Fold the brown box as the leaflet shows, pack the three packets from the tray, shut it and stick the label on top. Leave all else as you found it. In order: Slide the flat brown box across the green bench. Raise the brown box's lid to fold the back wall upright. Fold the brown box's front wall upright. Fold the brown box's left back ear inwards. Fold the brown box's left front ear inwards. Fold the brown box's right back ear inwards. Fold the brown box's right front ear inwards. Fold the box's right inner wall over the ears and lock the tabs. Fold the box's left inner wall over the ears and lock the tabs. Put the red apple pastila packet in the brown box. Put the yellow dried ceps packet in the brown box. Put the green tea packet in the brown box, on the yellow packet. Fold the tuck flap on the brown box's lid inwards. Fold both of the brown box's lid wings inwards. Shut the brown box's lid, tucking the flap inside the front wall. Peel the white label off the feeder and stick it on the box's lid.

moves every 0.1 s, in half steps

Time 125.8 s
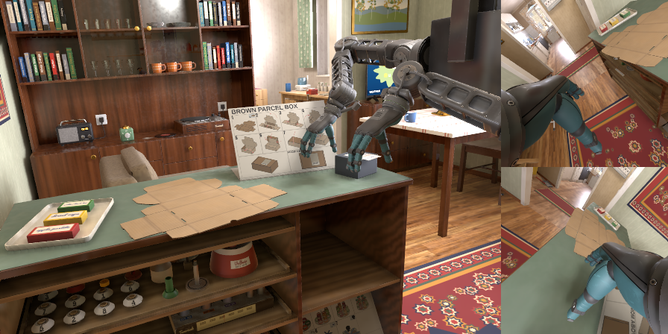C516 R560583580500600500408500460096t515488623i521606624m504606625r487607622e604497671 L572566481500600500592500539096t515512623i521394624m504394625r487393622e655546426

hold
R492484501497500499500
R480462504493498499500
R469448508480496499500
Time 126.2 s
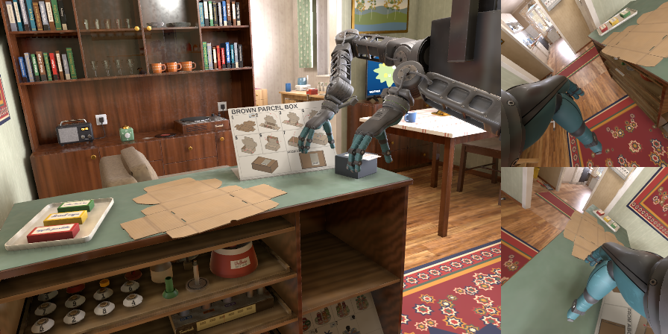C516 R557578581501600496409499459096t515488623i521606624m504606625r487607622e605490670 L572566481500600500592500539096t515512623i521394624m504394625r487393622e655546426

R466444512465492499500
R473454513456492498500
R482476509455494501500
R492492501466496501500
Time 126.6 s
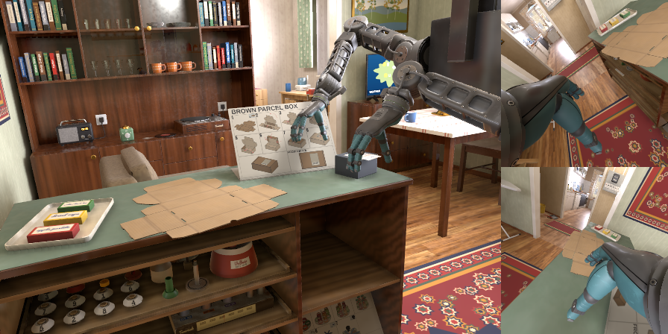C516 R552570582502594466411487457096t515488623i521606624m504606625r487607622e614477670 L572566481500600500592500539096t515512623i521394624m504394625r487393622e655546426

hold
R500502500496498502500
R500502500
R500500500500500500500
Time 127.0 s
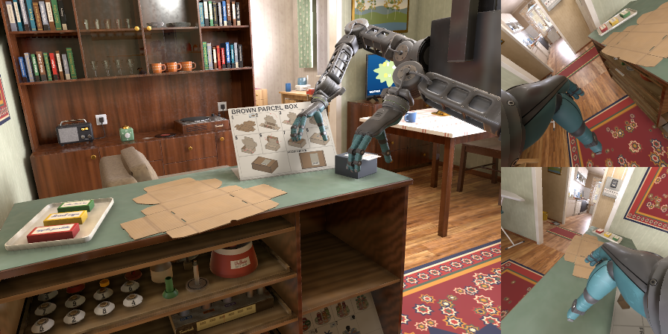C516 R552570581503593462411485456096t515488623i521606624m504606625r487607622e615480672 L572566481500600500592500539096t515512623i521394624m504394625r487393622e655546426

hold
hold
R500496500 L500496500
R502488499e499486498 L500486500e500486500
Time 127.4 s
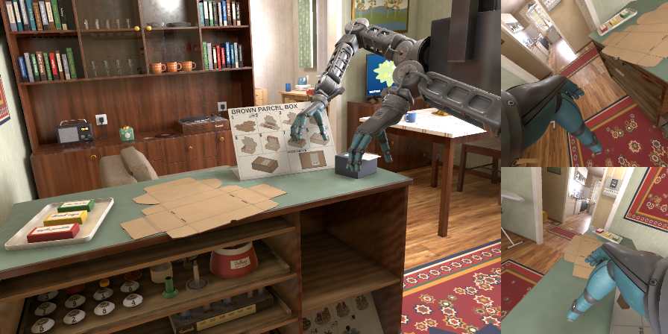C516 R552570581503593463411485457096t515488623i521606624m504606625r487607622e615480672 L572566481500600500592500539096t515512623i521394624m504394625r487393622e655546426

R500474500e498474501 L500474500e500472500
R498462501e498462501 L500462500e500462500
R500454500e501452497 L500454500e498458501
R502450499e503448497 L500450500e496456502
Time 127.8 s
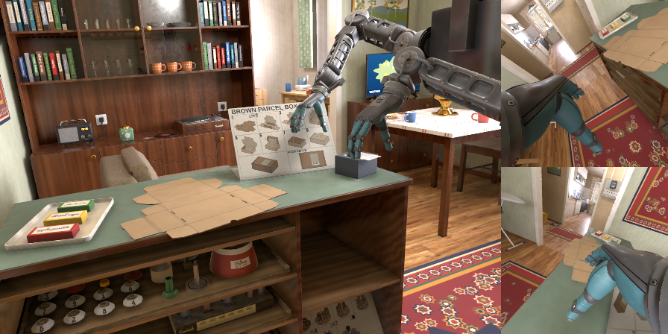C516 R552561581503593463411485457096t515488623i521606624m504606625r487607622e615472672 L572557481500600500592500539096t515512623i521394624m504394625r487393622e655538426

R500452500e501450497 L500452500e498456501
R498456501e500456500 L500456500e500456500
R500458500e500460500 L500458500e500458500
R500458500e500460500 L500460500e500460500
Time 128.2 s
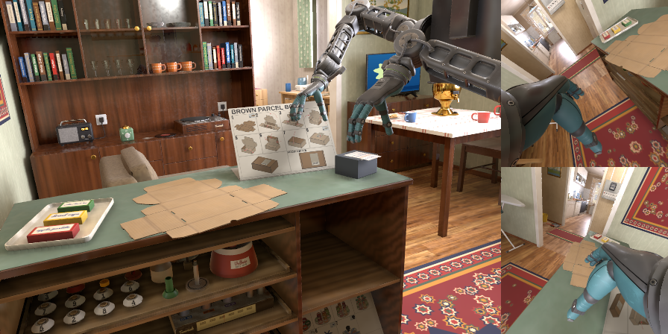C516 R552551581503593463411485457096t515488623i521606624m504606625r487607622e616462671 L572547481500600500592500539096t515512623i521394624m504394625r487393622e654529426

R500458500e500458500 L500460500e500458500
R500460500e498460501 L500460500e500458500
R500458500e500458500 L500458500e500458500
R500460500e500460500 L500458500e500458500
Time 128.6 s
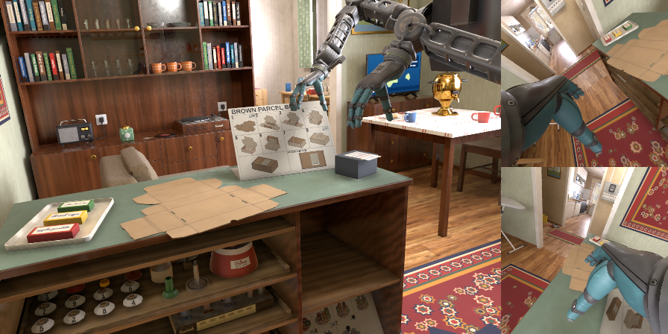C516 R552542581503593463411485457096t515488623i521606624m504606625r487607622e616452671 L572538481500600500592500539096t515512623i521394624m504394625r487393622e654520426

R500460500e500460500 L500460500e500458500
R500460500e500460500 L500460500e502460499
R500460500e500460500 L500460500e500460500
R500464500e498466501 L500464500e502462499
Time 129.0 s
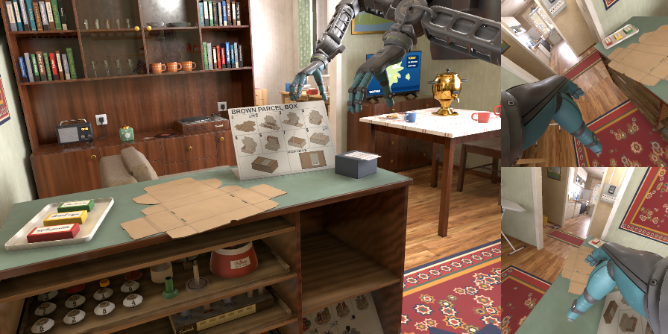C516 R552533581503593463411485457096t515488623i521606624m504606625r487607622e616444671 L572529481500600500592500539096t515512623i521394624m504394625r487393622e654511426

R500474500e497476503 L500476500e504466500
R500488500 L500490500
L500498500
hold
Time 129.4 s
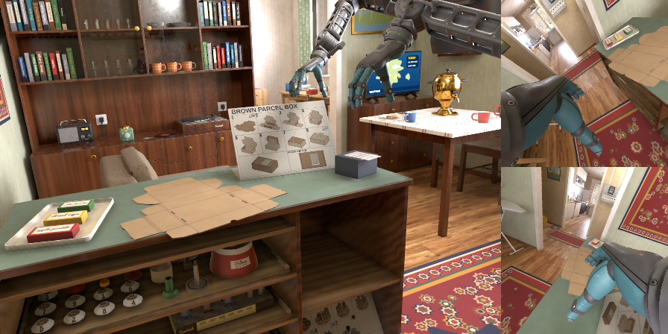C516 R552531581503593463411485457096t515488623i521606624m504606625r487607622e615441672 L572527481500600500592500539096t515512623i521394624m504394625r487393622e655507426

L500496500
hold
hold
B501500497
B505500492
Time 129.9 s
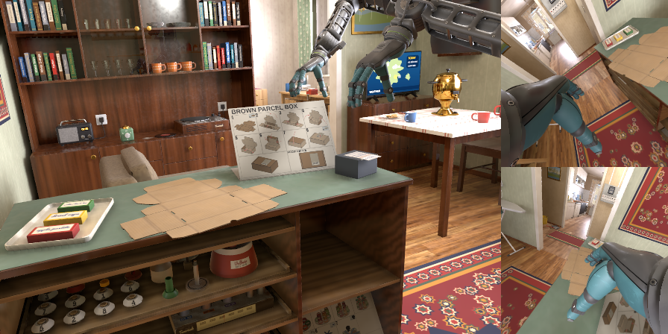C516 R552531581503593463411485457096t515488623i521606624m504606625r487607622e615440672 L572527481500600500592500538096t515512623i521394624m504394625r487393622e654507426

B509500485
B514500478
B518501470
B522501464
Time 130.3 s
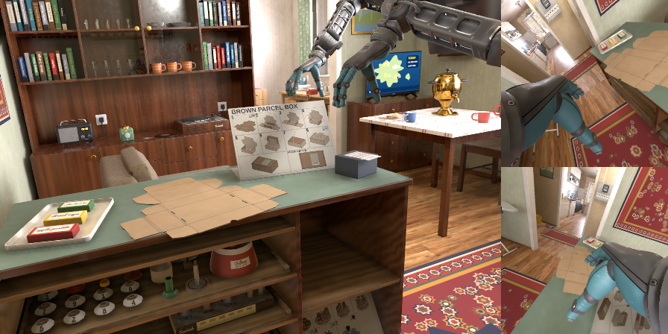C516 R549531587500593463408485463096t515488623i521606624m504606625r487607622e618440673 L563527486500600500595500533096t515512623i521394624m504394625r487393622e642507426

B526501458
B531503452
B536505446
B541507441
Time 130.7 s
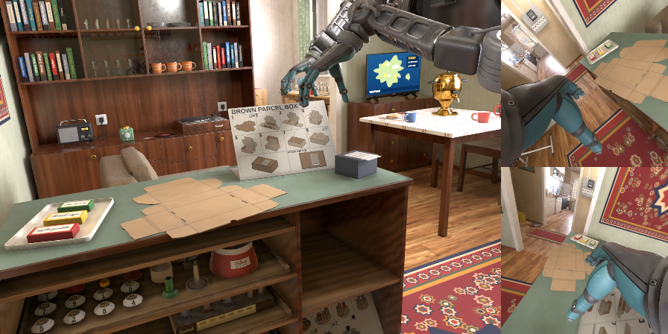C516 R545531599495593463404485476096t515488623i521606624m504606625r487607622e625441675 L544527497500600500598500519096t515512623i521394624m504394625r487393622e613507426

B545510436
B548513431
B551516428
B554520424
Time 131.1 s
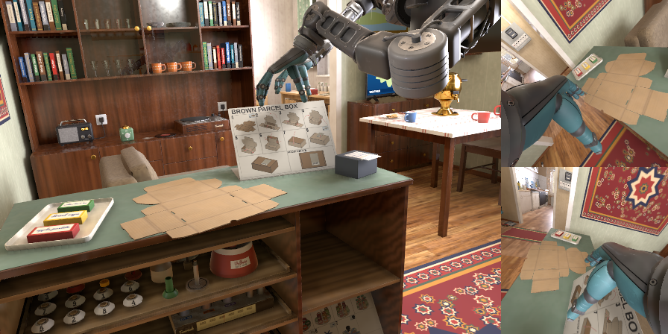C516 R539531613487593465401485496096t515488623i521606624m504606625r487607622e634441671 L518527513500600500600500499096t515512623i521394624m504394625r487393622e571507430

B557525421
B558529419
B558534418
B556539416
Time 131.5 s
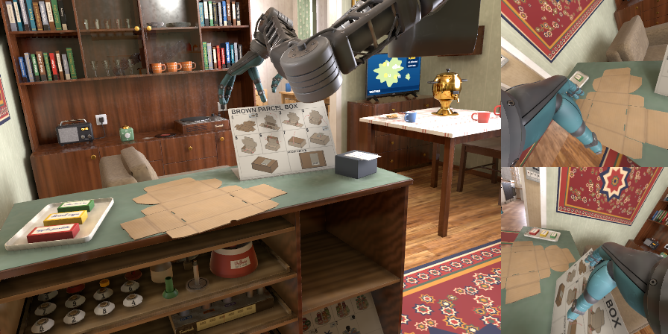C516 R536531625479593469403485520096t515488623i521606624m504606625r487607622e642441658 L491527533500600500597500474096t515512623i521394624m504394625r487393622e523507439

B555543415
B553546415
B549549416
B544551417
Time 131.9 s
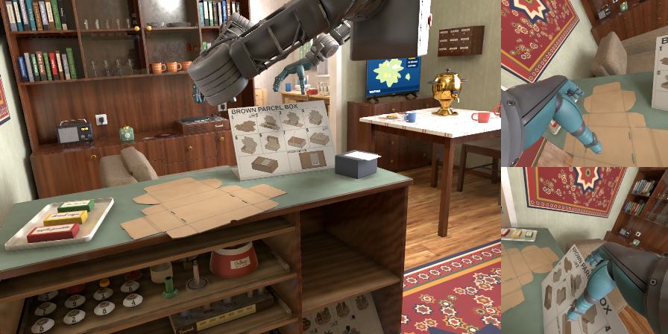C516 R537531629472593475411485544096t515488623i521606624m504606625r487607622e648441634 L471527552500600500587500451096t515512623i521394624m504394625r487393622e478507453

B540552419
B536552421
B530551424
B525549428
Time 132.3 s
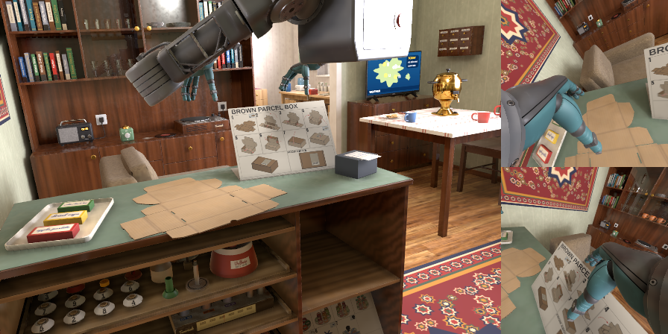C516 R542531627467593483424485564096t515488623i521606624m504606625r487607622e651441606 L459527568500600500573500431096t515512623i521394624m504394625r487393622e442507470

B521547432
B517544436
B513541440
B510537446
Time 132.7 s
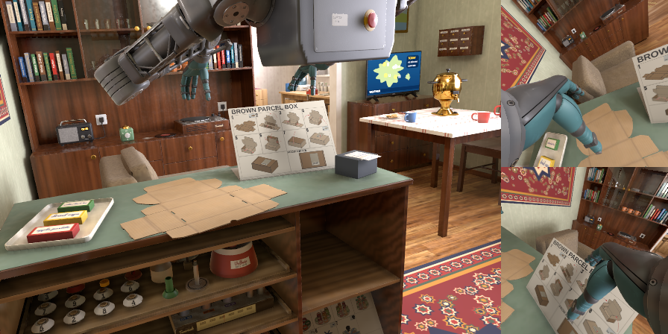C516 R548531620464593489438485577096t515488623i521606624m504606625r487607622e651441578 L455527578500600500558500419096t515512623i521394624m504394625r487393622e420507486

B507532452
B505527458
B503523464
B502519471
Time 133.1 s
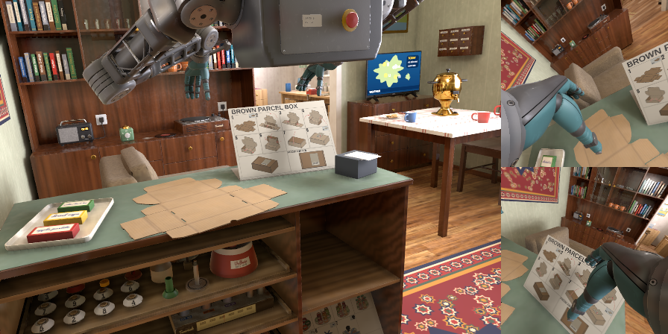C516 R554531613463593494449485585096t515488623i521606624m504606625r487607622e650440558 L456527584500600500547500412096t515512623i521394624m504394625r487393622e409507497

B502514477
B501510484
B500505491
hold
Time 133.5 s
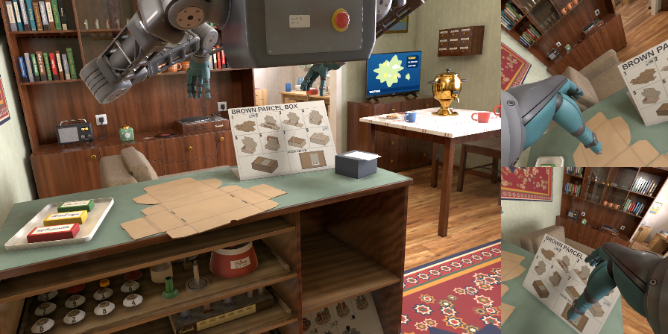C516 R556531610463593496453485587096t515488623i521606624m504606625r487607622e649440550 L457527586500600500542500409096t515512623i521394624m504394625r487393622e405507501

hold
hold
hold
hold
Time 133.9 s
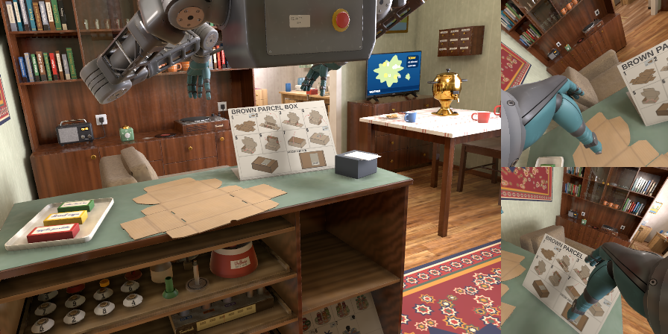C516 R556531610463593496453485587096t515488623i521606624m504606625r487607622e649440550 L457527586500600500542500409096t515512623i521394624m504394625r487393622e406507501

hold
R472498483503494497500 L484524487501496502500
R442500469504486494500 L465548473502492504500
R427508465503484492500e498552538 L458556465502490506500
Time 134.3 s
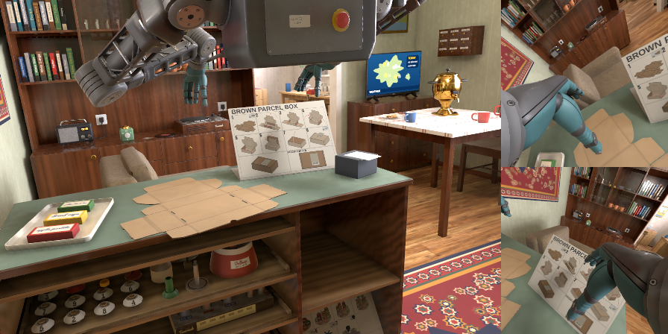C516 R549531606466594496447485584096t515488623i521606624m504606625r487607622e649443553 L452534582498600501546501411096t515512623i521394624m504394625r487393622e404508496

R428516471501484491500e501584540 L459552467504492505500
R430520472501484491500e503624533 L460554466504492505500
R437522474501486491500 L460552466503492503500
R443524476501488491500e489676505 L464548469502494504500
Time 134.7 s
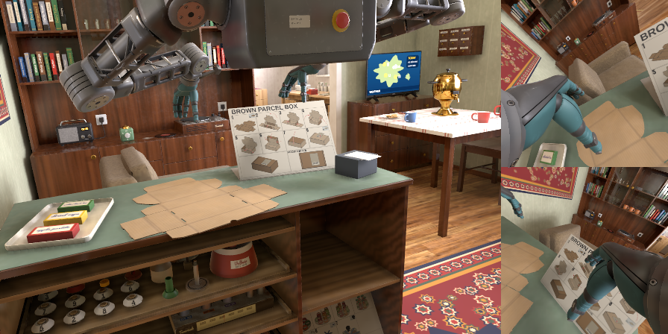C516 R535535600473596493437488577096t515488623i521606624m504606625r487607622e649468559 L444545575495600503551505414096t515512623i521394624m504394625r487393622e400509484

R444526479501488491500e471654508 L466544470502494504500
R438528480501486491500 L464546469503494503500
R420542472504484490500 L453562459503492503500
R399558463507480491500 L440580447502490506500
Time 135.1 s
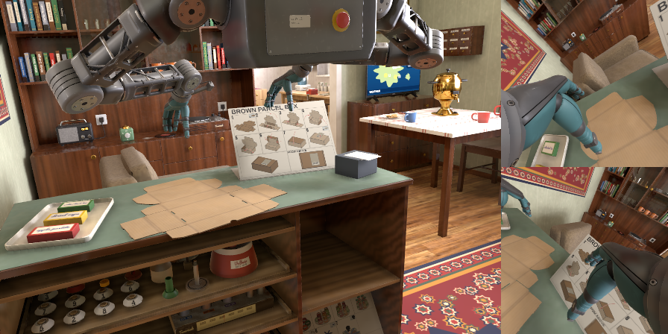C516 R520543594481598493428491569096t515488623i521606624m504606625r487607622e639501562 L435557567492600505555508417096t515512623i521394624m504394625r487393622e397509472

R388570459510478494500 L430588438502488506500e486480428
R390576463514478497500 L428588439502488506500e486476434
R396584467516480498500 L430588438500490506500
R401592469517480500500 L431588435500490506500
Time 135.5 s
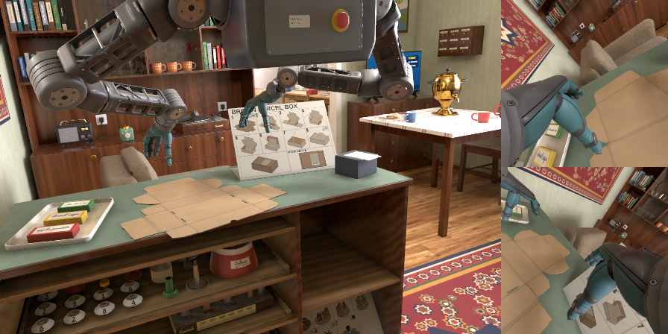C516 R496560586484599500418487555096t515488623i521606624m504606625r487607622e617524562 L420576554487599505561511422096t515512623i521394624m504394625r487393622e395505458

R410600474516480502500 L431584437500490506500
R418610479513482501500 L434578438500490506500
R432618487511484500500 L437572441502490504500
R445622492508486499500 L441566444502492504500
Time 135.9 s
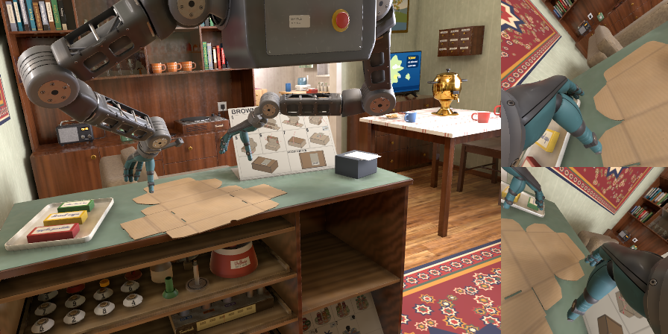C516 R479583582484598507411482542096t515488623i521606624m504606625r487607622e601534558 L406593541483599504567514427096t515512623i521394624m504394625r487393622e395502450

R466614501504492500500e454520486 L451552453502494504500
R481596508e467514488 L466538464501496502500
R497574508e480510487 L482534482
R502554504 L493538494
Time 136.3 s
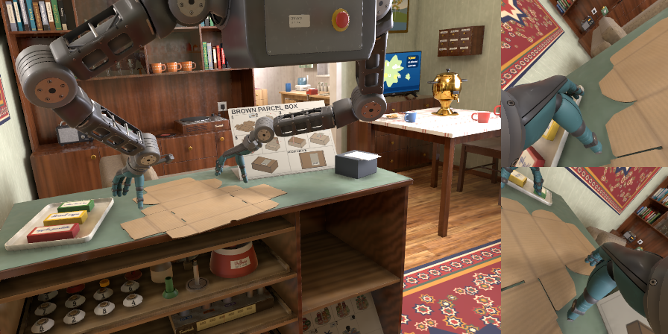C516 R475602583483598508410482539096t515488623i521606624m504606625r487607622e593538555 L399602534482598504568516428096t515512623i521394624m504394625r487393622e396502447

R504542500 L500538500
R504534500 L503534501
R502522499 L500520500
hold
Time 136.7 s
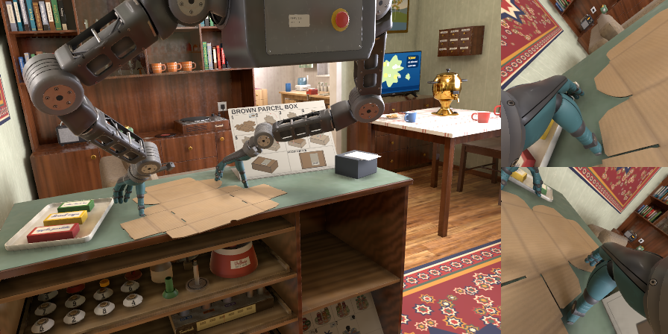C516 R474606583484598508410482539096t515484622i521606624m504606625r487607622e591539554 L399607535482598504568515428096t514514623i521394624m504394625r487393622e398506448

Rt501504501
R510516498503500501500t501505502 L502504495
Lt501498501
R509516496t501506502
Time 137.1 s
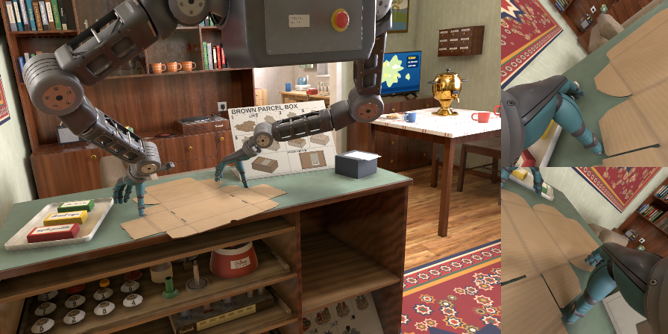C516 R474606583485599508410483539096t515485622i521606624m504606625r487607622e590538554 L399607535482598504568515428096t515513623i521394624m504394625r487393622e398506448

R516514485502502504500t501506502 L507504491499502503500e497498503
R524512469501504502500t501507502 L516504485499504503500
R533512454501506502500t502505502 L522504480499506503500
R538510444499508503500t505500501 L526506474499506503500
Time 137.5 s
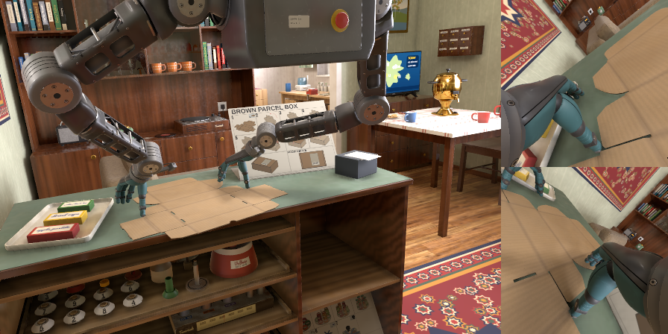C516 R478605577485599508411483542096t511494624i521606624m504606625r487607622e594540550 L402607533481598504566515426096t515510624i521394624m504394625r487393622e397505448

R539508441499508503500t507497500 L528506474499508503500
R538506444501508502500t507496499 L528506474497508503500
R538504444500508500500t506495499 L526506474497508503500t502503499
R538506444498508501500t505495499 L527506476499508503500
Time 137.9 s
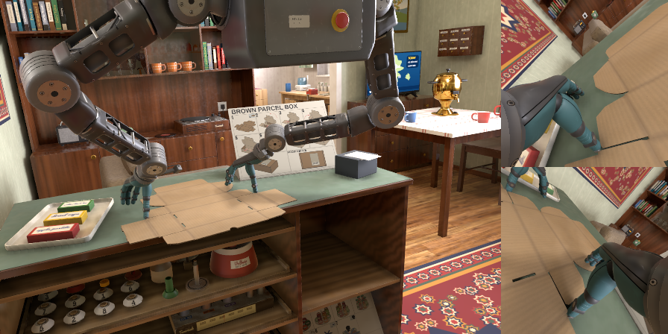C516 R485606566486599508413484547096t516490624i521606624m504606625r487607622e601542540 L407607528480598503561515422096t514509624i521394624m504394625r487393622e397504446

R537506448498510501500t504495499e532500452 L527506476499510503500t503504499
R538506450498510501500t503497499e531498455 L525506477499510503500t503504499
R533504454500508500500 L522506480499508503500t503504499
R528502463500506500500t501498499 L517504484499506503500
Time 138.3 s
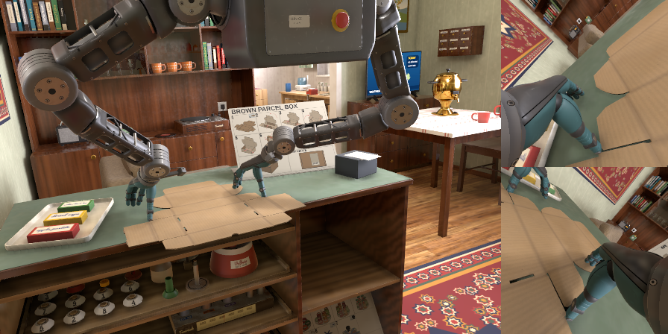C516 R492606557486599508416484552096t517487623i521606624m504606625r487607622e607542531 L411607525479598503556514418096t514512623i521394624m504394625r487393622e398504444

R518490486 L506492493t503503499
R509476507t501499500 L495476504
R502478514t499501500 L491476510t501501500
Rt497501501 Lt498499501
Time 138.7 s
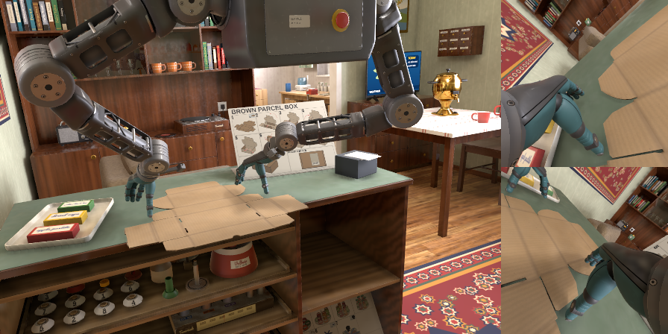C516 R493602557486599508417484553096t517487623i521606624m504606625r487607622e610541530 L410603525478598503555515418096t517515622i521394624m504394625r487393622e397501443

Lt498498501
hold
R500498500t499502500r500499500 L499498503499498498500
R494492490499500498500t500506502i500497501m500498500 L490488517495494489500
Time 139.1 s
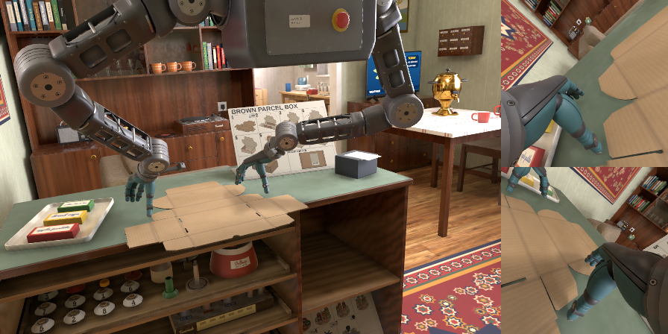C516 R493602557486599508417484553096t515489623i521606624m504606625r487606622e610541530 L410603526480598502556513418096t515513623i521394624m504394625r487393622e397501444

R488486477t500502501i500498501r500498500 L480476536491486478500
R481484464499500498500m500498500 L471468551485476467500
R481484458498500496500t500501500i500498500m500497500r500498500 L470468553477468460500
R479486453498500496500t500501500m500498500r500498500 L475472549470466454500
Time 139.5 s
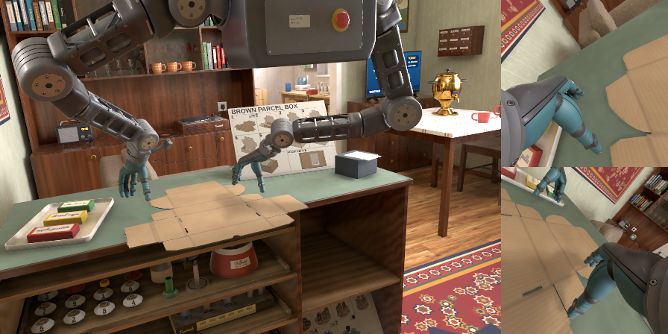C516 R490598549488599507416486553095t515491624i521600626m504603625r488604622e608542527 L405597535506599487571487431096t515513623i521394624m504394625r487393622e394499448

R477490449498500496500t500501500i500501499r500499500 L478478541466466453500
R476494445498500496500t500504501m500499500r500498500 L482482535465466450500
R477498444498500496500t500502500i500504499r500499500 L482486529466464443500
R477500443498500494500t500504501r500498500 L484490524473466440500
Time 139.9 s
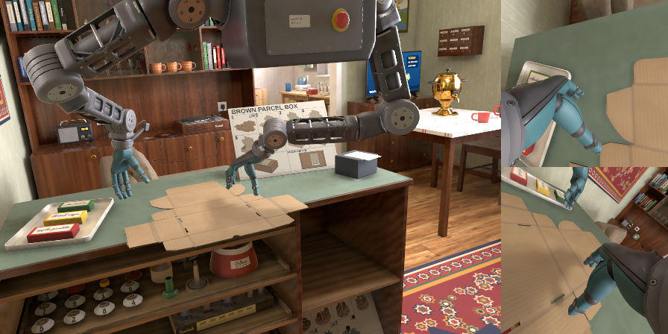C516 R485597537491599506416489553092t515494624i521600626m504602625r488602622e603544519 L402593542549582471571443458096t515513623i521394624m504394625r487393622e393501460

R478500446498500494500t500511501i500499500m500497500r500498500e473506476 L485496517480468441500
R481502447498498496500t499500500i500498500r500498500 L489498511488466442500
R483502453498498496500t500499500i500501500m500499500r500498500 L491498510495464446500
R483504453498498494500t500504500i500499500m500497500 L493502503497464450500
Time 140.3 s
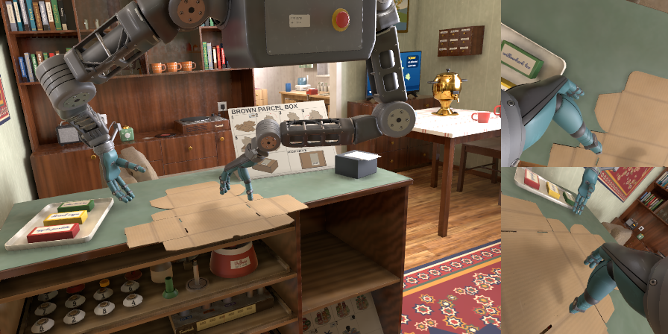C516 R481597526494600505415493553088t515497625i521600626m504599625r488599622e597546514 L401591545584551483548415478096t515513623i521394624m504394625r487393622e396506467

R484504455t500499499i500498499m500498500r500498500 L494504500496466454500
R484502455498500496500t500503500i500498500m500498500 L496506500496466458500
R486504454498500494500t500512501i500493501m500495500r500498500 L497506499497468460500
R484504450t500498500i500499500m500499500 L497506497496470463500
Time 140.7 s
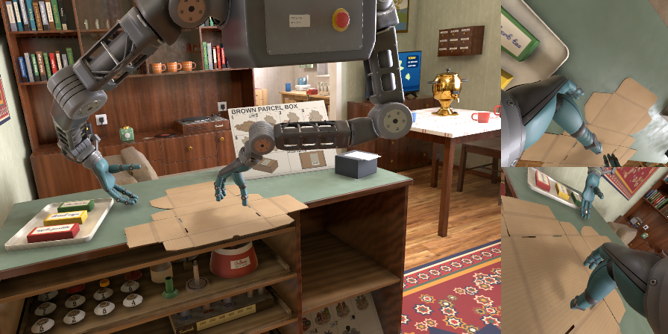C516 R478598516498600504415496552074t515506626i521594627m504595625r488597622e593546508 L401591545598522504522403489096t515513623i521394624m504394625r487393622e399512471

R484504450499498498500t500495499i500502499m500499500 L498506496492472464500
R487504451498498496500i500502499r500499500 L500506496491476467500
R488504453 L503504497493480473500
R489502468 L501502497495488483500
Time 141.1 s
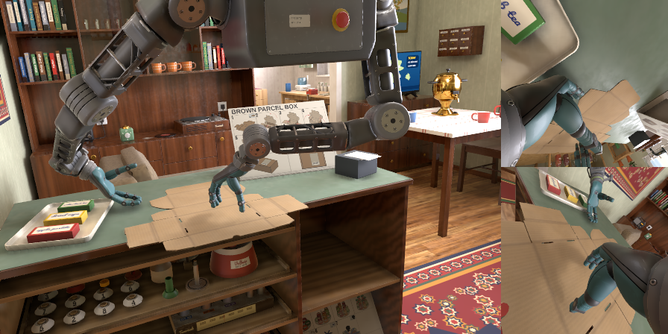C516 R475599506500600503414498552082t515498624i521596625m504595625r488596622e589546502 L401591545598500520501400497096t515513623i521394624m504394625r487393622e403516476

R494502485 L501502497497496493500
R499500498
hold
hold
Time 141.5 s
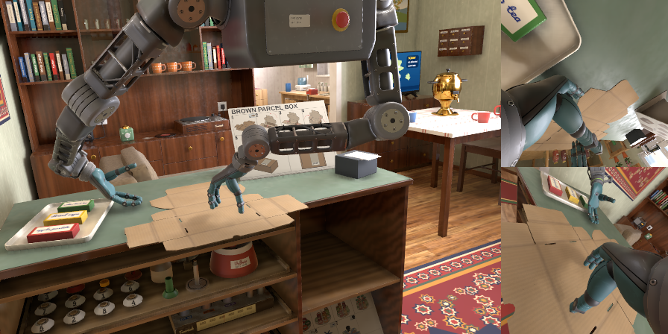C516 R475599505499600503414498552082t515498624i521595625m504595625r488596622e588545501 L401591545598499521499400497096t515513623i521394624m504394625r487393622e404517477

R502512499
R502532499502500504500e504502509
R504538498503500507500e506502510
R504532498505500507500e509502505
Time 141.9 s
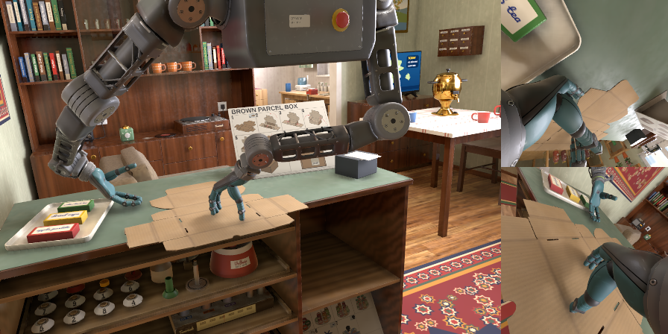C516 R475605505496600505415494552082t515498624i521595625m504595625r488596622e589546502 L401591545598499521499400497096t515513623i521394624m504394625r487393622e404517477

R504522498507500512500
R506512498512500519500
R507512497511500517500
Rt501503501
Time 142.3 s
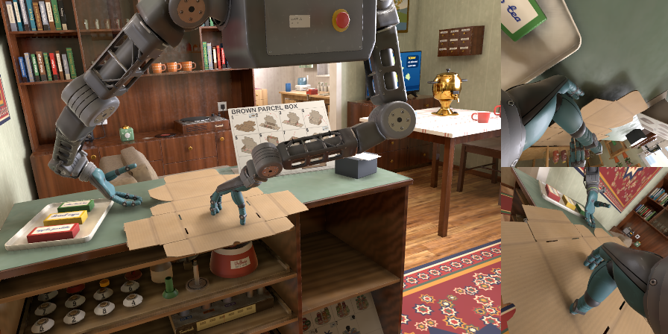C516 R475606505485598511416481551083t514497624i521595625m504595625r488596622e592545502 L401591545598499521499400498096t515513623i521394624m504394625r487393622e404517476

Rm500501501
hold
Rt502504500
Rm500502501 L510500504e496496495
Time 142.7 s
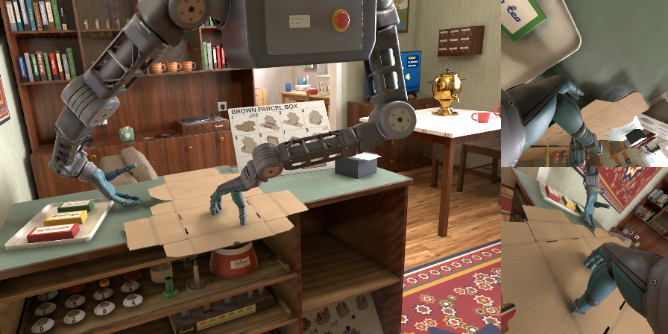C516 R475606505485598512416481551083t514497624i521595625m504595625r488596622e592545502 L401591545598499521499400497096t515513623i521394624m504394625r487393622e404517476

L527502508e496498484
Rt503504501 L539502510e497502477
Rt503505501 L546504512e500504478
L545504514
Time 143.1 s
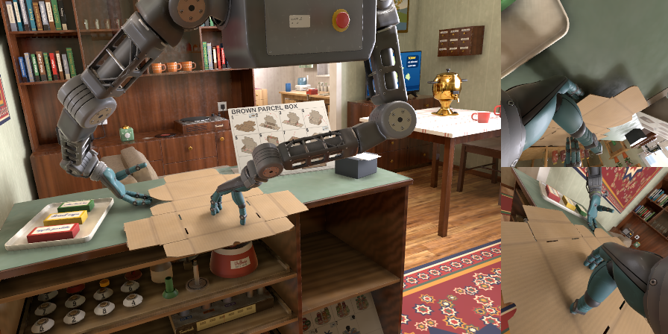C516 R476606505485598512416481551083t514497624i521595625m504595625r488596622e592545502 L410592548598499521499400498096t515513623i521394624m504394625r487393622e403517473

Rt504505501 L544502512
R501512502498500496500m501501501 L537490507508502493500
R497514503494500491500 L528470495520504479500
R495516504491500489500t504505501 L521464489526506472500
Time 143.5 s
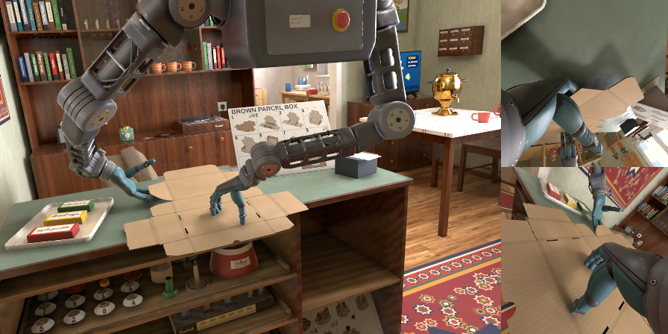C516 R475606505489599510415486551083t514497624i521595625m504594625r488596622e591545502 L418588548598487518489401488096t515513623i521394624m504394625r487393622e404519469

R497516503490500487500 L517470484524508473500
R497520503489500483500t504507501m501502501 L519478477524510473500
R497526503484502476500m501503501 L525482466528514467500
R500526500485500478500t503507501 L532482452539516478500
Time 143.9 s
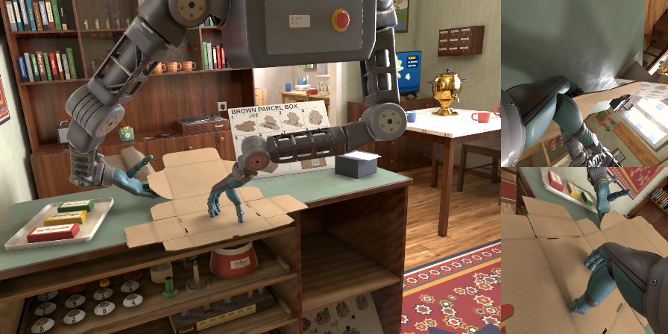C516 R474606505500600502415499552078t517500624i520594625m503592624r488596622e586546502 L422582542594465505468410470096t515513623i521394624m504393625r488391621e408523470

Rm502505502 L536474440548514500500r499503501
R509530496t498498500i501501500m502507502 L535470427554512517500m500502500r499504501
R509530494495500489500t497496500m502508502 L536472423556512521500e480464398
Rt497496499i501502500m502509502 L536480423557510522500r498505502e482458408
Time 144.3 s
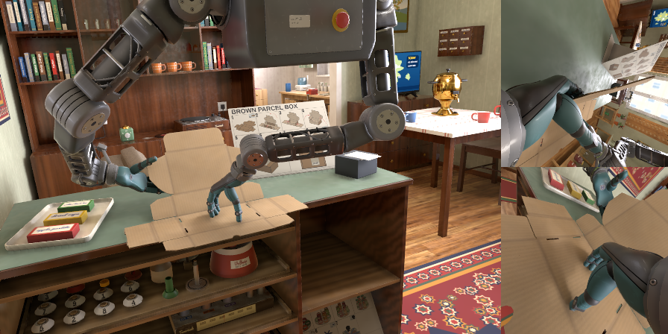C516 R474606506500600502415499552078t516500625i520594625m504591625r488596622e585546502 L430577527597479485474426438096t515513623i521394624m505394625r488392621e406519453

Rm502510502 L532486420555510523500m499501501
Ri501502500 L533494416554512526500
Rt500499500m502511502 L531504416554512526500
Ri501502500m502512502 L531512421552510527500r498504501
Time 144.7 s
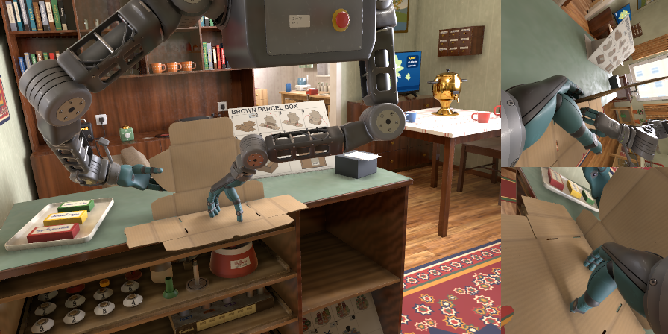C516 R474606506500600502415499552080t515499624i521594625m504592625r488596622e585546502 L437577511597506476481453414096t515513623i521394624m504394626r488393622e405510435

L528518424549510525500
Rm502513502 L514510460522506513500
R507530497m502513502 L494498513484498493500r497503501
Ri502502500m502513502 L475488555458494480500m500499499
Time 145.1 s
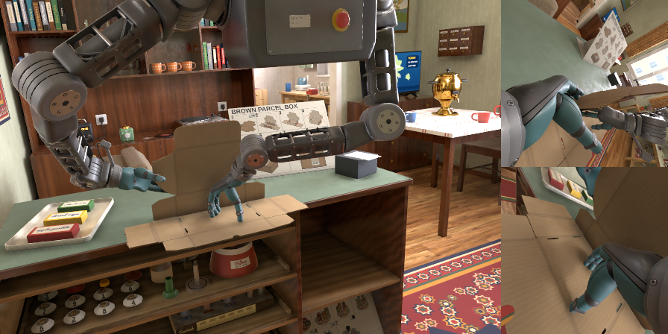C516 R474606505500600502415499552081t515498624i521595626m504593625r488596622e585546502 L438578507596511475482458411096t515512623i521394624m504394626r487395622e406506430

Rm502514502 L466488572444492473500
L464494575441490472500
Rm502515502 L463502573445490475500r500502500
L460506561451492479500
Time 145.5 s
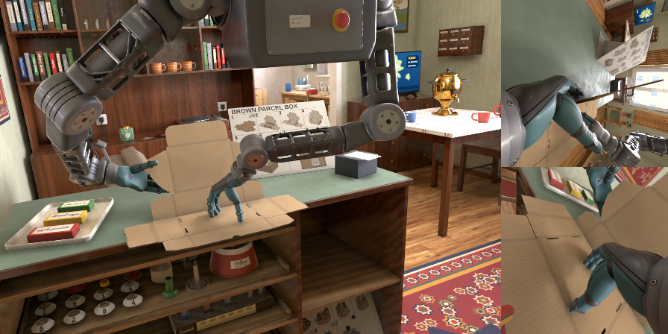C516 R474606505501600503415499552081t515498624i522596626m504593625r488596622e585546502 L430577523597482482475430433096t515512623i521394624m504393625r486395622e406516445

Ri500500499m502516501 L457510548459492484500r501501500
L448512532464494486500r501500500
Ri499499500m502517502 L440516522470494489500r502500500
L434514512473496492500r501499500
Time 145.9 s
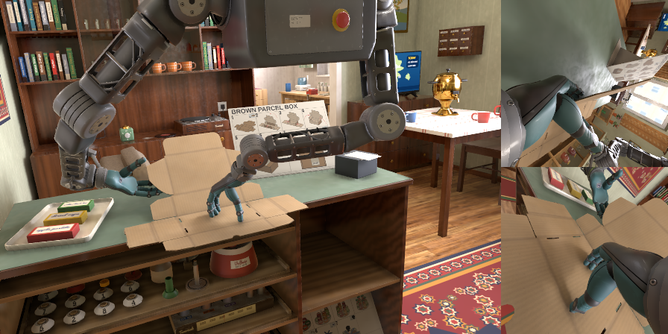C516 R474606505501600503415499552081t515498624i522596625m504593625r488596622e585546502 L419579531595469493470418452096t515512623i521394624m504393625r487395622e406521460

L429512501477496492500
Rm502517501 L432508493485498495500r500499500
L445504486492500497500
R506530498492498490500 L450502483496500500500
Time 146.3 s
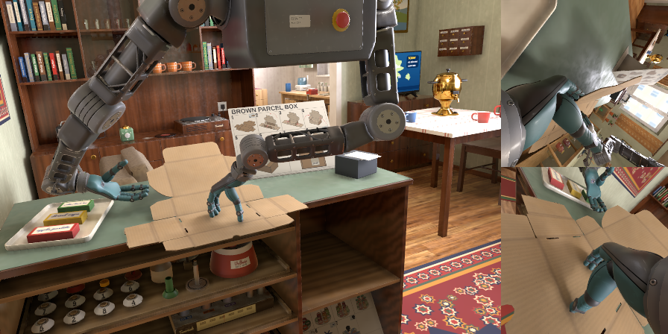C516 R474606505501600503415499553081t515498624i521596625m504593625r488596622e585546502 L405581529594465498467414461096t515512623i521394624m504393625r487393622e407521475

Ri500499500m502518501 L464500485
Rm502518501 L482496492500500500500
hold
hold
hold
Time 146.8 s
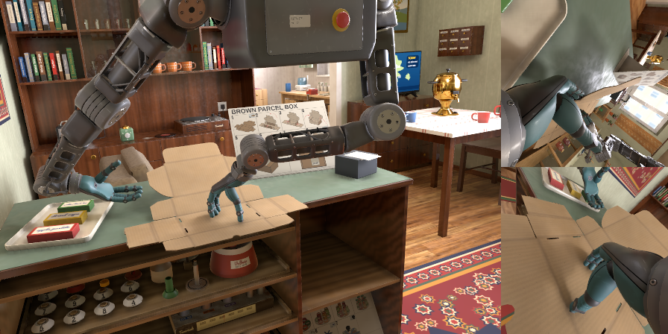C516 R474606505500600502415499552081t515498624i521595625m504593625r488596622e585546502 L402580528594465498467414461096t515512623i521394624m504393625r487393622e408520483

L482478518500504506500
Rm502519500 L464456538500508515500
L456446563498512527500
L465450579497516536500
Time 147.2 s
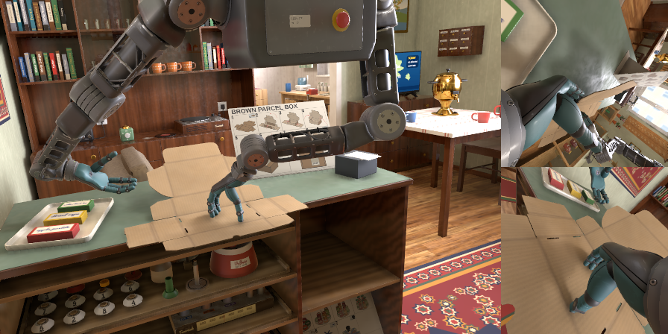C516 R474606505500600502415499553081t515498624i521595625m504594624r488596622e586546502 L396574535597476493475410463096t515512623i521394624m504393625r487393622e404515485

Ri500500501m502518501 L484460604496518545500
L499472619493520552500e488454550
L519488628494522559500
L535502630496524560500
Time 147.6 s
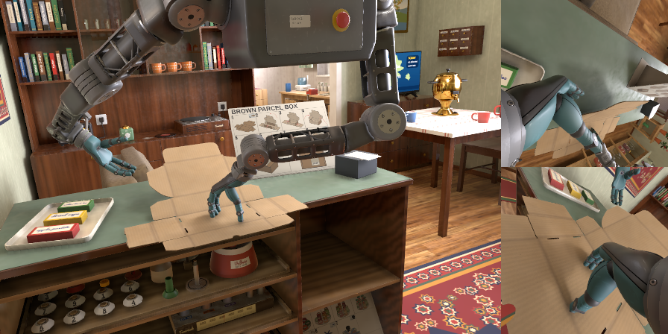C516 R474606505500600502415499552081t515498624i521594626m504595625r488596622e586546502 L396569559597512478505405469096t515512623i521394624m504393625r487393622e402505496

L553518625500526558500
Ri500501499 L562528617502530558500
L573536600502532553500
L579544583504532546500
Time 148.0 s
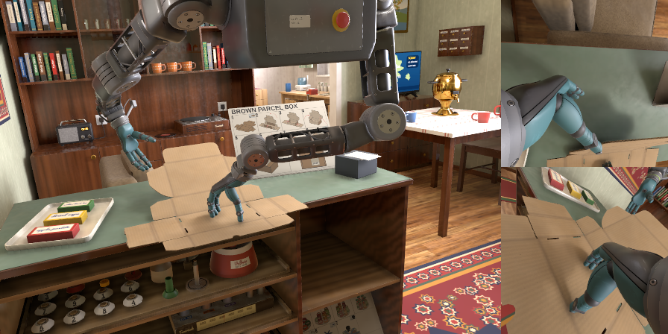C516 R474606505500600502415499552082t515498624i521595625m504595625r488596622e586546502 L408576583577550459537414464096t515512623i521394624m504393625r487393622e411502513

L580548558503528540500
L580550537502526536500
L579552513500522532500e523512510
L578552494500518528500
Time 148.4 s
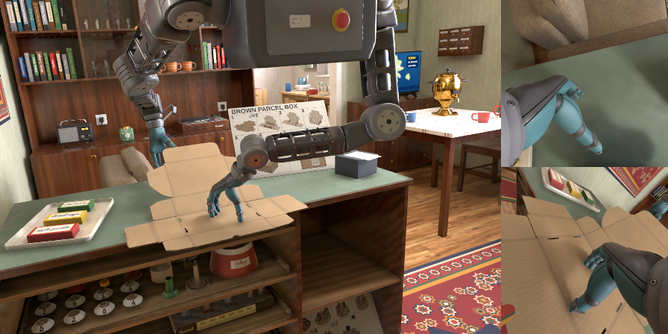C516 R474606505500600502415499552082t515498624i521595625m504595625r488596622e586546502 L425587592551568447551427454096t515512623i521394624m504393625r487393622e420504521

L569546474501514523500
L559540463500510517500
L533524474
hold
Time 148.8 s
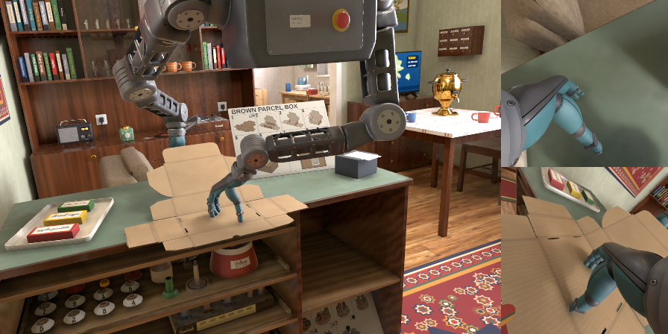C516 R474606505500600502415499552082t515498624i521595625m504595625r488596622e586546502 L437596586537574444556434450096t515512623i521394624m504393625r487393622e419508517

L496498502500500500500
L496498500
hold
R506526500
R504510500m501516501
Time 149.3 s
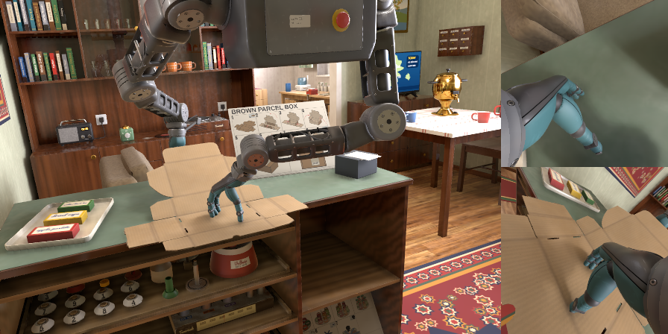C516 R474606505500600502415499552082t515498624i521595625m504596625r488596622e586546502 L436596586537574444556434450096t515512623i521394624m504393625r487393622e419508517

R504494500t500499500i500501500m501517500r500501500
R507488506494504491500
R513486510496510495500t500497500i500503500m500500499r500502500
R523484514497516499500t500498500m499489500
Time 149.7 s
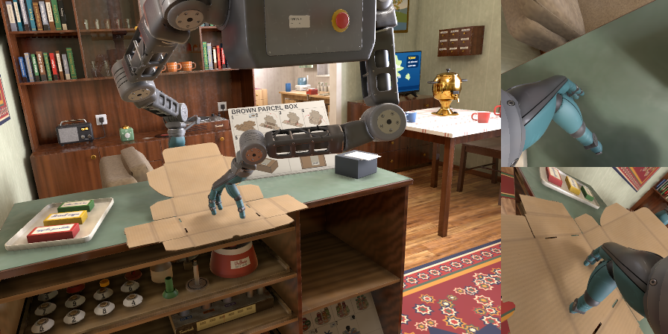C516 R476603506504600500417504555092t515497624i521597625m505611625r488597622e586546501 L436596586537574444556434450096t515512623i521394624m504393625r487393622e419508517

R539482521500520500500t500496500i500503500m499490500r500504500
R558478532502528504500e553490492
R577476542504534505500t500496499i500503500m500501500r500504500e570484491
R596480552505538502500t500498500i500503500r500503500e578478490
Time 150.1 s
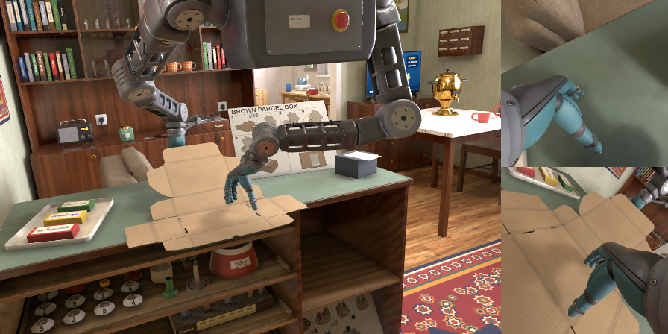C516 R488599513501600500429501571094t515492624i521601625m504602625r488602622e597543499 L436596586537574444556434450096t515512623i521394624m504393625r487393622e419508517

R607486556504538500500t500496499i500504499m500503500r500504500
R608496560504534498500
R608506558504528498500t500497499i500502499m500503500r500503500
R591516549504520500500
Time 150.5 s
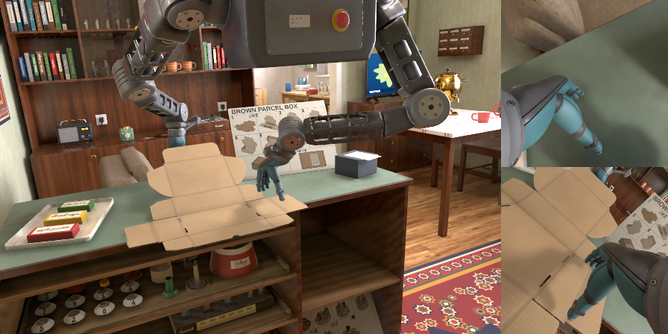C516 R511597526501600501449500586096t515488623i521605624m504605625r488606622e614537498 L436596586537574444556434450096t515512623i521394624m504393625r487393622e419508517

R571520538504512500500e553476519
R539512521503506501500
R512504508
hold
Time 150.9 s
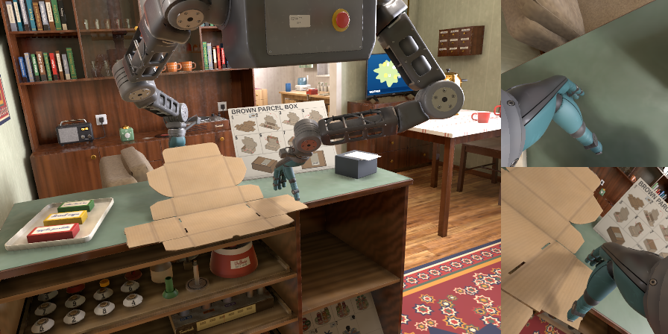C516 R520600531500600502455498589096t515487623i521605624m504606625r488607622e622533501 L436596586537574444556434450096t515512623i521394624m504393625r487393622e419508517

hold
hold
hold
hold
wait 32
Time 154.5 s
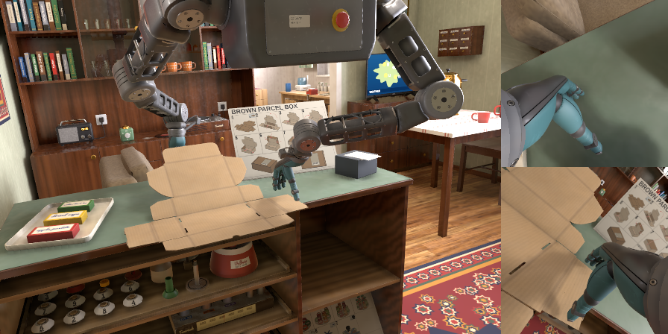C516 R520600531500600503455498589096t515487623i521605624m504606625r488607622e622534501 L436596586537574444556434450096t515512623i521394624m504393625r487393622e419508517

R498520501499500498500
R496540502497500499500
R494544500
R496538502497500499500
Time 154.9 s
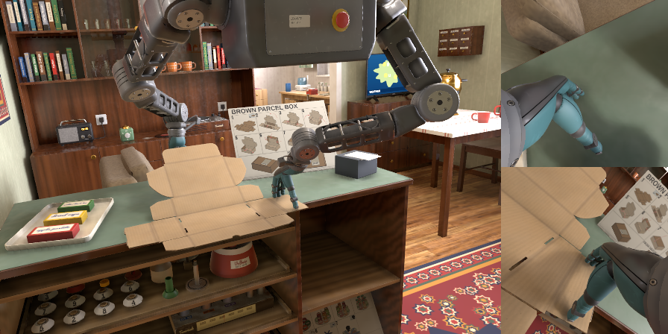C516 R519607532500600502455498589096t515487623i521605624m504606624r488607622e619535501 L436596586537574444556434450096t515512623i521394624m504393625r487393622e419508517

R498524501
R501522497m501501502
Rt501501501
Rt501502501m501502503
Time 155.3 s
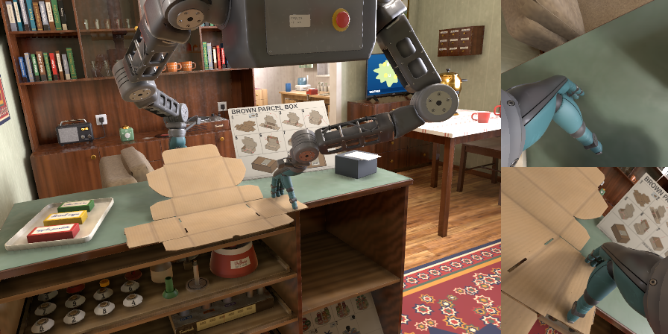C516 R518607532500600504455496589096t514486622i521605624m503604624r488607622e619535501 L436596586537574444556434450096t515512623i521394624m504393625r487393622e419508517

Rm502503503
R505522496492500497500t502503501 L499494498
Rm502504502 L504472488
Rm502504502 L505450476
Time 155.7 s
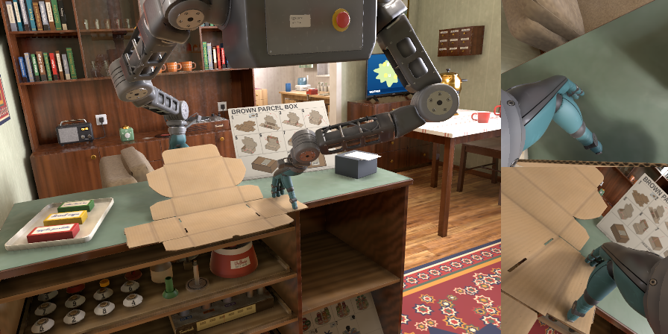C516 R519607532499600504455496589096t515487623i521605624m504605625r488607622e619535500 L437592584537574444556434450096t515512623i521394624m504393625r487393622e417508515

Rt502503501 L507440469
Rm502504502 L509442468500498500500
L511452468
Rm502505502 L513464462
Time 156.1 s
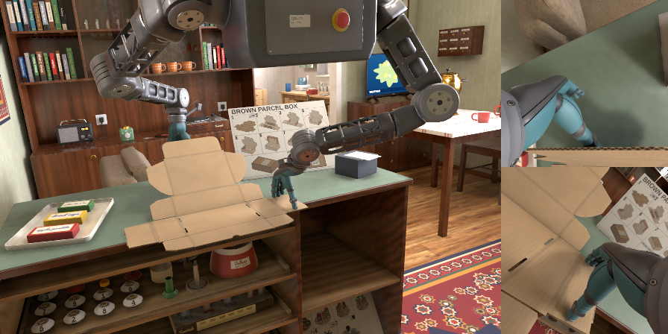C516 R519607532499600504455496589096t514487623i521605624m504605625r488607622e619535500 L440581577537575445557435450096t515512623i521394624m504393625r487393622e408504508

L516472455
L519478447e471488464
L523484439
L525490434
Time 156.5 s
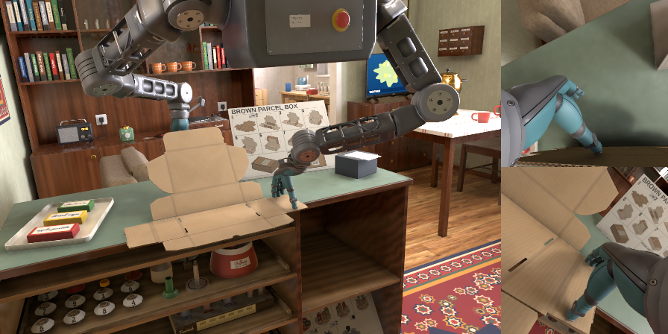C516 R519607532499600505455495589096t515488623i521605624m504605626r488607622e619535500 L445577565537574445557434450096t515512623i521394624m504393625r487393622e402502500

Rt503503500 L527498429
Rm502506501 L525502429
Rt503503501 L525506429500498500500
Rt503504501 L524512432502496504500
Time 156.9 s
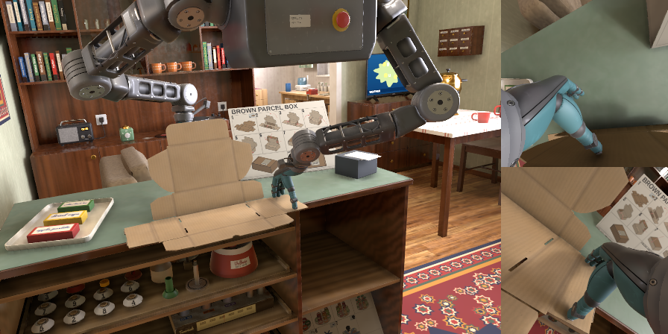C516 R519607532499600505455495589096t515488623i521605624m504606626r488607622e619535500 L451578550538575446558435450096t515512623i521394624m504393625r487393622e398503490

Rt503505501 L523520430505494507500
Rt503505501m503506500 L522524431508492510500e488502460
L518530432510490513500e492504464
Rt502502500 L516536438510490513500t499500500e497510467
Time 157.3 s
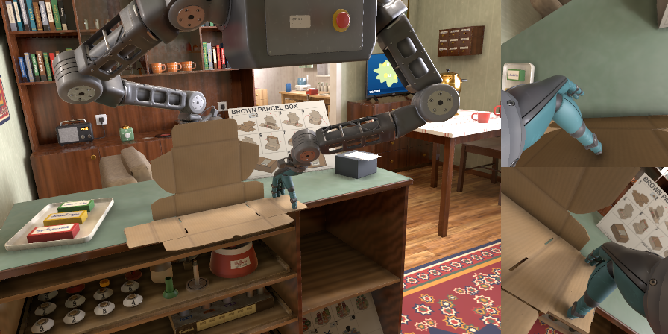C516 R519607531500600504455496589096t516489623i521605624m504607625r488607622e619535500 L456584535535581453566443451096t515512623i521394624m504393625r487393622e396504481

L514540443510490513500
Rt502503501 L508542451510490513500
L504546462514488518500
L501548470517484526500
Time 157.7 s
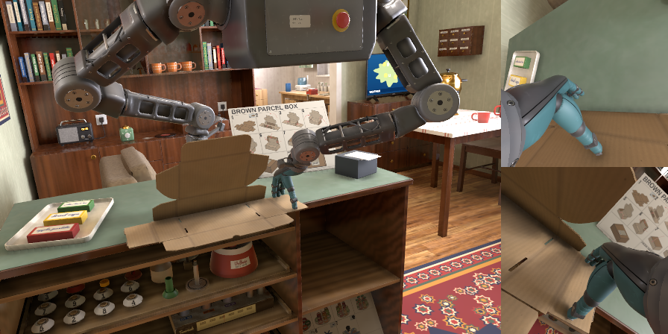C516 R519607532500600504455496589096t515489622i521605624m504606625r488607622e619535500 L458594526528589463576456453096t515513623i521394624m504393625r487393622e397508475

Rm502505500 L500544472518482529500
Rm502505501 L497540476517480532500t500498500
L497536477517480532500
L500534478515482531500t500497501
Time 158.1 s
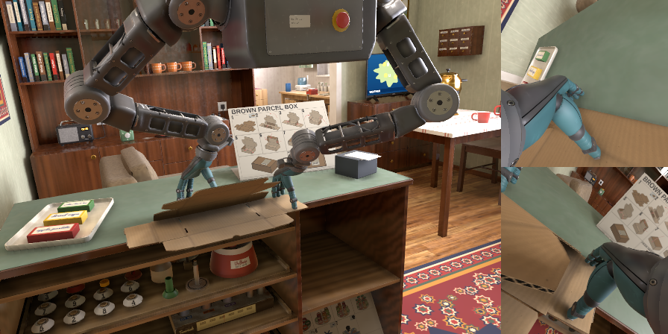C516 R519607532499600504456496589096t516489623i521605624m504605625r488607622e619535500 L457600523513597478590479461096t510518620i521394624m504393625r487393622e402515475

Rt502503501m502505501 L501528480509488522500t504493502
Lt508490504
Lt512486506
Lt513485506
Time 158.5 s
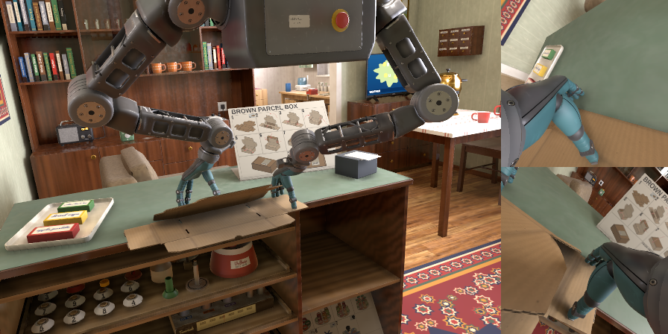C516 R518607532499600504455496589096t514489623i521605624m504608625r488607622e619535500 L457601522511597479592482464096t507521619i521394624m504393625r487393622e404518475

Lt515482507
Lt516480507
Lt518479507
Rt504503500m501502500 Lt518479507
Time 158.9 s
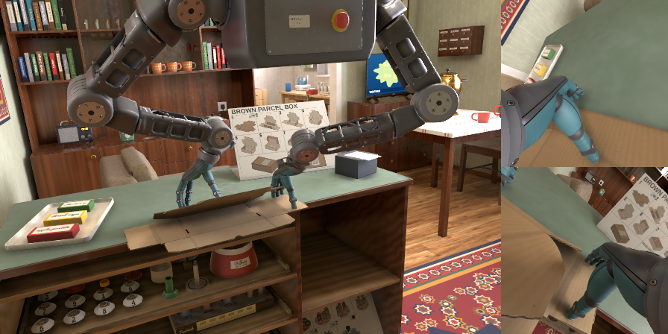C516 R518607532499600504455496589096t514489623i521605624m504608625r488607622e619535500 L457602521511597479592482464096t508520619i521394624m504393625r487393622e404518475

Lt519479507
Rm501501501 Lt520479507
Rt504503501 Lt521479507
Rm501500502 Lt521479506
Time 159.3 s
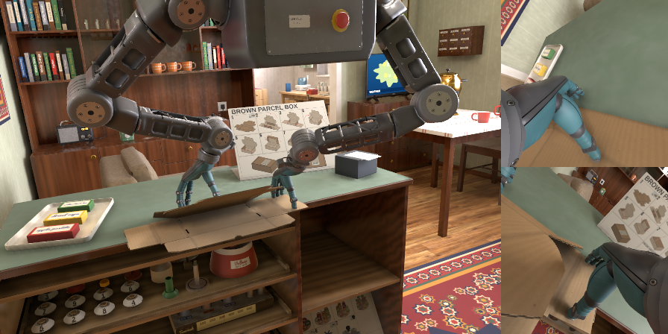C516 R518607532500600503455497589096t514489622i521605624m504609624r488607622e619535501 L457602521511597479591482464096t513519620i521394624m504393625r487393622e404518475

Rt505503501m501499502 Lt521479506
Lt516479505
R505522496m500499502 L501514491t507488502
Lt502492501
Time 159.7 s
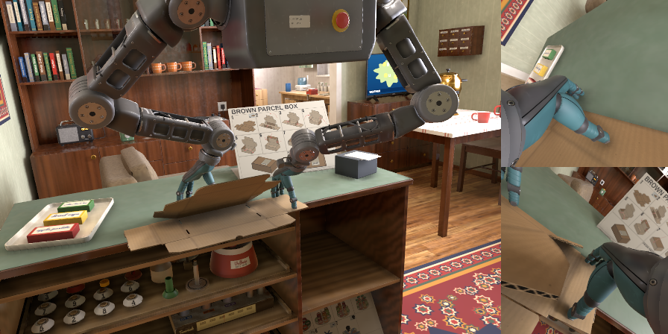C516 R518607532500600504455497589096t515489622i521605624m505608624r488607622e619535501 L457603521509598481592484464096t533505625i521394624m504393625r487393622e405518475

Rm500498503 Lt499494501
Rm500498503 L500512494t496496501
L500512494t489498501
Rm499498502 Lt490500501
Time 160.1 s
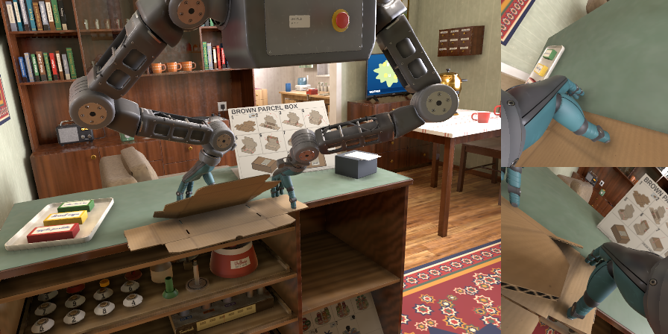C516 R518607532499600504455496589096t516489622i521605624m505607625r488607622e619535501 L457603522509598482592485465096t532505624i521394624m504393625r487393622e405519475

Lt488501501
Lt486501500
Rm499498502 Lt484502499
Rt503503501 Lt482500499
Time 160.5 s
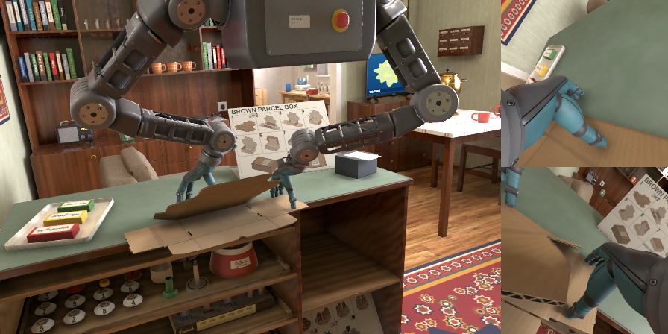C516 R518607532499600504454496589096t516489622i521605624m506607625r488607622e619535501 L457603522508598482593486465096t524508624i521394624m504393625r487393622e405519475

Rm498497502 Lt484500499
Rm497497502 Lt484500498
hold
Rm496497502 Lt491499499
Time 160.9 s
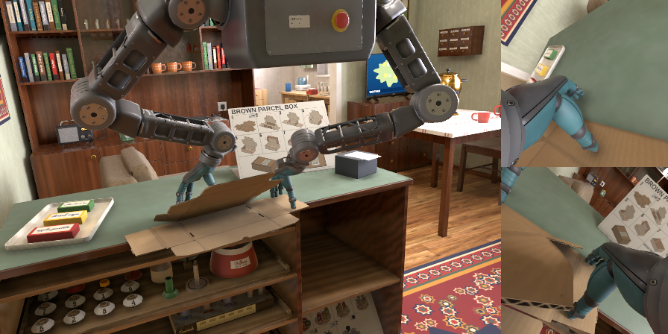C516 R518607532499600504454496589096t515489623i521605624m506608625r488607622e619535501 L457603521508598481593486465096t510508623i521394624m504393625r487393622e405519475

Rm496496502 Lt495498499
Rm495496502 Lt496498500
hold
Lt499499500
Rm495495502
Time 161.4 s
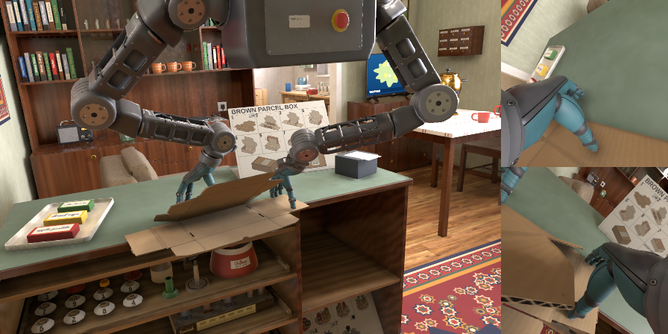C516 R517607532499600504454496588096t515490623i521605624m505608625r488607622e619535501 L457603521507598481593486465096t510507623i521394624m504393625r487393622e405519475

Lt499500500
hold
Lt503500500
Rm496495501 Lt504500499
Rm496494501
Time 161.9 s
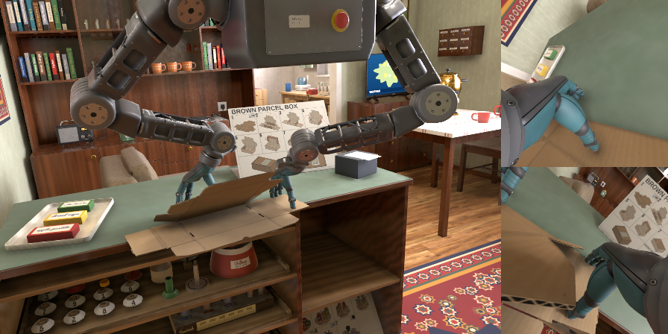C516 R517607532499600503453496588096t515490623i521605624m504607625r488607622e619535501 L457603521507598481592486464096t512508622i521394624m504393625r487393622e405519475

Lt505500500
Lt504500501
Lt499500501
Rm496493503 Lt499500500
Lt501500500
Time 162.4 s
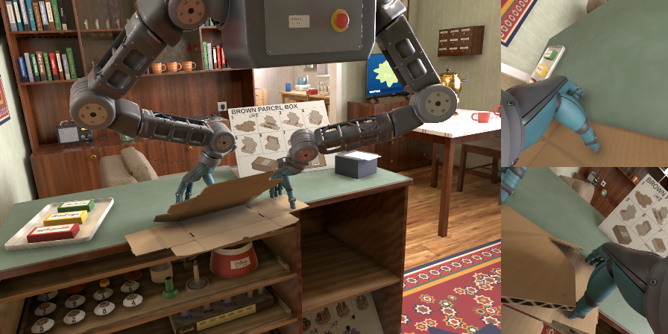C516 R517607532499600503453497588096t515489623i521605624m504607624r488607622e619536501 L457604521507598481592486464096t513508623i521394624m504393625r487393622e405519475

Lt502500500
Lt499500500
Rt505503500 Lt499500500
Rm496492503 Lt500500501
Rt504502500 Lt501500500
Lt504501500
Rm496492503
Lt499500500
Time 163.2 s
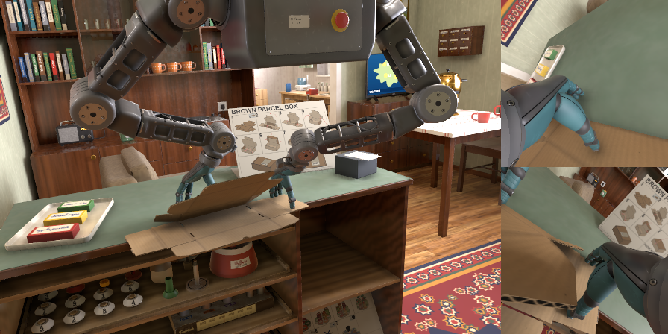C516 R517607532499600504453496588096t516490622i521605624m504607625r488607622e619536501 L456604521507598481592486464096t513508622i521394624m504393625r487393622e405519475

Rm496492503 Lt499500500
Lt500499500
Lt504500500
Lt499500500
Lt500500501
Rm496491502
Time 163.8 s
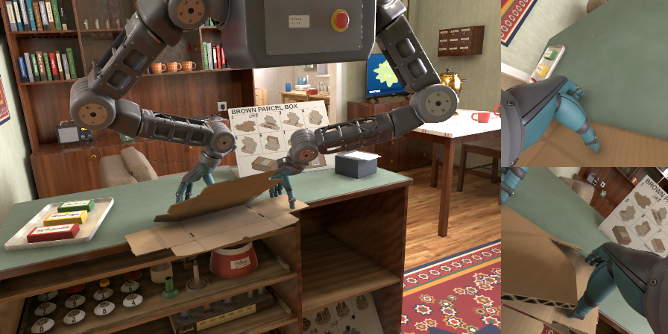C516 R517607532499600504453496588096t516490622i521605624m504607626r488607622e619535501 L456603521507598481592486464096t513508623i521394624m504393625r487393622e405519475

Lt502500500
Lt501500500
L503496503494508491500t499500500
Rm497491502 L503478518485520474500t499499500e470462501
Rt502502500 L499458530480526461500t499501499e460444503
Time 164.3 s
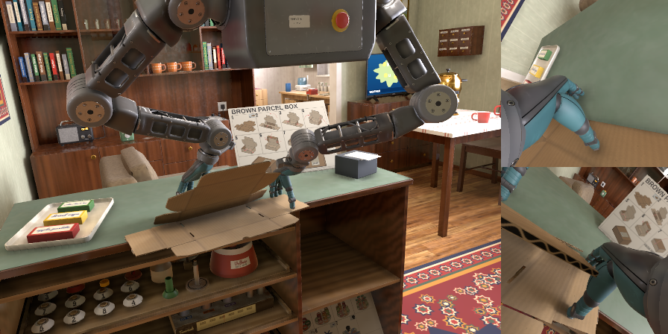C516 R517607532499600504453496588096t517490622i521605624m504607625r488607622e619536501 L457602522515596475588476459096t513507623i521394624m504393625r487393622e403516475

L499442535478526461500t499503500
L502440532480522467500t502504500
L501450534486516476500t501504500
L495458541489512483500t499502500
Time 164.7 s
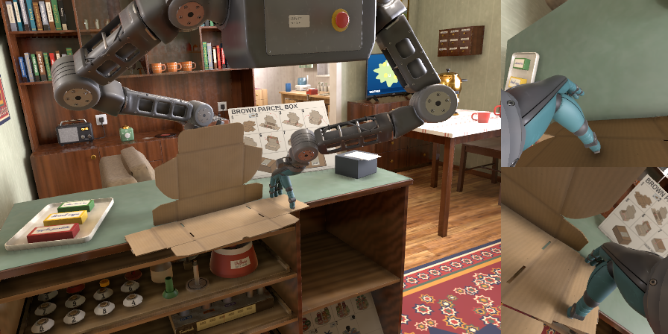C516 R517607532499600503454496588096t516490622i521605624m504607625r488607622e619535501 L457590529531585459572450451096t514510623i521394624m504393625r487393622e397506476

L489460552490510485500t499501500
Rm497490503 L484460561490510487500t502501500
L480464568490510487500
L480472568490510487500
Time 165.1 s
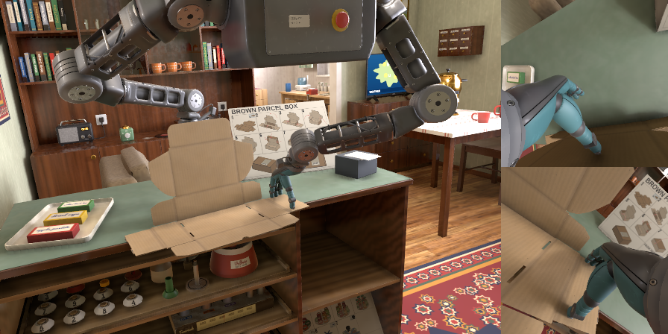C516 R517607532499600504454496588096t517490622i521605624m504607625r488607622e619535501 L454581541536578449562439450096t514512623i521394624m504393625r487393622e396503483

L480480562492508490500e506490543
L481490555493504494500e510492541
L478500558497502497500
Rm497489503 L483506548
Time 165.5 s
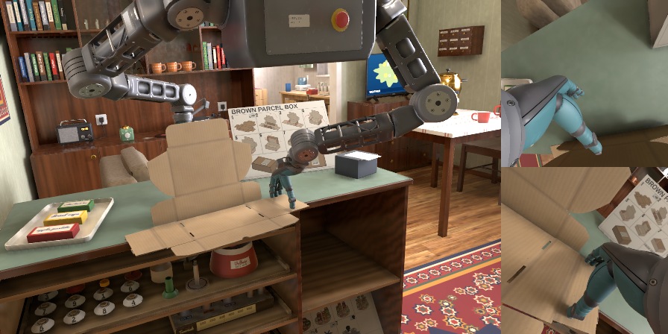C516 R517607532499600504454496588096t517490622i521605624m504607625r488607622e619535501 L449578554538574444556433451096t515512623i521394624m504393625r487393622e399502492

Rt501502501 L492504523
hold
L499502498
hold
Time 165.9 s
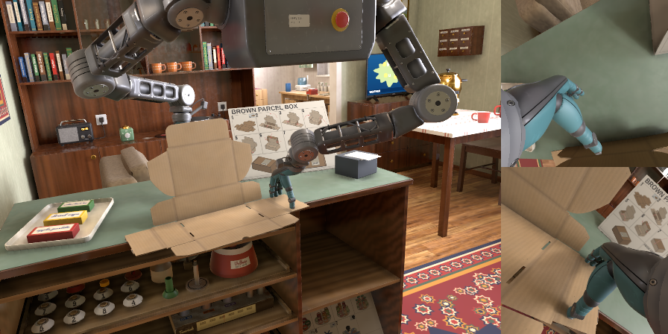C516 R517607532499600504454496589096t516490622i521605624m504606625r488607622e619535501 L448579557538574444556434451096t515512623i521394624m504393625r487393622e399503494

Rm498490502 L502502499
hold
hold
hold
hold
Rt500502500
hold
hold
hold
hold
Rm497490503
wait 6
Rt500502501m498489503
hold
hold
Rt499502500
hold
hold
hold
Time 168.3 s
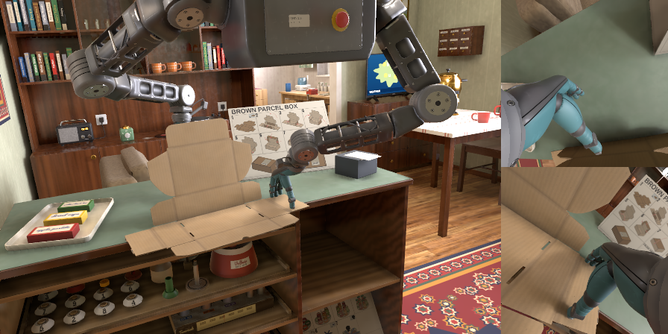C516 R517607532499600504454496589096t516490622i521605624m504607625r488607622e619535501 L448579557538574444557434451096t515512623i521394624m504393625r487393622e400503494

hold
Rm497490502
hold
hold
hold
hold
Rm498489502
hold
hold
Rt499502500
hold
hold
Rt498503501m498489503
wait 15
Rt498502500
hold
hold
Rm498489503
Rt497503500
hold
Rm498489503
hold
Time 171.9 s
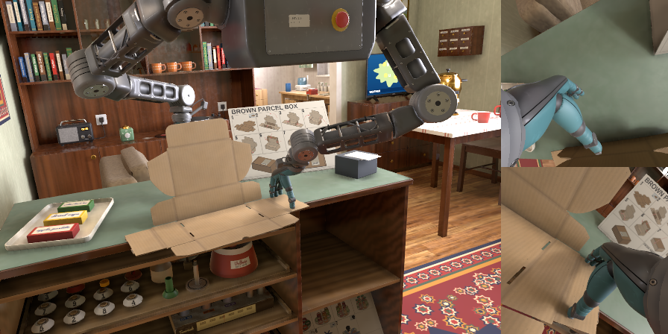C516 R517607532499600504454496589096t515490622i521605624m504607625r488607622e618535501 L448579557538574444557434451096t515512623i521394624m504393625r487393622e400503494

hold
hold
hold
hold
hold
Rm498488503
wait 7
Rm499488502
Rt498502500
hold
hold
hold
hold
hold
hold
Rm498488503
hold
Rt499502501
hold
hold
R515504494m498489502
R513486490493500494500
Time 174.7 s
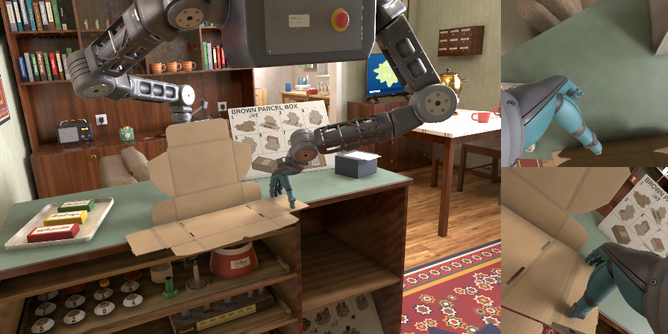C516 R518606532500600503454497589096t515491623i521605624m504604626r488607622e619535501 L448579557538574444557434451096t515512623i521394624m504393625r487393622e400503494

R500480478494490496500t500499500
R484478466497478499500t500497500m500503499
R475478450501462502500t501496500m501509498e516496524
R471476434502448506500m502509498
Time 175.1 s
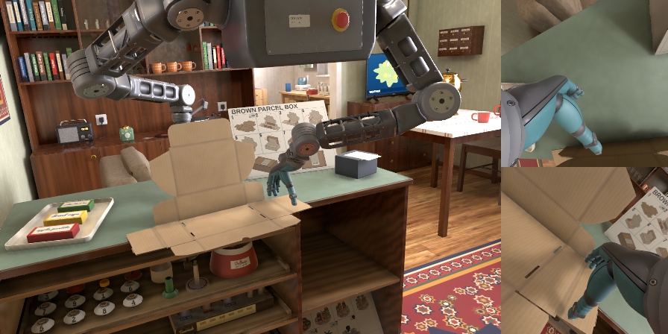C516 R516602525500600502441498580096t515489623i521605624m503600626r488607622e621534503 L448579557538574444557434451096t515512623i521394624m504393625r487393622e399503494

R470480426501438508500m501506499
R467484423500432511500
R465488424499428513500
R464488422496428512500
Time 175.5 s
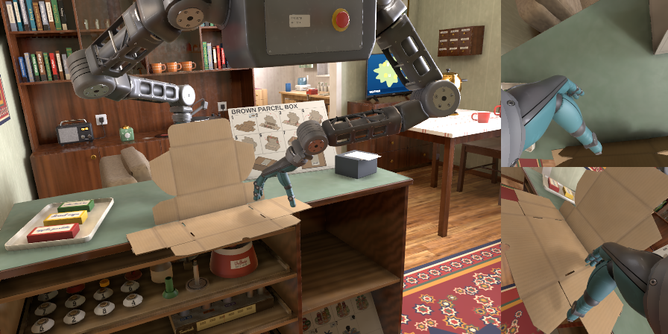C516 R509598508492600502410492542096t515487623i521605624m504606625r488607622e624534512 L448579557538574444556434451096t515512623i521394624m504393625r487393622e399503494

R460490417496426506500e469522577
R457494410499424498500e441534578
R452500403505422491500e411540564
R450504393508422488500e388542543
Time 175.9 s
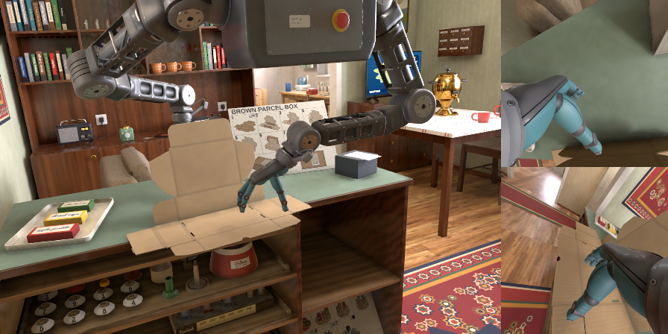C516 R501597488493600499401493488096t515487623i521605624m504606625r488607622e612540526 L448579557538574444556434451096t515512623i521394624m504393625r487393622e399503494

R448510387511424489500e372538526
R452516388511428491500e370530509
R461520404509442494500e390518499
R473518427503458497500
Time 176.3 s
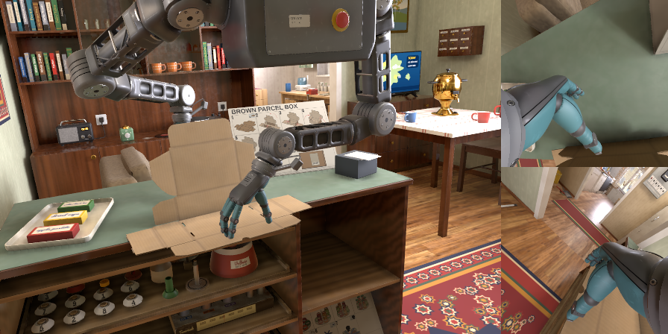C516 R492600466498600507420502440096t515487623i521605624m504606625r488607622e586547529 L448579557538574444557434451096t515512623i521394624m504393625r487393622e399503494

R486512460499478498500
hold
hold
hold
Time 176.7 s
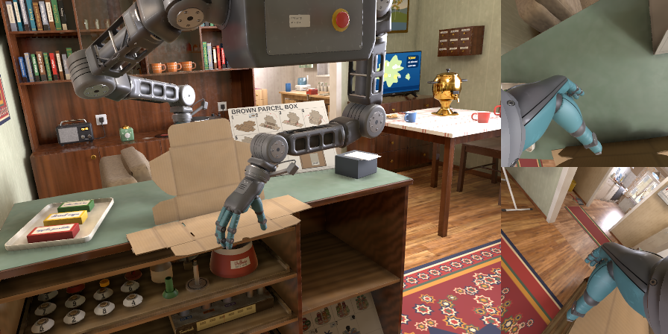C516 R491602461498600507426503433096t515487623i521605624m504606625r488607622e581547528 L448579557538574444556434451096t515512623i521394624m504393625r487393622e400503494

hold
hold
hold
hold
hold
hold
hold
R499500498
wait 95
R500520500499502498500
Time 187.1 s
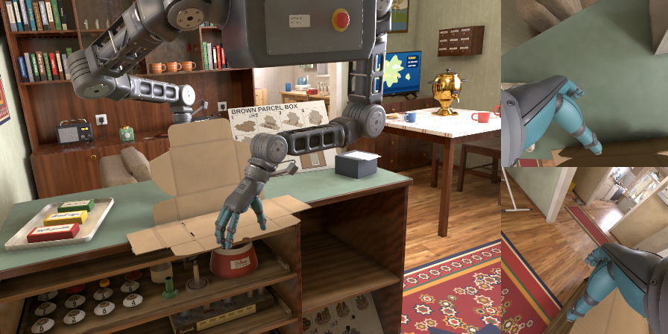C516 R491602460498600507426503433096t515487623i521605624m504606625r488607622e581547528 L448579557538574444556434451096t515512623i521394624m504393625r487393622e400503494

R500540500497504499500
R500546500497504499500
R499542503497504499500
R494524511
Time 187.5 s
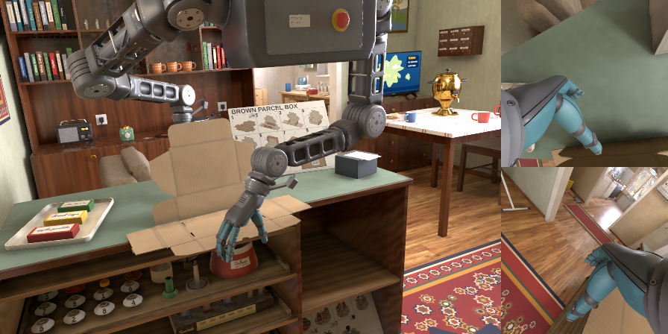C516 R490611461500600505424503435096t515487623i521605624m504606625r488607622e581547526 L448579557538574444556434451096t515512623i521394624m504393625r487393622e400503494

R489508522498502501500
R483500526500504500500
R479500523500506500500
R476500521500508500500
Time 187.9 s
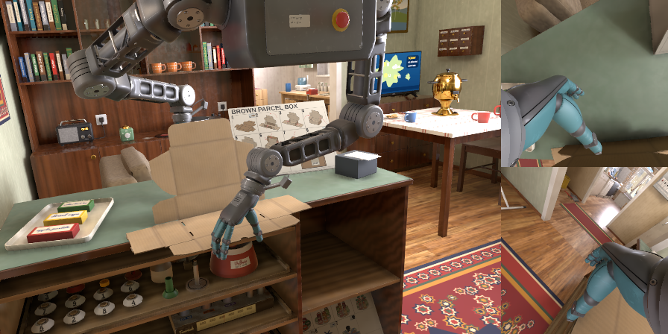C516 R486612466500600504422502438096t515487623i521605624m504606625r488607622e579547528 L448579557538574444556434451096t515512623i521394624m504393625r487393622e400503494

R477500522500508500500
R479500522500508500500
R482500518500508500500
R493496499
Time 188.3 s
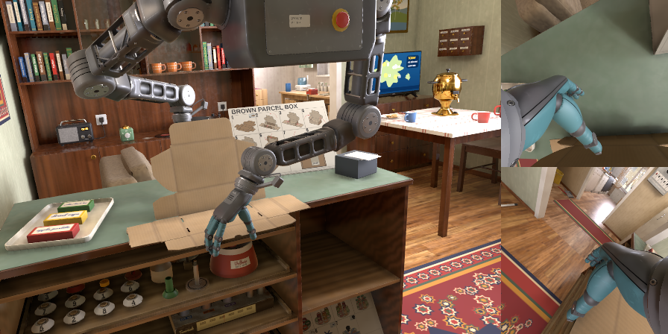C516 R482612470500600505418503442096t515487623i521605624m504606625r488607622e577547528 L448579557538574444556434451096t515512623i521394624m504393625r487393622e400503494

R504492483
R507484480
R506476487
R502462495
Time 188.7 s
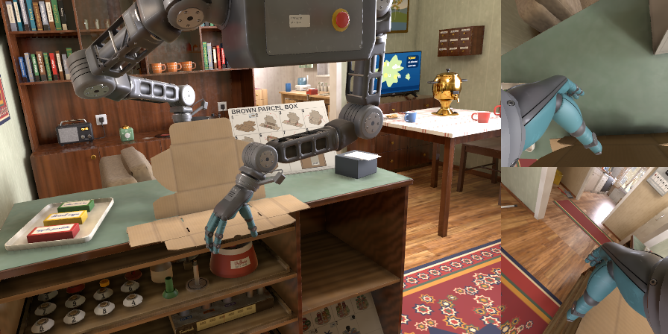C516 R483607466500600504418502442096t515487623i521605624m504606625r488607622e578547526 L448579557538574444556434451096t515512623i521394624m504393625r487393622e400503494

R501452497
R499466498
hold
hold
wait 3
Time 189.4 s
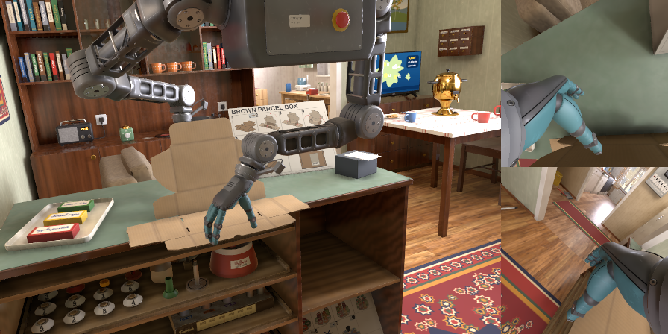C516 R483602466500600504418502442096t515487623i521605624m504606625r488607622e579547526 L448579557538574444556434451096t515512623i521394624m504393625r487393622e399503494

hold
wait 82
R509488511498516501500 L516500508504512500500
R520478529496534502500 L535500516509524501500
R544478560491550506500 L550498523513536501500
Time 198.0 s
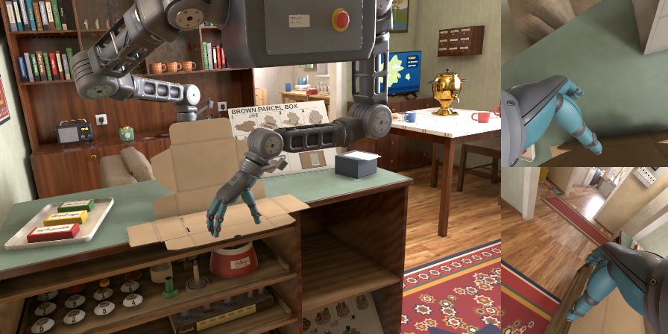C516 R486598470499600502410500457096t515487623i521605624m504606625r488607622e584547525 L452579559531576443550436442096t515512623i521394624m504393625r487393622e401503496

R561482587488562513500 L552496527516544502500
R572488604487564516500 L550494527519544503500
R575492606489564515500e631454488 L545492521517540504500
R571496605496566510500 L539490517517536504500e509494522
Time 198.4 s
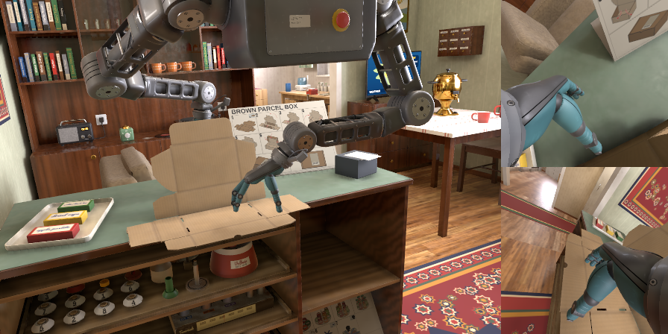C516 R500595492487599495401488504096t515487623i521605624m504606625r488607622e613540523 L462578564511584447530446421096t515512623i521394624m504393625r487393622e404504502

R568500604502568504500 L536490515516532502500e508492520
R568504604504574494500 L534490514513526501500
R566506605504580488500 L533492512512522502500
R562510604502582484500 L532492511512520502500
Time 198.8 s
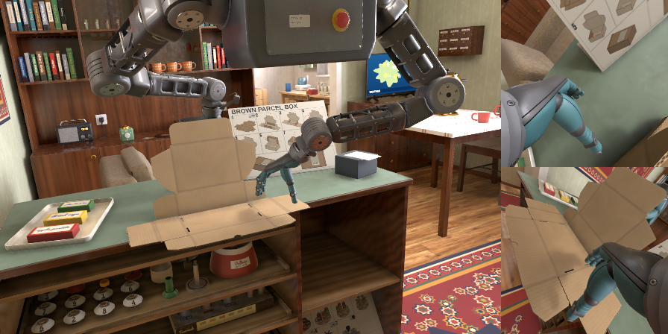C516 R513596515491600501418492556096t515487623i521605624m504606625r488607622e627532511 L469576568500589454514455412096t515512623i521394624m504393625r487393622e406503505

R556512600500580483500e489500446 L532492509509518501500
R541516580499568487500e477508460 L527496504507514501500
R526516559499552492500 L522498500505510502500
R514512529500530496500 L512500497
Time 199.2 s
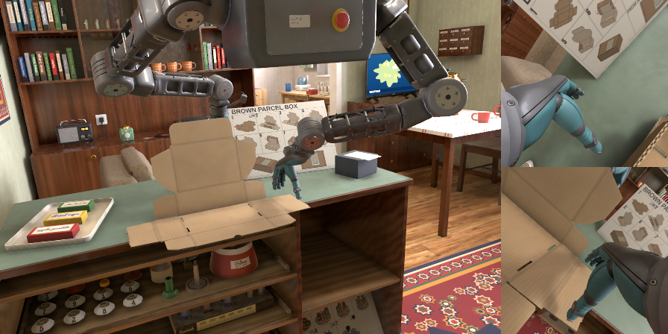C516 R521599531499600501450498587096t515487623i521605624m504606625r488607622e625532502 L474575569495591459506460409096t515512623i521394624m504393625r487393622e408504508

L506500498
hold
hold
hold
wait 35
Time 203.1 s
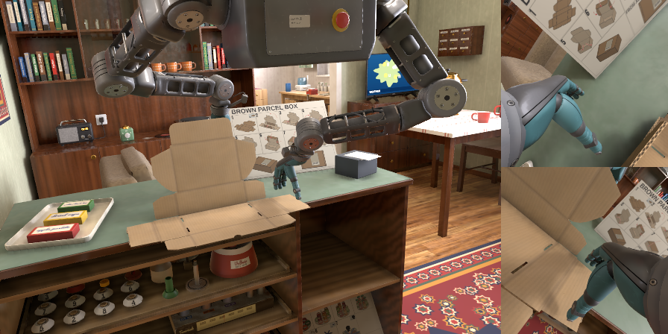C516 R521599531500600502452498587096t515487623i521605624m504606625r488607622e624532501 L474575569495591459506459409096t515512623i521394624m504393625r487393622e408504508

R500504500
R500522500
R498540501497500499500
R498548501
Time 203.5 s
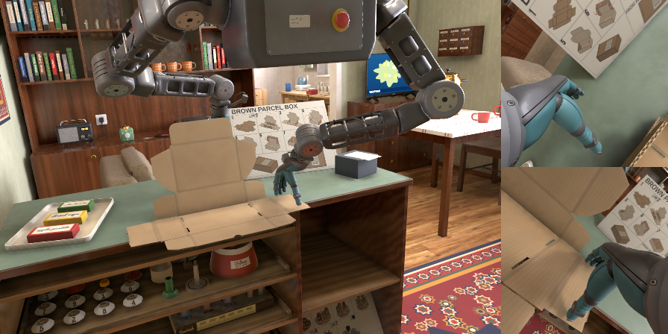C516 R521605531500600501451499587096t515487623i521605624m504606625r488607622e622533501 L474575569495591459506459409096t515512623i521394624m504393625r487393622e408504508

R498542501
R500528500497500499500
hold
Rm502502502 L498500501
Rt500502501m502503503
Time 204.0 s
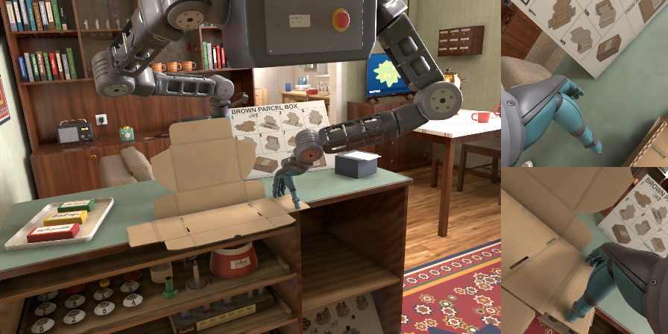C516 R520607532499600504452496587096t515486622i521605624m503604623r488607622e621534501 L474575569495591459506459409096t515512623i521394624m504393625r487393622e408504508

Rm502504503 L498498501503500501500
hold
Rt500503501m502505503 L500496496
R505524496m502506502 L510486477503504497500
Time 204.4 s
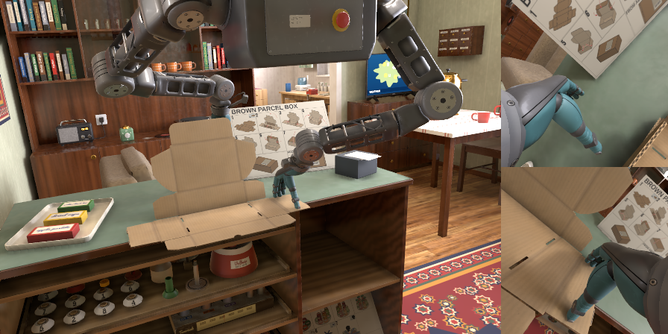C516 R520607532499600504452496588096t515487623i521605624m503604625r488607622e621534500 L474575568494592460507461408096t515512623i521394624m504393625r487393622e408504508

Rm503506502 L518474458507508495500
Rm503507501 L519472451509508494500
L520478458509506494500
Rm503507501 L515490464507504495500
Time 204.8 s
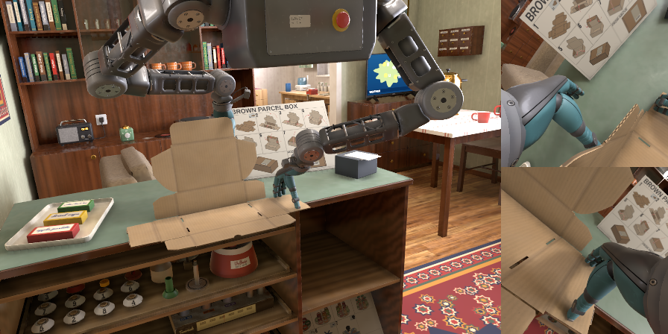C516 R520607532499600504452495588096t515488623i521605624m504605625r488607622e621534500 L479570560496594466500466406096t515512623i521394624m504393625r487393622e404504502

L513500469505504496500e489498483
L513510469507506495500
Rm503507501 L512520467509508494500
Rm503508501 L514536460508508493500
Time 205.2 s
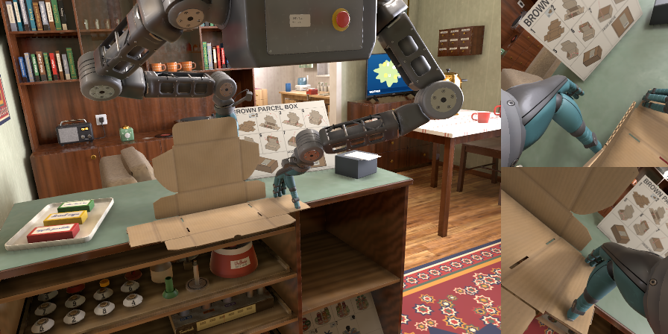C516 R520607532499600504452495588096t515488623i521605624m504605625r488607622e621534500 L482572553499596471495471404096t515512623i521394624m504393625r487393622e402505497

L515544457508508493500
L513552458507506495500
Rm503509500 L512558461507504497500
Rt501501500 L509562464506502498500e505526474
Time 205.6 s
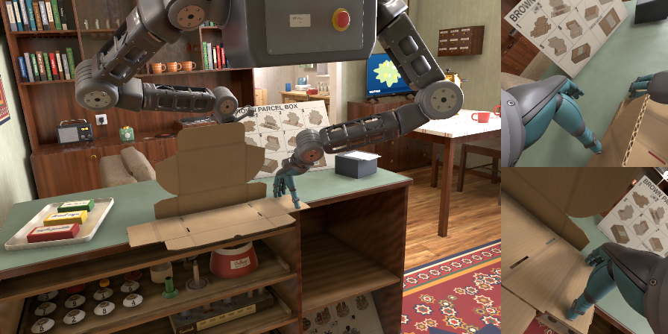C516 R520607532499600505452495588096t515488623i521605624m504605626r488607622e621533500 L486583544501597477489477403096t515512623i521394624m504393625r487393622e403510490

L508564467506502498500e508524477
Rt501500500 L508566471507502497500e510526477
L508566473507504495500t501500500
L506562478507504497500
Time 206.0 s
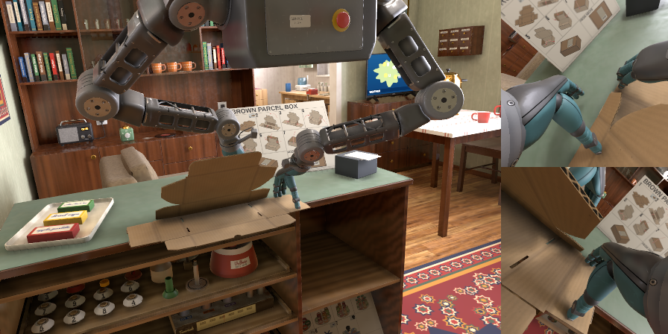C516 R521607532499600505452495588096t515488623i521605624m504606626r488607622e621534500 L489597538504598481487481403096t515513623i521394624m504393625r487393622e405516485

Rm503509499 L502552484507502497500t501500500
L500538485
Rt500501500m502511499 L496530480t502491503
Rt501502500 Lt501485506
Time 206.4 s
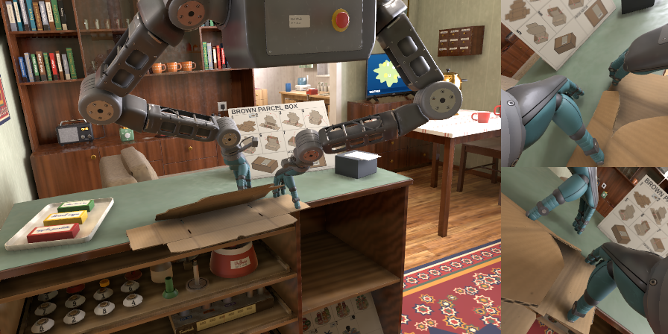C516 R520607532499600504452496588096t514487623i521605624m506610625r488607622e621534500 L490602538505598481485482403096t515523619i521394624m504393625r487393622e406518485

Rt502503500m499505500 Lt501483506
Rm499504501 Lt501481507
Rt503504501m499503501 Lt501480507
Rt504505502m499502501 Lt501478507
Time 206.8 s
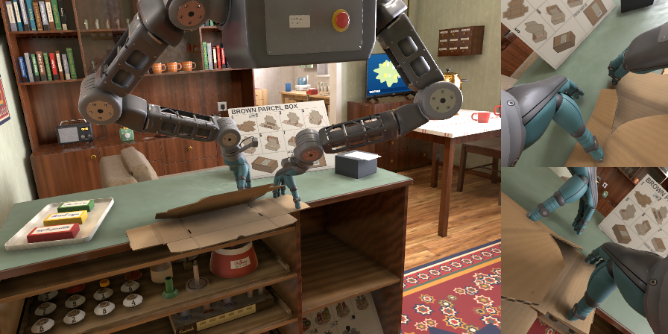C516 R520607532499600503451497587096t513488622i521605624m505611624r488607622e621534500 L490602537505598480485481403096t515521619i521394624m504393625r487393622e406518485

Rt504506502m499500501 Lt501477507
Rt504505502m498500502 Lt501476507
Rt505504501m498499502 Lt501475507
Rm498498503 Lt501473507
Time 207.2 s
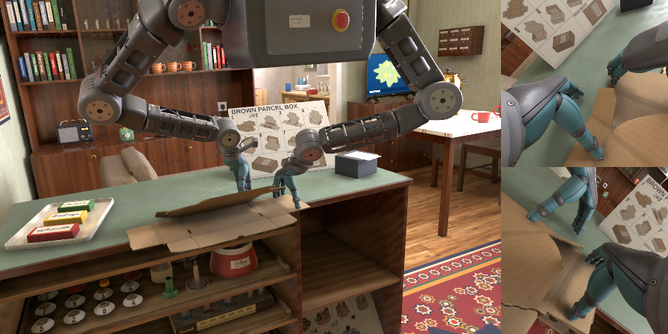C516 R520607532499600503451496587096t513488622i521605624m505611624r488607622e621534501 L490602536505598480485481403096t515519620i521394624m504393625r487393622e406518485

Rm499497503 Lt501472507
Lt501471507
Rt506503500m499495502 Lt501470507
Rm498495502 Lt501469507
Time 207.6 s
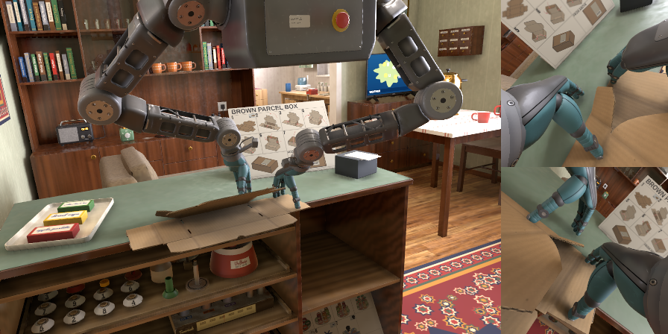C516 R520607532499600504451496587096t514489622i521605624m505611625r488607622e621534501 L490602536505598480485480403096t515518621i521394624m504393625r487393622e406518485

Rt506503501m498494502 L495516498t501468507
Rt506504501m498493502
Rm499493503
Rt505505502 Lt506488502
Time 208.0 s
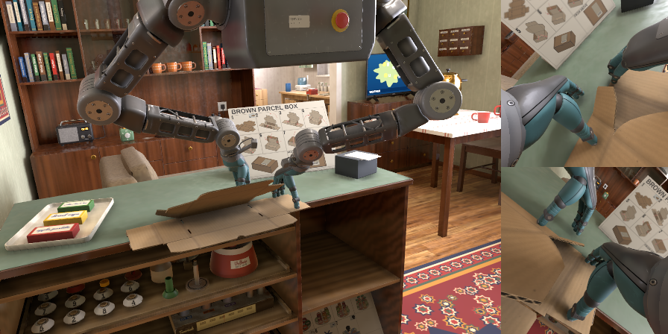C516 R520607532499600504451496587096t516488622i521605624m504609624r488607622e621534501 L490602537504598481485482403090t511499626i521394624m504393625r487393622e406518484

Rm499493503 Lt507491501
Rm499492503 Lt508494501
Rt504505501 Lt509497501
Rt503504501 Lt509499500
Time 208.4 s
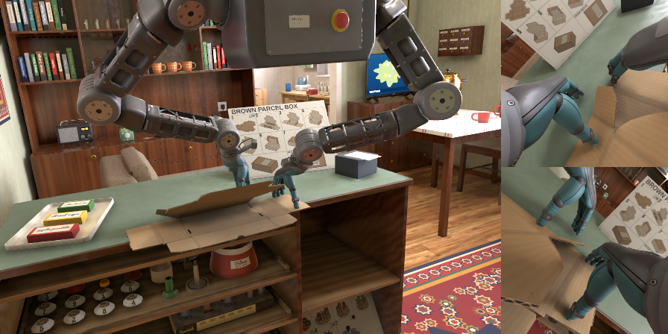C516 R520607532498600504451496587096t516487622i521605624m504608625r488607622e621534501 L489602537504598482485483403092t512500626i521394624m504393625r487393622e406518484

Rm499492503 Lt510500500
Lt510502500
Lt510504500
Rt502504501 Lt510505499
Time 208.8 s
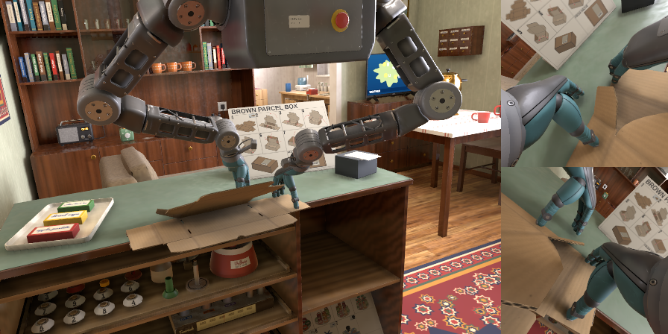C516 R520607532498600504451496587096t516488622i521605624m504608625r488607622e621534501 L489603538504598483485483403094t513503625i521394624m504393625r487393622e406518484

Rm498491503 Lt510507499
Lt510507498
Lt509507498
Lt508507498
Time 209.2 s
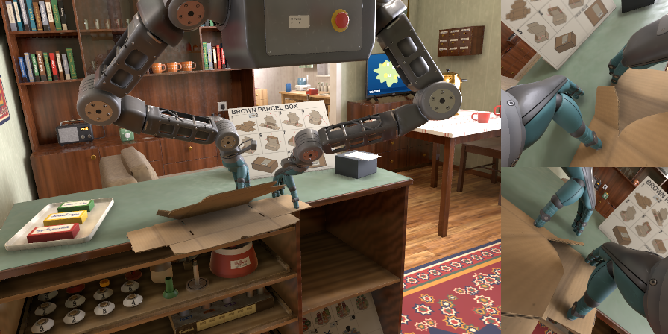C516 R519607532498600504450496587096t515488623i521605624m504607625r488607622e621534501 L489603537504598483485484403096t517508624i521394624m504393625r487393622e406518484

Lt507506498
Lt506505498
Rm498491502 Lt506505498
Rt504503500
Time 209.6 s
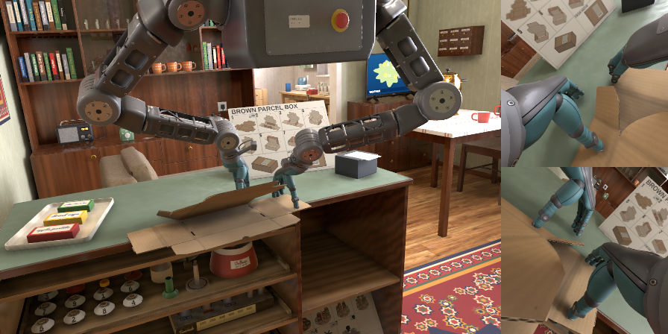C516 R519607532498600504450496587096t515489623i521605624m504607625r488607622e621534501 L489603537504598483485484402096t519512623i521394624m504393625r487393622e406518483

hold
hold
Rt505503501m497490503
Rt504503500 Lt504503499
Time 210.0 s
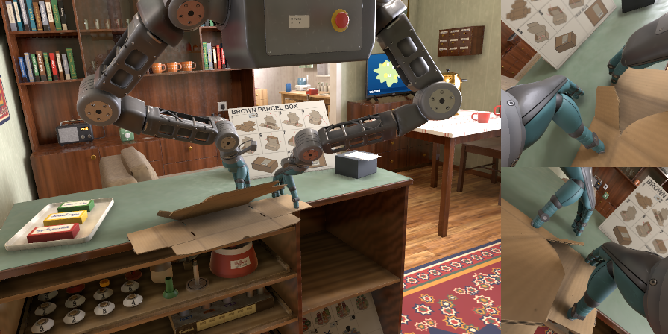C516 R519607533498600504450496587096t516488622i521605624m504607625r488607622e621534501 L489603537505598483485484402096t519513623i521394624m504393625r487393622e406518483

hold
Rt504503501 Lt502502499
Rt503503501 Lt501502499
Rm497490503
Lt500502499
Lt500501499
Lt499501499
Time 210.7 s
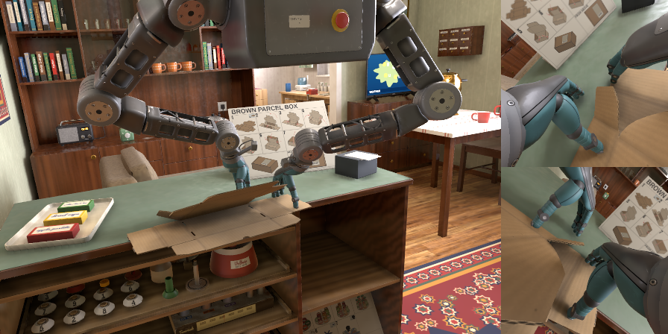C516 R519607532498600504450496587096t516489622i521605624m504607625r488607622e621534501 L489603537505598483485484402096t518513622i521394624m504393625r487393622e406518483

Lt501501500
Lt498500500
Rt502502500 Lt501500500
Lt500500499
Lt501500500
Rm497489503 Lt499499500
hold
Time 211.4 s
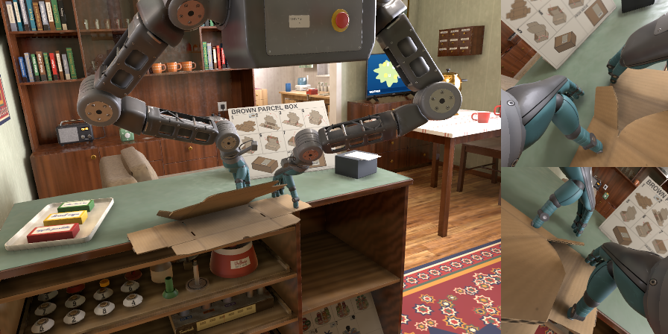C516 R519607532498600504450496587096t516489622i521605624m504607625r488607622e621534501 L490603537505598483485484402096t517512622i521394624m504393625r487393622e406518483

Lt502499500
L497510497t501499501
L494514502
L496514502t498498501
L497512497t498496501
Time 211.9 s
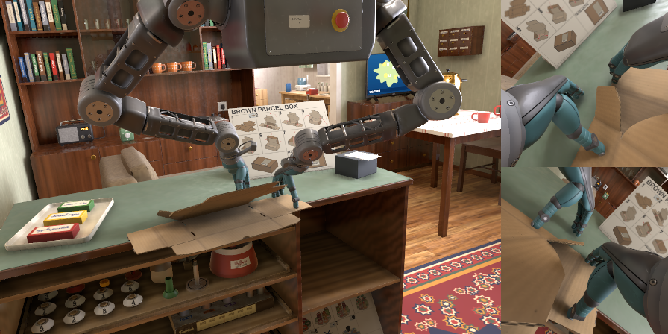C516 R519607532498600504450496587096t516489622i521605624m504607625r488607622e621534501 L489604538505598483485483402096t519516621i521394624m504393625r487393622e407518484

L498510494504500500500t500494502
Rt503503501 Lt499492502
Lt500491503
hold
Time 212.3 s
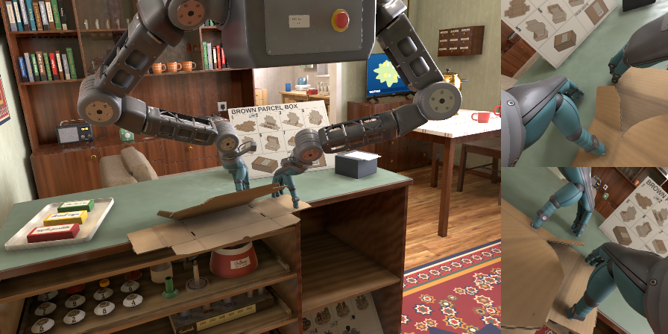C516 R519607532498600504450496587096t515489622i521605624m504607625r488607622e621534501 L489604538505598483485483403096t520516621i521394624m504393625r487393622e406518484

Rm497489503
Lt498492502
Lt500492502
Rm498488503 Lt501493502
hold
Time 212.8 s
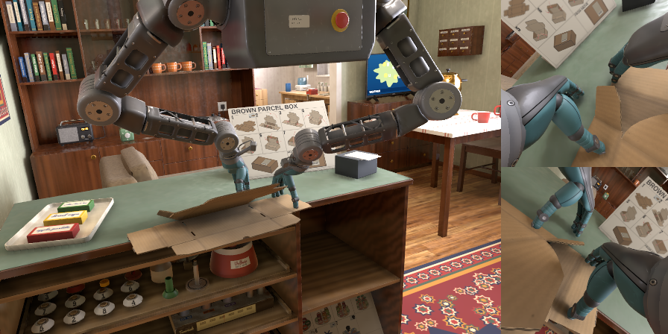C516 R519607532498600504450496587096t515489622i521605624m504607625r488607622e621534501 L489604538505598482485483403096t520515622i521394624m504393625r487393622e406518484

hold
Lt501493501
Lt499493501
hold
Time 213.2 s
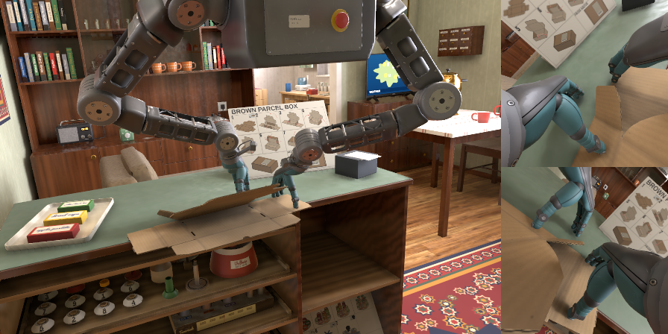C516 R519607532498600504450496587096t515489622i521605624m504607625r488607622e621534501 L489604538505598482485483403096t521514622i521394624m504393625r487393622e406518484

Lt498493501
hold
Lt497494501
hold
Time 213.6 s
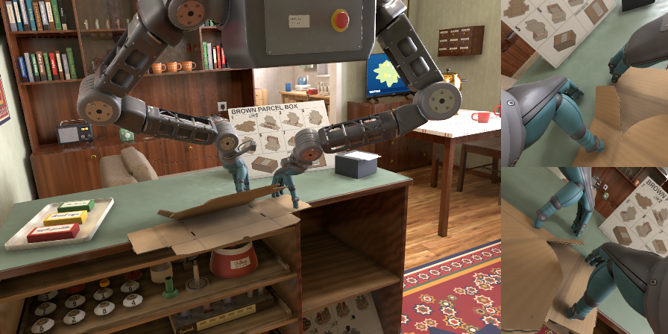C516 R519607532498600504450496587096t516489622i521605624m504607625r488607622e621534501 L489604538505598482485483403096t519512622i521394624m504393625r487393622e406518484

Lt497495501
hold
Lt497495501
hold
Lt497495501
hold
Lt496495501
Rm498487503
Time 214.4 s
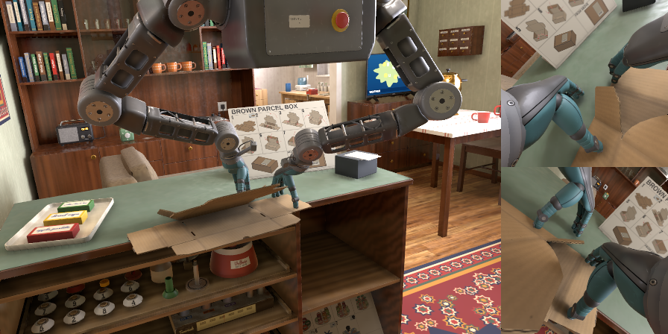C516 R519607532498600504450496587096t516489622i521605624m504607625r488607622e621534501 L489604538505598482485483403096t517512622i521394624m504393625r487393622e406518484

hold
hold
Lt497495501
hold
hold
hold
hold
Lt497496501
hold
hold
hold
hold
hold
hold
hold
hold
hold
hold
hold
hold
hold
Rm498486503
hold
hold
hold
hold
hold
hold
Rm497486503
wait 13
Lt499496501
hold
L497508493
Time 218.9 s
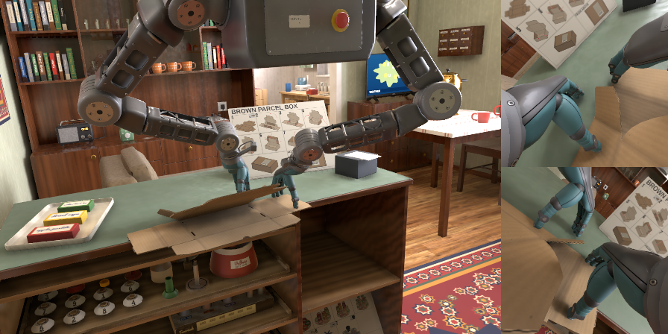C516 R519607532498600504450496587096t516489622i521605624m504606625r488607622e621534501 L489604538505598483485484402096t515511623i521394624m504393625r487393622e407518484

Rm498487502 L497490486501492502500
L496466480499484503500e494494490
L498454484497482503500
L496454495497488503500
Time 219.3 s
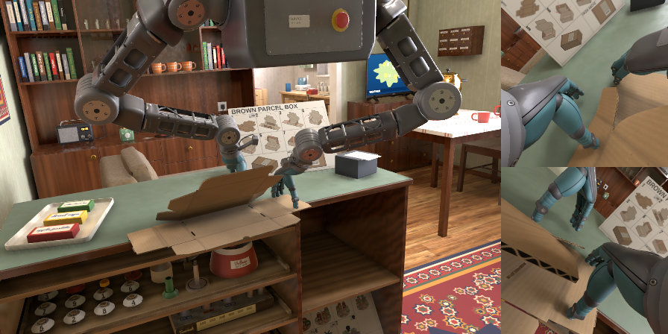C516 R519607532498600503450496587096t516489622i521605624m504607625r488607622e621534501 L488598535505598481494482402096t513506624i521394624m504393625r487393622e405517482

L495452509496492502500t502501499
L492444518494496502500t502504499
Rm498486503 L489436530494498502500t501505500
L483430537494498502500t500505500e487468531
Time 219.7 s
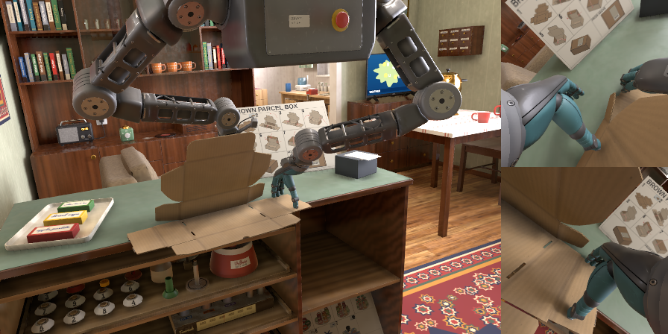C516 R519607532498600503450496587096t516489622i521605624m504607625r488607622e621534501 L486586539504598478498478402096t515510623i521394624m504393625r487393622e403514485

L479430543491496504500e487466538
L478434548489494505500t500501500e494468539
L480448542490492506500e500476537
L480464536490492506500
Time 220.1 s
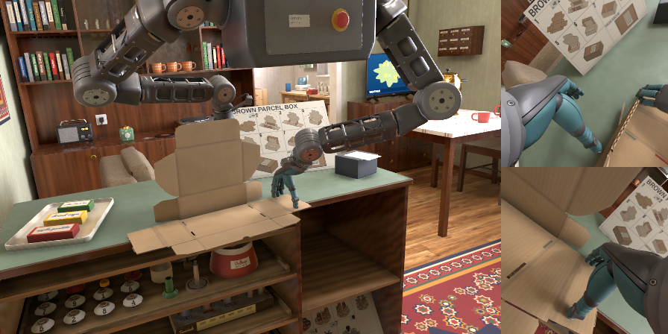C516 R519607532498600503450496587096t516489622i521605624m504607625r488607622e621534501 L481573548502596472504472404096t515512623i521394624m504393625r487393622e401507492

L482478531491494506500
L484488530493494505500
L484502530493494505500
L481510534493494503500
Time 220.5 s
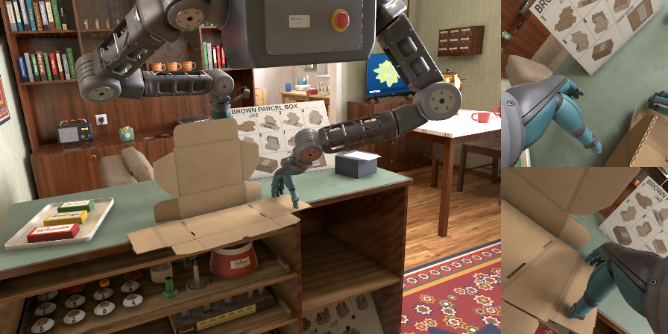C516 R519607532498600503450496587096t516489622i521605624m504607625r488607622e621534501 L477570555500594466509466406096t515512623i521394624m504393625r487393622e403505497

L475522540491494504500
L472530548490494506500
L480524536493494505500
L493510514
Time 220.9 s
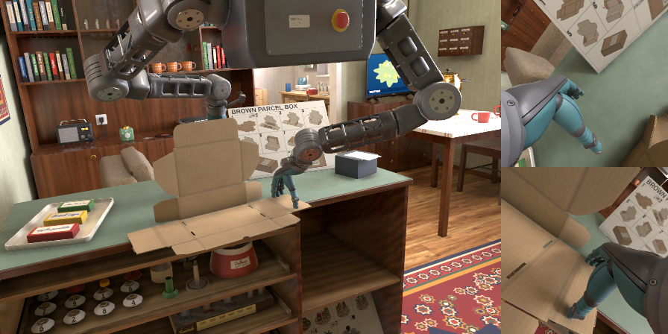C516 R519607532498600503450496587096t516489622i521605624m504607625r488607622e621534501 L471574564498592460515460409096t515512623i521394624m504393625r487393622e406506502

hold
hold
hold
Rm498486504
L501502497
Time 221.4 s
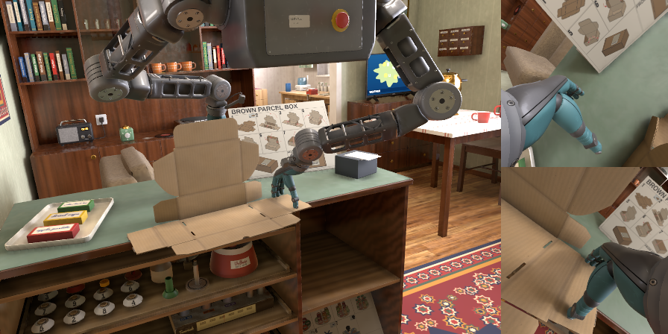C516 R519607532498600504450496587096t516489622i521605624m504607625r488607622e621534501 L471575564498592460515461409096t515512623i521394624m504393625r487393622e406506502

L503502497
hold
hold
hold
Rm498486502
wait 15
Rt502502501
Rm497486502
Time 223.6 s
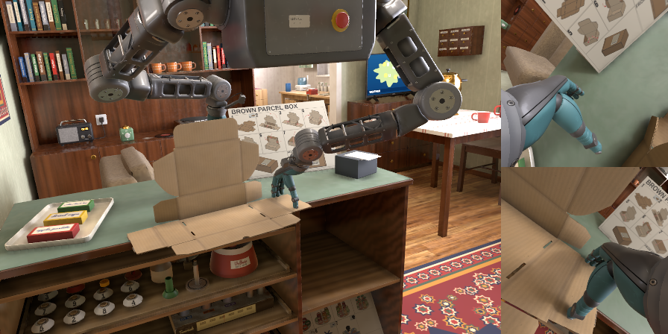C516 R519607533498600504450496587096t516489622i521605624m504606625r488607622e621534501 L472575564498592460515461409096t515512623i521394624m504393625r487393622e406506502

hold
hold
Rm498488502 L501502497
Rt502503500
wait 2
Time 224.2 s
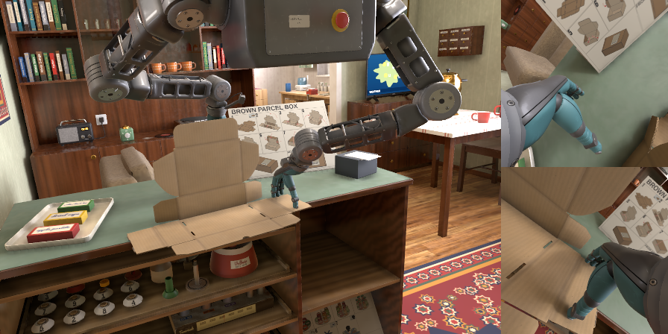C516 R519607532498600503450496587096t516489622i521605624m504606625r488607622e621534501 L471575563498592460515461409096t515512623i521394624m504393625r487393622e406506502

hold
Rm498487503
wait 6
Rm499487503
hold
hold
Rm498487504
hold
hold
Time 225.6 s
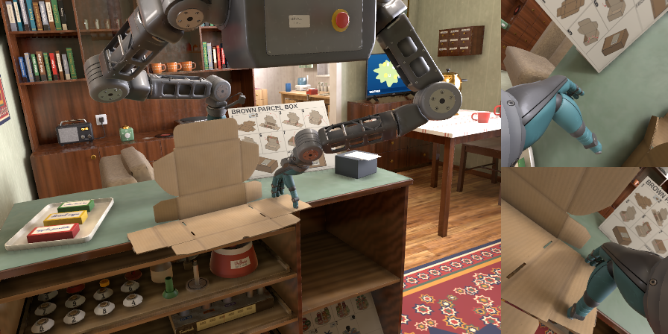C516 R519607532498600504451496587096t516490622i521605624m504607626r488607622e621534501 L472575563498592460515461409096t515512623i521394624m504393625r487393622e406506502

hold
hold
hold
Rm498487502
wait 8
L505468496e493484505
L510430492e489472509
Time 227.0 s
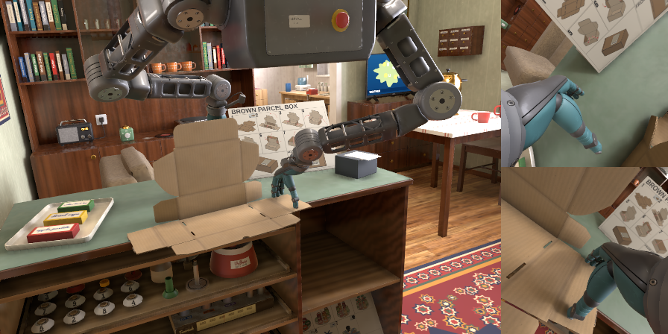C516 R519607532498600504450496587096t516490622i521605624m504607625r488607622e621534501 L472572563498592460515461409096t515512623i521394624m504393625r487393622e405505502

Rm498486502 L512400487498506496500e487464510
L517386478496512495500e482458509
L521378468494522490500
L524380453493534483500
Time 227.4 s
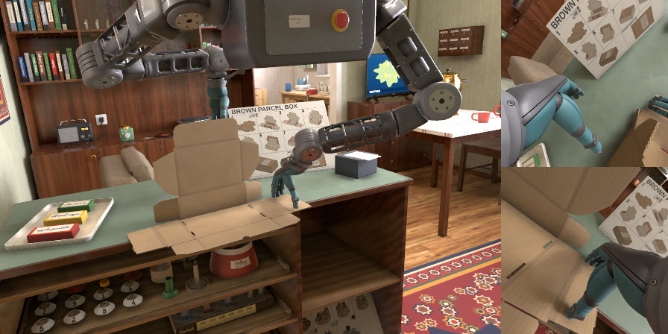C516 R519607533498600503450496587096t516489622i521605624m504606625r488607622e621534501 L475549559498591459505459409096t515512623i521394624m504393625r487393622e401496504

Rm498487503 L525394434497550471500
L527412418502564458500
Rt501503501 L525442408506570446500
L521470407508572439500
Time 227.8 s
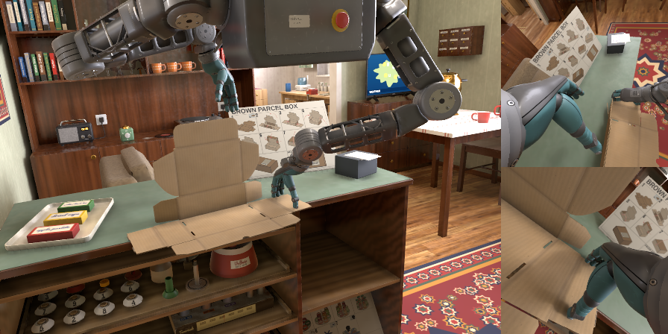C516 R519607532498600503450496587096t516489622i521605624m504606625r488607622e621534501 L481530543506591460455466417096t515512623i521394624m504393625r487393622e393491489

L519496408507570437500
Rm499487503 L518516411507566437500
L518536406506562441500
L519550402504558447500
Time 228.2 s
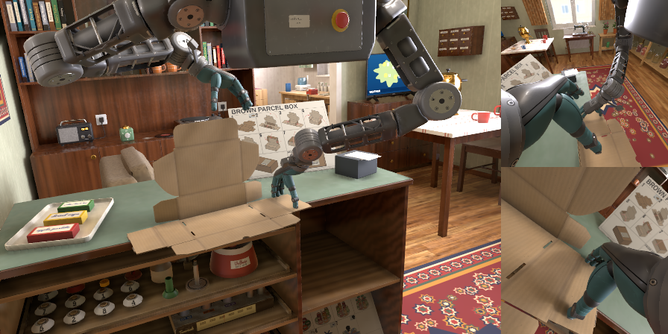C516 R519607533498600503451496587096t516489622i521605624m504606625r488607622e621534501 L486532523525587457413501451096t515512623i521394624m504393625r487393622e390494468

L521566397503550460500
L523576396504542477500
L523582396506532493500e508514471
L522586399509522507500
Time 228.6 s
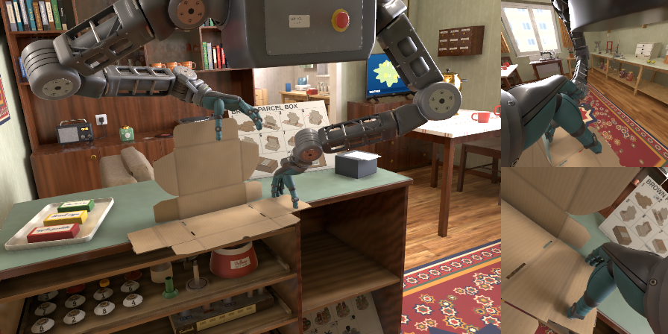C516 R519607533498600503451496587096t516490622i521605624m504606625r488607622e621534501 L491547501527583451404521481096t515512623i521394624m504393625r487393622e392499459

L519592404514512518500
L519596408518506523500
L516598412521502524500
L515600414522500521500
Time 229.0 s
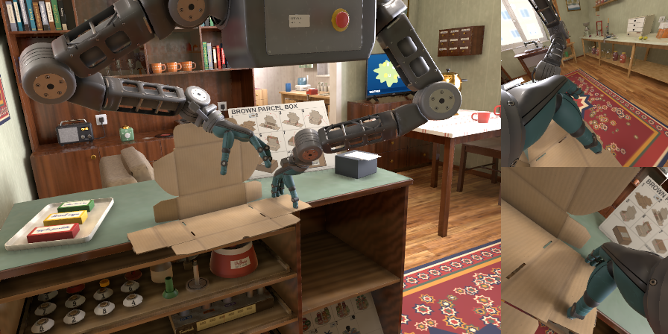C516 R519607532498600503451496587096t516489622i521605624m504606625r488607622e621534501 L494568481511591460401508489096t515512623i521394624m504393625r487393622e395501450

Rt501502500 L513604419522500517500
Rm498487503 L510608423520502513500
L508612430520504507500
Rm498487504 L505610438518508501500
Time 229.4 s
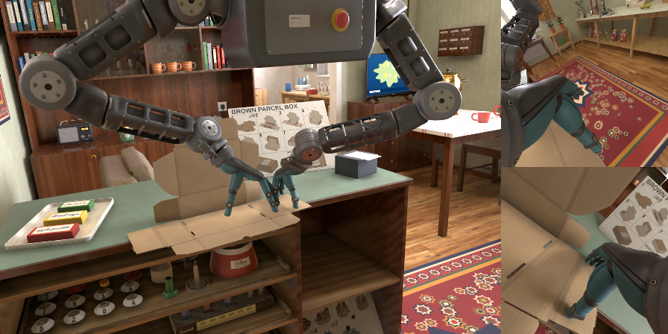C516 R519607532498600504451496587096t516490622i521605624m504607625r488607622e621534501 L496592466502597474401500490096t515512623i521394624m504393625r487393622e399505443

L501598450514510498500
Rt500502501 L501580465511508495500
Rm498486503 L500546483506504498500
L500514494502502499500
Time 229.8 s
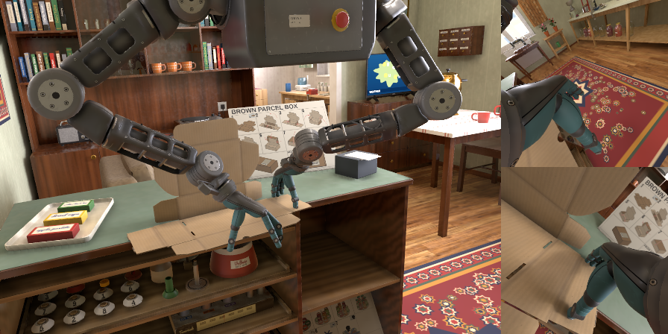C516 R519607532498600504451495587096t516489622i521605624m504606626r488607622e621534501 L497608458503598482400502495096t515512623i521394624m504393625r487393622e403510442

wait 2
Rm499488502 L502500499
hold
L502500499
L502500499
hold
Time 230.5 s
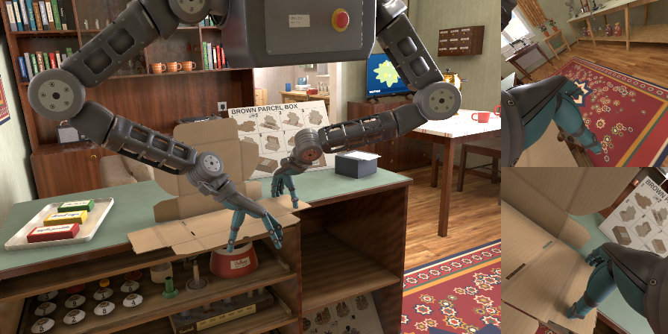C516 R519607533498600504451496587096t516489622i521605624m504606625r488607622e621534501 L497609459503598482400502496096t515512623i521394624m504393625r487393622e403510442

L502500499
hold
Rm498488502
hold
Rm498489502
hold
hold
hold
hold
hold
Rm499489503
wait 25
R512522493 L497510508
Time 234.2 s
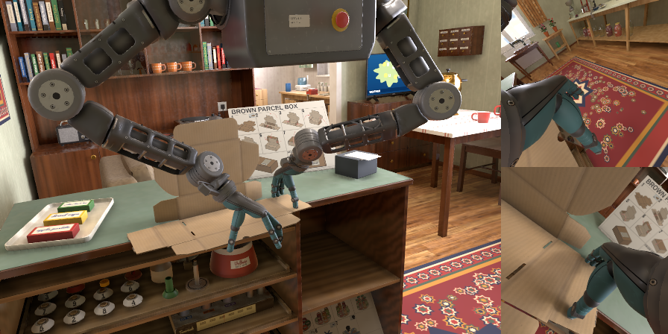C516 R519607532498600503451496587096t516490623i521605624m504606625r488607622e621534501 L497609459503598482400502496096t515512623i521394624m504393625r487393622e403511442

R512520493 L490518519
L489518526
R512518493 L487512527
Rt500502500 L483506526
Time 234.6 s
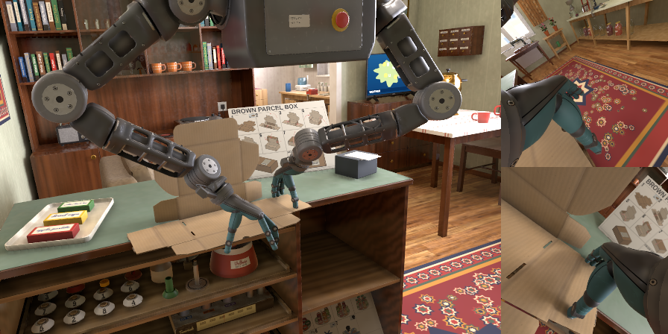C516 R519607532498600503451496587096t516490623i521605624m504607625r488607622e621534501 L494612464503598482400502496096t515512623i521394624m504393625r487393622e402512445

L476502525
L472500522
L470500523
L474500521
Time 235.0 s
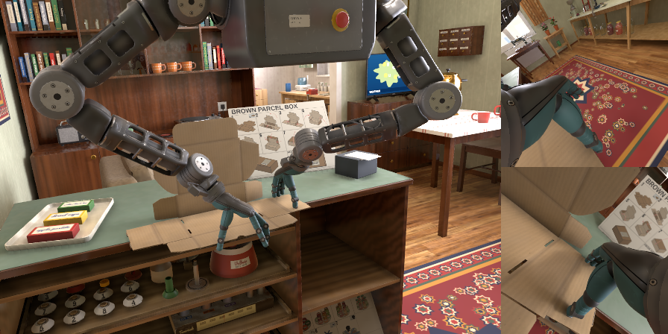C516 R519607532499600503451496587096t518491622i521605624m503607625r488607622e621534501 L488612469503598482400502496096t517511623i521394624m504393625r487393622e400509447

Rt498501500 L481500516t497502499
L492500497
Rt497501500m501487502 L504500479t496502499
L508500477
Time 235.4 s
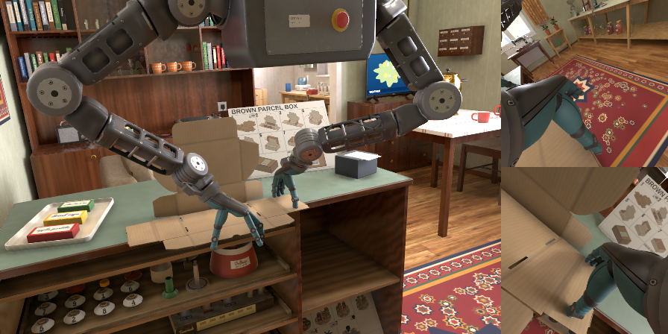C516 R520607532499600503451496587096t517491622i521605624m503607625r488607622e621534501 L486612469503598482400502496096t515513623i521394624m504393625r487393622e399508447

L506500489t500499500
Rt497501500
Rm501488502
Rt497501500 Lt501500500
Rm502488502
hold
Rt497501500 L500502496
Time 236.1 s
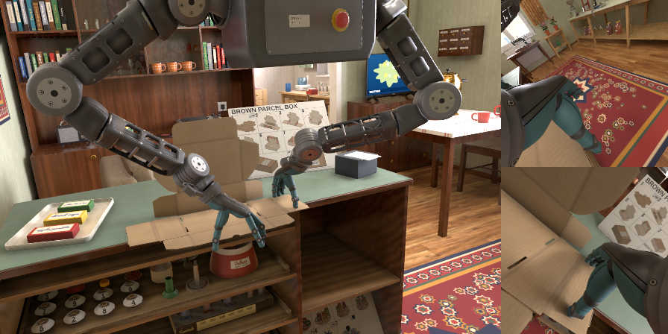C516 R520607533499600503452496587096t517491622i521605624m504606625r488607622e621534501 L487612468503598482400502496096t515512623i521394624m504393625r487393622e399508447

hold
Rt497501500
hold
Rt497501500
Rm501489503
hold
Rt497501500
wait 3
Rm502489502
hold
hold
Rt498501500
hold
hold
Rm501489502
hold
hold
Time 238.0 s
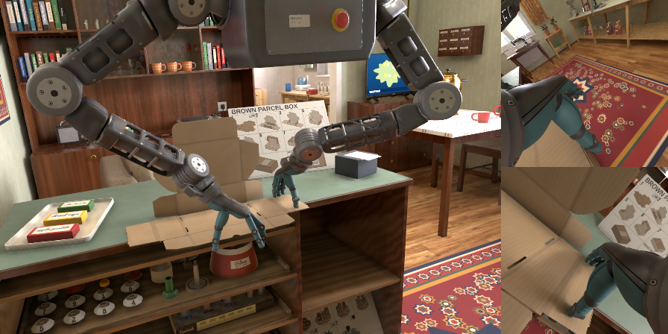C516 R520607533499600503452496588096t515491622i521605624m504606625r488607622e621534501 L487612467503598482400502496096t515512623i521394624m504393625r487393622e399508447

hold
hold
Rt499501500
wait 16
Rt500501500m500489502
hold
hold
hold
Rm501489502
hold
hold
hold
hold
hold
hold
hold
Rm501489503
hold
hold
hold
R507498491
R504480488 L501500497501500502500
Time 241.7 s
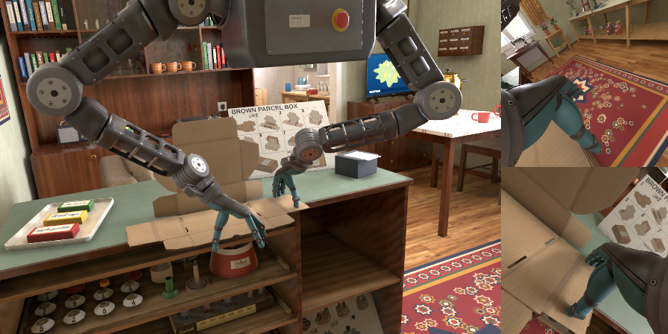C516 R520606532500600503452497587096t515492622i521605624m505603627r488607622e621534501 L486612467503598482400502496096t515512623i521394624m504393625r487393622e399508447

R488470475491496495500t500497501m500492501 L505504491499500509500
R472464462490490491500t500496501m499505499e479512496 L508508488500500517500
R462466455485476484500m499509498 L510510487500500528500
R461468457480464478500t500499500m499509498 L510510487499500539500
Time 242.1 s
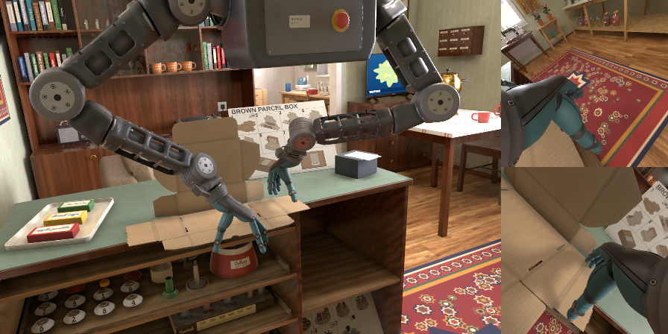C516 R516599524507600496444507582096t515488623i521605624m504601627r488607622e618536500 L487614465491598482401490496096t515512623i521394624m504393625r487393622e402511445

R463472467480452471500 L510508494502498547500
R465476473480444467500 L509506496504498552500e546552496
R467480477484440461500 L509508494507496553500
R469484476490442459500 L509510490509496550500
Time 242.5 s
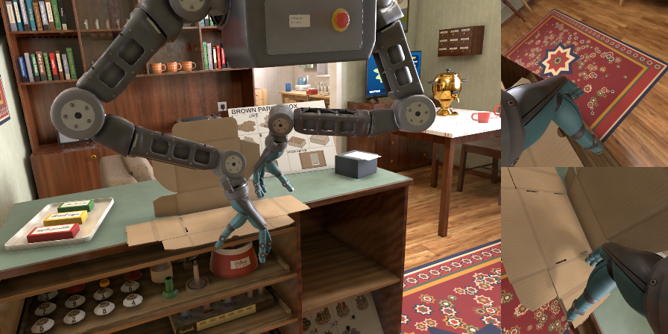C516 R510594518534594492422533553096t515488623i521605624m504606625r488607622e604543506 L488615464456588483411455493096t515512623i521394624m504393625r487393622e412522443

R471488471496450463500 L511514485510496541500
R477490470499458470500 L510516483506498532500
R486492482500476483500 L506510489503500518500
R496496495500492494500
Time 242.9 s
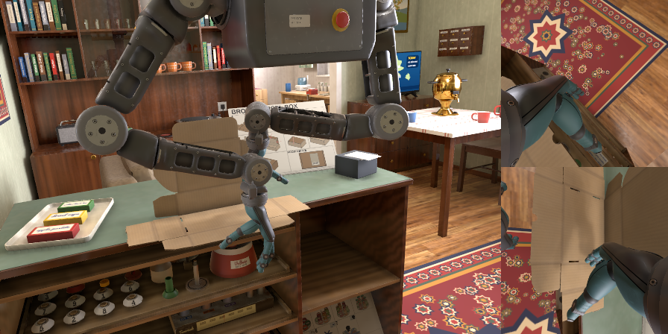C516 R506591513554584505419551529096t515488623i521605624m504606625r488607622e590546509 L489617461437576486425435488096t515512623i521394624m504393625r487393622e422530442

hold
hold
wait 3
L499500503
hold
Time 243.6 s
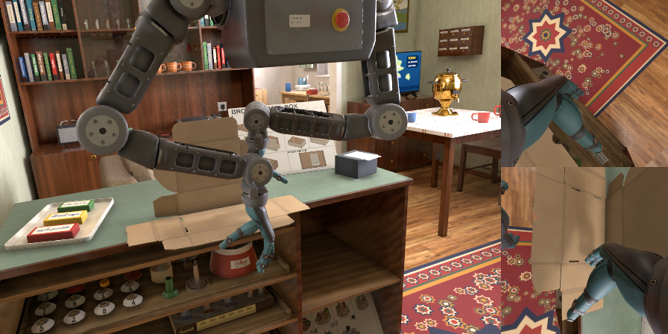C516 R506591513555583505419551528096t515488623i521605624m504606625r488607622e590546509 L489617461437576486425435488096t515512623i521394624m504393625r487393622e422530442

hold
hold
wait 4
B500500505
B500500519
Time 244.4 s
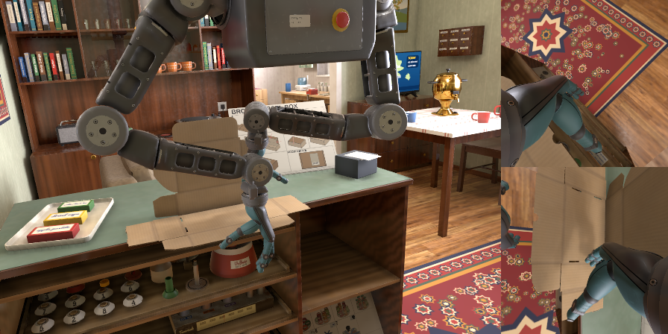C516 R506591513555583506419551527096t515488623i521605624m504606625r488607622e590546509 L489617461437576485425435487096t515512623i521394624m504393625r487393622e422530442

B500500537
B500500551
B500500556
B500500553
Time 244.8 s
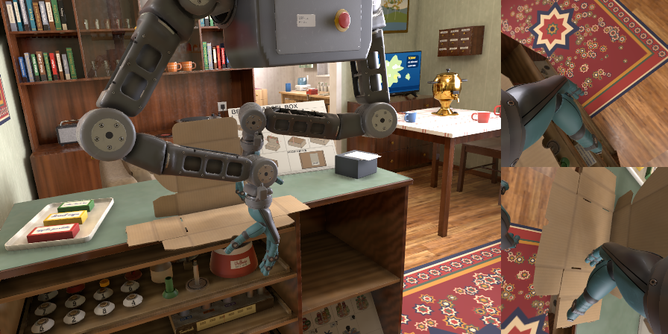C516 R502591509553583514416551515096t515488623i521605624m504606625r488607622e585546517 L493617456440576476428435476096t515512623i521394624m504393625r487393622e428530428

B500500542
B500500524
hold
hold
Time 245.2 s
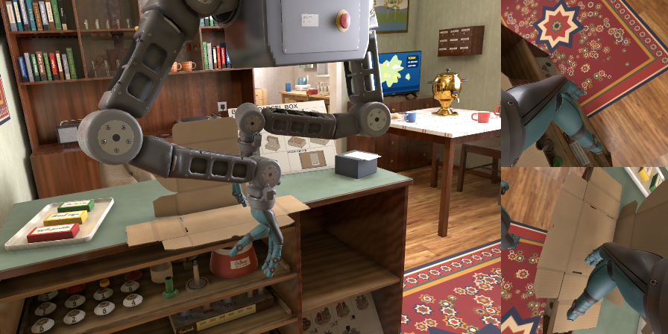C516 R500591507552583517415551510096t515488623i521605624m504606625r488607622e582546522 L495617454441576472429435472096t515512623i521394624m504393625r487393622e433530420

hold
hold
hold
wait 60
R472500505498494512500 L494510502505518507500
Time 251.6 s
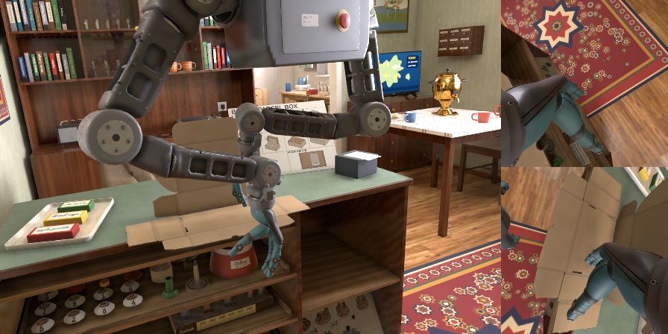C516 R500591508552584517414551509096t515488623i521605624m504606625r488607622e583546522 L494617454441576473429435473096t515512623i521394624m504393625r487393622e433530420

R441500509495488524500 L487520505510538513500
R425496513488484535500 L484530509515562520500
R427494510485480543500 L481536508518582527500
R435494511485478549500 L485534506519590531500
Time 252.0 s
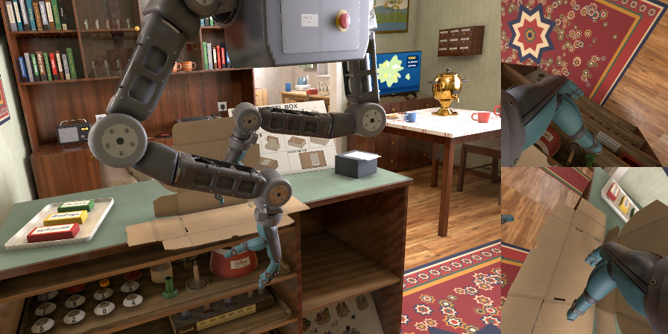C516 R483590509525596515404526493096t515488623i521605624m504606625r488607622e581547527 L490623457425564516435424500096t515512623i521394624m504393625r487393622e435533424

R445496509485478549500 L483530507519592531500e502512527
R446496511486480546500 L480528510516588528500e494508528
R445500514488484544500 L476526514513582527500e488502524
R443502514488488535500 L474522517511566521500e487500520
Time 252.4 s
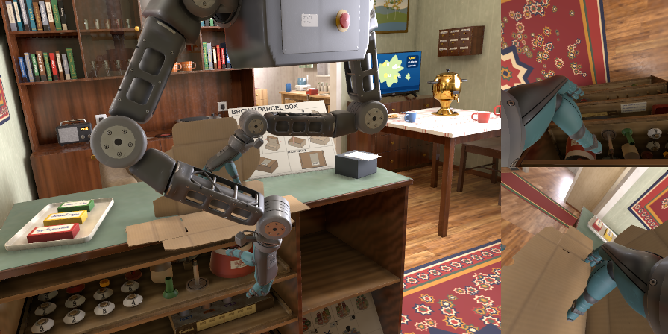C516 R470590511492599506403493478096t515488623i521605624m504606625r488607622e585546536 L486628461441544567461411524096t515512623i521394624m504393625r487393622e435535429

R448504515491492525500 L477518518509548516500e486498519
R466502512495496515500 L484510513504526509500
R488500503498498505500
hold
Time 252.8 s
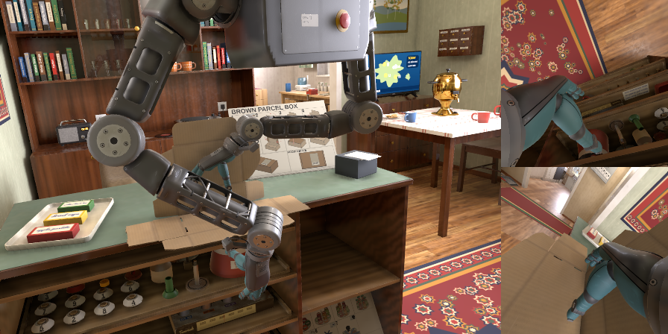C516 R464590512483599502404484476096t515488623i521605624m504606625r488607622e583546540 L484630464450539577471408527096t515512623i521394624m504393625r487393622e433534432

hold
hold
hold
hold
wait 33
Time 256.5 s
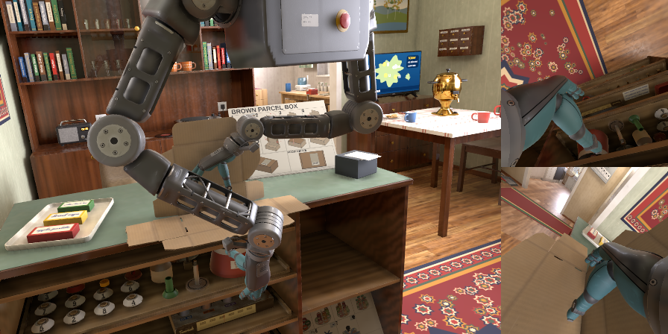C516 R464590512483599502404484476096t515488623i521605624m504606625r488607622e583546540 L484630464450539577470408527096t515512623i521394624m504393625r487393622e433534431

R500522500
R500544500
R502556499
R502554499
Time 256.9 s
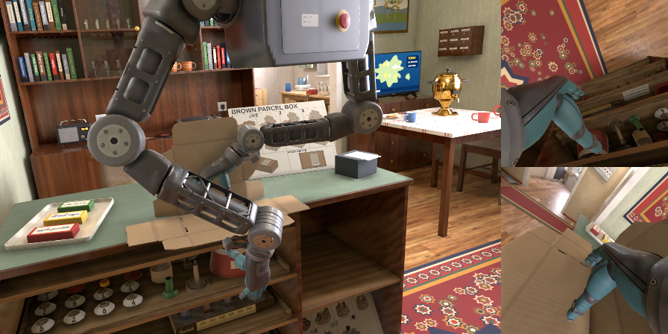C516 R464600512483599502404484476096t515488623i521605624m504606625r488607622e583546539 L484630464450539577470408527096t515512623i521394624m504393625r487393622e433534431

R503552501
R500544500
R500526500
hold
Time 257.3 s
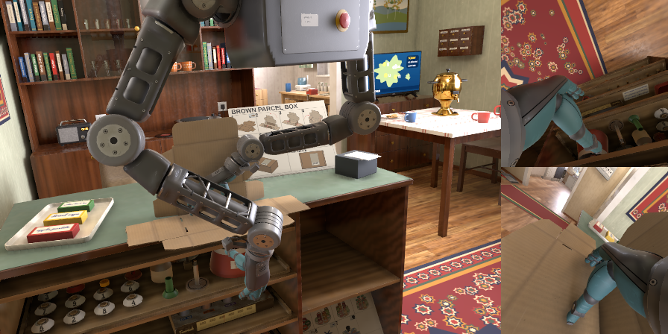C516 R463605512484599502404485476096t515484622i521605624m504606625r488607622e581546539 L484630464450539577471408527096t515512623i521394624m504393625r487393622e433534431

Rt501504502
Rt501505502
Rt501505502
Rt501506502
Rt501506502
Rt501507502
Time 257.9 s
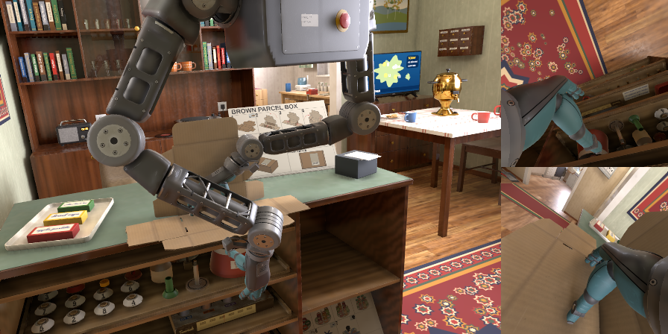C516 R463605512485599503404486476096t515485622i521605624m504606625r488607622e581546538 L484630464450539577470408527096t515512623i521394624m504393625r487393622e433534432

hold
Rt501508503
hold
R505514502t502508503
R505518502t502509503
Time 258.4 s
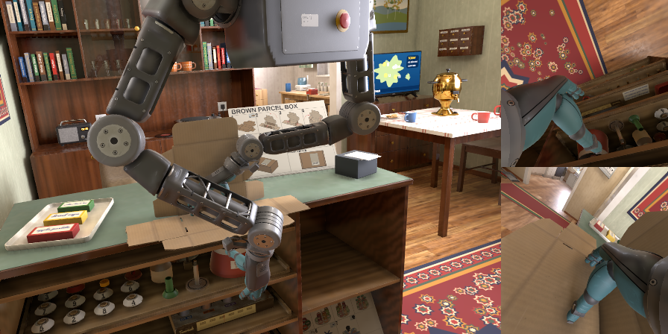C516 R463605512485599503404486476096t515486622i521605624m504606625r488607622e581546539 L484630464450539577470408527096t515512623i521394624m504393625r487393622e433534431

R505522502 L500500504
L494496522
R507522501t502511504 L488490539
L487488538
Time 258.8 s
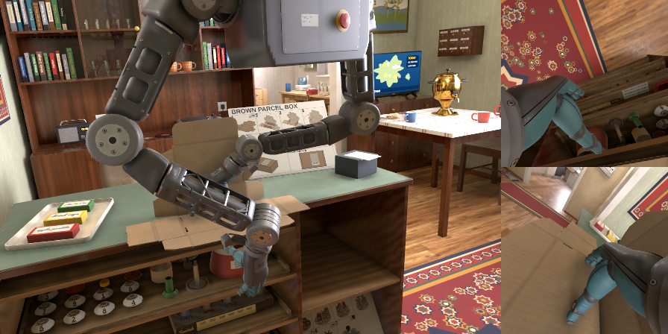C516 R463606512485599503404486476096t515485622i521605624m504606625r488607622e580547538 L483629468450539577471408527096t515512623i521394624m504393625r487393622e431534433

L495486524
Rt502512504 L497480510497500499500
Rt502513504 L500472504495498498500
L502460504492498497500
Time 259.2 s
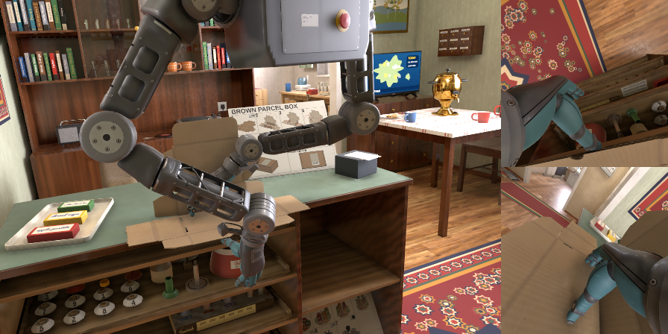C516 R463606512486599503404487476096t515485622i521605624m504606625r488607622e580547538 L481625471450541576469409529096t515511623i521394624m504393625r487393622e428532433

Rt502514504 L501452508492496497500t500502500
Rt503514504 L497450514492496497500
L494450522492496497500t498507498
R505520502499500507500t503514504 L490452534492496497500t497510496e475484512
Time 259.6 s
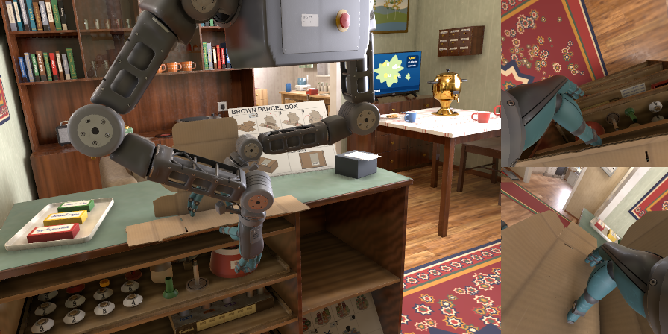C516 R463606512486599503404487476096t514486622i521605624m504606625r488607622e580547538 L481615473450548572466413535095t517504625i521394624m504393625r487393622e423528432

Rt504515504 L486454546487498494500t497513495
L486456551471502482500t496515495
Rt505515504 L485458549459506467500t496515494
R505522502 L483464548455506462500t496512495
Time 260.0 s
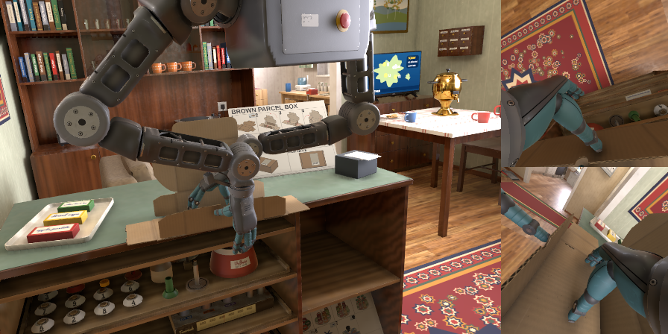C516 R463605512486599503404487476096t513487623i521605624m504606625r488607622e580547538 L479607482459568560455427551096t516511623i521394624m504393625r487393622e414521436

Rt506514504 L484474545453506463500t496510496e463466532
Rt506515504 L486486545453508465500e476478536
Rt506515504 L485494538457508468500t498503499
Rt506515504 L488504533464506476500t499500500
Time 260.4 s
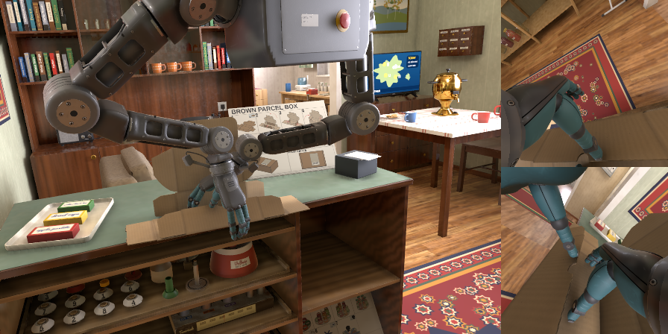C516 R463606512486599503404487476096t514487623i521605624m504606625r488607622e580547538 L476604489482592535444461573096t514519620i521394624m504393625r487393622e408515444

L490512523473504481500t499498501
Rt506516504 L493514516485502489500t499497501
Lt499494502
Lt499493502
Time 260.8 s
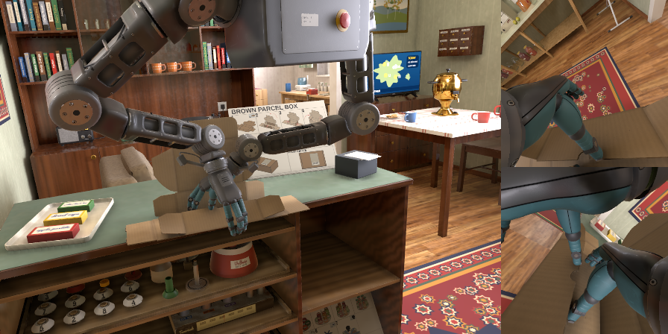C516 R463606512486599503404487475096t514487623i521605624m504606625r488607622e580546539 L476604490490596526443474578096t514519620i521394624m504393625r487393622e407515448

Rt507516504 Lt499492503
Rt508516504 Lt499492503
Lt499491503
Rt508517504 Lt500490503
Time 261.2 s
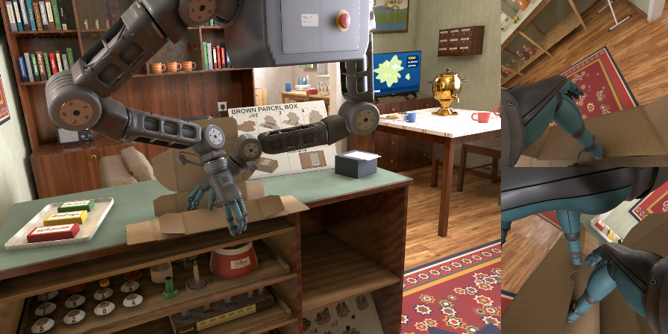C516 R463606512486599503404488475096t514487623i521605624m504606625r488607622e580547539 L475604491490596526443473578096t515518621i521394624m504393625r487393622e407515448

L498518505t500489503
Rt508517504 L498524505t500488503
Lt500486504
Lt499485504
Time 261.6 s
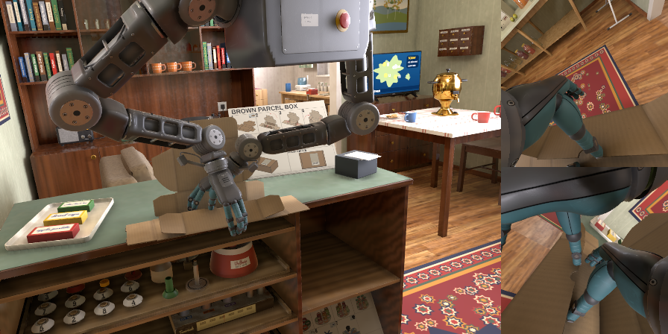C516 R463606512486599503404488475096t514487623i521605624m504606625r488607622e580546539 L475604491489596527443471577096t515518621i521394624m504393625r487393622e407515448

Rt508518504 Lt500483505
Lt500482505
Lt500481505
hold
Rt509519505
Lt499482505
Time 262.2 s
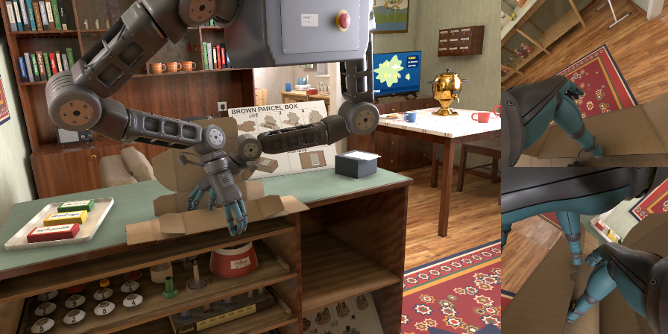C516 R463606512486599503404488475096t515487623i521605624m504606625r488607622e580547539 L475604491489595528443471577096t515517621i521394624m504393625r487393622e407515448

hold
hold
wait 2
Rt508518504
hold
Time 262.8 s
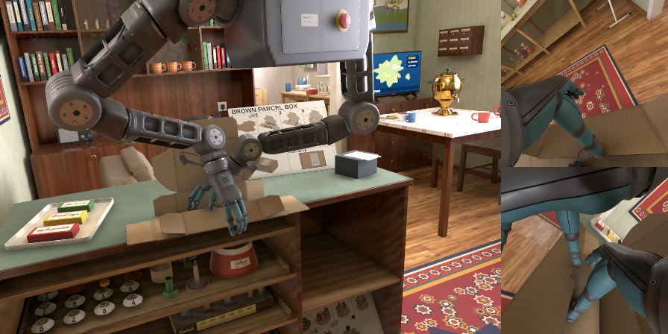C516 R463606512486599503404487475096t515487623i521605624m504606625r488607622e580546539 L475604491489595528443471577096t515516622i521394624m504393625r487393622e407515448

Lt499482505
Lt499481505
hold
Lt499481505
Lt499480505
Lt499479505
Lt500479505
Lt500478505
hold
L498522501
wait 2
Lt500478505
hold
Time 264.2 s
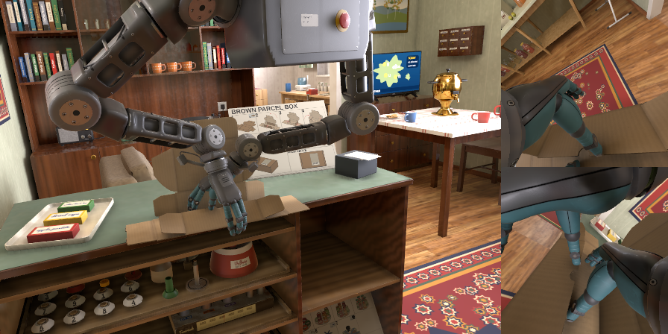C516 R463606512487599503404488475096t515487623i521605624m504606625r488607622e580547539 L475604491489595528443470577096t515515622i521394624m504393625r487393622e407515448

hold
Rt508519505
hold
hold
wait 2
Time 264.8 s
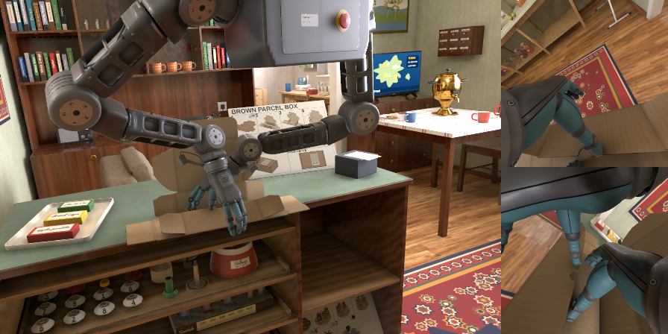C516 R463606512486599503404487475096t515488623i521605624m504606625r488607622e580547539 L475604491489595528443470577096t515515622i521394624m504393625r487393622e407515448

L505514485507498508500
Rt508518504 L512506471525496520500
L518504460529494523500
Rt505517504 L521508455528494521500
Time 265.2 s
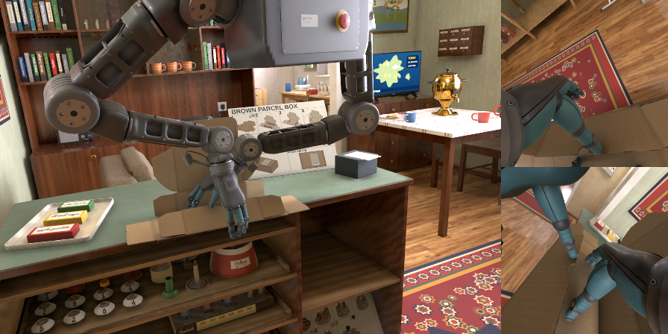C516 R463605513486599503404487475096t517487623i521605624m504606625r488607622e580547539 L476603489475586544446450568096t514512623i521394624m504393625r487393622e408516441

L519520451532494526500
Rt505517504 L519532447539494532500
L522546442541494533500t502479505
Rt505518504 L520554442538494530500
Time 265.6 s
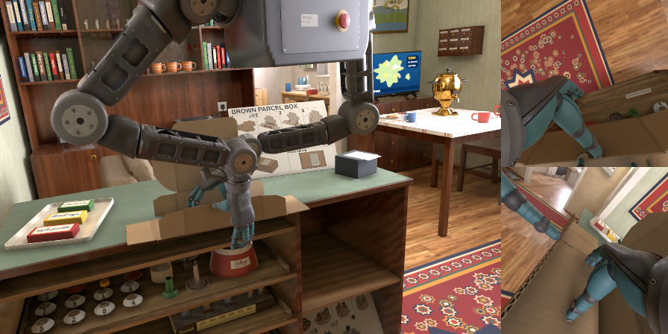C516 R463605513486599503404488475096t516487623i521605624m504606625r488607622e580546539 L478607482454561565459421545096t514519620i521394624m504393625r487393622e417523432

Rt505518504 L515540462522498517500t502474507
L507520484506500504500t501472508
L498510501t499471507
Lt499471507
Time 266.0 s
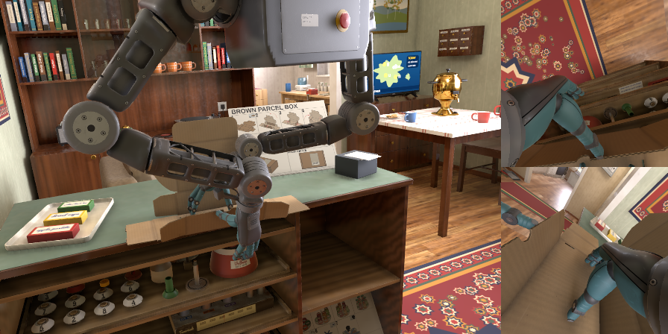C516 R463606512486599503404488475096t515488623i521605624m504606625r488607622e580547539 L480610477448548571465413534096t516518621i521394624m504393625r487393622e422526429

L501510497t499471507
Rt507517504 L505514476494502496500t499470507
L510518455493502492500t498469506
L514522449492502490500
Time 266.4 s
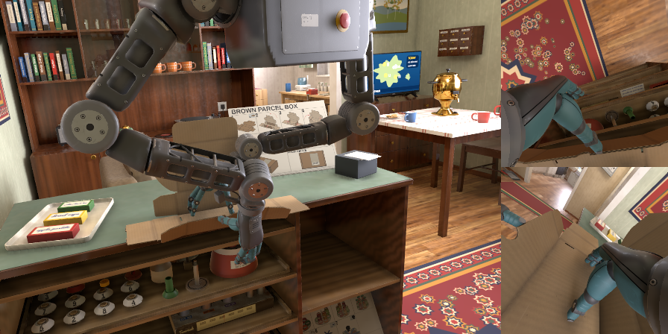C516 R463605512486599503404488475096t515488623i521605624m504606625r488607622e580547539 L482611472450549571464413535096t516508624i521394624m504393625r487393622e423526427

L513524458492502490500
L512526465490504491500t499500500
L510528466491504493500t500519497e500500504
L508538473493504494500t500522496
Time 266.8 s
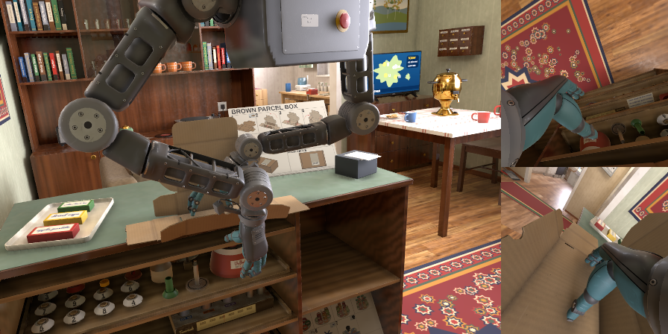C516 R463605513486599503404488475096t515488623i521605624m504606625r488607622e580546539 L484616464454556569460418540087t515496627i521394624m504393625r487393622e423525426

L506542487495504493500t501516496
L495532515
L485516538
L485502543
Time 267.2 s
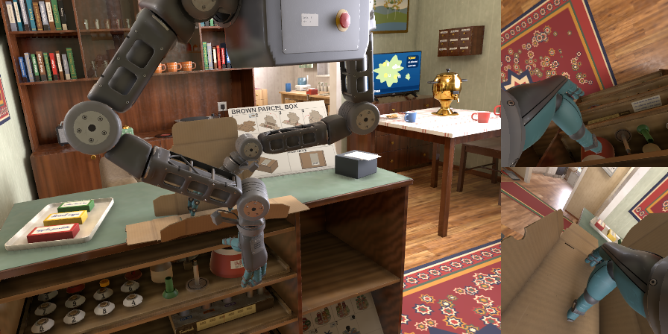C516 R463605513486599503404488475096t515488623i521605624m504606625r488607622e580546539 L484623467457558569458419542096t515512623i521394624m504393625r487393622e423527429

L492494527
L495486515497500499500
L496476510
L494464513496498500500
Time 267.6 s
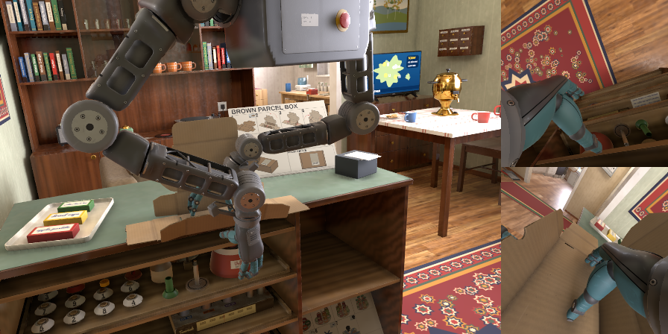C516 R463605513486599503404487475096t516488623i521605624m504606625r488607622e580546539 L482620471457560568458420543096t515512623i521394624m504393625r487393622e421526430

Rt505516504 L494454517495498498500
L493454525495500498500
L489458532493500499500
L485460547484502492500
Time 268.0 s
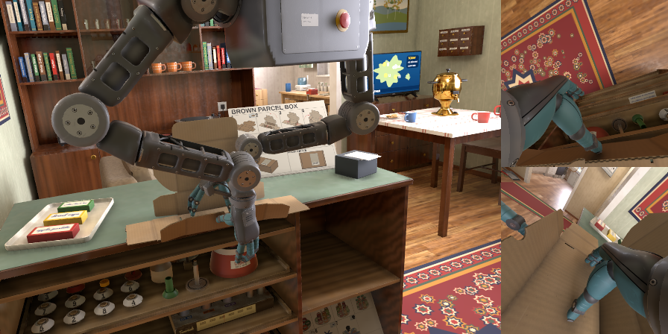C516 R463606512486599503404487475096t515488623i521605624m504606625r488607622e580546539 L480610477458563565456423547096t516511623i521394624m504393625r487393622e417522431

L479460556472504483500
L477466555462508476500t499502500e456468557
L479476549456510472500e460470566
L480486547455512473500t499503499
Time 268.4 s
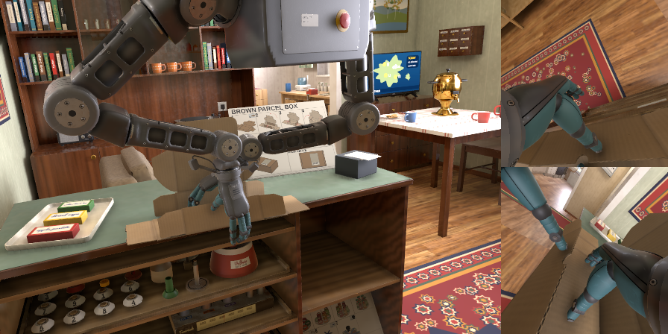C516 R463606512486599503404487475096t515488623i521605624m504606625r488607622e580547539 L476604486473584548449446567096t516511623i521394624m504393625r487393622e408516441

Rt506515504 L482496540458512476500t499503499
L485508532464508480500
L490516523472506485500t498503499
L494514517486504493500t498503498
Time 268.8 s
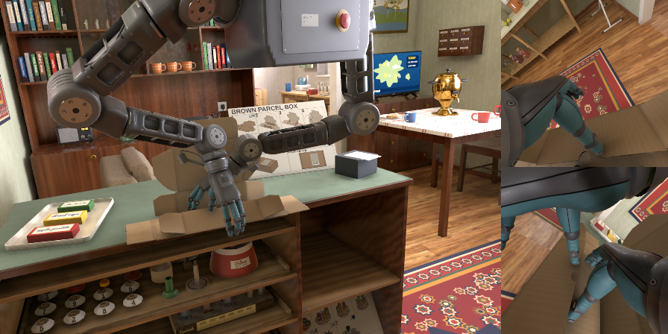C516 R463606512486599503404487475096t513488623i521605624m504606625r488607622e580547539 L475604490489596526449473581096t516514622i521394624m504393625r487393622e406514451

hold
Rt510515504 Lt497498500
Rt511515504
L494514513t500499501
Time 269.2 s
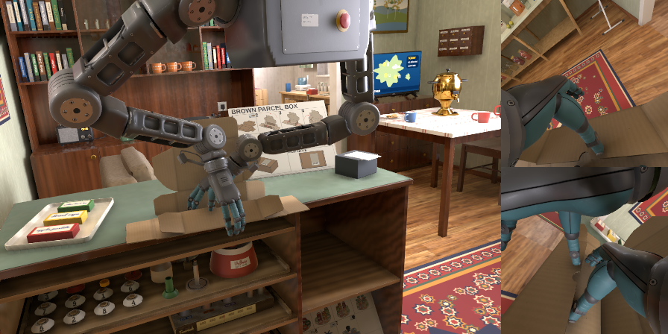C516 R463606512486599503404487475096t512487623i521605624m504606625r488607622e580547539 L474604491489596526449473581096t518514622i521394624m504393625r487393622e406514452

Rt511514504 Lt495498500
Rt512515504 Lt497498500
Lt494497500
L494520513492502497500t496497501
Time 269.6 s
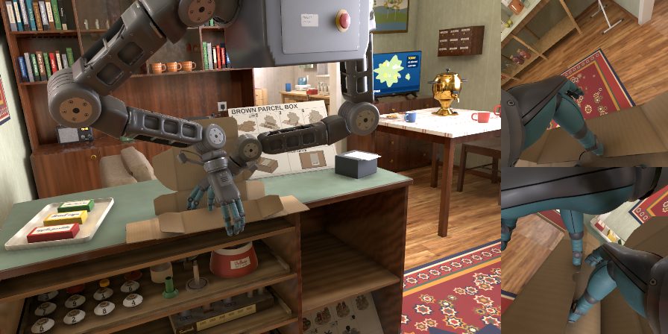C516 R463606512486599503404487475096t513487623i521605624m504606625r488607622e580547539 L474604491489596526449472581096t517514622i521394624m504393625r487393622e406514451

Rt513515504 L494524513t495496501
L495524515t494494501
Rt514515504 Lt494492501
Lt494491502
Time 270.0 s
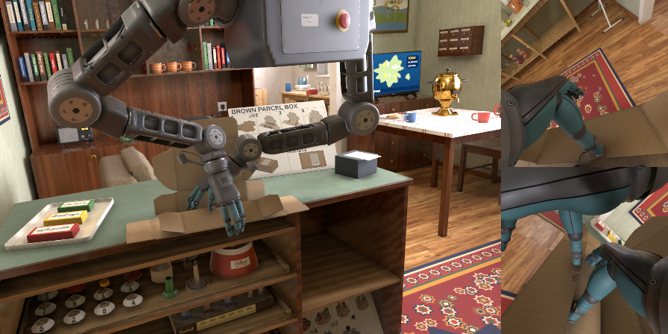C516 R463606512486599503404487475096t513487622i521605624m504606625r488607622e580547539 L474604491489596527448471581096t516515622i521394624m504393625r487393622e406514451

Rt514516504 Lt494491502
Rt514516504 Lt494491502
Rt515516504 Lt494489502
Lt495489502
Lt495491501
Rt514517504 Lt495492501
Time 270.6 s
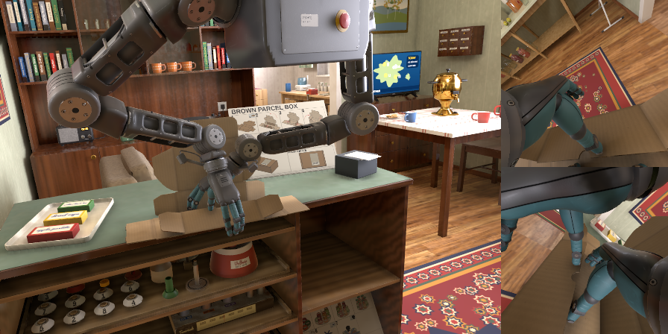C516 R463606512486599504404487475096t514487623i521605624m504606625r488607622e580547539 L474604491489595528448470580096t516513622i521394624m504393625r487393622e406514451

Lt495494500
Lt495495500
Lt496495500
Lt496494501
hold
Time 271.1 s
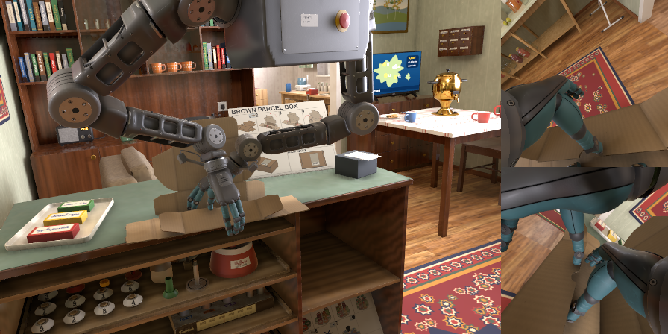C516 R463606513486599504404488475096t514487623i521605624m504606625r488607622e580547539 L474604491489595528448470580096t517513622i521394624m504393625r487393622e406514451

hold
Rt513517504
hold
hold
Rt513518504
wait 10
Rt512518504
hold
hold
hold
hold
hold
Rt512517504
hold
hold
hold
Rt512516504 L502514495506498504500
L510504481522494513500
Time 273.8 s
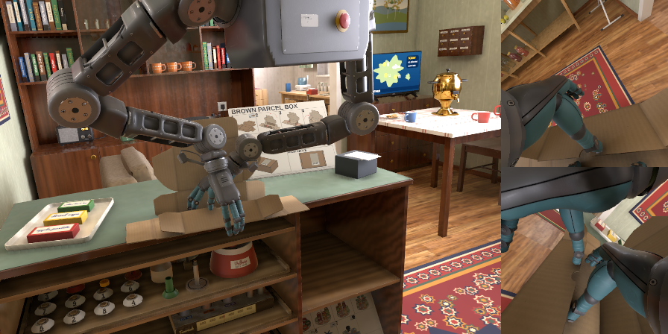C516 R463606513486599504404488475096t515487623i521605624m504606625r488607622e580547539 L474604492486594532448465578096t516511622i521394624m504393625r487393622e406514449

Rt510516504 L516502470524492516500
L517502467526492515500
L515512464532492520500t500499500
Rt509514503 L519520456538490524500
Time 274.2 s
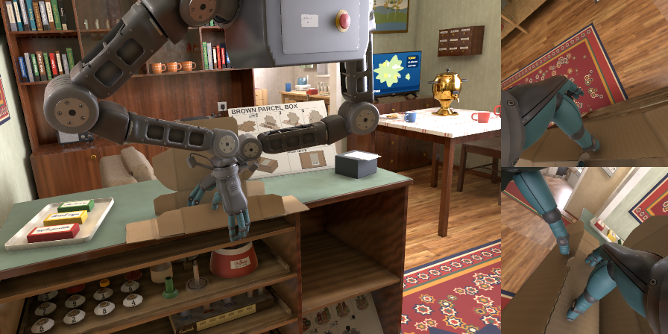C516 R463605513486599503404487475096t516488623i521605624m504606625r488607622e580547539 L476604487471581551450442564096t513507623i521394624m504393625r487393622e409517441

L521532446538492524500t501500500
L521536444532494520500t502502501
L514524460518496512500t502504501
hold
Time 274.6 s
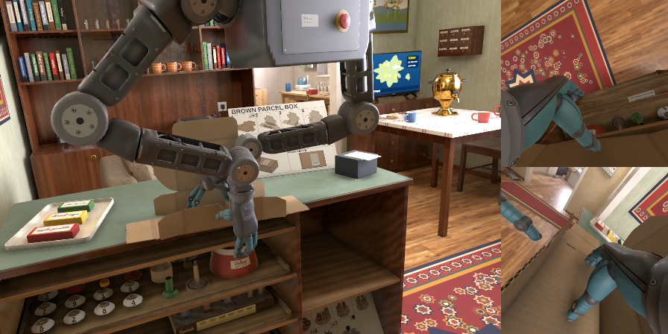C516 R463605513486599503404487475096t515488623i521605624m504606625r488607622e580547539 L480610478457563565456423546096t514510624i521394624m504393625r487393622e417522432

Rt510513503 L501502497t501502499
Rt509512503
Lt500501500
Rt508511503
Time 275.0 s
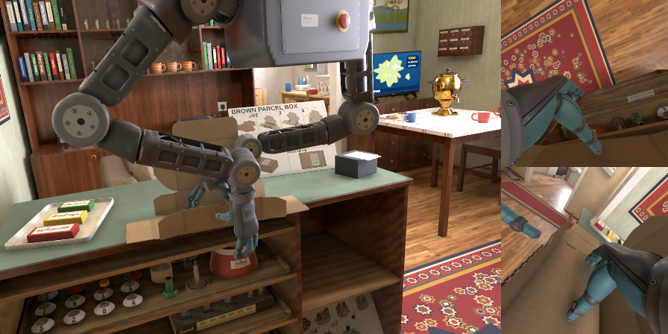C516 R463605513486599503404487475096t515487623i521605624m504606625r488607622e580547539 L480610478457563565457423546096t515512623i521394624m504393625r487393622e417523432

L500502496
hold
Rt507511503
L503500497
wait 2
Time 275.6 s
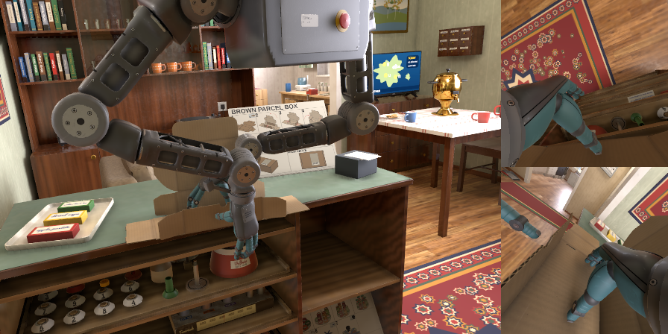C516 R463605513486599503404487475096t514487622i521605624m504606625r488607622e580547539 L480610477457563565457423546096t515512623i521394624m504393625r487393622e417522432

Rt507511503
hold
hold
Rt506511503
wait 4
Rt506511503
hold
hold
Rt505510503
Rt505510502
hold
hold
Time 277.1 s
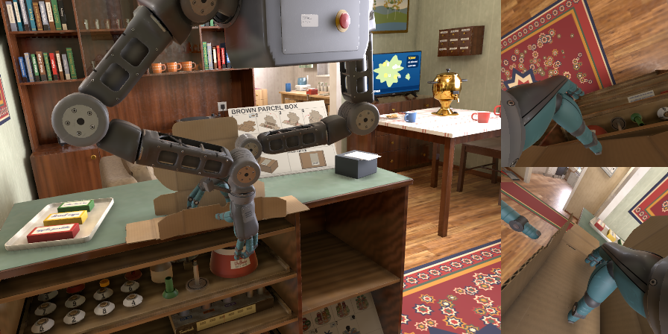C516 R463605513486599503404487475096t513487622i521605624m504606625r488607622e580547539 L480610477457563565457423546096t515512623i521394624m504393625r487393622e417523432

hold
Rt505508502
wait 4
Rt505507502
hold
hold
Rt506507502
hold
Rt506507502
Rt505507501
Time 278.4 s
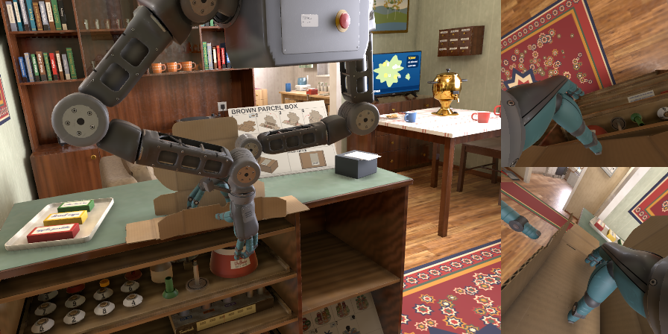C516 R463605512486599503404487475096t513486622i521605624m504606625r488607622e580547539 L480610477457563565457423546096t515512623i521394624m504393625r487393622e417523432

hold
Rt505506501
hold
hold
hold
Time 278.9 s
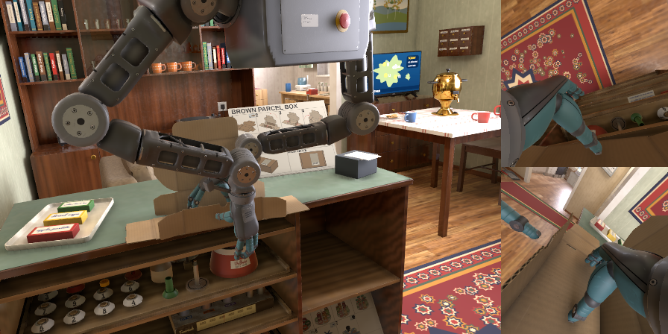C516 R463605513486599503404488476096t513486622i521605624m504606625r488607622e580547539 L480610477457563565457423546096t515512623i521394624m504393625r487393622e417523432

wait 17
R506504498
R506486498 L496498495
R503482497 L478482483500492494500
R502488499500500504500t499499501 L455462469495484489500
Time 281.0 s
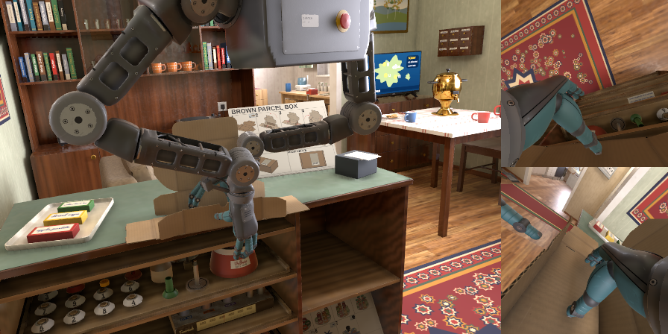C516 R464603512485599503404486476096t518492623i521605624m504606625r488607622e582547539 L478608476457564564454424546096t515512623i521394624m504393625r487393622e415520430

R502494499500500500500t498497501 L427444465487478484500
R504494498t498497500 L415432472481472480500
R506494500501498497500 L416432489474472478500
R511494500500498496500t499499500 L426440504468478479500
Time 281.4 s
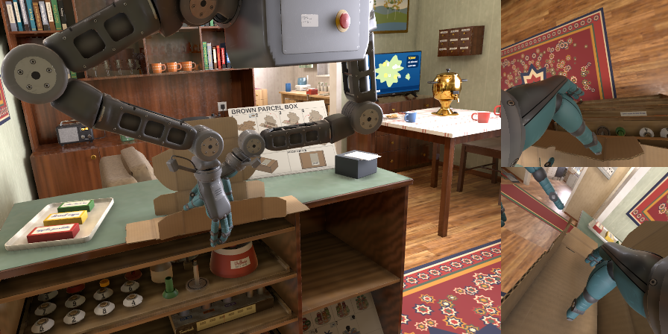C516 R465602512485599503404486475096t516488623i521605624m504606625r488607622e583546539 L462596468457578545436438545096t515512623i521394624m504393625r487393622e405497418

R512494504 L436448517465484477500
R510496503501500497500 L443454523464488476500
R512496502 L444458527463492474500
R512494502501498497500 L441460530463494472500
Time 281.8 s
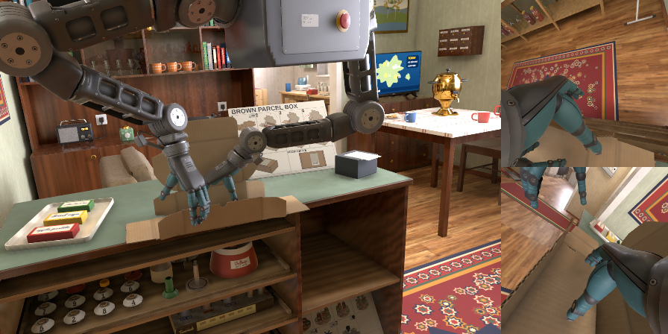C516 R468601512487599503404488475096t515488623i521605624m504606625r488607622e584546540 L449585471470593519423464552096t515512623i521394624m504393625r487393622e401485418

R512496504500498496500 L439458540462494466500
R512494504500498496500 L436456550462494459500
R517492504502498495500 L429454559463490452500
R522492506502498495500 L418450574469478444500
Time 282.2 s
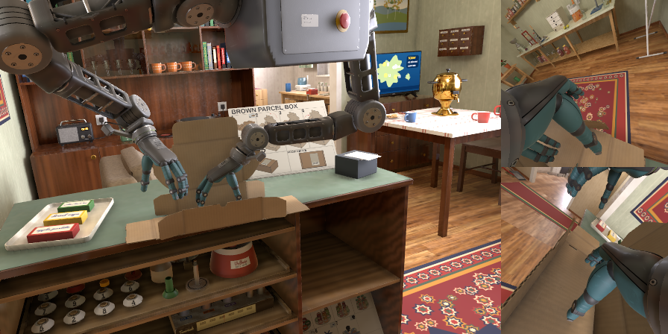C516 R471599513490599504404492473096t515488623i521605624m504606625r488607622e586545541 L436576480499600492415504553096t515512623i521394624m504393625r487393622e397485426

R526492507501498493500 L410446588478460440500
R526490507501498493500 L413450595490436448500
R526492507501498493500 L424460589495422461500
R524492505 L440472572493420477500
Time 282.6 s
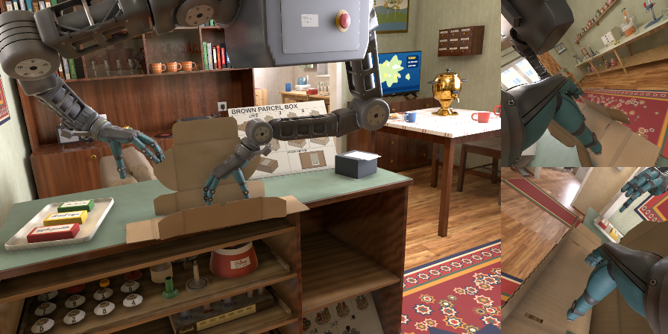C516 R477597515495600505404497472096t515488623i521605624m504606625r488607622e589544544 L420564499541591492410542513096t515512623i521394624m504393625r487393622e396488435

R519492505500500496500 L458482560491426489500
R517496504500500496500 L467488552487428494500
R515494505500498496500 L469492551483428496500
R517494506500498496500 L471494557480422497500
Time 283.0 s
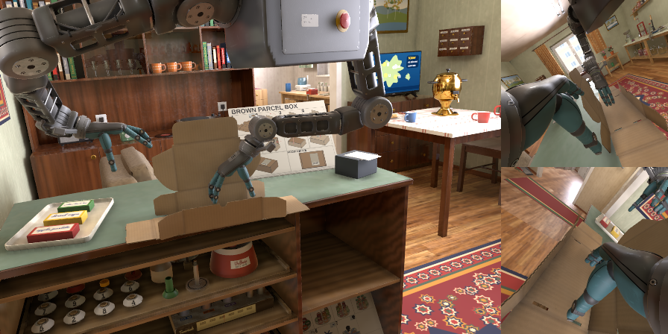C516 R481596516498600506404500471096t515488623i521605624m504606625r488607622e592543545 L412560512546588509420546462096t515512623i521394624m504393625r487393622e397487430

R521494509502500495500 L473498567473416496500e504480473
R523492510501500493500 L474502575466410490500e501480482
R527488513501498491500 L478514584462408485500
R533486517501498491500 L486536594462412476500
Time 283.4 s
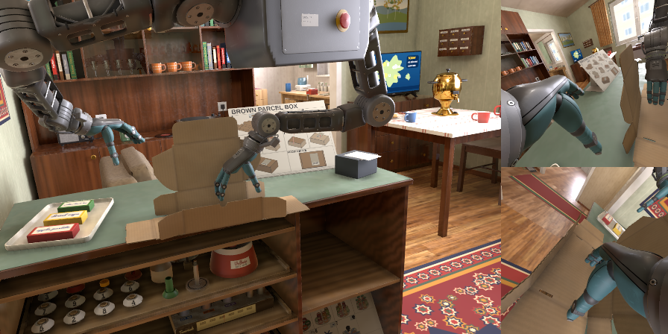C516 R486594518503600507405505470096t515488623i521605624m504606625r488607622e595542547 L406560529543589516464533413096t515512623i521394624m504393625r487393622e397483427

R536486520501500491500 L505562593471426471500e499544541
R533486523501500491500 L530592570483454479500e511574543
R528486521501500491500 L554616538494478490500e524590533
R520488518501498493500 L568626507e535590516
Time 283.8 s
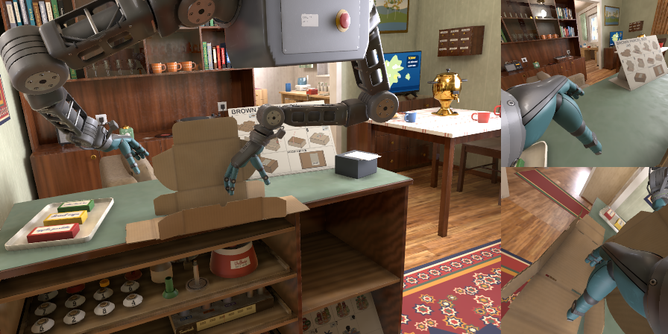C516 R493591523509599507405511470096t515488623i521605624m504606625r488607622e599539551 L410576544550584521503522403096t515512623i521394624m504393625r487393622e399497435

R514490514500498496500 L569620485e538580504
R509494511 L563600474e540568492
R503496507 L547570477498498501500e535550490
L524536486e519526494
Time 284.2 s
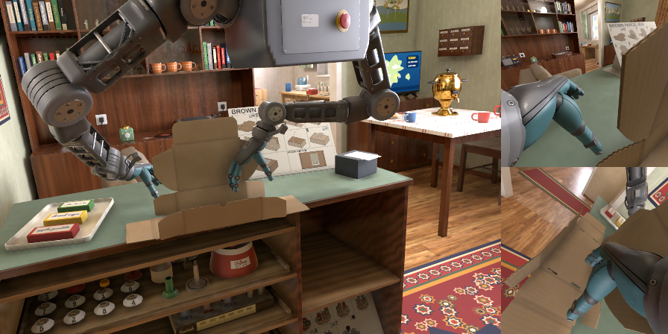C516 R496589525511599508406513469096t515488623i521605624m504606625r488607622e600538553 L423597541550584521504522403096t515512623i521394624m504393625r487393622e406511435

R499500503 L506510498500500500500e506508498
hold
hold
hold
hold
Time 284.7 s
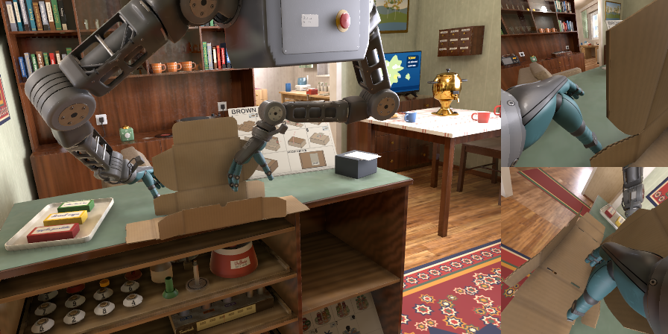C516 R495589526511599508406513470096t515488623i521605624m504606625r488607622e600538553 L424598541550584521504522403096t515512623i521394624m504393625r487393622e407512435

hold
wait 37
R500522500
R500544500
R500554500
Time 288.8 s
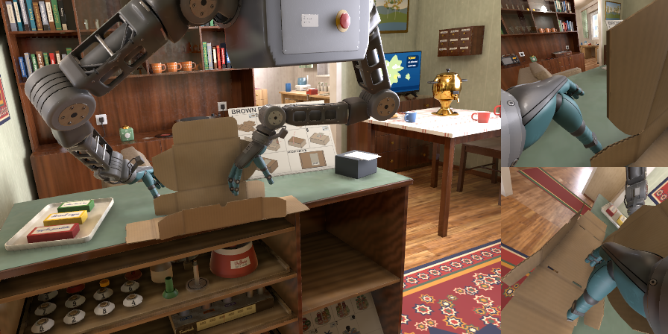C516 R495594526511599508406513470096t515488623i521605624m504606625r488607622e600538553 L424598541550584521504522403096t515512623i521394624m504393625r487393622e407512435

R500556500
R500552500
R499544498
R499526498500502500500
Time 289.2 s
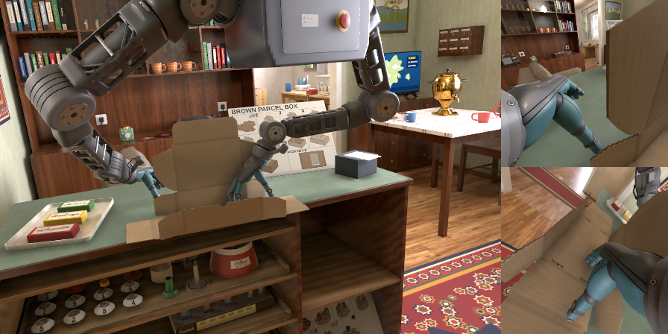C516 R495605526511599508406512469096t515488623i521605624m504605625r488607622e599539551 L424598541550584521504522403096t515512623i521394624m504393625r487393622e407512435

hold
R507512501500500496500m500503500 L500500500
Rm500504500
R504510500
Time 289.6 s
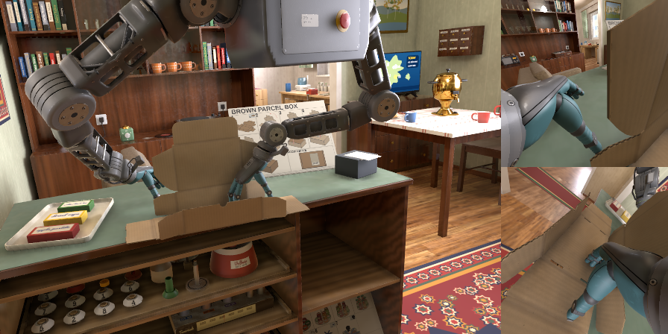C516 R495605526509599507405511470096t515488623i521605624m504604624r488607622e599539551 L424598541550584521504522403096t515512623i521394624m504393625r487393622e407512435

Rm500504501
Rm500505501
hold
Rm500506501
hold
Rm499507500
hold
Rm499508499 L498500494499498498500
L491502473498492490500
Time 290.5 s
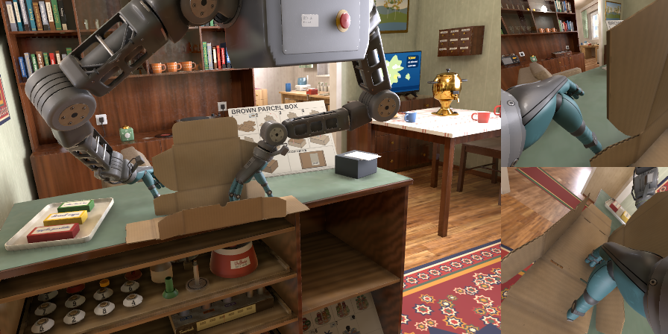C516 R495605526509599507405511470096t515488623i521605624m504604626r488607622e599539551 L424598541551584521505522403096t515512623i521394624m504393625r487393622e407512434

Rm499508499 L485504452497486482500e518506458
L488506444496484480500e525510451
Rm499509499 L497504450498484479500e526510453
L505502455499486481500e525508455
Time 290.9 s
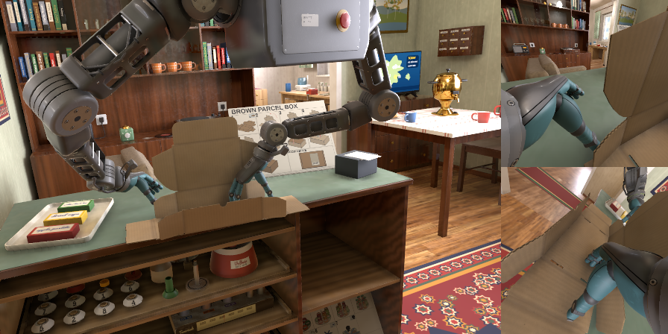C516 R495605526509599507405511470096t515488623i521605624m504605625r488607622e599539551 L423599531559576526519518403096t515511623i521394624m504393625r487393622e412514425

L512502456499486481500e528508456
L521502461499486481500e531510459
Rm499507500 L528504467501484480500t502502499e534512462
L533506476502484484500e540516465
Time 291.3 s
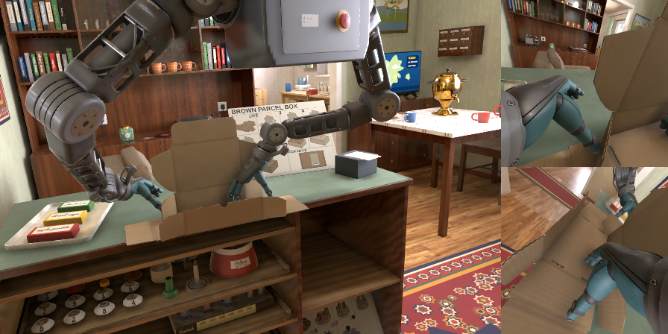C516 R495605526509599507405511470096t515488623i521605624m504607625r488607622e599539551 L427599523566567533532515406096t513511623i521394624m504393625r487393622e418516416

L537506481504484488500t503502499e547522466
L541508490504484490500t503502500e554528469
L540510497505484491500e559532476
L539512506506484493500e562534483
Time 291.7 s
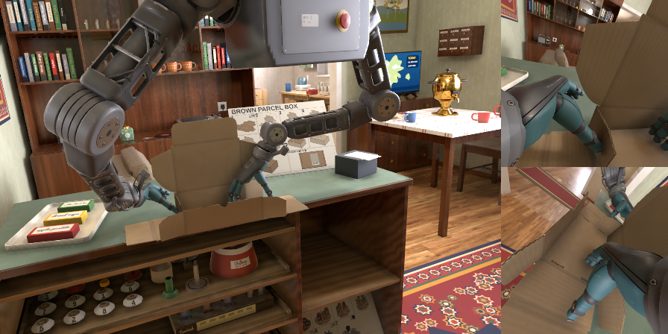C516 R495605525509599507405511470096t515488623i521605624m504607625r488607622e599539551 L435600521567561543543515411096t516512623i521394624m504393625r487393622e430521410

Rm499506500 L535514512504484494500e565538491
L530514520505484496500e566540499
L523512525507484495500e563538507
L517514532507484495500t500499500e559538517
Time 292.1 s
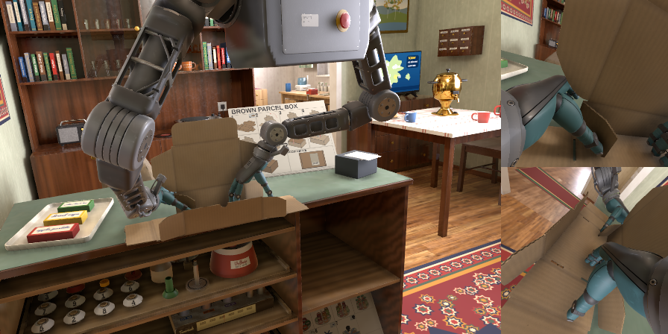C516 R495605525509599507405511470096t515488623i521605624m504607626r488607622e599539551 L441602525564556553554516418096t516514622i521394624m504393625r487393622e443529410

L512516536507484495500t499499500e553536524
L507510527505488496500t499498500e534524519
Rm498505499 L502504510t499497501
hold
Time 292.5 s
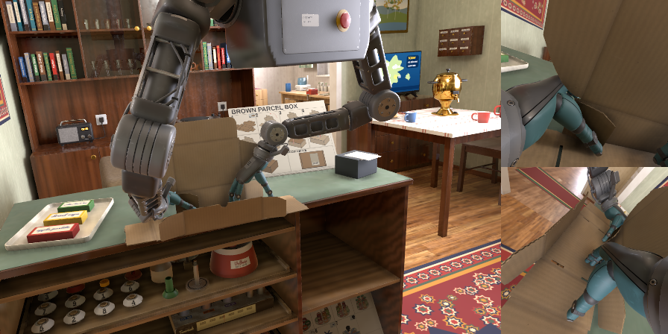C516 R495605526509599507405511470096t515488623i521605624m504607625r488607622e600539551 L443605531561552560561517423096t516514622i521394624m504393625r487393622e450534413

hold
Lt499499499
Lt499501499
Rm499504500 Lt499502499
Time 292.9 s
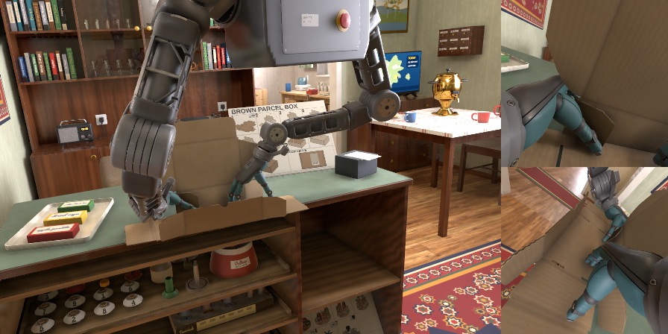C516 R495605525509599507405511470096t515488623i521605624m504607625r488607622e599539551 L443604531561552560561517423096t515513622i521394624m504393625r487393622e451534413

Lt499503499
hold
L498500496t500501499
L491498478499506503500
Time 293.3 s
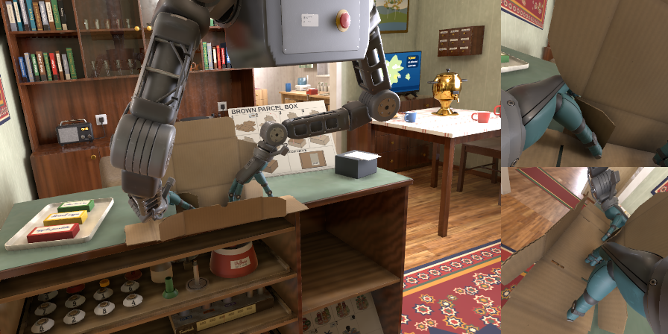C516 R495605525509599507405511470096t515488623i521605624m504607625r488607622e599539551 L443604531561552560561517423096t514517620i521394624m504393625r487393622e451534413

L484498461495510504500
Rm499503501 L476500458495512504500
Rm499503501 L474500467497510503500t500497502
L474498478497508503500t501496503
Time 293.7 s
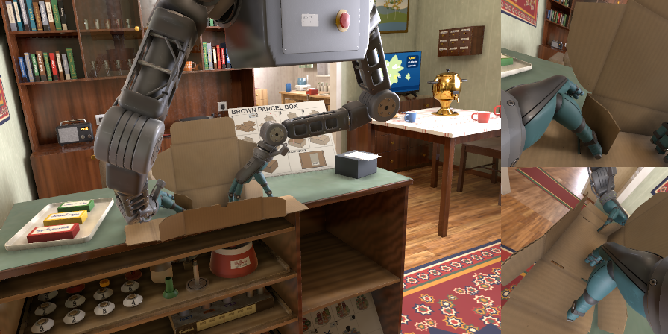C516 R495605525509599507405511470096t515488623i521605624m504607625r488607622e599539551 L439605523564556553555517418096t514516620i521394624m504393625r487393622e446530410

L477494486496508502500
L483488490
L487478494t500499500e480482489
L492464497e477474481
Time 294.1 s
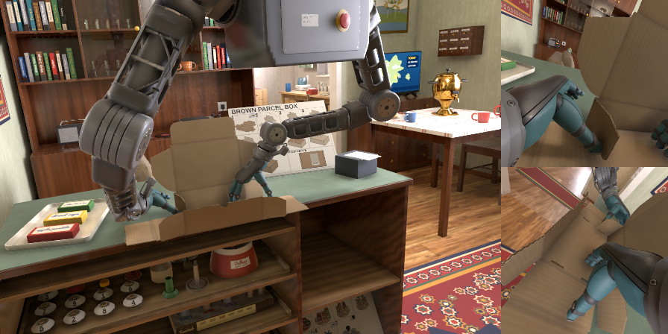C516 R495605525509599507405511470096t515488623i521605624m504607625r488607622e599539551 L435602520565557550551515416096t515512623i521394624m504393625r487393622e441527408

L494450500e476468477
L496434506e471462475
L500428506e469458476
L502452504e479472485
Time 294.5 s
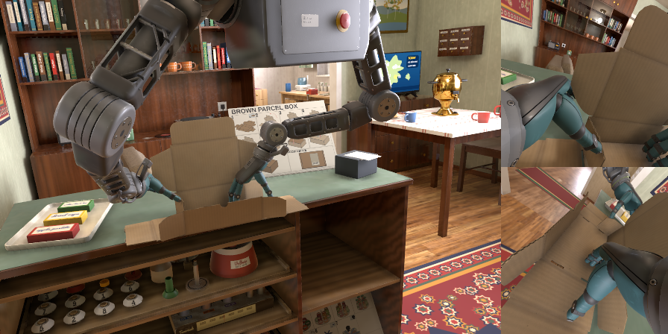C516 R495605525509599507405511470096t515488623i521605624m504607626r488607622e599539551 L435589521565557550552515416096t515512623i521394624m504393625r487393622e434519403

L501484502e494490496
R505512502 Le501500502
hold
Rm499503500
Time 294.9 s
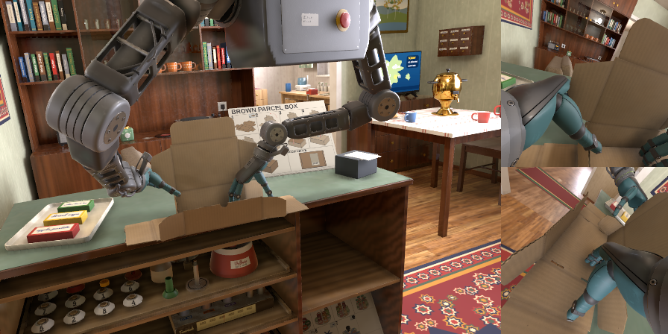C516 R495605525509599507405511470096t515488623i521605624m504607626r488607622e599539551 L435587521565557550551515416096t515512623i521394624m504393625r487393622e434517402

hold
hold
Rm499503500
hold
hold
hold
hold
hold
hold
hold
hold
Rm499502500
hold
hold
hold
Rm498502501
hold
hold
Rm499502501
hold
Rm499502501
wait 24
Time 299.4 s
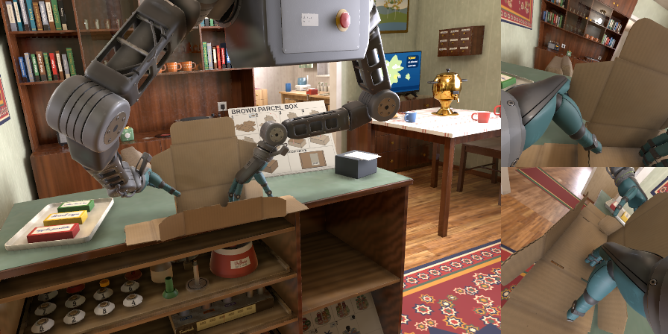C516 R494605525509599507405511470096t515488623i521605624m504606625r488607622e599539551 L435587521565557550552515416096t515512623i521394624m504393625r487393622e434517402

L471486499503500503500
L443470497507502506500
L426460489510504509500e500496494
Rm499502501 L427456480513504512500
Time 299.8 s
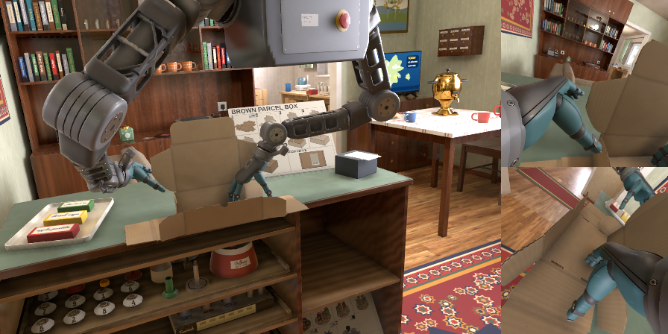C516 R494605525509599507405510470096t515488623i521605624m504606626r488607622e599539551 L423580519563557552549523416096t515512623i521394624m504393625r487393622e433516402

L443456460520504513500
L460458443527506513500e557516477
Rm499503500 L485468426531508513500e579524477
L509478415535508516500e594530481
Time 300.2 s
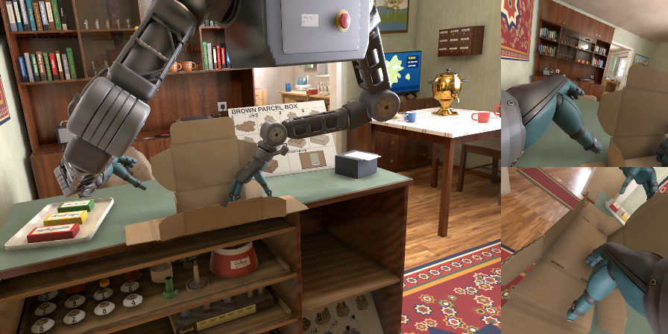C516 R494605525509599507405510470096t515488623i521605624m504606626r488607622e599539551 L416572506559553561541545421096t515512623i521394624m504393625r487393622e443519397

L532488403535510523500
L554498394533514528500
L572508395530514537500
L582520404525512546500e582482473
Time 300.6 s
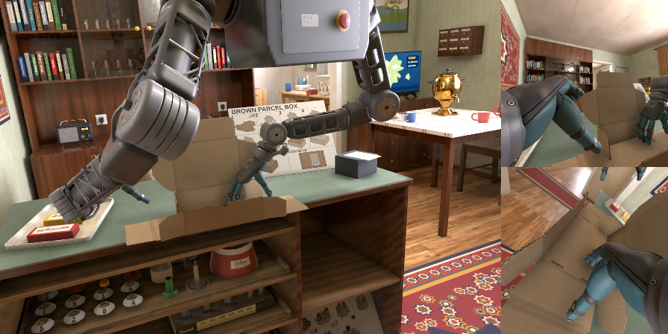C516 R494605525509599507405511470096t515488623i521605624m504606625r488607622e599539551 L428572485551552568521570431096t515512623i521394624m504393625r487393622e464520392

L581532424519510546500e572482480
L571540445515506542500e560492493
L556546473513504532500
L543548494512506523500
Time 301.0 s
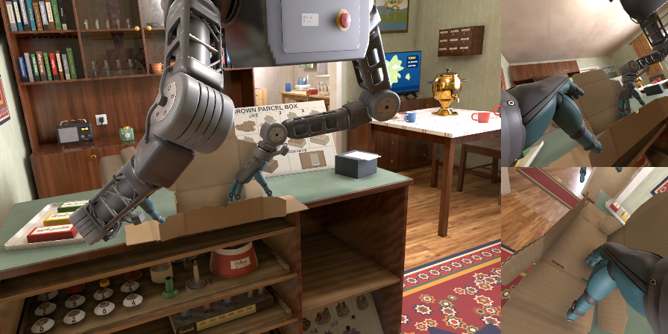C516 R495605525509599507405511470096t515488623i521605624m504607625r488607622e599539551 L441581475538557573497579439096t515512623i521394624m504393625r487393622e477519391

L524552516510506520500
L513550527508504514500
L506532519505502507500
L502512506
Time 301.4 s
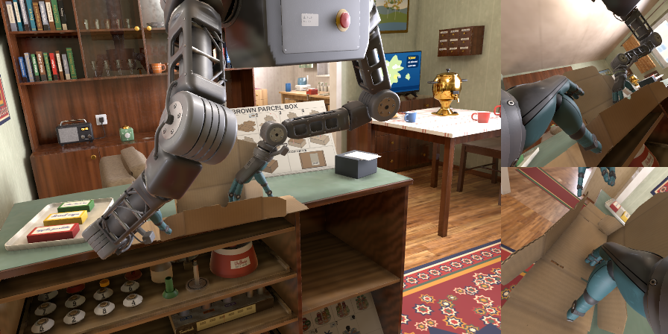C516 R495605526509599507405511470096t515488623i521605624m504607625r488607622e599539551 L443589479535556575489582444096t515512623i521394624m504393625r487393622e477525397

hold
Rm498502500 L500500500498500501500
hold
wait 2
Rm499502501
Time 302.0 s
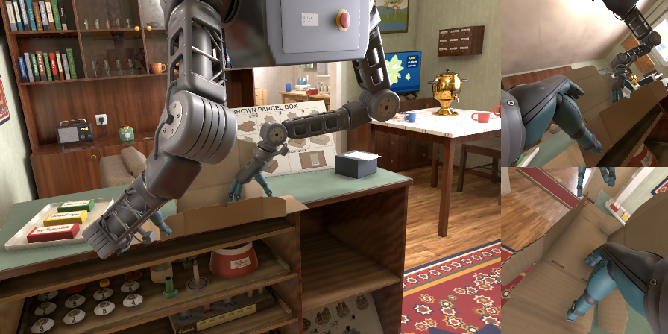C516 R494605525509599507405511470096t515488623i521605624m504606625r488607622e599539551 L443589479535557575489582443096t515512623i521394624m504393625r487393622e478525397

hold
hold
hold
hold
Rm499502501
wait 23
Rm499503500
L498500501
L488498518500504500500
L475496540498510501500
L473494550498512501500e453518517
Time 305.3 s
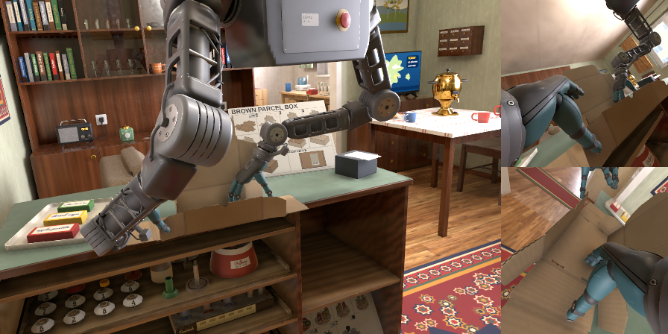C516 R495605525509599507405511470096t515488623i521605624m504607625r488607622e599539551 L441589483537557573487581443096t515512623i521394624m504393625r487393622e474527399

Rm499502501 L483496548498510501500
L495498545497510499500
L504498546497510499500
L512496545498510501500
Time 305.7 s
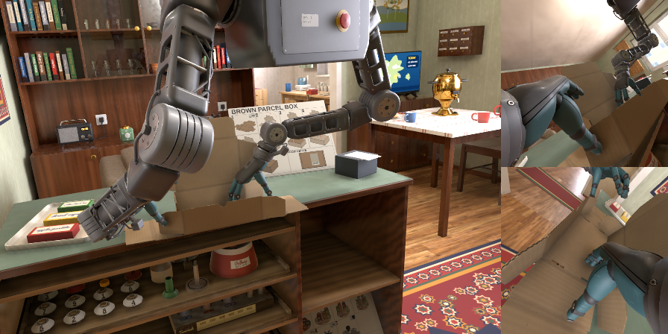C516 R494605525509599507405511470096t515488623i521605624m504607625r488607622e599539551 L439589493543558569482580443096t515514622i521394624m504393625r487393622e467530402

L520496544498508501500
L525500540496510500500
L530506537490516497500t500497501
L535510533486520497500t500496501
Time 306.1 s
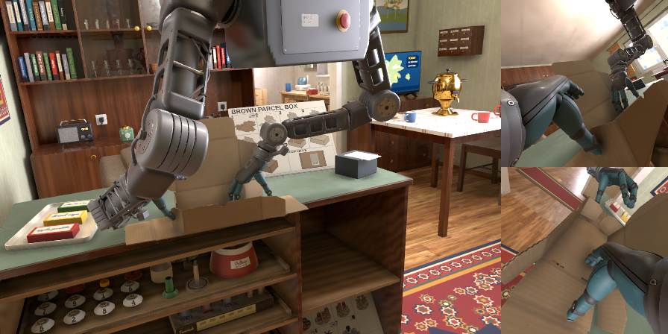C516 R494605525509599507405510470096t515488623i521605624m504607625r488607622e599539551 L445589502549561562477578441096t515514622i521394624m504393625r487393622e464532406

Rm500502500 L542514528484522498500e467504514
L547516520483524496500t500496501e468502511
L548516513483522496500e472502511
L547518505483522496500t501497500e479502511
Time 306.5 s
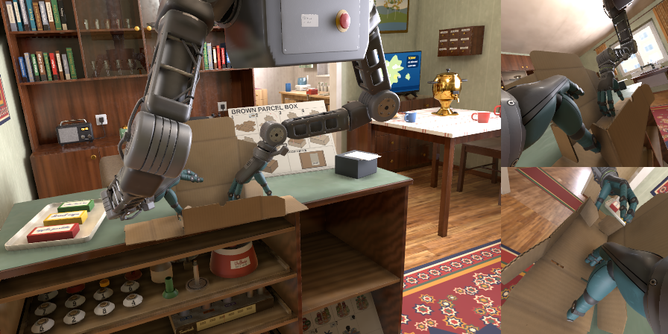C516 R494605526509599507405511470096t515488623i521605624m504607625r488607622e599539551 L455592506560566545469571437096t514511623i521394624m504393625r487393622e457533408

L548518496481522497500t502497500
Rm499501501 L545520488481522497500
L544522480482522499500
L528516484488516498500
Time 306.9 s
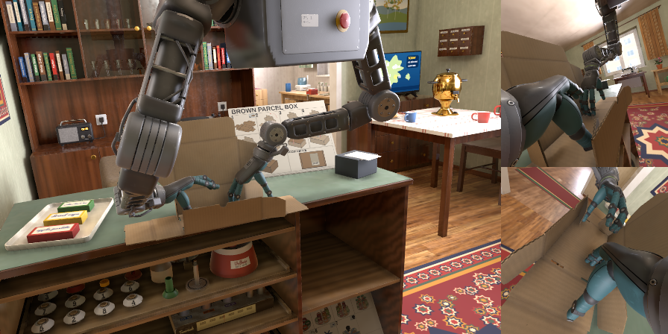C516 R494605526509599507405511470096t515488623i521605624m504607625r488607622e599539551 L465597503567570525459563434096t515507623i521394624m504393625r487393622e453533410

L512506493t502501500
hold
hold
hold
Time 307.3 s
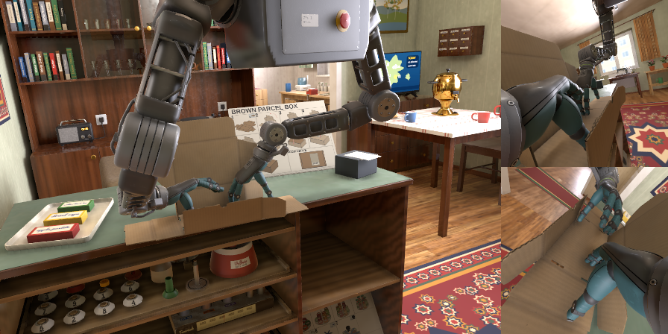C516 R494605525509599507405511470096t515488623i521605624m504607625r488607622e599539551 L466597502568570521457562434096t516508623i521394624m504393625r487393622e453533411

hold
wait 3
L498500501
Rm499501501 L484498509503494501500
L466494518509488501500
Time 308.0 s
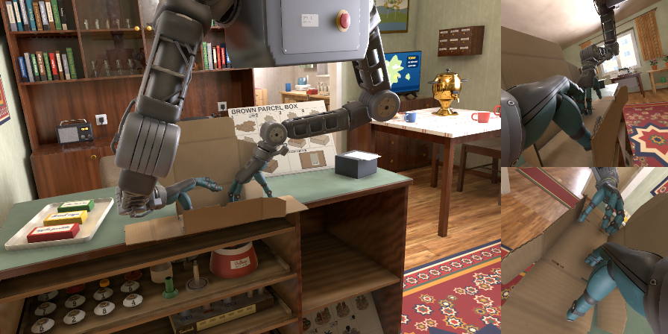C516 R494605525509599507405511470096t515488623i521605624m504607625r488607622e599539551 L464597504567570525459563434096t516508623i521394624m504393625r487393622e453534411

L458494519512486502500t500500501
L460498514510488503500t500500501
L463500504509490501500
L465500499509490501500t499503500
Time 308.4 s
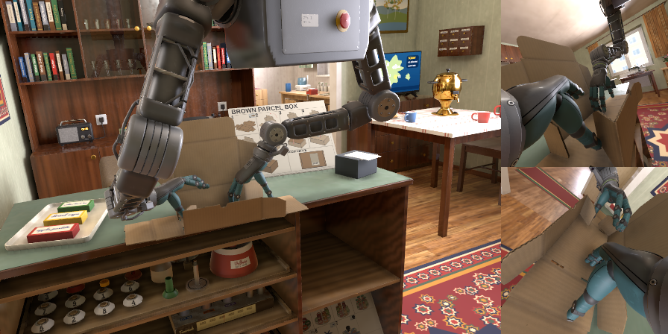C516 R494605525509599507405511470096t515488623i521605624m504607625r488607622e599539551 L455596506564568536464568436096t516508624i521394624m504393625r487393622e453535413

L471496497507490501500t499504499
L479490496504492500500
L486484497
Rm500501501 L488476498
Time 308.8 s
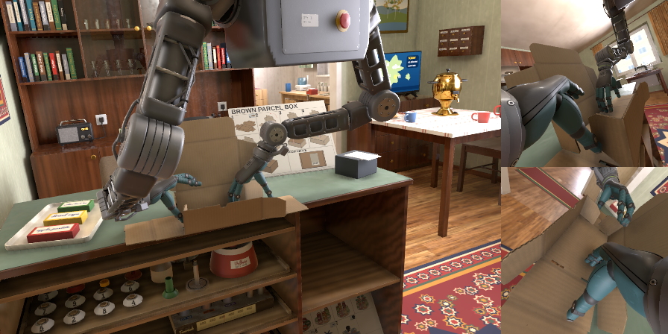C516 R494605525509599507405510470096t515488623i521605624m504607625r488607622e599539551 L451594506562567540467569436096t515512623i521394624m504393625r487393622e454534411

L493462499
L498450496
L504440494e495476467
Rm499501501 L504434494e493472466
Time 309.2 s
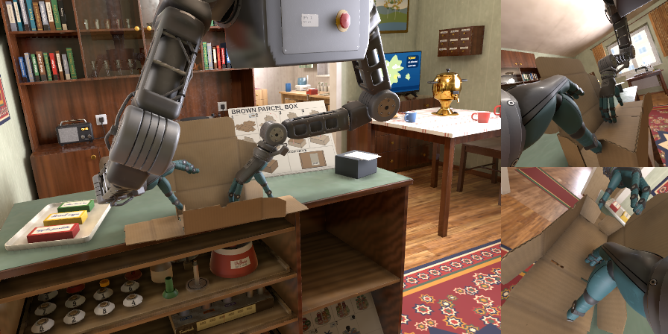C516 R494605526509599507405510470096t515488623i521605624m504607625r488607622e599539551 L451582505562568540466569436096t515512623i521394624m504393625r487393622e453530406

L503454497
L502482499
hold
hold
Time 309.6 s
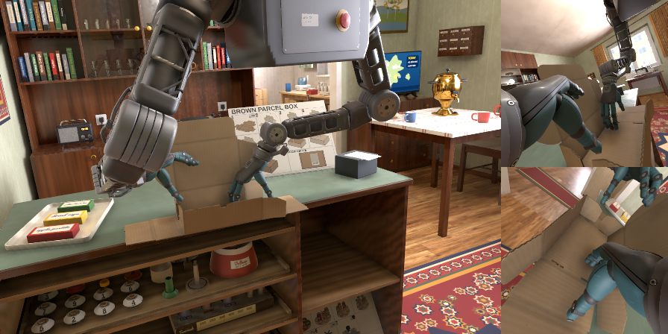C516 R494605525509599507405510470096t515488623i521605624m504606626r488607622e599539551 L451578505562567540467569436096t515512623i521394624m504393625r487393622e453528403

hold
Rm499501500
hold
hold
hold
hold
hold
hold
hold
Rm500500501
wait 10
Rm499500502
hold
hold
hold
hold
hold
Rm499501500
hold
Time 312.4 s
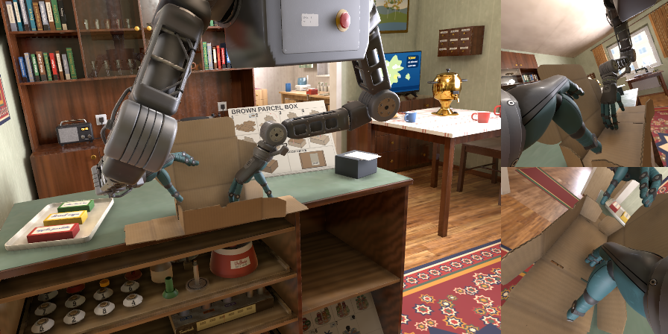C516 R494605525509599507405510470096t515488623i521605624m504606626r488607622e599539551 L451578505562567540467569436096t515512623i521394624m504393625r487393622e453528403

hold
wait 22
R504492500
R506472498
R511450485497504499500m500499500 L501498502503504503500
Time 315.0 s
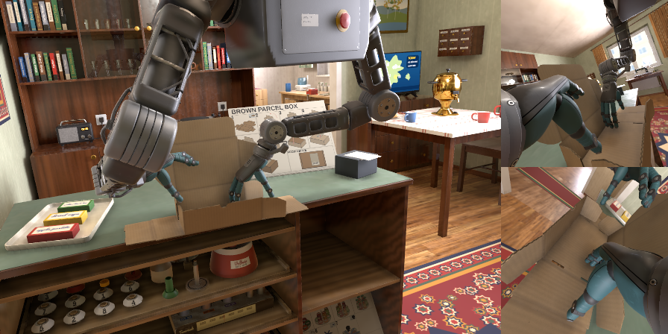C516 R495602525511599507405512470096t515488623i521605624m503607626r488607622e599539551 L451578505562567540467569436096t515512623i521394624m504393625r487393622e453528403

R522436469494506507500 L502498506505510507500
R537414463489510520500 L507498506507518512500
R544398469483512533500 L510496504509528518500
R544404491481510549500 L514496503513534521500
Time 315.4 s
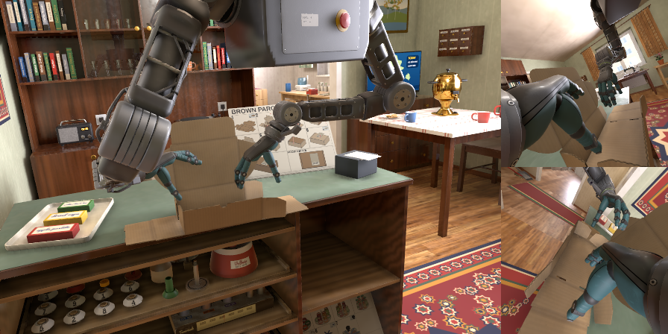C516 R502584518497600498403496476096t515488623i521605624m503606626r488607622e614532551 L452578505561571536453569445096t515512623i521394624m504393625r487393622e449529406

R538420513479510560500 L513498501513536523500
R532438530479508567500 L516498498513536523500
R525452540482508568500 L515498494513536523500
R521464552484512567500 L515500490514538524500
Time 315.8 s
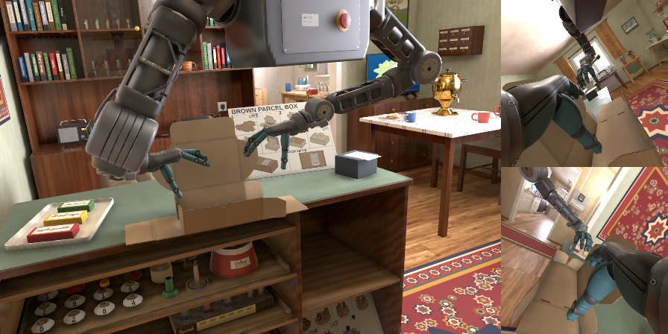C516 R507569523452587485414450487096t515488623i521605624m503606626r488607622e633511555 L455578505557578528429563468096t515512623i521394624m504393625r487393622e442529410

R517472564484520562500 L516500487515542526500
R511482582481530549500 L522502485518546527500
R501490599472538531500 L524506484521552530500
R488502615457542505500 L527510481524558533500
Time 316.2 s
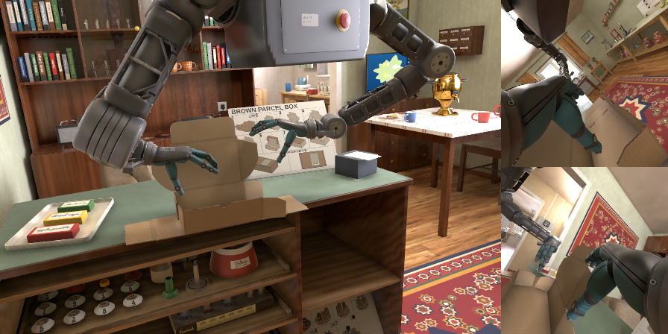C516 R507564539423562485437424513096t515488623i521605624m503606626r488607622e637509547 L460579501547586521412548503096t515512623i521394624m504393625r487393622e436527413

R477514626444542484500 L528512478526560533500
R470530624437538478500 L527516476526562528500
R467548610439532482500 L527522476525560524500
R460566583453526495500 L522526480522556521500
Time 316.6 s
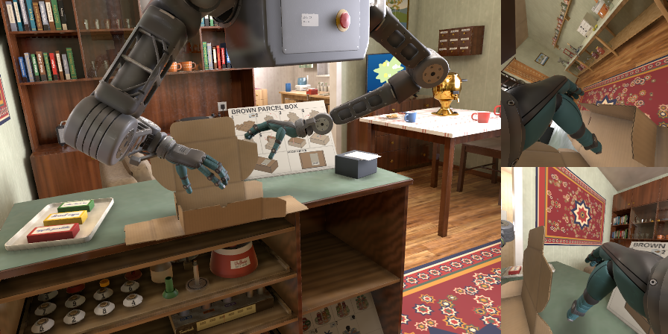C516 R501570564427564477437449558096t515488623i521605624m503606626r488607622e632515548 L465583496536591520417522550096t515512623i521394624m504393625r487393622e432527416

R458580551470520506500 L520530485518550518500
R459586510485512506500 L515532490512542514500
R463582483 L513532495507532512500
R467574462499502498500 L508528499506522509500
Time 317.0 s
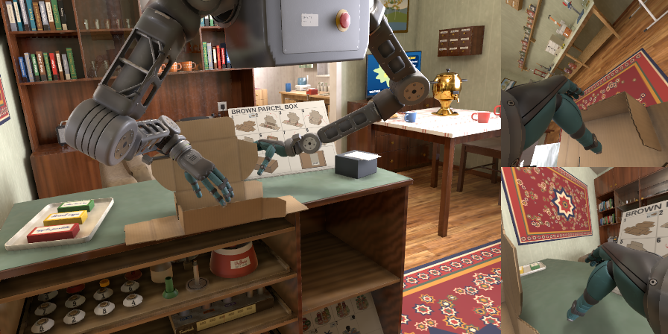C516 R492587568423559475444456570096t515488623i521605624m503606626r488607622e620528548 L468589494531593518435507576096t515512623i521394624m504393625r487393622e430528421

R473562455 L504524500504514505500
R485536467 L502514499
hold
R501500502
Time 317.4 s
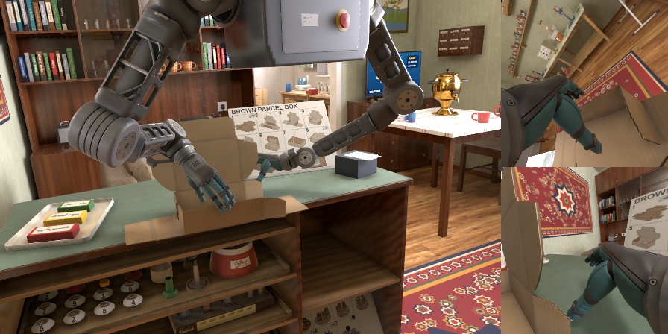C516 R488595561423559475444457570096t515488623i521605624m503606626r488607622e615533543 L469593494530593518440504580096t515512623i521394624m504393625r487393622e431529422

hold
hold
R500500500
hold
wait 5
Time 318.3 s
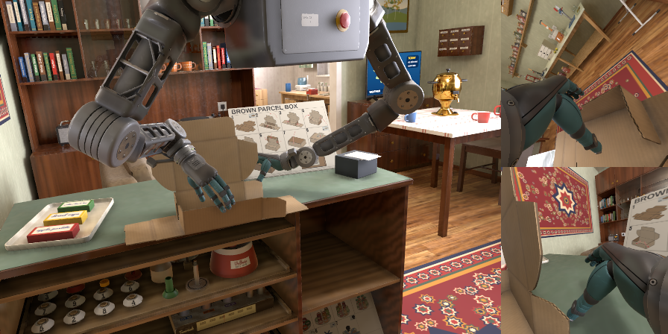C516 R488595561423559475443457570096t515488623i521605624m503606626r488607622e615533543 L469593494530593518440504580096t515512623i521394624m504393625r487393622e431529422

hold
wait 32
L500522500
L500542500
L501552502
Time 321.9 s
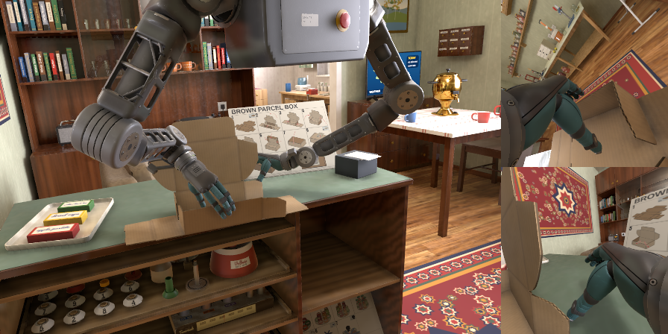C516 R488595561424559475443457570096t515488623i521605624m503606626r488607622e615533543 L469598494531593518440504580096t515512623i521394624m504393625r487393622e431530423

L501554502
L498550501
L500542500
L500526500
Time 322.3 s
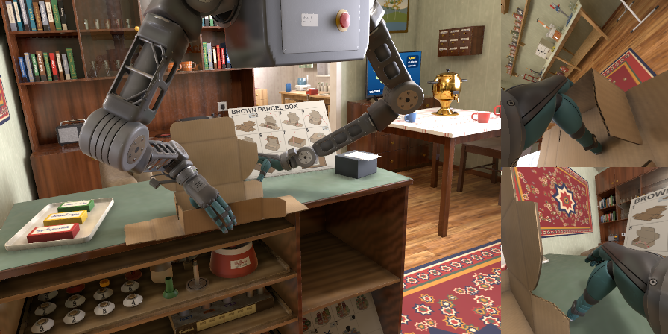C516 R488595561423559475443457570096t515488623i521605624m503606626r488607622e615533543 L469608495531593519440504580096t513514622i521394624m504393625r487393622e434533425

L500510500501500502500
hold
Lt505498501
hold
Lt506498501
Lt506498501
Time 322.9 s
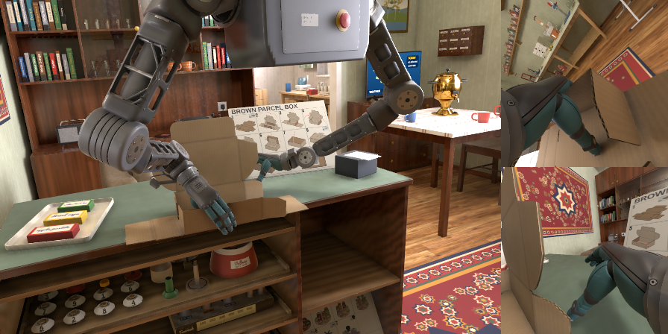C516 R488595561423559475443457570096t515488623i521605624m503606626r488607622e615533543 L469608495529594520440502580096t513513622i521394624m504393625r487393622e434532425

Lt507497501
hold
Lt507497501
Lt507497501
R507502495496500502500 Lt508496501
R524504479486504502500
R537508468478506500500 Lt508496501
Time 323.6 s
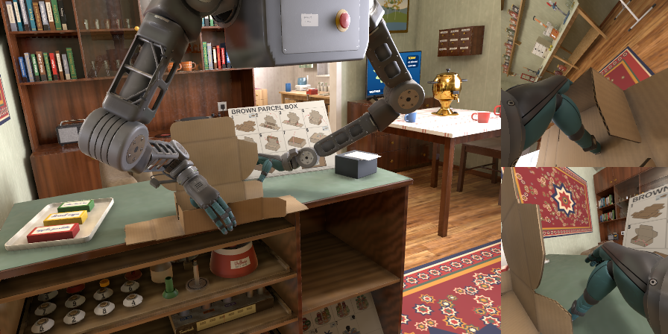C516 R490596560423558473445460573096t515488623i521605624m503606626r488607622e616532542 L469608495529593520440501580096t514512623i521394624m504393625r487393622e434532425

R534508460477506501500 Lt508497501
R522506463479504502500
R514506460480504504500m501500500 Lt508497501
R506506461480506504500
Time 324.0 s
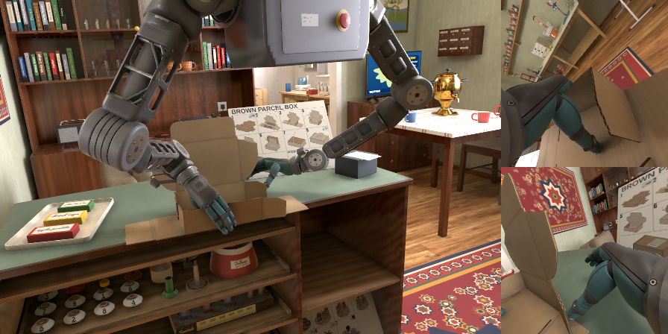C516 R496597552421552467448471580096t515489623i521605624m504606626r488607622e620530539 L469608495529593520440501580096t514512622i521394624m504393625r487393622e434532425

R497506460478508505500 Lt509497501
R491506461480510504500
R484508461484512504500t502498499
R478508461491516506500
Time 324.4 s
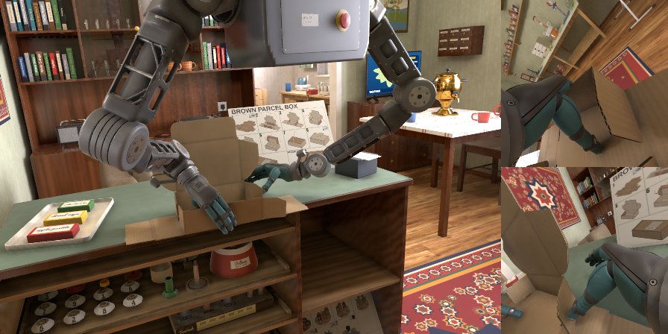C516 R494598543417545466454482587096t514489623i521605624m504606626r488607622e619532531 L469608495529593520440501580096t515512622i521394624m504393625r487393622e434532425

R474506467500522506500t501498499
R474506472507526506500
R471508482509526505500
R470508490508524503500
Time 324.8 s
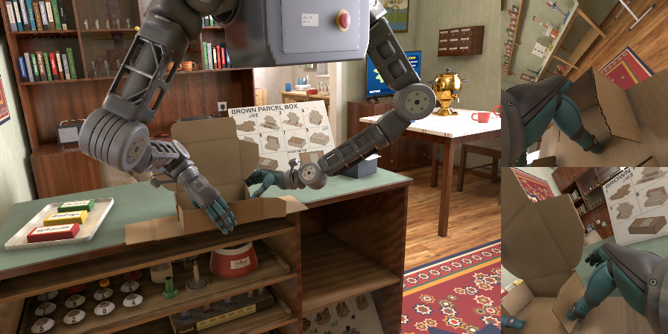C516 R488599539411541482471478593096t515487622i521605624m504606626r488607622e611535514 L469608495529593520440501580096t515513622i521394624m504393625r487393622e434532425

R470508499508524503500t501501500
R470510506508524503500
R470514516510526504500t500503501 Lt507496500
R475512519510524503500t499503501
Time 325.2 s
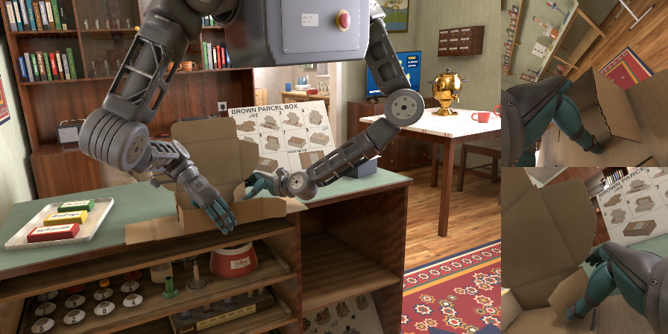C516 R481601541408538501489471595096t517487622i521605624m504606626r488607622e599538504 L469608495529593520440501580096t515513622i521394624m504393625r487393622e434532425

R487506510504514500500t499504501 Lt507496501
Rt499505501 Lt502496501
Rt499503500 Lt505496501
Lt502495501
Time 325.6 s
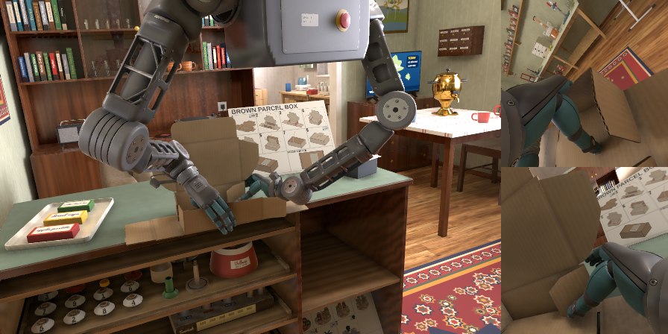C516 R479602542408538508495470595096t516491623i521605624m504606626r488607622e595539501 L469608495529594520440501580096t513512622i521394624m504393625r487393622e434532425

Rt499501500 Lt505495501
Lt506496501
hold
hold
hold
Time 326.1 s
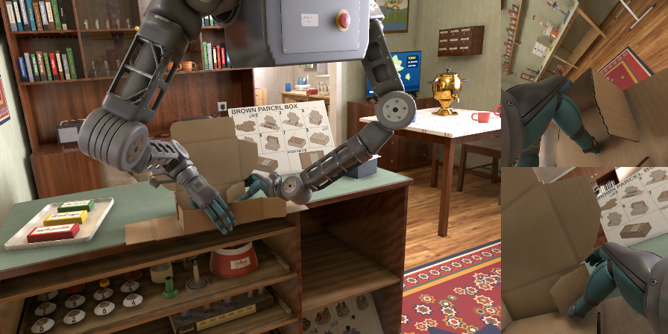C516 R479601543408538508495470595096t516491623i521605624m504606626r488607622e595539501 L469608495529594520440501580096t513511622i521394624m504393625r487393622e434532425

R507500495500498500500
R522500485497490499500
R534500478495484498500t499501500
R539500484495482498500
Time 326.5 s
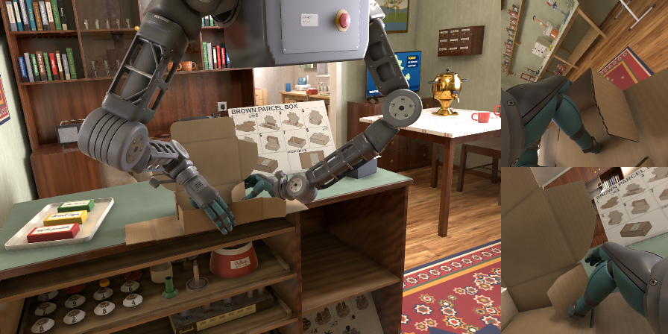C516 R483602540408539501489471595096t515492623i521605624m504606626r488607622e600537503 L469608495529594520440501580096t513511622i521394624m504393625r487393622e434532425

R534500493495484498500t499500501
R530498499495488498500t500497500
R524494501496490500500t500496500
R518484501
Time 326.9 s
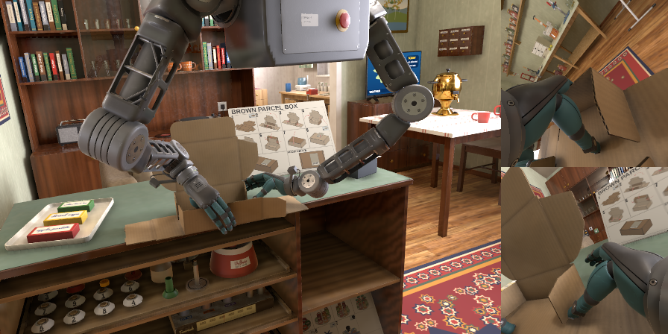C516 R490601538409540490479475595096t515489623i521605624m504606626r488607622e609535509 L469608495529594520440501580096t513512622i521394624m504393625r487393622e434532425

R512472502
R505460502
R500448506 Lt506496501
R497432508
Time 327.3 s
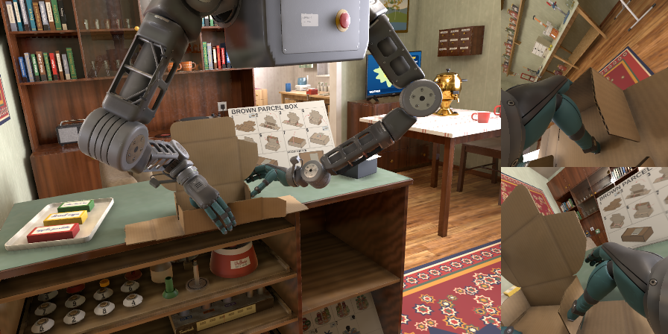C516 R491593539409540490478475594096t515488623i521605624m504606626r488607622e614531507 L469608495529594520440501580096t513511622i521394624m504393625r487393622e434532425

R496436506
R497464503
hold
hold
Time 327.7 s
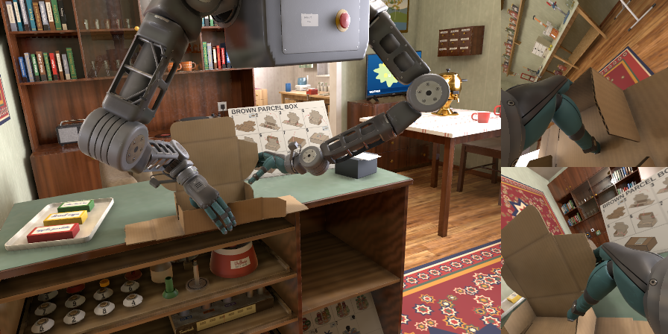C516 R490584541409540490479475595096t515488623i521605624m504606626r488607622e616529503 L469608495529594520440501580096t513511622i521394624m504393625r487393622e434532425

hold
R502500499
hold
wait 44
R512476513504498498500
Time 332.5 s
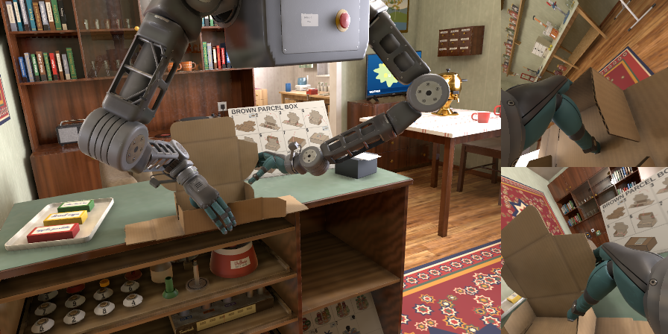C516 R490584541409540490479475595096t515488623i521605624m504606626r488607622e616529504 L469608495529594520440501580096t513511622i521394624m504393625r487393622e434532425

R525450524508498499500
R536436524514498498500
R538432515522496500500
R536436498529496501500
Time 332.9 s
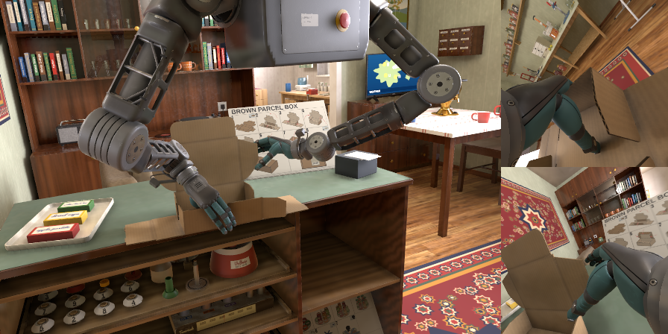C516 R497572545409542492477466591096t515488623i521605624m504606626r488607622e624522504 L469608495529594520440501580096t513511622i521394624m504393625r487393622e434532425

R534444482536496503500
R529458460541494505500
R527472444545492505500
R524488426550490506500
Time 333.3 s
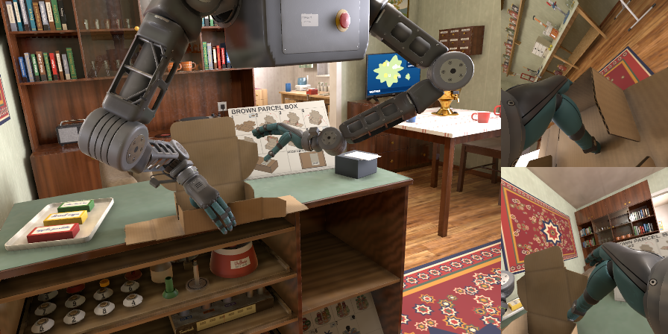C516 R504562538408540501475440576096t515488623i521605624m504606626r488607622e631515507 L469608495529594520440501580096t514511622i521394624m504393625r487393622e434532425

R522498409552490505500
R519512391549490499500
R515526377545490495500
R513542376537492489500
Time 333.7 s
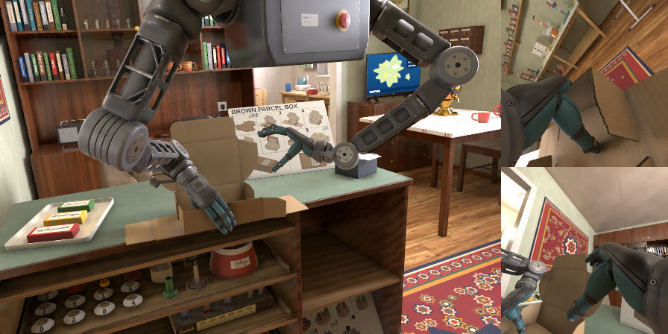C516 R508564517408537510471417547096t515488623i521605624m504606626r488607622e631514503 L469608495529594520440501580096t513511622i521394624m504393625r487393622e434532425

R508552387528494484500
R504556410519498484500
R503558434516500485500
R503560460515500490500
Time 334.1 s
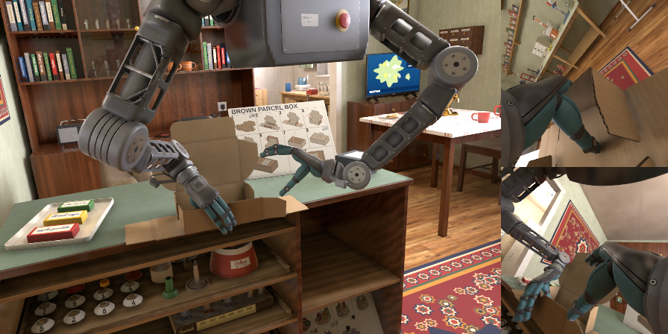C516 R510576497412545517462413531096t515488623i521605624m504606626r488607622e626515494 L469608495529594520440501580096t513511622i521394624m504393625r487393622e434532425

R502560484514498492500
R503558512515498494500
R504552526513498495500
R502532521507498497500
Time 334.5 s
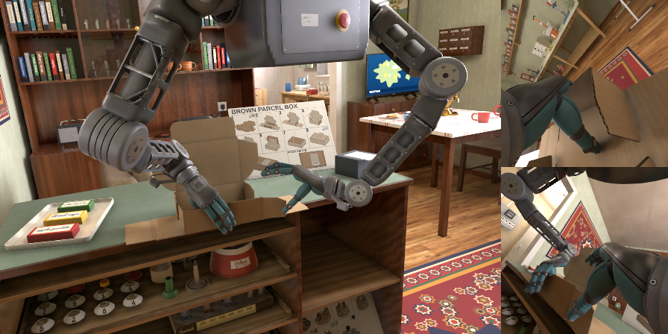C516 R510588498414546521458412521096t515488623i521605624m504606626r488607622e620521495 L469608495529594520440501580096t513511622i521394624m504393625r487393622e434532425

R501512508
hold
hold
R502500499
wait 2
R504500498
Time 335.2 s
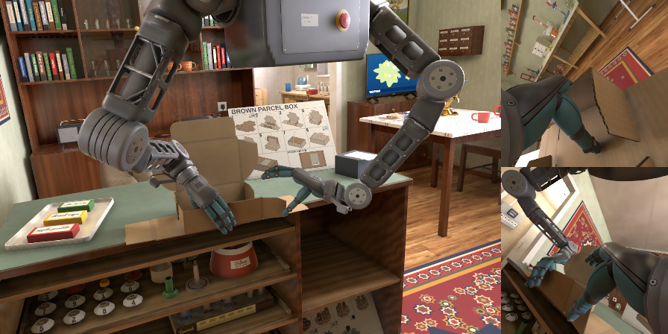C516 R510590499414546521458412520096t515488623i521605624m504606626r488607622e620522496 L469608495529594520440501580096t513511622i521394624m504393625r487393622e434532425

hold
hold
hold
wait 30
R500498526498502501500
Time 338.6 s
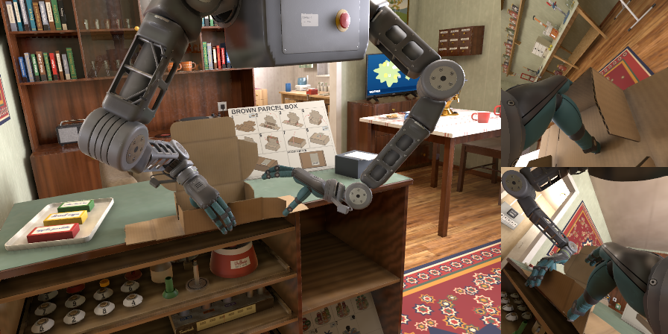C516 R510590499414546521458412520096t515488623i521605624m504606626r488607622e620522496 L469608495529594520440501580096t513512622i521394624m504393625r487393622e434532425

R497494551498504501500
R492492559498504501500
R486492551497504499500
R479494543497504499500
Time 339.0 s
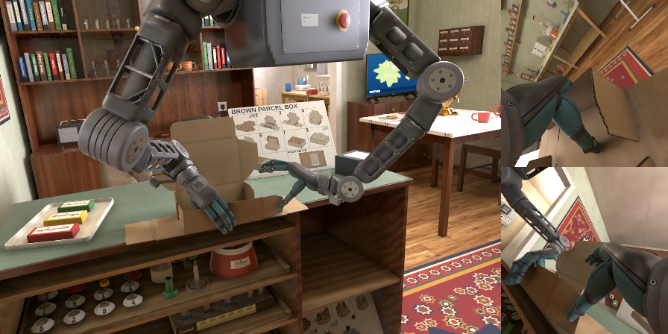C516 R508588511415547523458412523096t516487623i521605624m504606626r488607622e621522499 L469608495529594520440501580096t513511622i521394624m504393625r487393622e434532425

R474494537498504501500
R467494531498504501500
R463494526496504502500
R458498519494500500500t500502501
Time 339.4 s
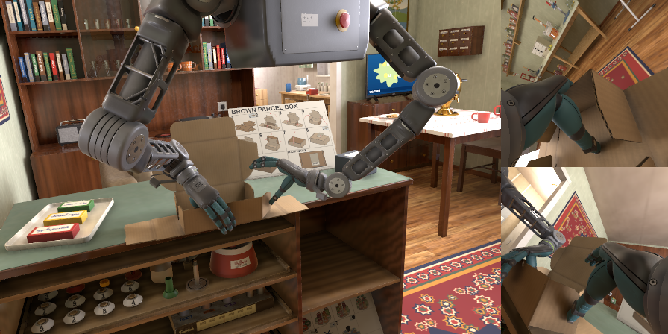C516 R500587518415547523459413527096t515486622i521605624m504606626r488607622e618525500 L469608495529594520440501580096t513511622i521394624m504393625r487393622e434532425

R455504512490494497500t500503501
R453508506488490496500
R452510500487488494500t501502501
R454512493485486495500
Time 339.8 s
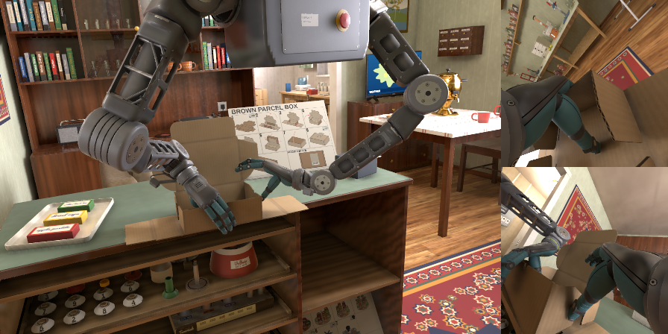C516 R490589518415552512454417531096t514488623i521605624m504606626r488607622e614530503 L469608495529594520440501580096t513511622i521394624m504393625r487393622e434532425

R456514488483486496500
R462516481483486494500
R468518474481486495500
R474522467481486497500t502500500
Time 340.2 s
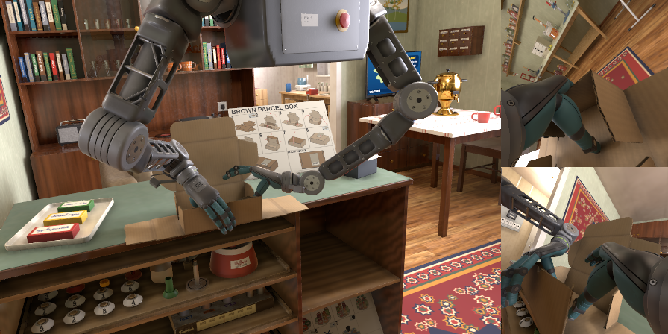C516 R482593513417555496447423536096t514489623i521605624m504606626r488607622e610534508 L469608495529594520440501580096t514511622i521394624m504393625r487393622e434532425

R479522463481486497500
R488514475488492496500
Rt501499500
hold
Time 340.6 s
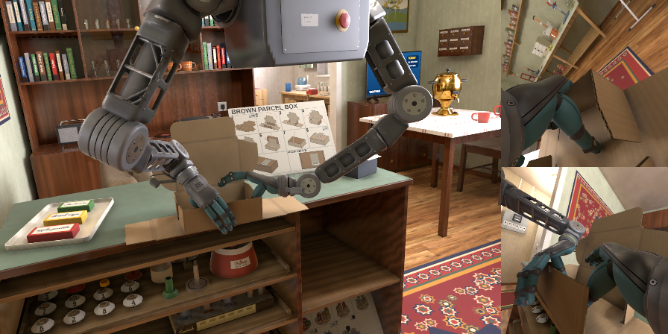C516 R480595508418556488444427538096t515489623i521605624m504606626r488607622e607536511 L469608495529594520440501580096t513511622i521394624m504393625r487393622e434532425

hold
Rt501498499
hold
hold
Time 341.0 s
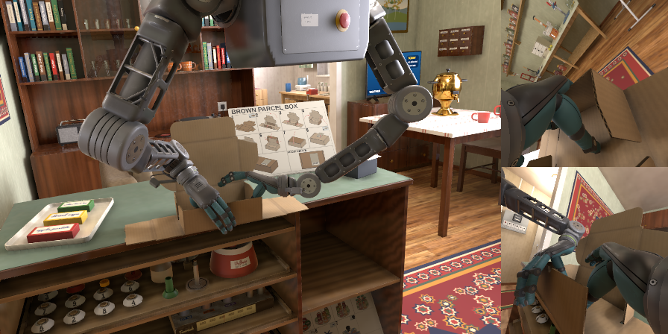C516 R480595508418556488444427538096t515488623i521605624m504606626r488607622e607536511 L469608495529594520440501580096t513511622i521394624m504393625r487393622e434532425

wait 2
R503500501
R510496520505504502500
R519492537512508504500
R528494538512508504500t500499499
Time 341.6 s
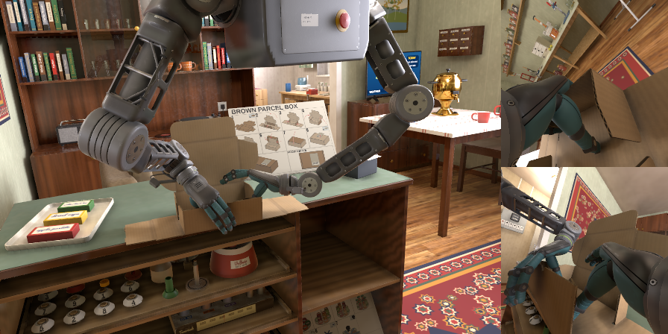C516 R482594513417555493446424537096t516488623i521605624m504606626r488607622e609536511 L469608495529594520440501580096t513511622i521394624m504393625r487393622e434532425

R532496530512508502500t500498499
R531496522510508503500t499500500
R527496513507506501500t500501501
R521488509504504500500
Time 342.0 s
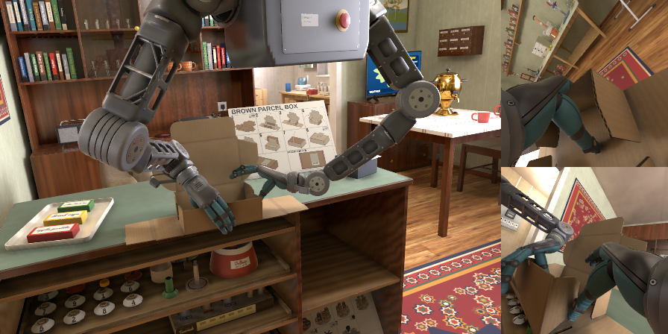C516 R488593518416554501449421534096t515487622i521605624m504606626r488607622e612533510 L469608495529594520440501580096t513511622i521394624m504393625r487393622e434532425

R515476505
R511462500
R506450493
R504436488
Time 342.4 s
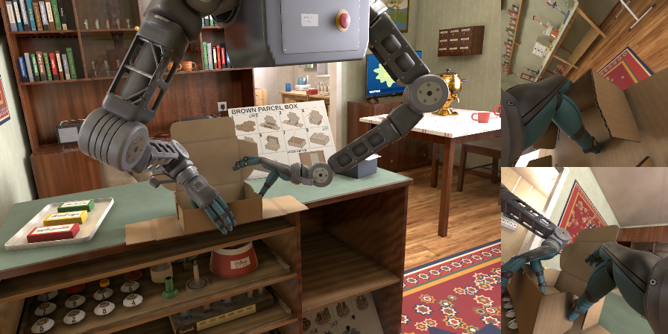C516 R490585519416554502449421534096t515488623i521605624m504606626r488607622e618529509 L469608495529594520440501580096t513511622i521394624m504393625r487393622e434532425

R501430487
R501454491
R501484497
hold
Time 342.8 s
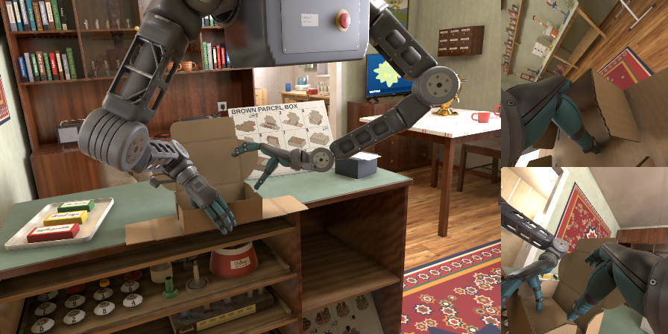C516 R491576517416554502449421534096t515488623i521605624m504606626r488607622e622525507 L469608495529594520440501580096t513511622i521394624m504393625r487393622e434532425

hold
hold
hold
hold
hold
hold
hold
hold
hold
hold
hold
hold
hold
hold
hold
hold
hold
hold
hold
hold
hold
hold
Lt506496501
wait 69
Lt507496501
hold
hold
hold
hold
hold
hold
hold
hold
Lt506496501
hold
hold
hold
hold
hold
hold
hold
hold
hold
hold
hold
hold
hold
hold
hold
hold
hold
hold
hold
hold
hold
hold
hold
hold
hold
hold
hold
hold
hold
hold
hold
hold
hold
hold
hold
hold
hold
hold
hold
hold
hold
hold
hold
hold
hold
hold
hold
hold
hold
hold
Lt505496501
hold
hold
hold
hold
hold
hold
hold
hold
Lt506496501
hold
hold
hold
hold
hold
hold
hold
hold
hold
hold
hold
hold
hold
hold
hold
hold
hold
hold
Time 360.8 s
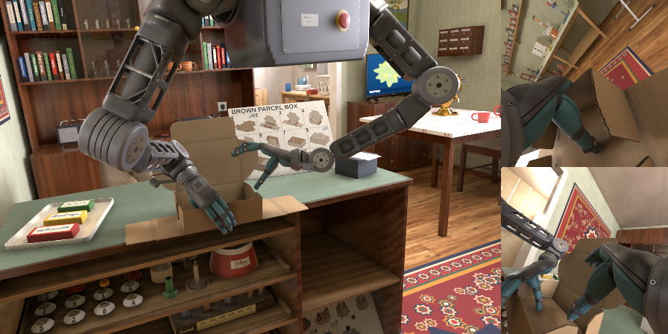C516 R491576517416554502450421534096t515488623i521605624m504606626r488607622e622525507 L469608495529594520440501580096t513511622i521394624m504393625r487393622e434532425

R510494483503490492500t500501501i500499501m500499500r500498500
R521490466508480484500t500503501i500497501m500496499r500496500
R530488458513466473500
R531490455515454464500t500504501i500497501m500496500r500497500
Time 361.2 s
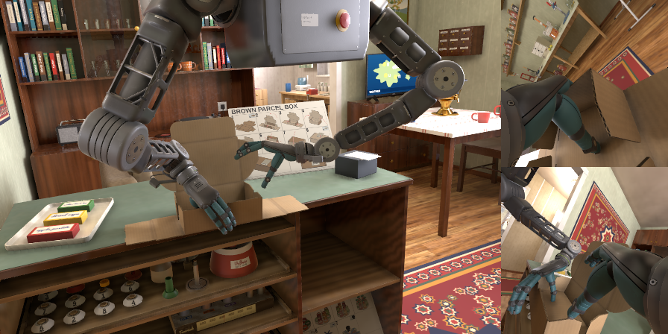C516 R496574510426567492433427517096t515491624i521602625m504602625r488603622e627522513 L469608495529594520440501580096t513512622i521394624m504393625r487393622e434532425

R533492463519446456500t500508502i500495502
R534496467524440452500t500502500i500498500r500497500
R536504472532438446500t500507501i500495500m500498500e477508662
R540510475537436442500t500501499i500501499m500497500r500497500e453520623
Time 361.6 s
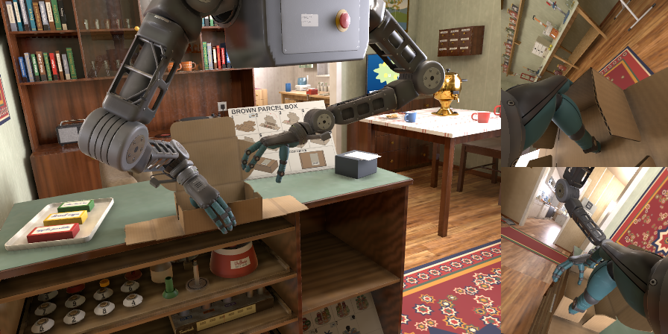C516 R505576503462591485414459470085t515497625i520594627m504600625r488600622e629521543 L469608495529594520440501580096t514511622i521394624m504393625r487393622e434532425

R542512470540436443500i500503498e436538578
R541516473544436448500t500499499m500497500r500497500e424552537 L502506495
R541520475548440453500i501504498e420560504
R540524477553442459500t499502500i501504498m500497500r500497500e420560483
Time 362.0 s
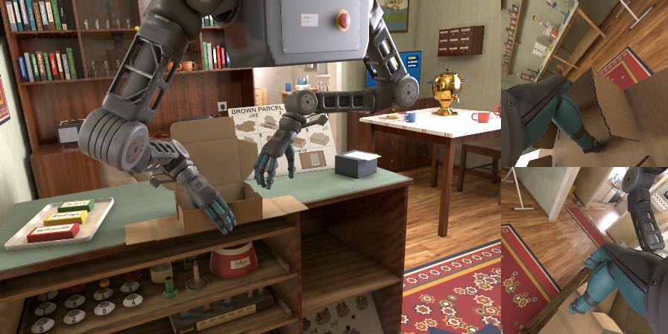C516 R516580499498599512431507428084t515497624i521595627m504596625r488597622e614531552 L469608495529594520440501580096t514511622i521394624m504393625r487393622e434532425

R542530481556446469500
R543532485557448477500t500507501i500506499
R549540489560444484500t501519501i500499500m500495500r500499500
R555550491564438493500t500503500i500497498m500496500r500496500
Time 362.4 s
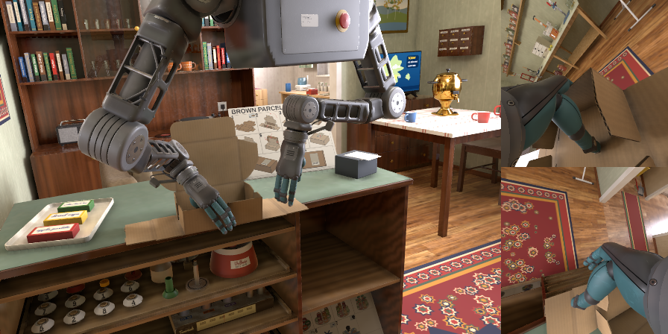C516 R526588498497584555466551421069t516510625i521595627m504592625r488594622e603539547 L469608495529594520440501580096t514511622i521394624m504393625r487393622e434533425

R559560496565432500500t500498500i500495500m500499500r500497500
R558568505562428503500t500506499m500496500r500496500
R556578512560426504500t500500499i500499499m500497500r500497500
R553588519561428501500t500501499i500494499m500495500r500495500
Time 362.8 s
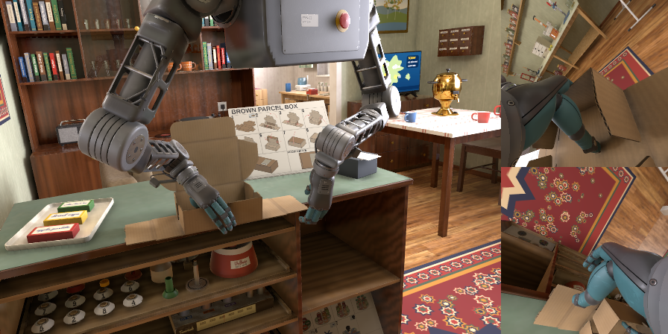C516 R536602501459550576501584445065t515509624i521591626m504588625r488590622e601539549 L469608495529594520440501580096t514511622i521394624m504393625r487393622e434533425

R543600526562436499500t499500500i500499500m500499500r500497500
R532606530562448499500t500513500i500499501m500496500r500497500e461520479
R518598527551464499500t500501500i500497500r500497500
R507580523535478501500i500494499
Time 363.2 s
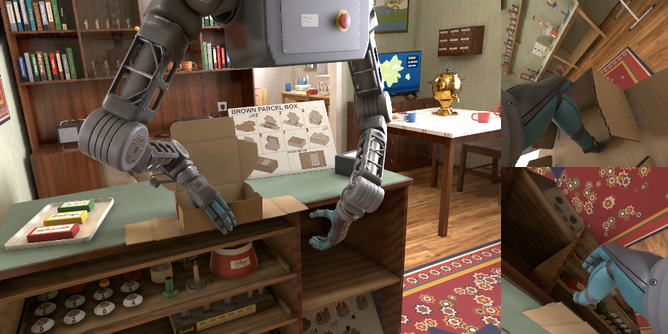C516 R540622507433517572512599488057t515514624i521587626m505584625r488585622e594543545 L469608495529594520440501580096t514511622i521394624m504393625r487393622e434533425

R505546513517490500500t501506499i500498499m500497499
R504516505t500498500i500498500m499500500
Ri500499500
hold
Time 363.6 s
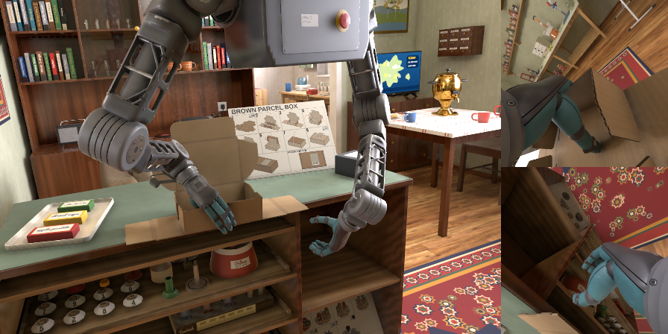C516 R540626508431514571512599493057t515512624i521584626m504584625r488585622e592544542 L469608495529594520440501580096t514511622i521394624m504393625r487393622e434533425

hold
hold
Rt500499500
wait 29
R491502521
R482502542
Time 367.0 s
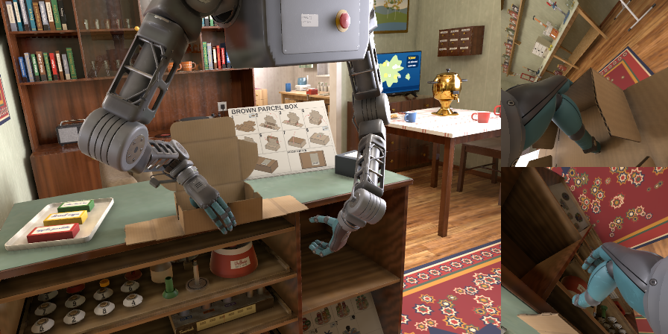C516 R540626509431514571513599492059t515510624i521584625m504584625r488585622e592544543 L469608495529594520440501580096t514512622i521394624m504393625r487393622e434533425

R481500544
R489494530500498500500
R495488519499492498500
R498480516499484498500
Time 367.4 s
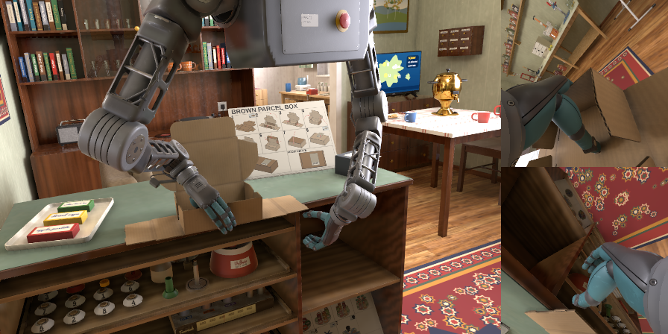C516 R536625517429515569513599493059t515510624i521584625m504584625r488585622e592542550 L469608495529594520440501580096t514511622i521394624m504393625r487393622e434533425

R502468510497478497500
R504454505496472495500e516472560
R502444504496470495500
R495442504496468495500
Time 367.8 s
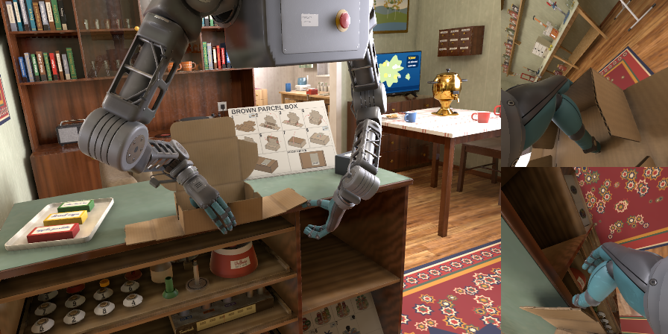C516 R536616518418519554518598493059t515510624i521584625m504584625r488585622e596536562 L469608495529594520440501580096t514511622i521394624m504393625r487393622e434532425

R489442505496468495500e533462549
R482442503497470497500e534462542
R475446502498470496500
R468450500498470494500
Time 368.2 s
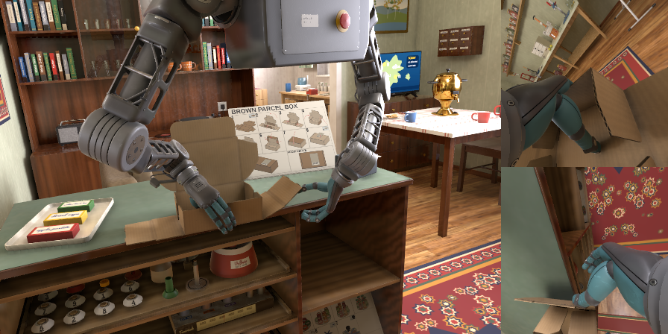C516 R533604518409524533524597495058t515511624i521584625m504584625r488585622e601528572 L469608495529594520440501580096t514511622i521394624m504393625r487393622e433533425

R462452498498472494500
R457456496496472495500t500498500
R452462494496472495500
R448466495498470494500
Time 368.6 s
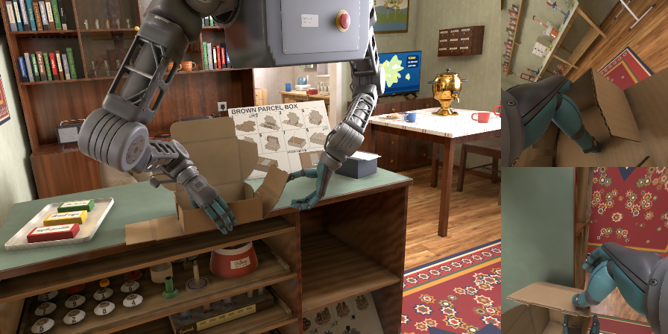C516 R524594516405529512529596498059t515510624i521584625m504584625r488585622e599523580 L469608495529594520440501580096t514511622i521394624m504393625r487393622e433533425

R445472492498470494500
R441480494498470494500t500497500i500501500m500501500r500501500
R439488492497466493500t500496500e437486536
R438494495497464493500t500496500i500503500m500503500r500503500e427482538
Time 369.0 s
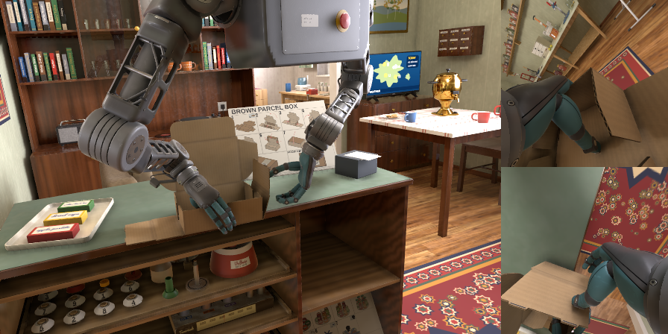C516 R512590514406533489533594504062t515508624i521584625m504585625r488585622e589520587 L469608495529594520440501580096t514511622i521394624m504393625r487393622e434532425

R442502495498466490500t500497500i500502500
R451506496501472487500t500501500i500499500m500499500r500499500
R460508497505486474500t500510500i500495500m500496500 Lt505496501
R469508498511500463500t501520499i500490499m501494499r500495500
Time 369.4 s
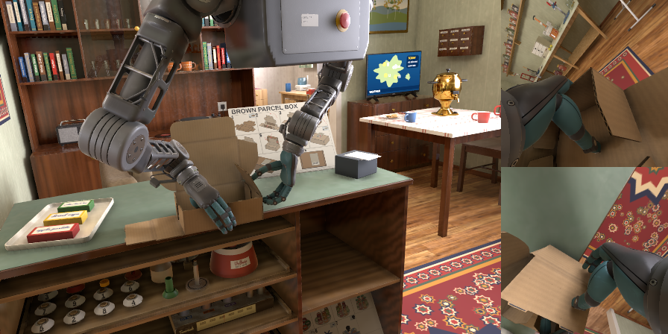C516 R502591512415544472542590513063t514507624i521584626m504585625r488586622e572517592 L469608495529594520440501580096t514511622i521394624m504393625r487393622e434532425

R480508497512504465500t502530496i500485499m501492499
R488508498511504474500t503532493i500483497m500490498r499495500
R496510502510504481500t500495501i500503501m500499501
R496510502507504484500t500488502i500505501m500499501r500495500
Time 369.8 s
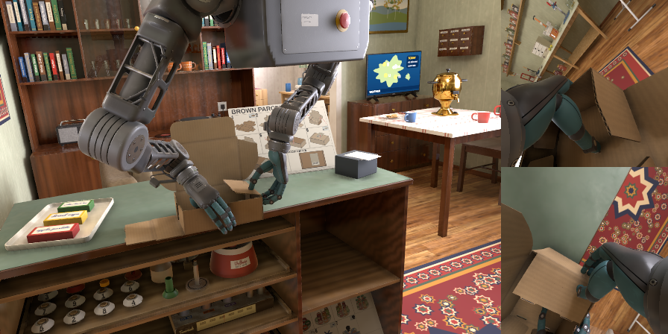C516 R499593512424562478559579519030t515528622i521571624m504575624r487580622e560519590 L469608495529594520440501580096t514511622i521394624m504393625r487393622e434532425

R494510502506504487500t500485502i500507501
R494508500506504487500t500496501i500498500m500496500r500495500
R494510502508504482500t501509500i500495500m500499500r500494500
R492512501512504476500t501511499
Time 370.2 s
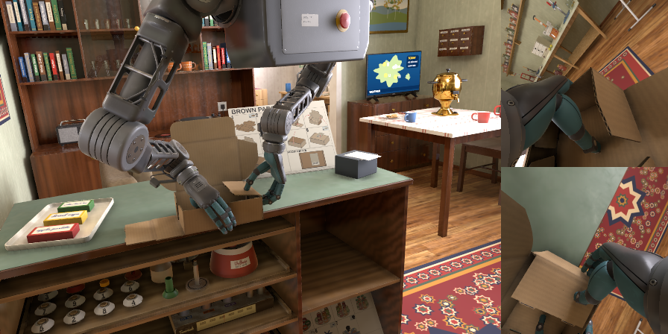C516 R498595513431570482567571521042t514517625i521574625m504574625r487574622e554520588 L469608495529594520440501580096t514511622i521394624m504393625r487393622e434532425

R490514502514502466500
R489518500515502457500
R487524499518502449500
R485526495520502442500
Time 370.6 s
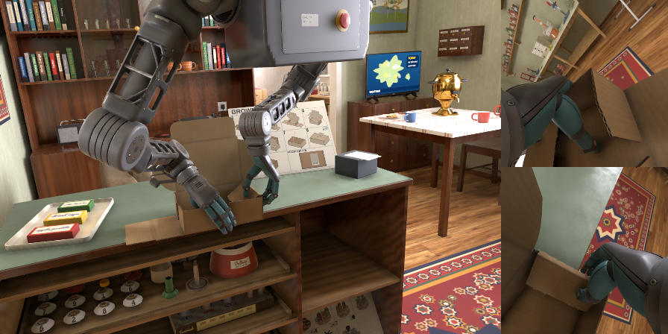C516 R497598513454588492584547528036t514522624i521571625m504575625r488571622e541522581 L469608495529594520440501580096t514511622i521394624m504393625r487393622e434532425

R489518494518502443500t501506500i500498500m500498500r500499500
R496516495517500450500
R502512499510500470500t500506499i500496499m500498499
R507508501504502490500t500507499i500495499m500497500r500498499
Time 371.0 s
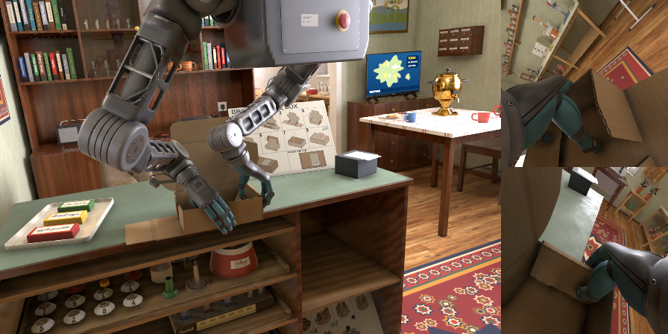C516 R496601513484599502594514532031t515526624i521570625m504573625r488571622e529524569 L468608495529594520440501580096t513511622i521394624m504393625r487393622e434533425

R512506504t500507499i500494499m500497500r500497499
R512506504503500501500t500507499r500499500
R513504506t500509498i500495499m500497499
R512502504t501511497i500496499m500496499r500499500
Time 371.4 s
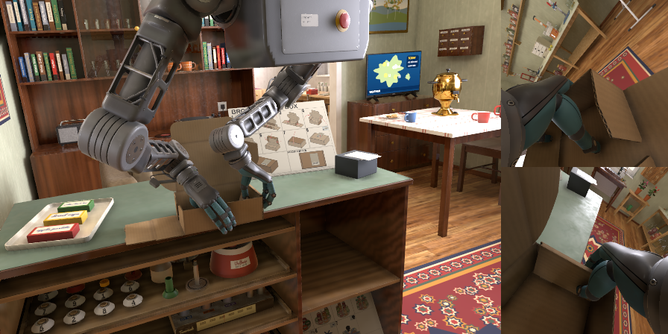C516 R497602514484599504594514532023t515529624i521564624m504570625r488569621e530524570 L469608495529594520440501580096t513511622i521394624m504393625r487393622e434532425

R508502503t502512497i500496499
Rt502512497i500496499m500497500
Rt501512497i500495499m500497500r500499500
Rt501512496i500494499r500499500
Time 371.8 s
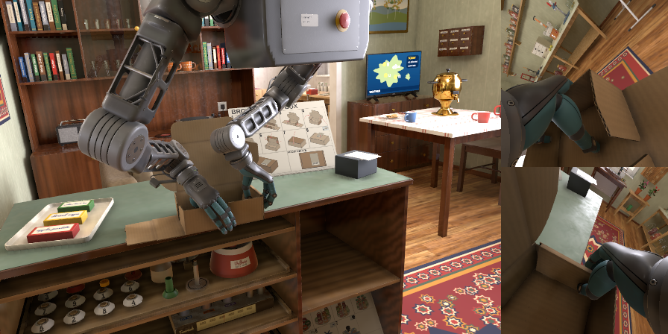C516 R498602514484599504594514532015t515534623i521562624m504565624r488568621e530524570 L469608495529593520440501580096t513511622i521394624m504393625r487393622e434532425

Rt502514496i499493499m500497500r500499500
Rt502515495i499492498m500497499r500498500 Lt507497501
Rt502517494i499491497m500497499
Rt502518494i500490497m500496499r500498500
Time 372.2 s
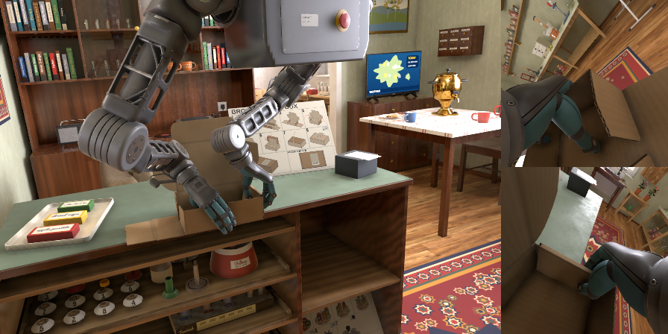C516 R498602514484599504594514532012t515535623i520561624m504563624r488566621e530524570 L469608495529593520440501580096t513511622i521394624m504393625r487393622e434532425

R504500500t502519493i500489496r500498500
R505496502t503520493i500488496m500496499
R505492502t503521492i499487496m500495499r500498500
R504490500i499487495m500495498r500498500
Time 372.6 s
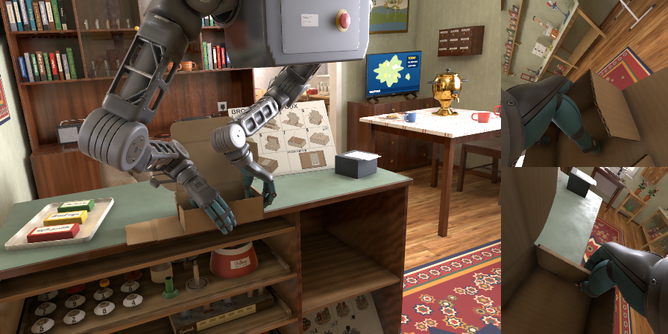C516 R498601515484599504594514532005t515540622i521559624m504561624r488564621e530524570 L469608495529593520440501580096t513511622i521394624m504393625r487393622e434532425

R504490500t502519492i499486495m500494498r500497499
R504488500t502521491i500485494
R504490500t503522490i500485494m500494498r500498500
Rt503525489i499484494m500494498
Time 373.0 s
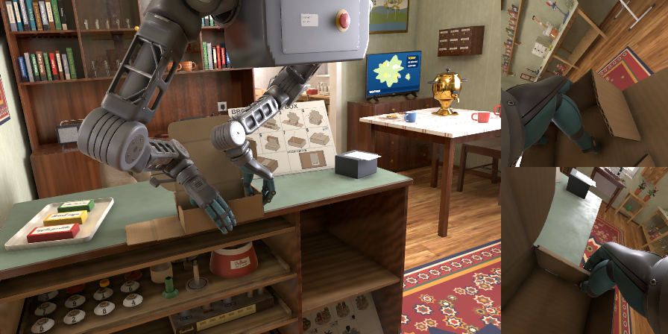C516 R498600514484599504594514532005t515539623i521558624m504560624r488561620e530524571 L469608495529593521440501580096t512511622i521394624m504393625r487393622e433532425

Rt503526488i498483493m500493497r500498500
Rt503528487i499482493r500497499 Lt508497501
Rt504529486i500481492m501492497
hold
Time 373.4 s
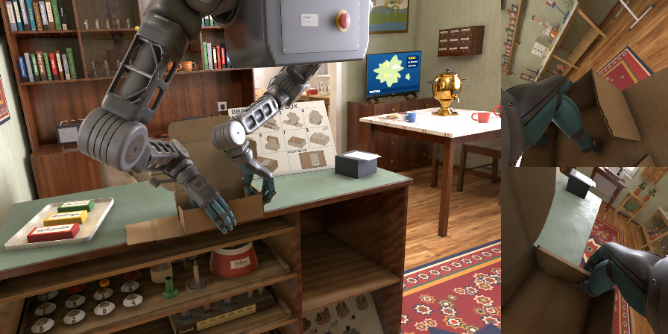C516 R499600515485599504594513532004t515539623i521557625m504559624r487560621e530524571 L469608495529593521440501580096t512511622i521394624m504393625r487393622e433532425

Rt504531485i498480491
hold
Lt509497501
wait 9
R504506500
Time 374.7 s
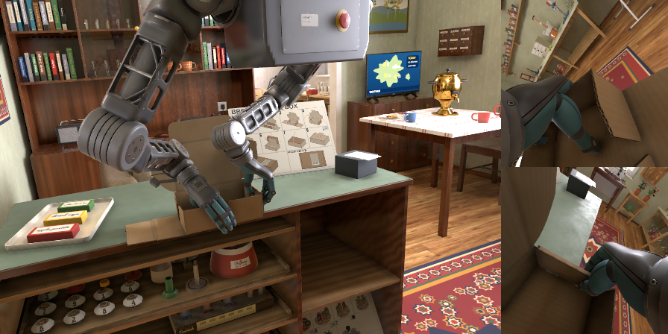C516 R498600515485599504594513532004t514539623i519557625m504559624r487560621e530524571 L469608495529593521440501580096t512511622i521394624m504393625r487393622e433532425

R504514500
R504518500
R504518498
R502516499501500502500
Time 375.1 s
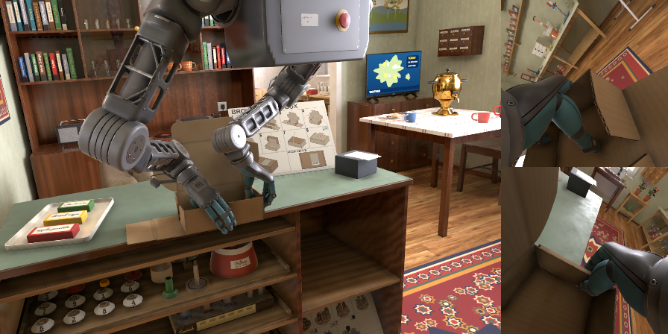C516 R499602515485599504594513532004t514539623i519557625m504559624r487560620e530524570 L469608495529593520440501580096t513510622i521394624m504393625r487393622e434532425

Rt505531484i501482492 Lt509497501
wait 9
Lt508497501
R503516501
R503520501
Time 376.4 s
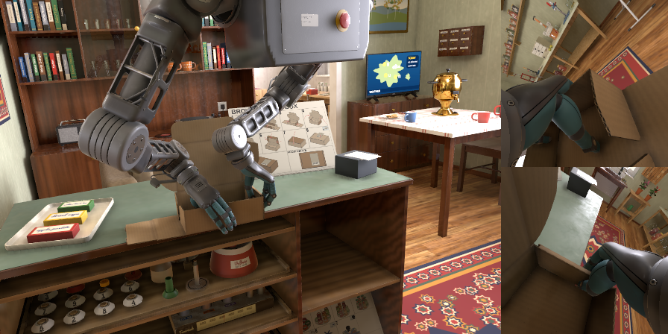C516 R499602514484599504594514532004t515539623i521557625m504559624r487559620e530524570 L469608495529593520440501580096t513510622i521394624m504393625r487393622e434532425

R503522501
hold
hold
hold
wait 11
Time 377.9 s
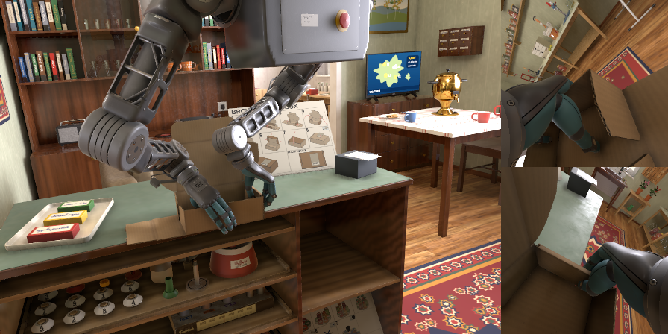C516 R499602514484599504594514532004t515539623i521557625m504558624r488559620e531524570 L469608495529593520440501580096t513510622i521394624m504393625r487393622e434532425

hold
hold
hold
hold
hold
hold
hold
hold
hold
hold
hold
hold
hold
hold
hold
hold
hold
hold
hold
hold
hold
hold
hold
Lt507497501
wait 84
Lt506497501
hold
hold
hold
Lt507497501
hold
hold
hold
hold
hold
hold
hold
hold
hold
hold
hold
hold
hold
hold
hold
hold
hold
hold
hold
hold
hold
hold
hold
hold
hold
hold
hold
Lt508497501
hold
hold
hold
hold
hold
hold
hold
hold
hold
hold
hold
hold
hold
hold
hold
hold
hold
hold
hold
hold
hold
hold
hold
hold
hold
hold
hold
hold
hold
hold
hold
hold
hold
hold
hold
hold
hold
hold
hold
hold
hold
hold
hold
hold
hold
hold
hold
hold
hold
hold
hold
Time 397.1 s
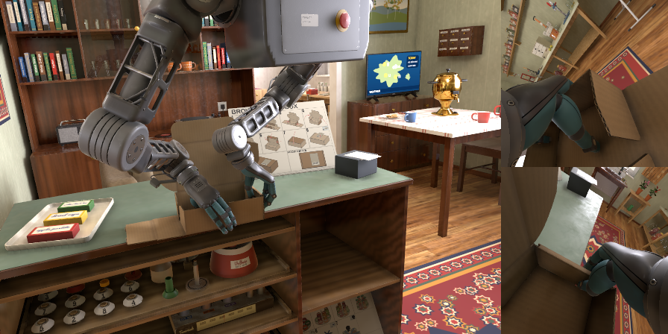C516 R499602514484599504594514532004t515539623i521557625m504558624r488559620e531524570 L469608495529593520440501580096t513510622i521394624m504393625r487393622e434532425

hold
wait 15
R503526501
R503532501
Lt508497501
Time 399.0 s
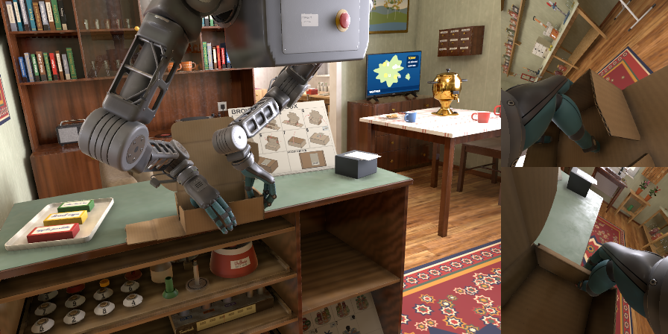C516 R499603515484599504594514532004t515538623i521556624m505557623r488559620e531525570 L469608495529593520440501580096t513510622i521394624m504393625r487393622e434532425

hold
R500528500
hold
hold
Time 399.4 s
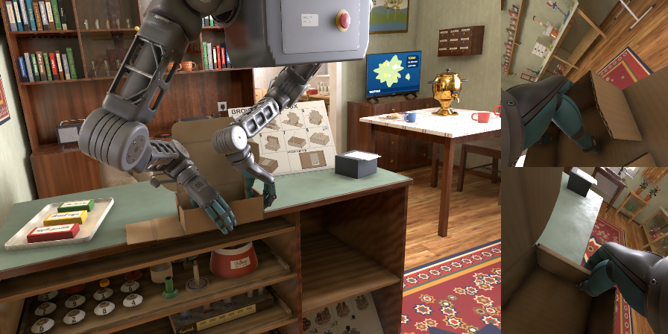C516 R499603514484599504594514532004t515538623i521556624m505557623r488559620e530525570 L469608495529593520440501580096t513510622i521394624m504393625r487393622e434532425

hold
hold
hold
hold
hold
hold
hold
hold
hold
hold
hold
hold
hold
hold
hold
Lt507497501
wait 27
Lt506497501
hold
hold
hold
hold
hold
hold
hold
hold
hold
hold
hold
hold
hold
hold
R500510500 L500488496
R501496502500500500500 L502470495495498498500
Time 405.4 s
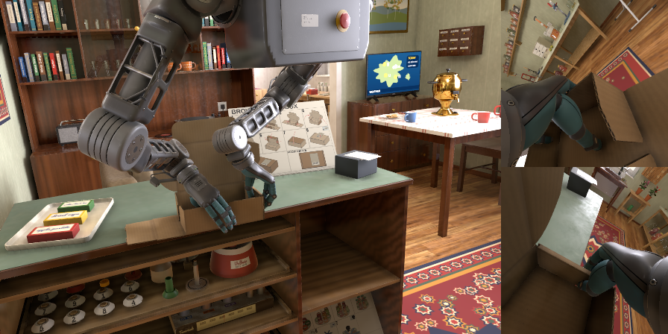C516 R499602514484599504594514532004t515538624i521556624m505558624r488559620e530525570 L469606495529594519440502580096t518508623i521394624m504393625r487393622e433532425

R499496509500490500500 L507474495497490497500t501500501
R499498513500482500500t503525489i499487495m500495498 L513490495497482499500t497503500
R500500511t501509497i500495498m500498499r500499500 Lt497503500
R500500504t500499500i500501500m500501500r500501500 L504502498500496500500t498503499
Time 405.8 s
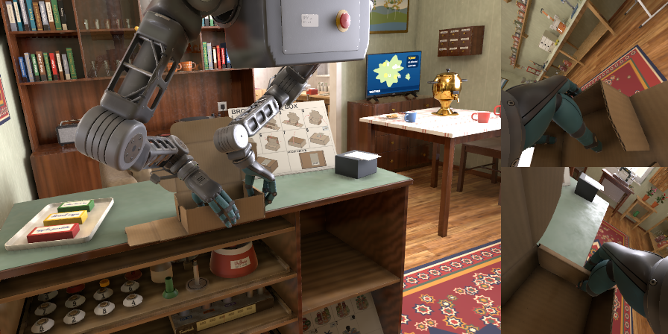C516 R499602516484599503591513540006t515537624i520557624m504558624r487559620e530523571 L471604494528594520434504575096t516511623i521394624m504393625r487393622e434531422

Rt500497500i500503500m500503500r500504500
Rt500496500i500504500m500505500r500506500
Rt500493500i500506500m500506501r500504501
Rm500503501
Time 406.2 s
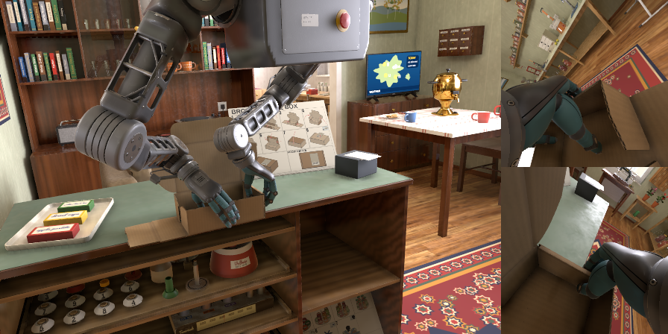C516 R499601517484599503591513540018t515531624i520563625m504564624r487565621e530523572 L471604494528594521433504574096t515512623i521394624m504393625r487393622e434531422

R500502500500498500500i501502501
Rt500496501i501503501m500503501r500503500
R500500500t500497500
R500492500
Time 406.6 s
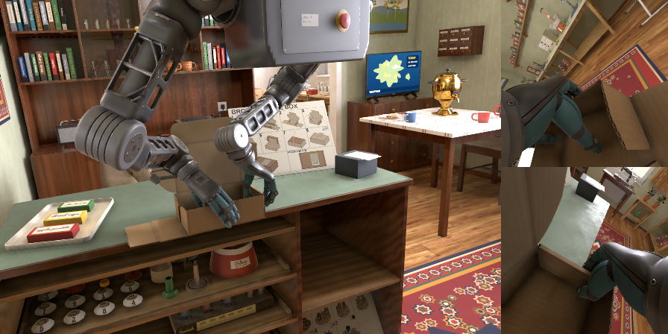C516 R499601517484599503590513541025t515527624i521567626m504567625r487567621e530523572 L471604494528594521433504575096t515512623i521394624m504393625r487393622e434531422

R498470501i500501500
R498446501
R500430500
R500428500
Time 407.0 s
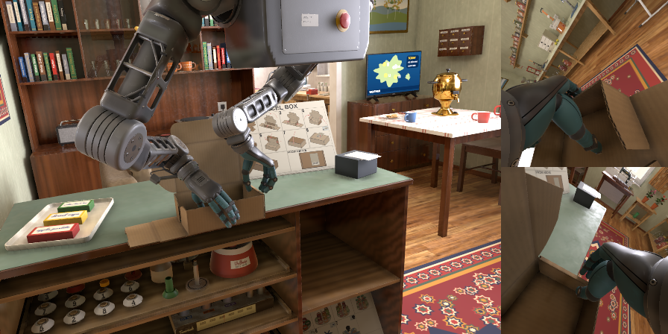C516 R499589517484599503590514540026t515526624i521567626m504567626r487568621e529520575 L471604494528594521433504575096t515512623i521394624m504393625r487393622e434531422

R500454500e492482512
Le507504497
hold
hold
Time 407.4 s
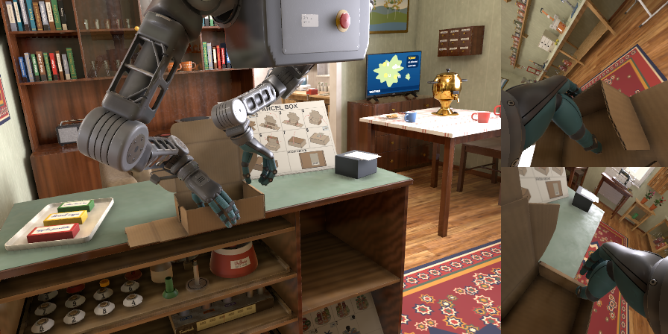C516 R499585517484599503590513540026t515526624i521567626m504567626r487568621e528518576 L471604494528594521433504575096t515512623i521394624m504393625r487393622e435532421

hold
hold
R497500499
hold
R498502501
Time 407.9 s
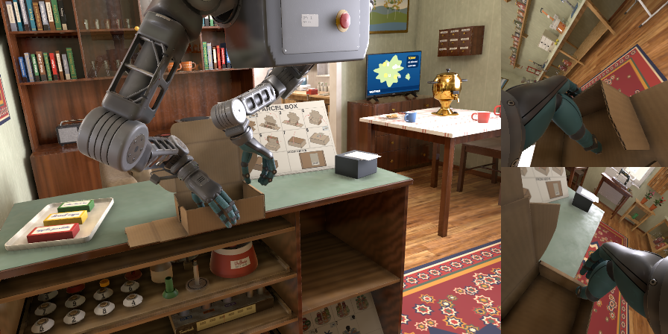C516 R499585517484599503590513540026t515526624i521567626m504567626r487568621e528518576 L471604494528594521433504575096t515512623i521394624m504393625r487393622e435532421

L500500500
hold
R500500500
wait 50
R499498498500502500500t500499501i500501500m500501500r500502500 L499496498t500498501i500502501m500503500r500502500
R498494494499506503500t500498501i500502500m500502500 L501476493t500499500i500501500m500501500r500501500
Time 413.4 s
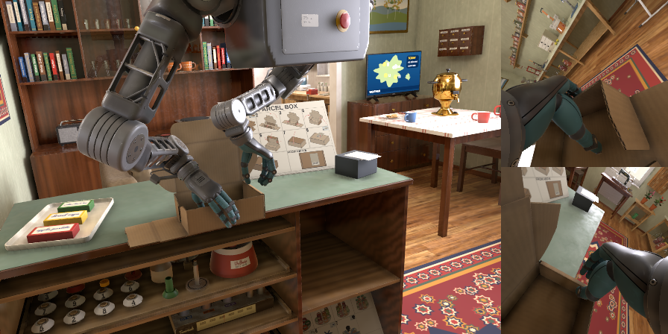C516 R498585517484599503591513540027t515526624i521567626m504568626r487568621e528518576 L471603494528594521433504575096t515512623i521395624m504394625r487394622e434531421

R497490488496510506500t500495500i500505500m500504500r500505500 L500454485498496501500t500498501i500502501m500502501r500502500
R496486484494516507500 L495438476488482503500
R495484483492522507500t500496500i500504500m500504500r500504500 L488430470477468507500t500497501i500502501m500503500r500502500
R495484483489528511500t501496500i500503500m500504500r500503500 L479432465470456510500
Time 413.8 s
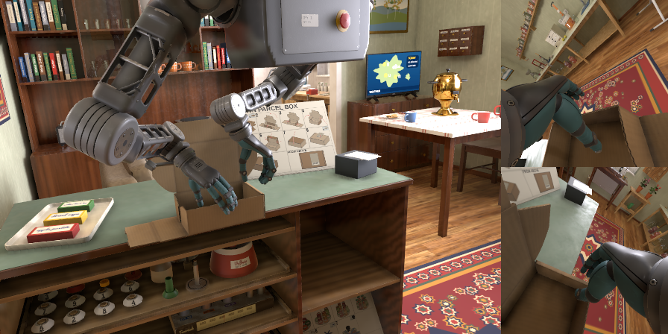C516 R498582513480598501594519529036t514521624i521573626m504572626r487573621e530519576 L469591489523596516424507565096t515510624i521397625m504397626r488396622e431526415

R496486484489532511500t501495500i500504500m500505500r500504500 L472438462465448514500t500497501i500503501m500503500r500503500
R496490484489534511500i500504500m500504500r500504500 L464450459462442518500t500492502i500504501m500501500e490456454
R495492483487534512500t500496500i500504500m500504500r500504500 L457458457461438520500t500497500i500502500m500503500r500503500
R498494484487536510500t500496500i500504500m500504500r500505500 L450468457459434525500m500501500
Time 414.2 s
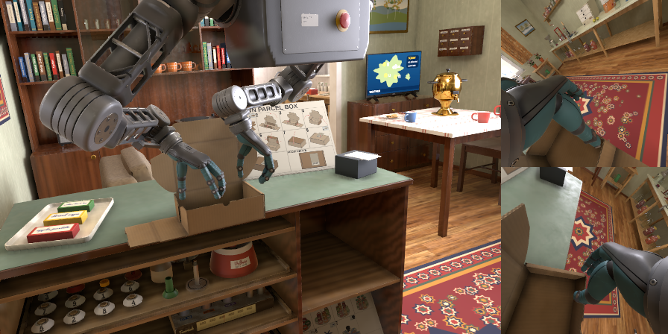C516 R496580509471596498596529503046t515516624i521577626m504578626r487578621e536522578 L461580479508600495404509525088t516503625i521401626m504399625r488400622e429516405

R497496486486538508500t500495500i500505500m500504500r500505500 L444478458454432530500t500492501i500503501m500504500r500503500
R495500489486542508500t500495500i500505500m500505500r500505500 L440488459449432529500t499500500i500502500m500503500
R495502489486542508500t500495500i500504500m500504500r500504500 L439496462444432527500t500493501i500504500r500503500e493478488
R495502489486540508500t500496500i500504500m500504500r500504500 L438504465443434523500t500502499i500500499m500502500e497496499
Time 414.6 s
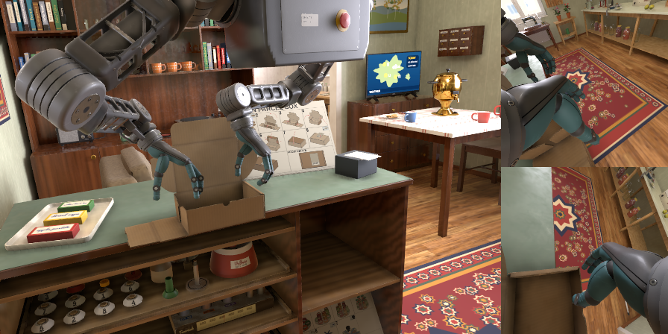C516 R495579506465594498590533471058t515510625i522583626m504583626r487584621e545525579 L448576469499591459404488475082t515500626i521404626m504403625r488403622e426507400

R496502491487540505500t500495500i499505500m500505500r500505500 L440510468443438519500t500501499i500501499m500503500r500502500
R494506491486540503500 L440516470442438512500t500497500i500502500m500503500
R494506491486538503500t500495500i500505500m500505500r500504500 L441520472443436508500t500484501i500509501m500506500r500503500
R494508491488540503500i500503500 L441528472442430502500t500497500i500502500m500501500r500502500
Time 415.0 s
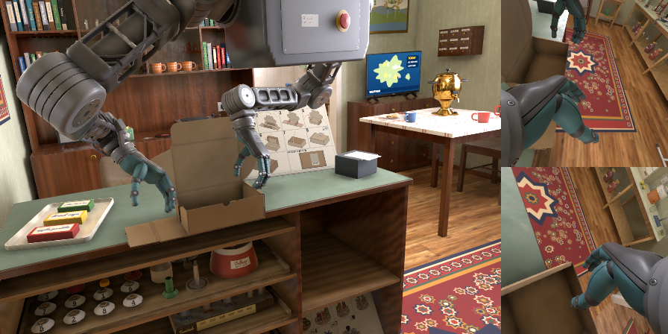C516 R494580504462592499576531442069t515505625i521589626m504589626r487589621e553529579 L436579461519567428426461445072t515494626i521408626m504407625r488405622e425509402

R494510491488542503500t500495500i500504500m500504500r500504500 L439534471441422498500t500490500i500506500m500504500r500503500
R493510492486542502500t500497500 L437540474443416497500t500505499i500497499m500501500
R491510493486542502500t500496500i500504500m500504500r500504500 L442542474447416496500t500494499i500504500m500505500r500502500
R493512494487538501500 L452542476453420495500t500507499i500499499m501500500
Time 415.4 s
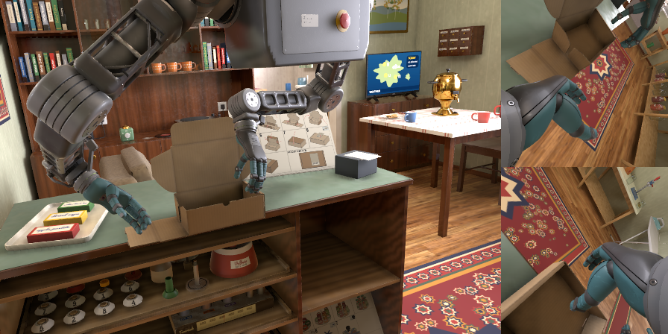C516 R492582502461592502553524419078t515500625i521593626m504593626r487594621e562532577 L425586455566533432463436433065t515491625i521410626m504410625r488408622e426514405

R493512494489534500500t500497500i500504500m500504500r500504500 L459542480456426498500t500504499i500499500m500501500r500502500
R492512497489532500500t500498500 L465542484461432499500t500506500i500499500m500499500
R490512497489530500500t500496500i500503500m500504500r500504500 L469544487463436500500t500501500i500502500m500501500r500502500
R492514497489530500500t500497500 L477548490463436500500i500502500m500501500r500502500
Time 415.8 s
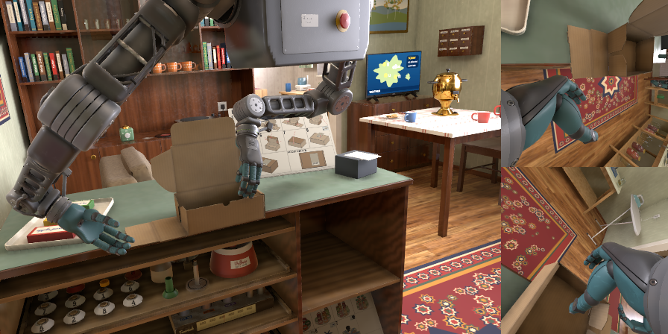C516 R490584501462592504531517407087t515496625i521598626m504598626r487598621e569534574 L418594453594515468495417445069t515495625i521411626m504411625r488410622e428518407

R490514497489530500500t500496500i500504500m500504500r500504500 L480552493461436501500t500498500i500503500m500502500r500503500
R490518496488530498500 L486560497459434499500t500492500i500504500m500503500
R486520497488530498500t500496499i500504499m500505499r500505500 L490570506458432498500t500497500i500503500m500503500r500503500
R484522498487528499500 L502580516459436495500t500490500i500505500m500504500
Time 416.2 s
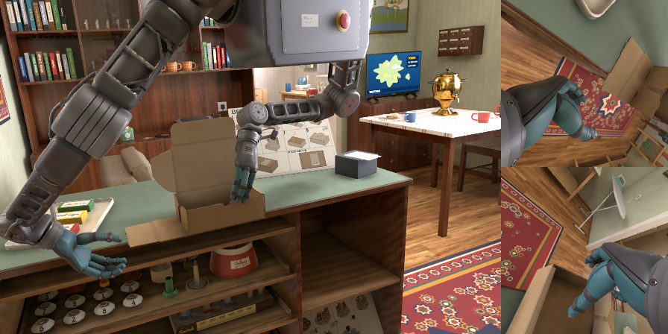C516 R488588500464593504509508401096t515492624i521603625m504602626r487603621e574536571 L415607454599510513513404476061t515490625i521415626m504414625r488413622e433522408

R485526500489526500500t500496499i500503499m500504500r500504500 L513584527461442494500t500501500i501500500m499500500r500502500
R485524500491522499500 L520576533470454495500t500494500i500503500m500502500
R488518498494516500500 L523564530479468496500t500503500i500499500m500501500
R493510499 L515536520488484498500m500501500
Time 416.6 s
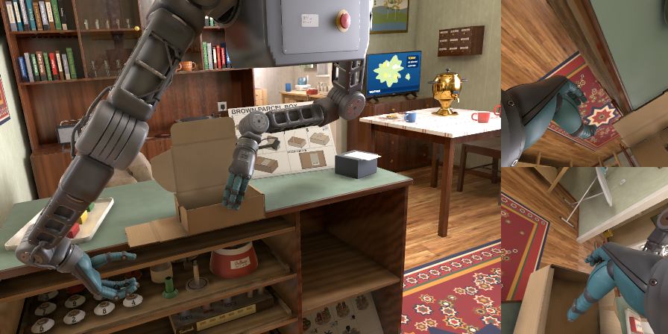C516 R485593500466594503493501400096t515488623i521605624m504606625r487607621e577538567 L418623462589512544512401503054t515486625i521418626m504416625r488415622e438529414

R496504502498502501500 L506512509
R497500499
hold
L500500500
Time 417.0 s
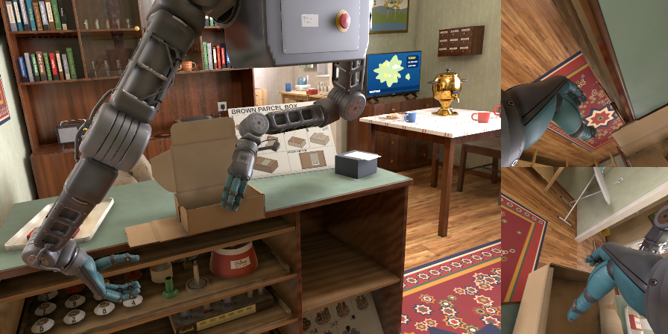C516 R484593500465594503492500400096t515488623i521605624m504606625r487607621e577538567 L419625463588513545512401505058t515489625i521416626m504416625r488415622e438530415

hold
R500498500
hold
hold
hold
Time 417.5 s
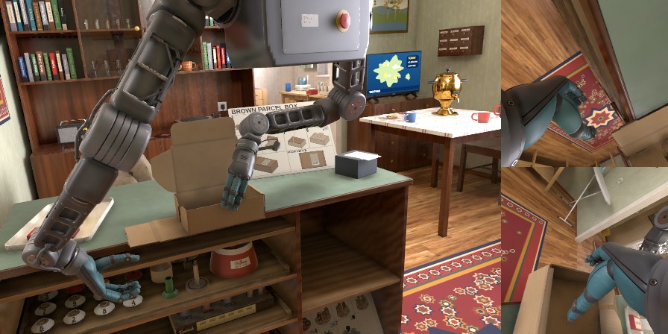C516 R484593500465594502492500400096t515488623i521605624m504606625r487607621e577538567 L419625463588513545512401505058t515489625i521416626m504416625r488415622e438530415

R500520500
R498542501
R497552499
R497554499e497508482
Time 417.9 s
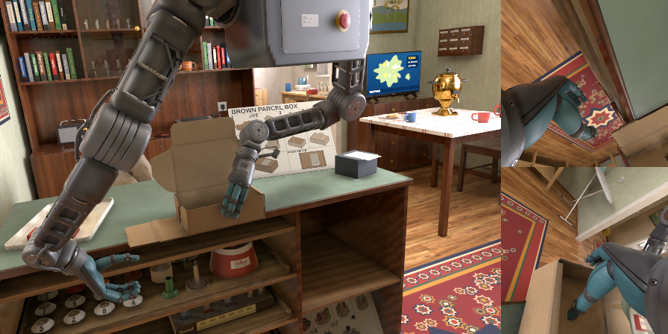C516 R484600500465594502492500400096t515488623i521605624m504606625r487607621e577539565 L419625463588513545512401505058t515489625i521416626m504416625r488415622e438530415

R500550500
R500544500
R499526503
hold
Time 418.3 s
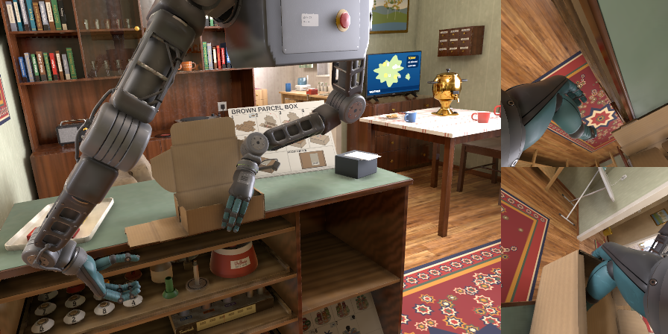C516 R483608500465594503492500400096t513486622i521605624m504606625r487607621e576540563 L419625463588513545512401505058t515489625i521416626m504416625r488415622e438530415

Rt502502501
Rt503503501
L498500505
Rt504503502 L495502524500498500500
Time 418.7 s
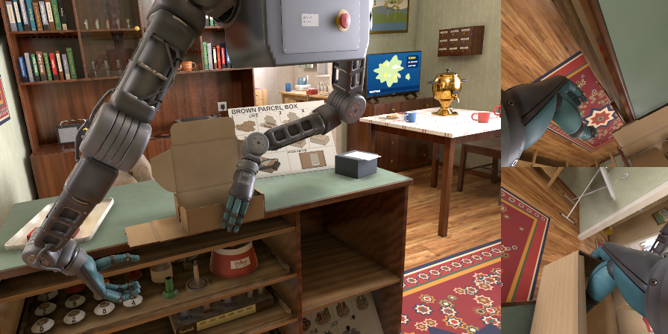C516 R483608500465594504492501400096t513486622i521605624m504606625r487607621e576540563 L419625463588513545512401505058t515489625i521416626m504416625r488415622e438530415

R499508503497498499500t504504502 L491504542
Rt505505502 L492502544
L494496533
Rt504505502 L495488519498500501500
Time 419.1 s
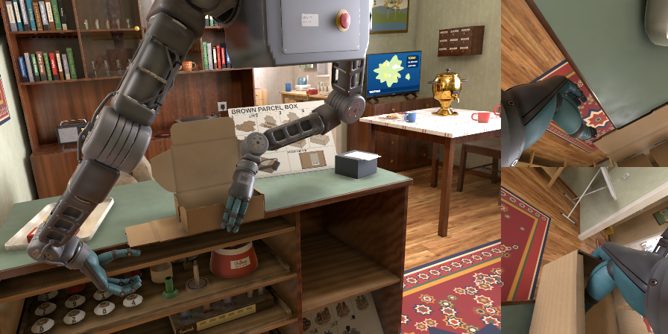C516 R483608500465594504492502400096t514486622i521605624m504606625r487607621e576540562 L417625471588513546512401505058t515489625i521416626m504416625r488415622e437532419

Rt504505502 L494480513499500503500
L494466507498502505500
Rt505506502 L495454504498502505500
L500446504498502505500
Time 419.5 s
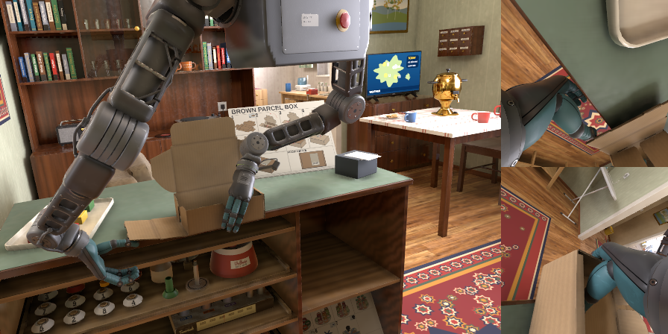C516 R483608500465594504492502400096t514486622i521605624m504606625r487607621e576540562 L416618473588516545515401507058t515489625i521416626m504416625r488415622e437529414

L506442509498502505500
R503508501t504507502 L511440511496502506500t500501500
L516442513498502505500
L520444518498502505500t500502499
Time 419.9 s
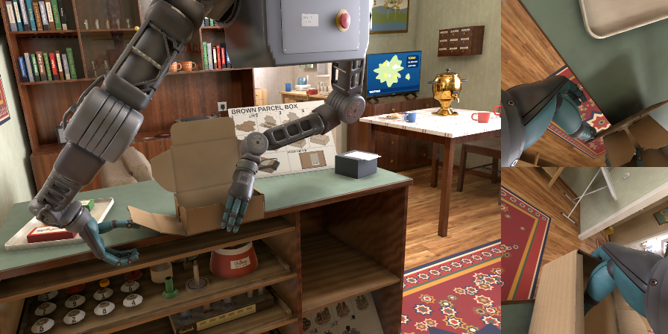C516 R483608500465594505492502400096t515486622i521605624m504606625r487607621e576540562 L419606475588522543520402509058t515489625i521416626m504416625r488415622e438522404

R503508501t504508503 L525448520498502505500
Rt505508503 L532452521498502505500
L537456522497502503500t500503500
Rt505508503 L542462524497502503500
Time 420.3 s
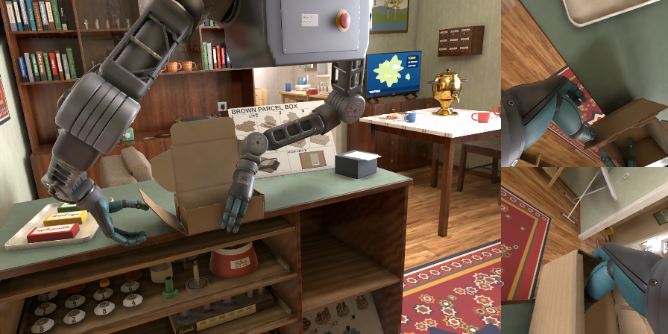C516 R483608500465594504492502400096t515487623i521605624m504606625r487607621e576540563 L425596479587527541524404511058t515489624i521416626m504416625r488415622e439517398

L545468525498502505500
L548474528498502505500
L551478529498502505500t501504501i500498500m500498500r500499500
Rt505508503 L552486528496502506500
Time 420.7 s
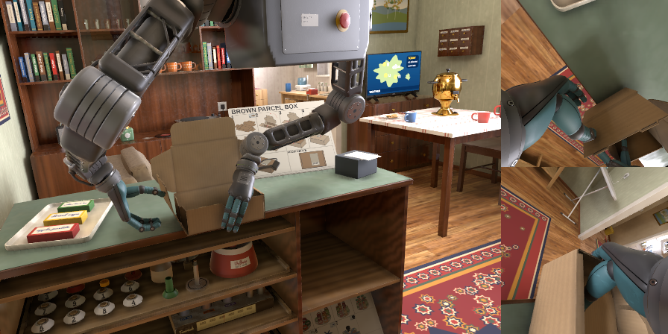C516 R483608500465594504492502400096t515488623i521605624m504606625r487607621e576540563 L435590485586531539529405513061t514491624i521416626m504416625r488415622e441515395

L552494528496502506500t501505500i500497500m500497500r500498500
L548502528496504506500
L542508524496502510500t501498500i500501500m500501500r500501500
L533510517492498523500t501491500i500505500m500503500
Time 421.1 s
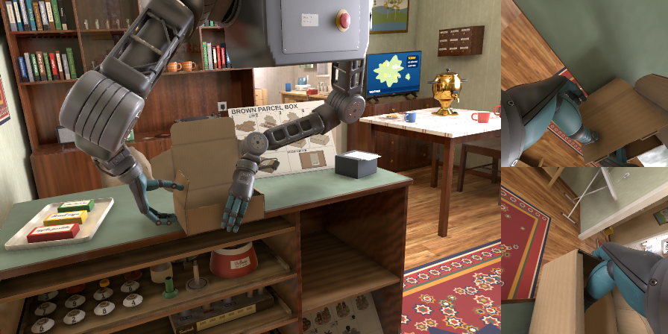C516 R483608500465594505492502400096t515488623i521605624m504606625r487607621e576540563 L445590491585538537535407515067t515496624i521413626m504414625r488414622e442516396

L527510508488496533500t501479499i500511499m500506499r500504500
L519510505488496533500t502468495i499517498m500510498
L514510503490496528500t502467493i499518497m500512498r500505500
L509510501494498522500t500505501i500496501m500501501
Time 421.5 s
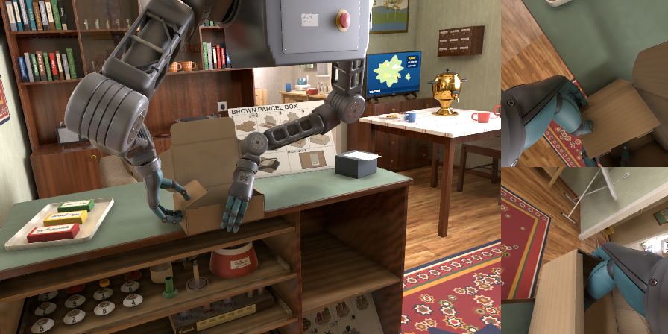C516 R483608500465594505492502400096t515488623i521605624m504606625r487607621e576540563 L448592493573559535554419524030t516472622i520429624m504425624r488418622e444517395

L509508501495498515500t499513503i501494502m500499502r500505500
Rt504508502 L509510501496498512500t499516503i501493502
L506510500497498514500t500504501i500502500m500504500r500505500
L508512499497498519500t501490499i500506499m500502500r500507500
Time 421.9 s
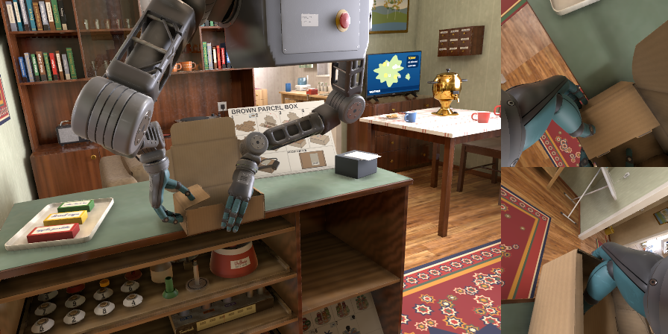C516 R483608500465594505492502400096t515487623i521605624m504606625r487607621e576540563 L449594493565567535562426527046t515484625i521423626m504424625r488424622e446518395

L511514500493498525500
L513516501489496532500t500489498
Rt504509503 L513518501489496541500t500492499m500501500
L516522502485496549500t500493499i500503500r500502500
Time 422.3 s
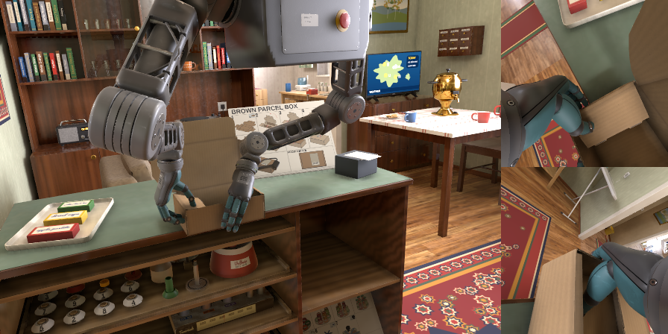C516 R483608500465594505492502400096t515487623i521605624m504606625r487607621e576540563 L450597493547583532576444533035t515477624i521428625m504425625r488429622e452522397

L517526504481498555500m500501499e545546536
L515524505481498555500r500502499e541546542
L512520504483498550500e537540539
L504516500491498532500t500495499i500504499m500502500
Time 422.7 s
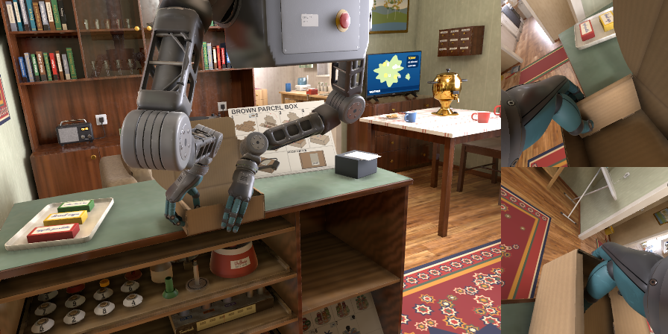C516 R483608500465594505492502400096t515488623i521605624m504606625r487607621e576540563 L451601494511597521590482539032t515475624i521430625m504426624r488430621e461531405

L497512499t500494499i500505499
L493508494503500503500t500494499i500505499m500503500
L491506495t500493499i499506499
L491506493503498501500t501492499m500502500
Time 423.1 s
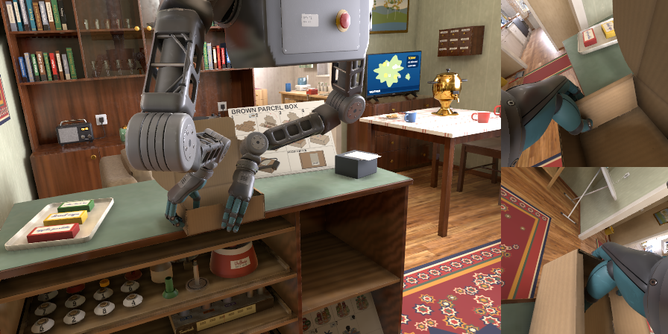C516 R483608500465594505492502400096t515488623i521605624m504606625r487607621e576540563 L450602494505597522591487539025t515472623i521434624m504430624r488431621e461531405

L490504496503498501500t501491498i500505499m500503500
Lt502489498i500505499m500503500
L494502496500500500500t502487497i500505499m500503499
Lt502485496i500505499m500503499
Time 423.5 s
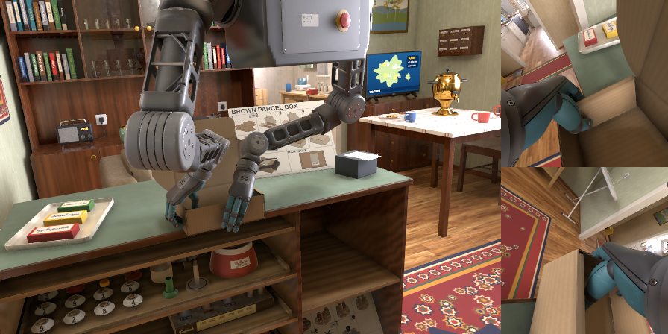C516 R483608500465594505492502400096t514488623i521605624m504606625r487607621e576540563 L449602494505597524591486540021t515471624i521436624m504433624r488431621e461530404

Lt502484495i500507498m500503499
Lt502483495i500508498r500501500
Rt506507502 L492500497t502483495i499509498m500503500
L492496497t502482494i499510497
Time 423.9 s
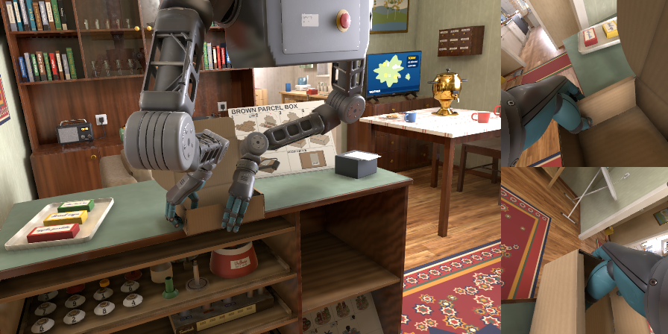C516 R483608500465594504492502400096t514488623i521605624m504606625r487607621e576540563 L449602493505597524591486540019t515469623i521437624m504435624r488432621e461530404

L492492497t502480494i499511497m500504499r500501500
L494490496t502479493i500512496m501505498
Rt508506502 L495490498t503478493i500513496r500501500
L495490498t503476492i500514495m500506498r500502500
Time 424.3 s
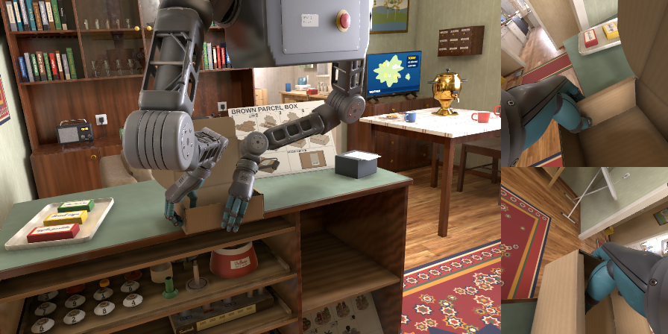C516 R483608500465594505493502400096t513489623i521605624m504606625r487607621e575540563 L449601493505597524591486540018t515469624i521437625m504436624r488433621e461530403

Lt503475491i499515495
Rt509506502 L494494496t503474490i499516495m500507498r500502500
Lt503472489i499516494r500502500
Rt510506502
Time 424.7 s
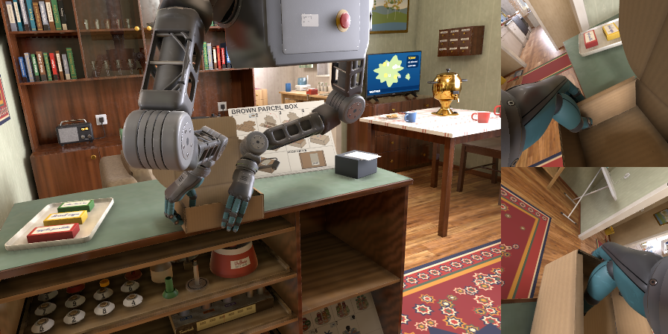C516 R483608500465594505493502400096t513489623i521605624m504606625r487607621e575540563 L448600493505597524591486540017t515469624i521438625m504437624r488436621e460530403

Lt504470488i499517494m500507497r500502500
Rt510505502 Lt504469487m500508497r500503500
Rt511505502 Lt504468486i499518493
Lt504467485m501508496r500503499
Lt505466484i500519492m501508496r500504499
Rt511505502
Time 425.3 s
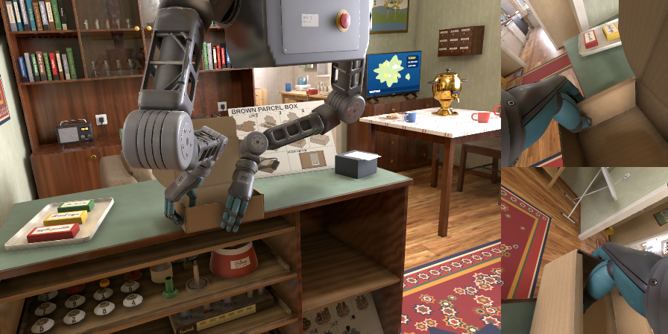C516 R483608500465593504493502400096t514489623i521605624m504606625r487607621e575540563 L448600493505597524591486540016t514469624i520438625m504437624r488437621e460530403

hold
Rt511504502 L495492498
L494486496
Rt512504502
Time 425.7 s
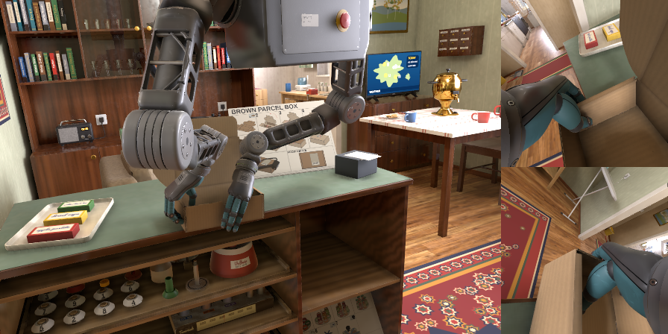C516 R483608500465593504493502400096t514488623i521605624m504606625r487607621e575540563 L448599493505597524591486540016t515469624i521439625m504437624r488437621e460530403

hold
hold
L492490497
L492484497
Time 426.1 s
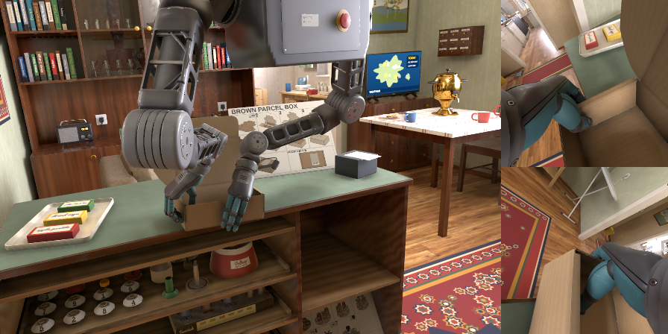C516 R483608500465593505493502400096t514488623i521605624m504606625r487607621e575540563 L448598493505597524591486540016t515469624i521439625m504438624r488437621e460530403

hold
Rt512505501 Lt505465484i499517493
Rt513505501
hold
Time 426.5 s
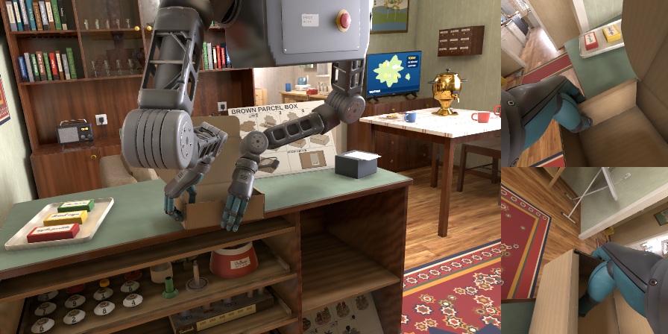C516 R483607500465593505493503400096t514487623i521605624m504606625r487607621e575540563 L449597493505597524591486540016t515470624i521439625m504438624r488437621e460529403

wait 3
Rt513506502
hold
hold
L490488496
Rt514506502 L490484496
L489486494
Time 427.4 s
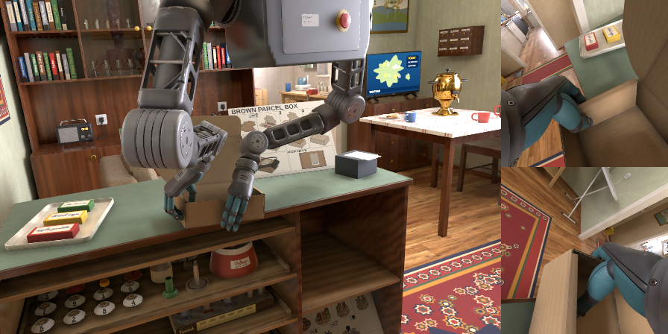C516 R483607500465593505493503400096t514488623i521605624m504606625r487607621e575540563 L448596493505597524591486540016t515469624i521440624m504438623r488438621e460529402

hold
Li499515494r500503499
L492494497
Rt515506502 Lt504468485r500504499
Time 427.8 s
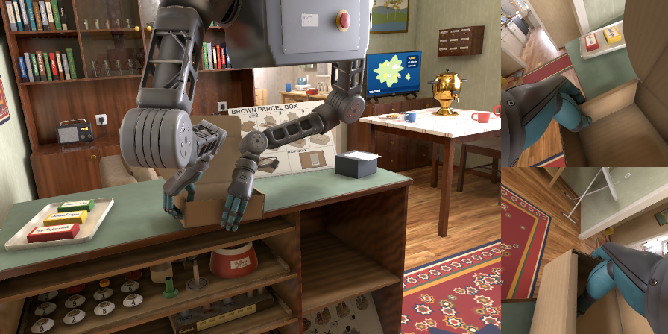C516 R483607500464593505493503400096t514488623i521605624m504606625r487607621e575540562 L448596493505597523591486540012t515466624i521441624m504439623r488439621e460529402

Lm500507497
Lt504470486
Rt516505502
Lr501504499
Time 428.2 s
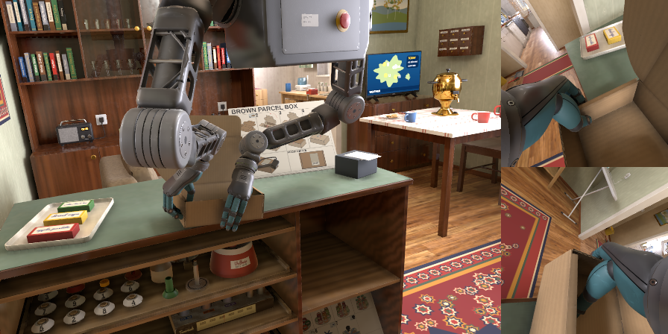C516 R482607500464593505493503400096t514488623i521605624m504606625r487607621e575540563 L448596493505597523591486540010t515465623i521441624m504440623r488440621e460529402

hold
Rt517505501
hold
hold
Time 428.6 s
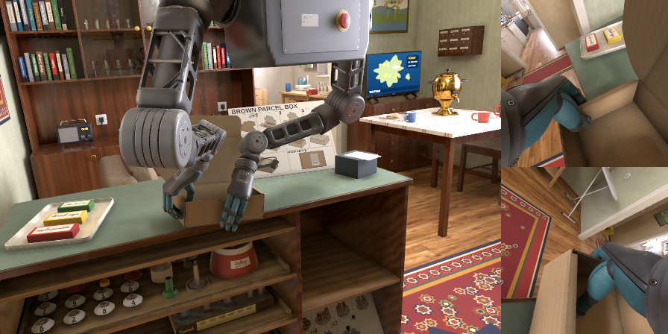C516 R482607500464593505493503400096t514488623i521605624m504606625r487607621e575540563 L448596493505597523591486540010t515465623i521441624m504440623r488440621e460529402

L495490498
L495484498r500504498
hold
L493492499
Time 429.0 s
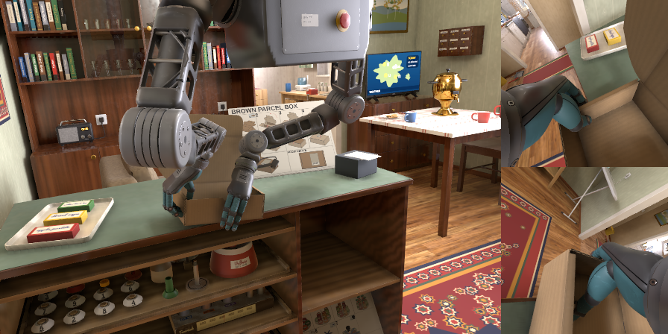C516 R482607500464593505493503400096t514487623i521605624m504606625r487607621e575540563 L448594493505597523591486540009t515465623i521442624m504441623r488441620e460529402

hold
Rt517506502
hold
hold
Rt518507502
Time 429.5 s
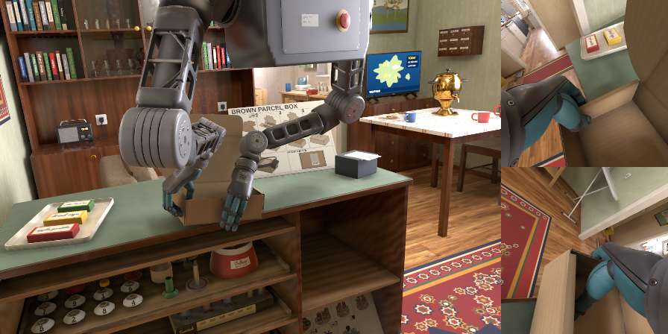C516 R482607500464593505493503400096t514488623i521605624m504606625r487607621e575540562 L448594493505597523591486540008t515465623i521442624m504441623r488441620e460529402

L495494498t504469486i499516494m500508497
Lt504472488m500508497
hold
L495490498t505472487r500503499
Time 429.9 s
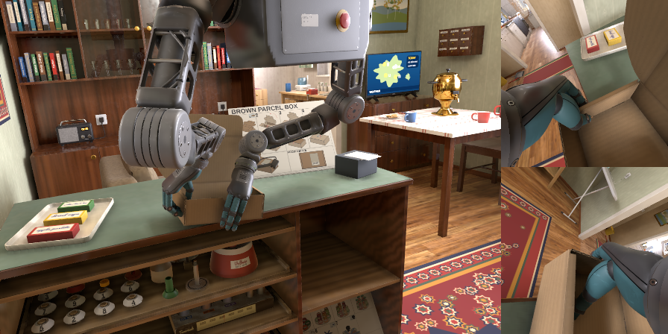C516 R482607500464593505493503400096t514488623i521605624m504606625r487607621e575540563 L447594493505597523591486540005t515462623i520443624m504442623r488441620e460529402

Rt518506501 L495486498
L495486498
Rt519506501
hold
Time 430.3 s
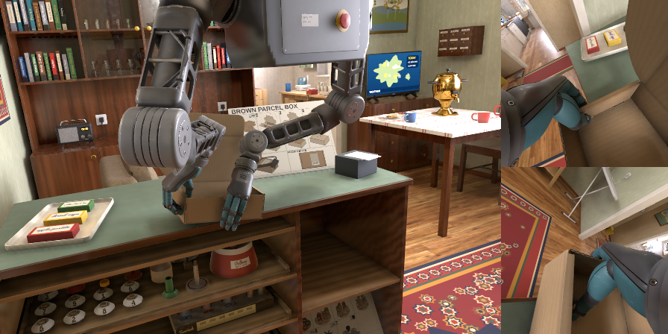C516 R482607500464593506493503400096t514487623i521605624m504606625r487607621e575540562 L448593493505597523591486540005t515463623i520443624m504442623r488442620e460529402

hold
L493502499e489498500
L493510499
Rt520507501 L495512498
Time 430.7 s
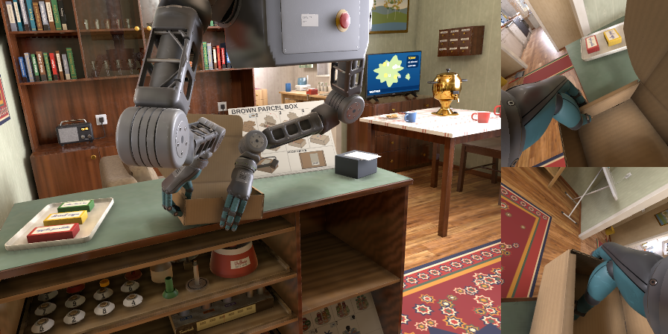C516 R482607500464593505493503400096t514488623i521605624m504606625r487607621e575540562 L447594493505597523591486540005t515462623i520443624m504442623r488442620e459529402

L497514497
L497516499
L498516501t504470486i500517493m501510496r500503499
Rt519506501 L500516500
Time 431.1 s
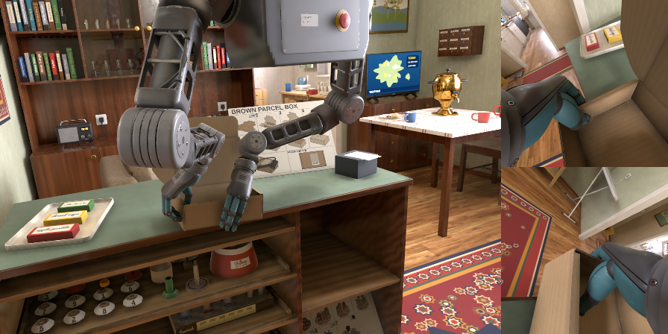C516 R482607500464593505494503400096t517488623i521605624m504606625r487607621e575540563 L447598492504597523591486540004t515462623i521443625m504442623r488441620e459529402

Rt517506501 L502518499
L502518499
Rt515507501 L499516498
Rt514506501 L499510498
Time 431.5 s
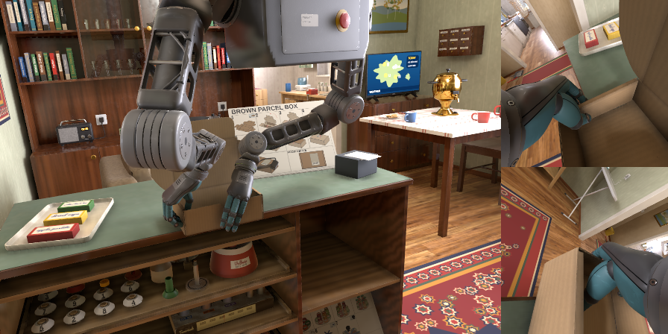C516 R482608500465593504494502400096t519488623i521605624m504606625r487607621e575540563 L447602493505597523591486540004t515462624i523444625m504443623r488442620e460530403

hold
Rt513507501
Rt512507501
Rt511507502
hold
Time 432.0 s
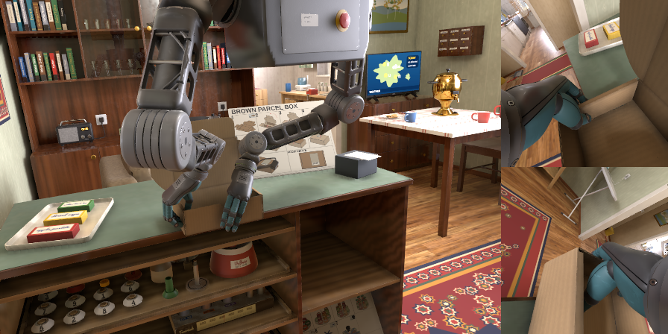C516 R482608500465593504493502400096t519488623i521605624m504606625r487607621e575540563 L447602493505597524591486540004t515462624i523444625m504443623r488442620e460530403

Rt510507502
L502512499
Rt510506502 L501516497
Rt509506502 L501516497
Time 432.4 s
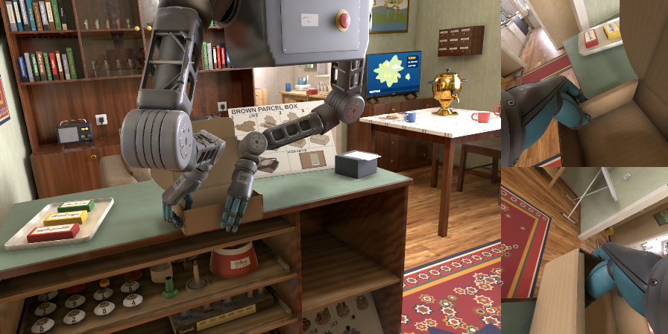C516 R482608500465594504493502400096t518488623i521605624m504606625r487607621e575540563 L446602493504597524591486540004t515462624i523444624m504443623r488442619e460530403

Lt504467483m500506498r500500501
Rt508506502
hold
Rt508506502 Lr500502499
Rt508506502
R507506501t507506502 L502514499
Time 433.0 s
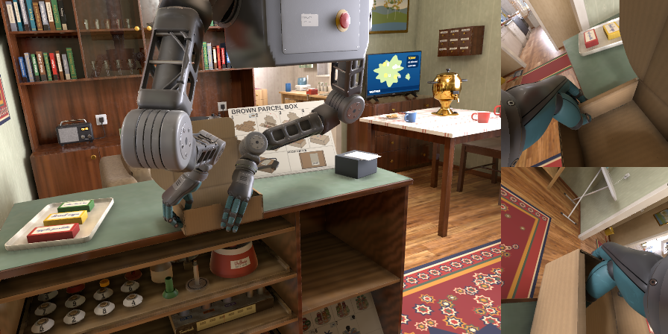C516 R483608500465594504493502400096t517488623i521605624m504606625r487607621e575540563 L446602493504597524591486540004t515462624i523444624m504443623r487442620e460530403

R507490501 L502504499
R504474505 L502496504
R494476522t504503501 L495496524e495514519
R486488545498500501500t495497499 L488496544e495524536
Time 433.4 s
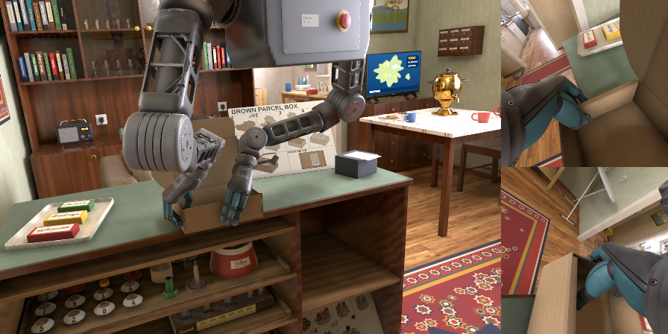C516 R482604503465594503493500400096t523493625i521605624m504606625r487607621e576539565 L446601496504597523591486540004t515462623i523444625m504442624r487441620e460531405

R483498559t493495498 L481498555500498500500e501530545
R483500559498498501500t494495498 L484500556e502530549
R484500552t497497499 L486500551
R485500547 L488500544t503475489i497513495m501506498
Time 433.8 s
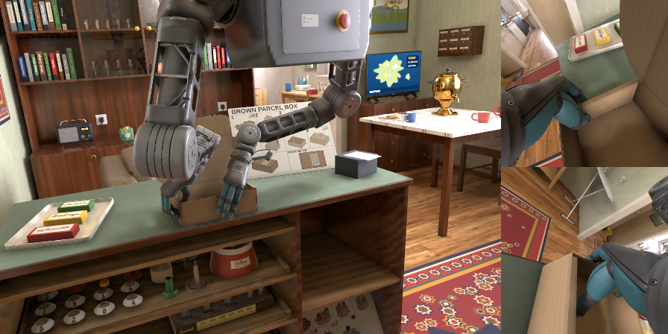C516 R479604515465594502494500400096t516488623i521605624m504606625r487607621e574536570 L442601507504597523590486541004t515462623i523444625m504442624r487441620e460537415

R492502527 L492500527t501491497i499504498m500502499r500501500
L497500508t500501500i501499500m500499500r500499500
L499500498500498500500t500503500i501497500m499497500r500496500
Lt500504500i501496500m500495500r500494500
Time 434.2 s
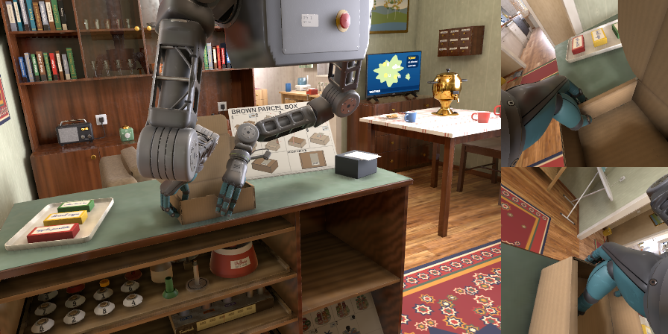C516 R478604517465594502494500400096t515488623i521605624m504606625r487607621e574536572 L441601509504597523590486541010t515465624i524441625m504440624r487439620e460539418

Lt500507500i500494500m500493501r500496501
R500500500 Li498496500m500496501
Lm500499501
Lt500504500i498496500m500498500r500497500
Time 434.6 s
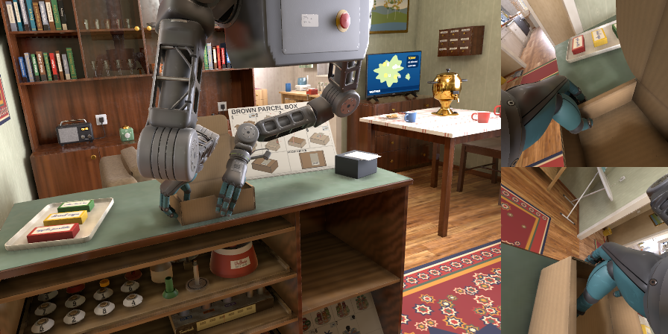C516 R478604517465594502494500400096t515488623i521605624m504606625r487607621e574536572 L441601509504597523590486541021t515471624i522436625m504435625r487436621e460539418

L500500500m500498500r500496500
L500494500m500498500
L500470500
L500444500
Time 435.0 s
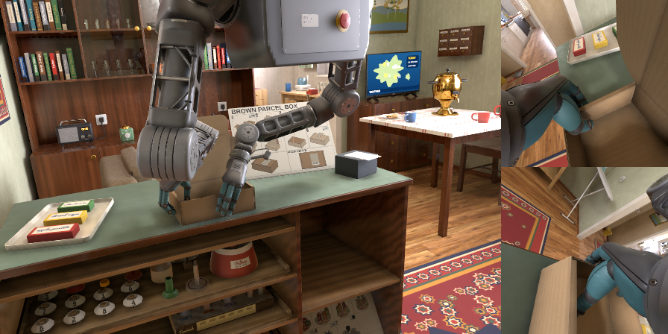C516 R478604517465594502494500400096t515488623i521605624m504606625r487607621e574536572 L441597509504597523590486541026t515474624i521432625m504433625r487432621e460539418

L500428500e490496496
L500428500e488496498
L500454500
hold
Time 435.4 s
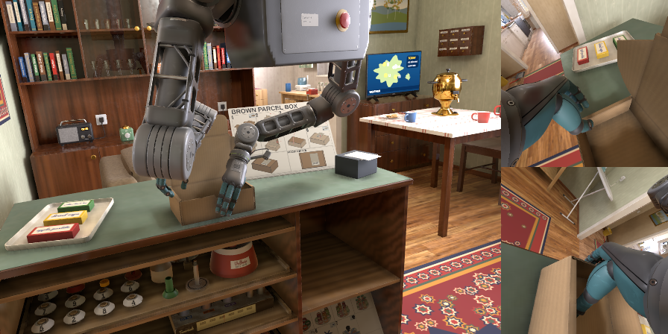C516 R478604517465594502494500400096t515488623i521605624m504606625r487607621e574536571 L441585509504597523590486541026t515474624i521432625m504433625r487432621e459538417

hold
hold
hold
hold
R503482497 L471498488t500502500i500498500m500498500r500499500
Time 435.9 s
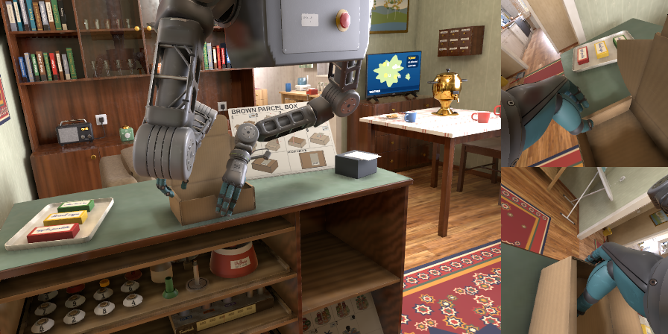C516 R478604517465594502494500400096t515488623i521605624m504606625r487607621e574536571 L441585509504597523590486541027t515474624i521432625m504433625r487432621e459538417

R505464491 L439494473t500505500i500496500m500495500r500496500
R509448485501500502500 L409494461e457468459
R517438482 L390496458500496500500t500505500i500495500m500495500r500495500e452464461
R525438481499500503500 L381498462501486502500r500496500e461474477
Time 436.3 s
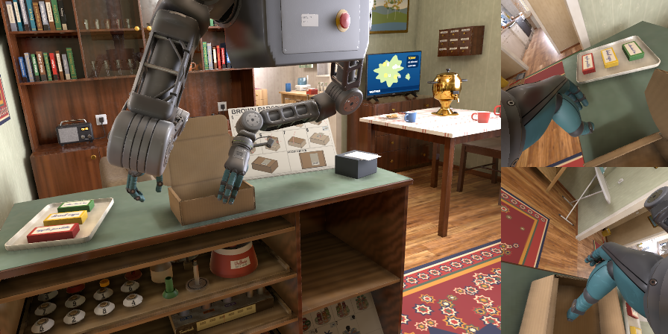C516 R481592514464593502494500400096t515488623i521605624m504606625r487607621e577534573 L420584500504597523589486543038t515479624i521427625m504427625r487426621e451532410

R529442482498500505500 L381500466499476503500t500505500i500495500m500495500r500495500e473488496
R537450479498500505500 L381504473497472499500e476500514
R541458479500500504500 L383506478498470494500t500506500i500495500m500495500r500495500e474506528
R545472478499500503500 L386510484498468494500e473512539
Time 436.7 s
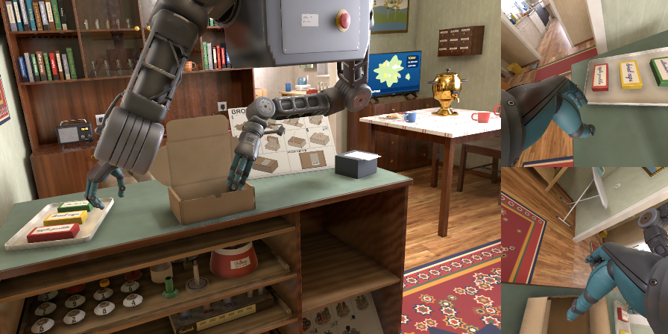C516 R489582509461592501494499400096t515488623i521605624m504606625r487607621e584532575 L395585495501597523577485561049t515485624i521421625m504421625r487421621e445531412

R549484476499500503500 L392512488498466494500t500505500i500495500m500495500r500495500e473516550
R553500476499500503500 L401512490500456500500e476520559
R557514477 L408514492501446508500t500505500i500495500m500495500r500495500
R561532475 L421516495499436518500
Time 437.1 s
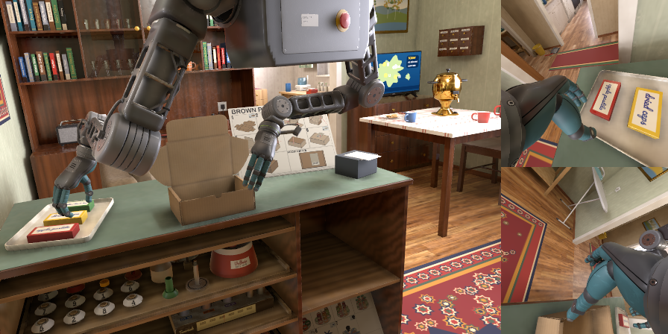C516 R501583505460591500493497400096t515488623i521605624m504606625r487607621e595530574 L373588492492597522552486584060t515490624i521416625m504416625r487415621e440535424

R562550477 L430516498495428526500t500505500i500496500m500496500r500496500
R562574477 L442516502494428528500i500496500m500496500r500496500
R564594476 L451516502493432526500t500504500i500496500m500496500r500496500e483508591
R561608475 L463514500494444522500t500504500i500496500m500496500r500496500
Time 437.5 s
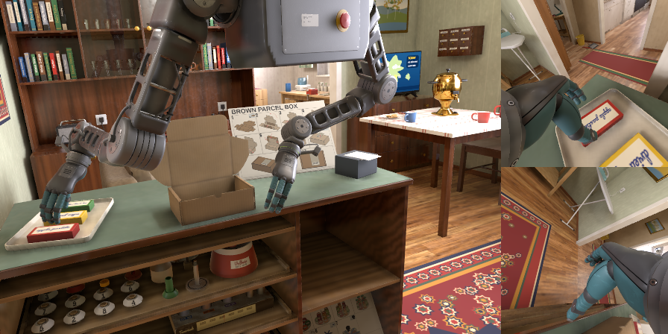C516 R515600499460592500493497400096t515488623i521605624m504606625r487607621e604528570 L360592492467594506505495600069t515495624i521411625m504411625r487410622e437539444

R556614477 L476510499495458515500t500504500i500497500m500497500r500496500
R544604482 L488510498497472508500
R534584488 L495506498498484505500
R517546495 L497502499499492503500
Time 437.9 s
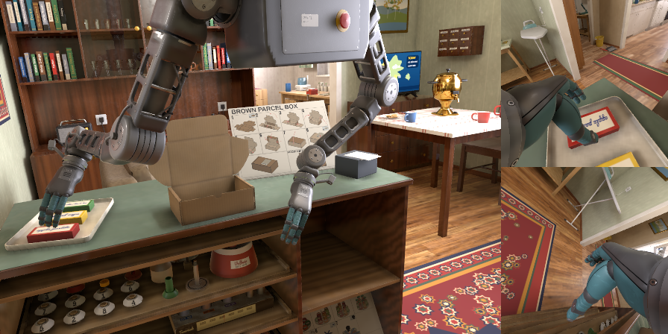C516 R523620496460591500493497400096t515488623i521605624m504606625r487607621e604530566 L358593491461592497486497599075t515498624i522409625m503409625r487407622e435539453

R506514498
hold
R500500500500500500500
hold
L500504500t500499500i499501500m501501500r500502500
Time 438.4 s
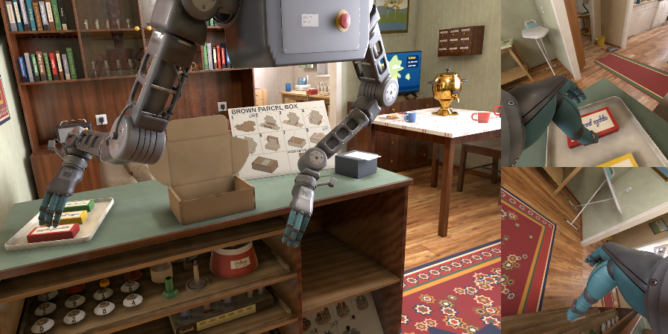C516 R523621496459591500493497400096t515488623i521605624m504606625r487607621e604531566 L357593491461592497486497599075t515498624i521409625m504409625r487407622e435539454

L497524503500502500500
L494544507t501497500r500503500
L496550506i500502500m500502500
L499546503
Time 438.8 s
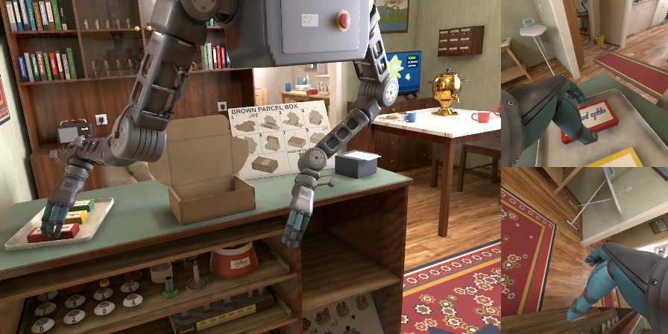C516 R523621496459591500493497400096t515488623i521605624m504606625r487607621e604531566 L356602492461592497486497599070t515496624i521411625m504410625r487410622e435539457

L502528499
L502510499
hold
Lt500492500i500507500m500506500r500506500
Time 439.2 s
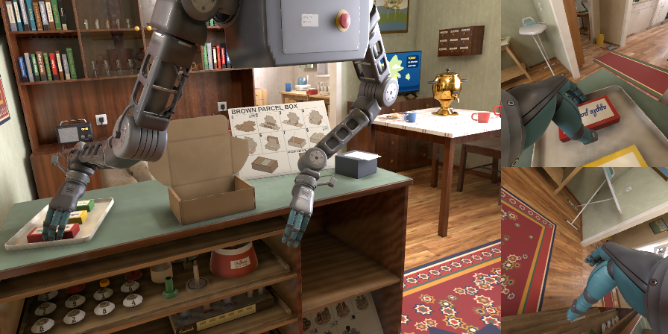C516 R523621496459591500493497400096t515488623i521605624m504606625r487607621e604531566 L357604492461592497487497599069t515495624i521412625m504411625r487411622e435539458

Lt500488500i500512500m500512500r500512500
Lt500494500i500503500m500501500r500506500
Lt501485499i500506500m500502500r500503500
Lt502471495i500513499m500505499r501503500
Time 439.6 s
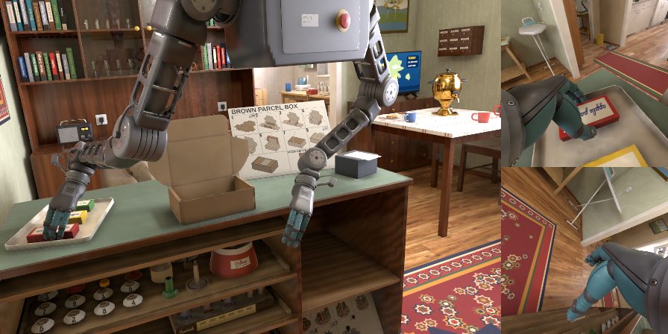C516 R523621496459591500493497400096t515488623i521605624m504606625r487607621e604531566 L357604492461592498487497599054t516486624i521418625m504417625r487418622e435539458

Lt502464491i500520497m500509498r501505499
L499498498m500509498r501506499
L500486500t502464490i499524496m500513498
L498472501
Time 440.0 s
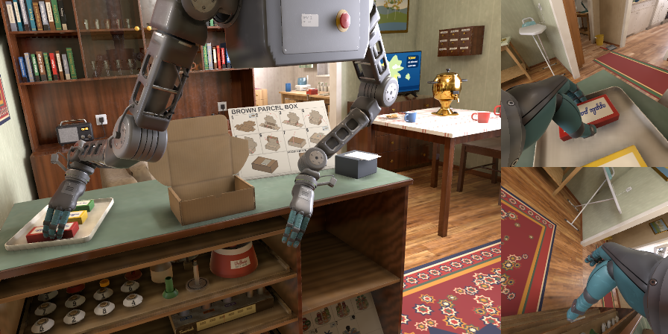C516 R523621496459591500493497400096t515488623i521605624m504606625r487607621e604531566 L357603492461592498487497599052t516485624i521418625m504418625r488418621e435539458

L498460501t501464490m500512498
L498456501t501466491i500522496m500511498
L500472500t500469492i500519497m500509498r500505500
L500490500t500472494i500517498r500504500
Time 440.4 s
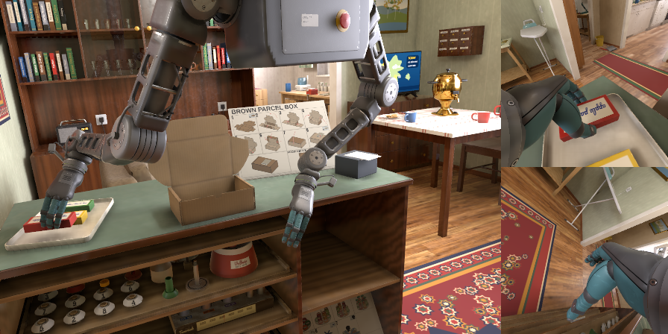C516 R523621496459591500493497400096t515488623i521605624m504606625r487607621e604531566 L357596492461592498486497599052t516486624i520419625m504418625r487418621e435539456

Lt500474495m501508499
Lt500475495i500516498m501507499
Lt499476495i500515498
hold
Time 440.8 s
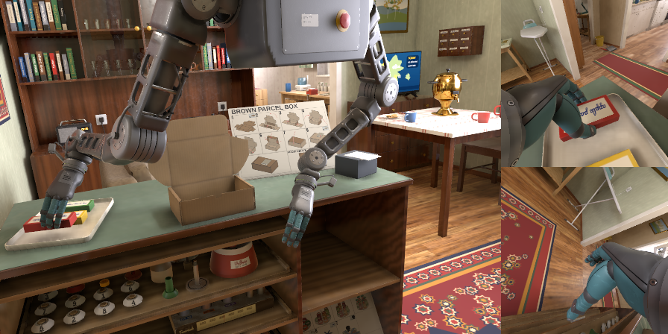C516 R523621496459591500493497400096t515488623i521605624m504606625r487607621e604531566 L357596492461592497486497599053t515486624i521419626m504418625r487418622e435539456

L513490499500506500500t500472494i500517498m500508499e504502477
L535474497500518500500t501469493i500519497m500509498
L565462495496532502500t501468492r500505500
L595456500494544500500
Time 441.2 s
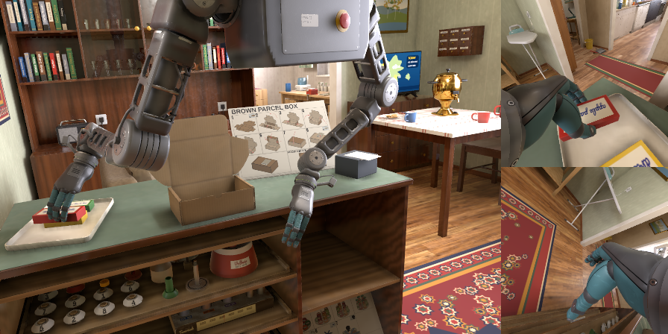C516 R523621496459591500493497400096t515488623i521605624m504606625r487607621e604531566 L367590492460592503504498600052t515486624i521419626m504418625r487418622e439541446

L618458508492550501500
L624462514491552504500
L629468519493552503500e573506436
L627470522493550503500t501470493i500518497e603512456
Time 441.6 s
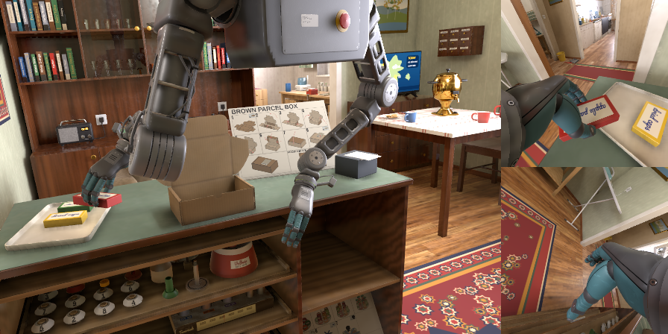C516 R523621496459591500493497400096t515488623i521605624m504606625r487607621e604531566 L394581496462591513541504591052t515486624i521419626m504418625r487418622e452542429

L629474525494546502500e624510469
L628476528496542502500t501471493e614500473
L627480531500538500500e579492470
L624484534504534498500t500472494i499516498m500508499e544488471
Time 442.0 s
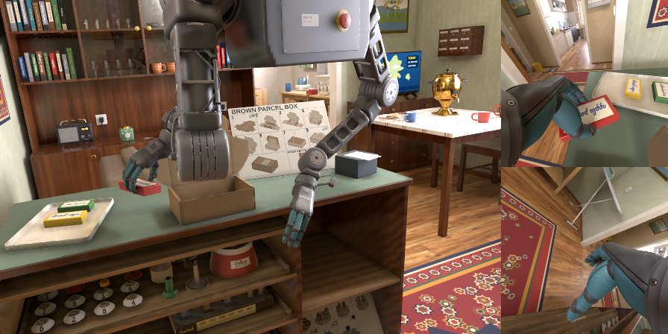C516 R523621496459591500493497400096t515488623i521605624m504606625r487607621e604531566 L422576502466591523567506574052t515486624i521419625m504418625r487418622e474542423

L623488539505530496500e532492483
L625492542504526494500e531496496
L623496547503526492500e531500507
L619502553505526491500e531504518
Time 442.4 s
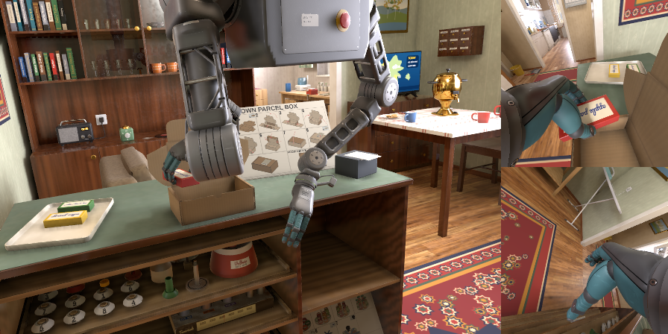C516 R523621496459591500493497400096t515488623i521605624m504606625r487607621e604530566 L448575513476592531581501559053t515486624i520419626m504418626r487418622e481541422

L613510560503526492500e529508529
L608516569502526495500e528510543
L592524573502522495500e525512550
L570530571501518497500e508516557
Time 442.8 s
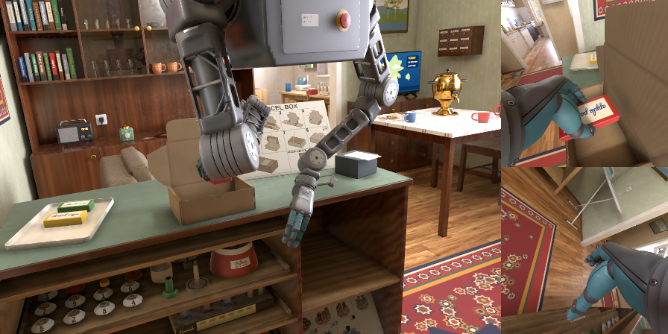C516 R523621496459591500493497400096t515488623i521605624m504606625r487607621e604531566 L470579528485592536589497545053t515486624i520419626m504418626r487418622e487543430

L541526554501512497500e497512546
L515512526e496506521
hold
L498500496500500500500
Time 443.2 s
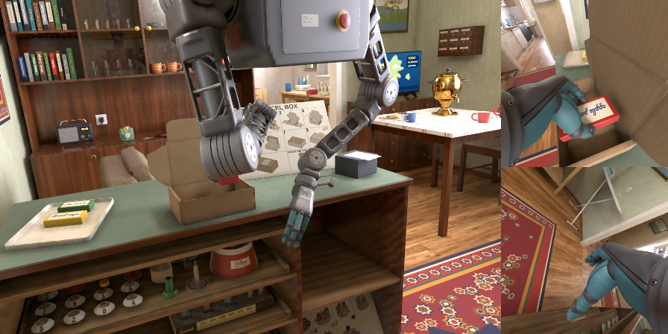C516 R523621496459591500493497400096t515488623i521605624m504606625r487607621e604531566 L474582533487592537591496541053t515486624i520419626m504418626r487418622e487545437

hold
L500514500
L501542497
L503566497
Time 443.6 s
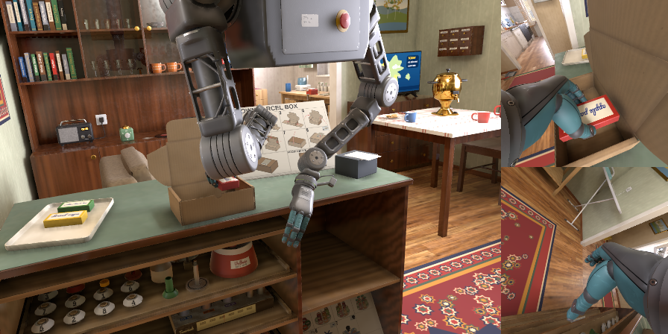C516 R523621496459591500493497400096t515488623i521605624m504606625r487607621e604531566 L474588533487592537591497541053t515486624i520419626m504418626r487418622e487545436

L501576497
L500572500
L498562501e490502506
L499544498t500486498i500508499m500504499r500502500
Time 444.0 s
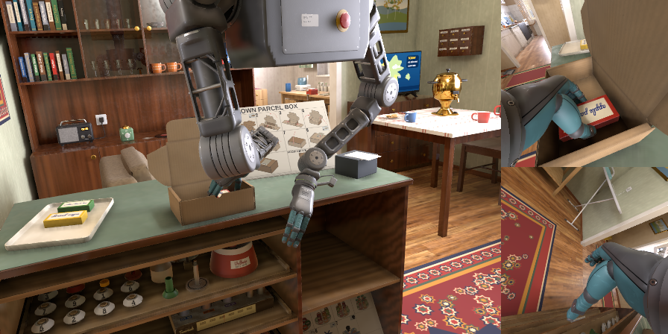C516 R523621496459591500493497400096t515488623i521605624m504606625r487607621e604531566 L474603533486592537591497541053t515486624i520419626m504418626r487418622e486545437

L497520499t499500500i500501500m500501500r500501500
Lt500502500i500498500m500498500r500498500
Lt500503500i500496500m500496500r500495500
Lt500505500i500494500m500494500r500494500
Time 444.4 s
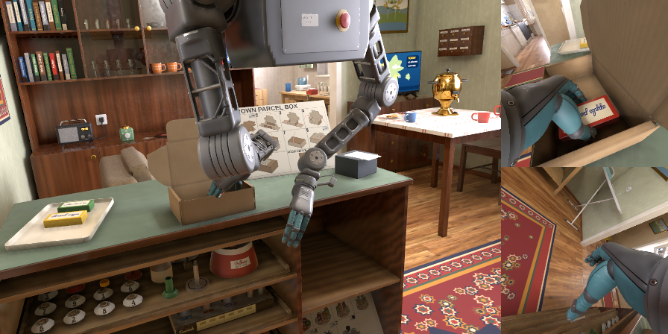C516 R523621496459591500493497400096t515488623i521605624m504606625r487607621e604530566 L474604533487592537591497541060t515490624i520416626m504415626r487415622e485545438

Li500496500m500497500r500498500
Lt500502500i500501500m500501500r501501500
Lt500499500
hold
Li501500500
hold
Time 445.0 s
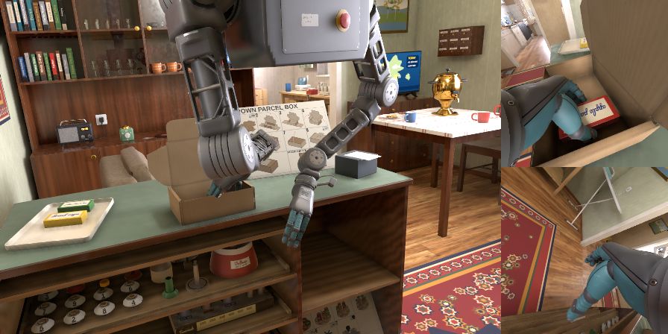C516 R523621496459591500493497400096t515488623i521605624m504606625r487607621e604530566 L474604533487592537591497541062t515492624i521415626m504415626r488414622e485545437

L500492500
L500478500
L500462500
L501450502
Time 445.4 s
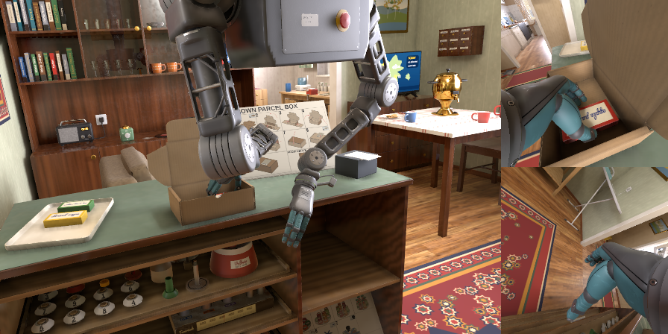C516 R523621496459591500493497400096t515488623i521605624m504606625r487607621e604530566 L474598533487592537591497541062t515492624i521415626m504415626r488414622e486545437

L491448493
L471452477500496500500
L444452458500492500500t500501500i500499500m500499500r500499499e473494459
L420448446503494501500e456490444
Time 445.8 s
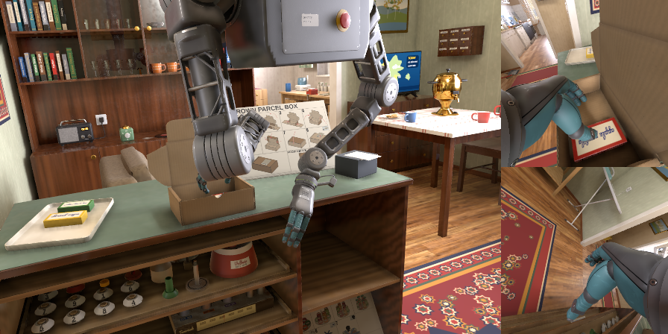C516 R523621496459591500493497400096t515488623i521605624m504606625r487607621e604530566 L466587526486592537590496544063t515492624i521414626m504415626r488414622e484544431

L399450444504500500500r500498500e441482429
L386458443506508500500m500499500r500499500e427472420
L379466447509518501500t500501500i500499500m500498500r500499500e408458412
L375474453510528503500m500499500e394440409
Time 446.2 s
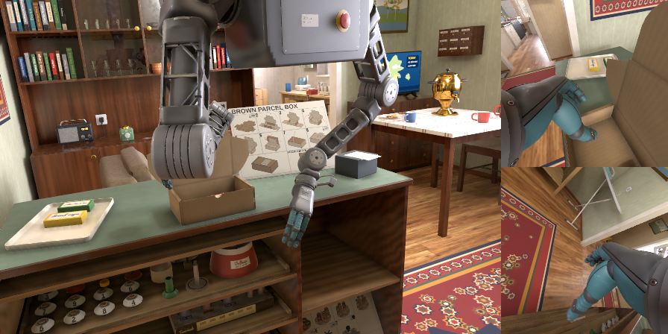C516 R523621496459591500493497400096t515488623i521605624m504606625r487607621e604531566 L441579514490590543593494535065t515493624i521414626m504413626r488413621e468538414

L373482459510528503500t500502500i500498500m500499500r500499500e390424415
L371488464510524503500e396416430
L371492470510512503500m500499500r500499500e417428454
L371500475505494502500m500499500r500499500e445458481
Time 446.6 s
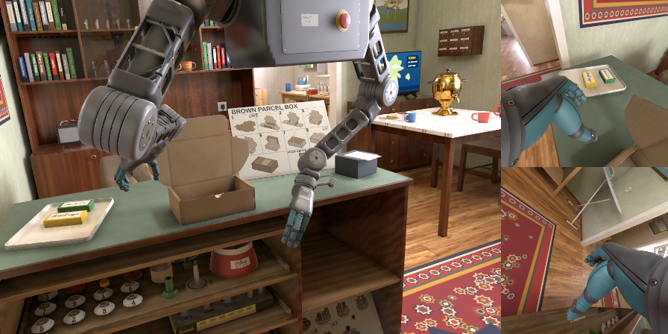C516 R523621496459591500493497400096t515488623i521605624m504606625r487607621e604530566 L414577507494586550597494522067t515494624i521412626m504412626r488412621e447521399

L371506481501468502500t500501500i500499500m500498500r500498500e476504516
L372512487498444501500e500550554
L377518494497424499500t500502500i500498500e512580594
L386522501495410498500e511592634
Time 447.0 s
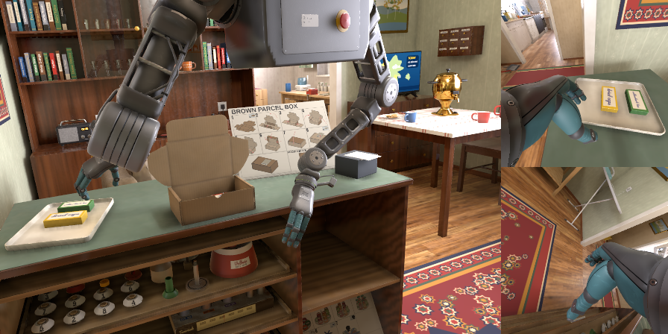C516 R523621496459591500493497400096t515488623i521605624m504606625r487607621e604531566 L386580503474587542578493562070t515496624i521410626m504411626r488410621e444529408

L395524508492402497500m500499500r500499500e500582666
L402528518493400494500e485558687
L414530526493408494500t500502500i500499500m500498500r500498500e471526684
L427530534494426496500
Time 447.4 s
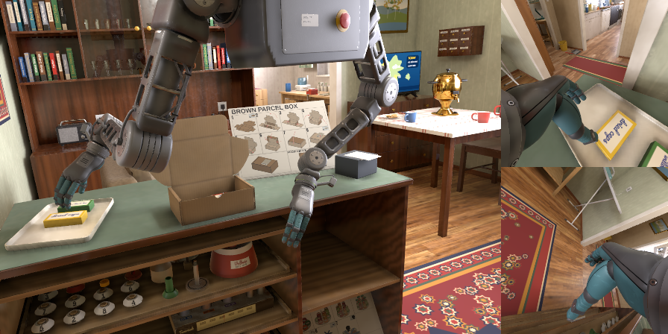C516 R523621496459591500493497400096t515488623i521605624m504606625r487607621e604531566 L364586506459590514521495598073t515497624i521409626m504409626r488408621e441541445

L437530536497438497500i500498500
L450532542497450497500m500499500
L464532549497466499500
L480524536500482500500
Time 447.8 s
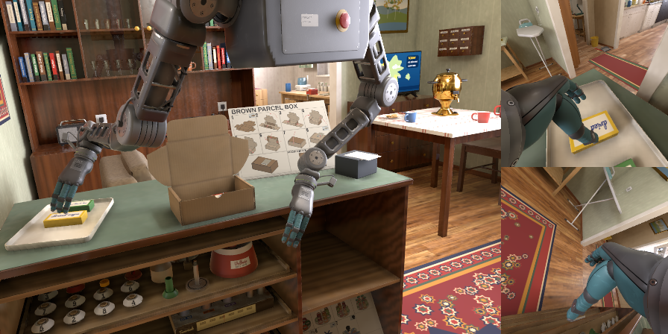C516 R523621496459591500493497400096t515488623i521605624m504606625r487607621e604531566 L354593515458591499489496599075t515498624i521408626m504408625r488408621e432534474

hold
hold
L502500499500500500500
hold
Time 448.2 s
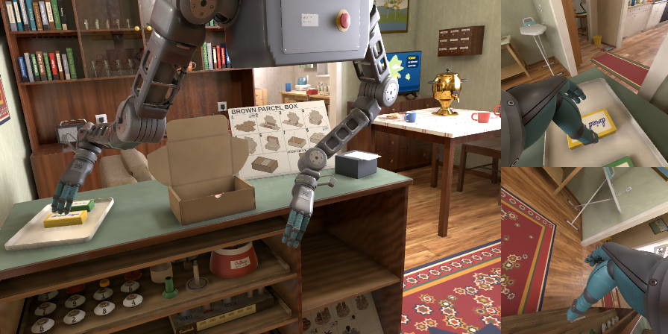C516 R523621496459591500493497400096t515488623i521605624m504606625r487607621e604531566 L354593515458591498487496599075t515498624i521408626m504408625r488408621e431532477

Lt500499500i500501500m500501500r500501500
L498518501t501496500
L495540504t500499500
L496550506500498500500t500494500i499503500m500502500r500502500
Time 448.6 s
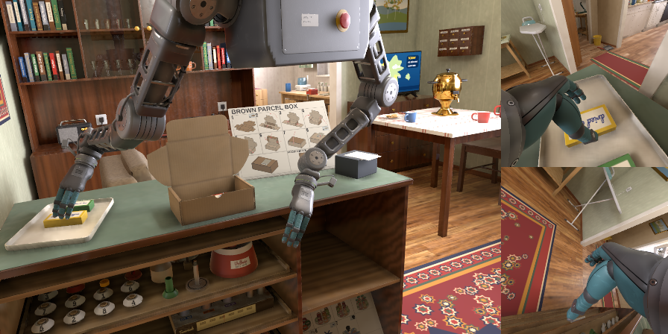C516 R523621496459591500493497400096t515488623i521605624m504606625r487607621e604531566 L353599516458591498487496599072t515496624i521409626m504409626r488409621e431531479

L501550502t500499500i499500500m500501500
L502534499t500493500i500503500m500502500
L502514499t500502500i500501500
L500502500
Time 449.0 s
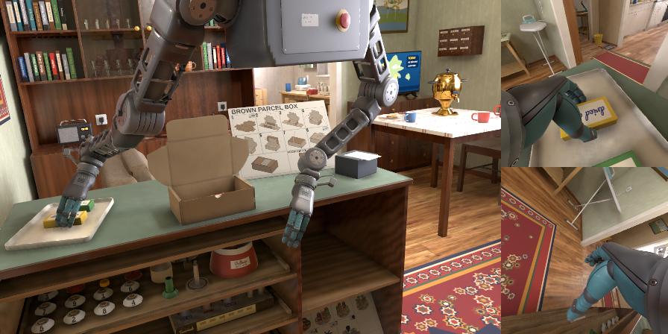C516 R523621496459591500493497400096t515488623i521605624m504606625r487607621e604530566 L353605516458591498486496599067t515493625i521411626m504411626r488410621e430529484

Lt500499500i500501500m500502500r500503500
Lt500489500i500511500m500512500r500513500
hold
Lt500499500i500499500m500500499r500505500
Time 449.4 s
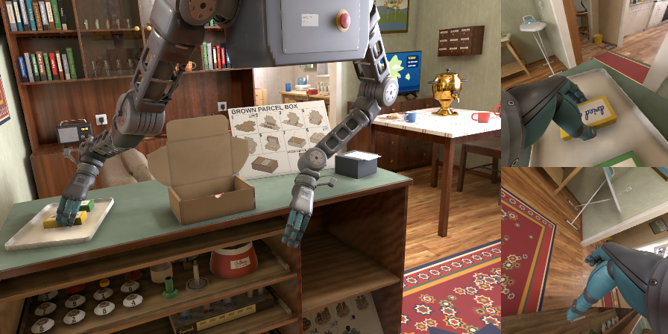C516 R523621496459591500493497400096t515488623i521605624m504606625r487607621e604531566 L353605516458591498487496599055t515489625i521419626m504419626r488419621e430529484

Lt501488499i500502500m500500499r500501500
Lt501473495i500511498m500505498r500502500
Lt502463491i500519497m501510498r500505500
L500492500t502466491r500506500
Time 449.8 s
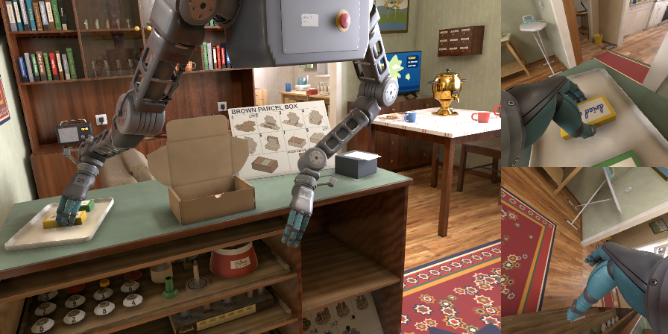C516 R523621496459591500493497400096t515488623i521605624m504606625r487607621e604531566 L353604516458591498487496599051t516484624i521418625m504418625r488418621e430529484

L500478500t502464490i499523496m500514498
L498464501r500507499
L498456501t501465490i499522496
L498466501t500468491i500519497m501511498
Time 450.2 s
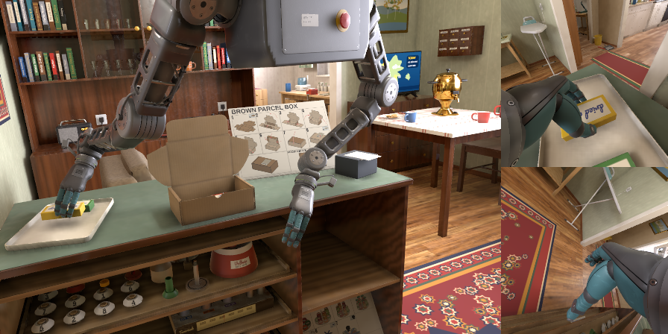C516 R523621496459591500493497400096t515488623i521605624m504606625r487607621e604531566 L353597516458591498487496599051t517485625i520419625m503419625r487420621e431531481

L499486498t500471493i500516498m501510498r501505500
Lt499475494i500514498m501509498r501504500
Lt499477496i500513499m501508499
Lt498478496i500512499
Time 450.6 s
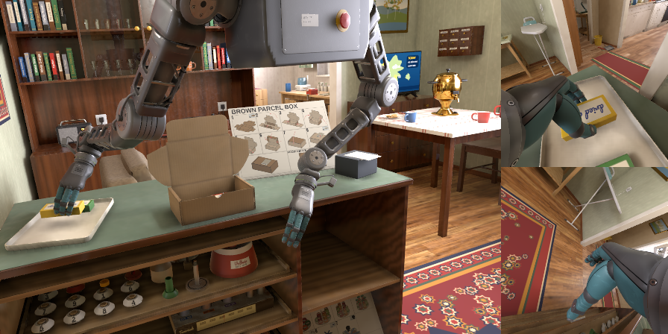C516 R523621496459591500493497400096t515488623i521605624m504606625r487607621e604531566 L353596516458591498486496599052t516486625i521419625m504419625r488420622e431531480

Lt498478496m500507499
hold
L499500503t500474495i500513498m500508498
Lt501470493i500516497m501510498r500505499
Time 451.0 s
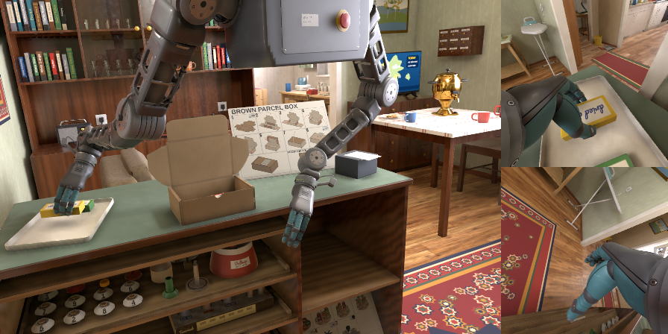C516 R523621496459591500493497400096t515488623i521605624m504606625r487607621e604531566 L353596516458591498486496599052t515486624i521420625m504419625r488420622e431531480

Lt501468492i500517497
hold
Lt500469493i500516498
L501496497500504500500t500471493i500515498m500509498
L510484492500512500500t500472494i500514498
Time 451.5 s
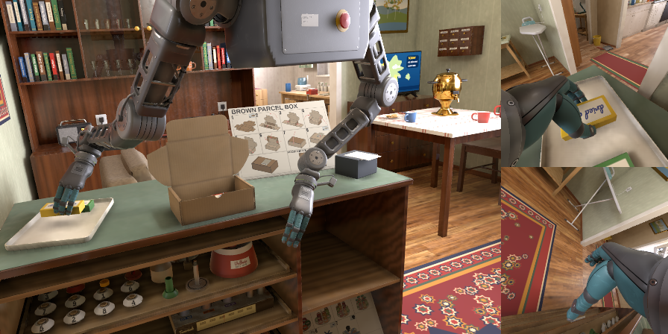C516 R523621496459591500493497400096t515488623i521605624m504606625r487607621e604531566 L353595516458591499489496599051t515486624i521420625m504419625r487420621e431531479

L522474485501520502500t500474494i499513498m500508498
L540470477501528502500t500475495e529542413
L556468473501538502500r501504500
L571468467502546504500m500508499
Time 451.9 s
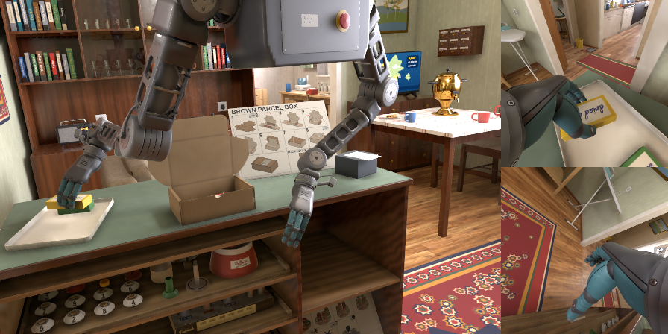C516 R523621496459591500493497400096t515488623i521605624m504606625r487607621e604531566 L363588511458590510513495599052t515486624i521420625m504420625r488420622e437540462

L585466464502552506500
L602464463502556506500e545504355
L611464466503556503500e540486354
L617468470503554501500e534472370
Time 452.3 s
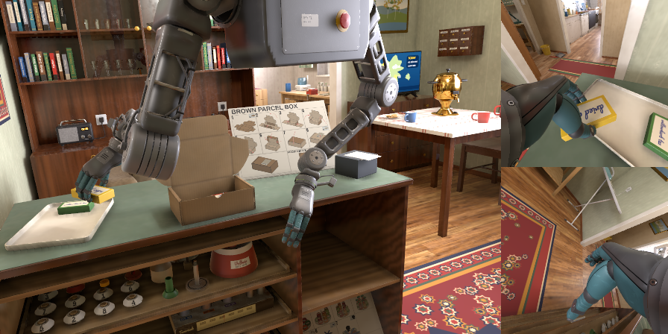C516 R523621496459591500493497400096t515488623i521605624m504606625r487607621e604531566 L386581504463588528551494586052t515486624i521420625m504419625r488419622e448541431

L619472475500552500500e528464387
L621476484497548497500t500474494e522464409
L622480492495542498500e515468431
L624486502495540498500e512476454
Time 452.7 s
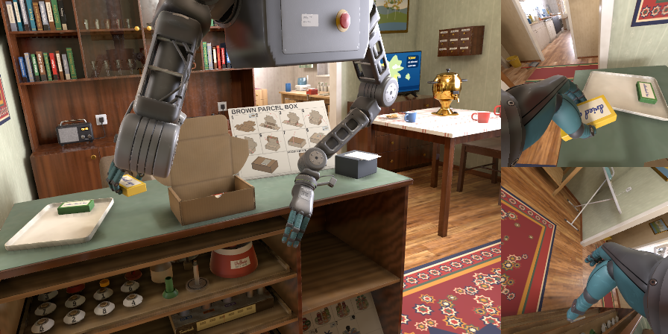C516 R523621496459591500493497400096t515488623i521605624m504606625r487607621e604531566 L413576502475590537577496563052t515486624i521419625m504419625r488419622e453534411

L624492513495538498500t500471494i500515498m501509498r500505499e513486473
L621500527497534497500e518502497
L618506541497530499500t500472494e524516516
L609514555499520498500i500514498m500509498e537534543
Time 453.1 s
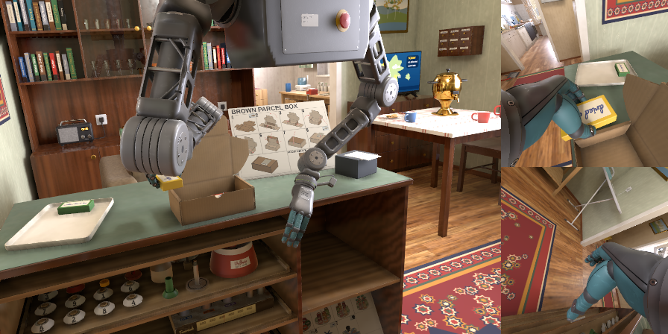C516 R523621496459591500493497400096t515488623i521605624m504606625r487607621e604531566 L439576509485591539590496543052t515486624i521420625m504419625r488420621e457534410

L595522569500510500500t500473494e548544565
L576526575e548544576
L556524570
L531516546t500474495i500513498
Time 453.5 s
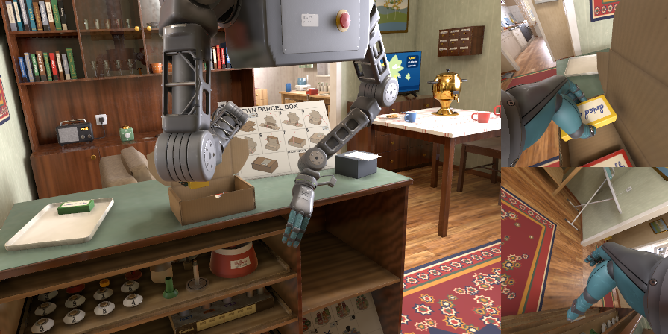C516 R523621496459591500493497400096t515488623i521605624m504606625r487607621e604531566 L454581524485591540591497541052t515486624i521420625m504420625r488420621e467543425

L511506517m500508498
hold
Li500513499
L500500500t500473495
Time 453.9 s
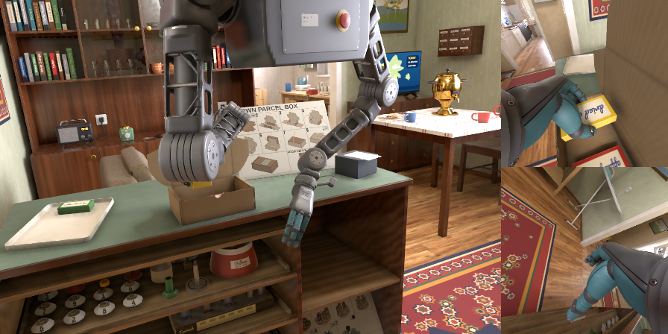C516 R523621496459591500493497400096t515488623i521605624m504606625r487607621e604530566 L454581525486591540591496541052t515486624i521420625m504420625r488420621e468543427

hold
hold
hold
L502500499
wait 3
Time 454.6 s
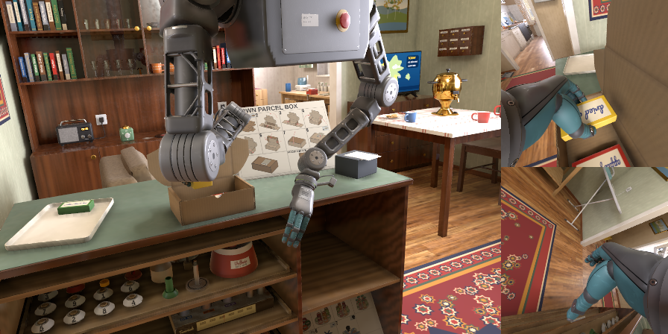C516 R523621496459591500493497400096t515488623i521605624m504606625r487607621e604530566 L455581525486591540591496541052t515486624i521420626m504420625r488420621e468543427

L500530500
L503560501500502500500
L503576501e496500502
L500578500t500472494i499514498e496502506
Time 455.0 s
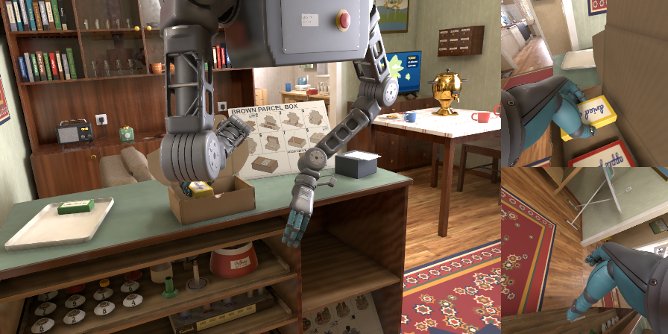C516 R523621496459591500493497400096t515488623i521605624m504606625r487607621e604530566 L455592525486591540591496540052t515486624i521420626m504420625r488420621e468543427

L497570499e500502506
L499558498t500479497i500511499m500507499r501503500e502502506
L501532497t500493500i500504500m500502500r500501500e500502504
L500510500t500501500i501499500m500499500r500499500
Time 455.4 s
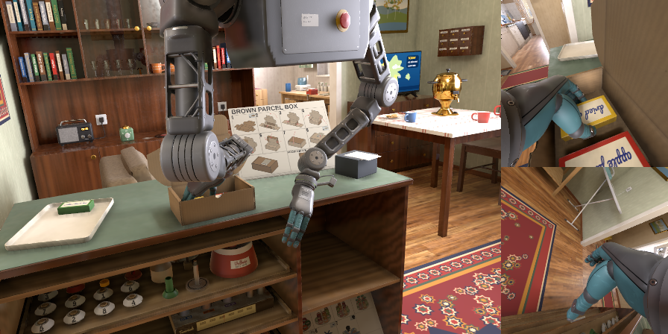C516 R523621496459591500493497400096t515488623i521605624m504606625r487607621e604531566 L455604525486591540591497540053t515487625i521419626m503419625r488420622e468544428

L500500500499500498500t500503500i500497500m500497500r500497500
Lt500504500i500495500m500495500r500495500
Lt500504500i500495500m500495500r500495500
Lt500502500i500499500m501499500r500498500
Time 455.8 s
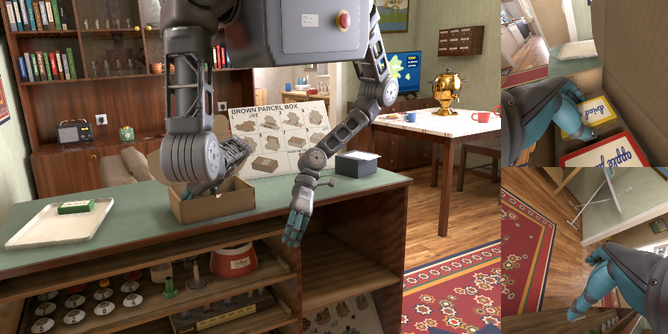C516 R523621496459591500493497400096t515488623i521605624m504606625r487607621e604531566 L455604525487591540591496540062t515492625i521414626m503414625r488415622e468544428

hold
Lt500499500
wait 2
L500486500
L500468500
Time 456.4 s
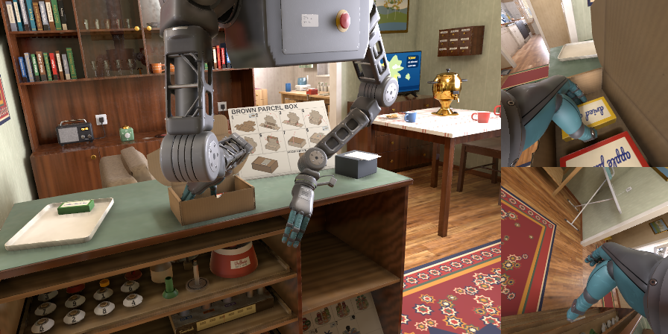C516 R523621496459591500493497400096t515488623i521605624m504606625r487607621e604531566 L455602525487591540591496540062t515491625i521415626m504415625r488414622e468544428

L500456500
L500448500
L500438496
L498434490t500501500i500499500m500499500r500499500e491494489
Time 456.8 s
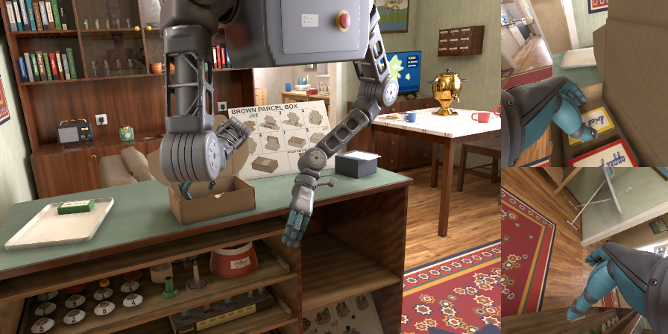C516 R523621496459591500493497400096t515488623i521605624m504606625r487607621e604531566 L455590524487591540591496540062t515491625i521415626m504415625r488414622e469543426

L488434486e484494487
L471434486t500502500i500498500m500498500e481494484
L446436485r500499500e469490482
L421440487498502501500r500498500e455486484
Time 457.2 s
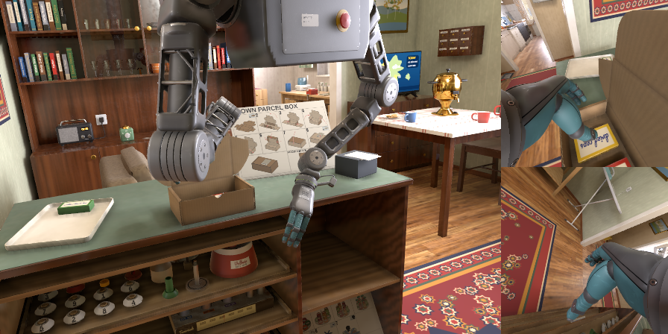C516 R523621496459591500493497400096t515488623i521605624m504606625r487607621e604531566 L447576521487591539591496540065t515493625i521413626m504413625r488413622e464542423

L399450489484516498500m500499500e432484491
L387462494469534493500t500501500i500499500e412482501
L392474500460548492500e400474508
L402486503458558493500t500501500i500499500m500499500r500499500
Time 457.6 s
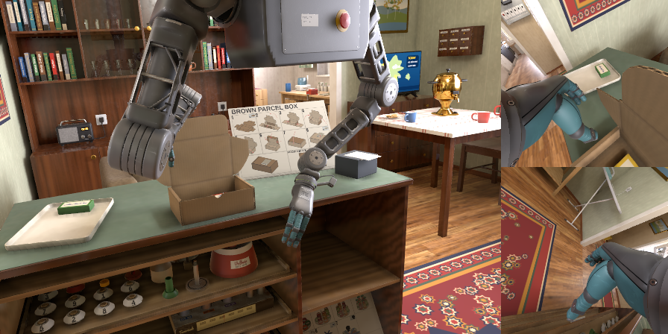C516 R523621496459591500493497400096t515488623i521605624m504606625r487607621e604530566 L425569519500598519599498514067t515494625i521412626m504412625r487412622e446537422

L407494505460562492500
L408498507467566492500t500501500i500499500m500499500r500499500
L407504510476570488500t500501500
L402510509482572483500t500502500i500499500m500499500r500499500
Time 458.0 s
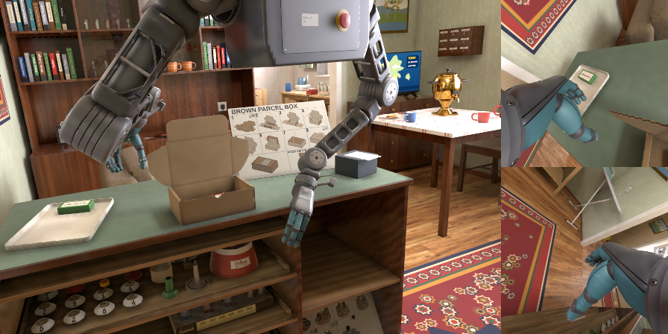C516 R523621496459591500493497400096t515488623i521605624m504606625r487607621e604530566 L405570519510599493593488465068t515495625i521411626m504412625r487411622e427527422

L395516512489574474500
L390520516495574467500i500499500m500498501r500499500
L388524522501568465500m500499501
L391530525502562467500t500501500i500498500m500499500r500499500
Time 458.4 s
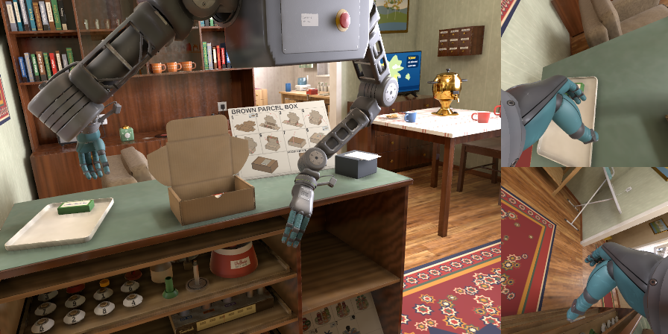C516 R523621496459591500493497400096t515488623i521605624m504606625r487607621e604530566 L382574522526594480557468425071t515496625i521411626m504410626r487410622e414516426

L402538531505556476500r500499500
L409544537511552489500
L416554543518546501500t500502500m500499500r500499500
L419564550528540517500r500499500
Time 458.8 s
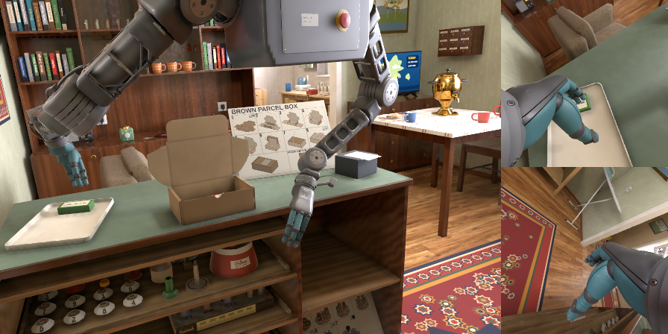C516 R523621496459591500493497400096t515488623i521605624m504606625r487607621e604530566 L362584531525595480523474406074t515498625i521409626m504409625r487409622e409517446

L433568553533530523500i500499500m500499500r500499500
L455564548529520523500m500499500r500499500
L476548536520510518500
L492524516
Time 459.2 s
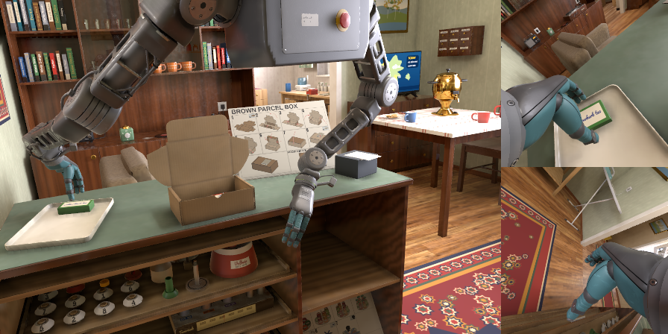C516 R523621496459591500493497400096t515488623i521605624m504606625r487607621e604530566 L353595541510599496513494401075t515498625i521408626m504408625r487408622e411520461

L499508503
L500502500501500502500
hold
hold
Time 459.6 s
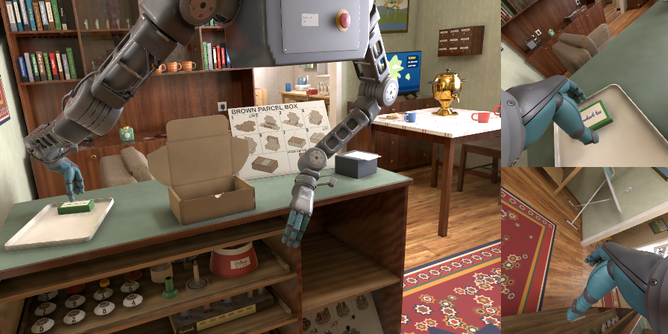C516 R523621496459591500493497400096t515488623i521605624m504606625r487607621e604530566 L353596541509600496513495401075t515498625i521408626m504408625r487408622e412520461

L497520503t500497500m500501500r500501500
L497540508t500488500i500506500m500504499r500503500
L501546508t500496500i500501500m500502500
L501542502t501484499i500510500m500506500
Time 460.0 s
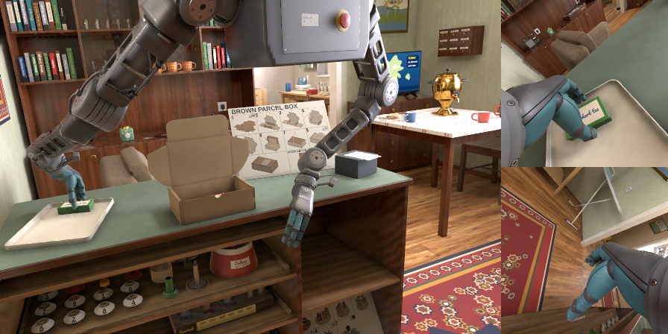C516 R523621496459591500493497400096t515488623i521605624m504606625r487607621e604530566 L352604542509600496513495401065t515491625i521411626m504411625r487410622e412520468

L499526498t500505499i500499499m500500501
Lm500499500
Lt499509500
Lt500495500i500507500m500507499r500506500
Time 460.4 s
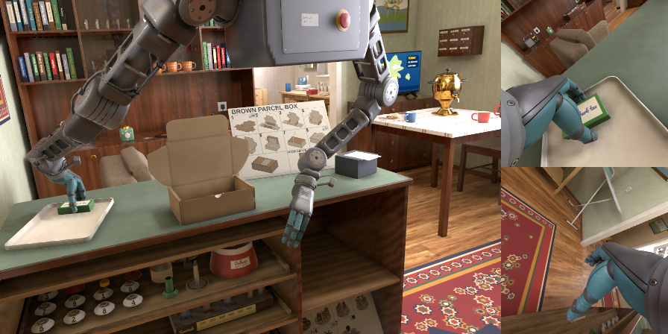C516 R523621496459591500493497400096t515488623i521605624m504606625r487607621e604530566 L352606542509600496513495401068t515495624i521411625m504411625r487411622e413519471

Li500512500m500512500r500512500
Lt500495500i500503500m500501500r500507500
Lt501484499i500508500m500503500r500506500
Lt502470494i500515498m500506498
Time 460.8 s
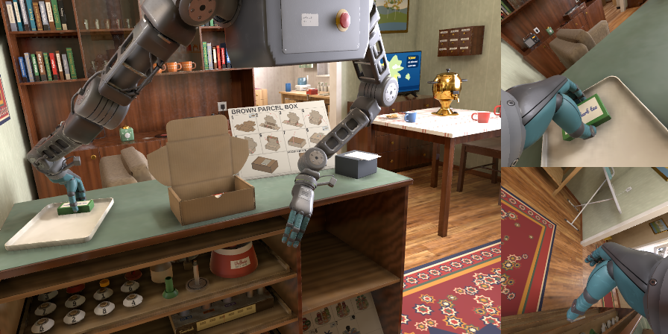C516 R523621496459591500493497400096t515488623i521605624m504606625r487607621e604530566 L352606542509600496513495401051t516485624i521420625m504419625r487420622e413519471

Lt502463490i499521497m500511498r500506499
L500498500t502466490i499521496m500509498r501507499
L500486500t501465490i499524495m500511498
L500472500t501469491i500522496m500510498
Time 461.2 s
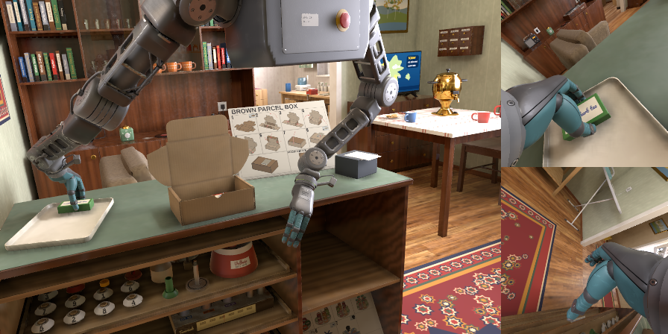C516 R523621496459591500493497400096t515488623i521605624m504606625r487607621e604530566 L352604542509600496513495401048t517483624i520420625m504420625r487421622e413519470

L498460501t500473493i500518497m500508498r500505499
L500458500t499479495i500514498m500506499
L501472502t498483497i500511499m501505500r500503500
Lt498486498i500509499m501503500
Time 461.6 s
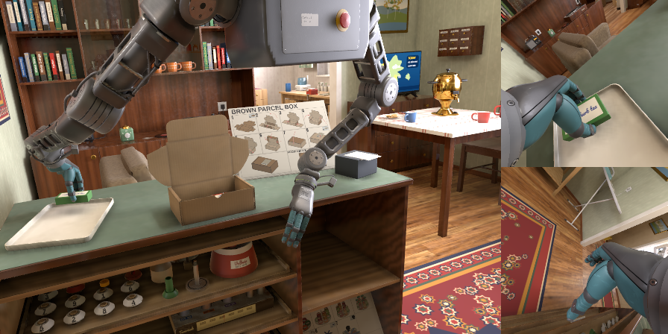C516 R523621496459591500493497400096t515488623i521605624m504606625r487607621e604530566 L352597542509600496513495401050t516485624i521420625m504420625r487420622e412520463

Lt498487498
L500500500t499487498r501503500
Lt500482497i500511499m500504499
Lt501476495i500514498m500506499r500504499
Lt501473495i500515498m500507499r500505499
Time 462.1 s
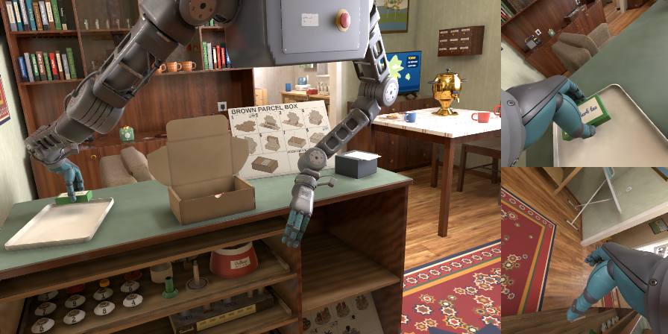C516 R523621496459591500493497400096t515488623i521605624m504606625r487607621e604530566 L352597542509600496513495401050t515485624i521421625m504420625r488420622e412520463

L498498501
Lt501474495
L498500501t501476495i499514498m500506499
Lt501478496i499513498r500504499
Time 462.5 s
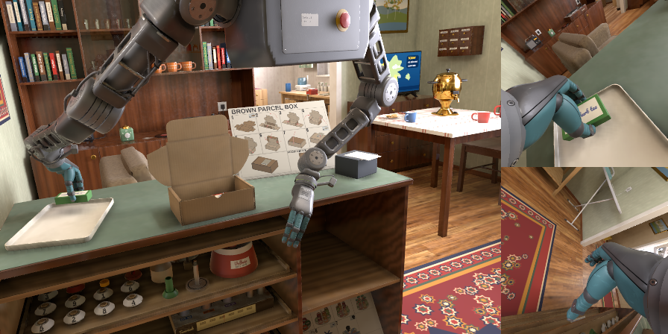C516 R523621496459591500493497400096t515488623i521605624m504606625r487607621e604530566 L352597542509600496513495401049t515485624i521421625m504420625r487420622e412520464

Lt501480496i500512498m500505499
L508490488500504500500t501481497
L523474465500512500500r501503500
L541456440502526499500
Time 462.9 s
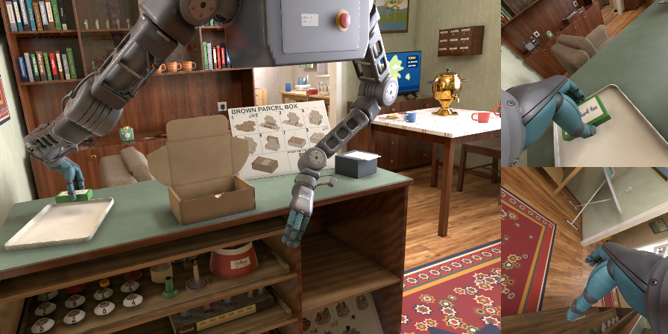C516 R523621496459591500493497400096t515488623i521605624m504606625r487607621e604530566 L354594539509600496509495401050t516485624i521421625m504420625r487421621e412521458

L562438425504540498500t500479496
L578428421505550496500e496482383
L588428424505556496500
L593428430504560494500
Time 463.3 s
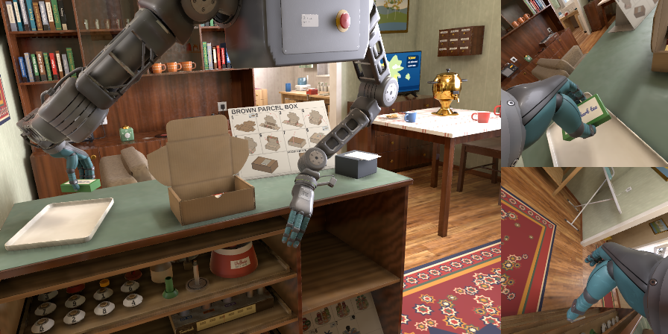C516 R523621496459591500493497400096t515488623i521605624m504606625r487607621e604531566 L370580523508600496475498403050t516485624i521421625m504420625r488420622e412518433

L601430435504560494500t501478496i499513498
L606436442502558495500
L614444445500554496500
L621452458499546498500
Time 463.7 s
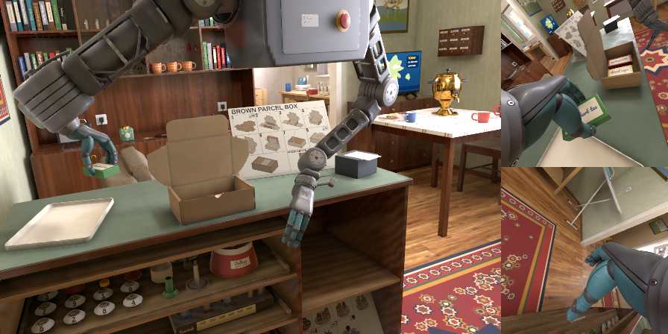C516 R523621496459591500493497400096t515488623i521605624m504606625r487607621e604531566 L393567510508600495437501422049t516485624i521421625m504420625r488420622e413510418

L629462467496540502500
L632478479497536503500
L631494494497530503500
L630516512497528503500
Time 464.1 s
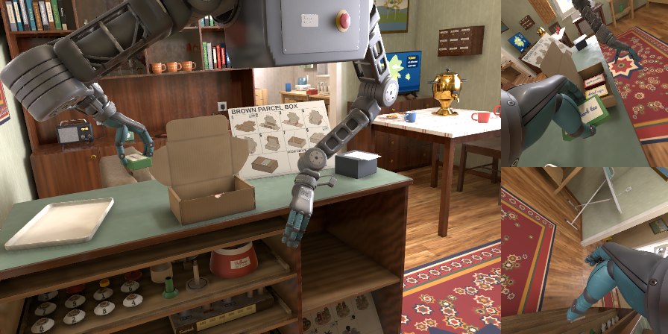C516 R523621496459591500493497400096t515488623i521605624m504606625r487607621e604531566 L421561505503600491419497441049t516485624i521421625m504420625r488420622e414505411

L626536529499526503500
L615554544501524502500
L603570553500520500500
L586574558500514500500
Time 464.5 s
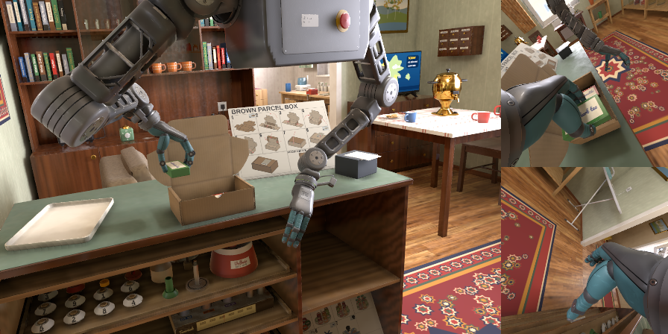C516 R523621496459591500493497400096t515488623i521605624m504606625r487607621e604531566 L445572514499599490410495457049t516485624i521421625m504420625r488420622e419520422

L568570557
L543552541
L518524518
hold
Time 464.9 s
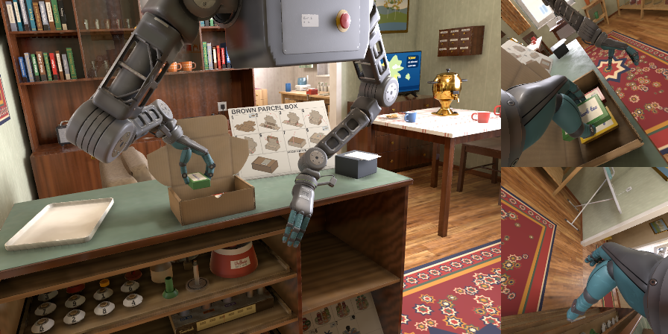C516 R523621496459591500493497400096t515488623i521605624m504606625r487607621e604531566 L456583523499599490409495459049t516485624i521421625m504420625r488420622e425529432

hold
hold
L505534502
L508568503
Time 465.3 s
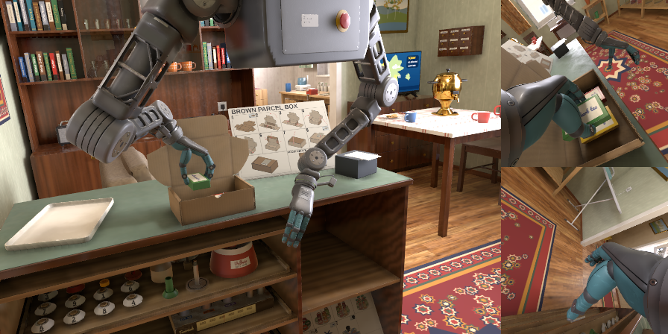C516 R523621496459591500493497400096t515488623i521605624m504606625r487607621e604531566 L455586523499600490409495459049t516485624i521421625m504420625r488420622e425530432

L506578500
L501568497t500483497i500510499m500504499r500503500
L497540499t500494500i500503500m500501500r500501500
Lt500501500i500499500m500499500r500499500
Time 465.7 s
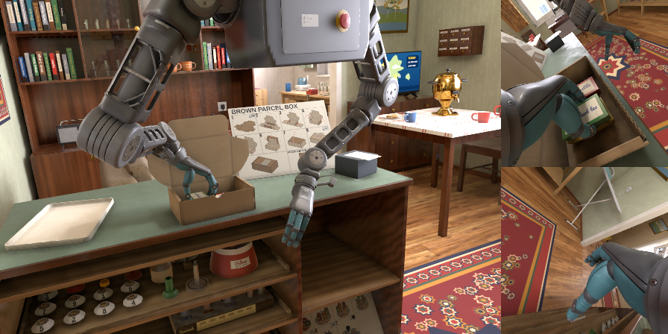C516 R523621496459591500493497400096t515488623i521605624m504606625r487607621e604531566 L456600523499599490409495459050t516486625i521421625m504420625r488420622e429533434

Lt500503500i500497500m500497500r500497500
Lt500504500i500495500m500495500r500495500
L500500500t499505500i500495500m500495500r500495500
Li500498500m500498500r500497500
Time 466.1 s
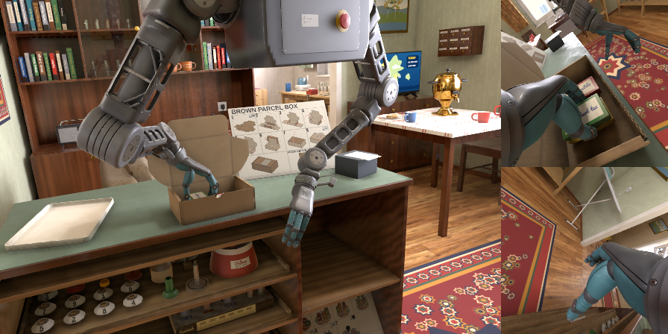C516 R523621496459591500493497400096t515488623i521605624m504606625r487607621e604531566 L456600523499600490409495459060t516490625i521415625m504415625r488415622e429533434

Lt500501500
hold
hold
L500486500
L500468500
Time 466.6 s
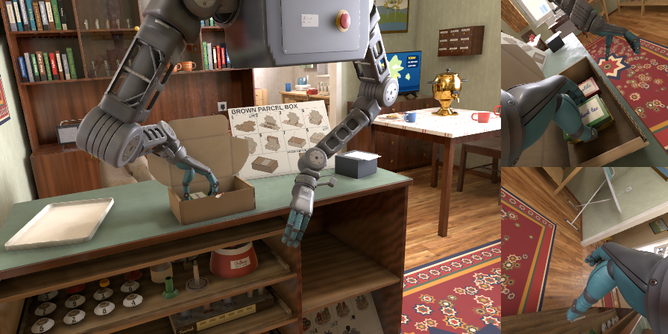C516 R523621496459591500493497400096t515488623i521605624m504606625r487607621e604531566 L456598523499600490409495459062t515491625i521415625m504415625r488414622e428532434

L500454500
L500450500
L499464498503494503500
L498482496507486508500
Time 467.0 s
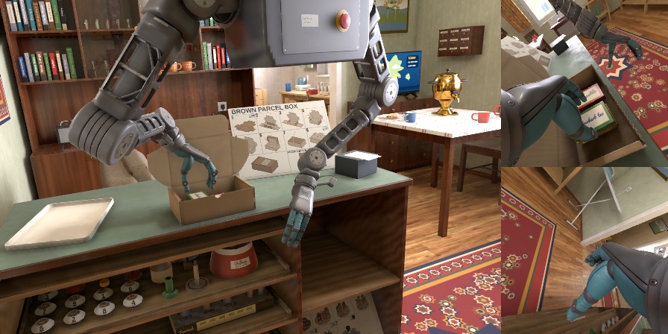C516 R523621496459591500493497400096t515488623i521605624m504606625r487607621e604531566 L456589523497600492410494456062t515491625i521415625m504415625r488414622e426530431

L501486491515478511500e510488451
L502476488522472511500e514482434
L506464483523472508500
L508460484521478504500
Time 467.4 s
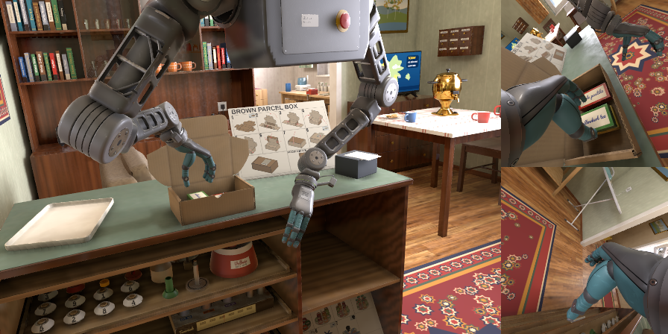C516 R523621496459591500493497400096t515488623i521605624m504606625r487607621e604531566 L457583520491599506421496439062t515491625i521415625m504415625r488414622e428526419

L507472491514488503500
hold
hold
hold
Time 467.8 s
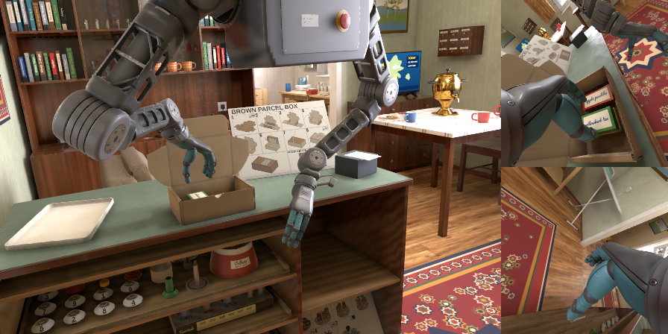C516 R523621496459591500493497400096t515488623i521605624m504606625r487607621e604531566 L457581520489599509423498436062t515491625i521415625m504415625r488414622e429524414

B499499501
B498492510
B495478526
B490463543
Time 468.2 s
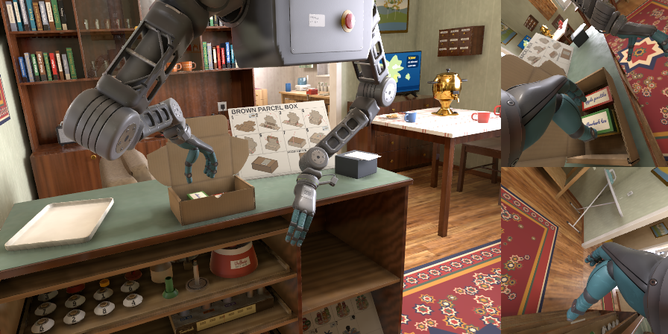C516 R527621498459591498498497400096t515488623i521605624m504606625r487607621e605531570 L460580519489599509427498432062t515491625i521415625m504415625r488414622e435524412

B485452555
B482448560
B481452558
B483461548
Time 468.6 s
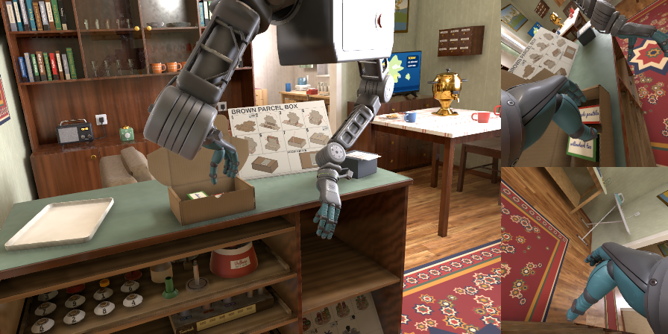C516 R547621506460591491516497401096t515488623i521605624m504606625r487607621e610531590 L478581515488599507439498420062t515491625i521415625m504415625r488414622e469524406

B487474533
B494489515
hold
hold
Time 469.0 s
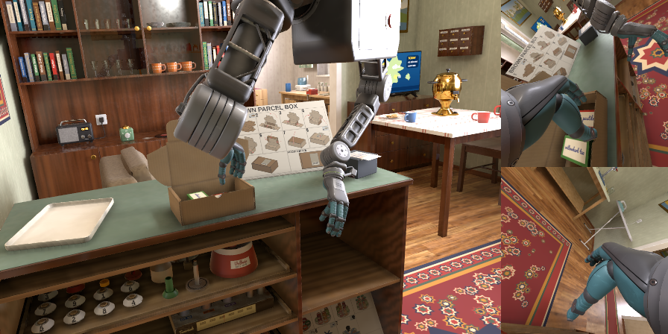C516 R551621508461591489520497402096t515488623i521605624m504606625r487607621e611531597 L481581514487599506443498418062t515491625i521415625m504415625r488414622e482524404

hold
hold
hold
hold
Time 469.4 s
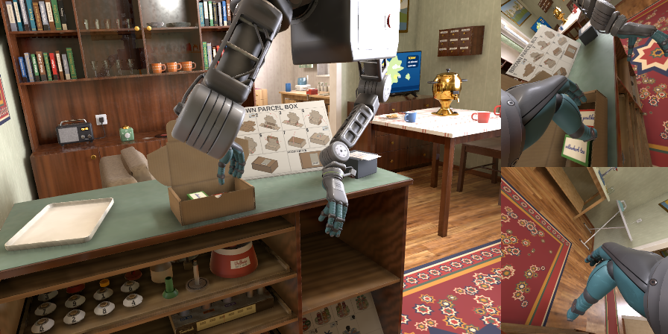C516 R551621508461591489520497402096t515488623i521605624m504606625r487607621e610531596 L481581514487599506443498418062t515491625i521415625m504415625r488414622e481524404

hold
hold
R483484500t500503501i500498501m500499500r500498500 L497500499
R465466499499498503500t500509503i500495502m500497501r500495500 L492502497t500501500i500499500m500499500r500499500
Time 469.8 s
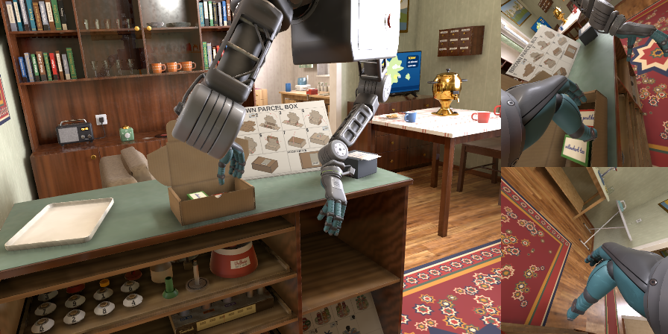C516 R549618508461591489520497402096t516490624i521604625m504606626r487605621e610531597 L481581513487599506443498418062t515491625i521415625m504415625r488414622e481524404

R446448500t500505501i500497501m500498500 L488502496498498501500
R438434506500496504500t500516503i500491502m500494500r500495500 L488502496497496499500t500502500i500498500r500499500
R435422509500496504500t499500499i500498499m500497499 L488502496m500499500r500499500
R432416514498494505500t499500499i500501499m500496500r500495500 L486502497498496501500m500499500r500498500
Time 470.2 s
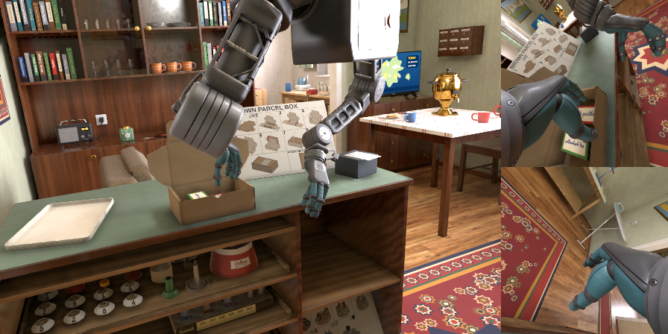C516 R536603509458590488523497403083t515499625i521594628m504600625r487599621e605530600 L478581512488599505444497417065t515493625i521413625m504414625r488413622e481523404

R432412519498494505500m500496500r500497500 L484502498498496501500i500499500m500499500
R434410523499494507500t500502499i500499498m500495500r500495500 L484500498497496499500t500501500i500499500m500498500
R433406527497492508500t500503500m500495500 L484500498497496499500i500499500
R434404529497492508500t500506501i500504499m500498500r500498500 L484502498497496499500t500502500i500498500r500499500
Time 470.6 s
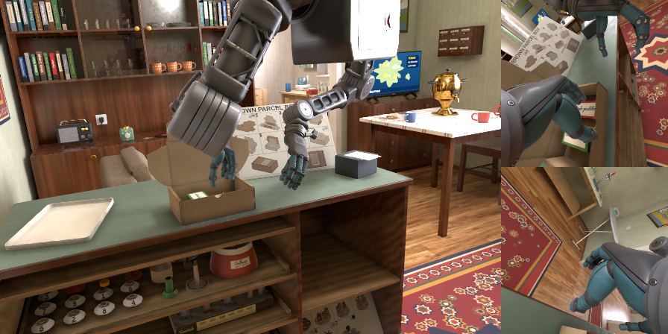C516 R521583514454587483528497404079t515500624i521593626m504595625r487594621e597526606 L475581512488599502447496415067t515494625i521412625m504412625r487412622e480523404

R434404533497492508500t501519500i500498501m500494500r500497500 L484502498498496501500i500499500m500499500
R436404534497492508500t500504500i500495499m500495500r500495500 L483500496498496501500i500499500m500499500r500498500
R438406538497492508500t500499499i500493499m500495500r500495500 L483500496497494499500i500499500
R439408540499494509500t499497500i500495499m500495500r500495500 L484502498497494499500t500502500m500499500
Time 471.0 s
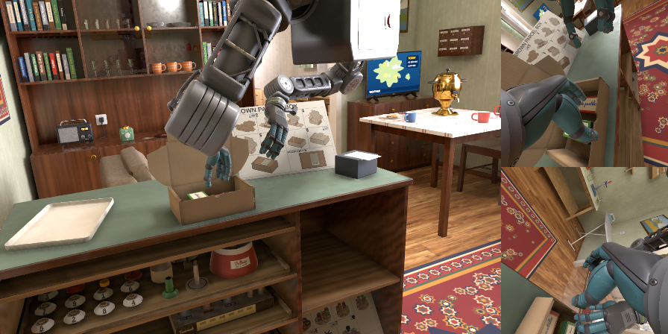C516 R508563522451584479534497406067t515507625i521589626m504589625r487589621e587520613 L471582511488599500450494413069t515495625i521411625m504411625r487410622e479522404

R441410541499496509500t500501500m500495500r500496500 L484502498497496499500i500499500m500499500
R443416540499496507500t500504500i500497500m500495500r500495500 L483502496497496499500i500498500m500498500r500499500
R444424542499496507500i500497500m500496500r500496500 L483502496496494500500
R444428544499498507500t500503500i500497500m500495500r500495500 L483502496t500501500r500498500
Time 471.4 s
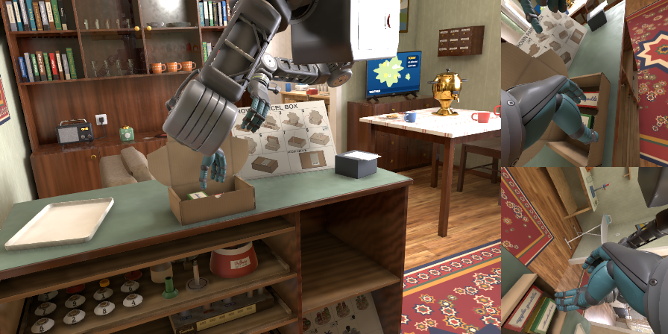C516 R495545530447581477537498407059t515510625i521585626m504583625r487583621e579514617 L468582510489599497453492412073t515497625i521409625m504409625r487409622e478522405

R449436544499498507500t500504500i500497500m500496500r500496500 L484502498497496499500m500499500
R451446544499498507500i500496500m500495500r500495500 L483502496497496499500t500502500i500499500m500499500
R453456543499498507500t500504500i500496500m500496500r500496500 L485502495498496501500m500499500
R454466542500500506500t500504500i500496500m500495500r500495500 L485504495498496501500t500502500i500498500m500498500r500499500
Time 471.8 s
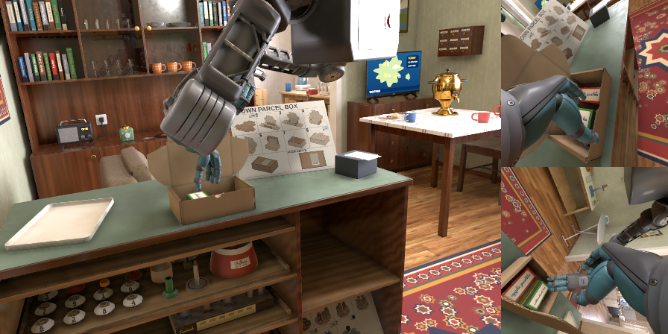C516 R484534539443578476539499408049t515515625i521580626m504577625r487577621e574510620 L464583509489599496456491411076t515499625i521408625m504408625r487408622e477522405

R458478541500500506500t500504500i500495500m500496500r500496500 L485504495497496499500
R460490540500498506500t500504500i500495500m500495500r500495500 L484504493497496499500r500498500
R464506538500498504500t500504500i500494500m500496500r500496500 L486504493497496499500
R469516534500498504500t500505500i501494500m500496500r500495500 L488504492498496501500t500501500i500499500m500499500
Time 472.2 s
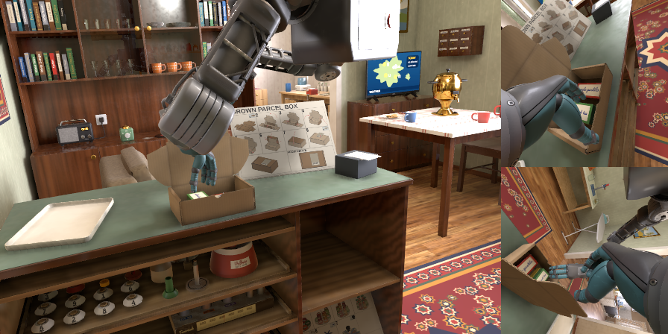C516 R476533548441576475540501408038t515520625i521573626m504571625r487572621e571509620 L461584508490599493459490410078t515500625i521407625m504407625r487406622e477521405

R475526529t500505500i501494500r500497500 L489504494498498501500
R481528523499500503500t500504499i500496499 L491504495
R490520513t501513497i499492498m500496499 L495502498
Rt500501500i500499500m500499500
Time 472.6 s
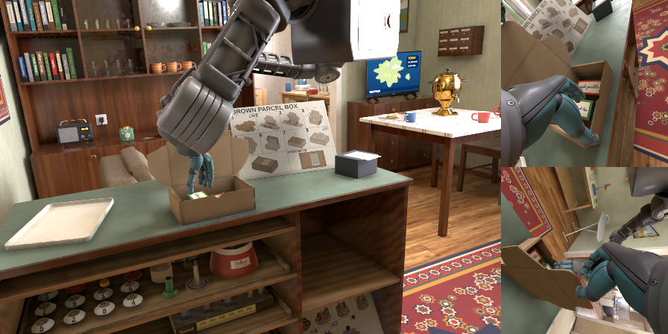C516 R472537551439575474540501409022t516529623i521565624m504567625r487569621e571510618 L460584507490599493459489409080t515501625i521406626m504406625r487406622e476521405

Ri500502501
L500500500
R497502499t500499500i500499500m499500500r500498500 L500504500
R487516494t500505499i500496499m500498499 L501522497
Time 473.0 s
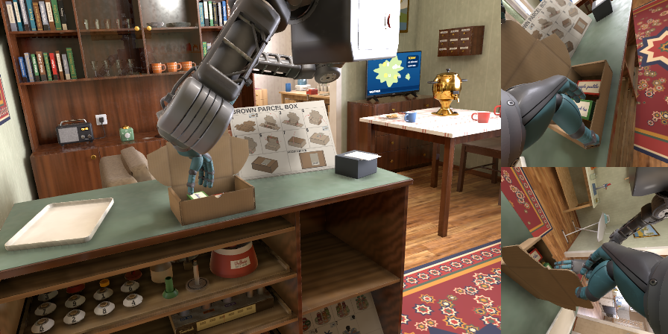C516 R472538551439575474540501408027t515526624i521567625m504568625r487568621e570510618 L460585507490599493459489409080t515501625i521406626m504406625r487406622e476521405

R477532490497500499500t500503500i500497500m500498500r500497500 L501542497
R474538489t501508498i500496499m500498499 L500548496
R475536491497500499500t500502500i500497500m500496500r500496500 L500544496
R484522493t500502500i500496500m500496500r500495500 L499528498
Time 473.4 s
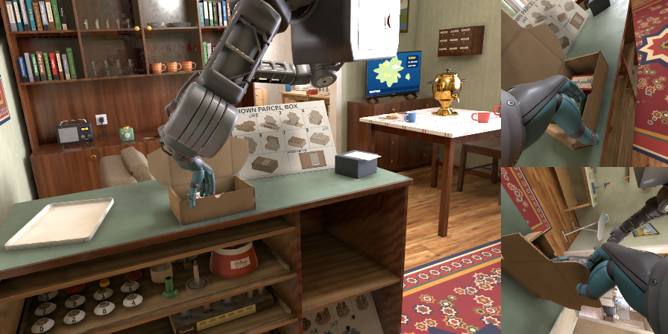C516 R466545549440575472541499409017t516531623i521563625m504564625r487564621e566514615 L460594506490599493459490409080t515501625i521406625m504406625r487406622e478523406

Rt499500502m500496501r500495500 L500510500500498500500
Rt499501501i500496500m500496500r500495500
Rt500503500i500496500m500495500r500495500 Li499500500
Rt500506500i500496500m500495500r500495500
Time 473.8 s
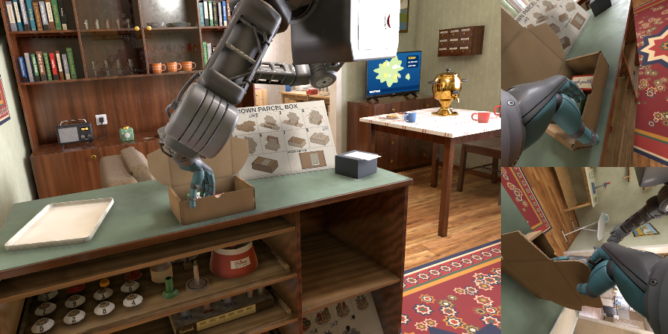C516 R466546549440575472540499409010t515533624i521558625m504558625r487558622e566514614 L460594506491599494460491409079t515501625i521407625m504406625r487406622e479524406

Ri500496500m500495500r500495500
Rt500505500i500496500m500495500r500495500
Rt500505500i500495500m500495500r500495500
Rt500503500m500498500r500499500
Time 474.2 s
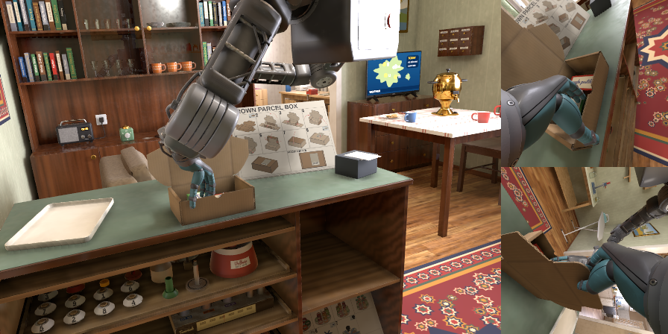C516 R466546549440575472540499409001t515537625i521553626m504553626r487553622e566514614 L460594506491599494460491409079t515501625i521407625m504406625r487406622e479524406

Rt501515494i500494497m500497498r501497499 Li499499500
Rt503528487i499488494m501494496r501495498
R500500500503500501500t505535480i498483490m501491494r501494497
R503500497522500511500t505533482 Li500499500
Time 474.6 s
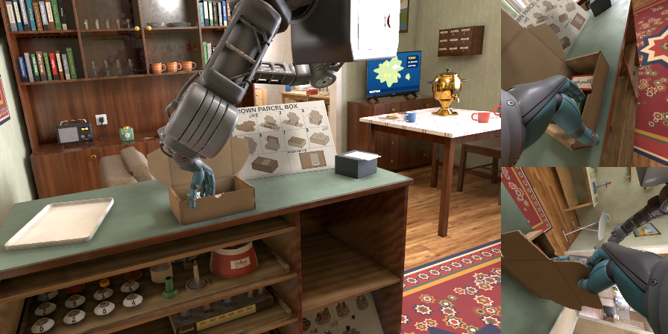C516 R466546549439575475540502409000t516540624i523552624m505553624r488552622e566514614 L460594506491599494459491409080t515501625i521406625m504406625r487406622e479524406

R505502491544500519500t504533482i497482491m500490495r501494497
R508506488557500524500 Li500499500
R509510485560498525500r500497499
R513516478563498526500t503534482i496480490r500499500
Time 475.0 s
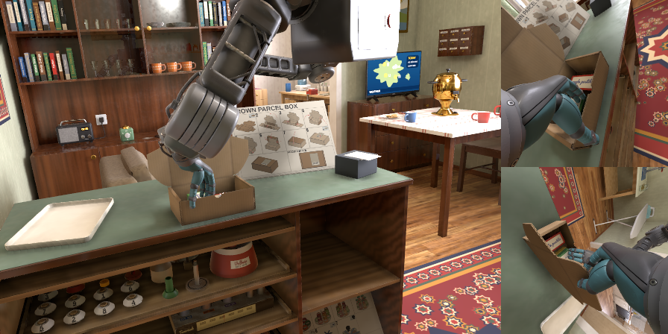C516 R467546547425566503537545419000t516540624i523553625m504550624r488548620e564510617 L460594506491599494460491409080t515501625i521406625m504406625r487406622e479523406

R515524472566498529500
R514532471568498529500m501494497r500499500
R513536473568500529500
R511540478568500529500
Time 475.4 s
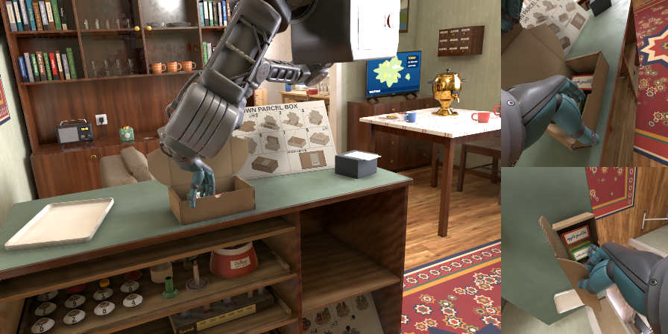C516 R469550542412538528521585451000t515539624i521551624m504550624r488548620e556512612 L460594507491599494460491409080t515501625i521406625m504406625r487406622e479524406

R510544481570498528500i499482491r500498499
R507546486570498528500
R505546491569498526500t505535481i499483492r501496498
R502546499567498527500
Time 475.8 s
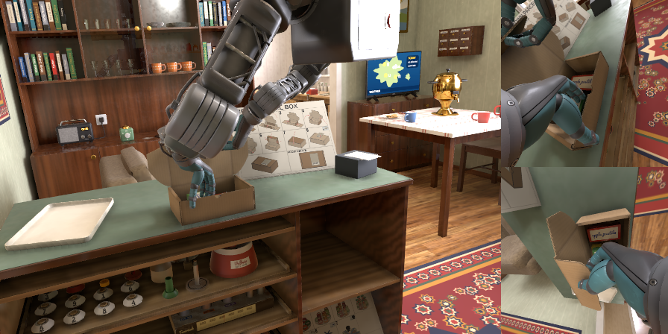C516 R470556540407500537500600499000t515539624i520551624m504551624r488550621e547517602 L460594506491599494460491409080t515501625i521406625m504406625r487406622e479524406

R500544504567498527500
R497542510569498526500e494538448
R496540512569498526500e522554448
R499538513564498524500e535556453
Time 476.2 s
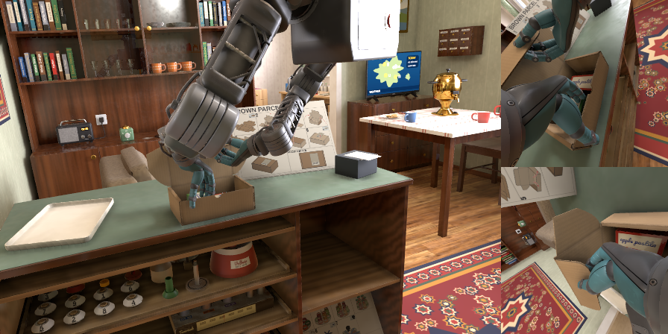C516 R469562542411463526478586546000t515539624i521551624m504551624r488550621e546524591 L460594506491599494460490409080t515501625i521405625m504406625r487406622e479523406

R499534513555498519500e536548462
R501524508534498510500e523528476
R503514503514500503500i498484492r501494497e509510490
R503510503 Li501501500
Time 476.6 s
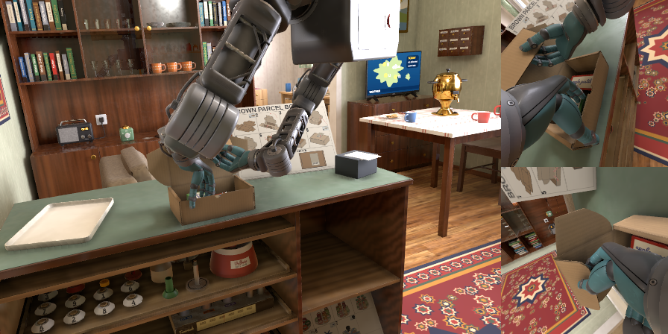C516 R468564543415450517470572563000t516539624i523551624m504551625r488550621e550531586 L460594506491599494460491409080t515501625i521405625m504406625r487406622e479524406

hold
hold
R505506502496500495500
R507498497472500485500i496485492r501493496e533512512
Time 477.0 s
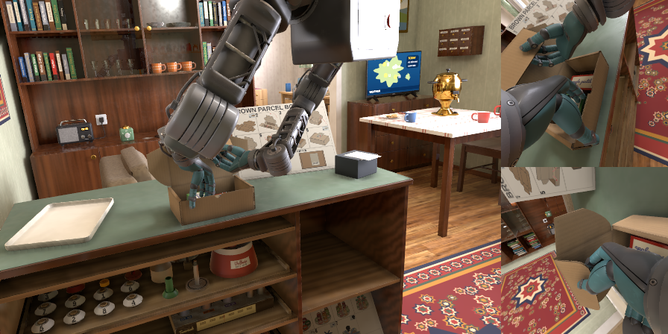C516 R468564543414453518471575560000t516539624i523550624m505551625r488550621e551531586 L460594506491599494460490409080t515501625i521405625m504406625r487406622e479524406

R509486490450502477500e547512520
R512478487437502472500 Li500502501
R511476485432502469500
R509476485432502471500
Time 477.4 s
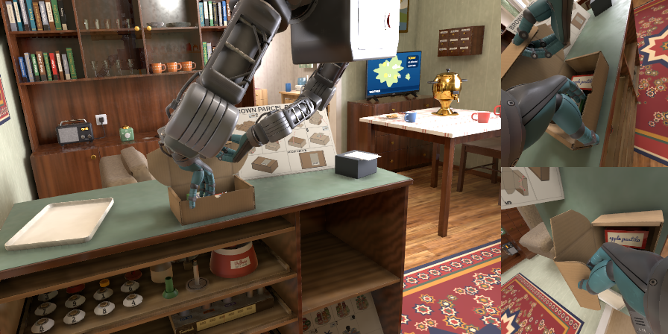C516 R470559540407484534490597520000t515539624i520551624m504551625r487551621e559532590 L460594507491599494460491409080t515501625i521406626m504406625r487406622e479523406

R509478485437500474500t503528487i500489495m500495497r501493497
R506484493453500480500t501510497i500496499m500498499r501497499
R504492498471500488500t500499500i500501500m500501500r500501500
R503496501479500491500t501497500i500503500m500503500r500503500
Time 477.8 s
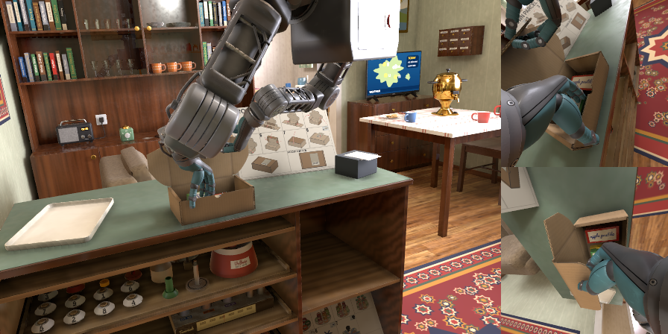C516 R470557539407506536503600491001t514536625i520551624m504552625r487553622e562531594 L460594507491599494460491409080t515501625i521406626m504406625r487406622e479523406

R501496502481500490500t501501500i500501500m500501500r500500499 Li500502500
R501492502482500492500t501500499i500502500m500502500r500501499
R501492502482500492500t501496499i500506500m500507500r500508500
R500492500482500492500t501491499i500511500m500511500r501509500
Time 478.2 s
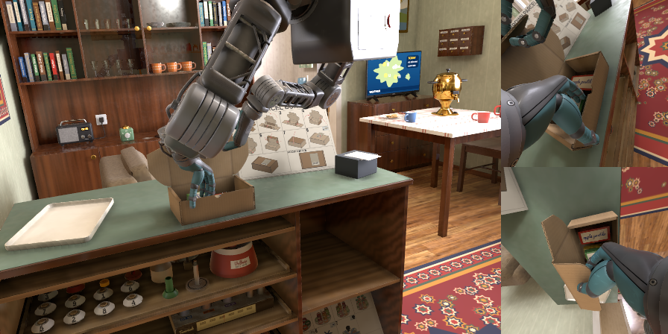C516 R471555539408517534510597478010t514532624i520556624m504558625r487558621e564531596 L460594507491599494460491409080t515501625i521406625m504406625r487406622e479523406

R502490499484500493500t501494500i500508501m500507501r500508501
R519490494490500497500t500495500i501508501m500506500r500507500
R538490487i501505501m500505500r500506500
R548490480i501504500
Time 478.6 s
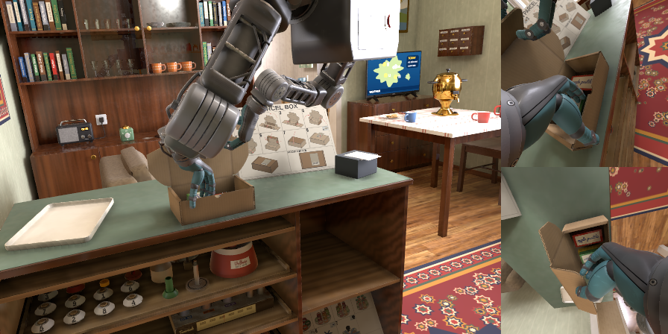C516 R476553537408521533512595472025t515526624i521566625m504567625r487567621e566531597 L460594507491599494460491409080t515501625i521406625m504406625r487406622e479523406

R544490480i500502500
R528494489
hold
hold
R500500500
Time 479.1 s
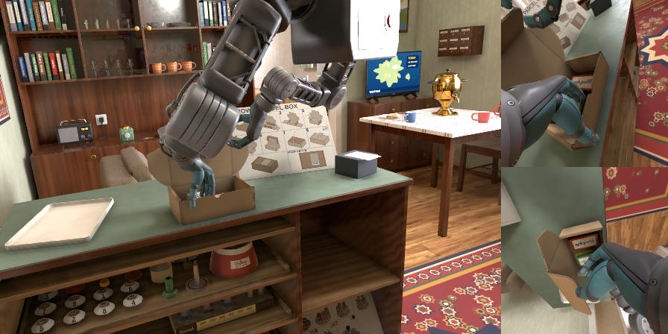C516 R481552535408521533511595472027t515526624i521567625m504568625r488568621e568532596 L460594507491599494460491409080t515501625i521406625m504406625r487406622e479523406

L501500497
L499476498i501502500e498498496
L499450498i501501500
L500458500i500499500
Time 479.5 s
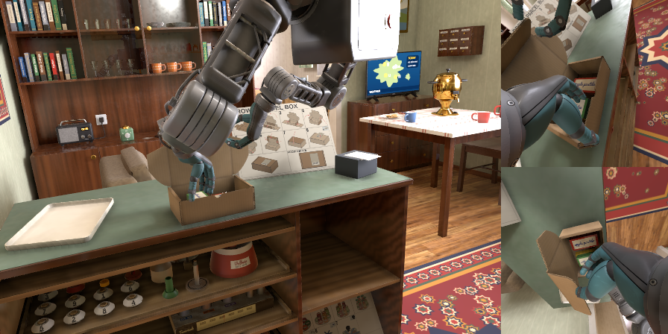C516 R481552535408521533512595472027t515526624i521567625m504568625r488568621e568532596 L460588506490599493460490409079t515501625i522408625m504406625r487406622e478522405

hold
hold
hold
R507496497497500497500 L473486492499498498500r500501500
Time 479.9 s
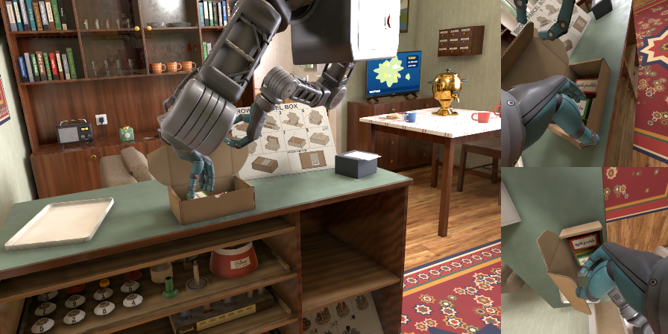C516 R481552535408521533512595472027t515526624i521567625m504568625r488568621e568532596 L460587506490599493460489409080t515501625i521406626m504406625r487406622e478522404

R517490495491502493500 L448472484498492496500t500493500i500504500m500502500r500504500
R522484495485504489500 L426456482499484492500t500496500m500504500
R527482498480504487500 L418448484497478486500t500497500i500504500m500505500r500504500
R527478502474502485500 L412444490495472483500t500497500i500503500m500505500r500503500
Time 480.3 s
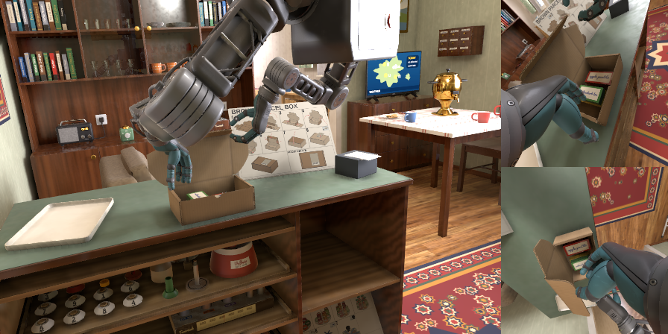C516 R487549535411533531519589460027t515526624i521567625m504568625r488568621e570532597 L444577502499599490471490405071t515496625i521411626m504410625r487410622e472517404

R525478509473502481500 L418444499492468481500t500494500i500503500m500501500r500505500
R523480514469502478500 L423444507492464480500t500497500i500504500m500504500
R522482517467502477500i500501500r500501500 L428446514491462478500t500497500i500505500m500505500r500505500
R521486524465504477500 L435450520491462478500t500497500i500505500m500505500r500504500
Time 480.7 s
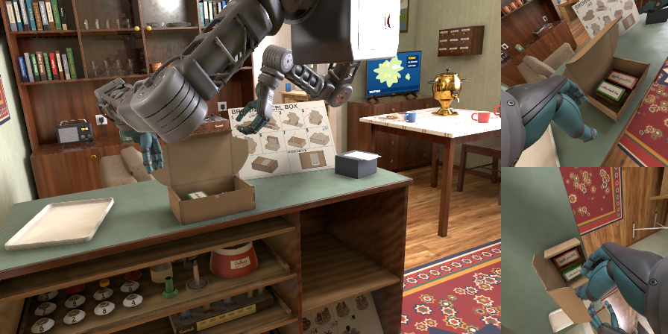C516 R492546537419554522533573440028t515526624i521568625m504568625r487568621e575531601 L428565503518597486496487401061t515491625i521416626m504415625r487416622e465517410

R518490527463506478500 L443454525494464479500i500505500m500505500r500505500
R515496531463508478500 L452460530497470482500t500497500i500504500m500505500r500504500
R514500533466510479500 L456466535500474485500t500497500i500505500m500505500r500505500
R511506537468510479500 L464472538504478488500t500496500i500504500m500505500
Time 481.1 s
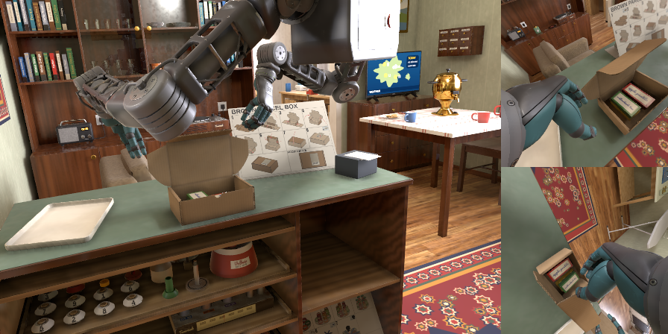C516 R496546544431571510539549422028t515525624i521568625m504568625r487569621e583528605 L418557511534594491516484402051t515488625i521422626m504422625r487422622e459518420

R509514539468512479500 L473478541506482489500t500496500i500505500m500505500r500505500
R508522542470512480500 L481488544507484491500t500496500i500504500m500505500
R507528545473512481500 L489498548506484493500t500495500i500506500m500505500r500505500
R504538548474510485500 L498510548503484492500t500495500i500504500m500504500
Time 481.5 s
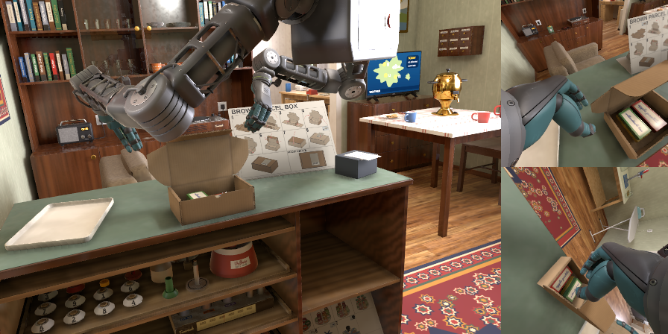C516 R497551553443582499537525411028t515525624i521568625m504568625r487569621e591525608 L415555521541591499527487404039t515482625i521429626m504428625r487427622e456520428

R502546549477508486500 L504516548501484493500t500495500i500504500m500504500r500504500
R500546543483506490500 L508522542501488493500t500495500
R499540535489504494500 L510524535500492496500t500496500i500503500m500501500
R499524520494502496500 L508516519t500487497i500508498m500504499
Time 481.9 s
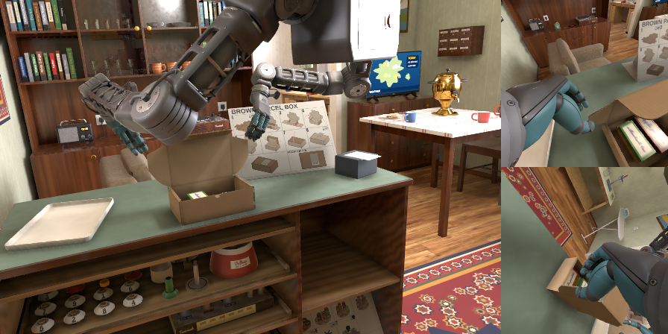C516 R497560561449586491535511407028t515525624i521568625m504568625r487569621e595525608 L417559529545589503534486407029t516476625i521433625m504431625r488430622e457523434

R500508506 Lt500498500i500499500m500501500
L500500500i500497500
hold
Lm500499500
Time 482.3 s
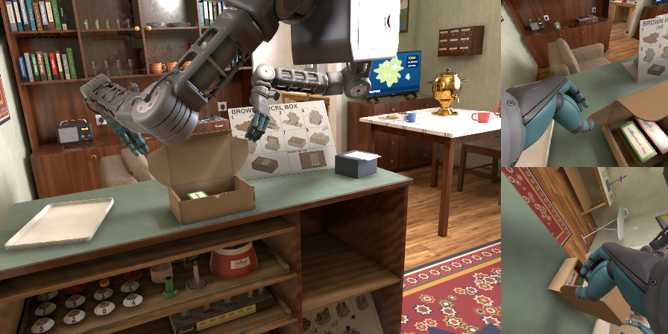C516 R497561561450586491535511407028t515525624i521568625m504568625r487569621e596525608 L417559529545589503534486407028t515475625i521431625m504432625r488430622e457523435

hold
R493510499t500502500i500499500r500499500 L506510500500498500500t500496499i500501500m500501500r500502500
R480528499500498500500t501509498i500495499m500498499 L515526500500496500500t500491498i500503499m500502499
R471540499497498499500t501504500i500498500m500499500r500497500 L520538503497496499500t500496499i500501500m500501500r500503500
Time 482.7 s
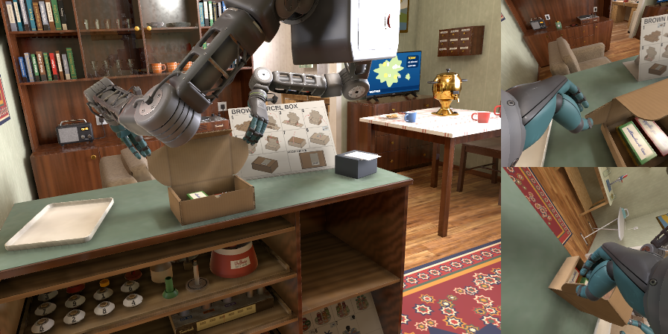C516 R495565561450586490536510407021t515531623i521565625m504567625r488568621e594526607 L419563530545589504535486408021t515469623i521433625m504433625r488432622e458524434

R469542498497498499500t501514496i500492498m500495499r500498500 L522542502497496499500t501488497i500506499m500503499
R476530499t499500502i500497501m500496501r500495500 L517530504500496500500t500499501i500502501m500504501r500506500
R489514500t499499502i500498501m500496501 L509514501i500502501
Rt499498502i500498501m500496501r500495500 Lt499502502i500502501m500504501r500506500
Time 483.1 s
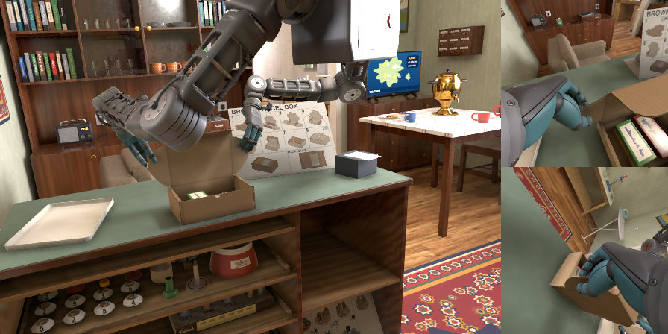C516 R491570560450586489537509407014t515533625i521562626m504562626r488563621e589528605 L422568530545589504537485408016t515467624i521436626m504437626r488438622e461526433

Rt500504500i500495500m500495500r500495500 Lt499498501i500505500m500505500r500506500
Rt500505500i500494500m500494500r500495500 L499500498t500496500i500506500m500506500r500506500
Rt500505500i500494500m500494500r500495500 Lt500495500i500506500m500506500r500506500
Rt500505500i500494500m500494500r500495500 Lt500495500i500506500m500506500r500506500
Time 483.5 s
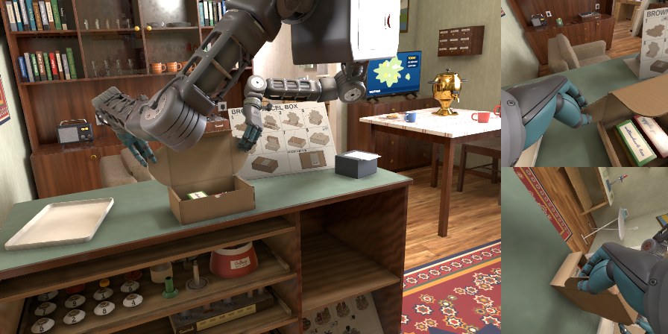C516 R491570560450586489537509407002t515538625i521555626m504556626r487556622e589528605 L422568530545589504537485408004t515462625i521443626m504443626r487446622e461526433

Rt500505500i500494500m500494500r500495500 Lt500495500i500506500m500500499
Rt501507497i500495498m500497498r500493500 Li500505499m500501499r500504499
Rt503521491i499489495m500495496 Lt501486494i499508496m500506497
R500502500t505533482i498483491m501491494r501495498 Lt503474487i499515492m500510496
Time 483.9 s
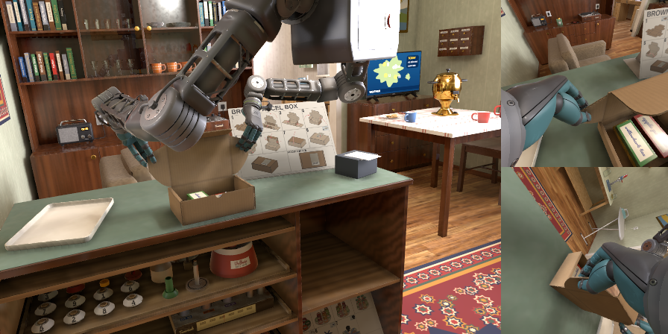C516 R491570560450586489537510407000t515540624i521553626m504553625r487552623e589528605 L422568530545589504537485408000t515459624i521446625m504446625r487450621e461526433

Rt505535481i498481490m501491495r501494497 Lt505466481i498521490m501511495r500501500
R502500495498512501500t504535481i497480490m500490495r501494497 L502500495500488500500t504468482i498520490
R505502485497532503500 L507502486502466499500
R507504474499550507500e558516472 L515502479506448498500m500511495
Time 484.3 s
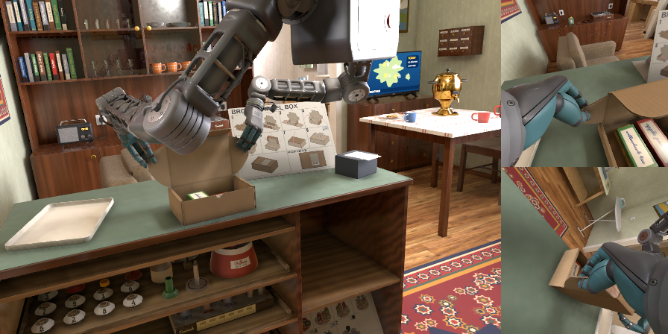C516 R491570559447585496522509403000t515540624i521552625m503552625r487552622e593529604 L422568529544589513552486416000t515458623i521446625m505445625r487451621e463527429

R507504469497558508500e564520461 L519500477506438500500e560520441
R504504468496562510500e562522451 L521502478506436500500e569524451
R502506469497562510500e557528438 L523502482508436499500e576528463
R499506466498562512500 L527504482508434499500t506469483m501514493
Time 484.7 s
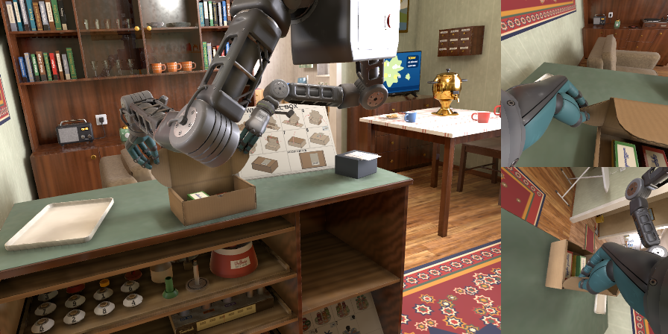C516 R491570552445581518477506403000t514540624i520552625m502553625r487553623e605534594 L425568525532588536585490448000t513457623i521447625m504443626r487451621e477531419

R495508467501560513500m502491495r502492496 L531504485506434500500
R492508471501558513500 L535506490506434500500
R489508472501556513500e529536354 L534504493506434500500
R485510474503556514500 L535504497506434500500
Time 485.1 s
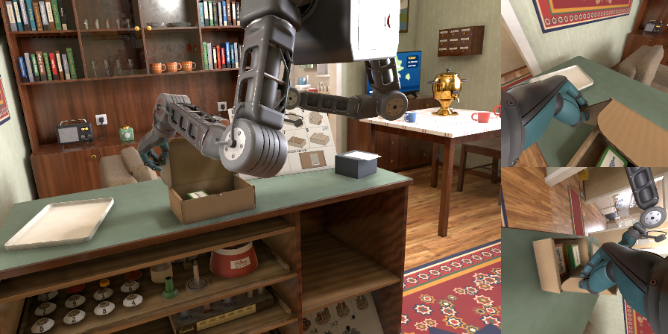C516 R489570547450577540439501421000t514540624i520552625m503553625r487554623e613542570 L431568523510586550600492495000t513458623i521447625m504443625r487451621e499540421

R481508473507556512500 L534504499507434501500
R478508477510556513500e493500350 L536502503508434503500t507470484i499518491m501515493e585518550
R474508478510554513500e483492378 L535502507508434503500e543508532
R474506478510548513500e476490404 L529500508508442503500e512506525
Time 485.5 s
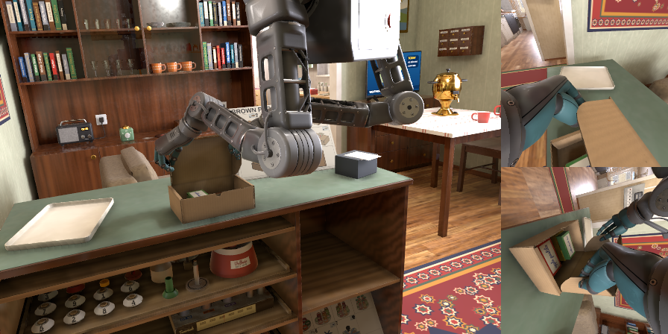C516 R485570543464570561412497452000t514541624i520552625m503553625r487552622e613543539 L436569523482583553591493541000t514458623i519447625m506444626r487451621e516545431

R480506482509540511500e474492431 L522500506507452501500e496506521
R491510482513526510500e484496466 L517506500510468503500e494500500
R498516479523510508500e495502504 L516512491518486508500t508470484m499516492e519490473
R507526474534498510500e499510541 L514524477529500514500e545478441
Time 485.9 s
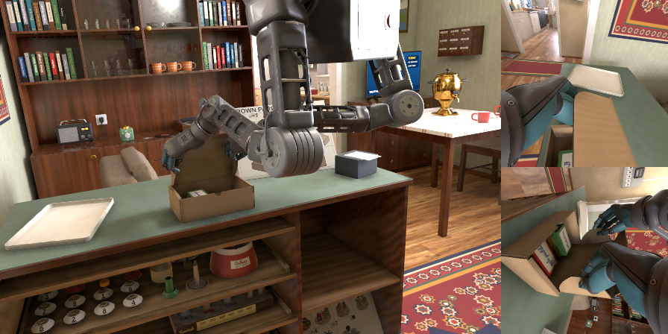C516 R483572540469559574406495466000t514541624i520552625m503552625r488551622e609542531 L439570522468575558582491557000t513457623i519447625m506444626r487451621e518544430

R517540467548494513500e499514556 L515534464542506518500
R521550466554494515500e490512545 L515542457549508521500
R517552467554496515500 L514544460550508523500
R510540477542498513500 L513536473536506515500
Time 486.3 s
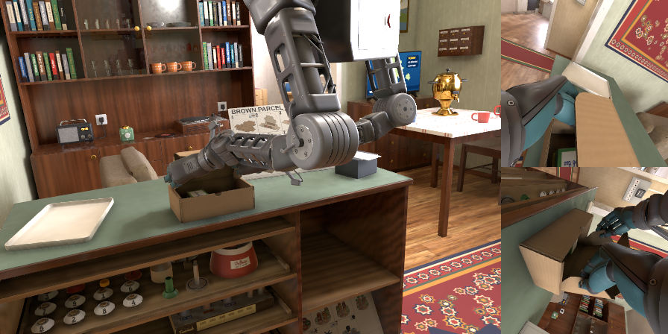C516 R487580534462526589408498461000t514541624i520552625m503552625r488551622e607544539 L442578514462547580586488549000t514457623i519447625m507444626r487451621e530537415

R504520490523498508500 L509518490517504506500t509470484m499517491
L502504499
Lm501515492
R500502500 Lm505513493
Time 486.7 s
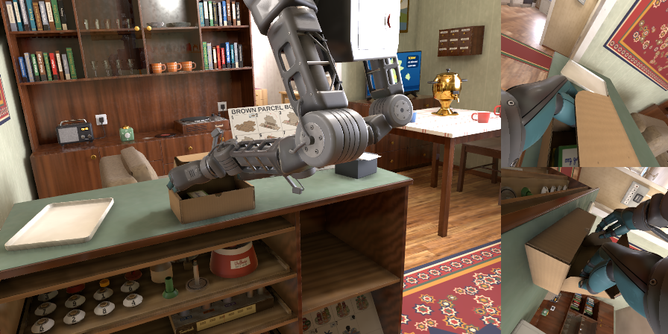C516 R487581533461520590408497461000t514541624i520552625m503552625r488551622e605545541 L442579514462542582587487547000t513458623i519447625m500445625r487452621e534536415

hold
Rt503518493i500490496m501496498r500497498
Rt499500500i500499500m500500501r500501500 Lm500516491
Rt500498500i500502500m500502500r500502500
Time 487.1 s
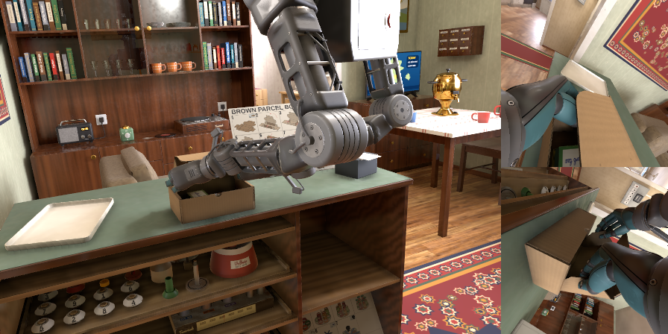C516 R487581533461520590408497461000t513538625i521553626m503553626r487552622e605545541 L442579514462542582587487547000t514458623i519447625m506445625r487451621e534536415

Rt500497500i500504500m499504500r500504500
Rt502491499i500512500m500511499r500510500
Rt502490500r501509499
Rt502492499r500508500
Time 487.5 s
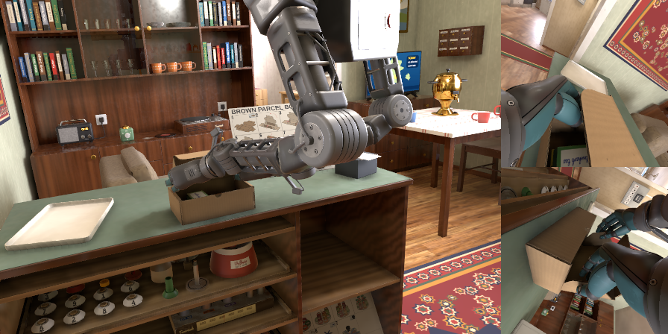C516 R487582533461519590408498461020t515528624i521564626m503563625r488562621e605545541 L442579514462542582587487547000t515458623i519447625m506445625r487451621e534536415

Rt501498500i500502500m501502501
R505498491t500501500m501501501r500503500
R511494474
R517492456i500501500m500501500r500501500
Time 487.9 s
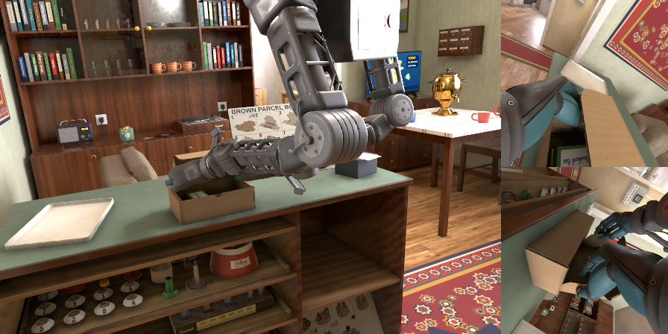C516 R489581530461519590408497461022t515528624i521565626m504565626r488566621e606545540 L442579514462542582587487547000t515458623i519447625m506445625r487451621e534536415

R521490451
R532494452500502496500t500499500i500502500m500502500r500502500
R548506459499502487500
R559508463498496479500t500497500i500502500m500503500r500503500
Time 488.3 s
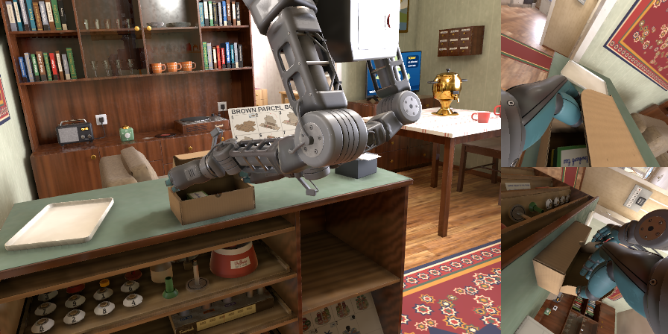C516 R497581520463522590408503461025t515527624i521567626m504567626r488567621e609543534 L442579514462543582587487547000t515458623i519447625m506445625r487451621e534536415

R559500470497488476500m500502500
R550488480496478474500t500497500i500502500m500502500r500502500
R538480487493466473500
R526472496490456476500t500498500i500503500m500502500r500502500 Lm499516491
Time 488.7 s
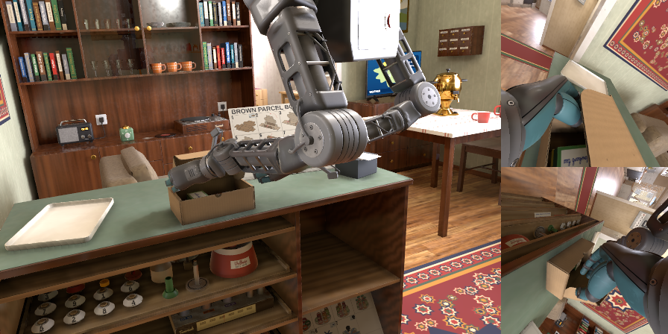C516 R506578516451534580420519443030t515524624i521569626m504569626r488570621e623538536 L442579514462543582587487547000t515458623i519447625m506445625r487451621e534536415

R516468502487454479500
R507466506486454482500t500498501i500502500m500502500r500502500e537488554
R500464506485456484500e507504588 Lm502514493
R496464510483458485500t500499500e476518622
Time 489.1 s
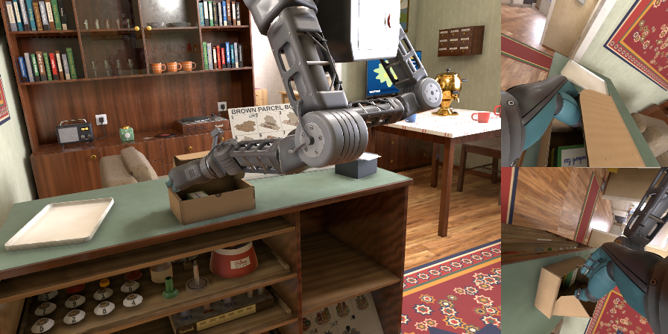C516 R507571516433549556447521418034t515522625i521571626m504571626r488572621e631536549 L442579514462543582587487547000t515458623i519447625m506445625r487452621e534536415

R491464515481460480500t500499500i500501500m500502500r500501500e451520630
R486464514481460475500 Lm499517490
R480460515484462470500t500498500i500502500m500502500r500502500
R474456517485464463500
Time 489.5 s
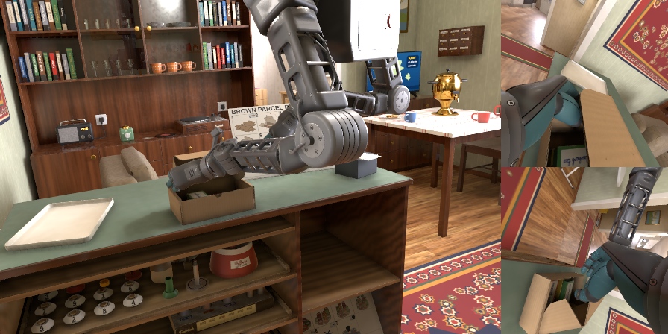C516 R505564517432567529477518404038t514521625i521573626m504573626r488574621e617539575 L442579514462542582587487547000t515458623i519447625m503445625r487452621e534536415

R464452519492464454500t501497500i500503500m500502500r500503500 Lm502513493
R454448521504462447500
R442450521515458446500t500497500i500503500m500503500r500503500
R434456523523452450500 Lt507470484m500516491
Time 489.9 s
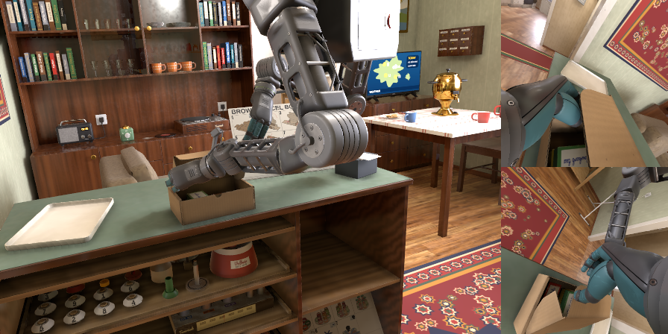C516 R496555521453587517515527405044t515518625i521576626m504576626r488577621e582541584 L442579514462543582587487547000t515458623i519447625m506445625r487451621e534536415

R427468523523446461500t500496500i500503500m500503500r500503500e322456507
R425486522513442473500e353432531
R428508520501448482500t500497500i500503500m500503500r500503500e391424546 Lm502512494
R438524517491460489500e427440534
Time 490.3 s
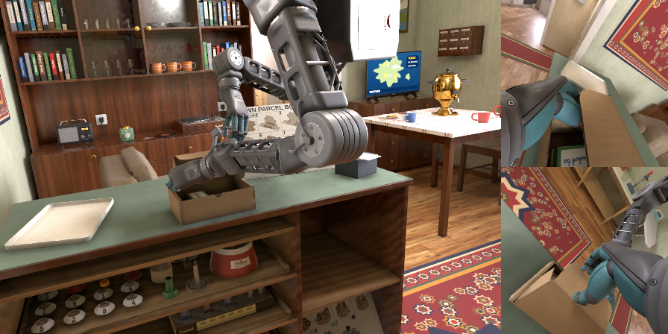C516 R481554525464593508555528421050t515514625i521579626m504579626r488580621e551529589 L442579514462543582587487547000t514458623i519447625m502445625r487452621e534536415

R456524509489474494500e461468511
R480514504495488498500
hold
R502500499500500500500
hold
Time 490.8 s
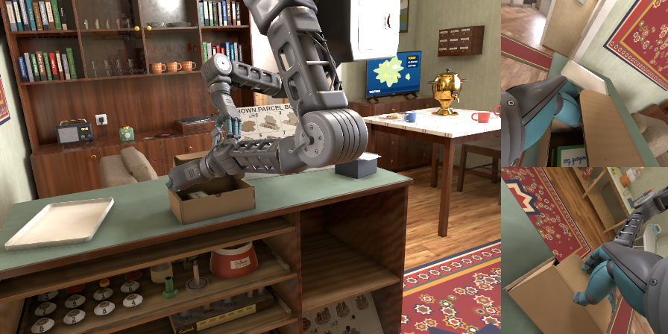C516 R477557526466594502562524426052t515514625i521580626m504580626r488581621e546525590 L442579514462543582587487547000t514458623i519447625m502445625r487452621e534536415

R500508504499506492500
R496524510495514478500
R496526510495516478500e488494498 Lt504484494i501510496m502507497
R498514505499510487500 Lt500501500i500501500m500501500
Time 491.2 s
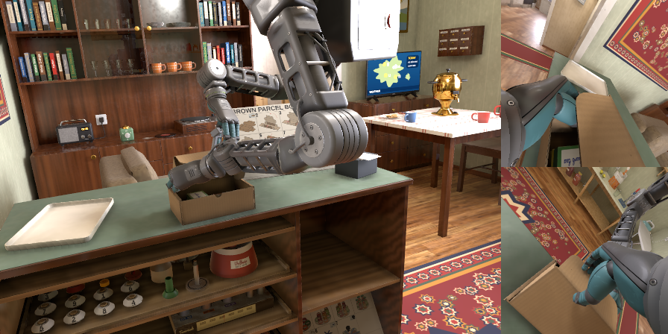C516 R477560527477597502559515421052t515514625i521580625m504580626r488581621e544524590 L442579514462542582587487547000t514458624i519447625m502445625r487452621e534536415

Lt500502500i499498500m499498500r500498500
Ri501499500 Lt500504500i499496500m499496500r500496500
R501504502501500502500 Lt501509500i500490500m500491500r498485500
Lt501511501i501489500m500491500r500489500
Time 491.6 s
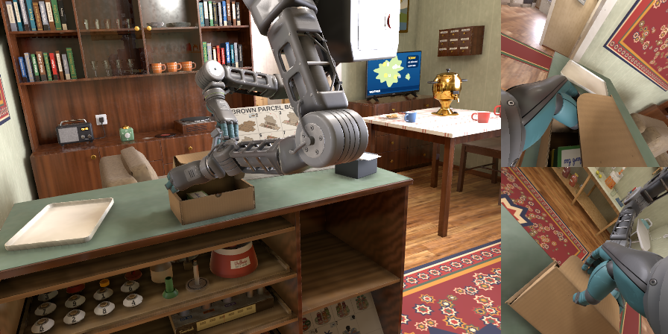C516 R476560527479598502558514420052t515514625i521580625m504580626r488581621e544524590 L442579514462542582587487547009t514464624i518441625m502439625r487446621e534536415

Lt502511500i502493500m501493499r501491500
Lt501508500i502499500m502498500r501495501
L505494491t501505500m502501500
L512486476i501501500r500498500
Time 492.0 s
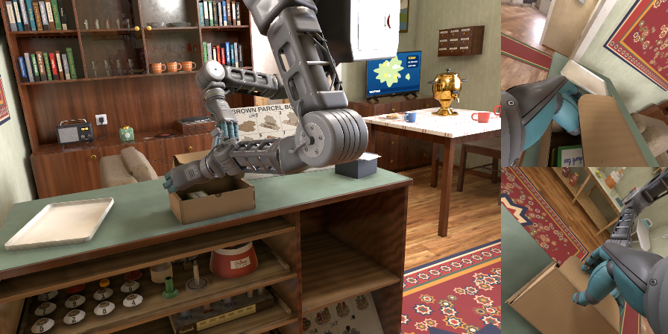C516 R476560527479598502558514420051t515513625i521579625m504580626r488581621e544524590 L442579513462542582587487547026t515475624i521435625m503433625r488436622e534535414

Ri500502500 L517482463t501495500m501500500r500498500
L521480455t501487498i500504499m500501499e518466460
L506482457t501480495i500508498m500503499e506470461
L482488462t499502501i500498501m500500501e485482469
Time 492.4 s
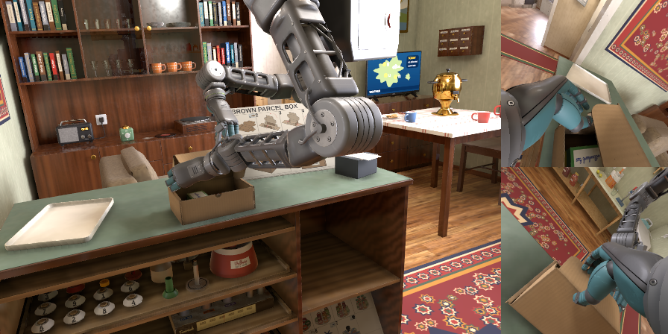C516 R477561527478598502558515420052t515513625i521580625m504580626r488581621e544524590 L446575504462543582587487547011t516463622i521440624m504435624r488434622e537529407

L467494472499498498500m500499501
L465494482
L461490490
L455484496502498499500
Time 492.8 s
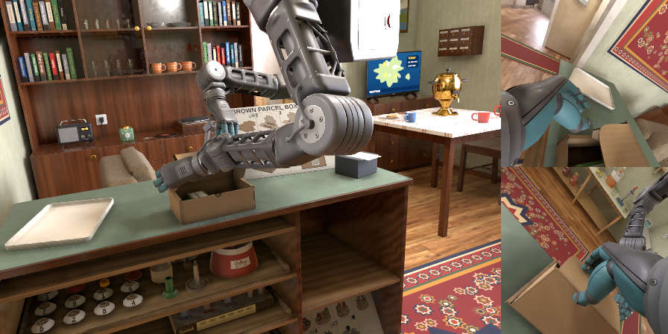C516 R477561527478598502558515420052t515513625i521581625m504580626r488581621e544524590 L439573500462543582587486548022t515471625i521435626m504435625r488434622e531528403

L452478500
L456478498503498501500
R498512505499506492500 L468482496503498503500e474500493
R496534512494516479500 L486492497e485498495
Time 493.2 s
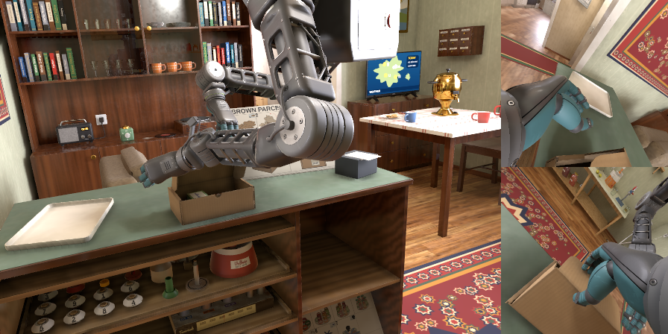C516 R476562528480598503557513419052t515513625i521581625m504580626r488581621e544524590 L430569499460541582586485549022t515472625i521435626m504434625r488434622e524529401

R495542515490522470500 Le496500500
R496536517489524468500i500499501
R498530512495518478500
R504532500507510495500m500499499
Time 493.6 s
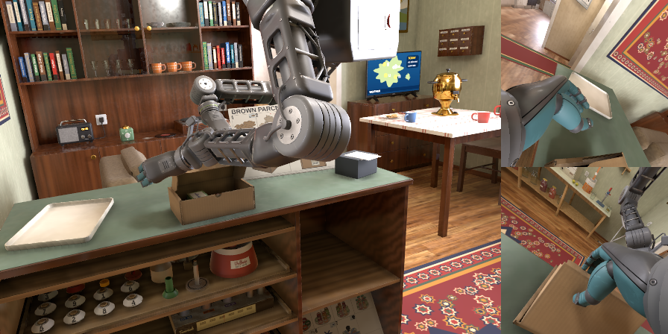C516 R476569531501600498544498410054t515512625i521581626m504581626r488581621e543525586 L429568499460541582586486549022t515472625i521435626m504434625r488434622e523529401

R510542487522504511500i500498499
R514556477532502521500t501504499m500498499r500495500
R515564474541502527500t501508499i500496499m500497500
R515564479544502528500
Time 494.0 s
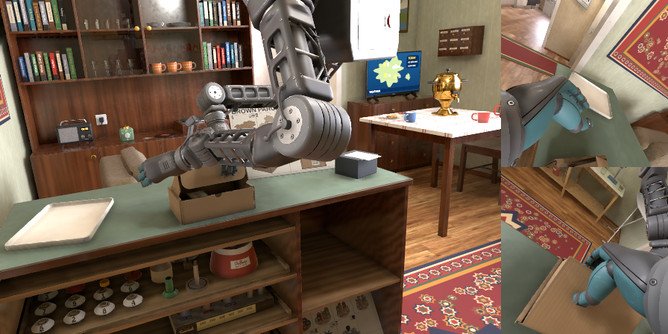C516 R478579527488597519540523411052t514514624i521581625m504581625r487579622e545528585 L429568499460541582586486549022t515472625i521435626m504434625r488434622e523529401

R512550487534500521500r500499500
R507526495517500510500r500499500
hold
R500504504t502503500i500498500
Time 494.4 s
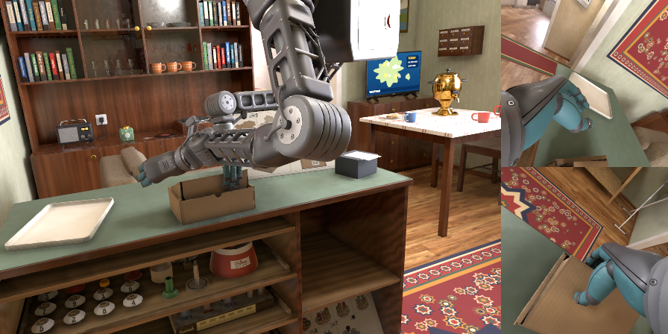C516 R479585525478591534537540416049t514516624i521580625m504580625r487579622e546529584 L429568499460541582586486549022t515472625i521435626m504434625r488434622e523529401

Rt502501500i500499500
Rt502500501m500499500
R500502504496500500500t502499501i500500501
R500502504477498490500
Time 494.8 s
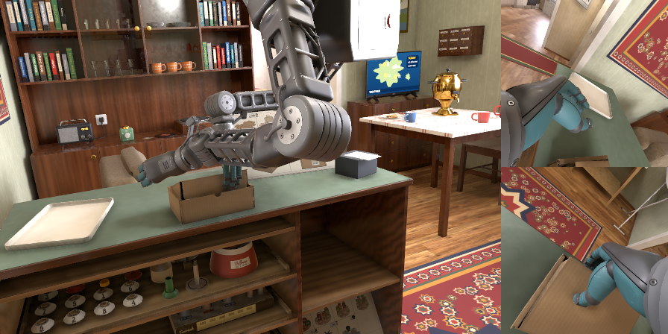C516 R479585525479593531538537415054t514512624i521581626m504581626r487579622e546529584 L429568499460541582586486549022t515472625i521435626m504434625r488434622e523529401

R501500502459498480500t502502500m500500499
R500502500457500479500t502507500i500498500m500499500
R500508500460500482500t501508500i500497499m500498500r500499500
R502520499462498481500i500497499r500502500
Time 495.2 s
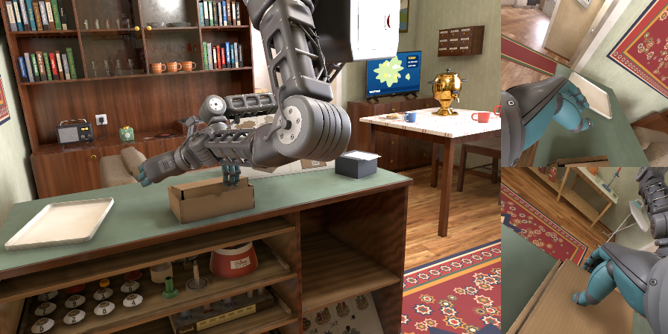C516 R479586525495600503542505409050t515514625i521578625m504579625r487578622e547530584 L429568499460541582586486549022t515472625i521435626m504434625r488434622e523529401

R504526498462498481500t501505500
R503520497474498489500t501503500i500501500
Rt500497500i500503500m500502500r500501500
Rt500496500r500501500
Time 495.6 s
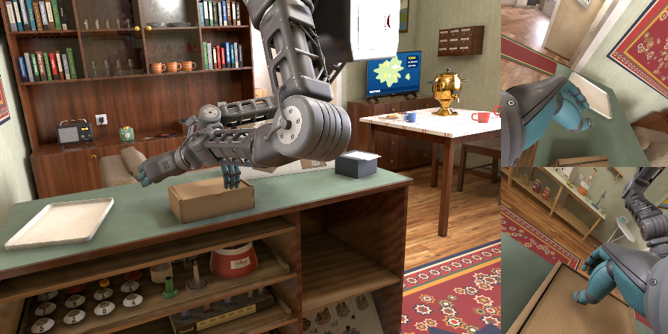C516 R479588524502599489543489410049t515516624i521579625m504579625r487580622e547531581 L429568499460541582586486549022t515472625i521435626m504434625r488434622e523529401

Rt500496500
Rt500496500
R500508500
R501512502
hold
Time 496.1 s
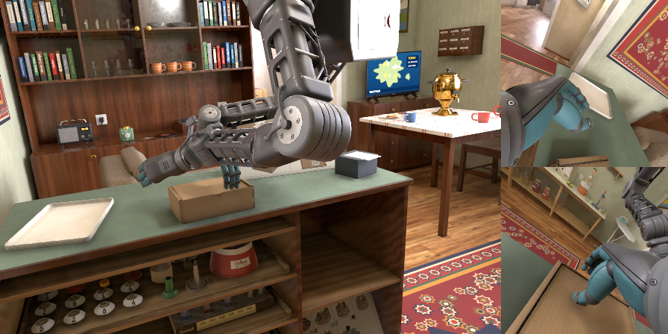C516 R479589524502599489543489410050t516515624i521580625m504580625r487581622e547531581 L429568499460541582586486549022t515472625i521435626m504434625r488434622e523529401

R503512501t499496500
R503512501499500498500t498495500
Rt498494500
R504508500
R503492501
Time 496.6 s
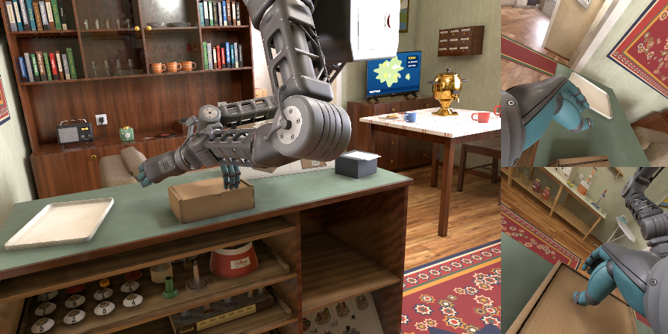C516 R479589524502599489542490410051t515515624i521580625m504580625r487581622e547531581 L429568499460541582586486549022t515472625i521435626m504434625r488434622e523529401

R503472501t498494501
R498450501t500498501
R498446501t501503500
R500466500t501504500
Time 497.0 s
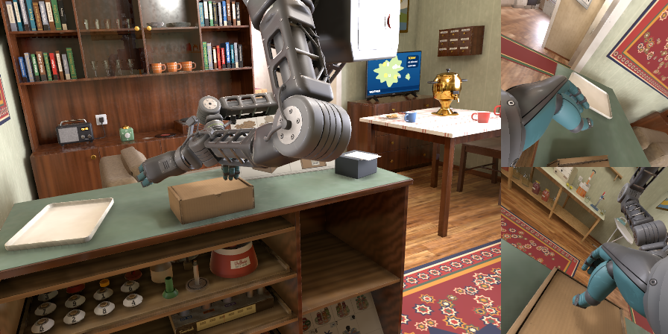C516 R479580524502599489542489410055t514510625i521580625m504580625r487581622e547530583 L429568499460541582586486549022t515472625i521435626m504434625r488434622e523529401

R499488498
R499498498
hold
L499502503500502500500
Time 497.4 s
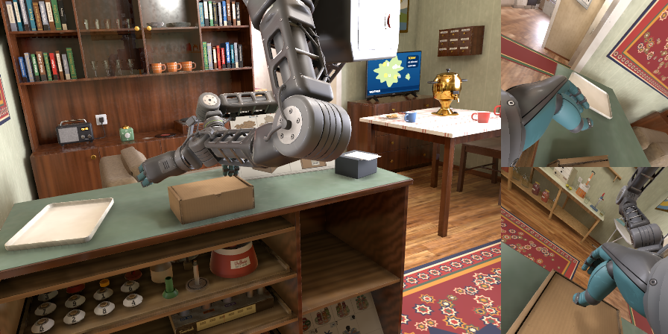C516 R479579524502599489543489410052t515513624i521580625m504580625r487581622e547530583 L429568499460541582586486549022t515472625i521435626m504434625r488434622e523529401

L499504509501512502500
L498508516500526506500
L502514525501542513500e471492488
L506518532503556518500e467494492
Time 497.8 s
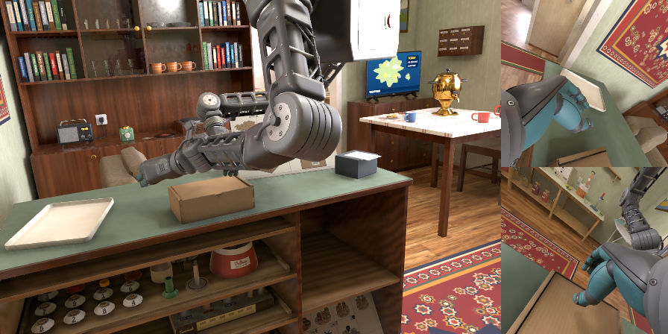C516 R479579524502599489543489410052t515513624i521580625m504580625r487581622e547530583 L430570503474539588594490532022t515472625i521435626m504434625r488434622e518528399

L508516531505572517500
L504512526503584514500
L502508525503586512500
L504508531503582512500
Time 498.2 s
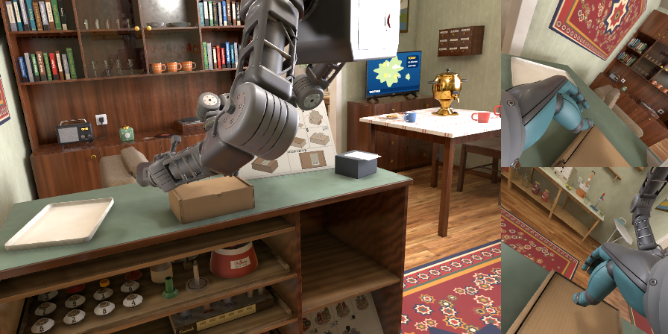C516 R479579524502599489543489410052t515513624i521580625m504580625r487581622e547530583 L433573510523536590597502475022t515472625i521435626m504434625r488434622e498523396

L513510538503560507500
L517508541500534504500
L513506527499514503500
L504502509
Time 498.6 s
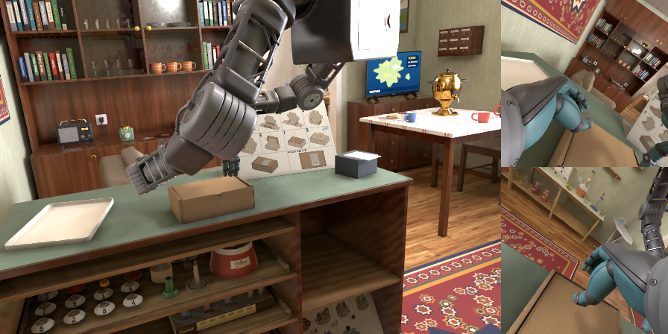C516 R480579524502599489543489410052t515513624i521580625m504580625r487581622e547529583 L437575517547537580585506447022t515472625i521435626m504434625r488434622e485524402

hold
hold
hold
R500492500e499490503 L500492500e505496502
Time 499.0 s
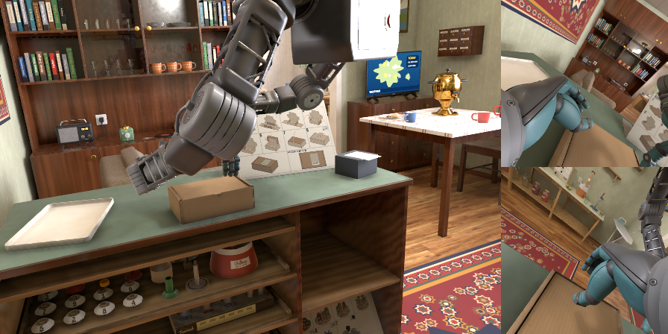C516 R480579524502599489543489410052t515513624i521580625m504580625r487581622e547529583 L437575517547537580585506447022t515472625i521435626m504434625r488434622e485524402

R500476500e499474503 L500476500e505480502
R500460500e500462500 L500460500e500462500
R498450501e501456502 L498450501e497452497
R500448500e501456502 L500450500e497452497
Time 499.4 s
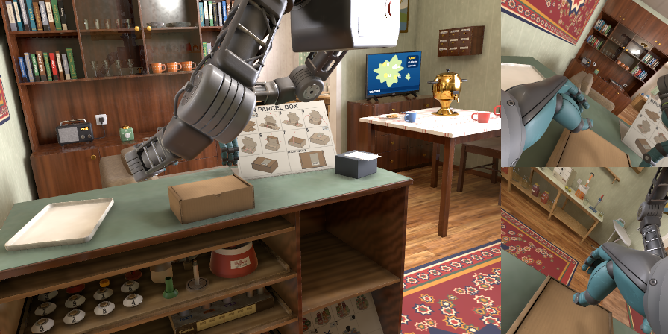C516 R479569524502599489543489410052t515513624i521580625m504580625r487581622e546522584 L437566517547537580585506447022t515472625i521435626m504434625r488434622e486517401

R501452502e501456502 L500452500e499454498
R500458500e500458500 L500456500e500458500
R500460500e500460500 L500460500e501460502
R500466500e499460498 L500466500e502464504
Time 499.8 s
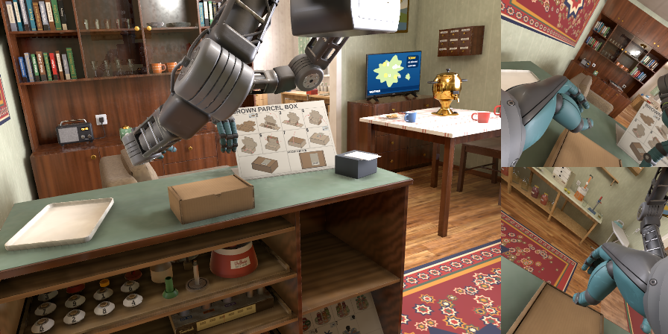C516 R479560524502599489543489410052t515513624i521580625m504580625r487581622e546513584 L437556517547537580585506447022t515472625i521435626m504434625r488434622e485507401

R500480500e501468497 L500478500e503474507
Le502490506
hold
hold
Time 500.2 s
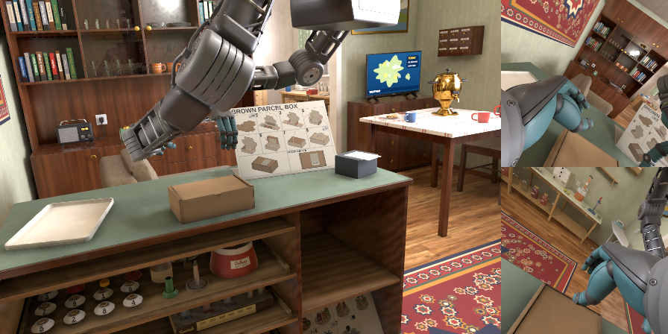C516 R480559524503599489543489410052t515513624i521580625m504580625r487581622e546509583 L437555517547537580585506447022t515472625i521435626m504434625r488434622e486504402

hold
L500500500
B500501504
B500501518
B500500536
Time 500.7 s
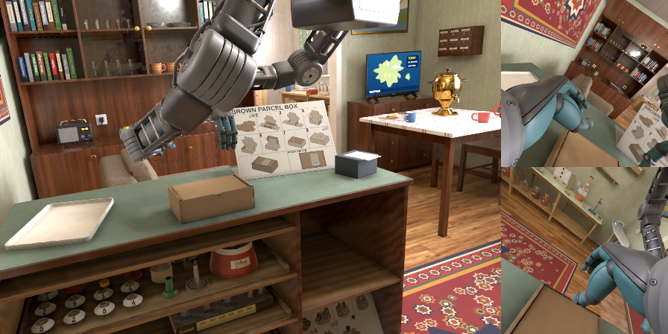C516 R479558522503599489544489411052t515513624i521580625m504580625r487581622e545509583 L436555515545537581586506449022t515472625i521435626m504434625r488434622e488504400

B500499551
B500500559
B500500559
B500500552
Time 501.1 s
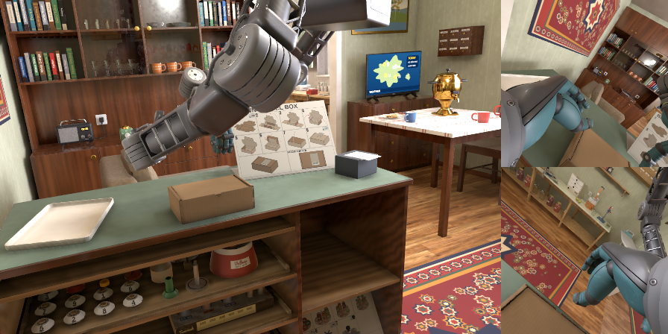C516 R476558509504599489558489420052t515513624i521580625m504580625r487581622e530509579 L435555494531537587593506464022t515472625i521435626m504434625r488434622e504504390

B500500538
B500500519
hold
hold
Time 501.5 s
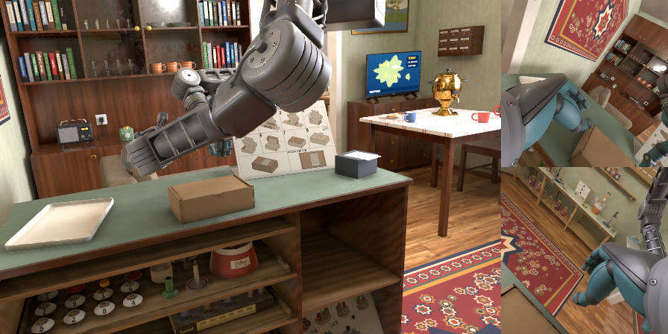C516 R475558503505599490564489424052t515513624i521580625m504580625r487581622e524509577 L435555485525537590595506471022t515472625i521435626m504434625r488434622e512504386

hold
hold
R516522508504498505500t500501500i500499500m500499500 L502504510500506504500t500501500i500499500m500499500r500499500
R538544519511498511500r500499500 L503506523499512509500t500504500i500496500m500496500r500496500
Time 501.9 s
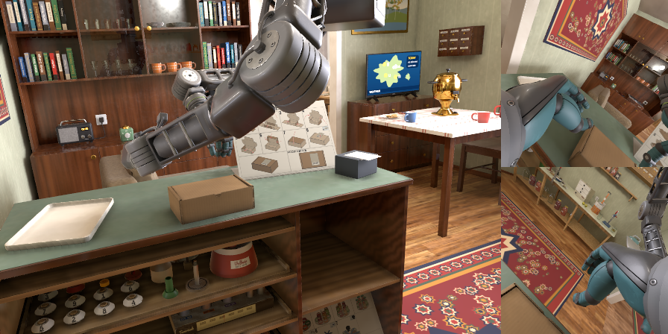C516 R476560504504600491565491424052t515513624i521580625m504580625r487581622e526510578 L435555486526537589595508469023t515472625i521434626m504434625r488434622e512504387

R569560532518496518500t501507500i500496500m500498500 L509510537499520513500
R592566540523494525500t500502500i500498500r500498500 L512516547499524518500t500504500i500496500m500496500r500496500
R609562546528494527500t500508499i500496500m500497500 L515516552499526520500t500503500i500497500m500497500r500497500
R618554547532494530500t499500500i500500501m501500500r500498500 L518516555500526517500t500504500i500496500m500496500r500496500
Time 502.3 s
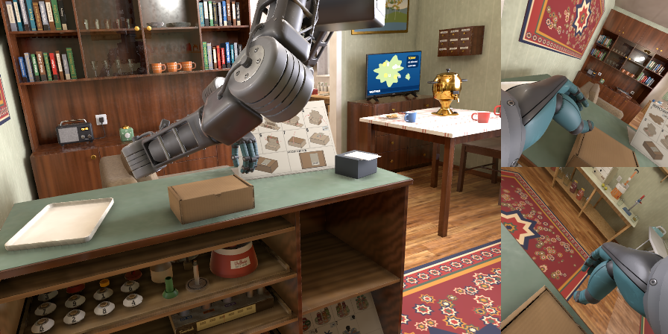C516 R493573513487599507567514427044t515518624i521577625m504578625r487579622e541513590 L438558496536542584587518454032t515476625i521429626m504429625r487428622e506509394

R620546546532492532500t500498500i500501500m500499500 L520516555500526517500
R623540547532490532500t500497500i500501500m500499500r500498500 L523516556500526517500t500504500i500497500m500497500r500497500
R624536551533490534500t500499500i500499500r500499500 L523516556499524518500m500498500
R624534551533492534500i500499500r500499500 L523516556499524518500t500504500i500497500m500497500r500497500e480520547
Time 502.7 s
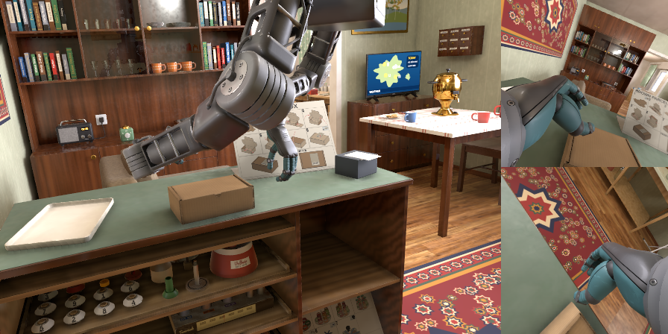C516 R519582524461588527563547438045t515517624i521577626m504577625r487577622e559513602 L443562508545547576573529438040t515481625i521426626m504425625r487425622e501513403

R626530550532492532500t500506500i500497500m500499500 L524516555500526517500
R624526551532492530500t500501500i500499500r500499500 L524516555500526517500t501503500i500497500m500497500r500497500
R622522552529492529500t500505500i500496500m500498500 L523514556499528520500
R622520552526494528500t500499500i500499500m500499500r500498500 L524514555498530522500t500503500i500497500m500497500r500497500
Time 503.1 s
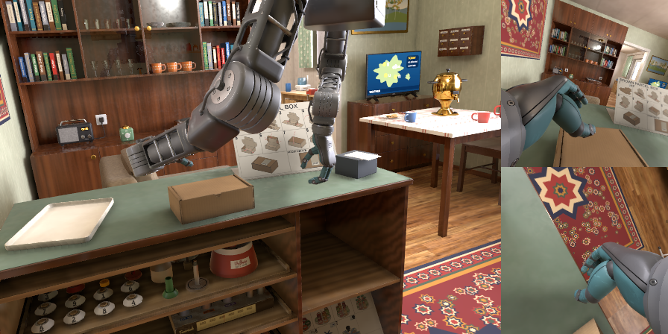C516 R545587536441569542551572454040t515520624i521574626m504575625r487576622e577510608 L448565519552554566555538426047t515484625i521422626m504422625r487422622e495516414

R623520554526494526500m500499500r500499500 L525514557498532522500
R625518553523494525500t500499500m500499500r500499500 L525514557496534523500t500504500i500497500m500497500r500497500
R623516554520494522500r500499500 L523512557497536525500
R622514556518496518500i500499500r500498500 L526512559496538527500t500504500i500496500m500497500r500497500
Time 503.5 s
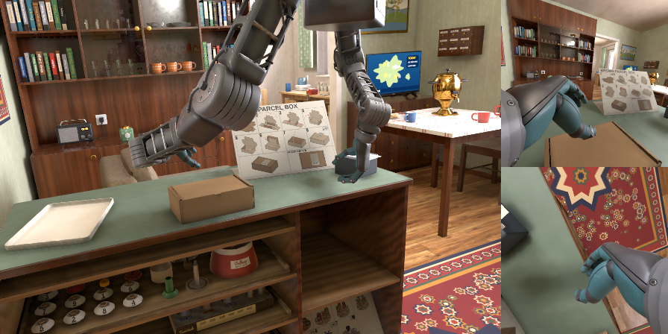C516 R571590548428549549538587468039t515520624i521574626m504574625r487575622e592506609 L454569531556565551527544414054t515488625i521419626m504419625r487418622e487516426

R622512556516496517500t500505500i500496500m500499500r500499500e542484498 L528512558495538530500
R621510554514496518500t501500500i500499500m500500501r500499500e538488493 L528512558496540532500t500504500i500496500m500496500r500496500
R618510558513496516500t501507499i500496499m500497500r500499500e539492489 L528512560496544532500
R620508562513496516500t500501500i500499500m500499500r500498500e540496482 L529510562496546532500t500504500i500496500m500495500r500495500
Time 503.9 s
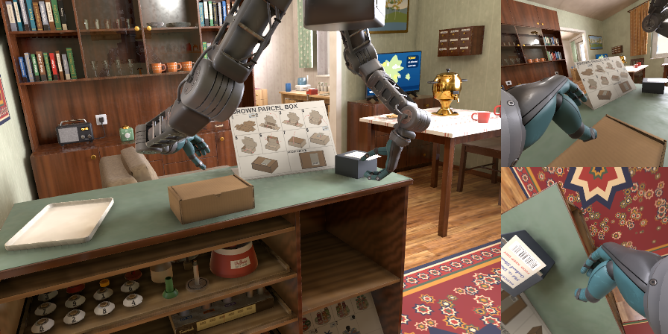C516 R597592561421534552526594479034t515523624i521571625m504573626r487573622e601503608 L460572543552579531489543410062t515492625i521415626m504415625r487414622e479513442

R614506562516496517500t500504499i500497499m500499499 L528510560496544534500
R605506557516496517500t499499500i500501500m500499500r500498500e552498464 L526508554496542532500t500504500i500496500m500496500r500496500
R582504547515496516500i500501500m500498500e547500462 L522506543496536527500
R557502540514496514500t500497501m500501500 L517502536496530523500t500504500i500497500m500497500r500497500
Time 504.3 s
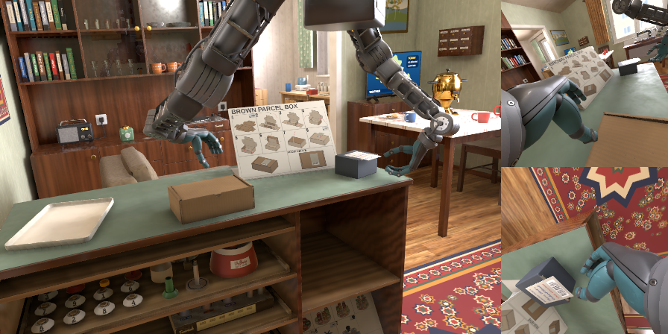C516 R618593574416517552513599490031t515525624i521570625m504571625r488571622e611503601 L465574554539591515453533418071t515496625i521410626m504410625r487410622e475508458

R532504530512498513500t500504500i500498500m500499500 L512502523498522516500
R518504523509500511500t500499500i500501500m500499500 L507500517498516512500
R507502512507500506500t500507499i500497500m500497500 L504500509499510507500
Rt500499500i500500501m500499500
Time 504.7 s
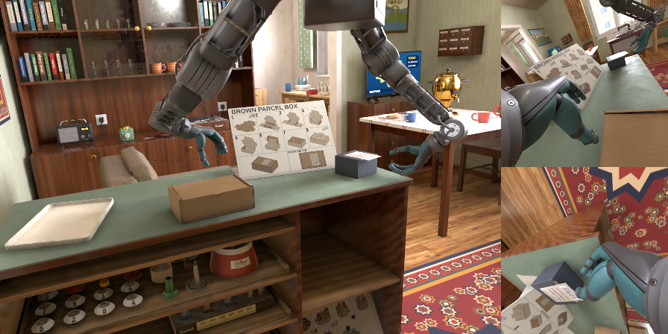C516 R623593579414506551505600497029t515526624i521570625m504570625r488571622e614505596 L466575558532594508440527425075t515499625i521409626m504408625r487408622e474505466

hold
R500500500i500501500
R498500501r500499500
R480502499
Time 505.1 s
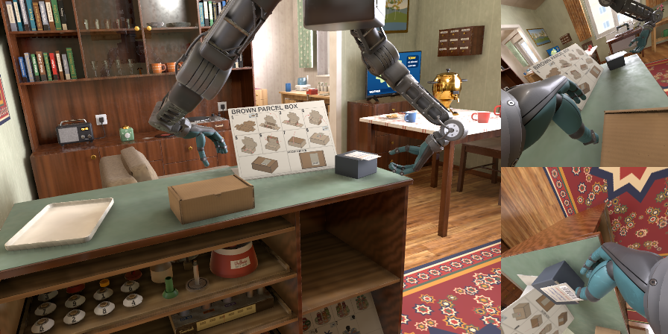C516 R623593579415506551506600497030t515525624i521569625m504569625r488570622e614504596 L466575558532594508440527425075t515499625i521409626m504408625r487408622e474505466

R461504501i500499500r500499500
R455506505500502500500t500504500i500497500m500499500r500499500
R460504508t500502500m500498500r500498500
R463502515t500503500
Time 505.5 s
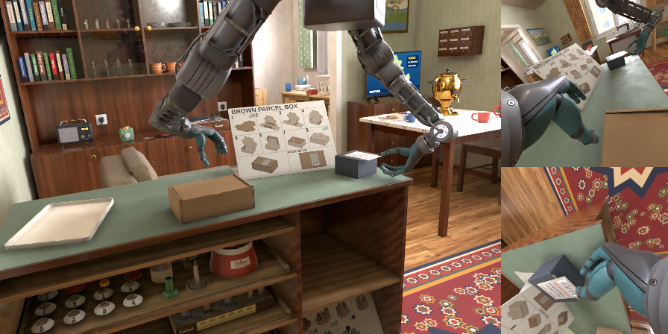C516 R614594579415506552506600497026t515527624i521567625m504568625r488569622e611504600 L466575558532594508440527425075t515499625i521409626m504408625r487408622e474505466

R464502523t500501500i500498500m500497500r500497500
R466502529t500503500i500498500m500499500r500498500
R470500527t500499500i500499500
R483498516t500499500m500499500
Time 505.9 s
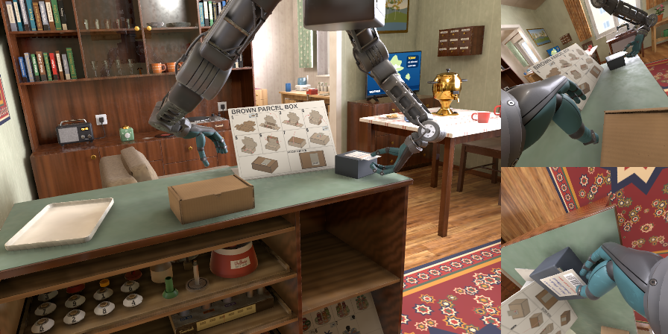C516 R607594585415507552506600497022t515529624i521565625m504567625r488566622e608501605 L466575558532594508440527425075t515499625i521409626m504408625r487408622e474505466

Rt500499500
hold
Rt500504500i500495500m500495500r500495500
hold
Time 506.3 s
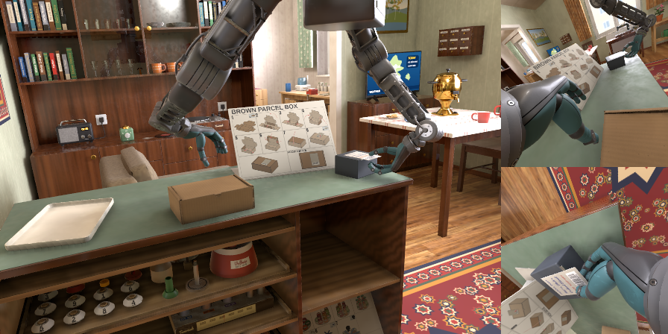C516 R606594585415506552506600497021t515529624i521564626m504564625r488565622e608501606 L466575558532594508440527425075t515499625i521409626m504408625r487408622e474505466

Rt500504500i500495500m500495500r500495500
Rt500503500i500495500m500495500r500495500
Rt500503500i500495500m500495500r500495500
Rt500503500i500494500m500495500r500495500
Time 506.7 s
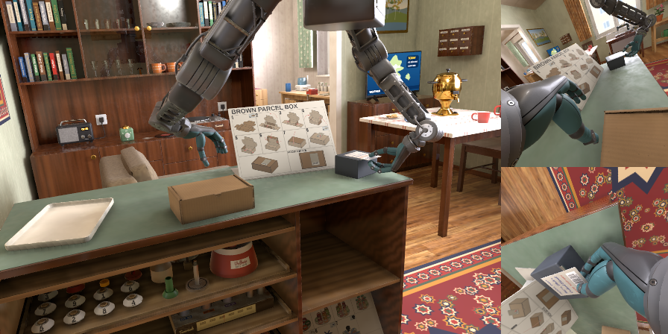C516 R606594585415506552506600497009t515533624i521557626m504557625r488558622e608501606 L466575558532594508440527425075t515499625i521409626m504408625r487408622e474505466

Rt500504500i500494500m500495500r500495500
Ri500495500m500495500r500495500
Rt499500500i500498499m500499500r500494500
Rt500504498i500497498m500500499r500495500
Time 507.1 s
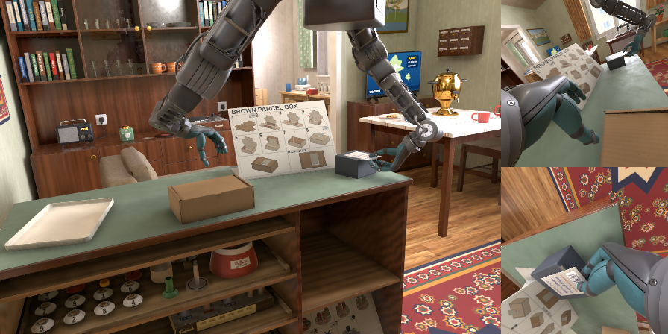C516 R606594585415506552506600497002t515535624i521551626m504552625r487551622e608501606 L466575558532594508440527425075t515499625i521409626m504408625r487408622e474505466

R499500498t500505498i500497498
R505488491t500507498i500498499m500498499r500497500
R512476482
R514466481t500506499
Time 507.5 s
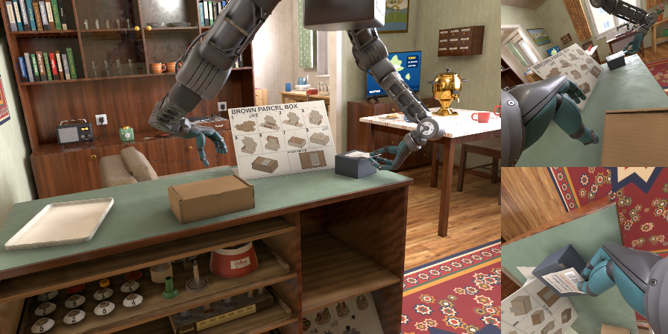C516 R607592584415506552506600497000t515537624i521547625m504551624r487547622e608500606 L466575558532594508440527425075t515499625i521409626m504408625r487408622e474505466

R511460485
R506452493501500502500 L500500500
R504450494
R503468497
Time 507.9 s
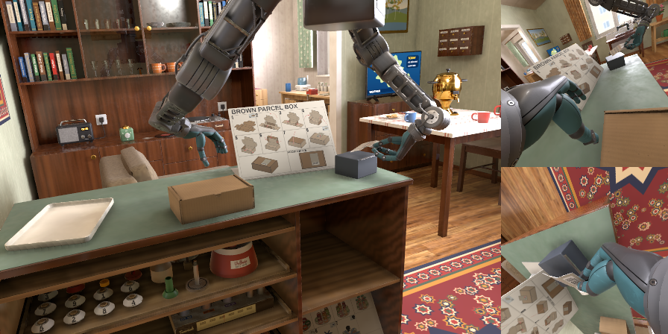C516 R609582581415506553505600497000t515537624i521547624m504551624r487547622e610496610 L466575558532594508440527425075t515499625i521409626m504408625r487408622e474505466

hold
hold
hold
R474494483501502502500
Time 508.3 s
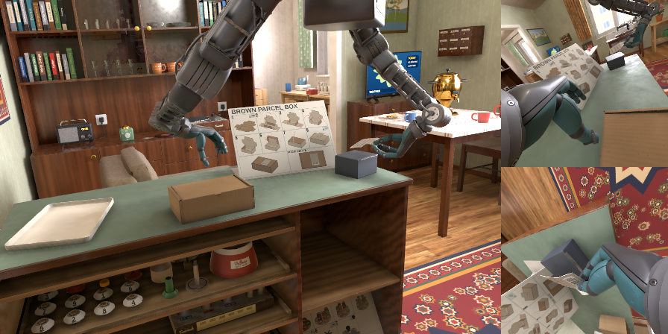C516 R609581581415506552505600497000t515537624i521547624m504551624r487547622e610495610 L466575558532594508440527425075t515499625i521409626m504408625r487408622e474505466

R440486464503506501500
R407482451505510502500
R388482446503510503500
R377482446502510504500
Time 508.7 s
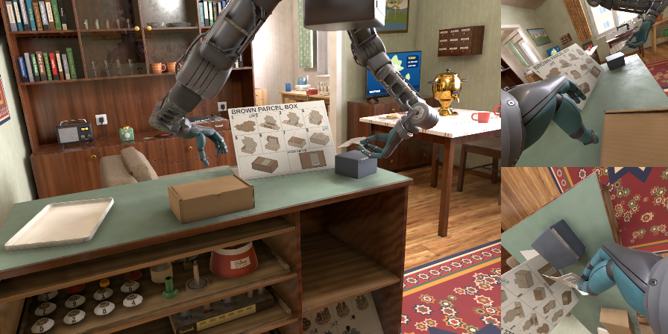C516 R591577572418504558504600499000t515537624i521547624m504551624r487547622e607498610 L466575558532594508440527425075t515499625i521409626m504408625r487408622e474505466

R374482450500510504500
R373484452497508503500e461534488
R369486454494506502500
R368486456494506502500 L500498500
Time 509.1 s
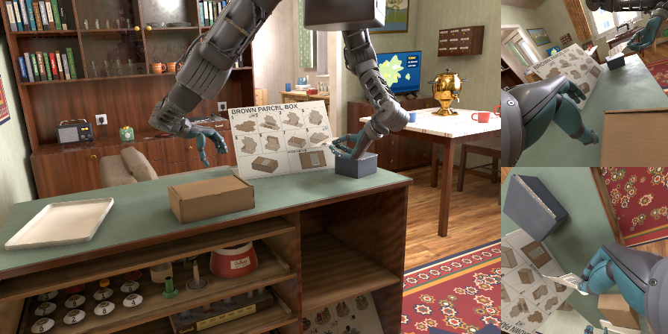C516 R564573561422503563502600497000t515537624i521547624m504551624r487547622e599505607 L466575558532594508440527425075t515499625i521409626m504408625r487408622e474505466

R369486458493506503500
R369488460490506502500
R369490460490506502500t502506498i500501500m500498499
R368490461491508499500e434538464
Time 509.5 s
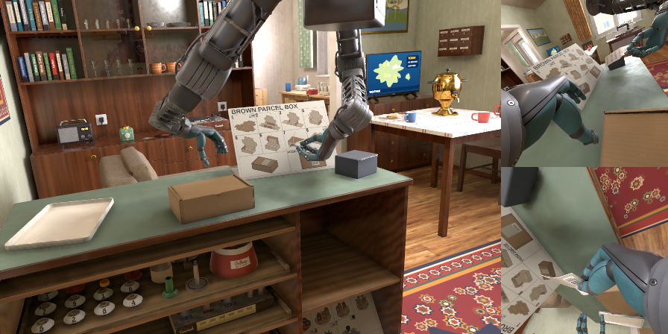C516 R536570552425506566500600491000t515537624i521547624m504551624r487547622e589513601 L466575558532594508440527425075t515499625i521409626m504408625r487408622e474505465

R368492463490508497500e428536460 L499498498
R367492463490508497500
R367494465490508496500
R367496465491506493500
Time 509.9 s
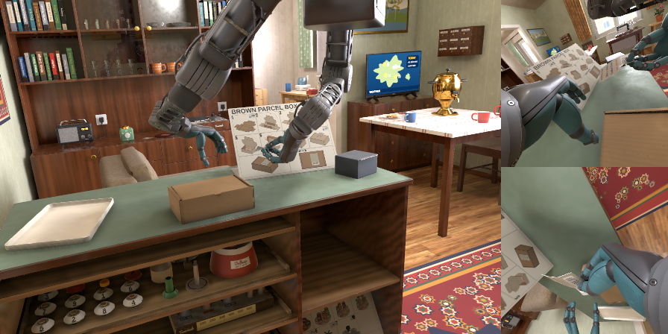C516 R508569544430512570501599484000t515537624i521547625m504551624r487547622e574520591 L466574558532594508440527425075t515499625i521409626m504408625r487408622e474505465

R368498467491504493500
R369500464489502494500 L501498502
R374504467486498493500
R392510473486494493500
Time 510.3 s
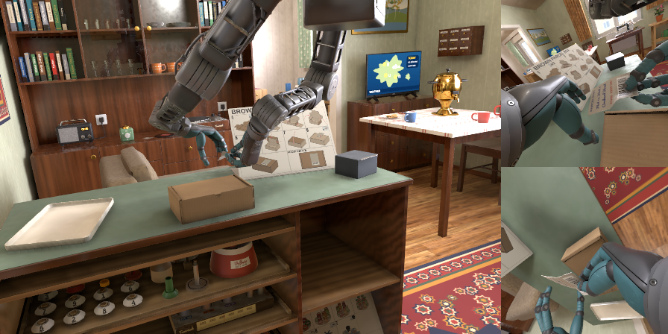C516 R479569536432521570506597477000t515537624i521547625m504551624r487547622e557523579 L466574558532594508440527425075t515499625i521409626m504408625r487408622e474505465

R417516477487492494500
R456512488492492497500 L503502501
R486504497
hold
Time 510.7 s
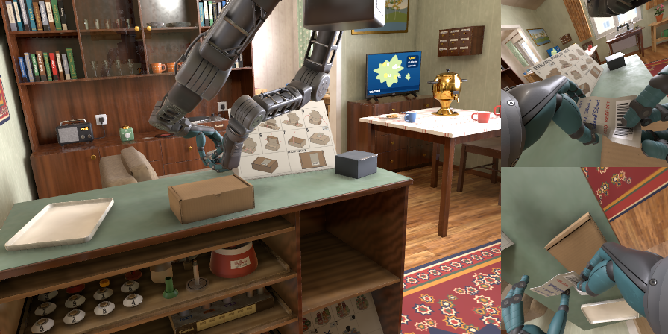C516 R468571532429527566510596472000t516537624i521548625m504551624r487547622e550522575 L466574558532594508440527425076t515499625i521409626m504408625r487408622e474505465

hold
L484494498
L471486497
L470482499
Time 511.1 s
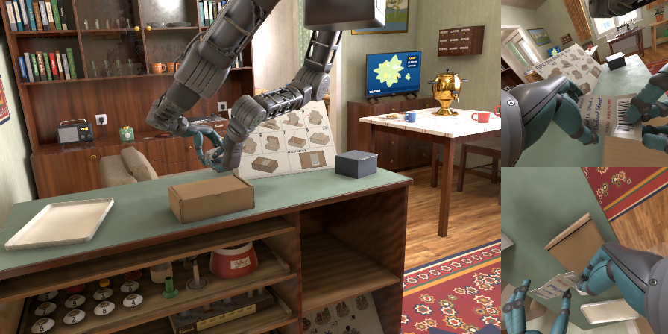C516 R468571532429527565510596472000t516537624i521548625m504551624r487547622e550522575 L463573558532594508440527425076t515499625i521409626m504408625r487408622e473503466

L478482500
L486478502t501496500i500501500m500501500
L491472504t501488500i499505500m500504499
L499466507t500498500i499500500m500501500
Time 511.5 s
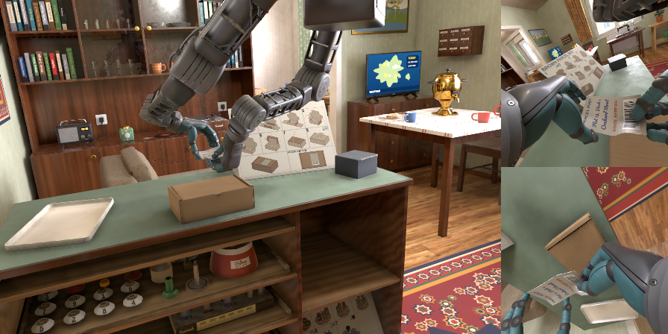C516 R468571532429527565510596472000t516537624i521548625m504551624r487547622e550522575 L460568558532594508440527425069t515494625i521410626m504410625r487408622e471501466

Rt500506499 L503462507t500504499i500498499m500498500
L503460507
L503462507t500504500
L502476506i500499500
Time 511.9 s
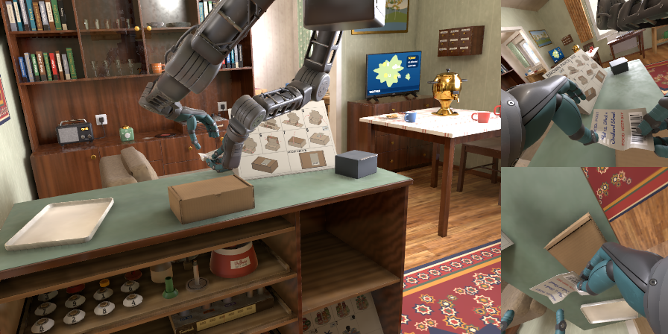C516 R468571532429527565510596472000t515537624i521548625m504551624r487547622e550522575 L461560560532594508440527425075t515498624i521409625m504408625r487408622e469500464

hold
hold
hold
R501502487492498507500 L511516495
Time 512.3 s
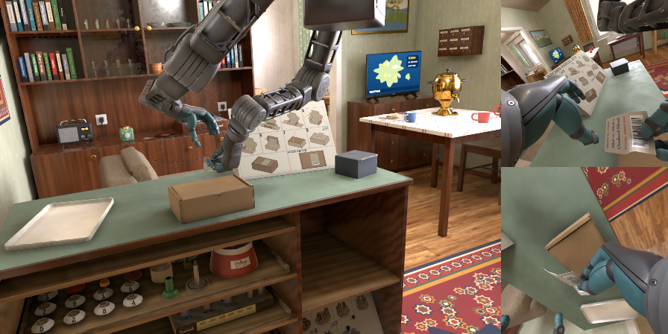C516 R468571532429527565510596472000t515537624i521548625m504551624r487547622e550522575 L461559560532594508440527425076t515499625i521408625m504408625r487408622e468500463

R500504474482496514500 L522532491
R504506468478496515500 L527542487
R501506470479496517500 L521540489
R498508475481496516500 L519538488
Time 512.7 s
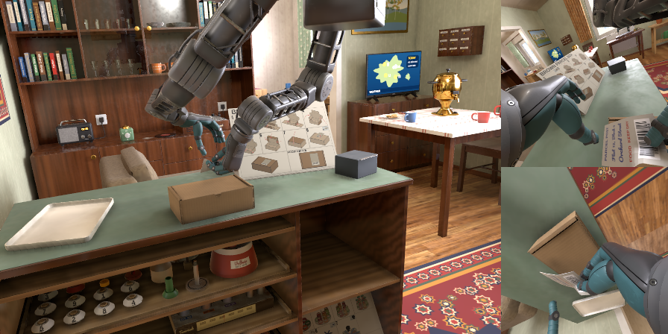C516 R468572526424528559501591459000t515537624i521548625m504551624r487547622e554523576 L465567558532594508440527425076t515499625i521408625m504408625r487408622e471504461

R501512480484496513500 L519538488
R503514490490496508500 L516542485
R503518497 L510542483
R500520500 L506540483
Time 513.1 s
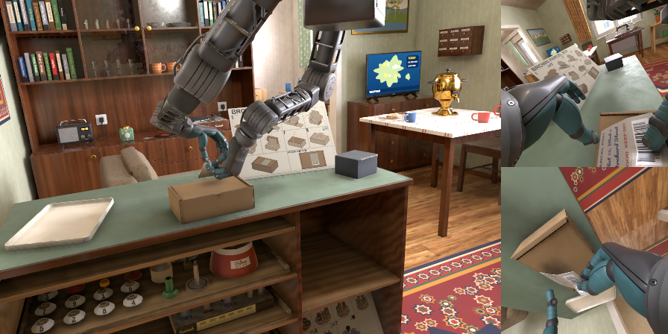C516 R468576523421528555496587452000t515537624i521548625m504551624r487547622e556523577 L469575555532594508440527425076t515499625i521408625m504408625r487408622e474506460

R500518500 L506540483
R500516500 L504532488
R502512499 L503524492
R501510497 L502520495
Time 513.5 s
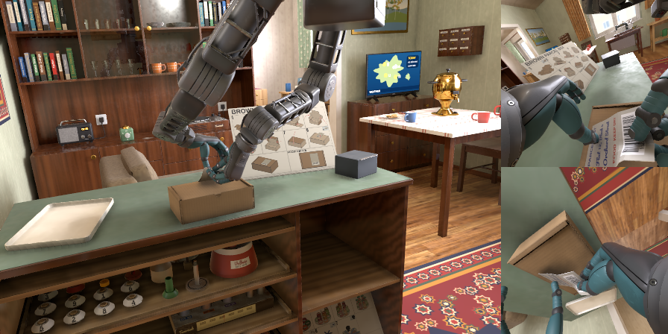C516 R468579523421527555496587452000t515537624i521548625m504551624r487547622e556523576 L470582552532594508440527425076t515499625i521408625m504408625r487408622e476508461

R501512497 L502520495
R501512497t499505498m500498499 L503520497
R501510497 L503520497
hold
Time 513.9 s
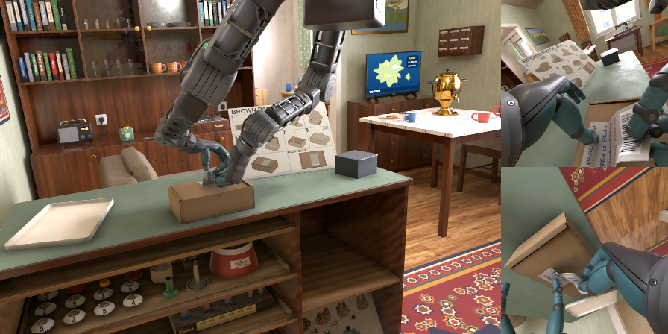C516 R468581523421527555496587452000t515537624i521548625m504550624r487547622e556524576 L470586552532594508440527425076t516499625i521408625m504408625r487408622e477508462

hold
Lt498499500
L502510495
Lt497499500
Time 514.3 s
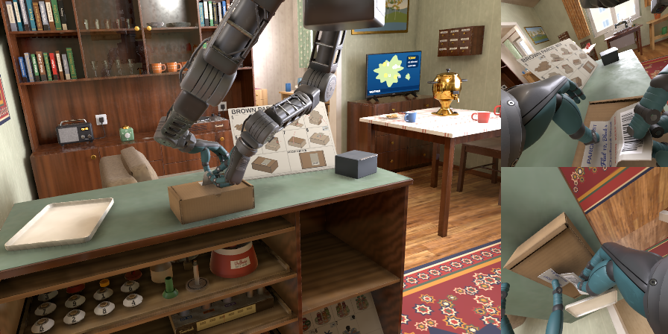C516 R468581522421527555497587452000t515537624i521548625m504550624r487547622e556524575 L470586551531595508440526425076t517498625i521408625m504408625r487408622e477508462

hold
Rt500505499m500499500
Rt500502500
R501498502t500499500i500501501m500501500r500501500 Lt496500499
Rt500497500i500504501m500504500r500504500
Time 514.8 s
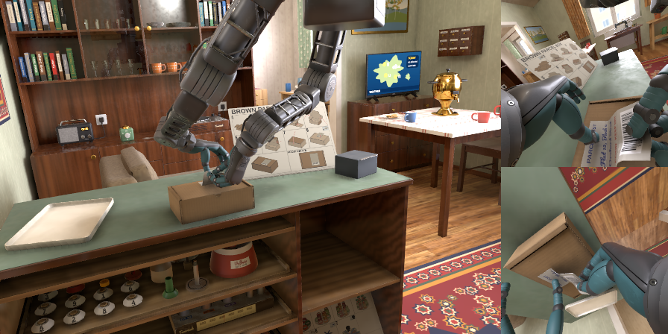C516 R468581523421527555497587452000t515536625i521548625m504550624r487547622e556524576 L470586551531595507440526425075t516498624i521408625m504408625r487408622e477508462

Rt500495500i500507502m500506500r500505500
Rt500497500i500504501m500504500r500504500 Lt496500500
Rt500501500
Ri500502500 Lt496500501
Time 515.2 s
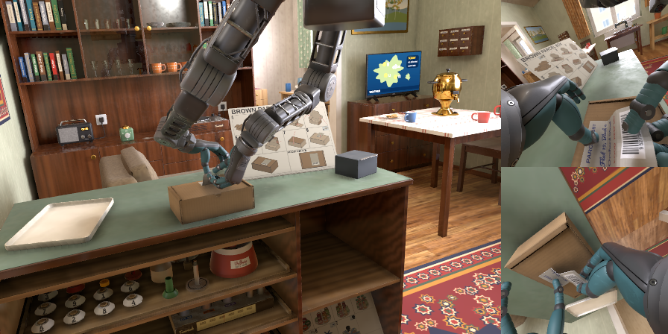C516 R469581523421527555497587452006t515533624i521552626m504556624r488552622e556524576 L470586551531595507440526425075t516498624i521408625m504408625r487408622e477508462

hold
Lt495501500
L503510497
hold
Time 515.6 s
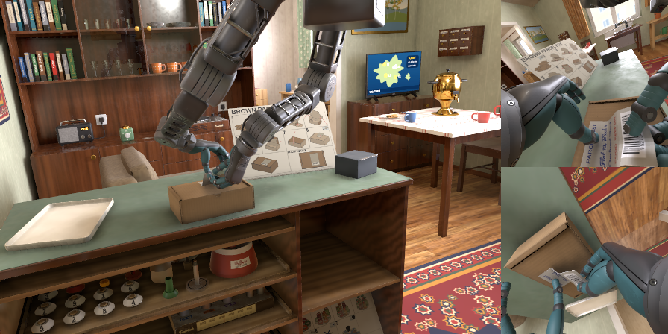C516 R468581523421527555497587452005t515534624i521553626m504556624r487552622e556524576 L470586551531595507440526424075t516498624i521408625m504408625r487408622e477508462

hold
hold
hold
Lt495500500
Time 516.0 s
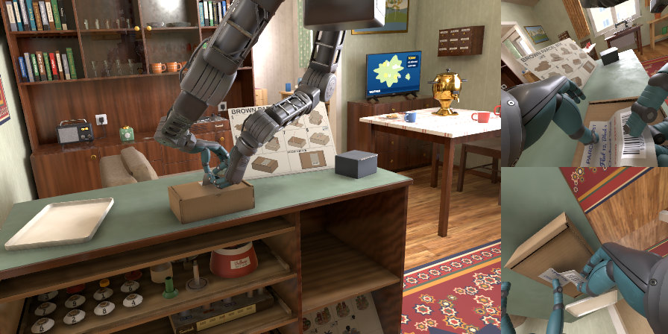C516 R468581523421527555497587452005t515534624i521553626m504556624r488552622e556524576 L470586551531595507440526424076t516498624i521408625m504408625r487408622e477508462

Ri499502501
Lt494500500
hold
Ri500501500
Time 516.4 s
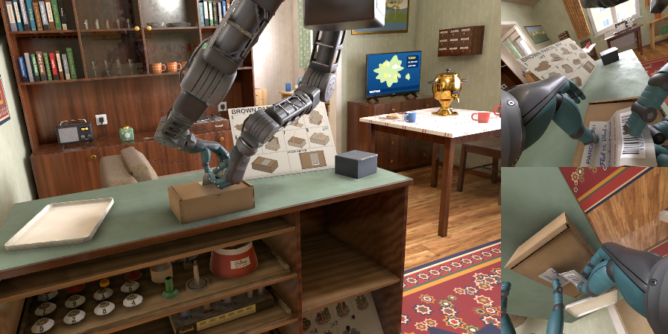C516 R469581523421527555497587452005t515534624i520553626m504556624r487552622e556524576 L470586551531595507440526424075t515498625i521408625m504408625r487408622e477508462

hold
Ri501504500m500501500r500504500
Ri501505500m500502501r500508500 Lt494501499
Rm500503501
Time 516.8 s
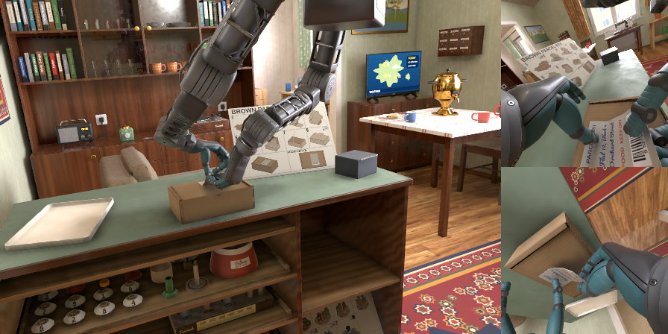C516 R468581523421527555497587452008t515534624i521558626m504557625r488557622e556524576 L470586551531595507440525424075t515498624i521408625m504408625r487408622e477508462

Rt500497500i500506500m500506501r500507500
R501498502
R501496502t500496500i500504499m500504500r500504500
R502494504t500497500i500503500m500503500r500503500
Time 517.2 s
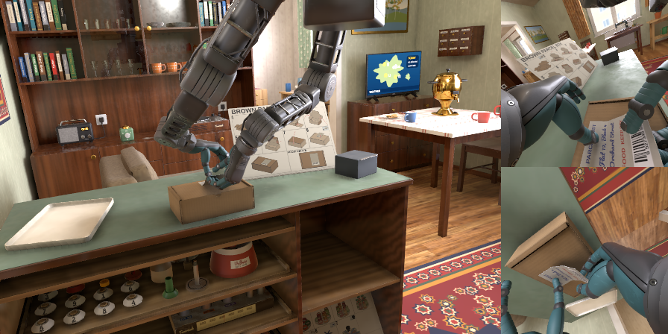C516 R468581523421527555497587452017t515531624i521563625m504563625r487563622e556524576 L470586551531595507440526424075t515498624i521408625m504408625r487408622e477508462

R502494504i500502500 Lt494501500
R503496501
R505498496
R508498493
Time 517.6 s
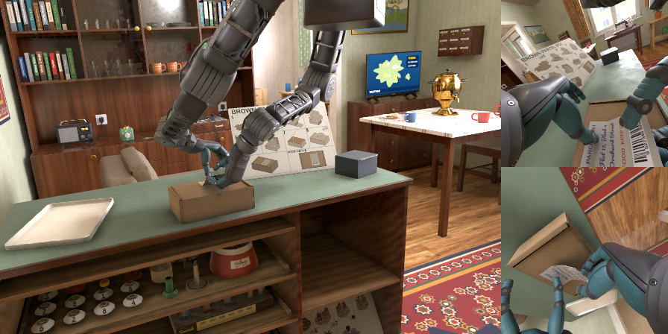C516 R469580523421527555497587452020t515530624i521564626m504565625r487565622e556524576 L470586551531595507440526424075t515498625i521408625m504408625r487408622e477508462

R510498492
R510498492
R508498493 Lt494502499
R507498491
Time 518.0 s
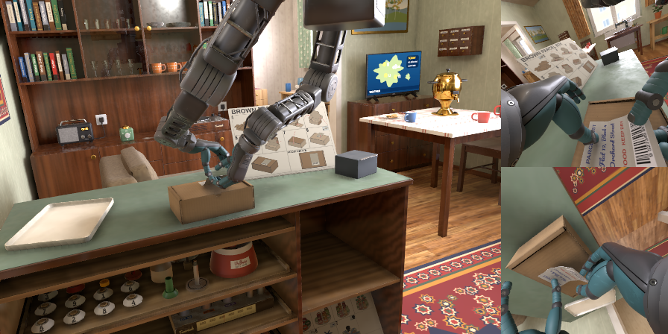C516 R471579521421528555497587452020t515530624i521564626m504565625r487565622e557524576 L470586551531595507440526424075t515498624i521408625m504408625r487408622e477508462

R508498493
R505498496
hold
hold
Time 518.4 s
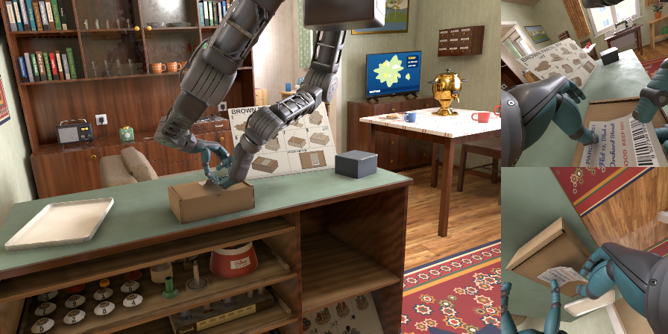C516 R471579520421528555497587452020t515530624i521564626m504565625r487565622e557524575 L470586551531595507440526424076t515499624i521408625m504408625r487408622e477508462

R512496487
R526492472
R533490463
R531488466 Lt494501500
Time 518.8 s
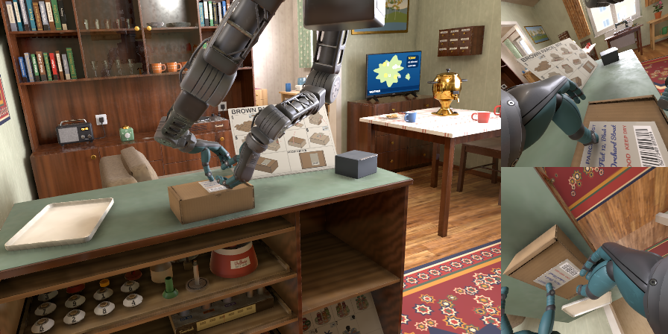C516 R477577515421528555496587451020t515530624i521564626m504565625r487565622e559525573 L470586551531595507440526424076t515499624i521408625m504408625r487408622e477508462

R530486466
R527484465
R526480463
R524478464e499504481
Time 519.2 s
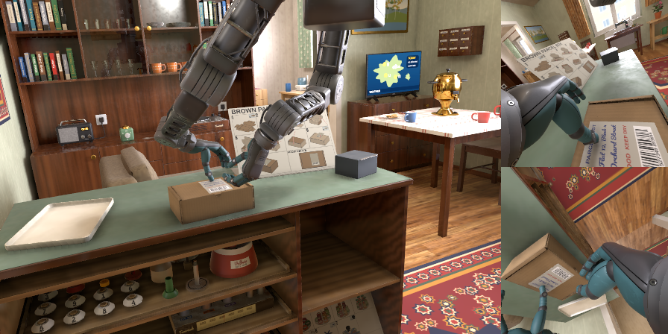C516 R483573507421528555496587451020t515530624i521564626m504565625r487565622e561526568 L470586551531595507440526424075t515498625i521408625m504408625r487408622e477508462

R525478466
R522480469 L501506497
R515486479 L501490497
L501474497t497502499i500501500r500501500e501506480
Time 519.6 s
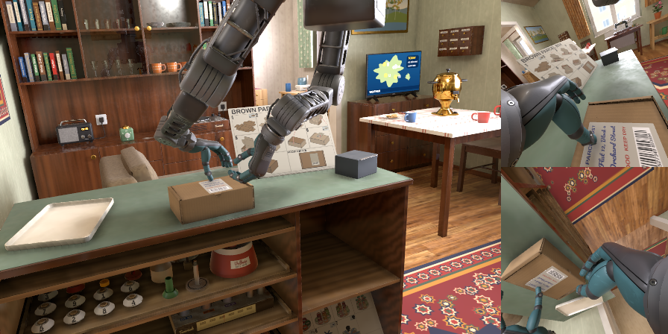C516 R487570502421528555496587451020t515530624i521564626m504565625r487565622e561527565 L470584551531595508440526425076t510499624i521408625m504408625r487408622e476509461

L498474496502496499500t503494500i500505500m500502500
L498488490498490501500t505484501i500510501m500505500r500504500
L498494484497482503500t503497500i500503500m500502500
L497494482494472507500t502489500i500508500m500505500r500505500
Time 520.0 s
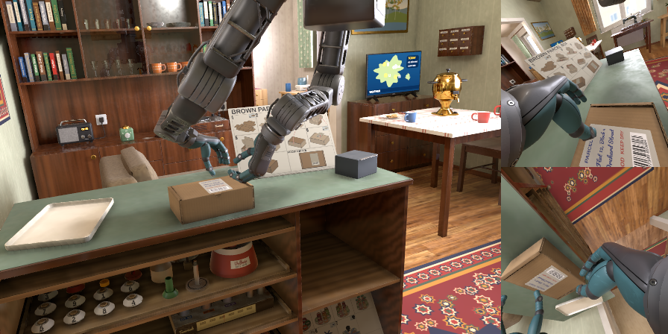C516 R486570502421528555496587451020t515530624i521564626m504565625r487565622e561527565 L469581549529595509447524418062t515490625i521415626m504411625r487412622e477510453

L499496481490460508500t501502500i500499500m500503500
L500498483491454510500t501493500i500504500m500503500r500505500
L500498485491454510500t500502500i500500499m500504500
L501496487491456510500t500494499i500504500m500502500r500505500
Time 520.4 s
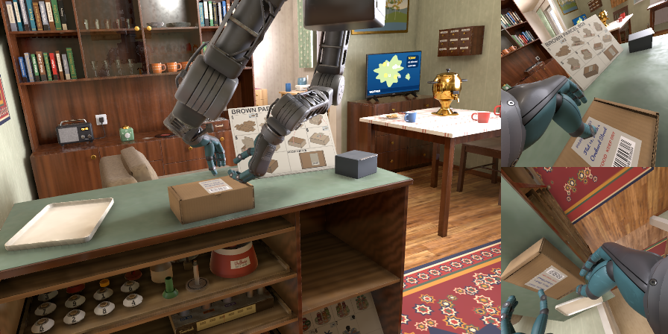C516 R486570502421528555496587451020t515530624i521564626m504565625r487565622e561526565 L469581545519598510476515404054t515486625i521419625m504416625r487417622e478512437

L499496487491464506500t499500500i500502500m500504500
L497498488491474499500t500493499i500505500m500502500r500505500
L493500488491482495500t501482497i500511499m500506499
L491502484493488494500t500497500i500504500m500505500r500505500
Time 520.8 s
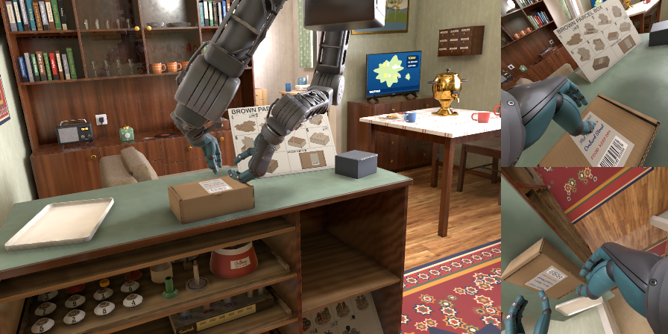C516 R486570502421528555496587451020t515530624i521564626m504565625r487565622e561526565 L468580542518598507494509401034t516474623i521427625m504421625r487422622e479512431

L491502482493490494500m500505500
L492502481494490496500t499506501i500500501m500504500r500504500
L491502482495490498500t500498500i500502500m501500500
L491504482496492500500t501488498i500507499m500501500
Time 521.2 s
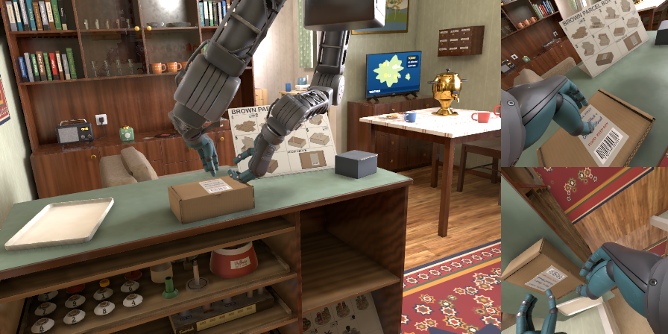C516 R486570502421528555496587451020t515530624i521564626m504565625r487565622e561526565 L466581538520598505501505400036t515477624i521428625m504425625r487427622e479512429

L494502491498494501500t500497499i500502499
L499500498500498500500t500504500i500498500m500503500
hold
Lt500504501
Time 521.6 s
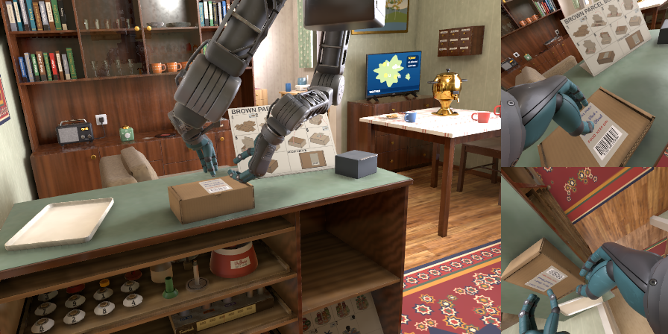C516 R486570502421528555496587451020t515530624i521564626m504565625r487565622e561526565 L466581537520598505503504400035t515478624i521428625m504427625r487427622e479512427

L499504498t500502501
L499520498
L497538497
L497546497
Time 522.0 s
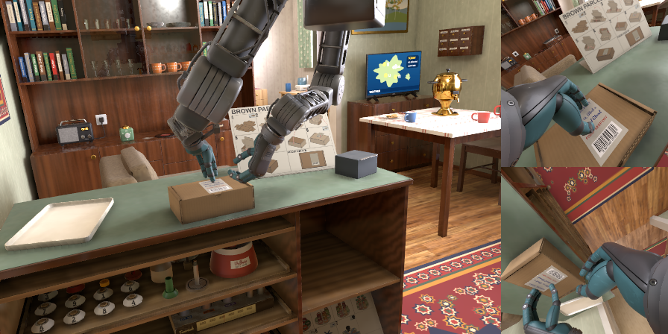C516 R486570502421528555496587451020t515530624i521564626m504565625r487565622e561527565 L466586537520598505503504400037t515479625i521427625m504428625r487427622e480513429

L496542495
L498526496
L500518494
Lm499497502r499496501
L499514492m499496502
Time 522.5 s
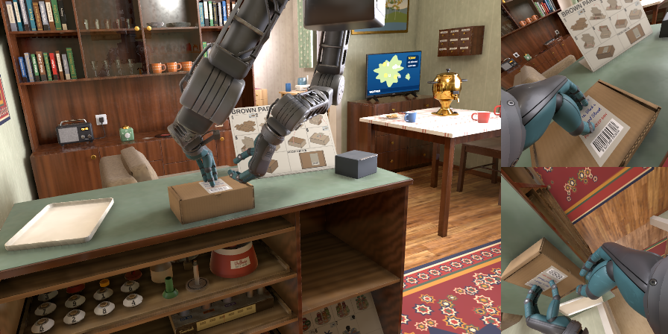C516 R486570502421528555496587451020t515530624i521564626m504565625r487565622e561526565 L465589537519598506503506400036t515479624i521427625m505430624r488430620e481513430

R500500500 L499504492r499495502
L501494491r499495502
L507490480m499497502
L514490471
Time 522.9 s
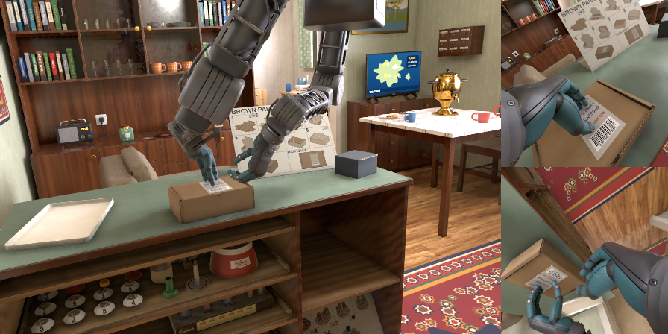C516 R486570502421527555496587451020t515530624i521564626m504565625r487565622e561527565 L466587534520598505503504400038t515479625i521427625m504425626r487425622e481513428

L515498464m500501500r500502499
L512506467m500502499
L509514479
L503520492
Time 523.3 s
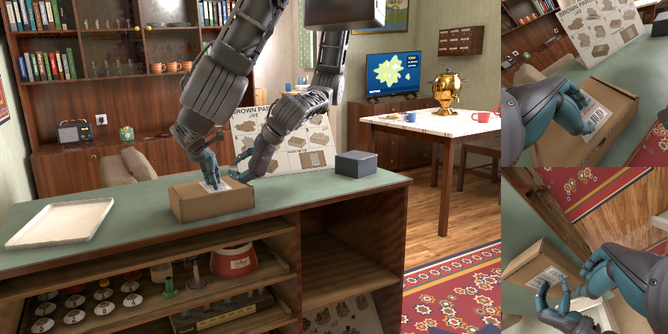C516 R486570502421528555496587451020t515530624i521564626m504565625r487565622e561527565 L468589529520598505503505400037t515479625i521427625m504428625r487427621e483512422

L502518499
L501518497m500499501
Lm500497502
Lr500497502
Lm500496502
Lm500495502r499496502
Lt499499500m499494503r499495502
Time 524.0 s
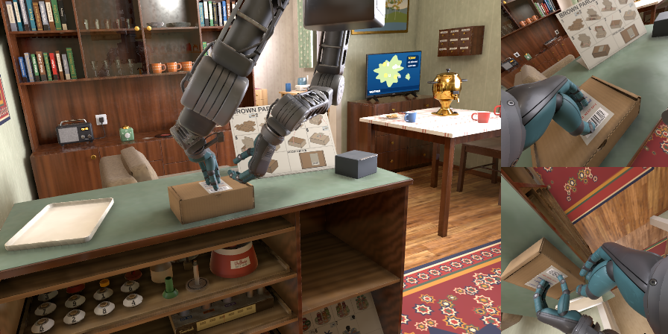C516 R486570502421528555496587451020t515530624i521564626m504565625r487565622e561526565 L468589530519598506503506400036t516480625i521427625m505430624r488429621e483513422

hold
L504512494m499493503r499494502
L502490495
L503464497m499493503r499494502
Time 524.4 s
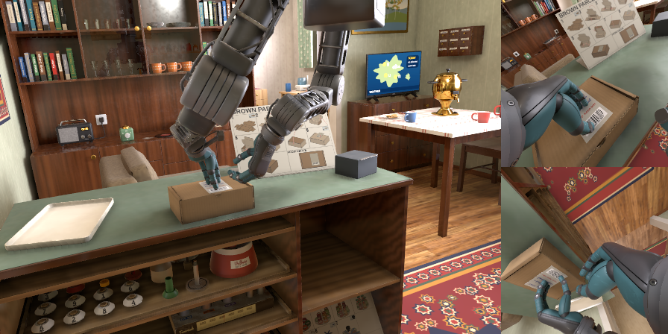C516 R486570502421528555496587451020t515530624i521564626m504565625r487565622e561527565 L469587529520598505503505400038t515479625i521427625m504424627r487424623e483512421

L503440501m500498501r500499500
L498434496t500503500i500498501m500501499r500500499
L498440490i500498500m500502498r500501499e484478476
L500446485t500505500i500496500m500498498r500498499
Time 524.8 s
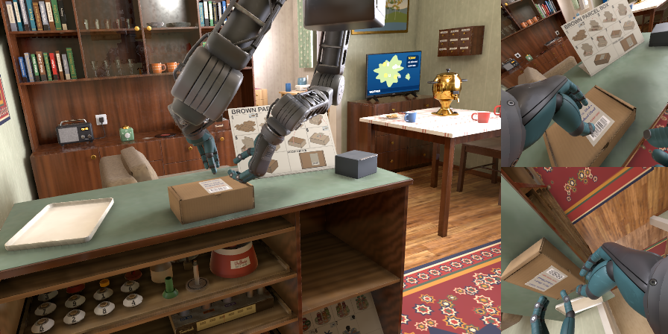C516 R486570502421528555496587451020t515530624i521564626m504565625r487565622e561526565 L469574527520598505503504400041t515481625i521426625m504425626r487424622e481509416

L502444478
L502444473t500504500i500495500m500496500r500496500
L500448474i500497500
L500456478
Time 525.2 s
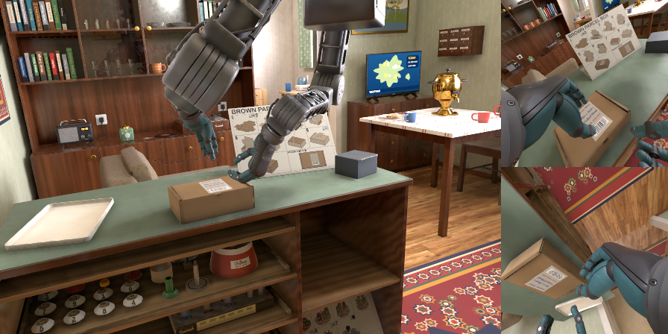C516 R486570502421528555496587451020t515530624i521564626m504565625r487565622e561526565 L469562522520598505503504400050t515485625i521421625m504420625r487420622e479504409

L500474489
hold
hold
hold
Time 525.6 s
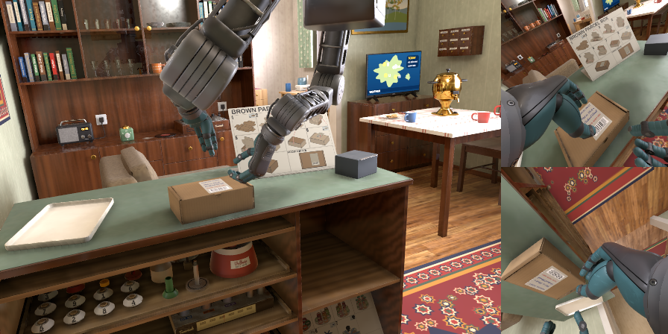C516 R486570502421528555496587451020t515530624i521564626m504565625r487565622e561526565 L469560521520598505503504400050t515486625i521421625m504420625r487420622e479503408

R506496498t500497500i500503500m500503500r500503500 L496496500t500503500i500498500m500498500r500498500
R512494497t500494500i500505500m500505500r500505500 L494494500t500505500i500496500m500496500r500496500
R516492498r500505500 L492492501i500496500
R516492498t500495500i500504500m500504500r500504500 L492492501t500504500i500495500m501496500r500496500
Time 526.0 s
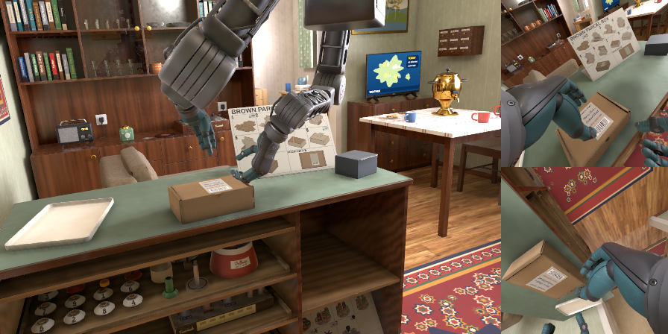C516 R489568502421528555496587451030t515524624i521569626m504569625r487570622e563526565 L468559521520598505503504400059t514490625i521417625m504417625r487416622e478503408

R514492498t500496500i500504500m500504500r500504500 L492490501i500497500
R514492498t500496500i500505500m500504500r500504500 L492492501t501504500i500496500m500496500r500496500
R514492498t500496500i500504500m500504500r500504500 L493492503
R516492496t501495500i500504500m500504500r500504500 L494492502t500504500i500496500m500496500r500496500
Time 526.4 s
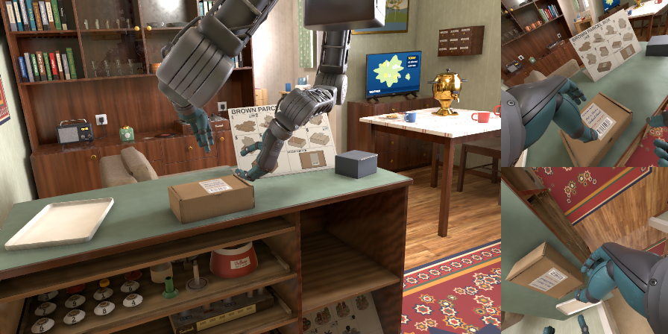C516 R492566501421528555496587451040t514519624i521575626m504575625r487575622e564527566 L466557521520598505503504400067t515494625i521412625m504412625r487412622e478502408

R516492496i500504500m500504500r500504500 L494492500
R516492496t500496500i500504500m500504500r500504500 L494492500t500504500i500497500m500496500r500496500
R514492497t500496500i500504500m500504500r500504500 L492492501i500498500
R514490497t500495500i500504500m500504500r500505500 L492492501t500504500i500496500m500496500r500496500
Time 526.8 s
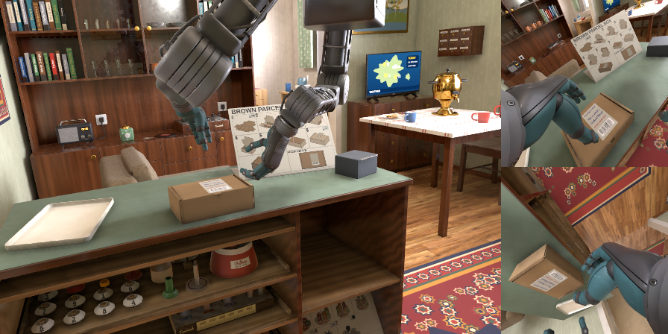C516 R496565501421528555496587451051t515514624i521580626m504580625r487580622e566527566 L465555522520598505503504400075t515498625i521408625m504408625r487407622e477502408

R514490498t500495500i500504500m500504500r500504500 L492492501i500497500
R514492498t500495500i500504500m500505500r500504500 L492492501t500504500i500496500m500496500r500497500
R514494497t500496500i500504500m500504500r500504500 L493492503
R516492496t500495500i500505500m500505500r500505500 L492492501t500503500i500497500m500496500r501496500
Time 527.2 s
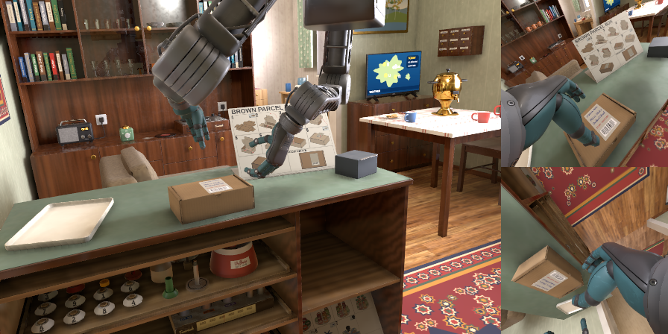C516 R499563500421528555496587451062t515508625i521585626m503585625r487586622e567527566 L463553522520598505503504400084t515503625i521404625m504404625r487404622e476501409

R516492498t500496500i500504500r500504500 L492492501i500498500m500498500
R514492498t500495500i500505500m501505500r500505500 L492492501t500503500i500497500m500497500r500496500
R514492497t500496500 L494490502
R514492497t500495500i500505500m500505500r500505500 L494490502t500504500i500496500m500496500r500497500
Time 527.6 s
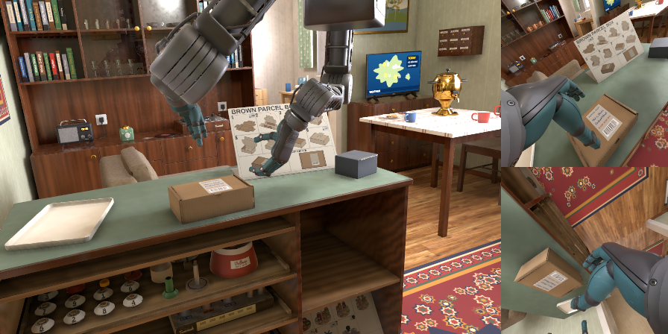C516 R502561499421528555496587451073t515503625i521591626m504591625r487591622e569527566 L461551522520598505503504400091t515506625i521400625m504400625r487399622e475501409

R514492497t500496500m500504500 L492492501
R514492498 L492492501
hold
R504498498
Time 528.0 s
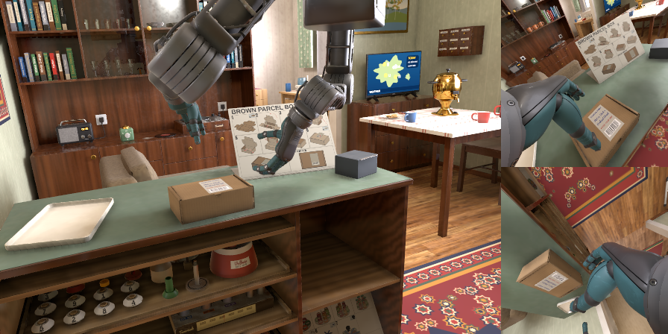C516 R504560499422528555496587451079t515499625i521593626m504594625r487594622e570527566 L460550522520598505503504400096t515508624i521397625m504398625r488398622e474500410

hold
hold
hold
hold
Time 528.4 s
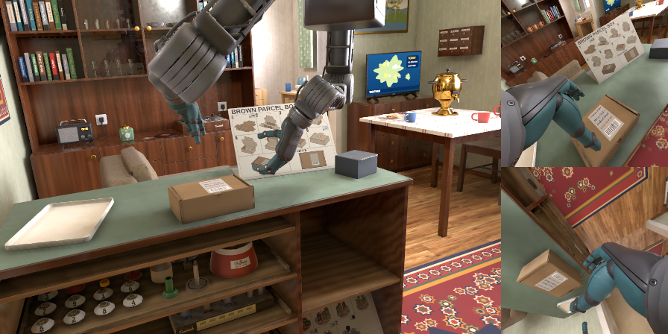C516 R504560499422528555496587451080t515499625i521593626m504594625r487594622e570527566 L460550522520598505503504400096t515508624i521397625m504398625r488398622e474500410

hold
hold
hold
hold
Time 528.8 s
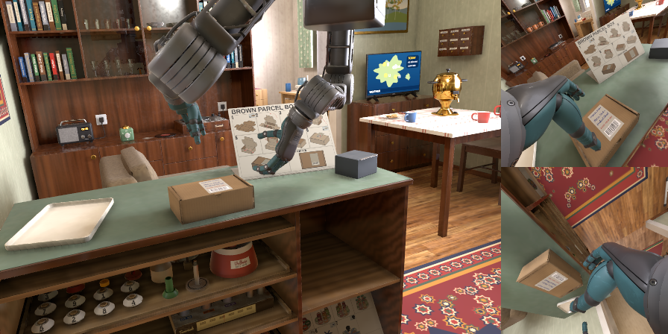C516 R504560499422528555496587451080t515499625i521593626m504594625r487594622e570527566 L460550522520598505503504400096t515508624i521397625m504398625r488398622e474500410

done
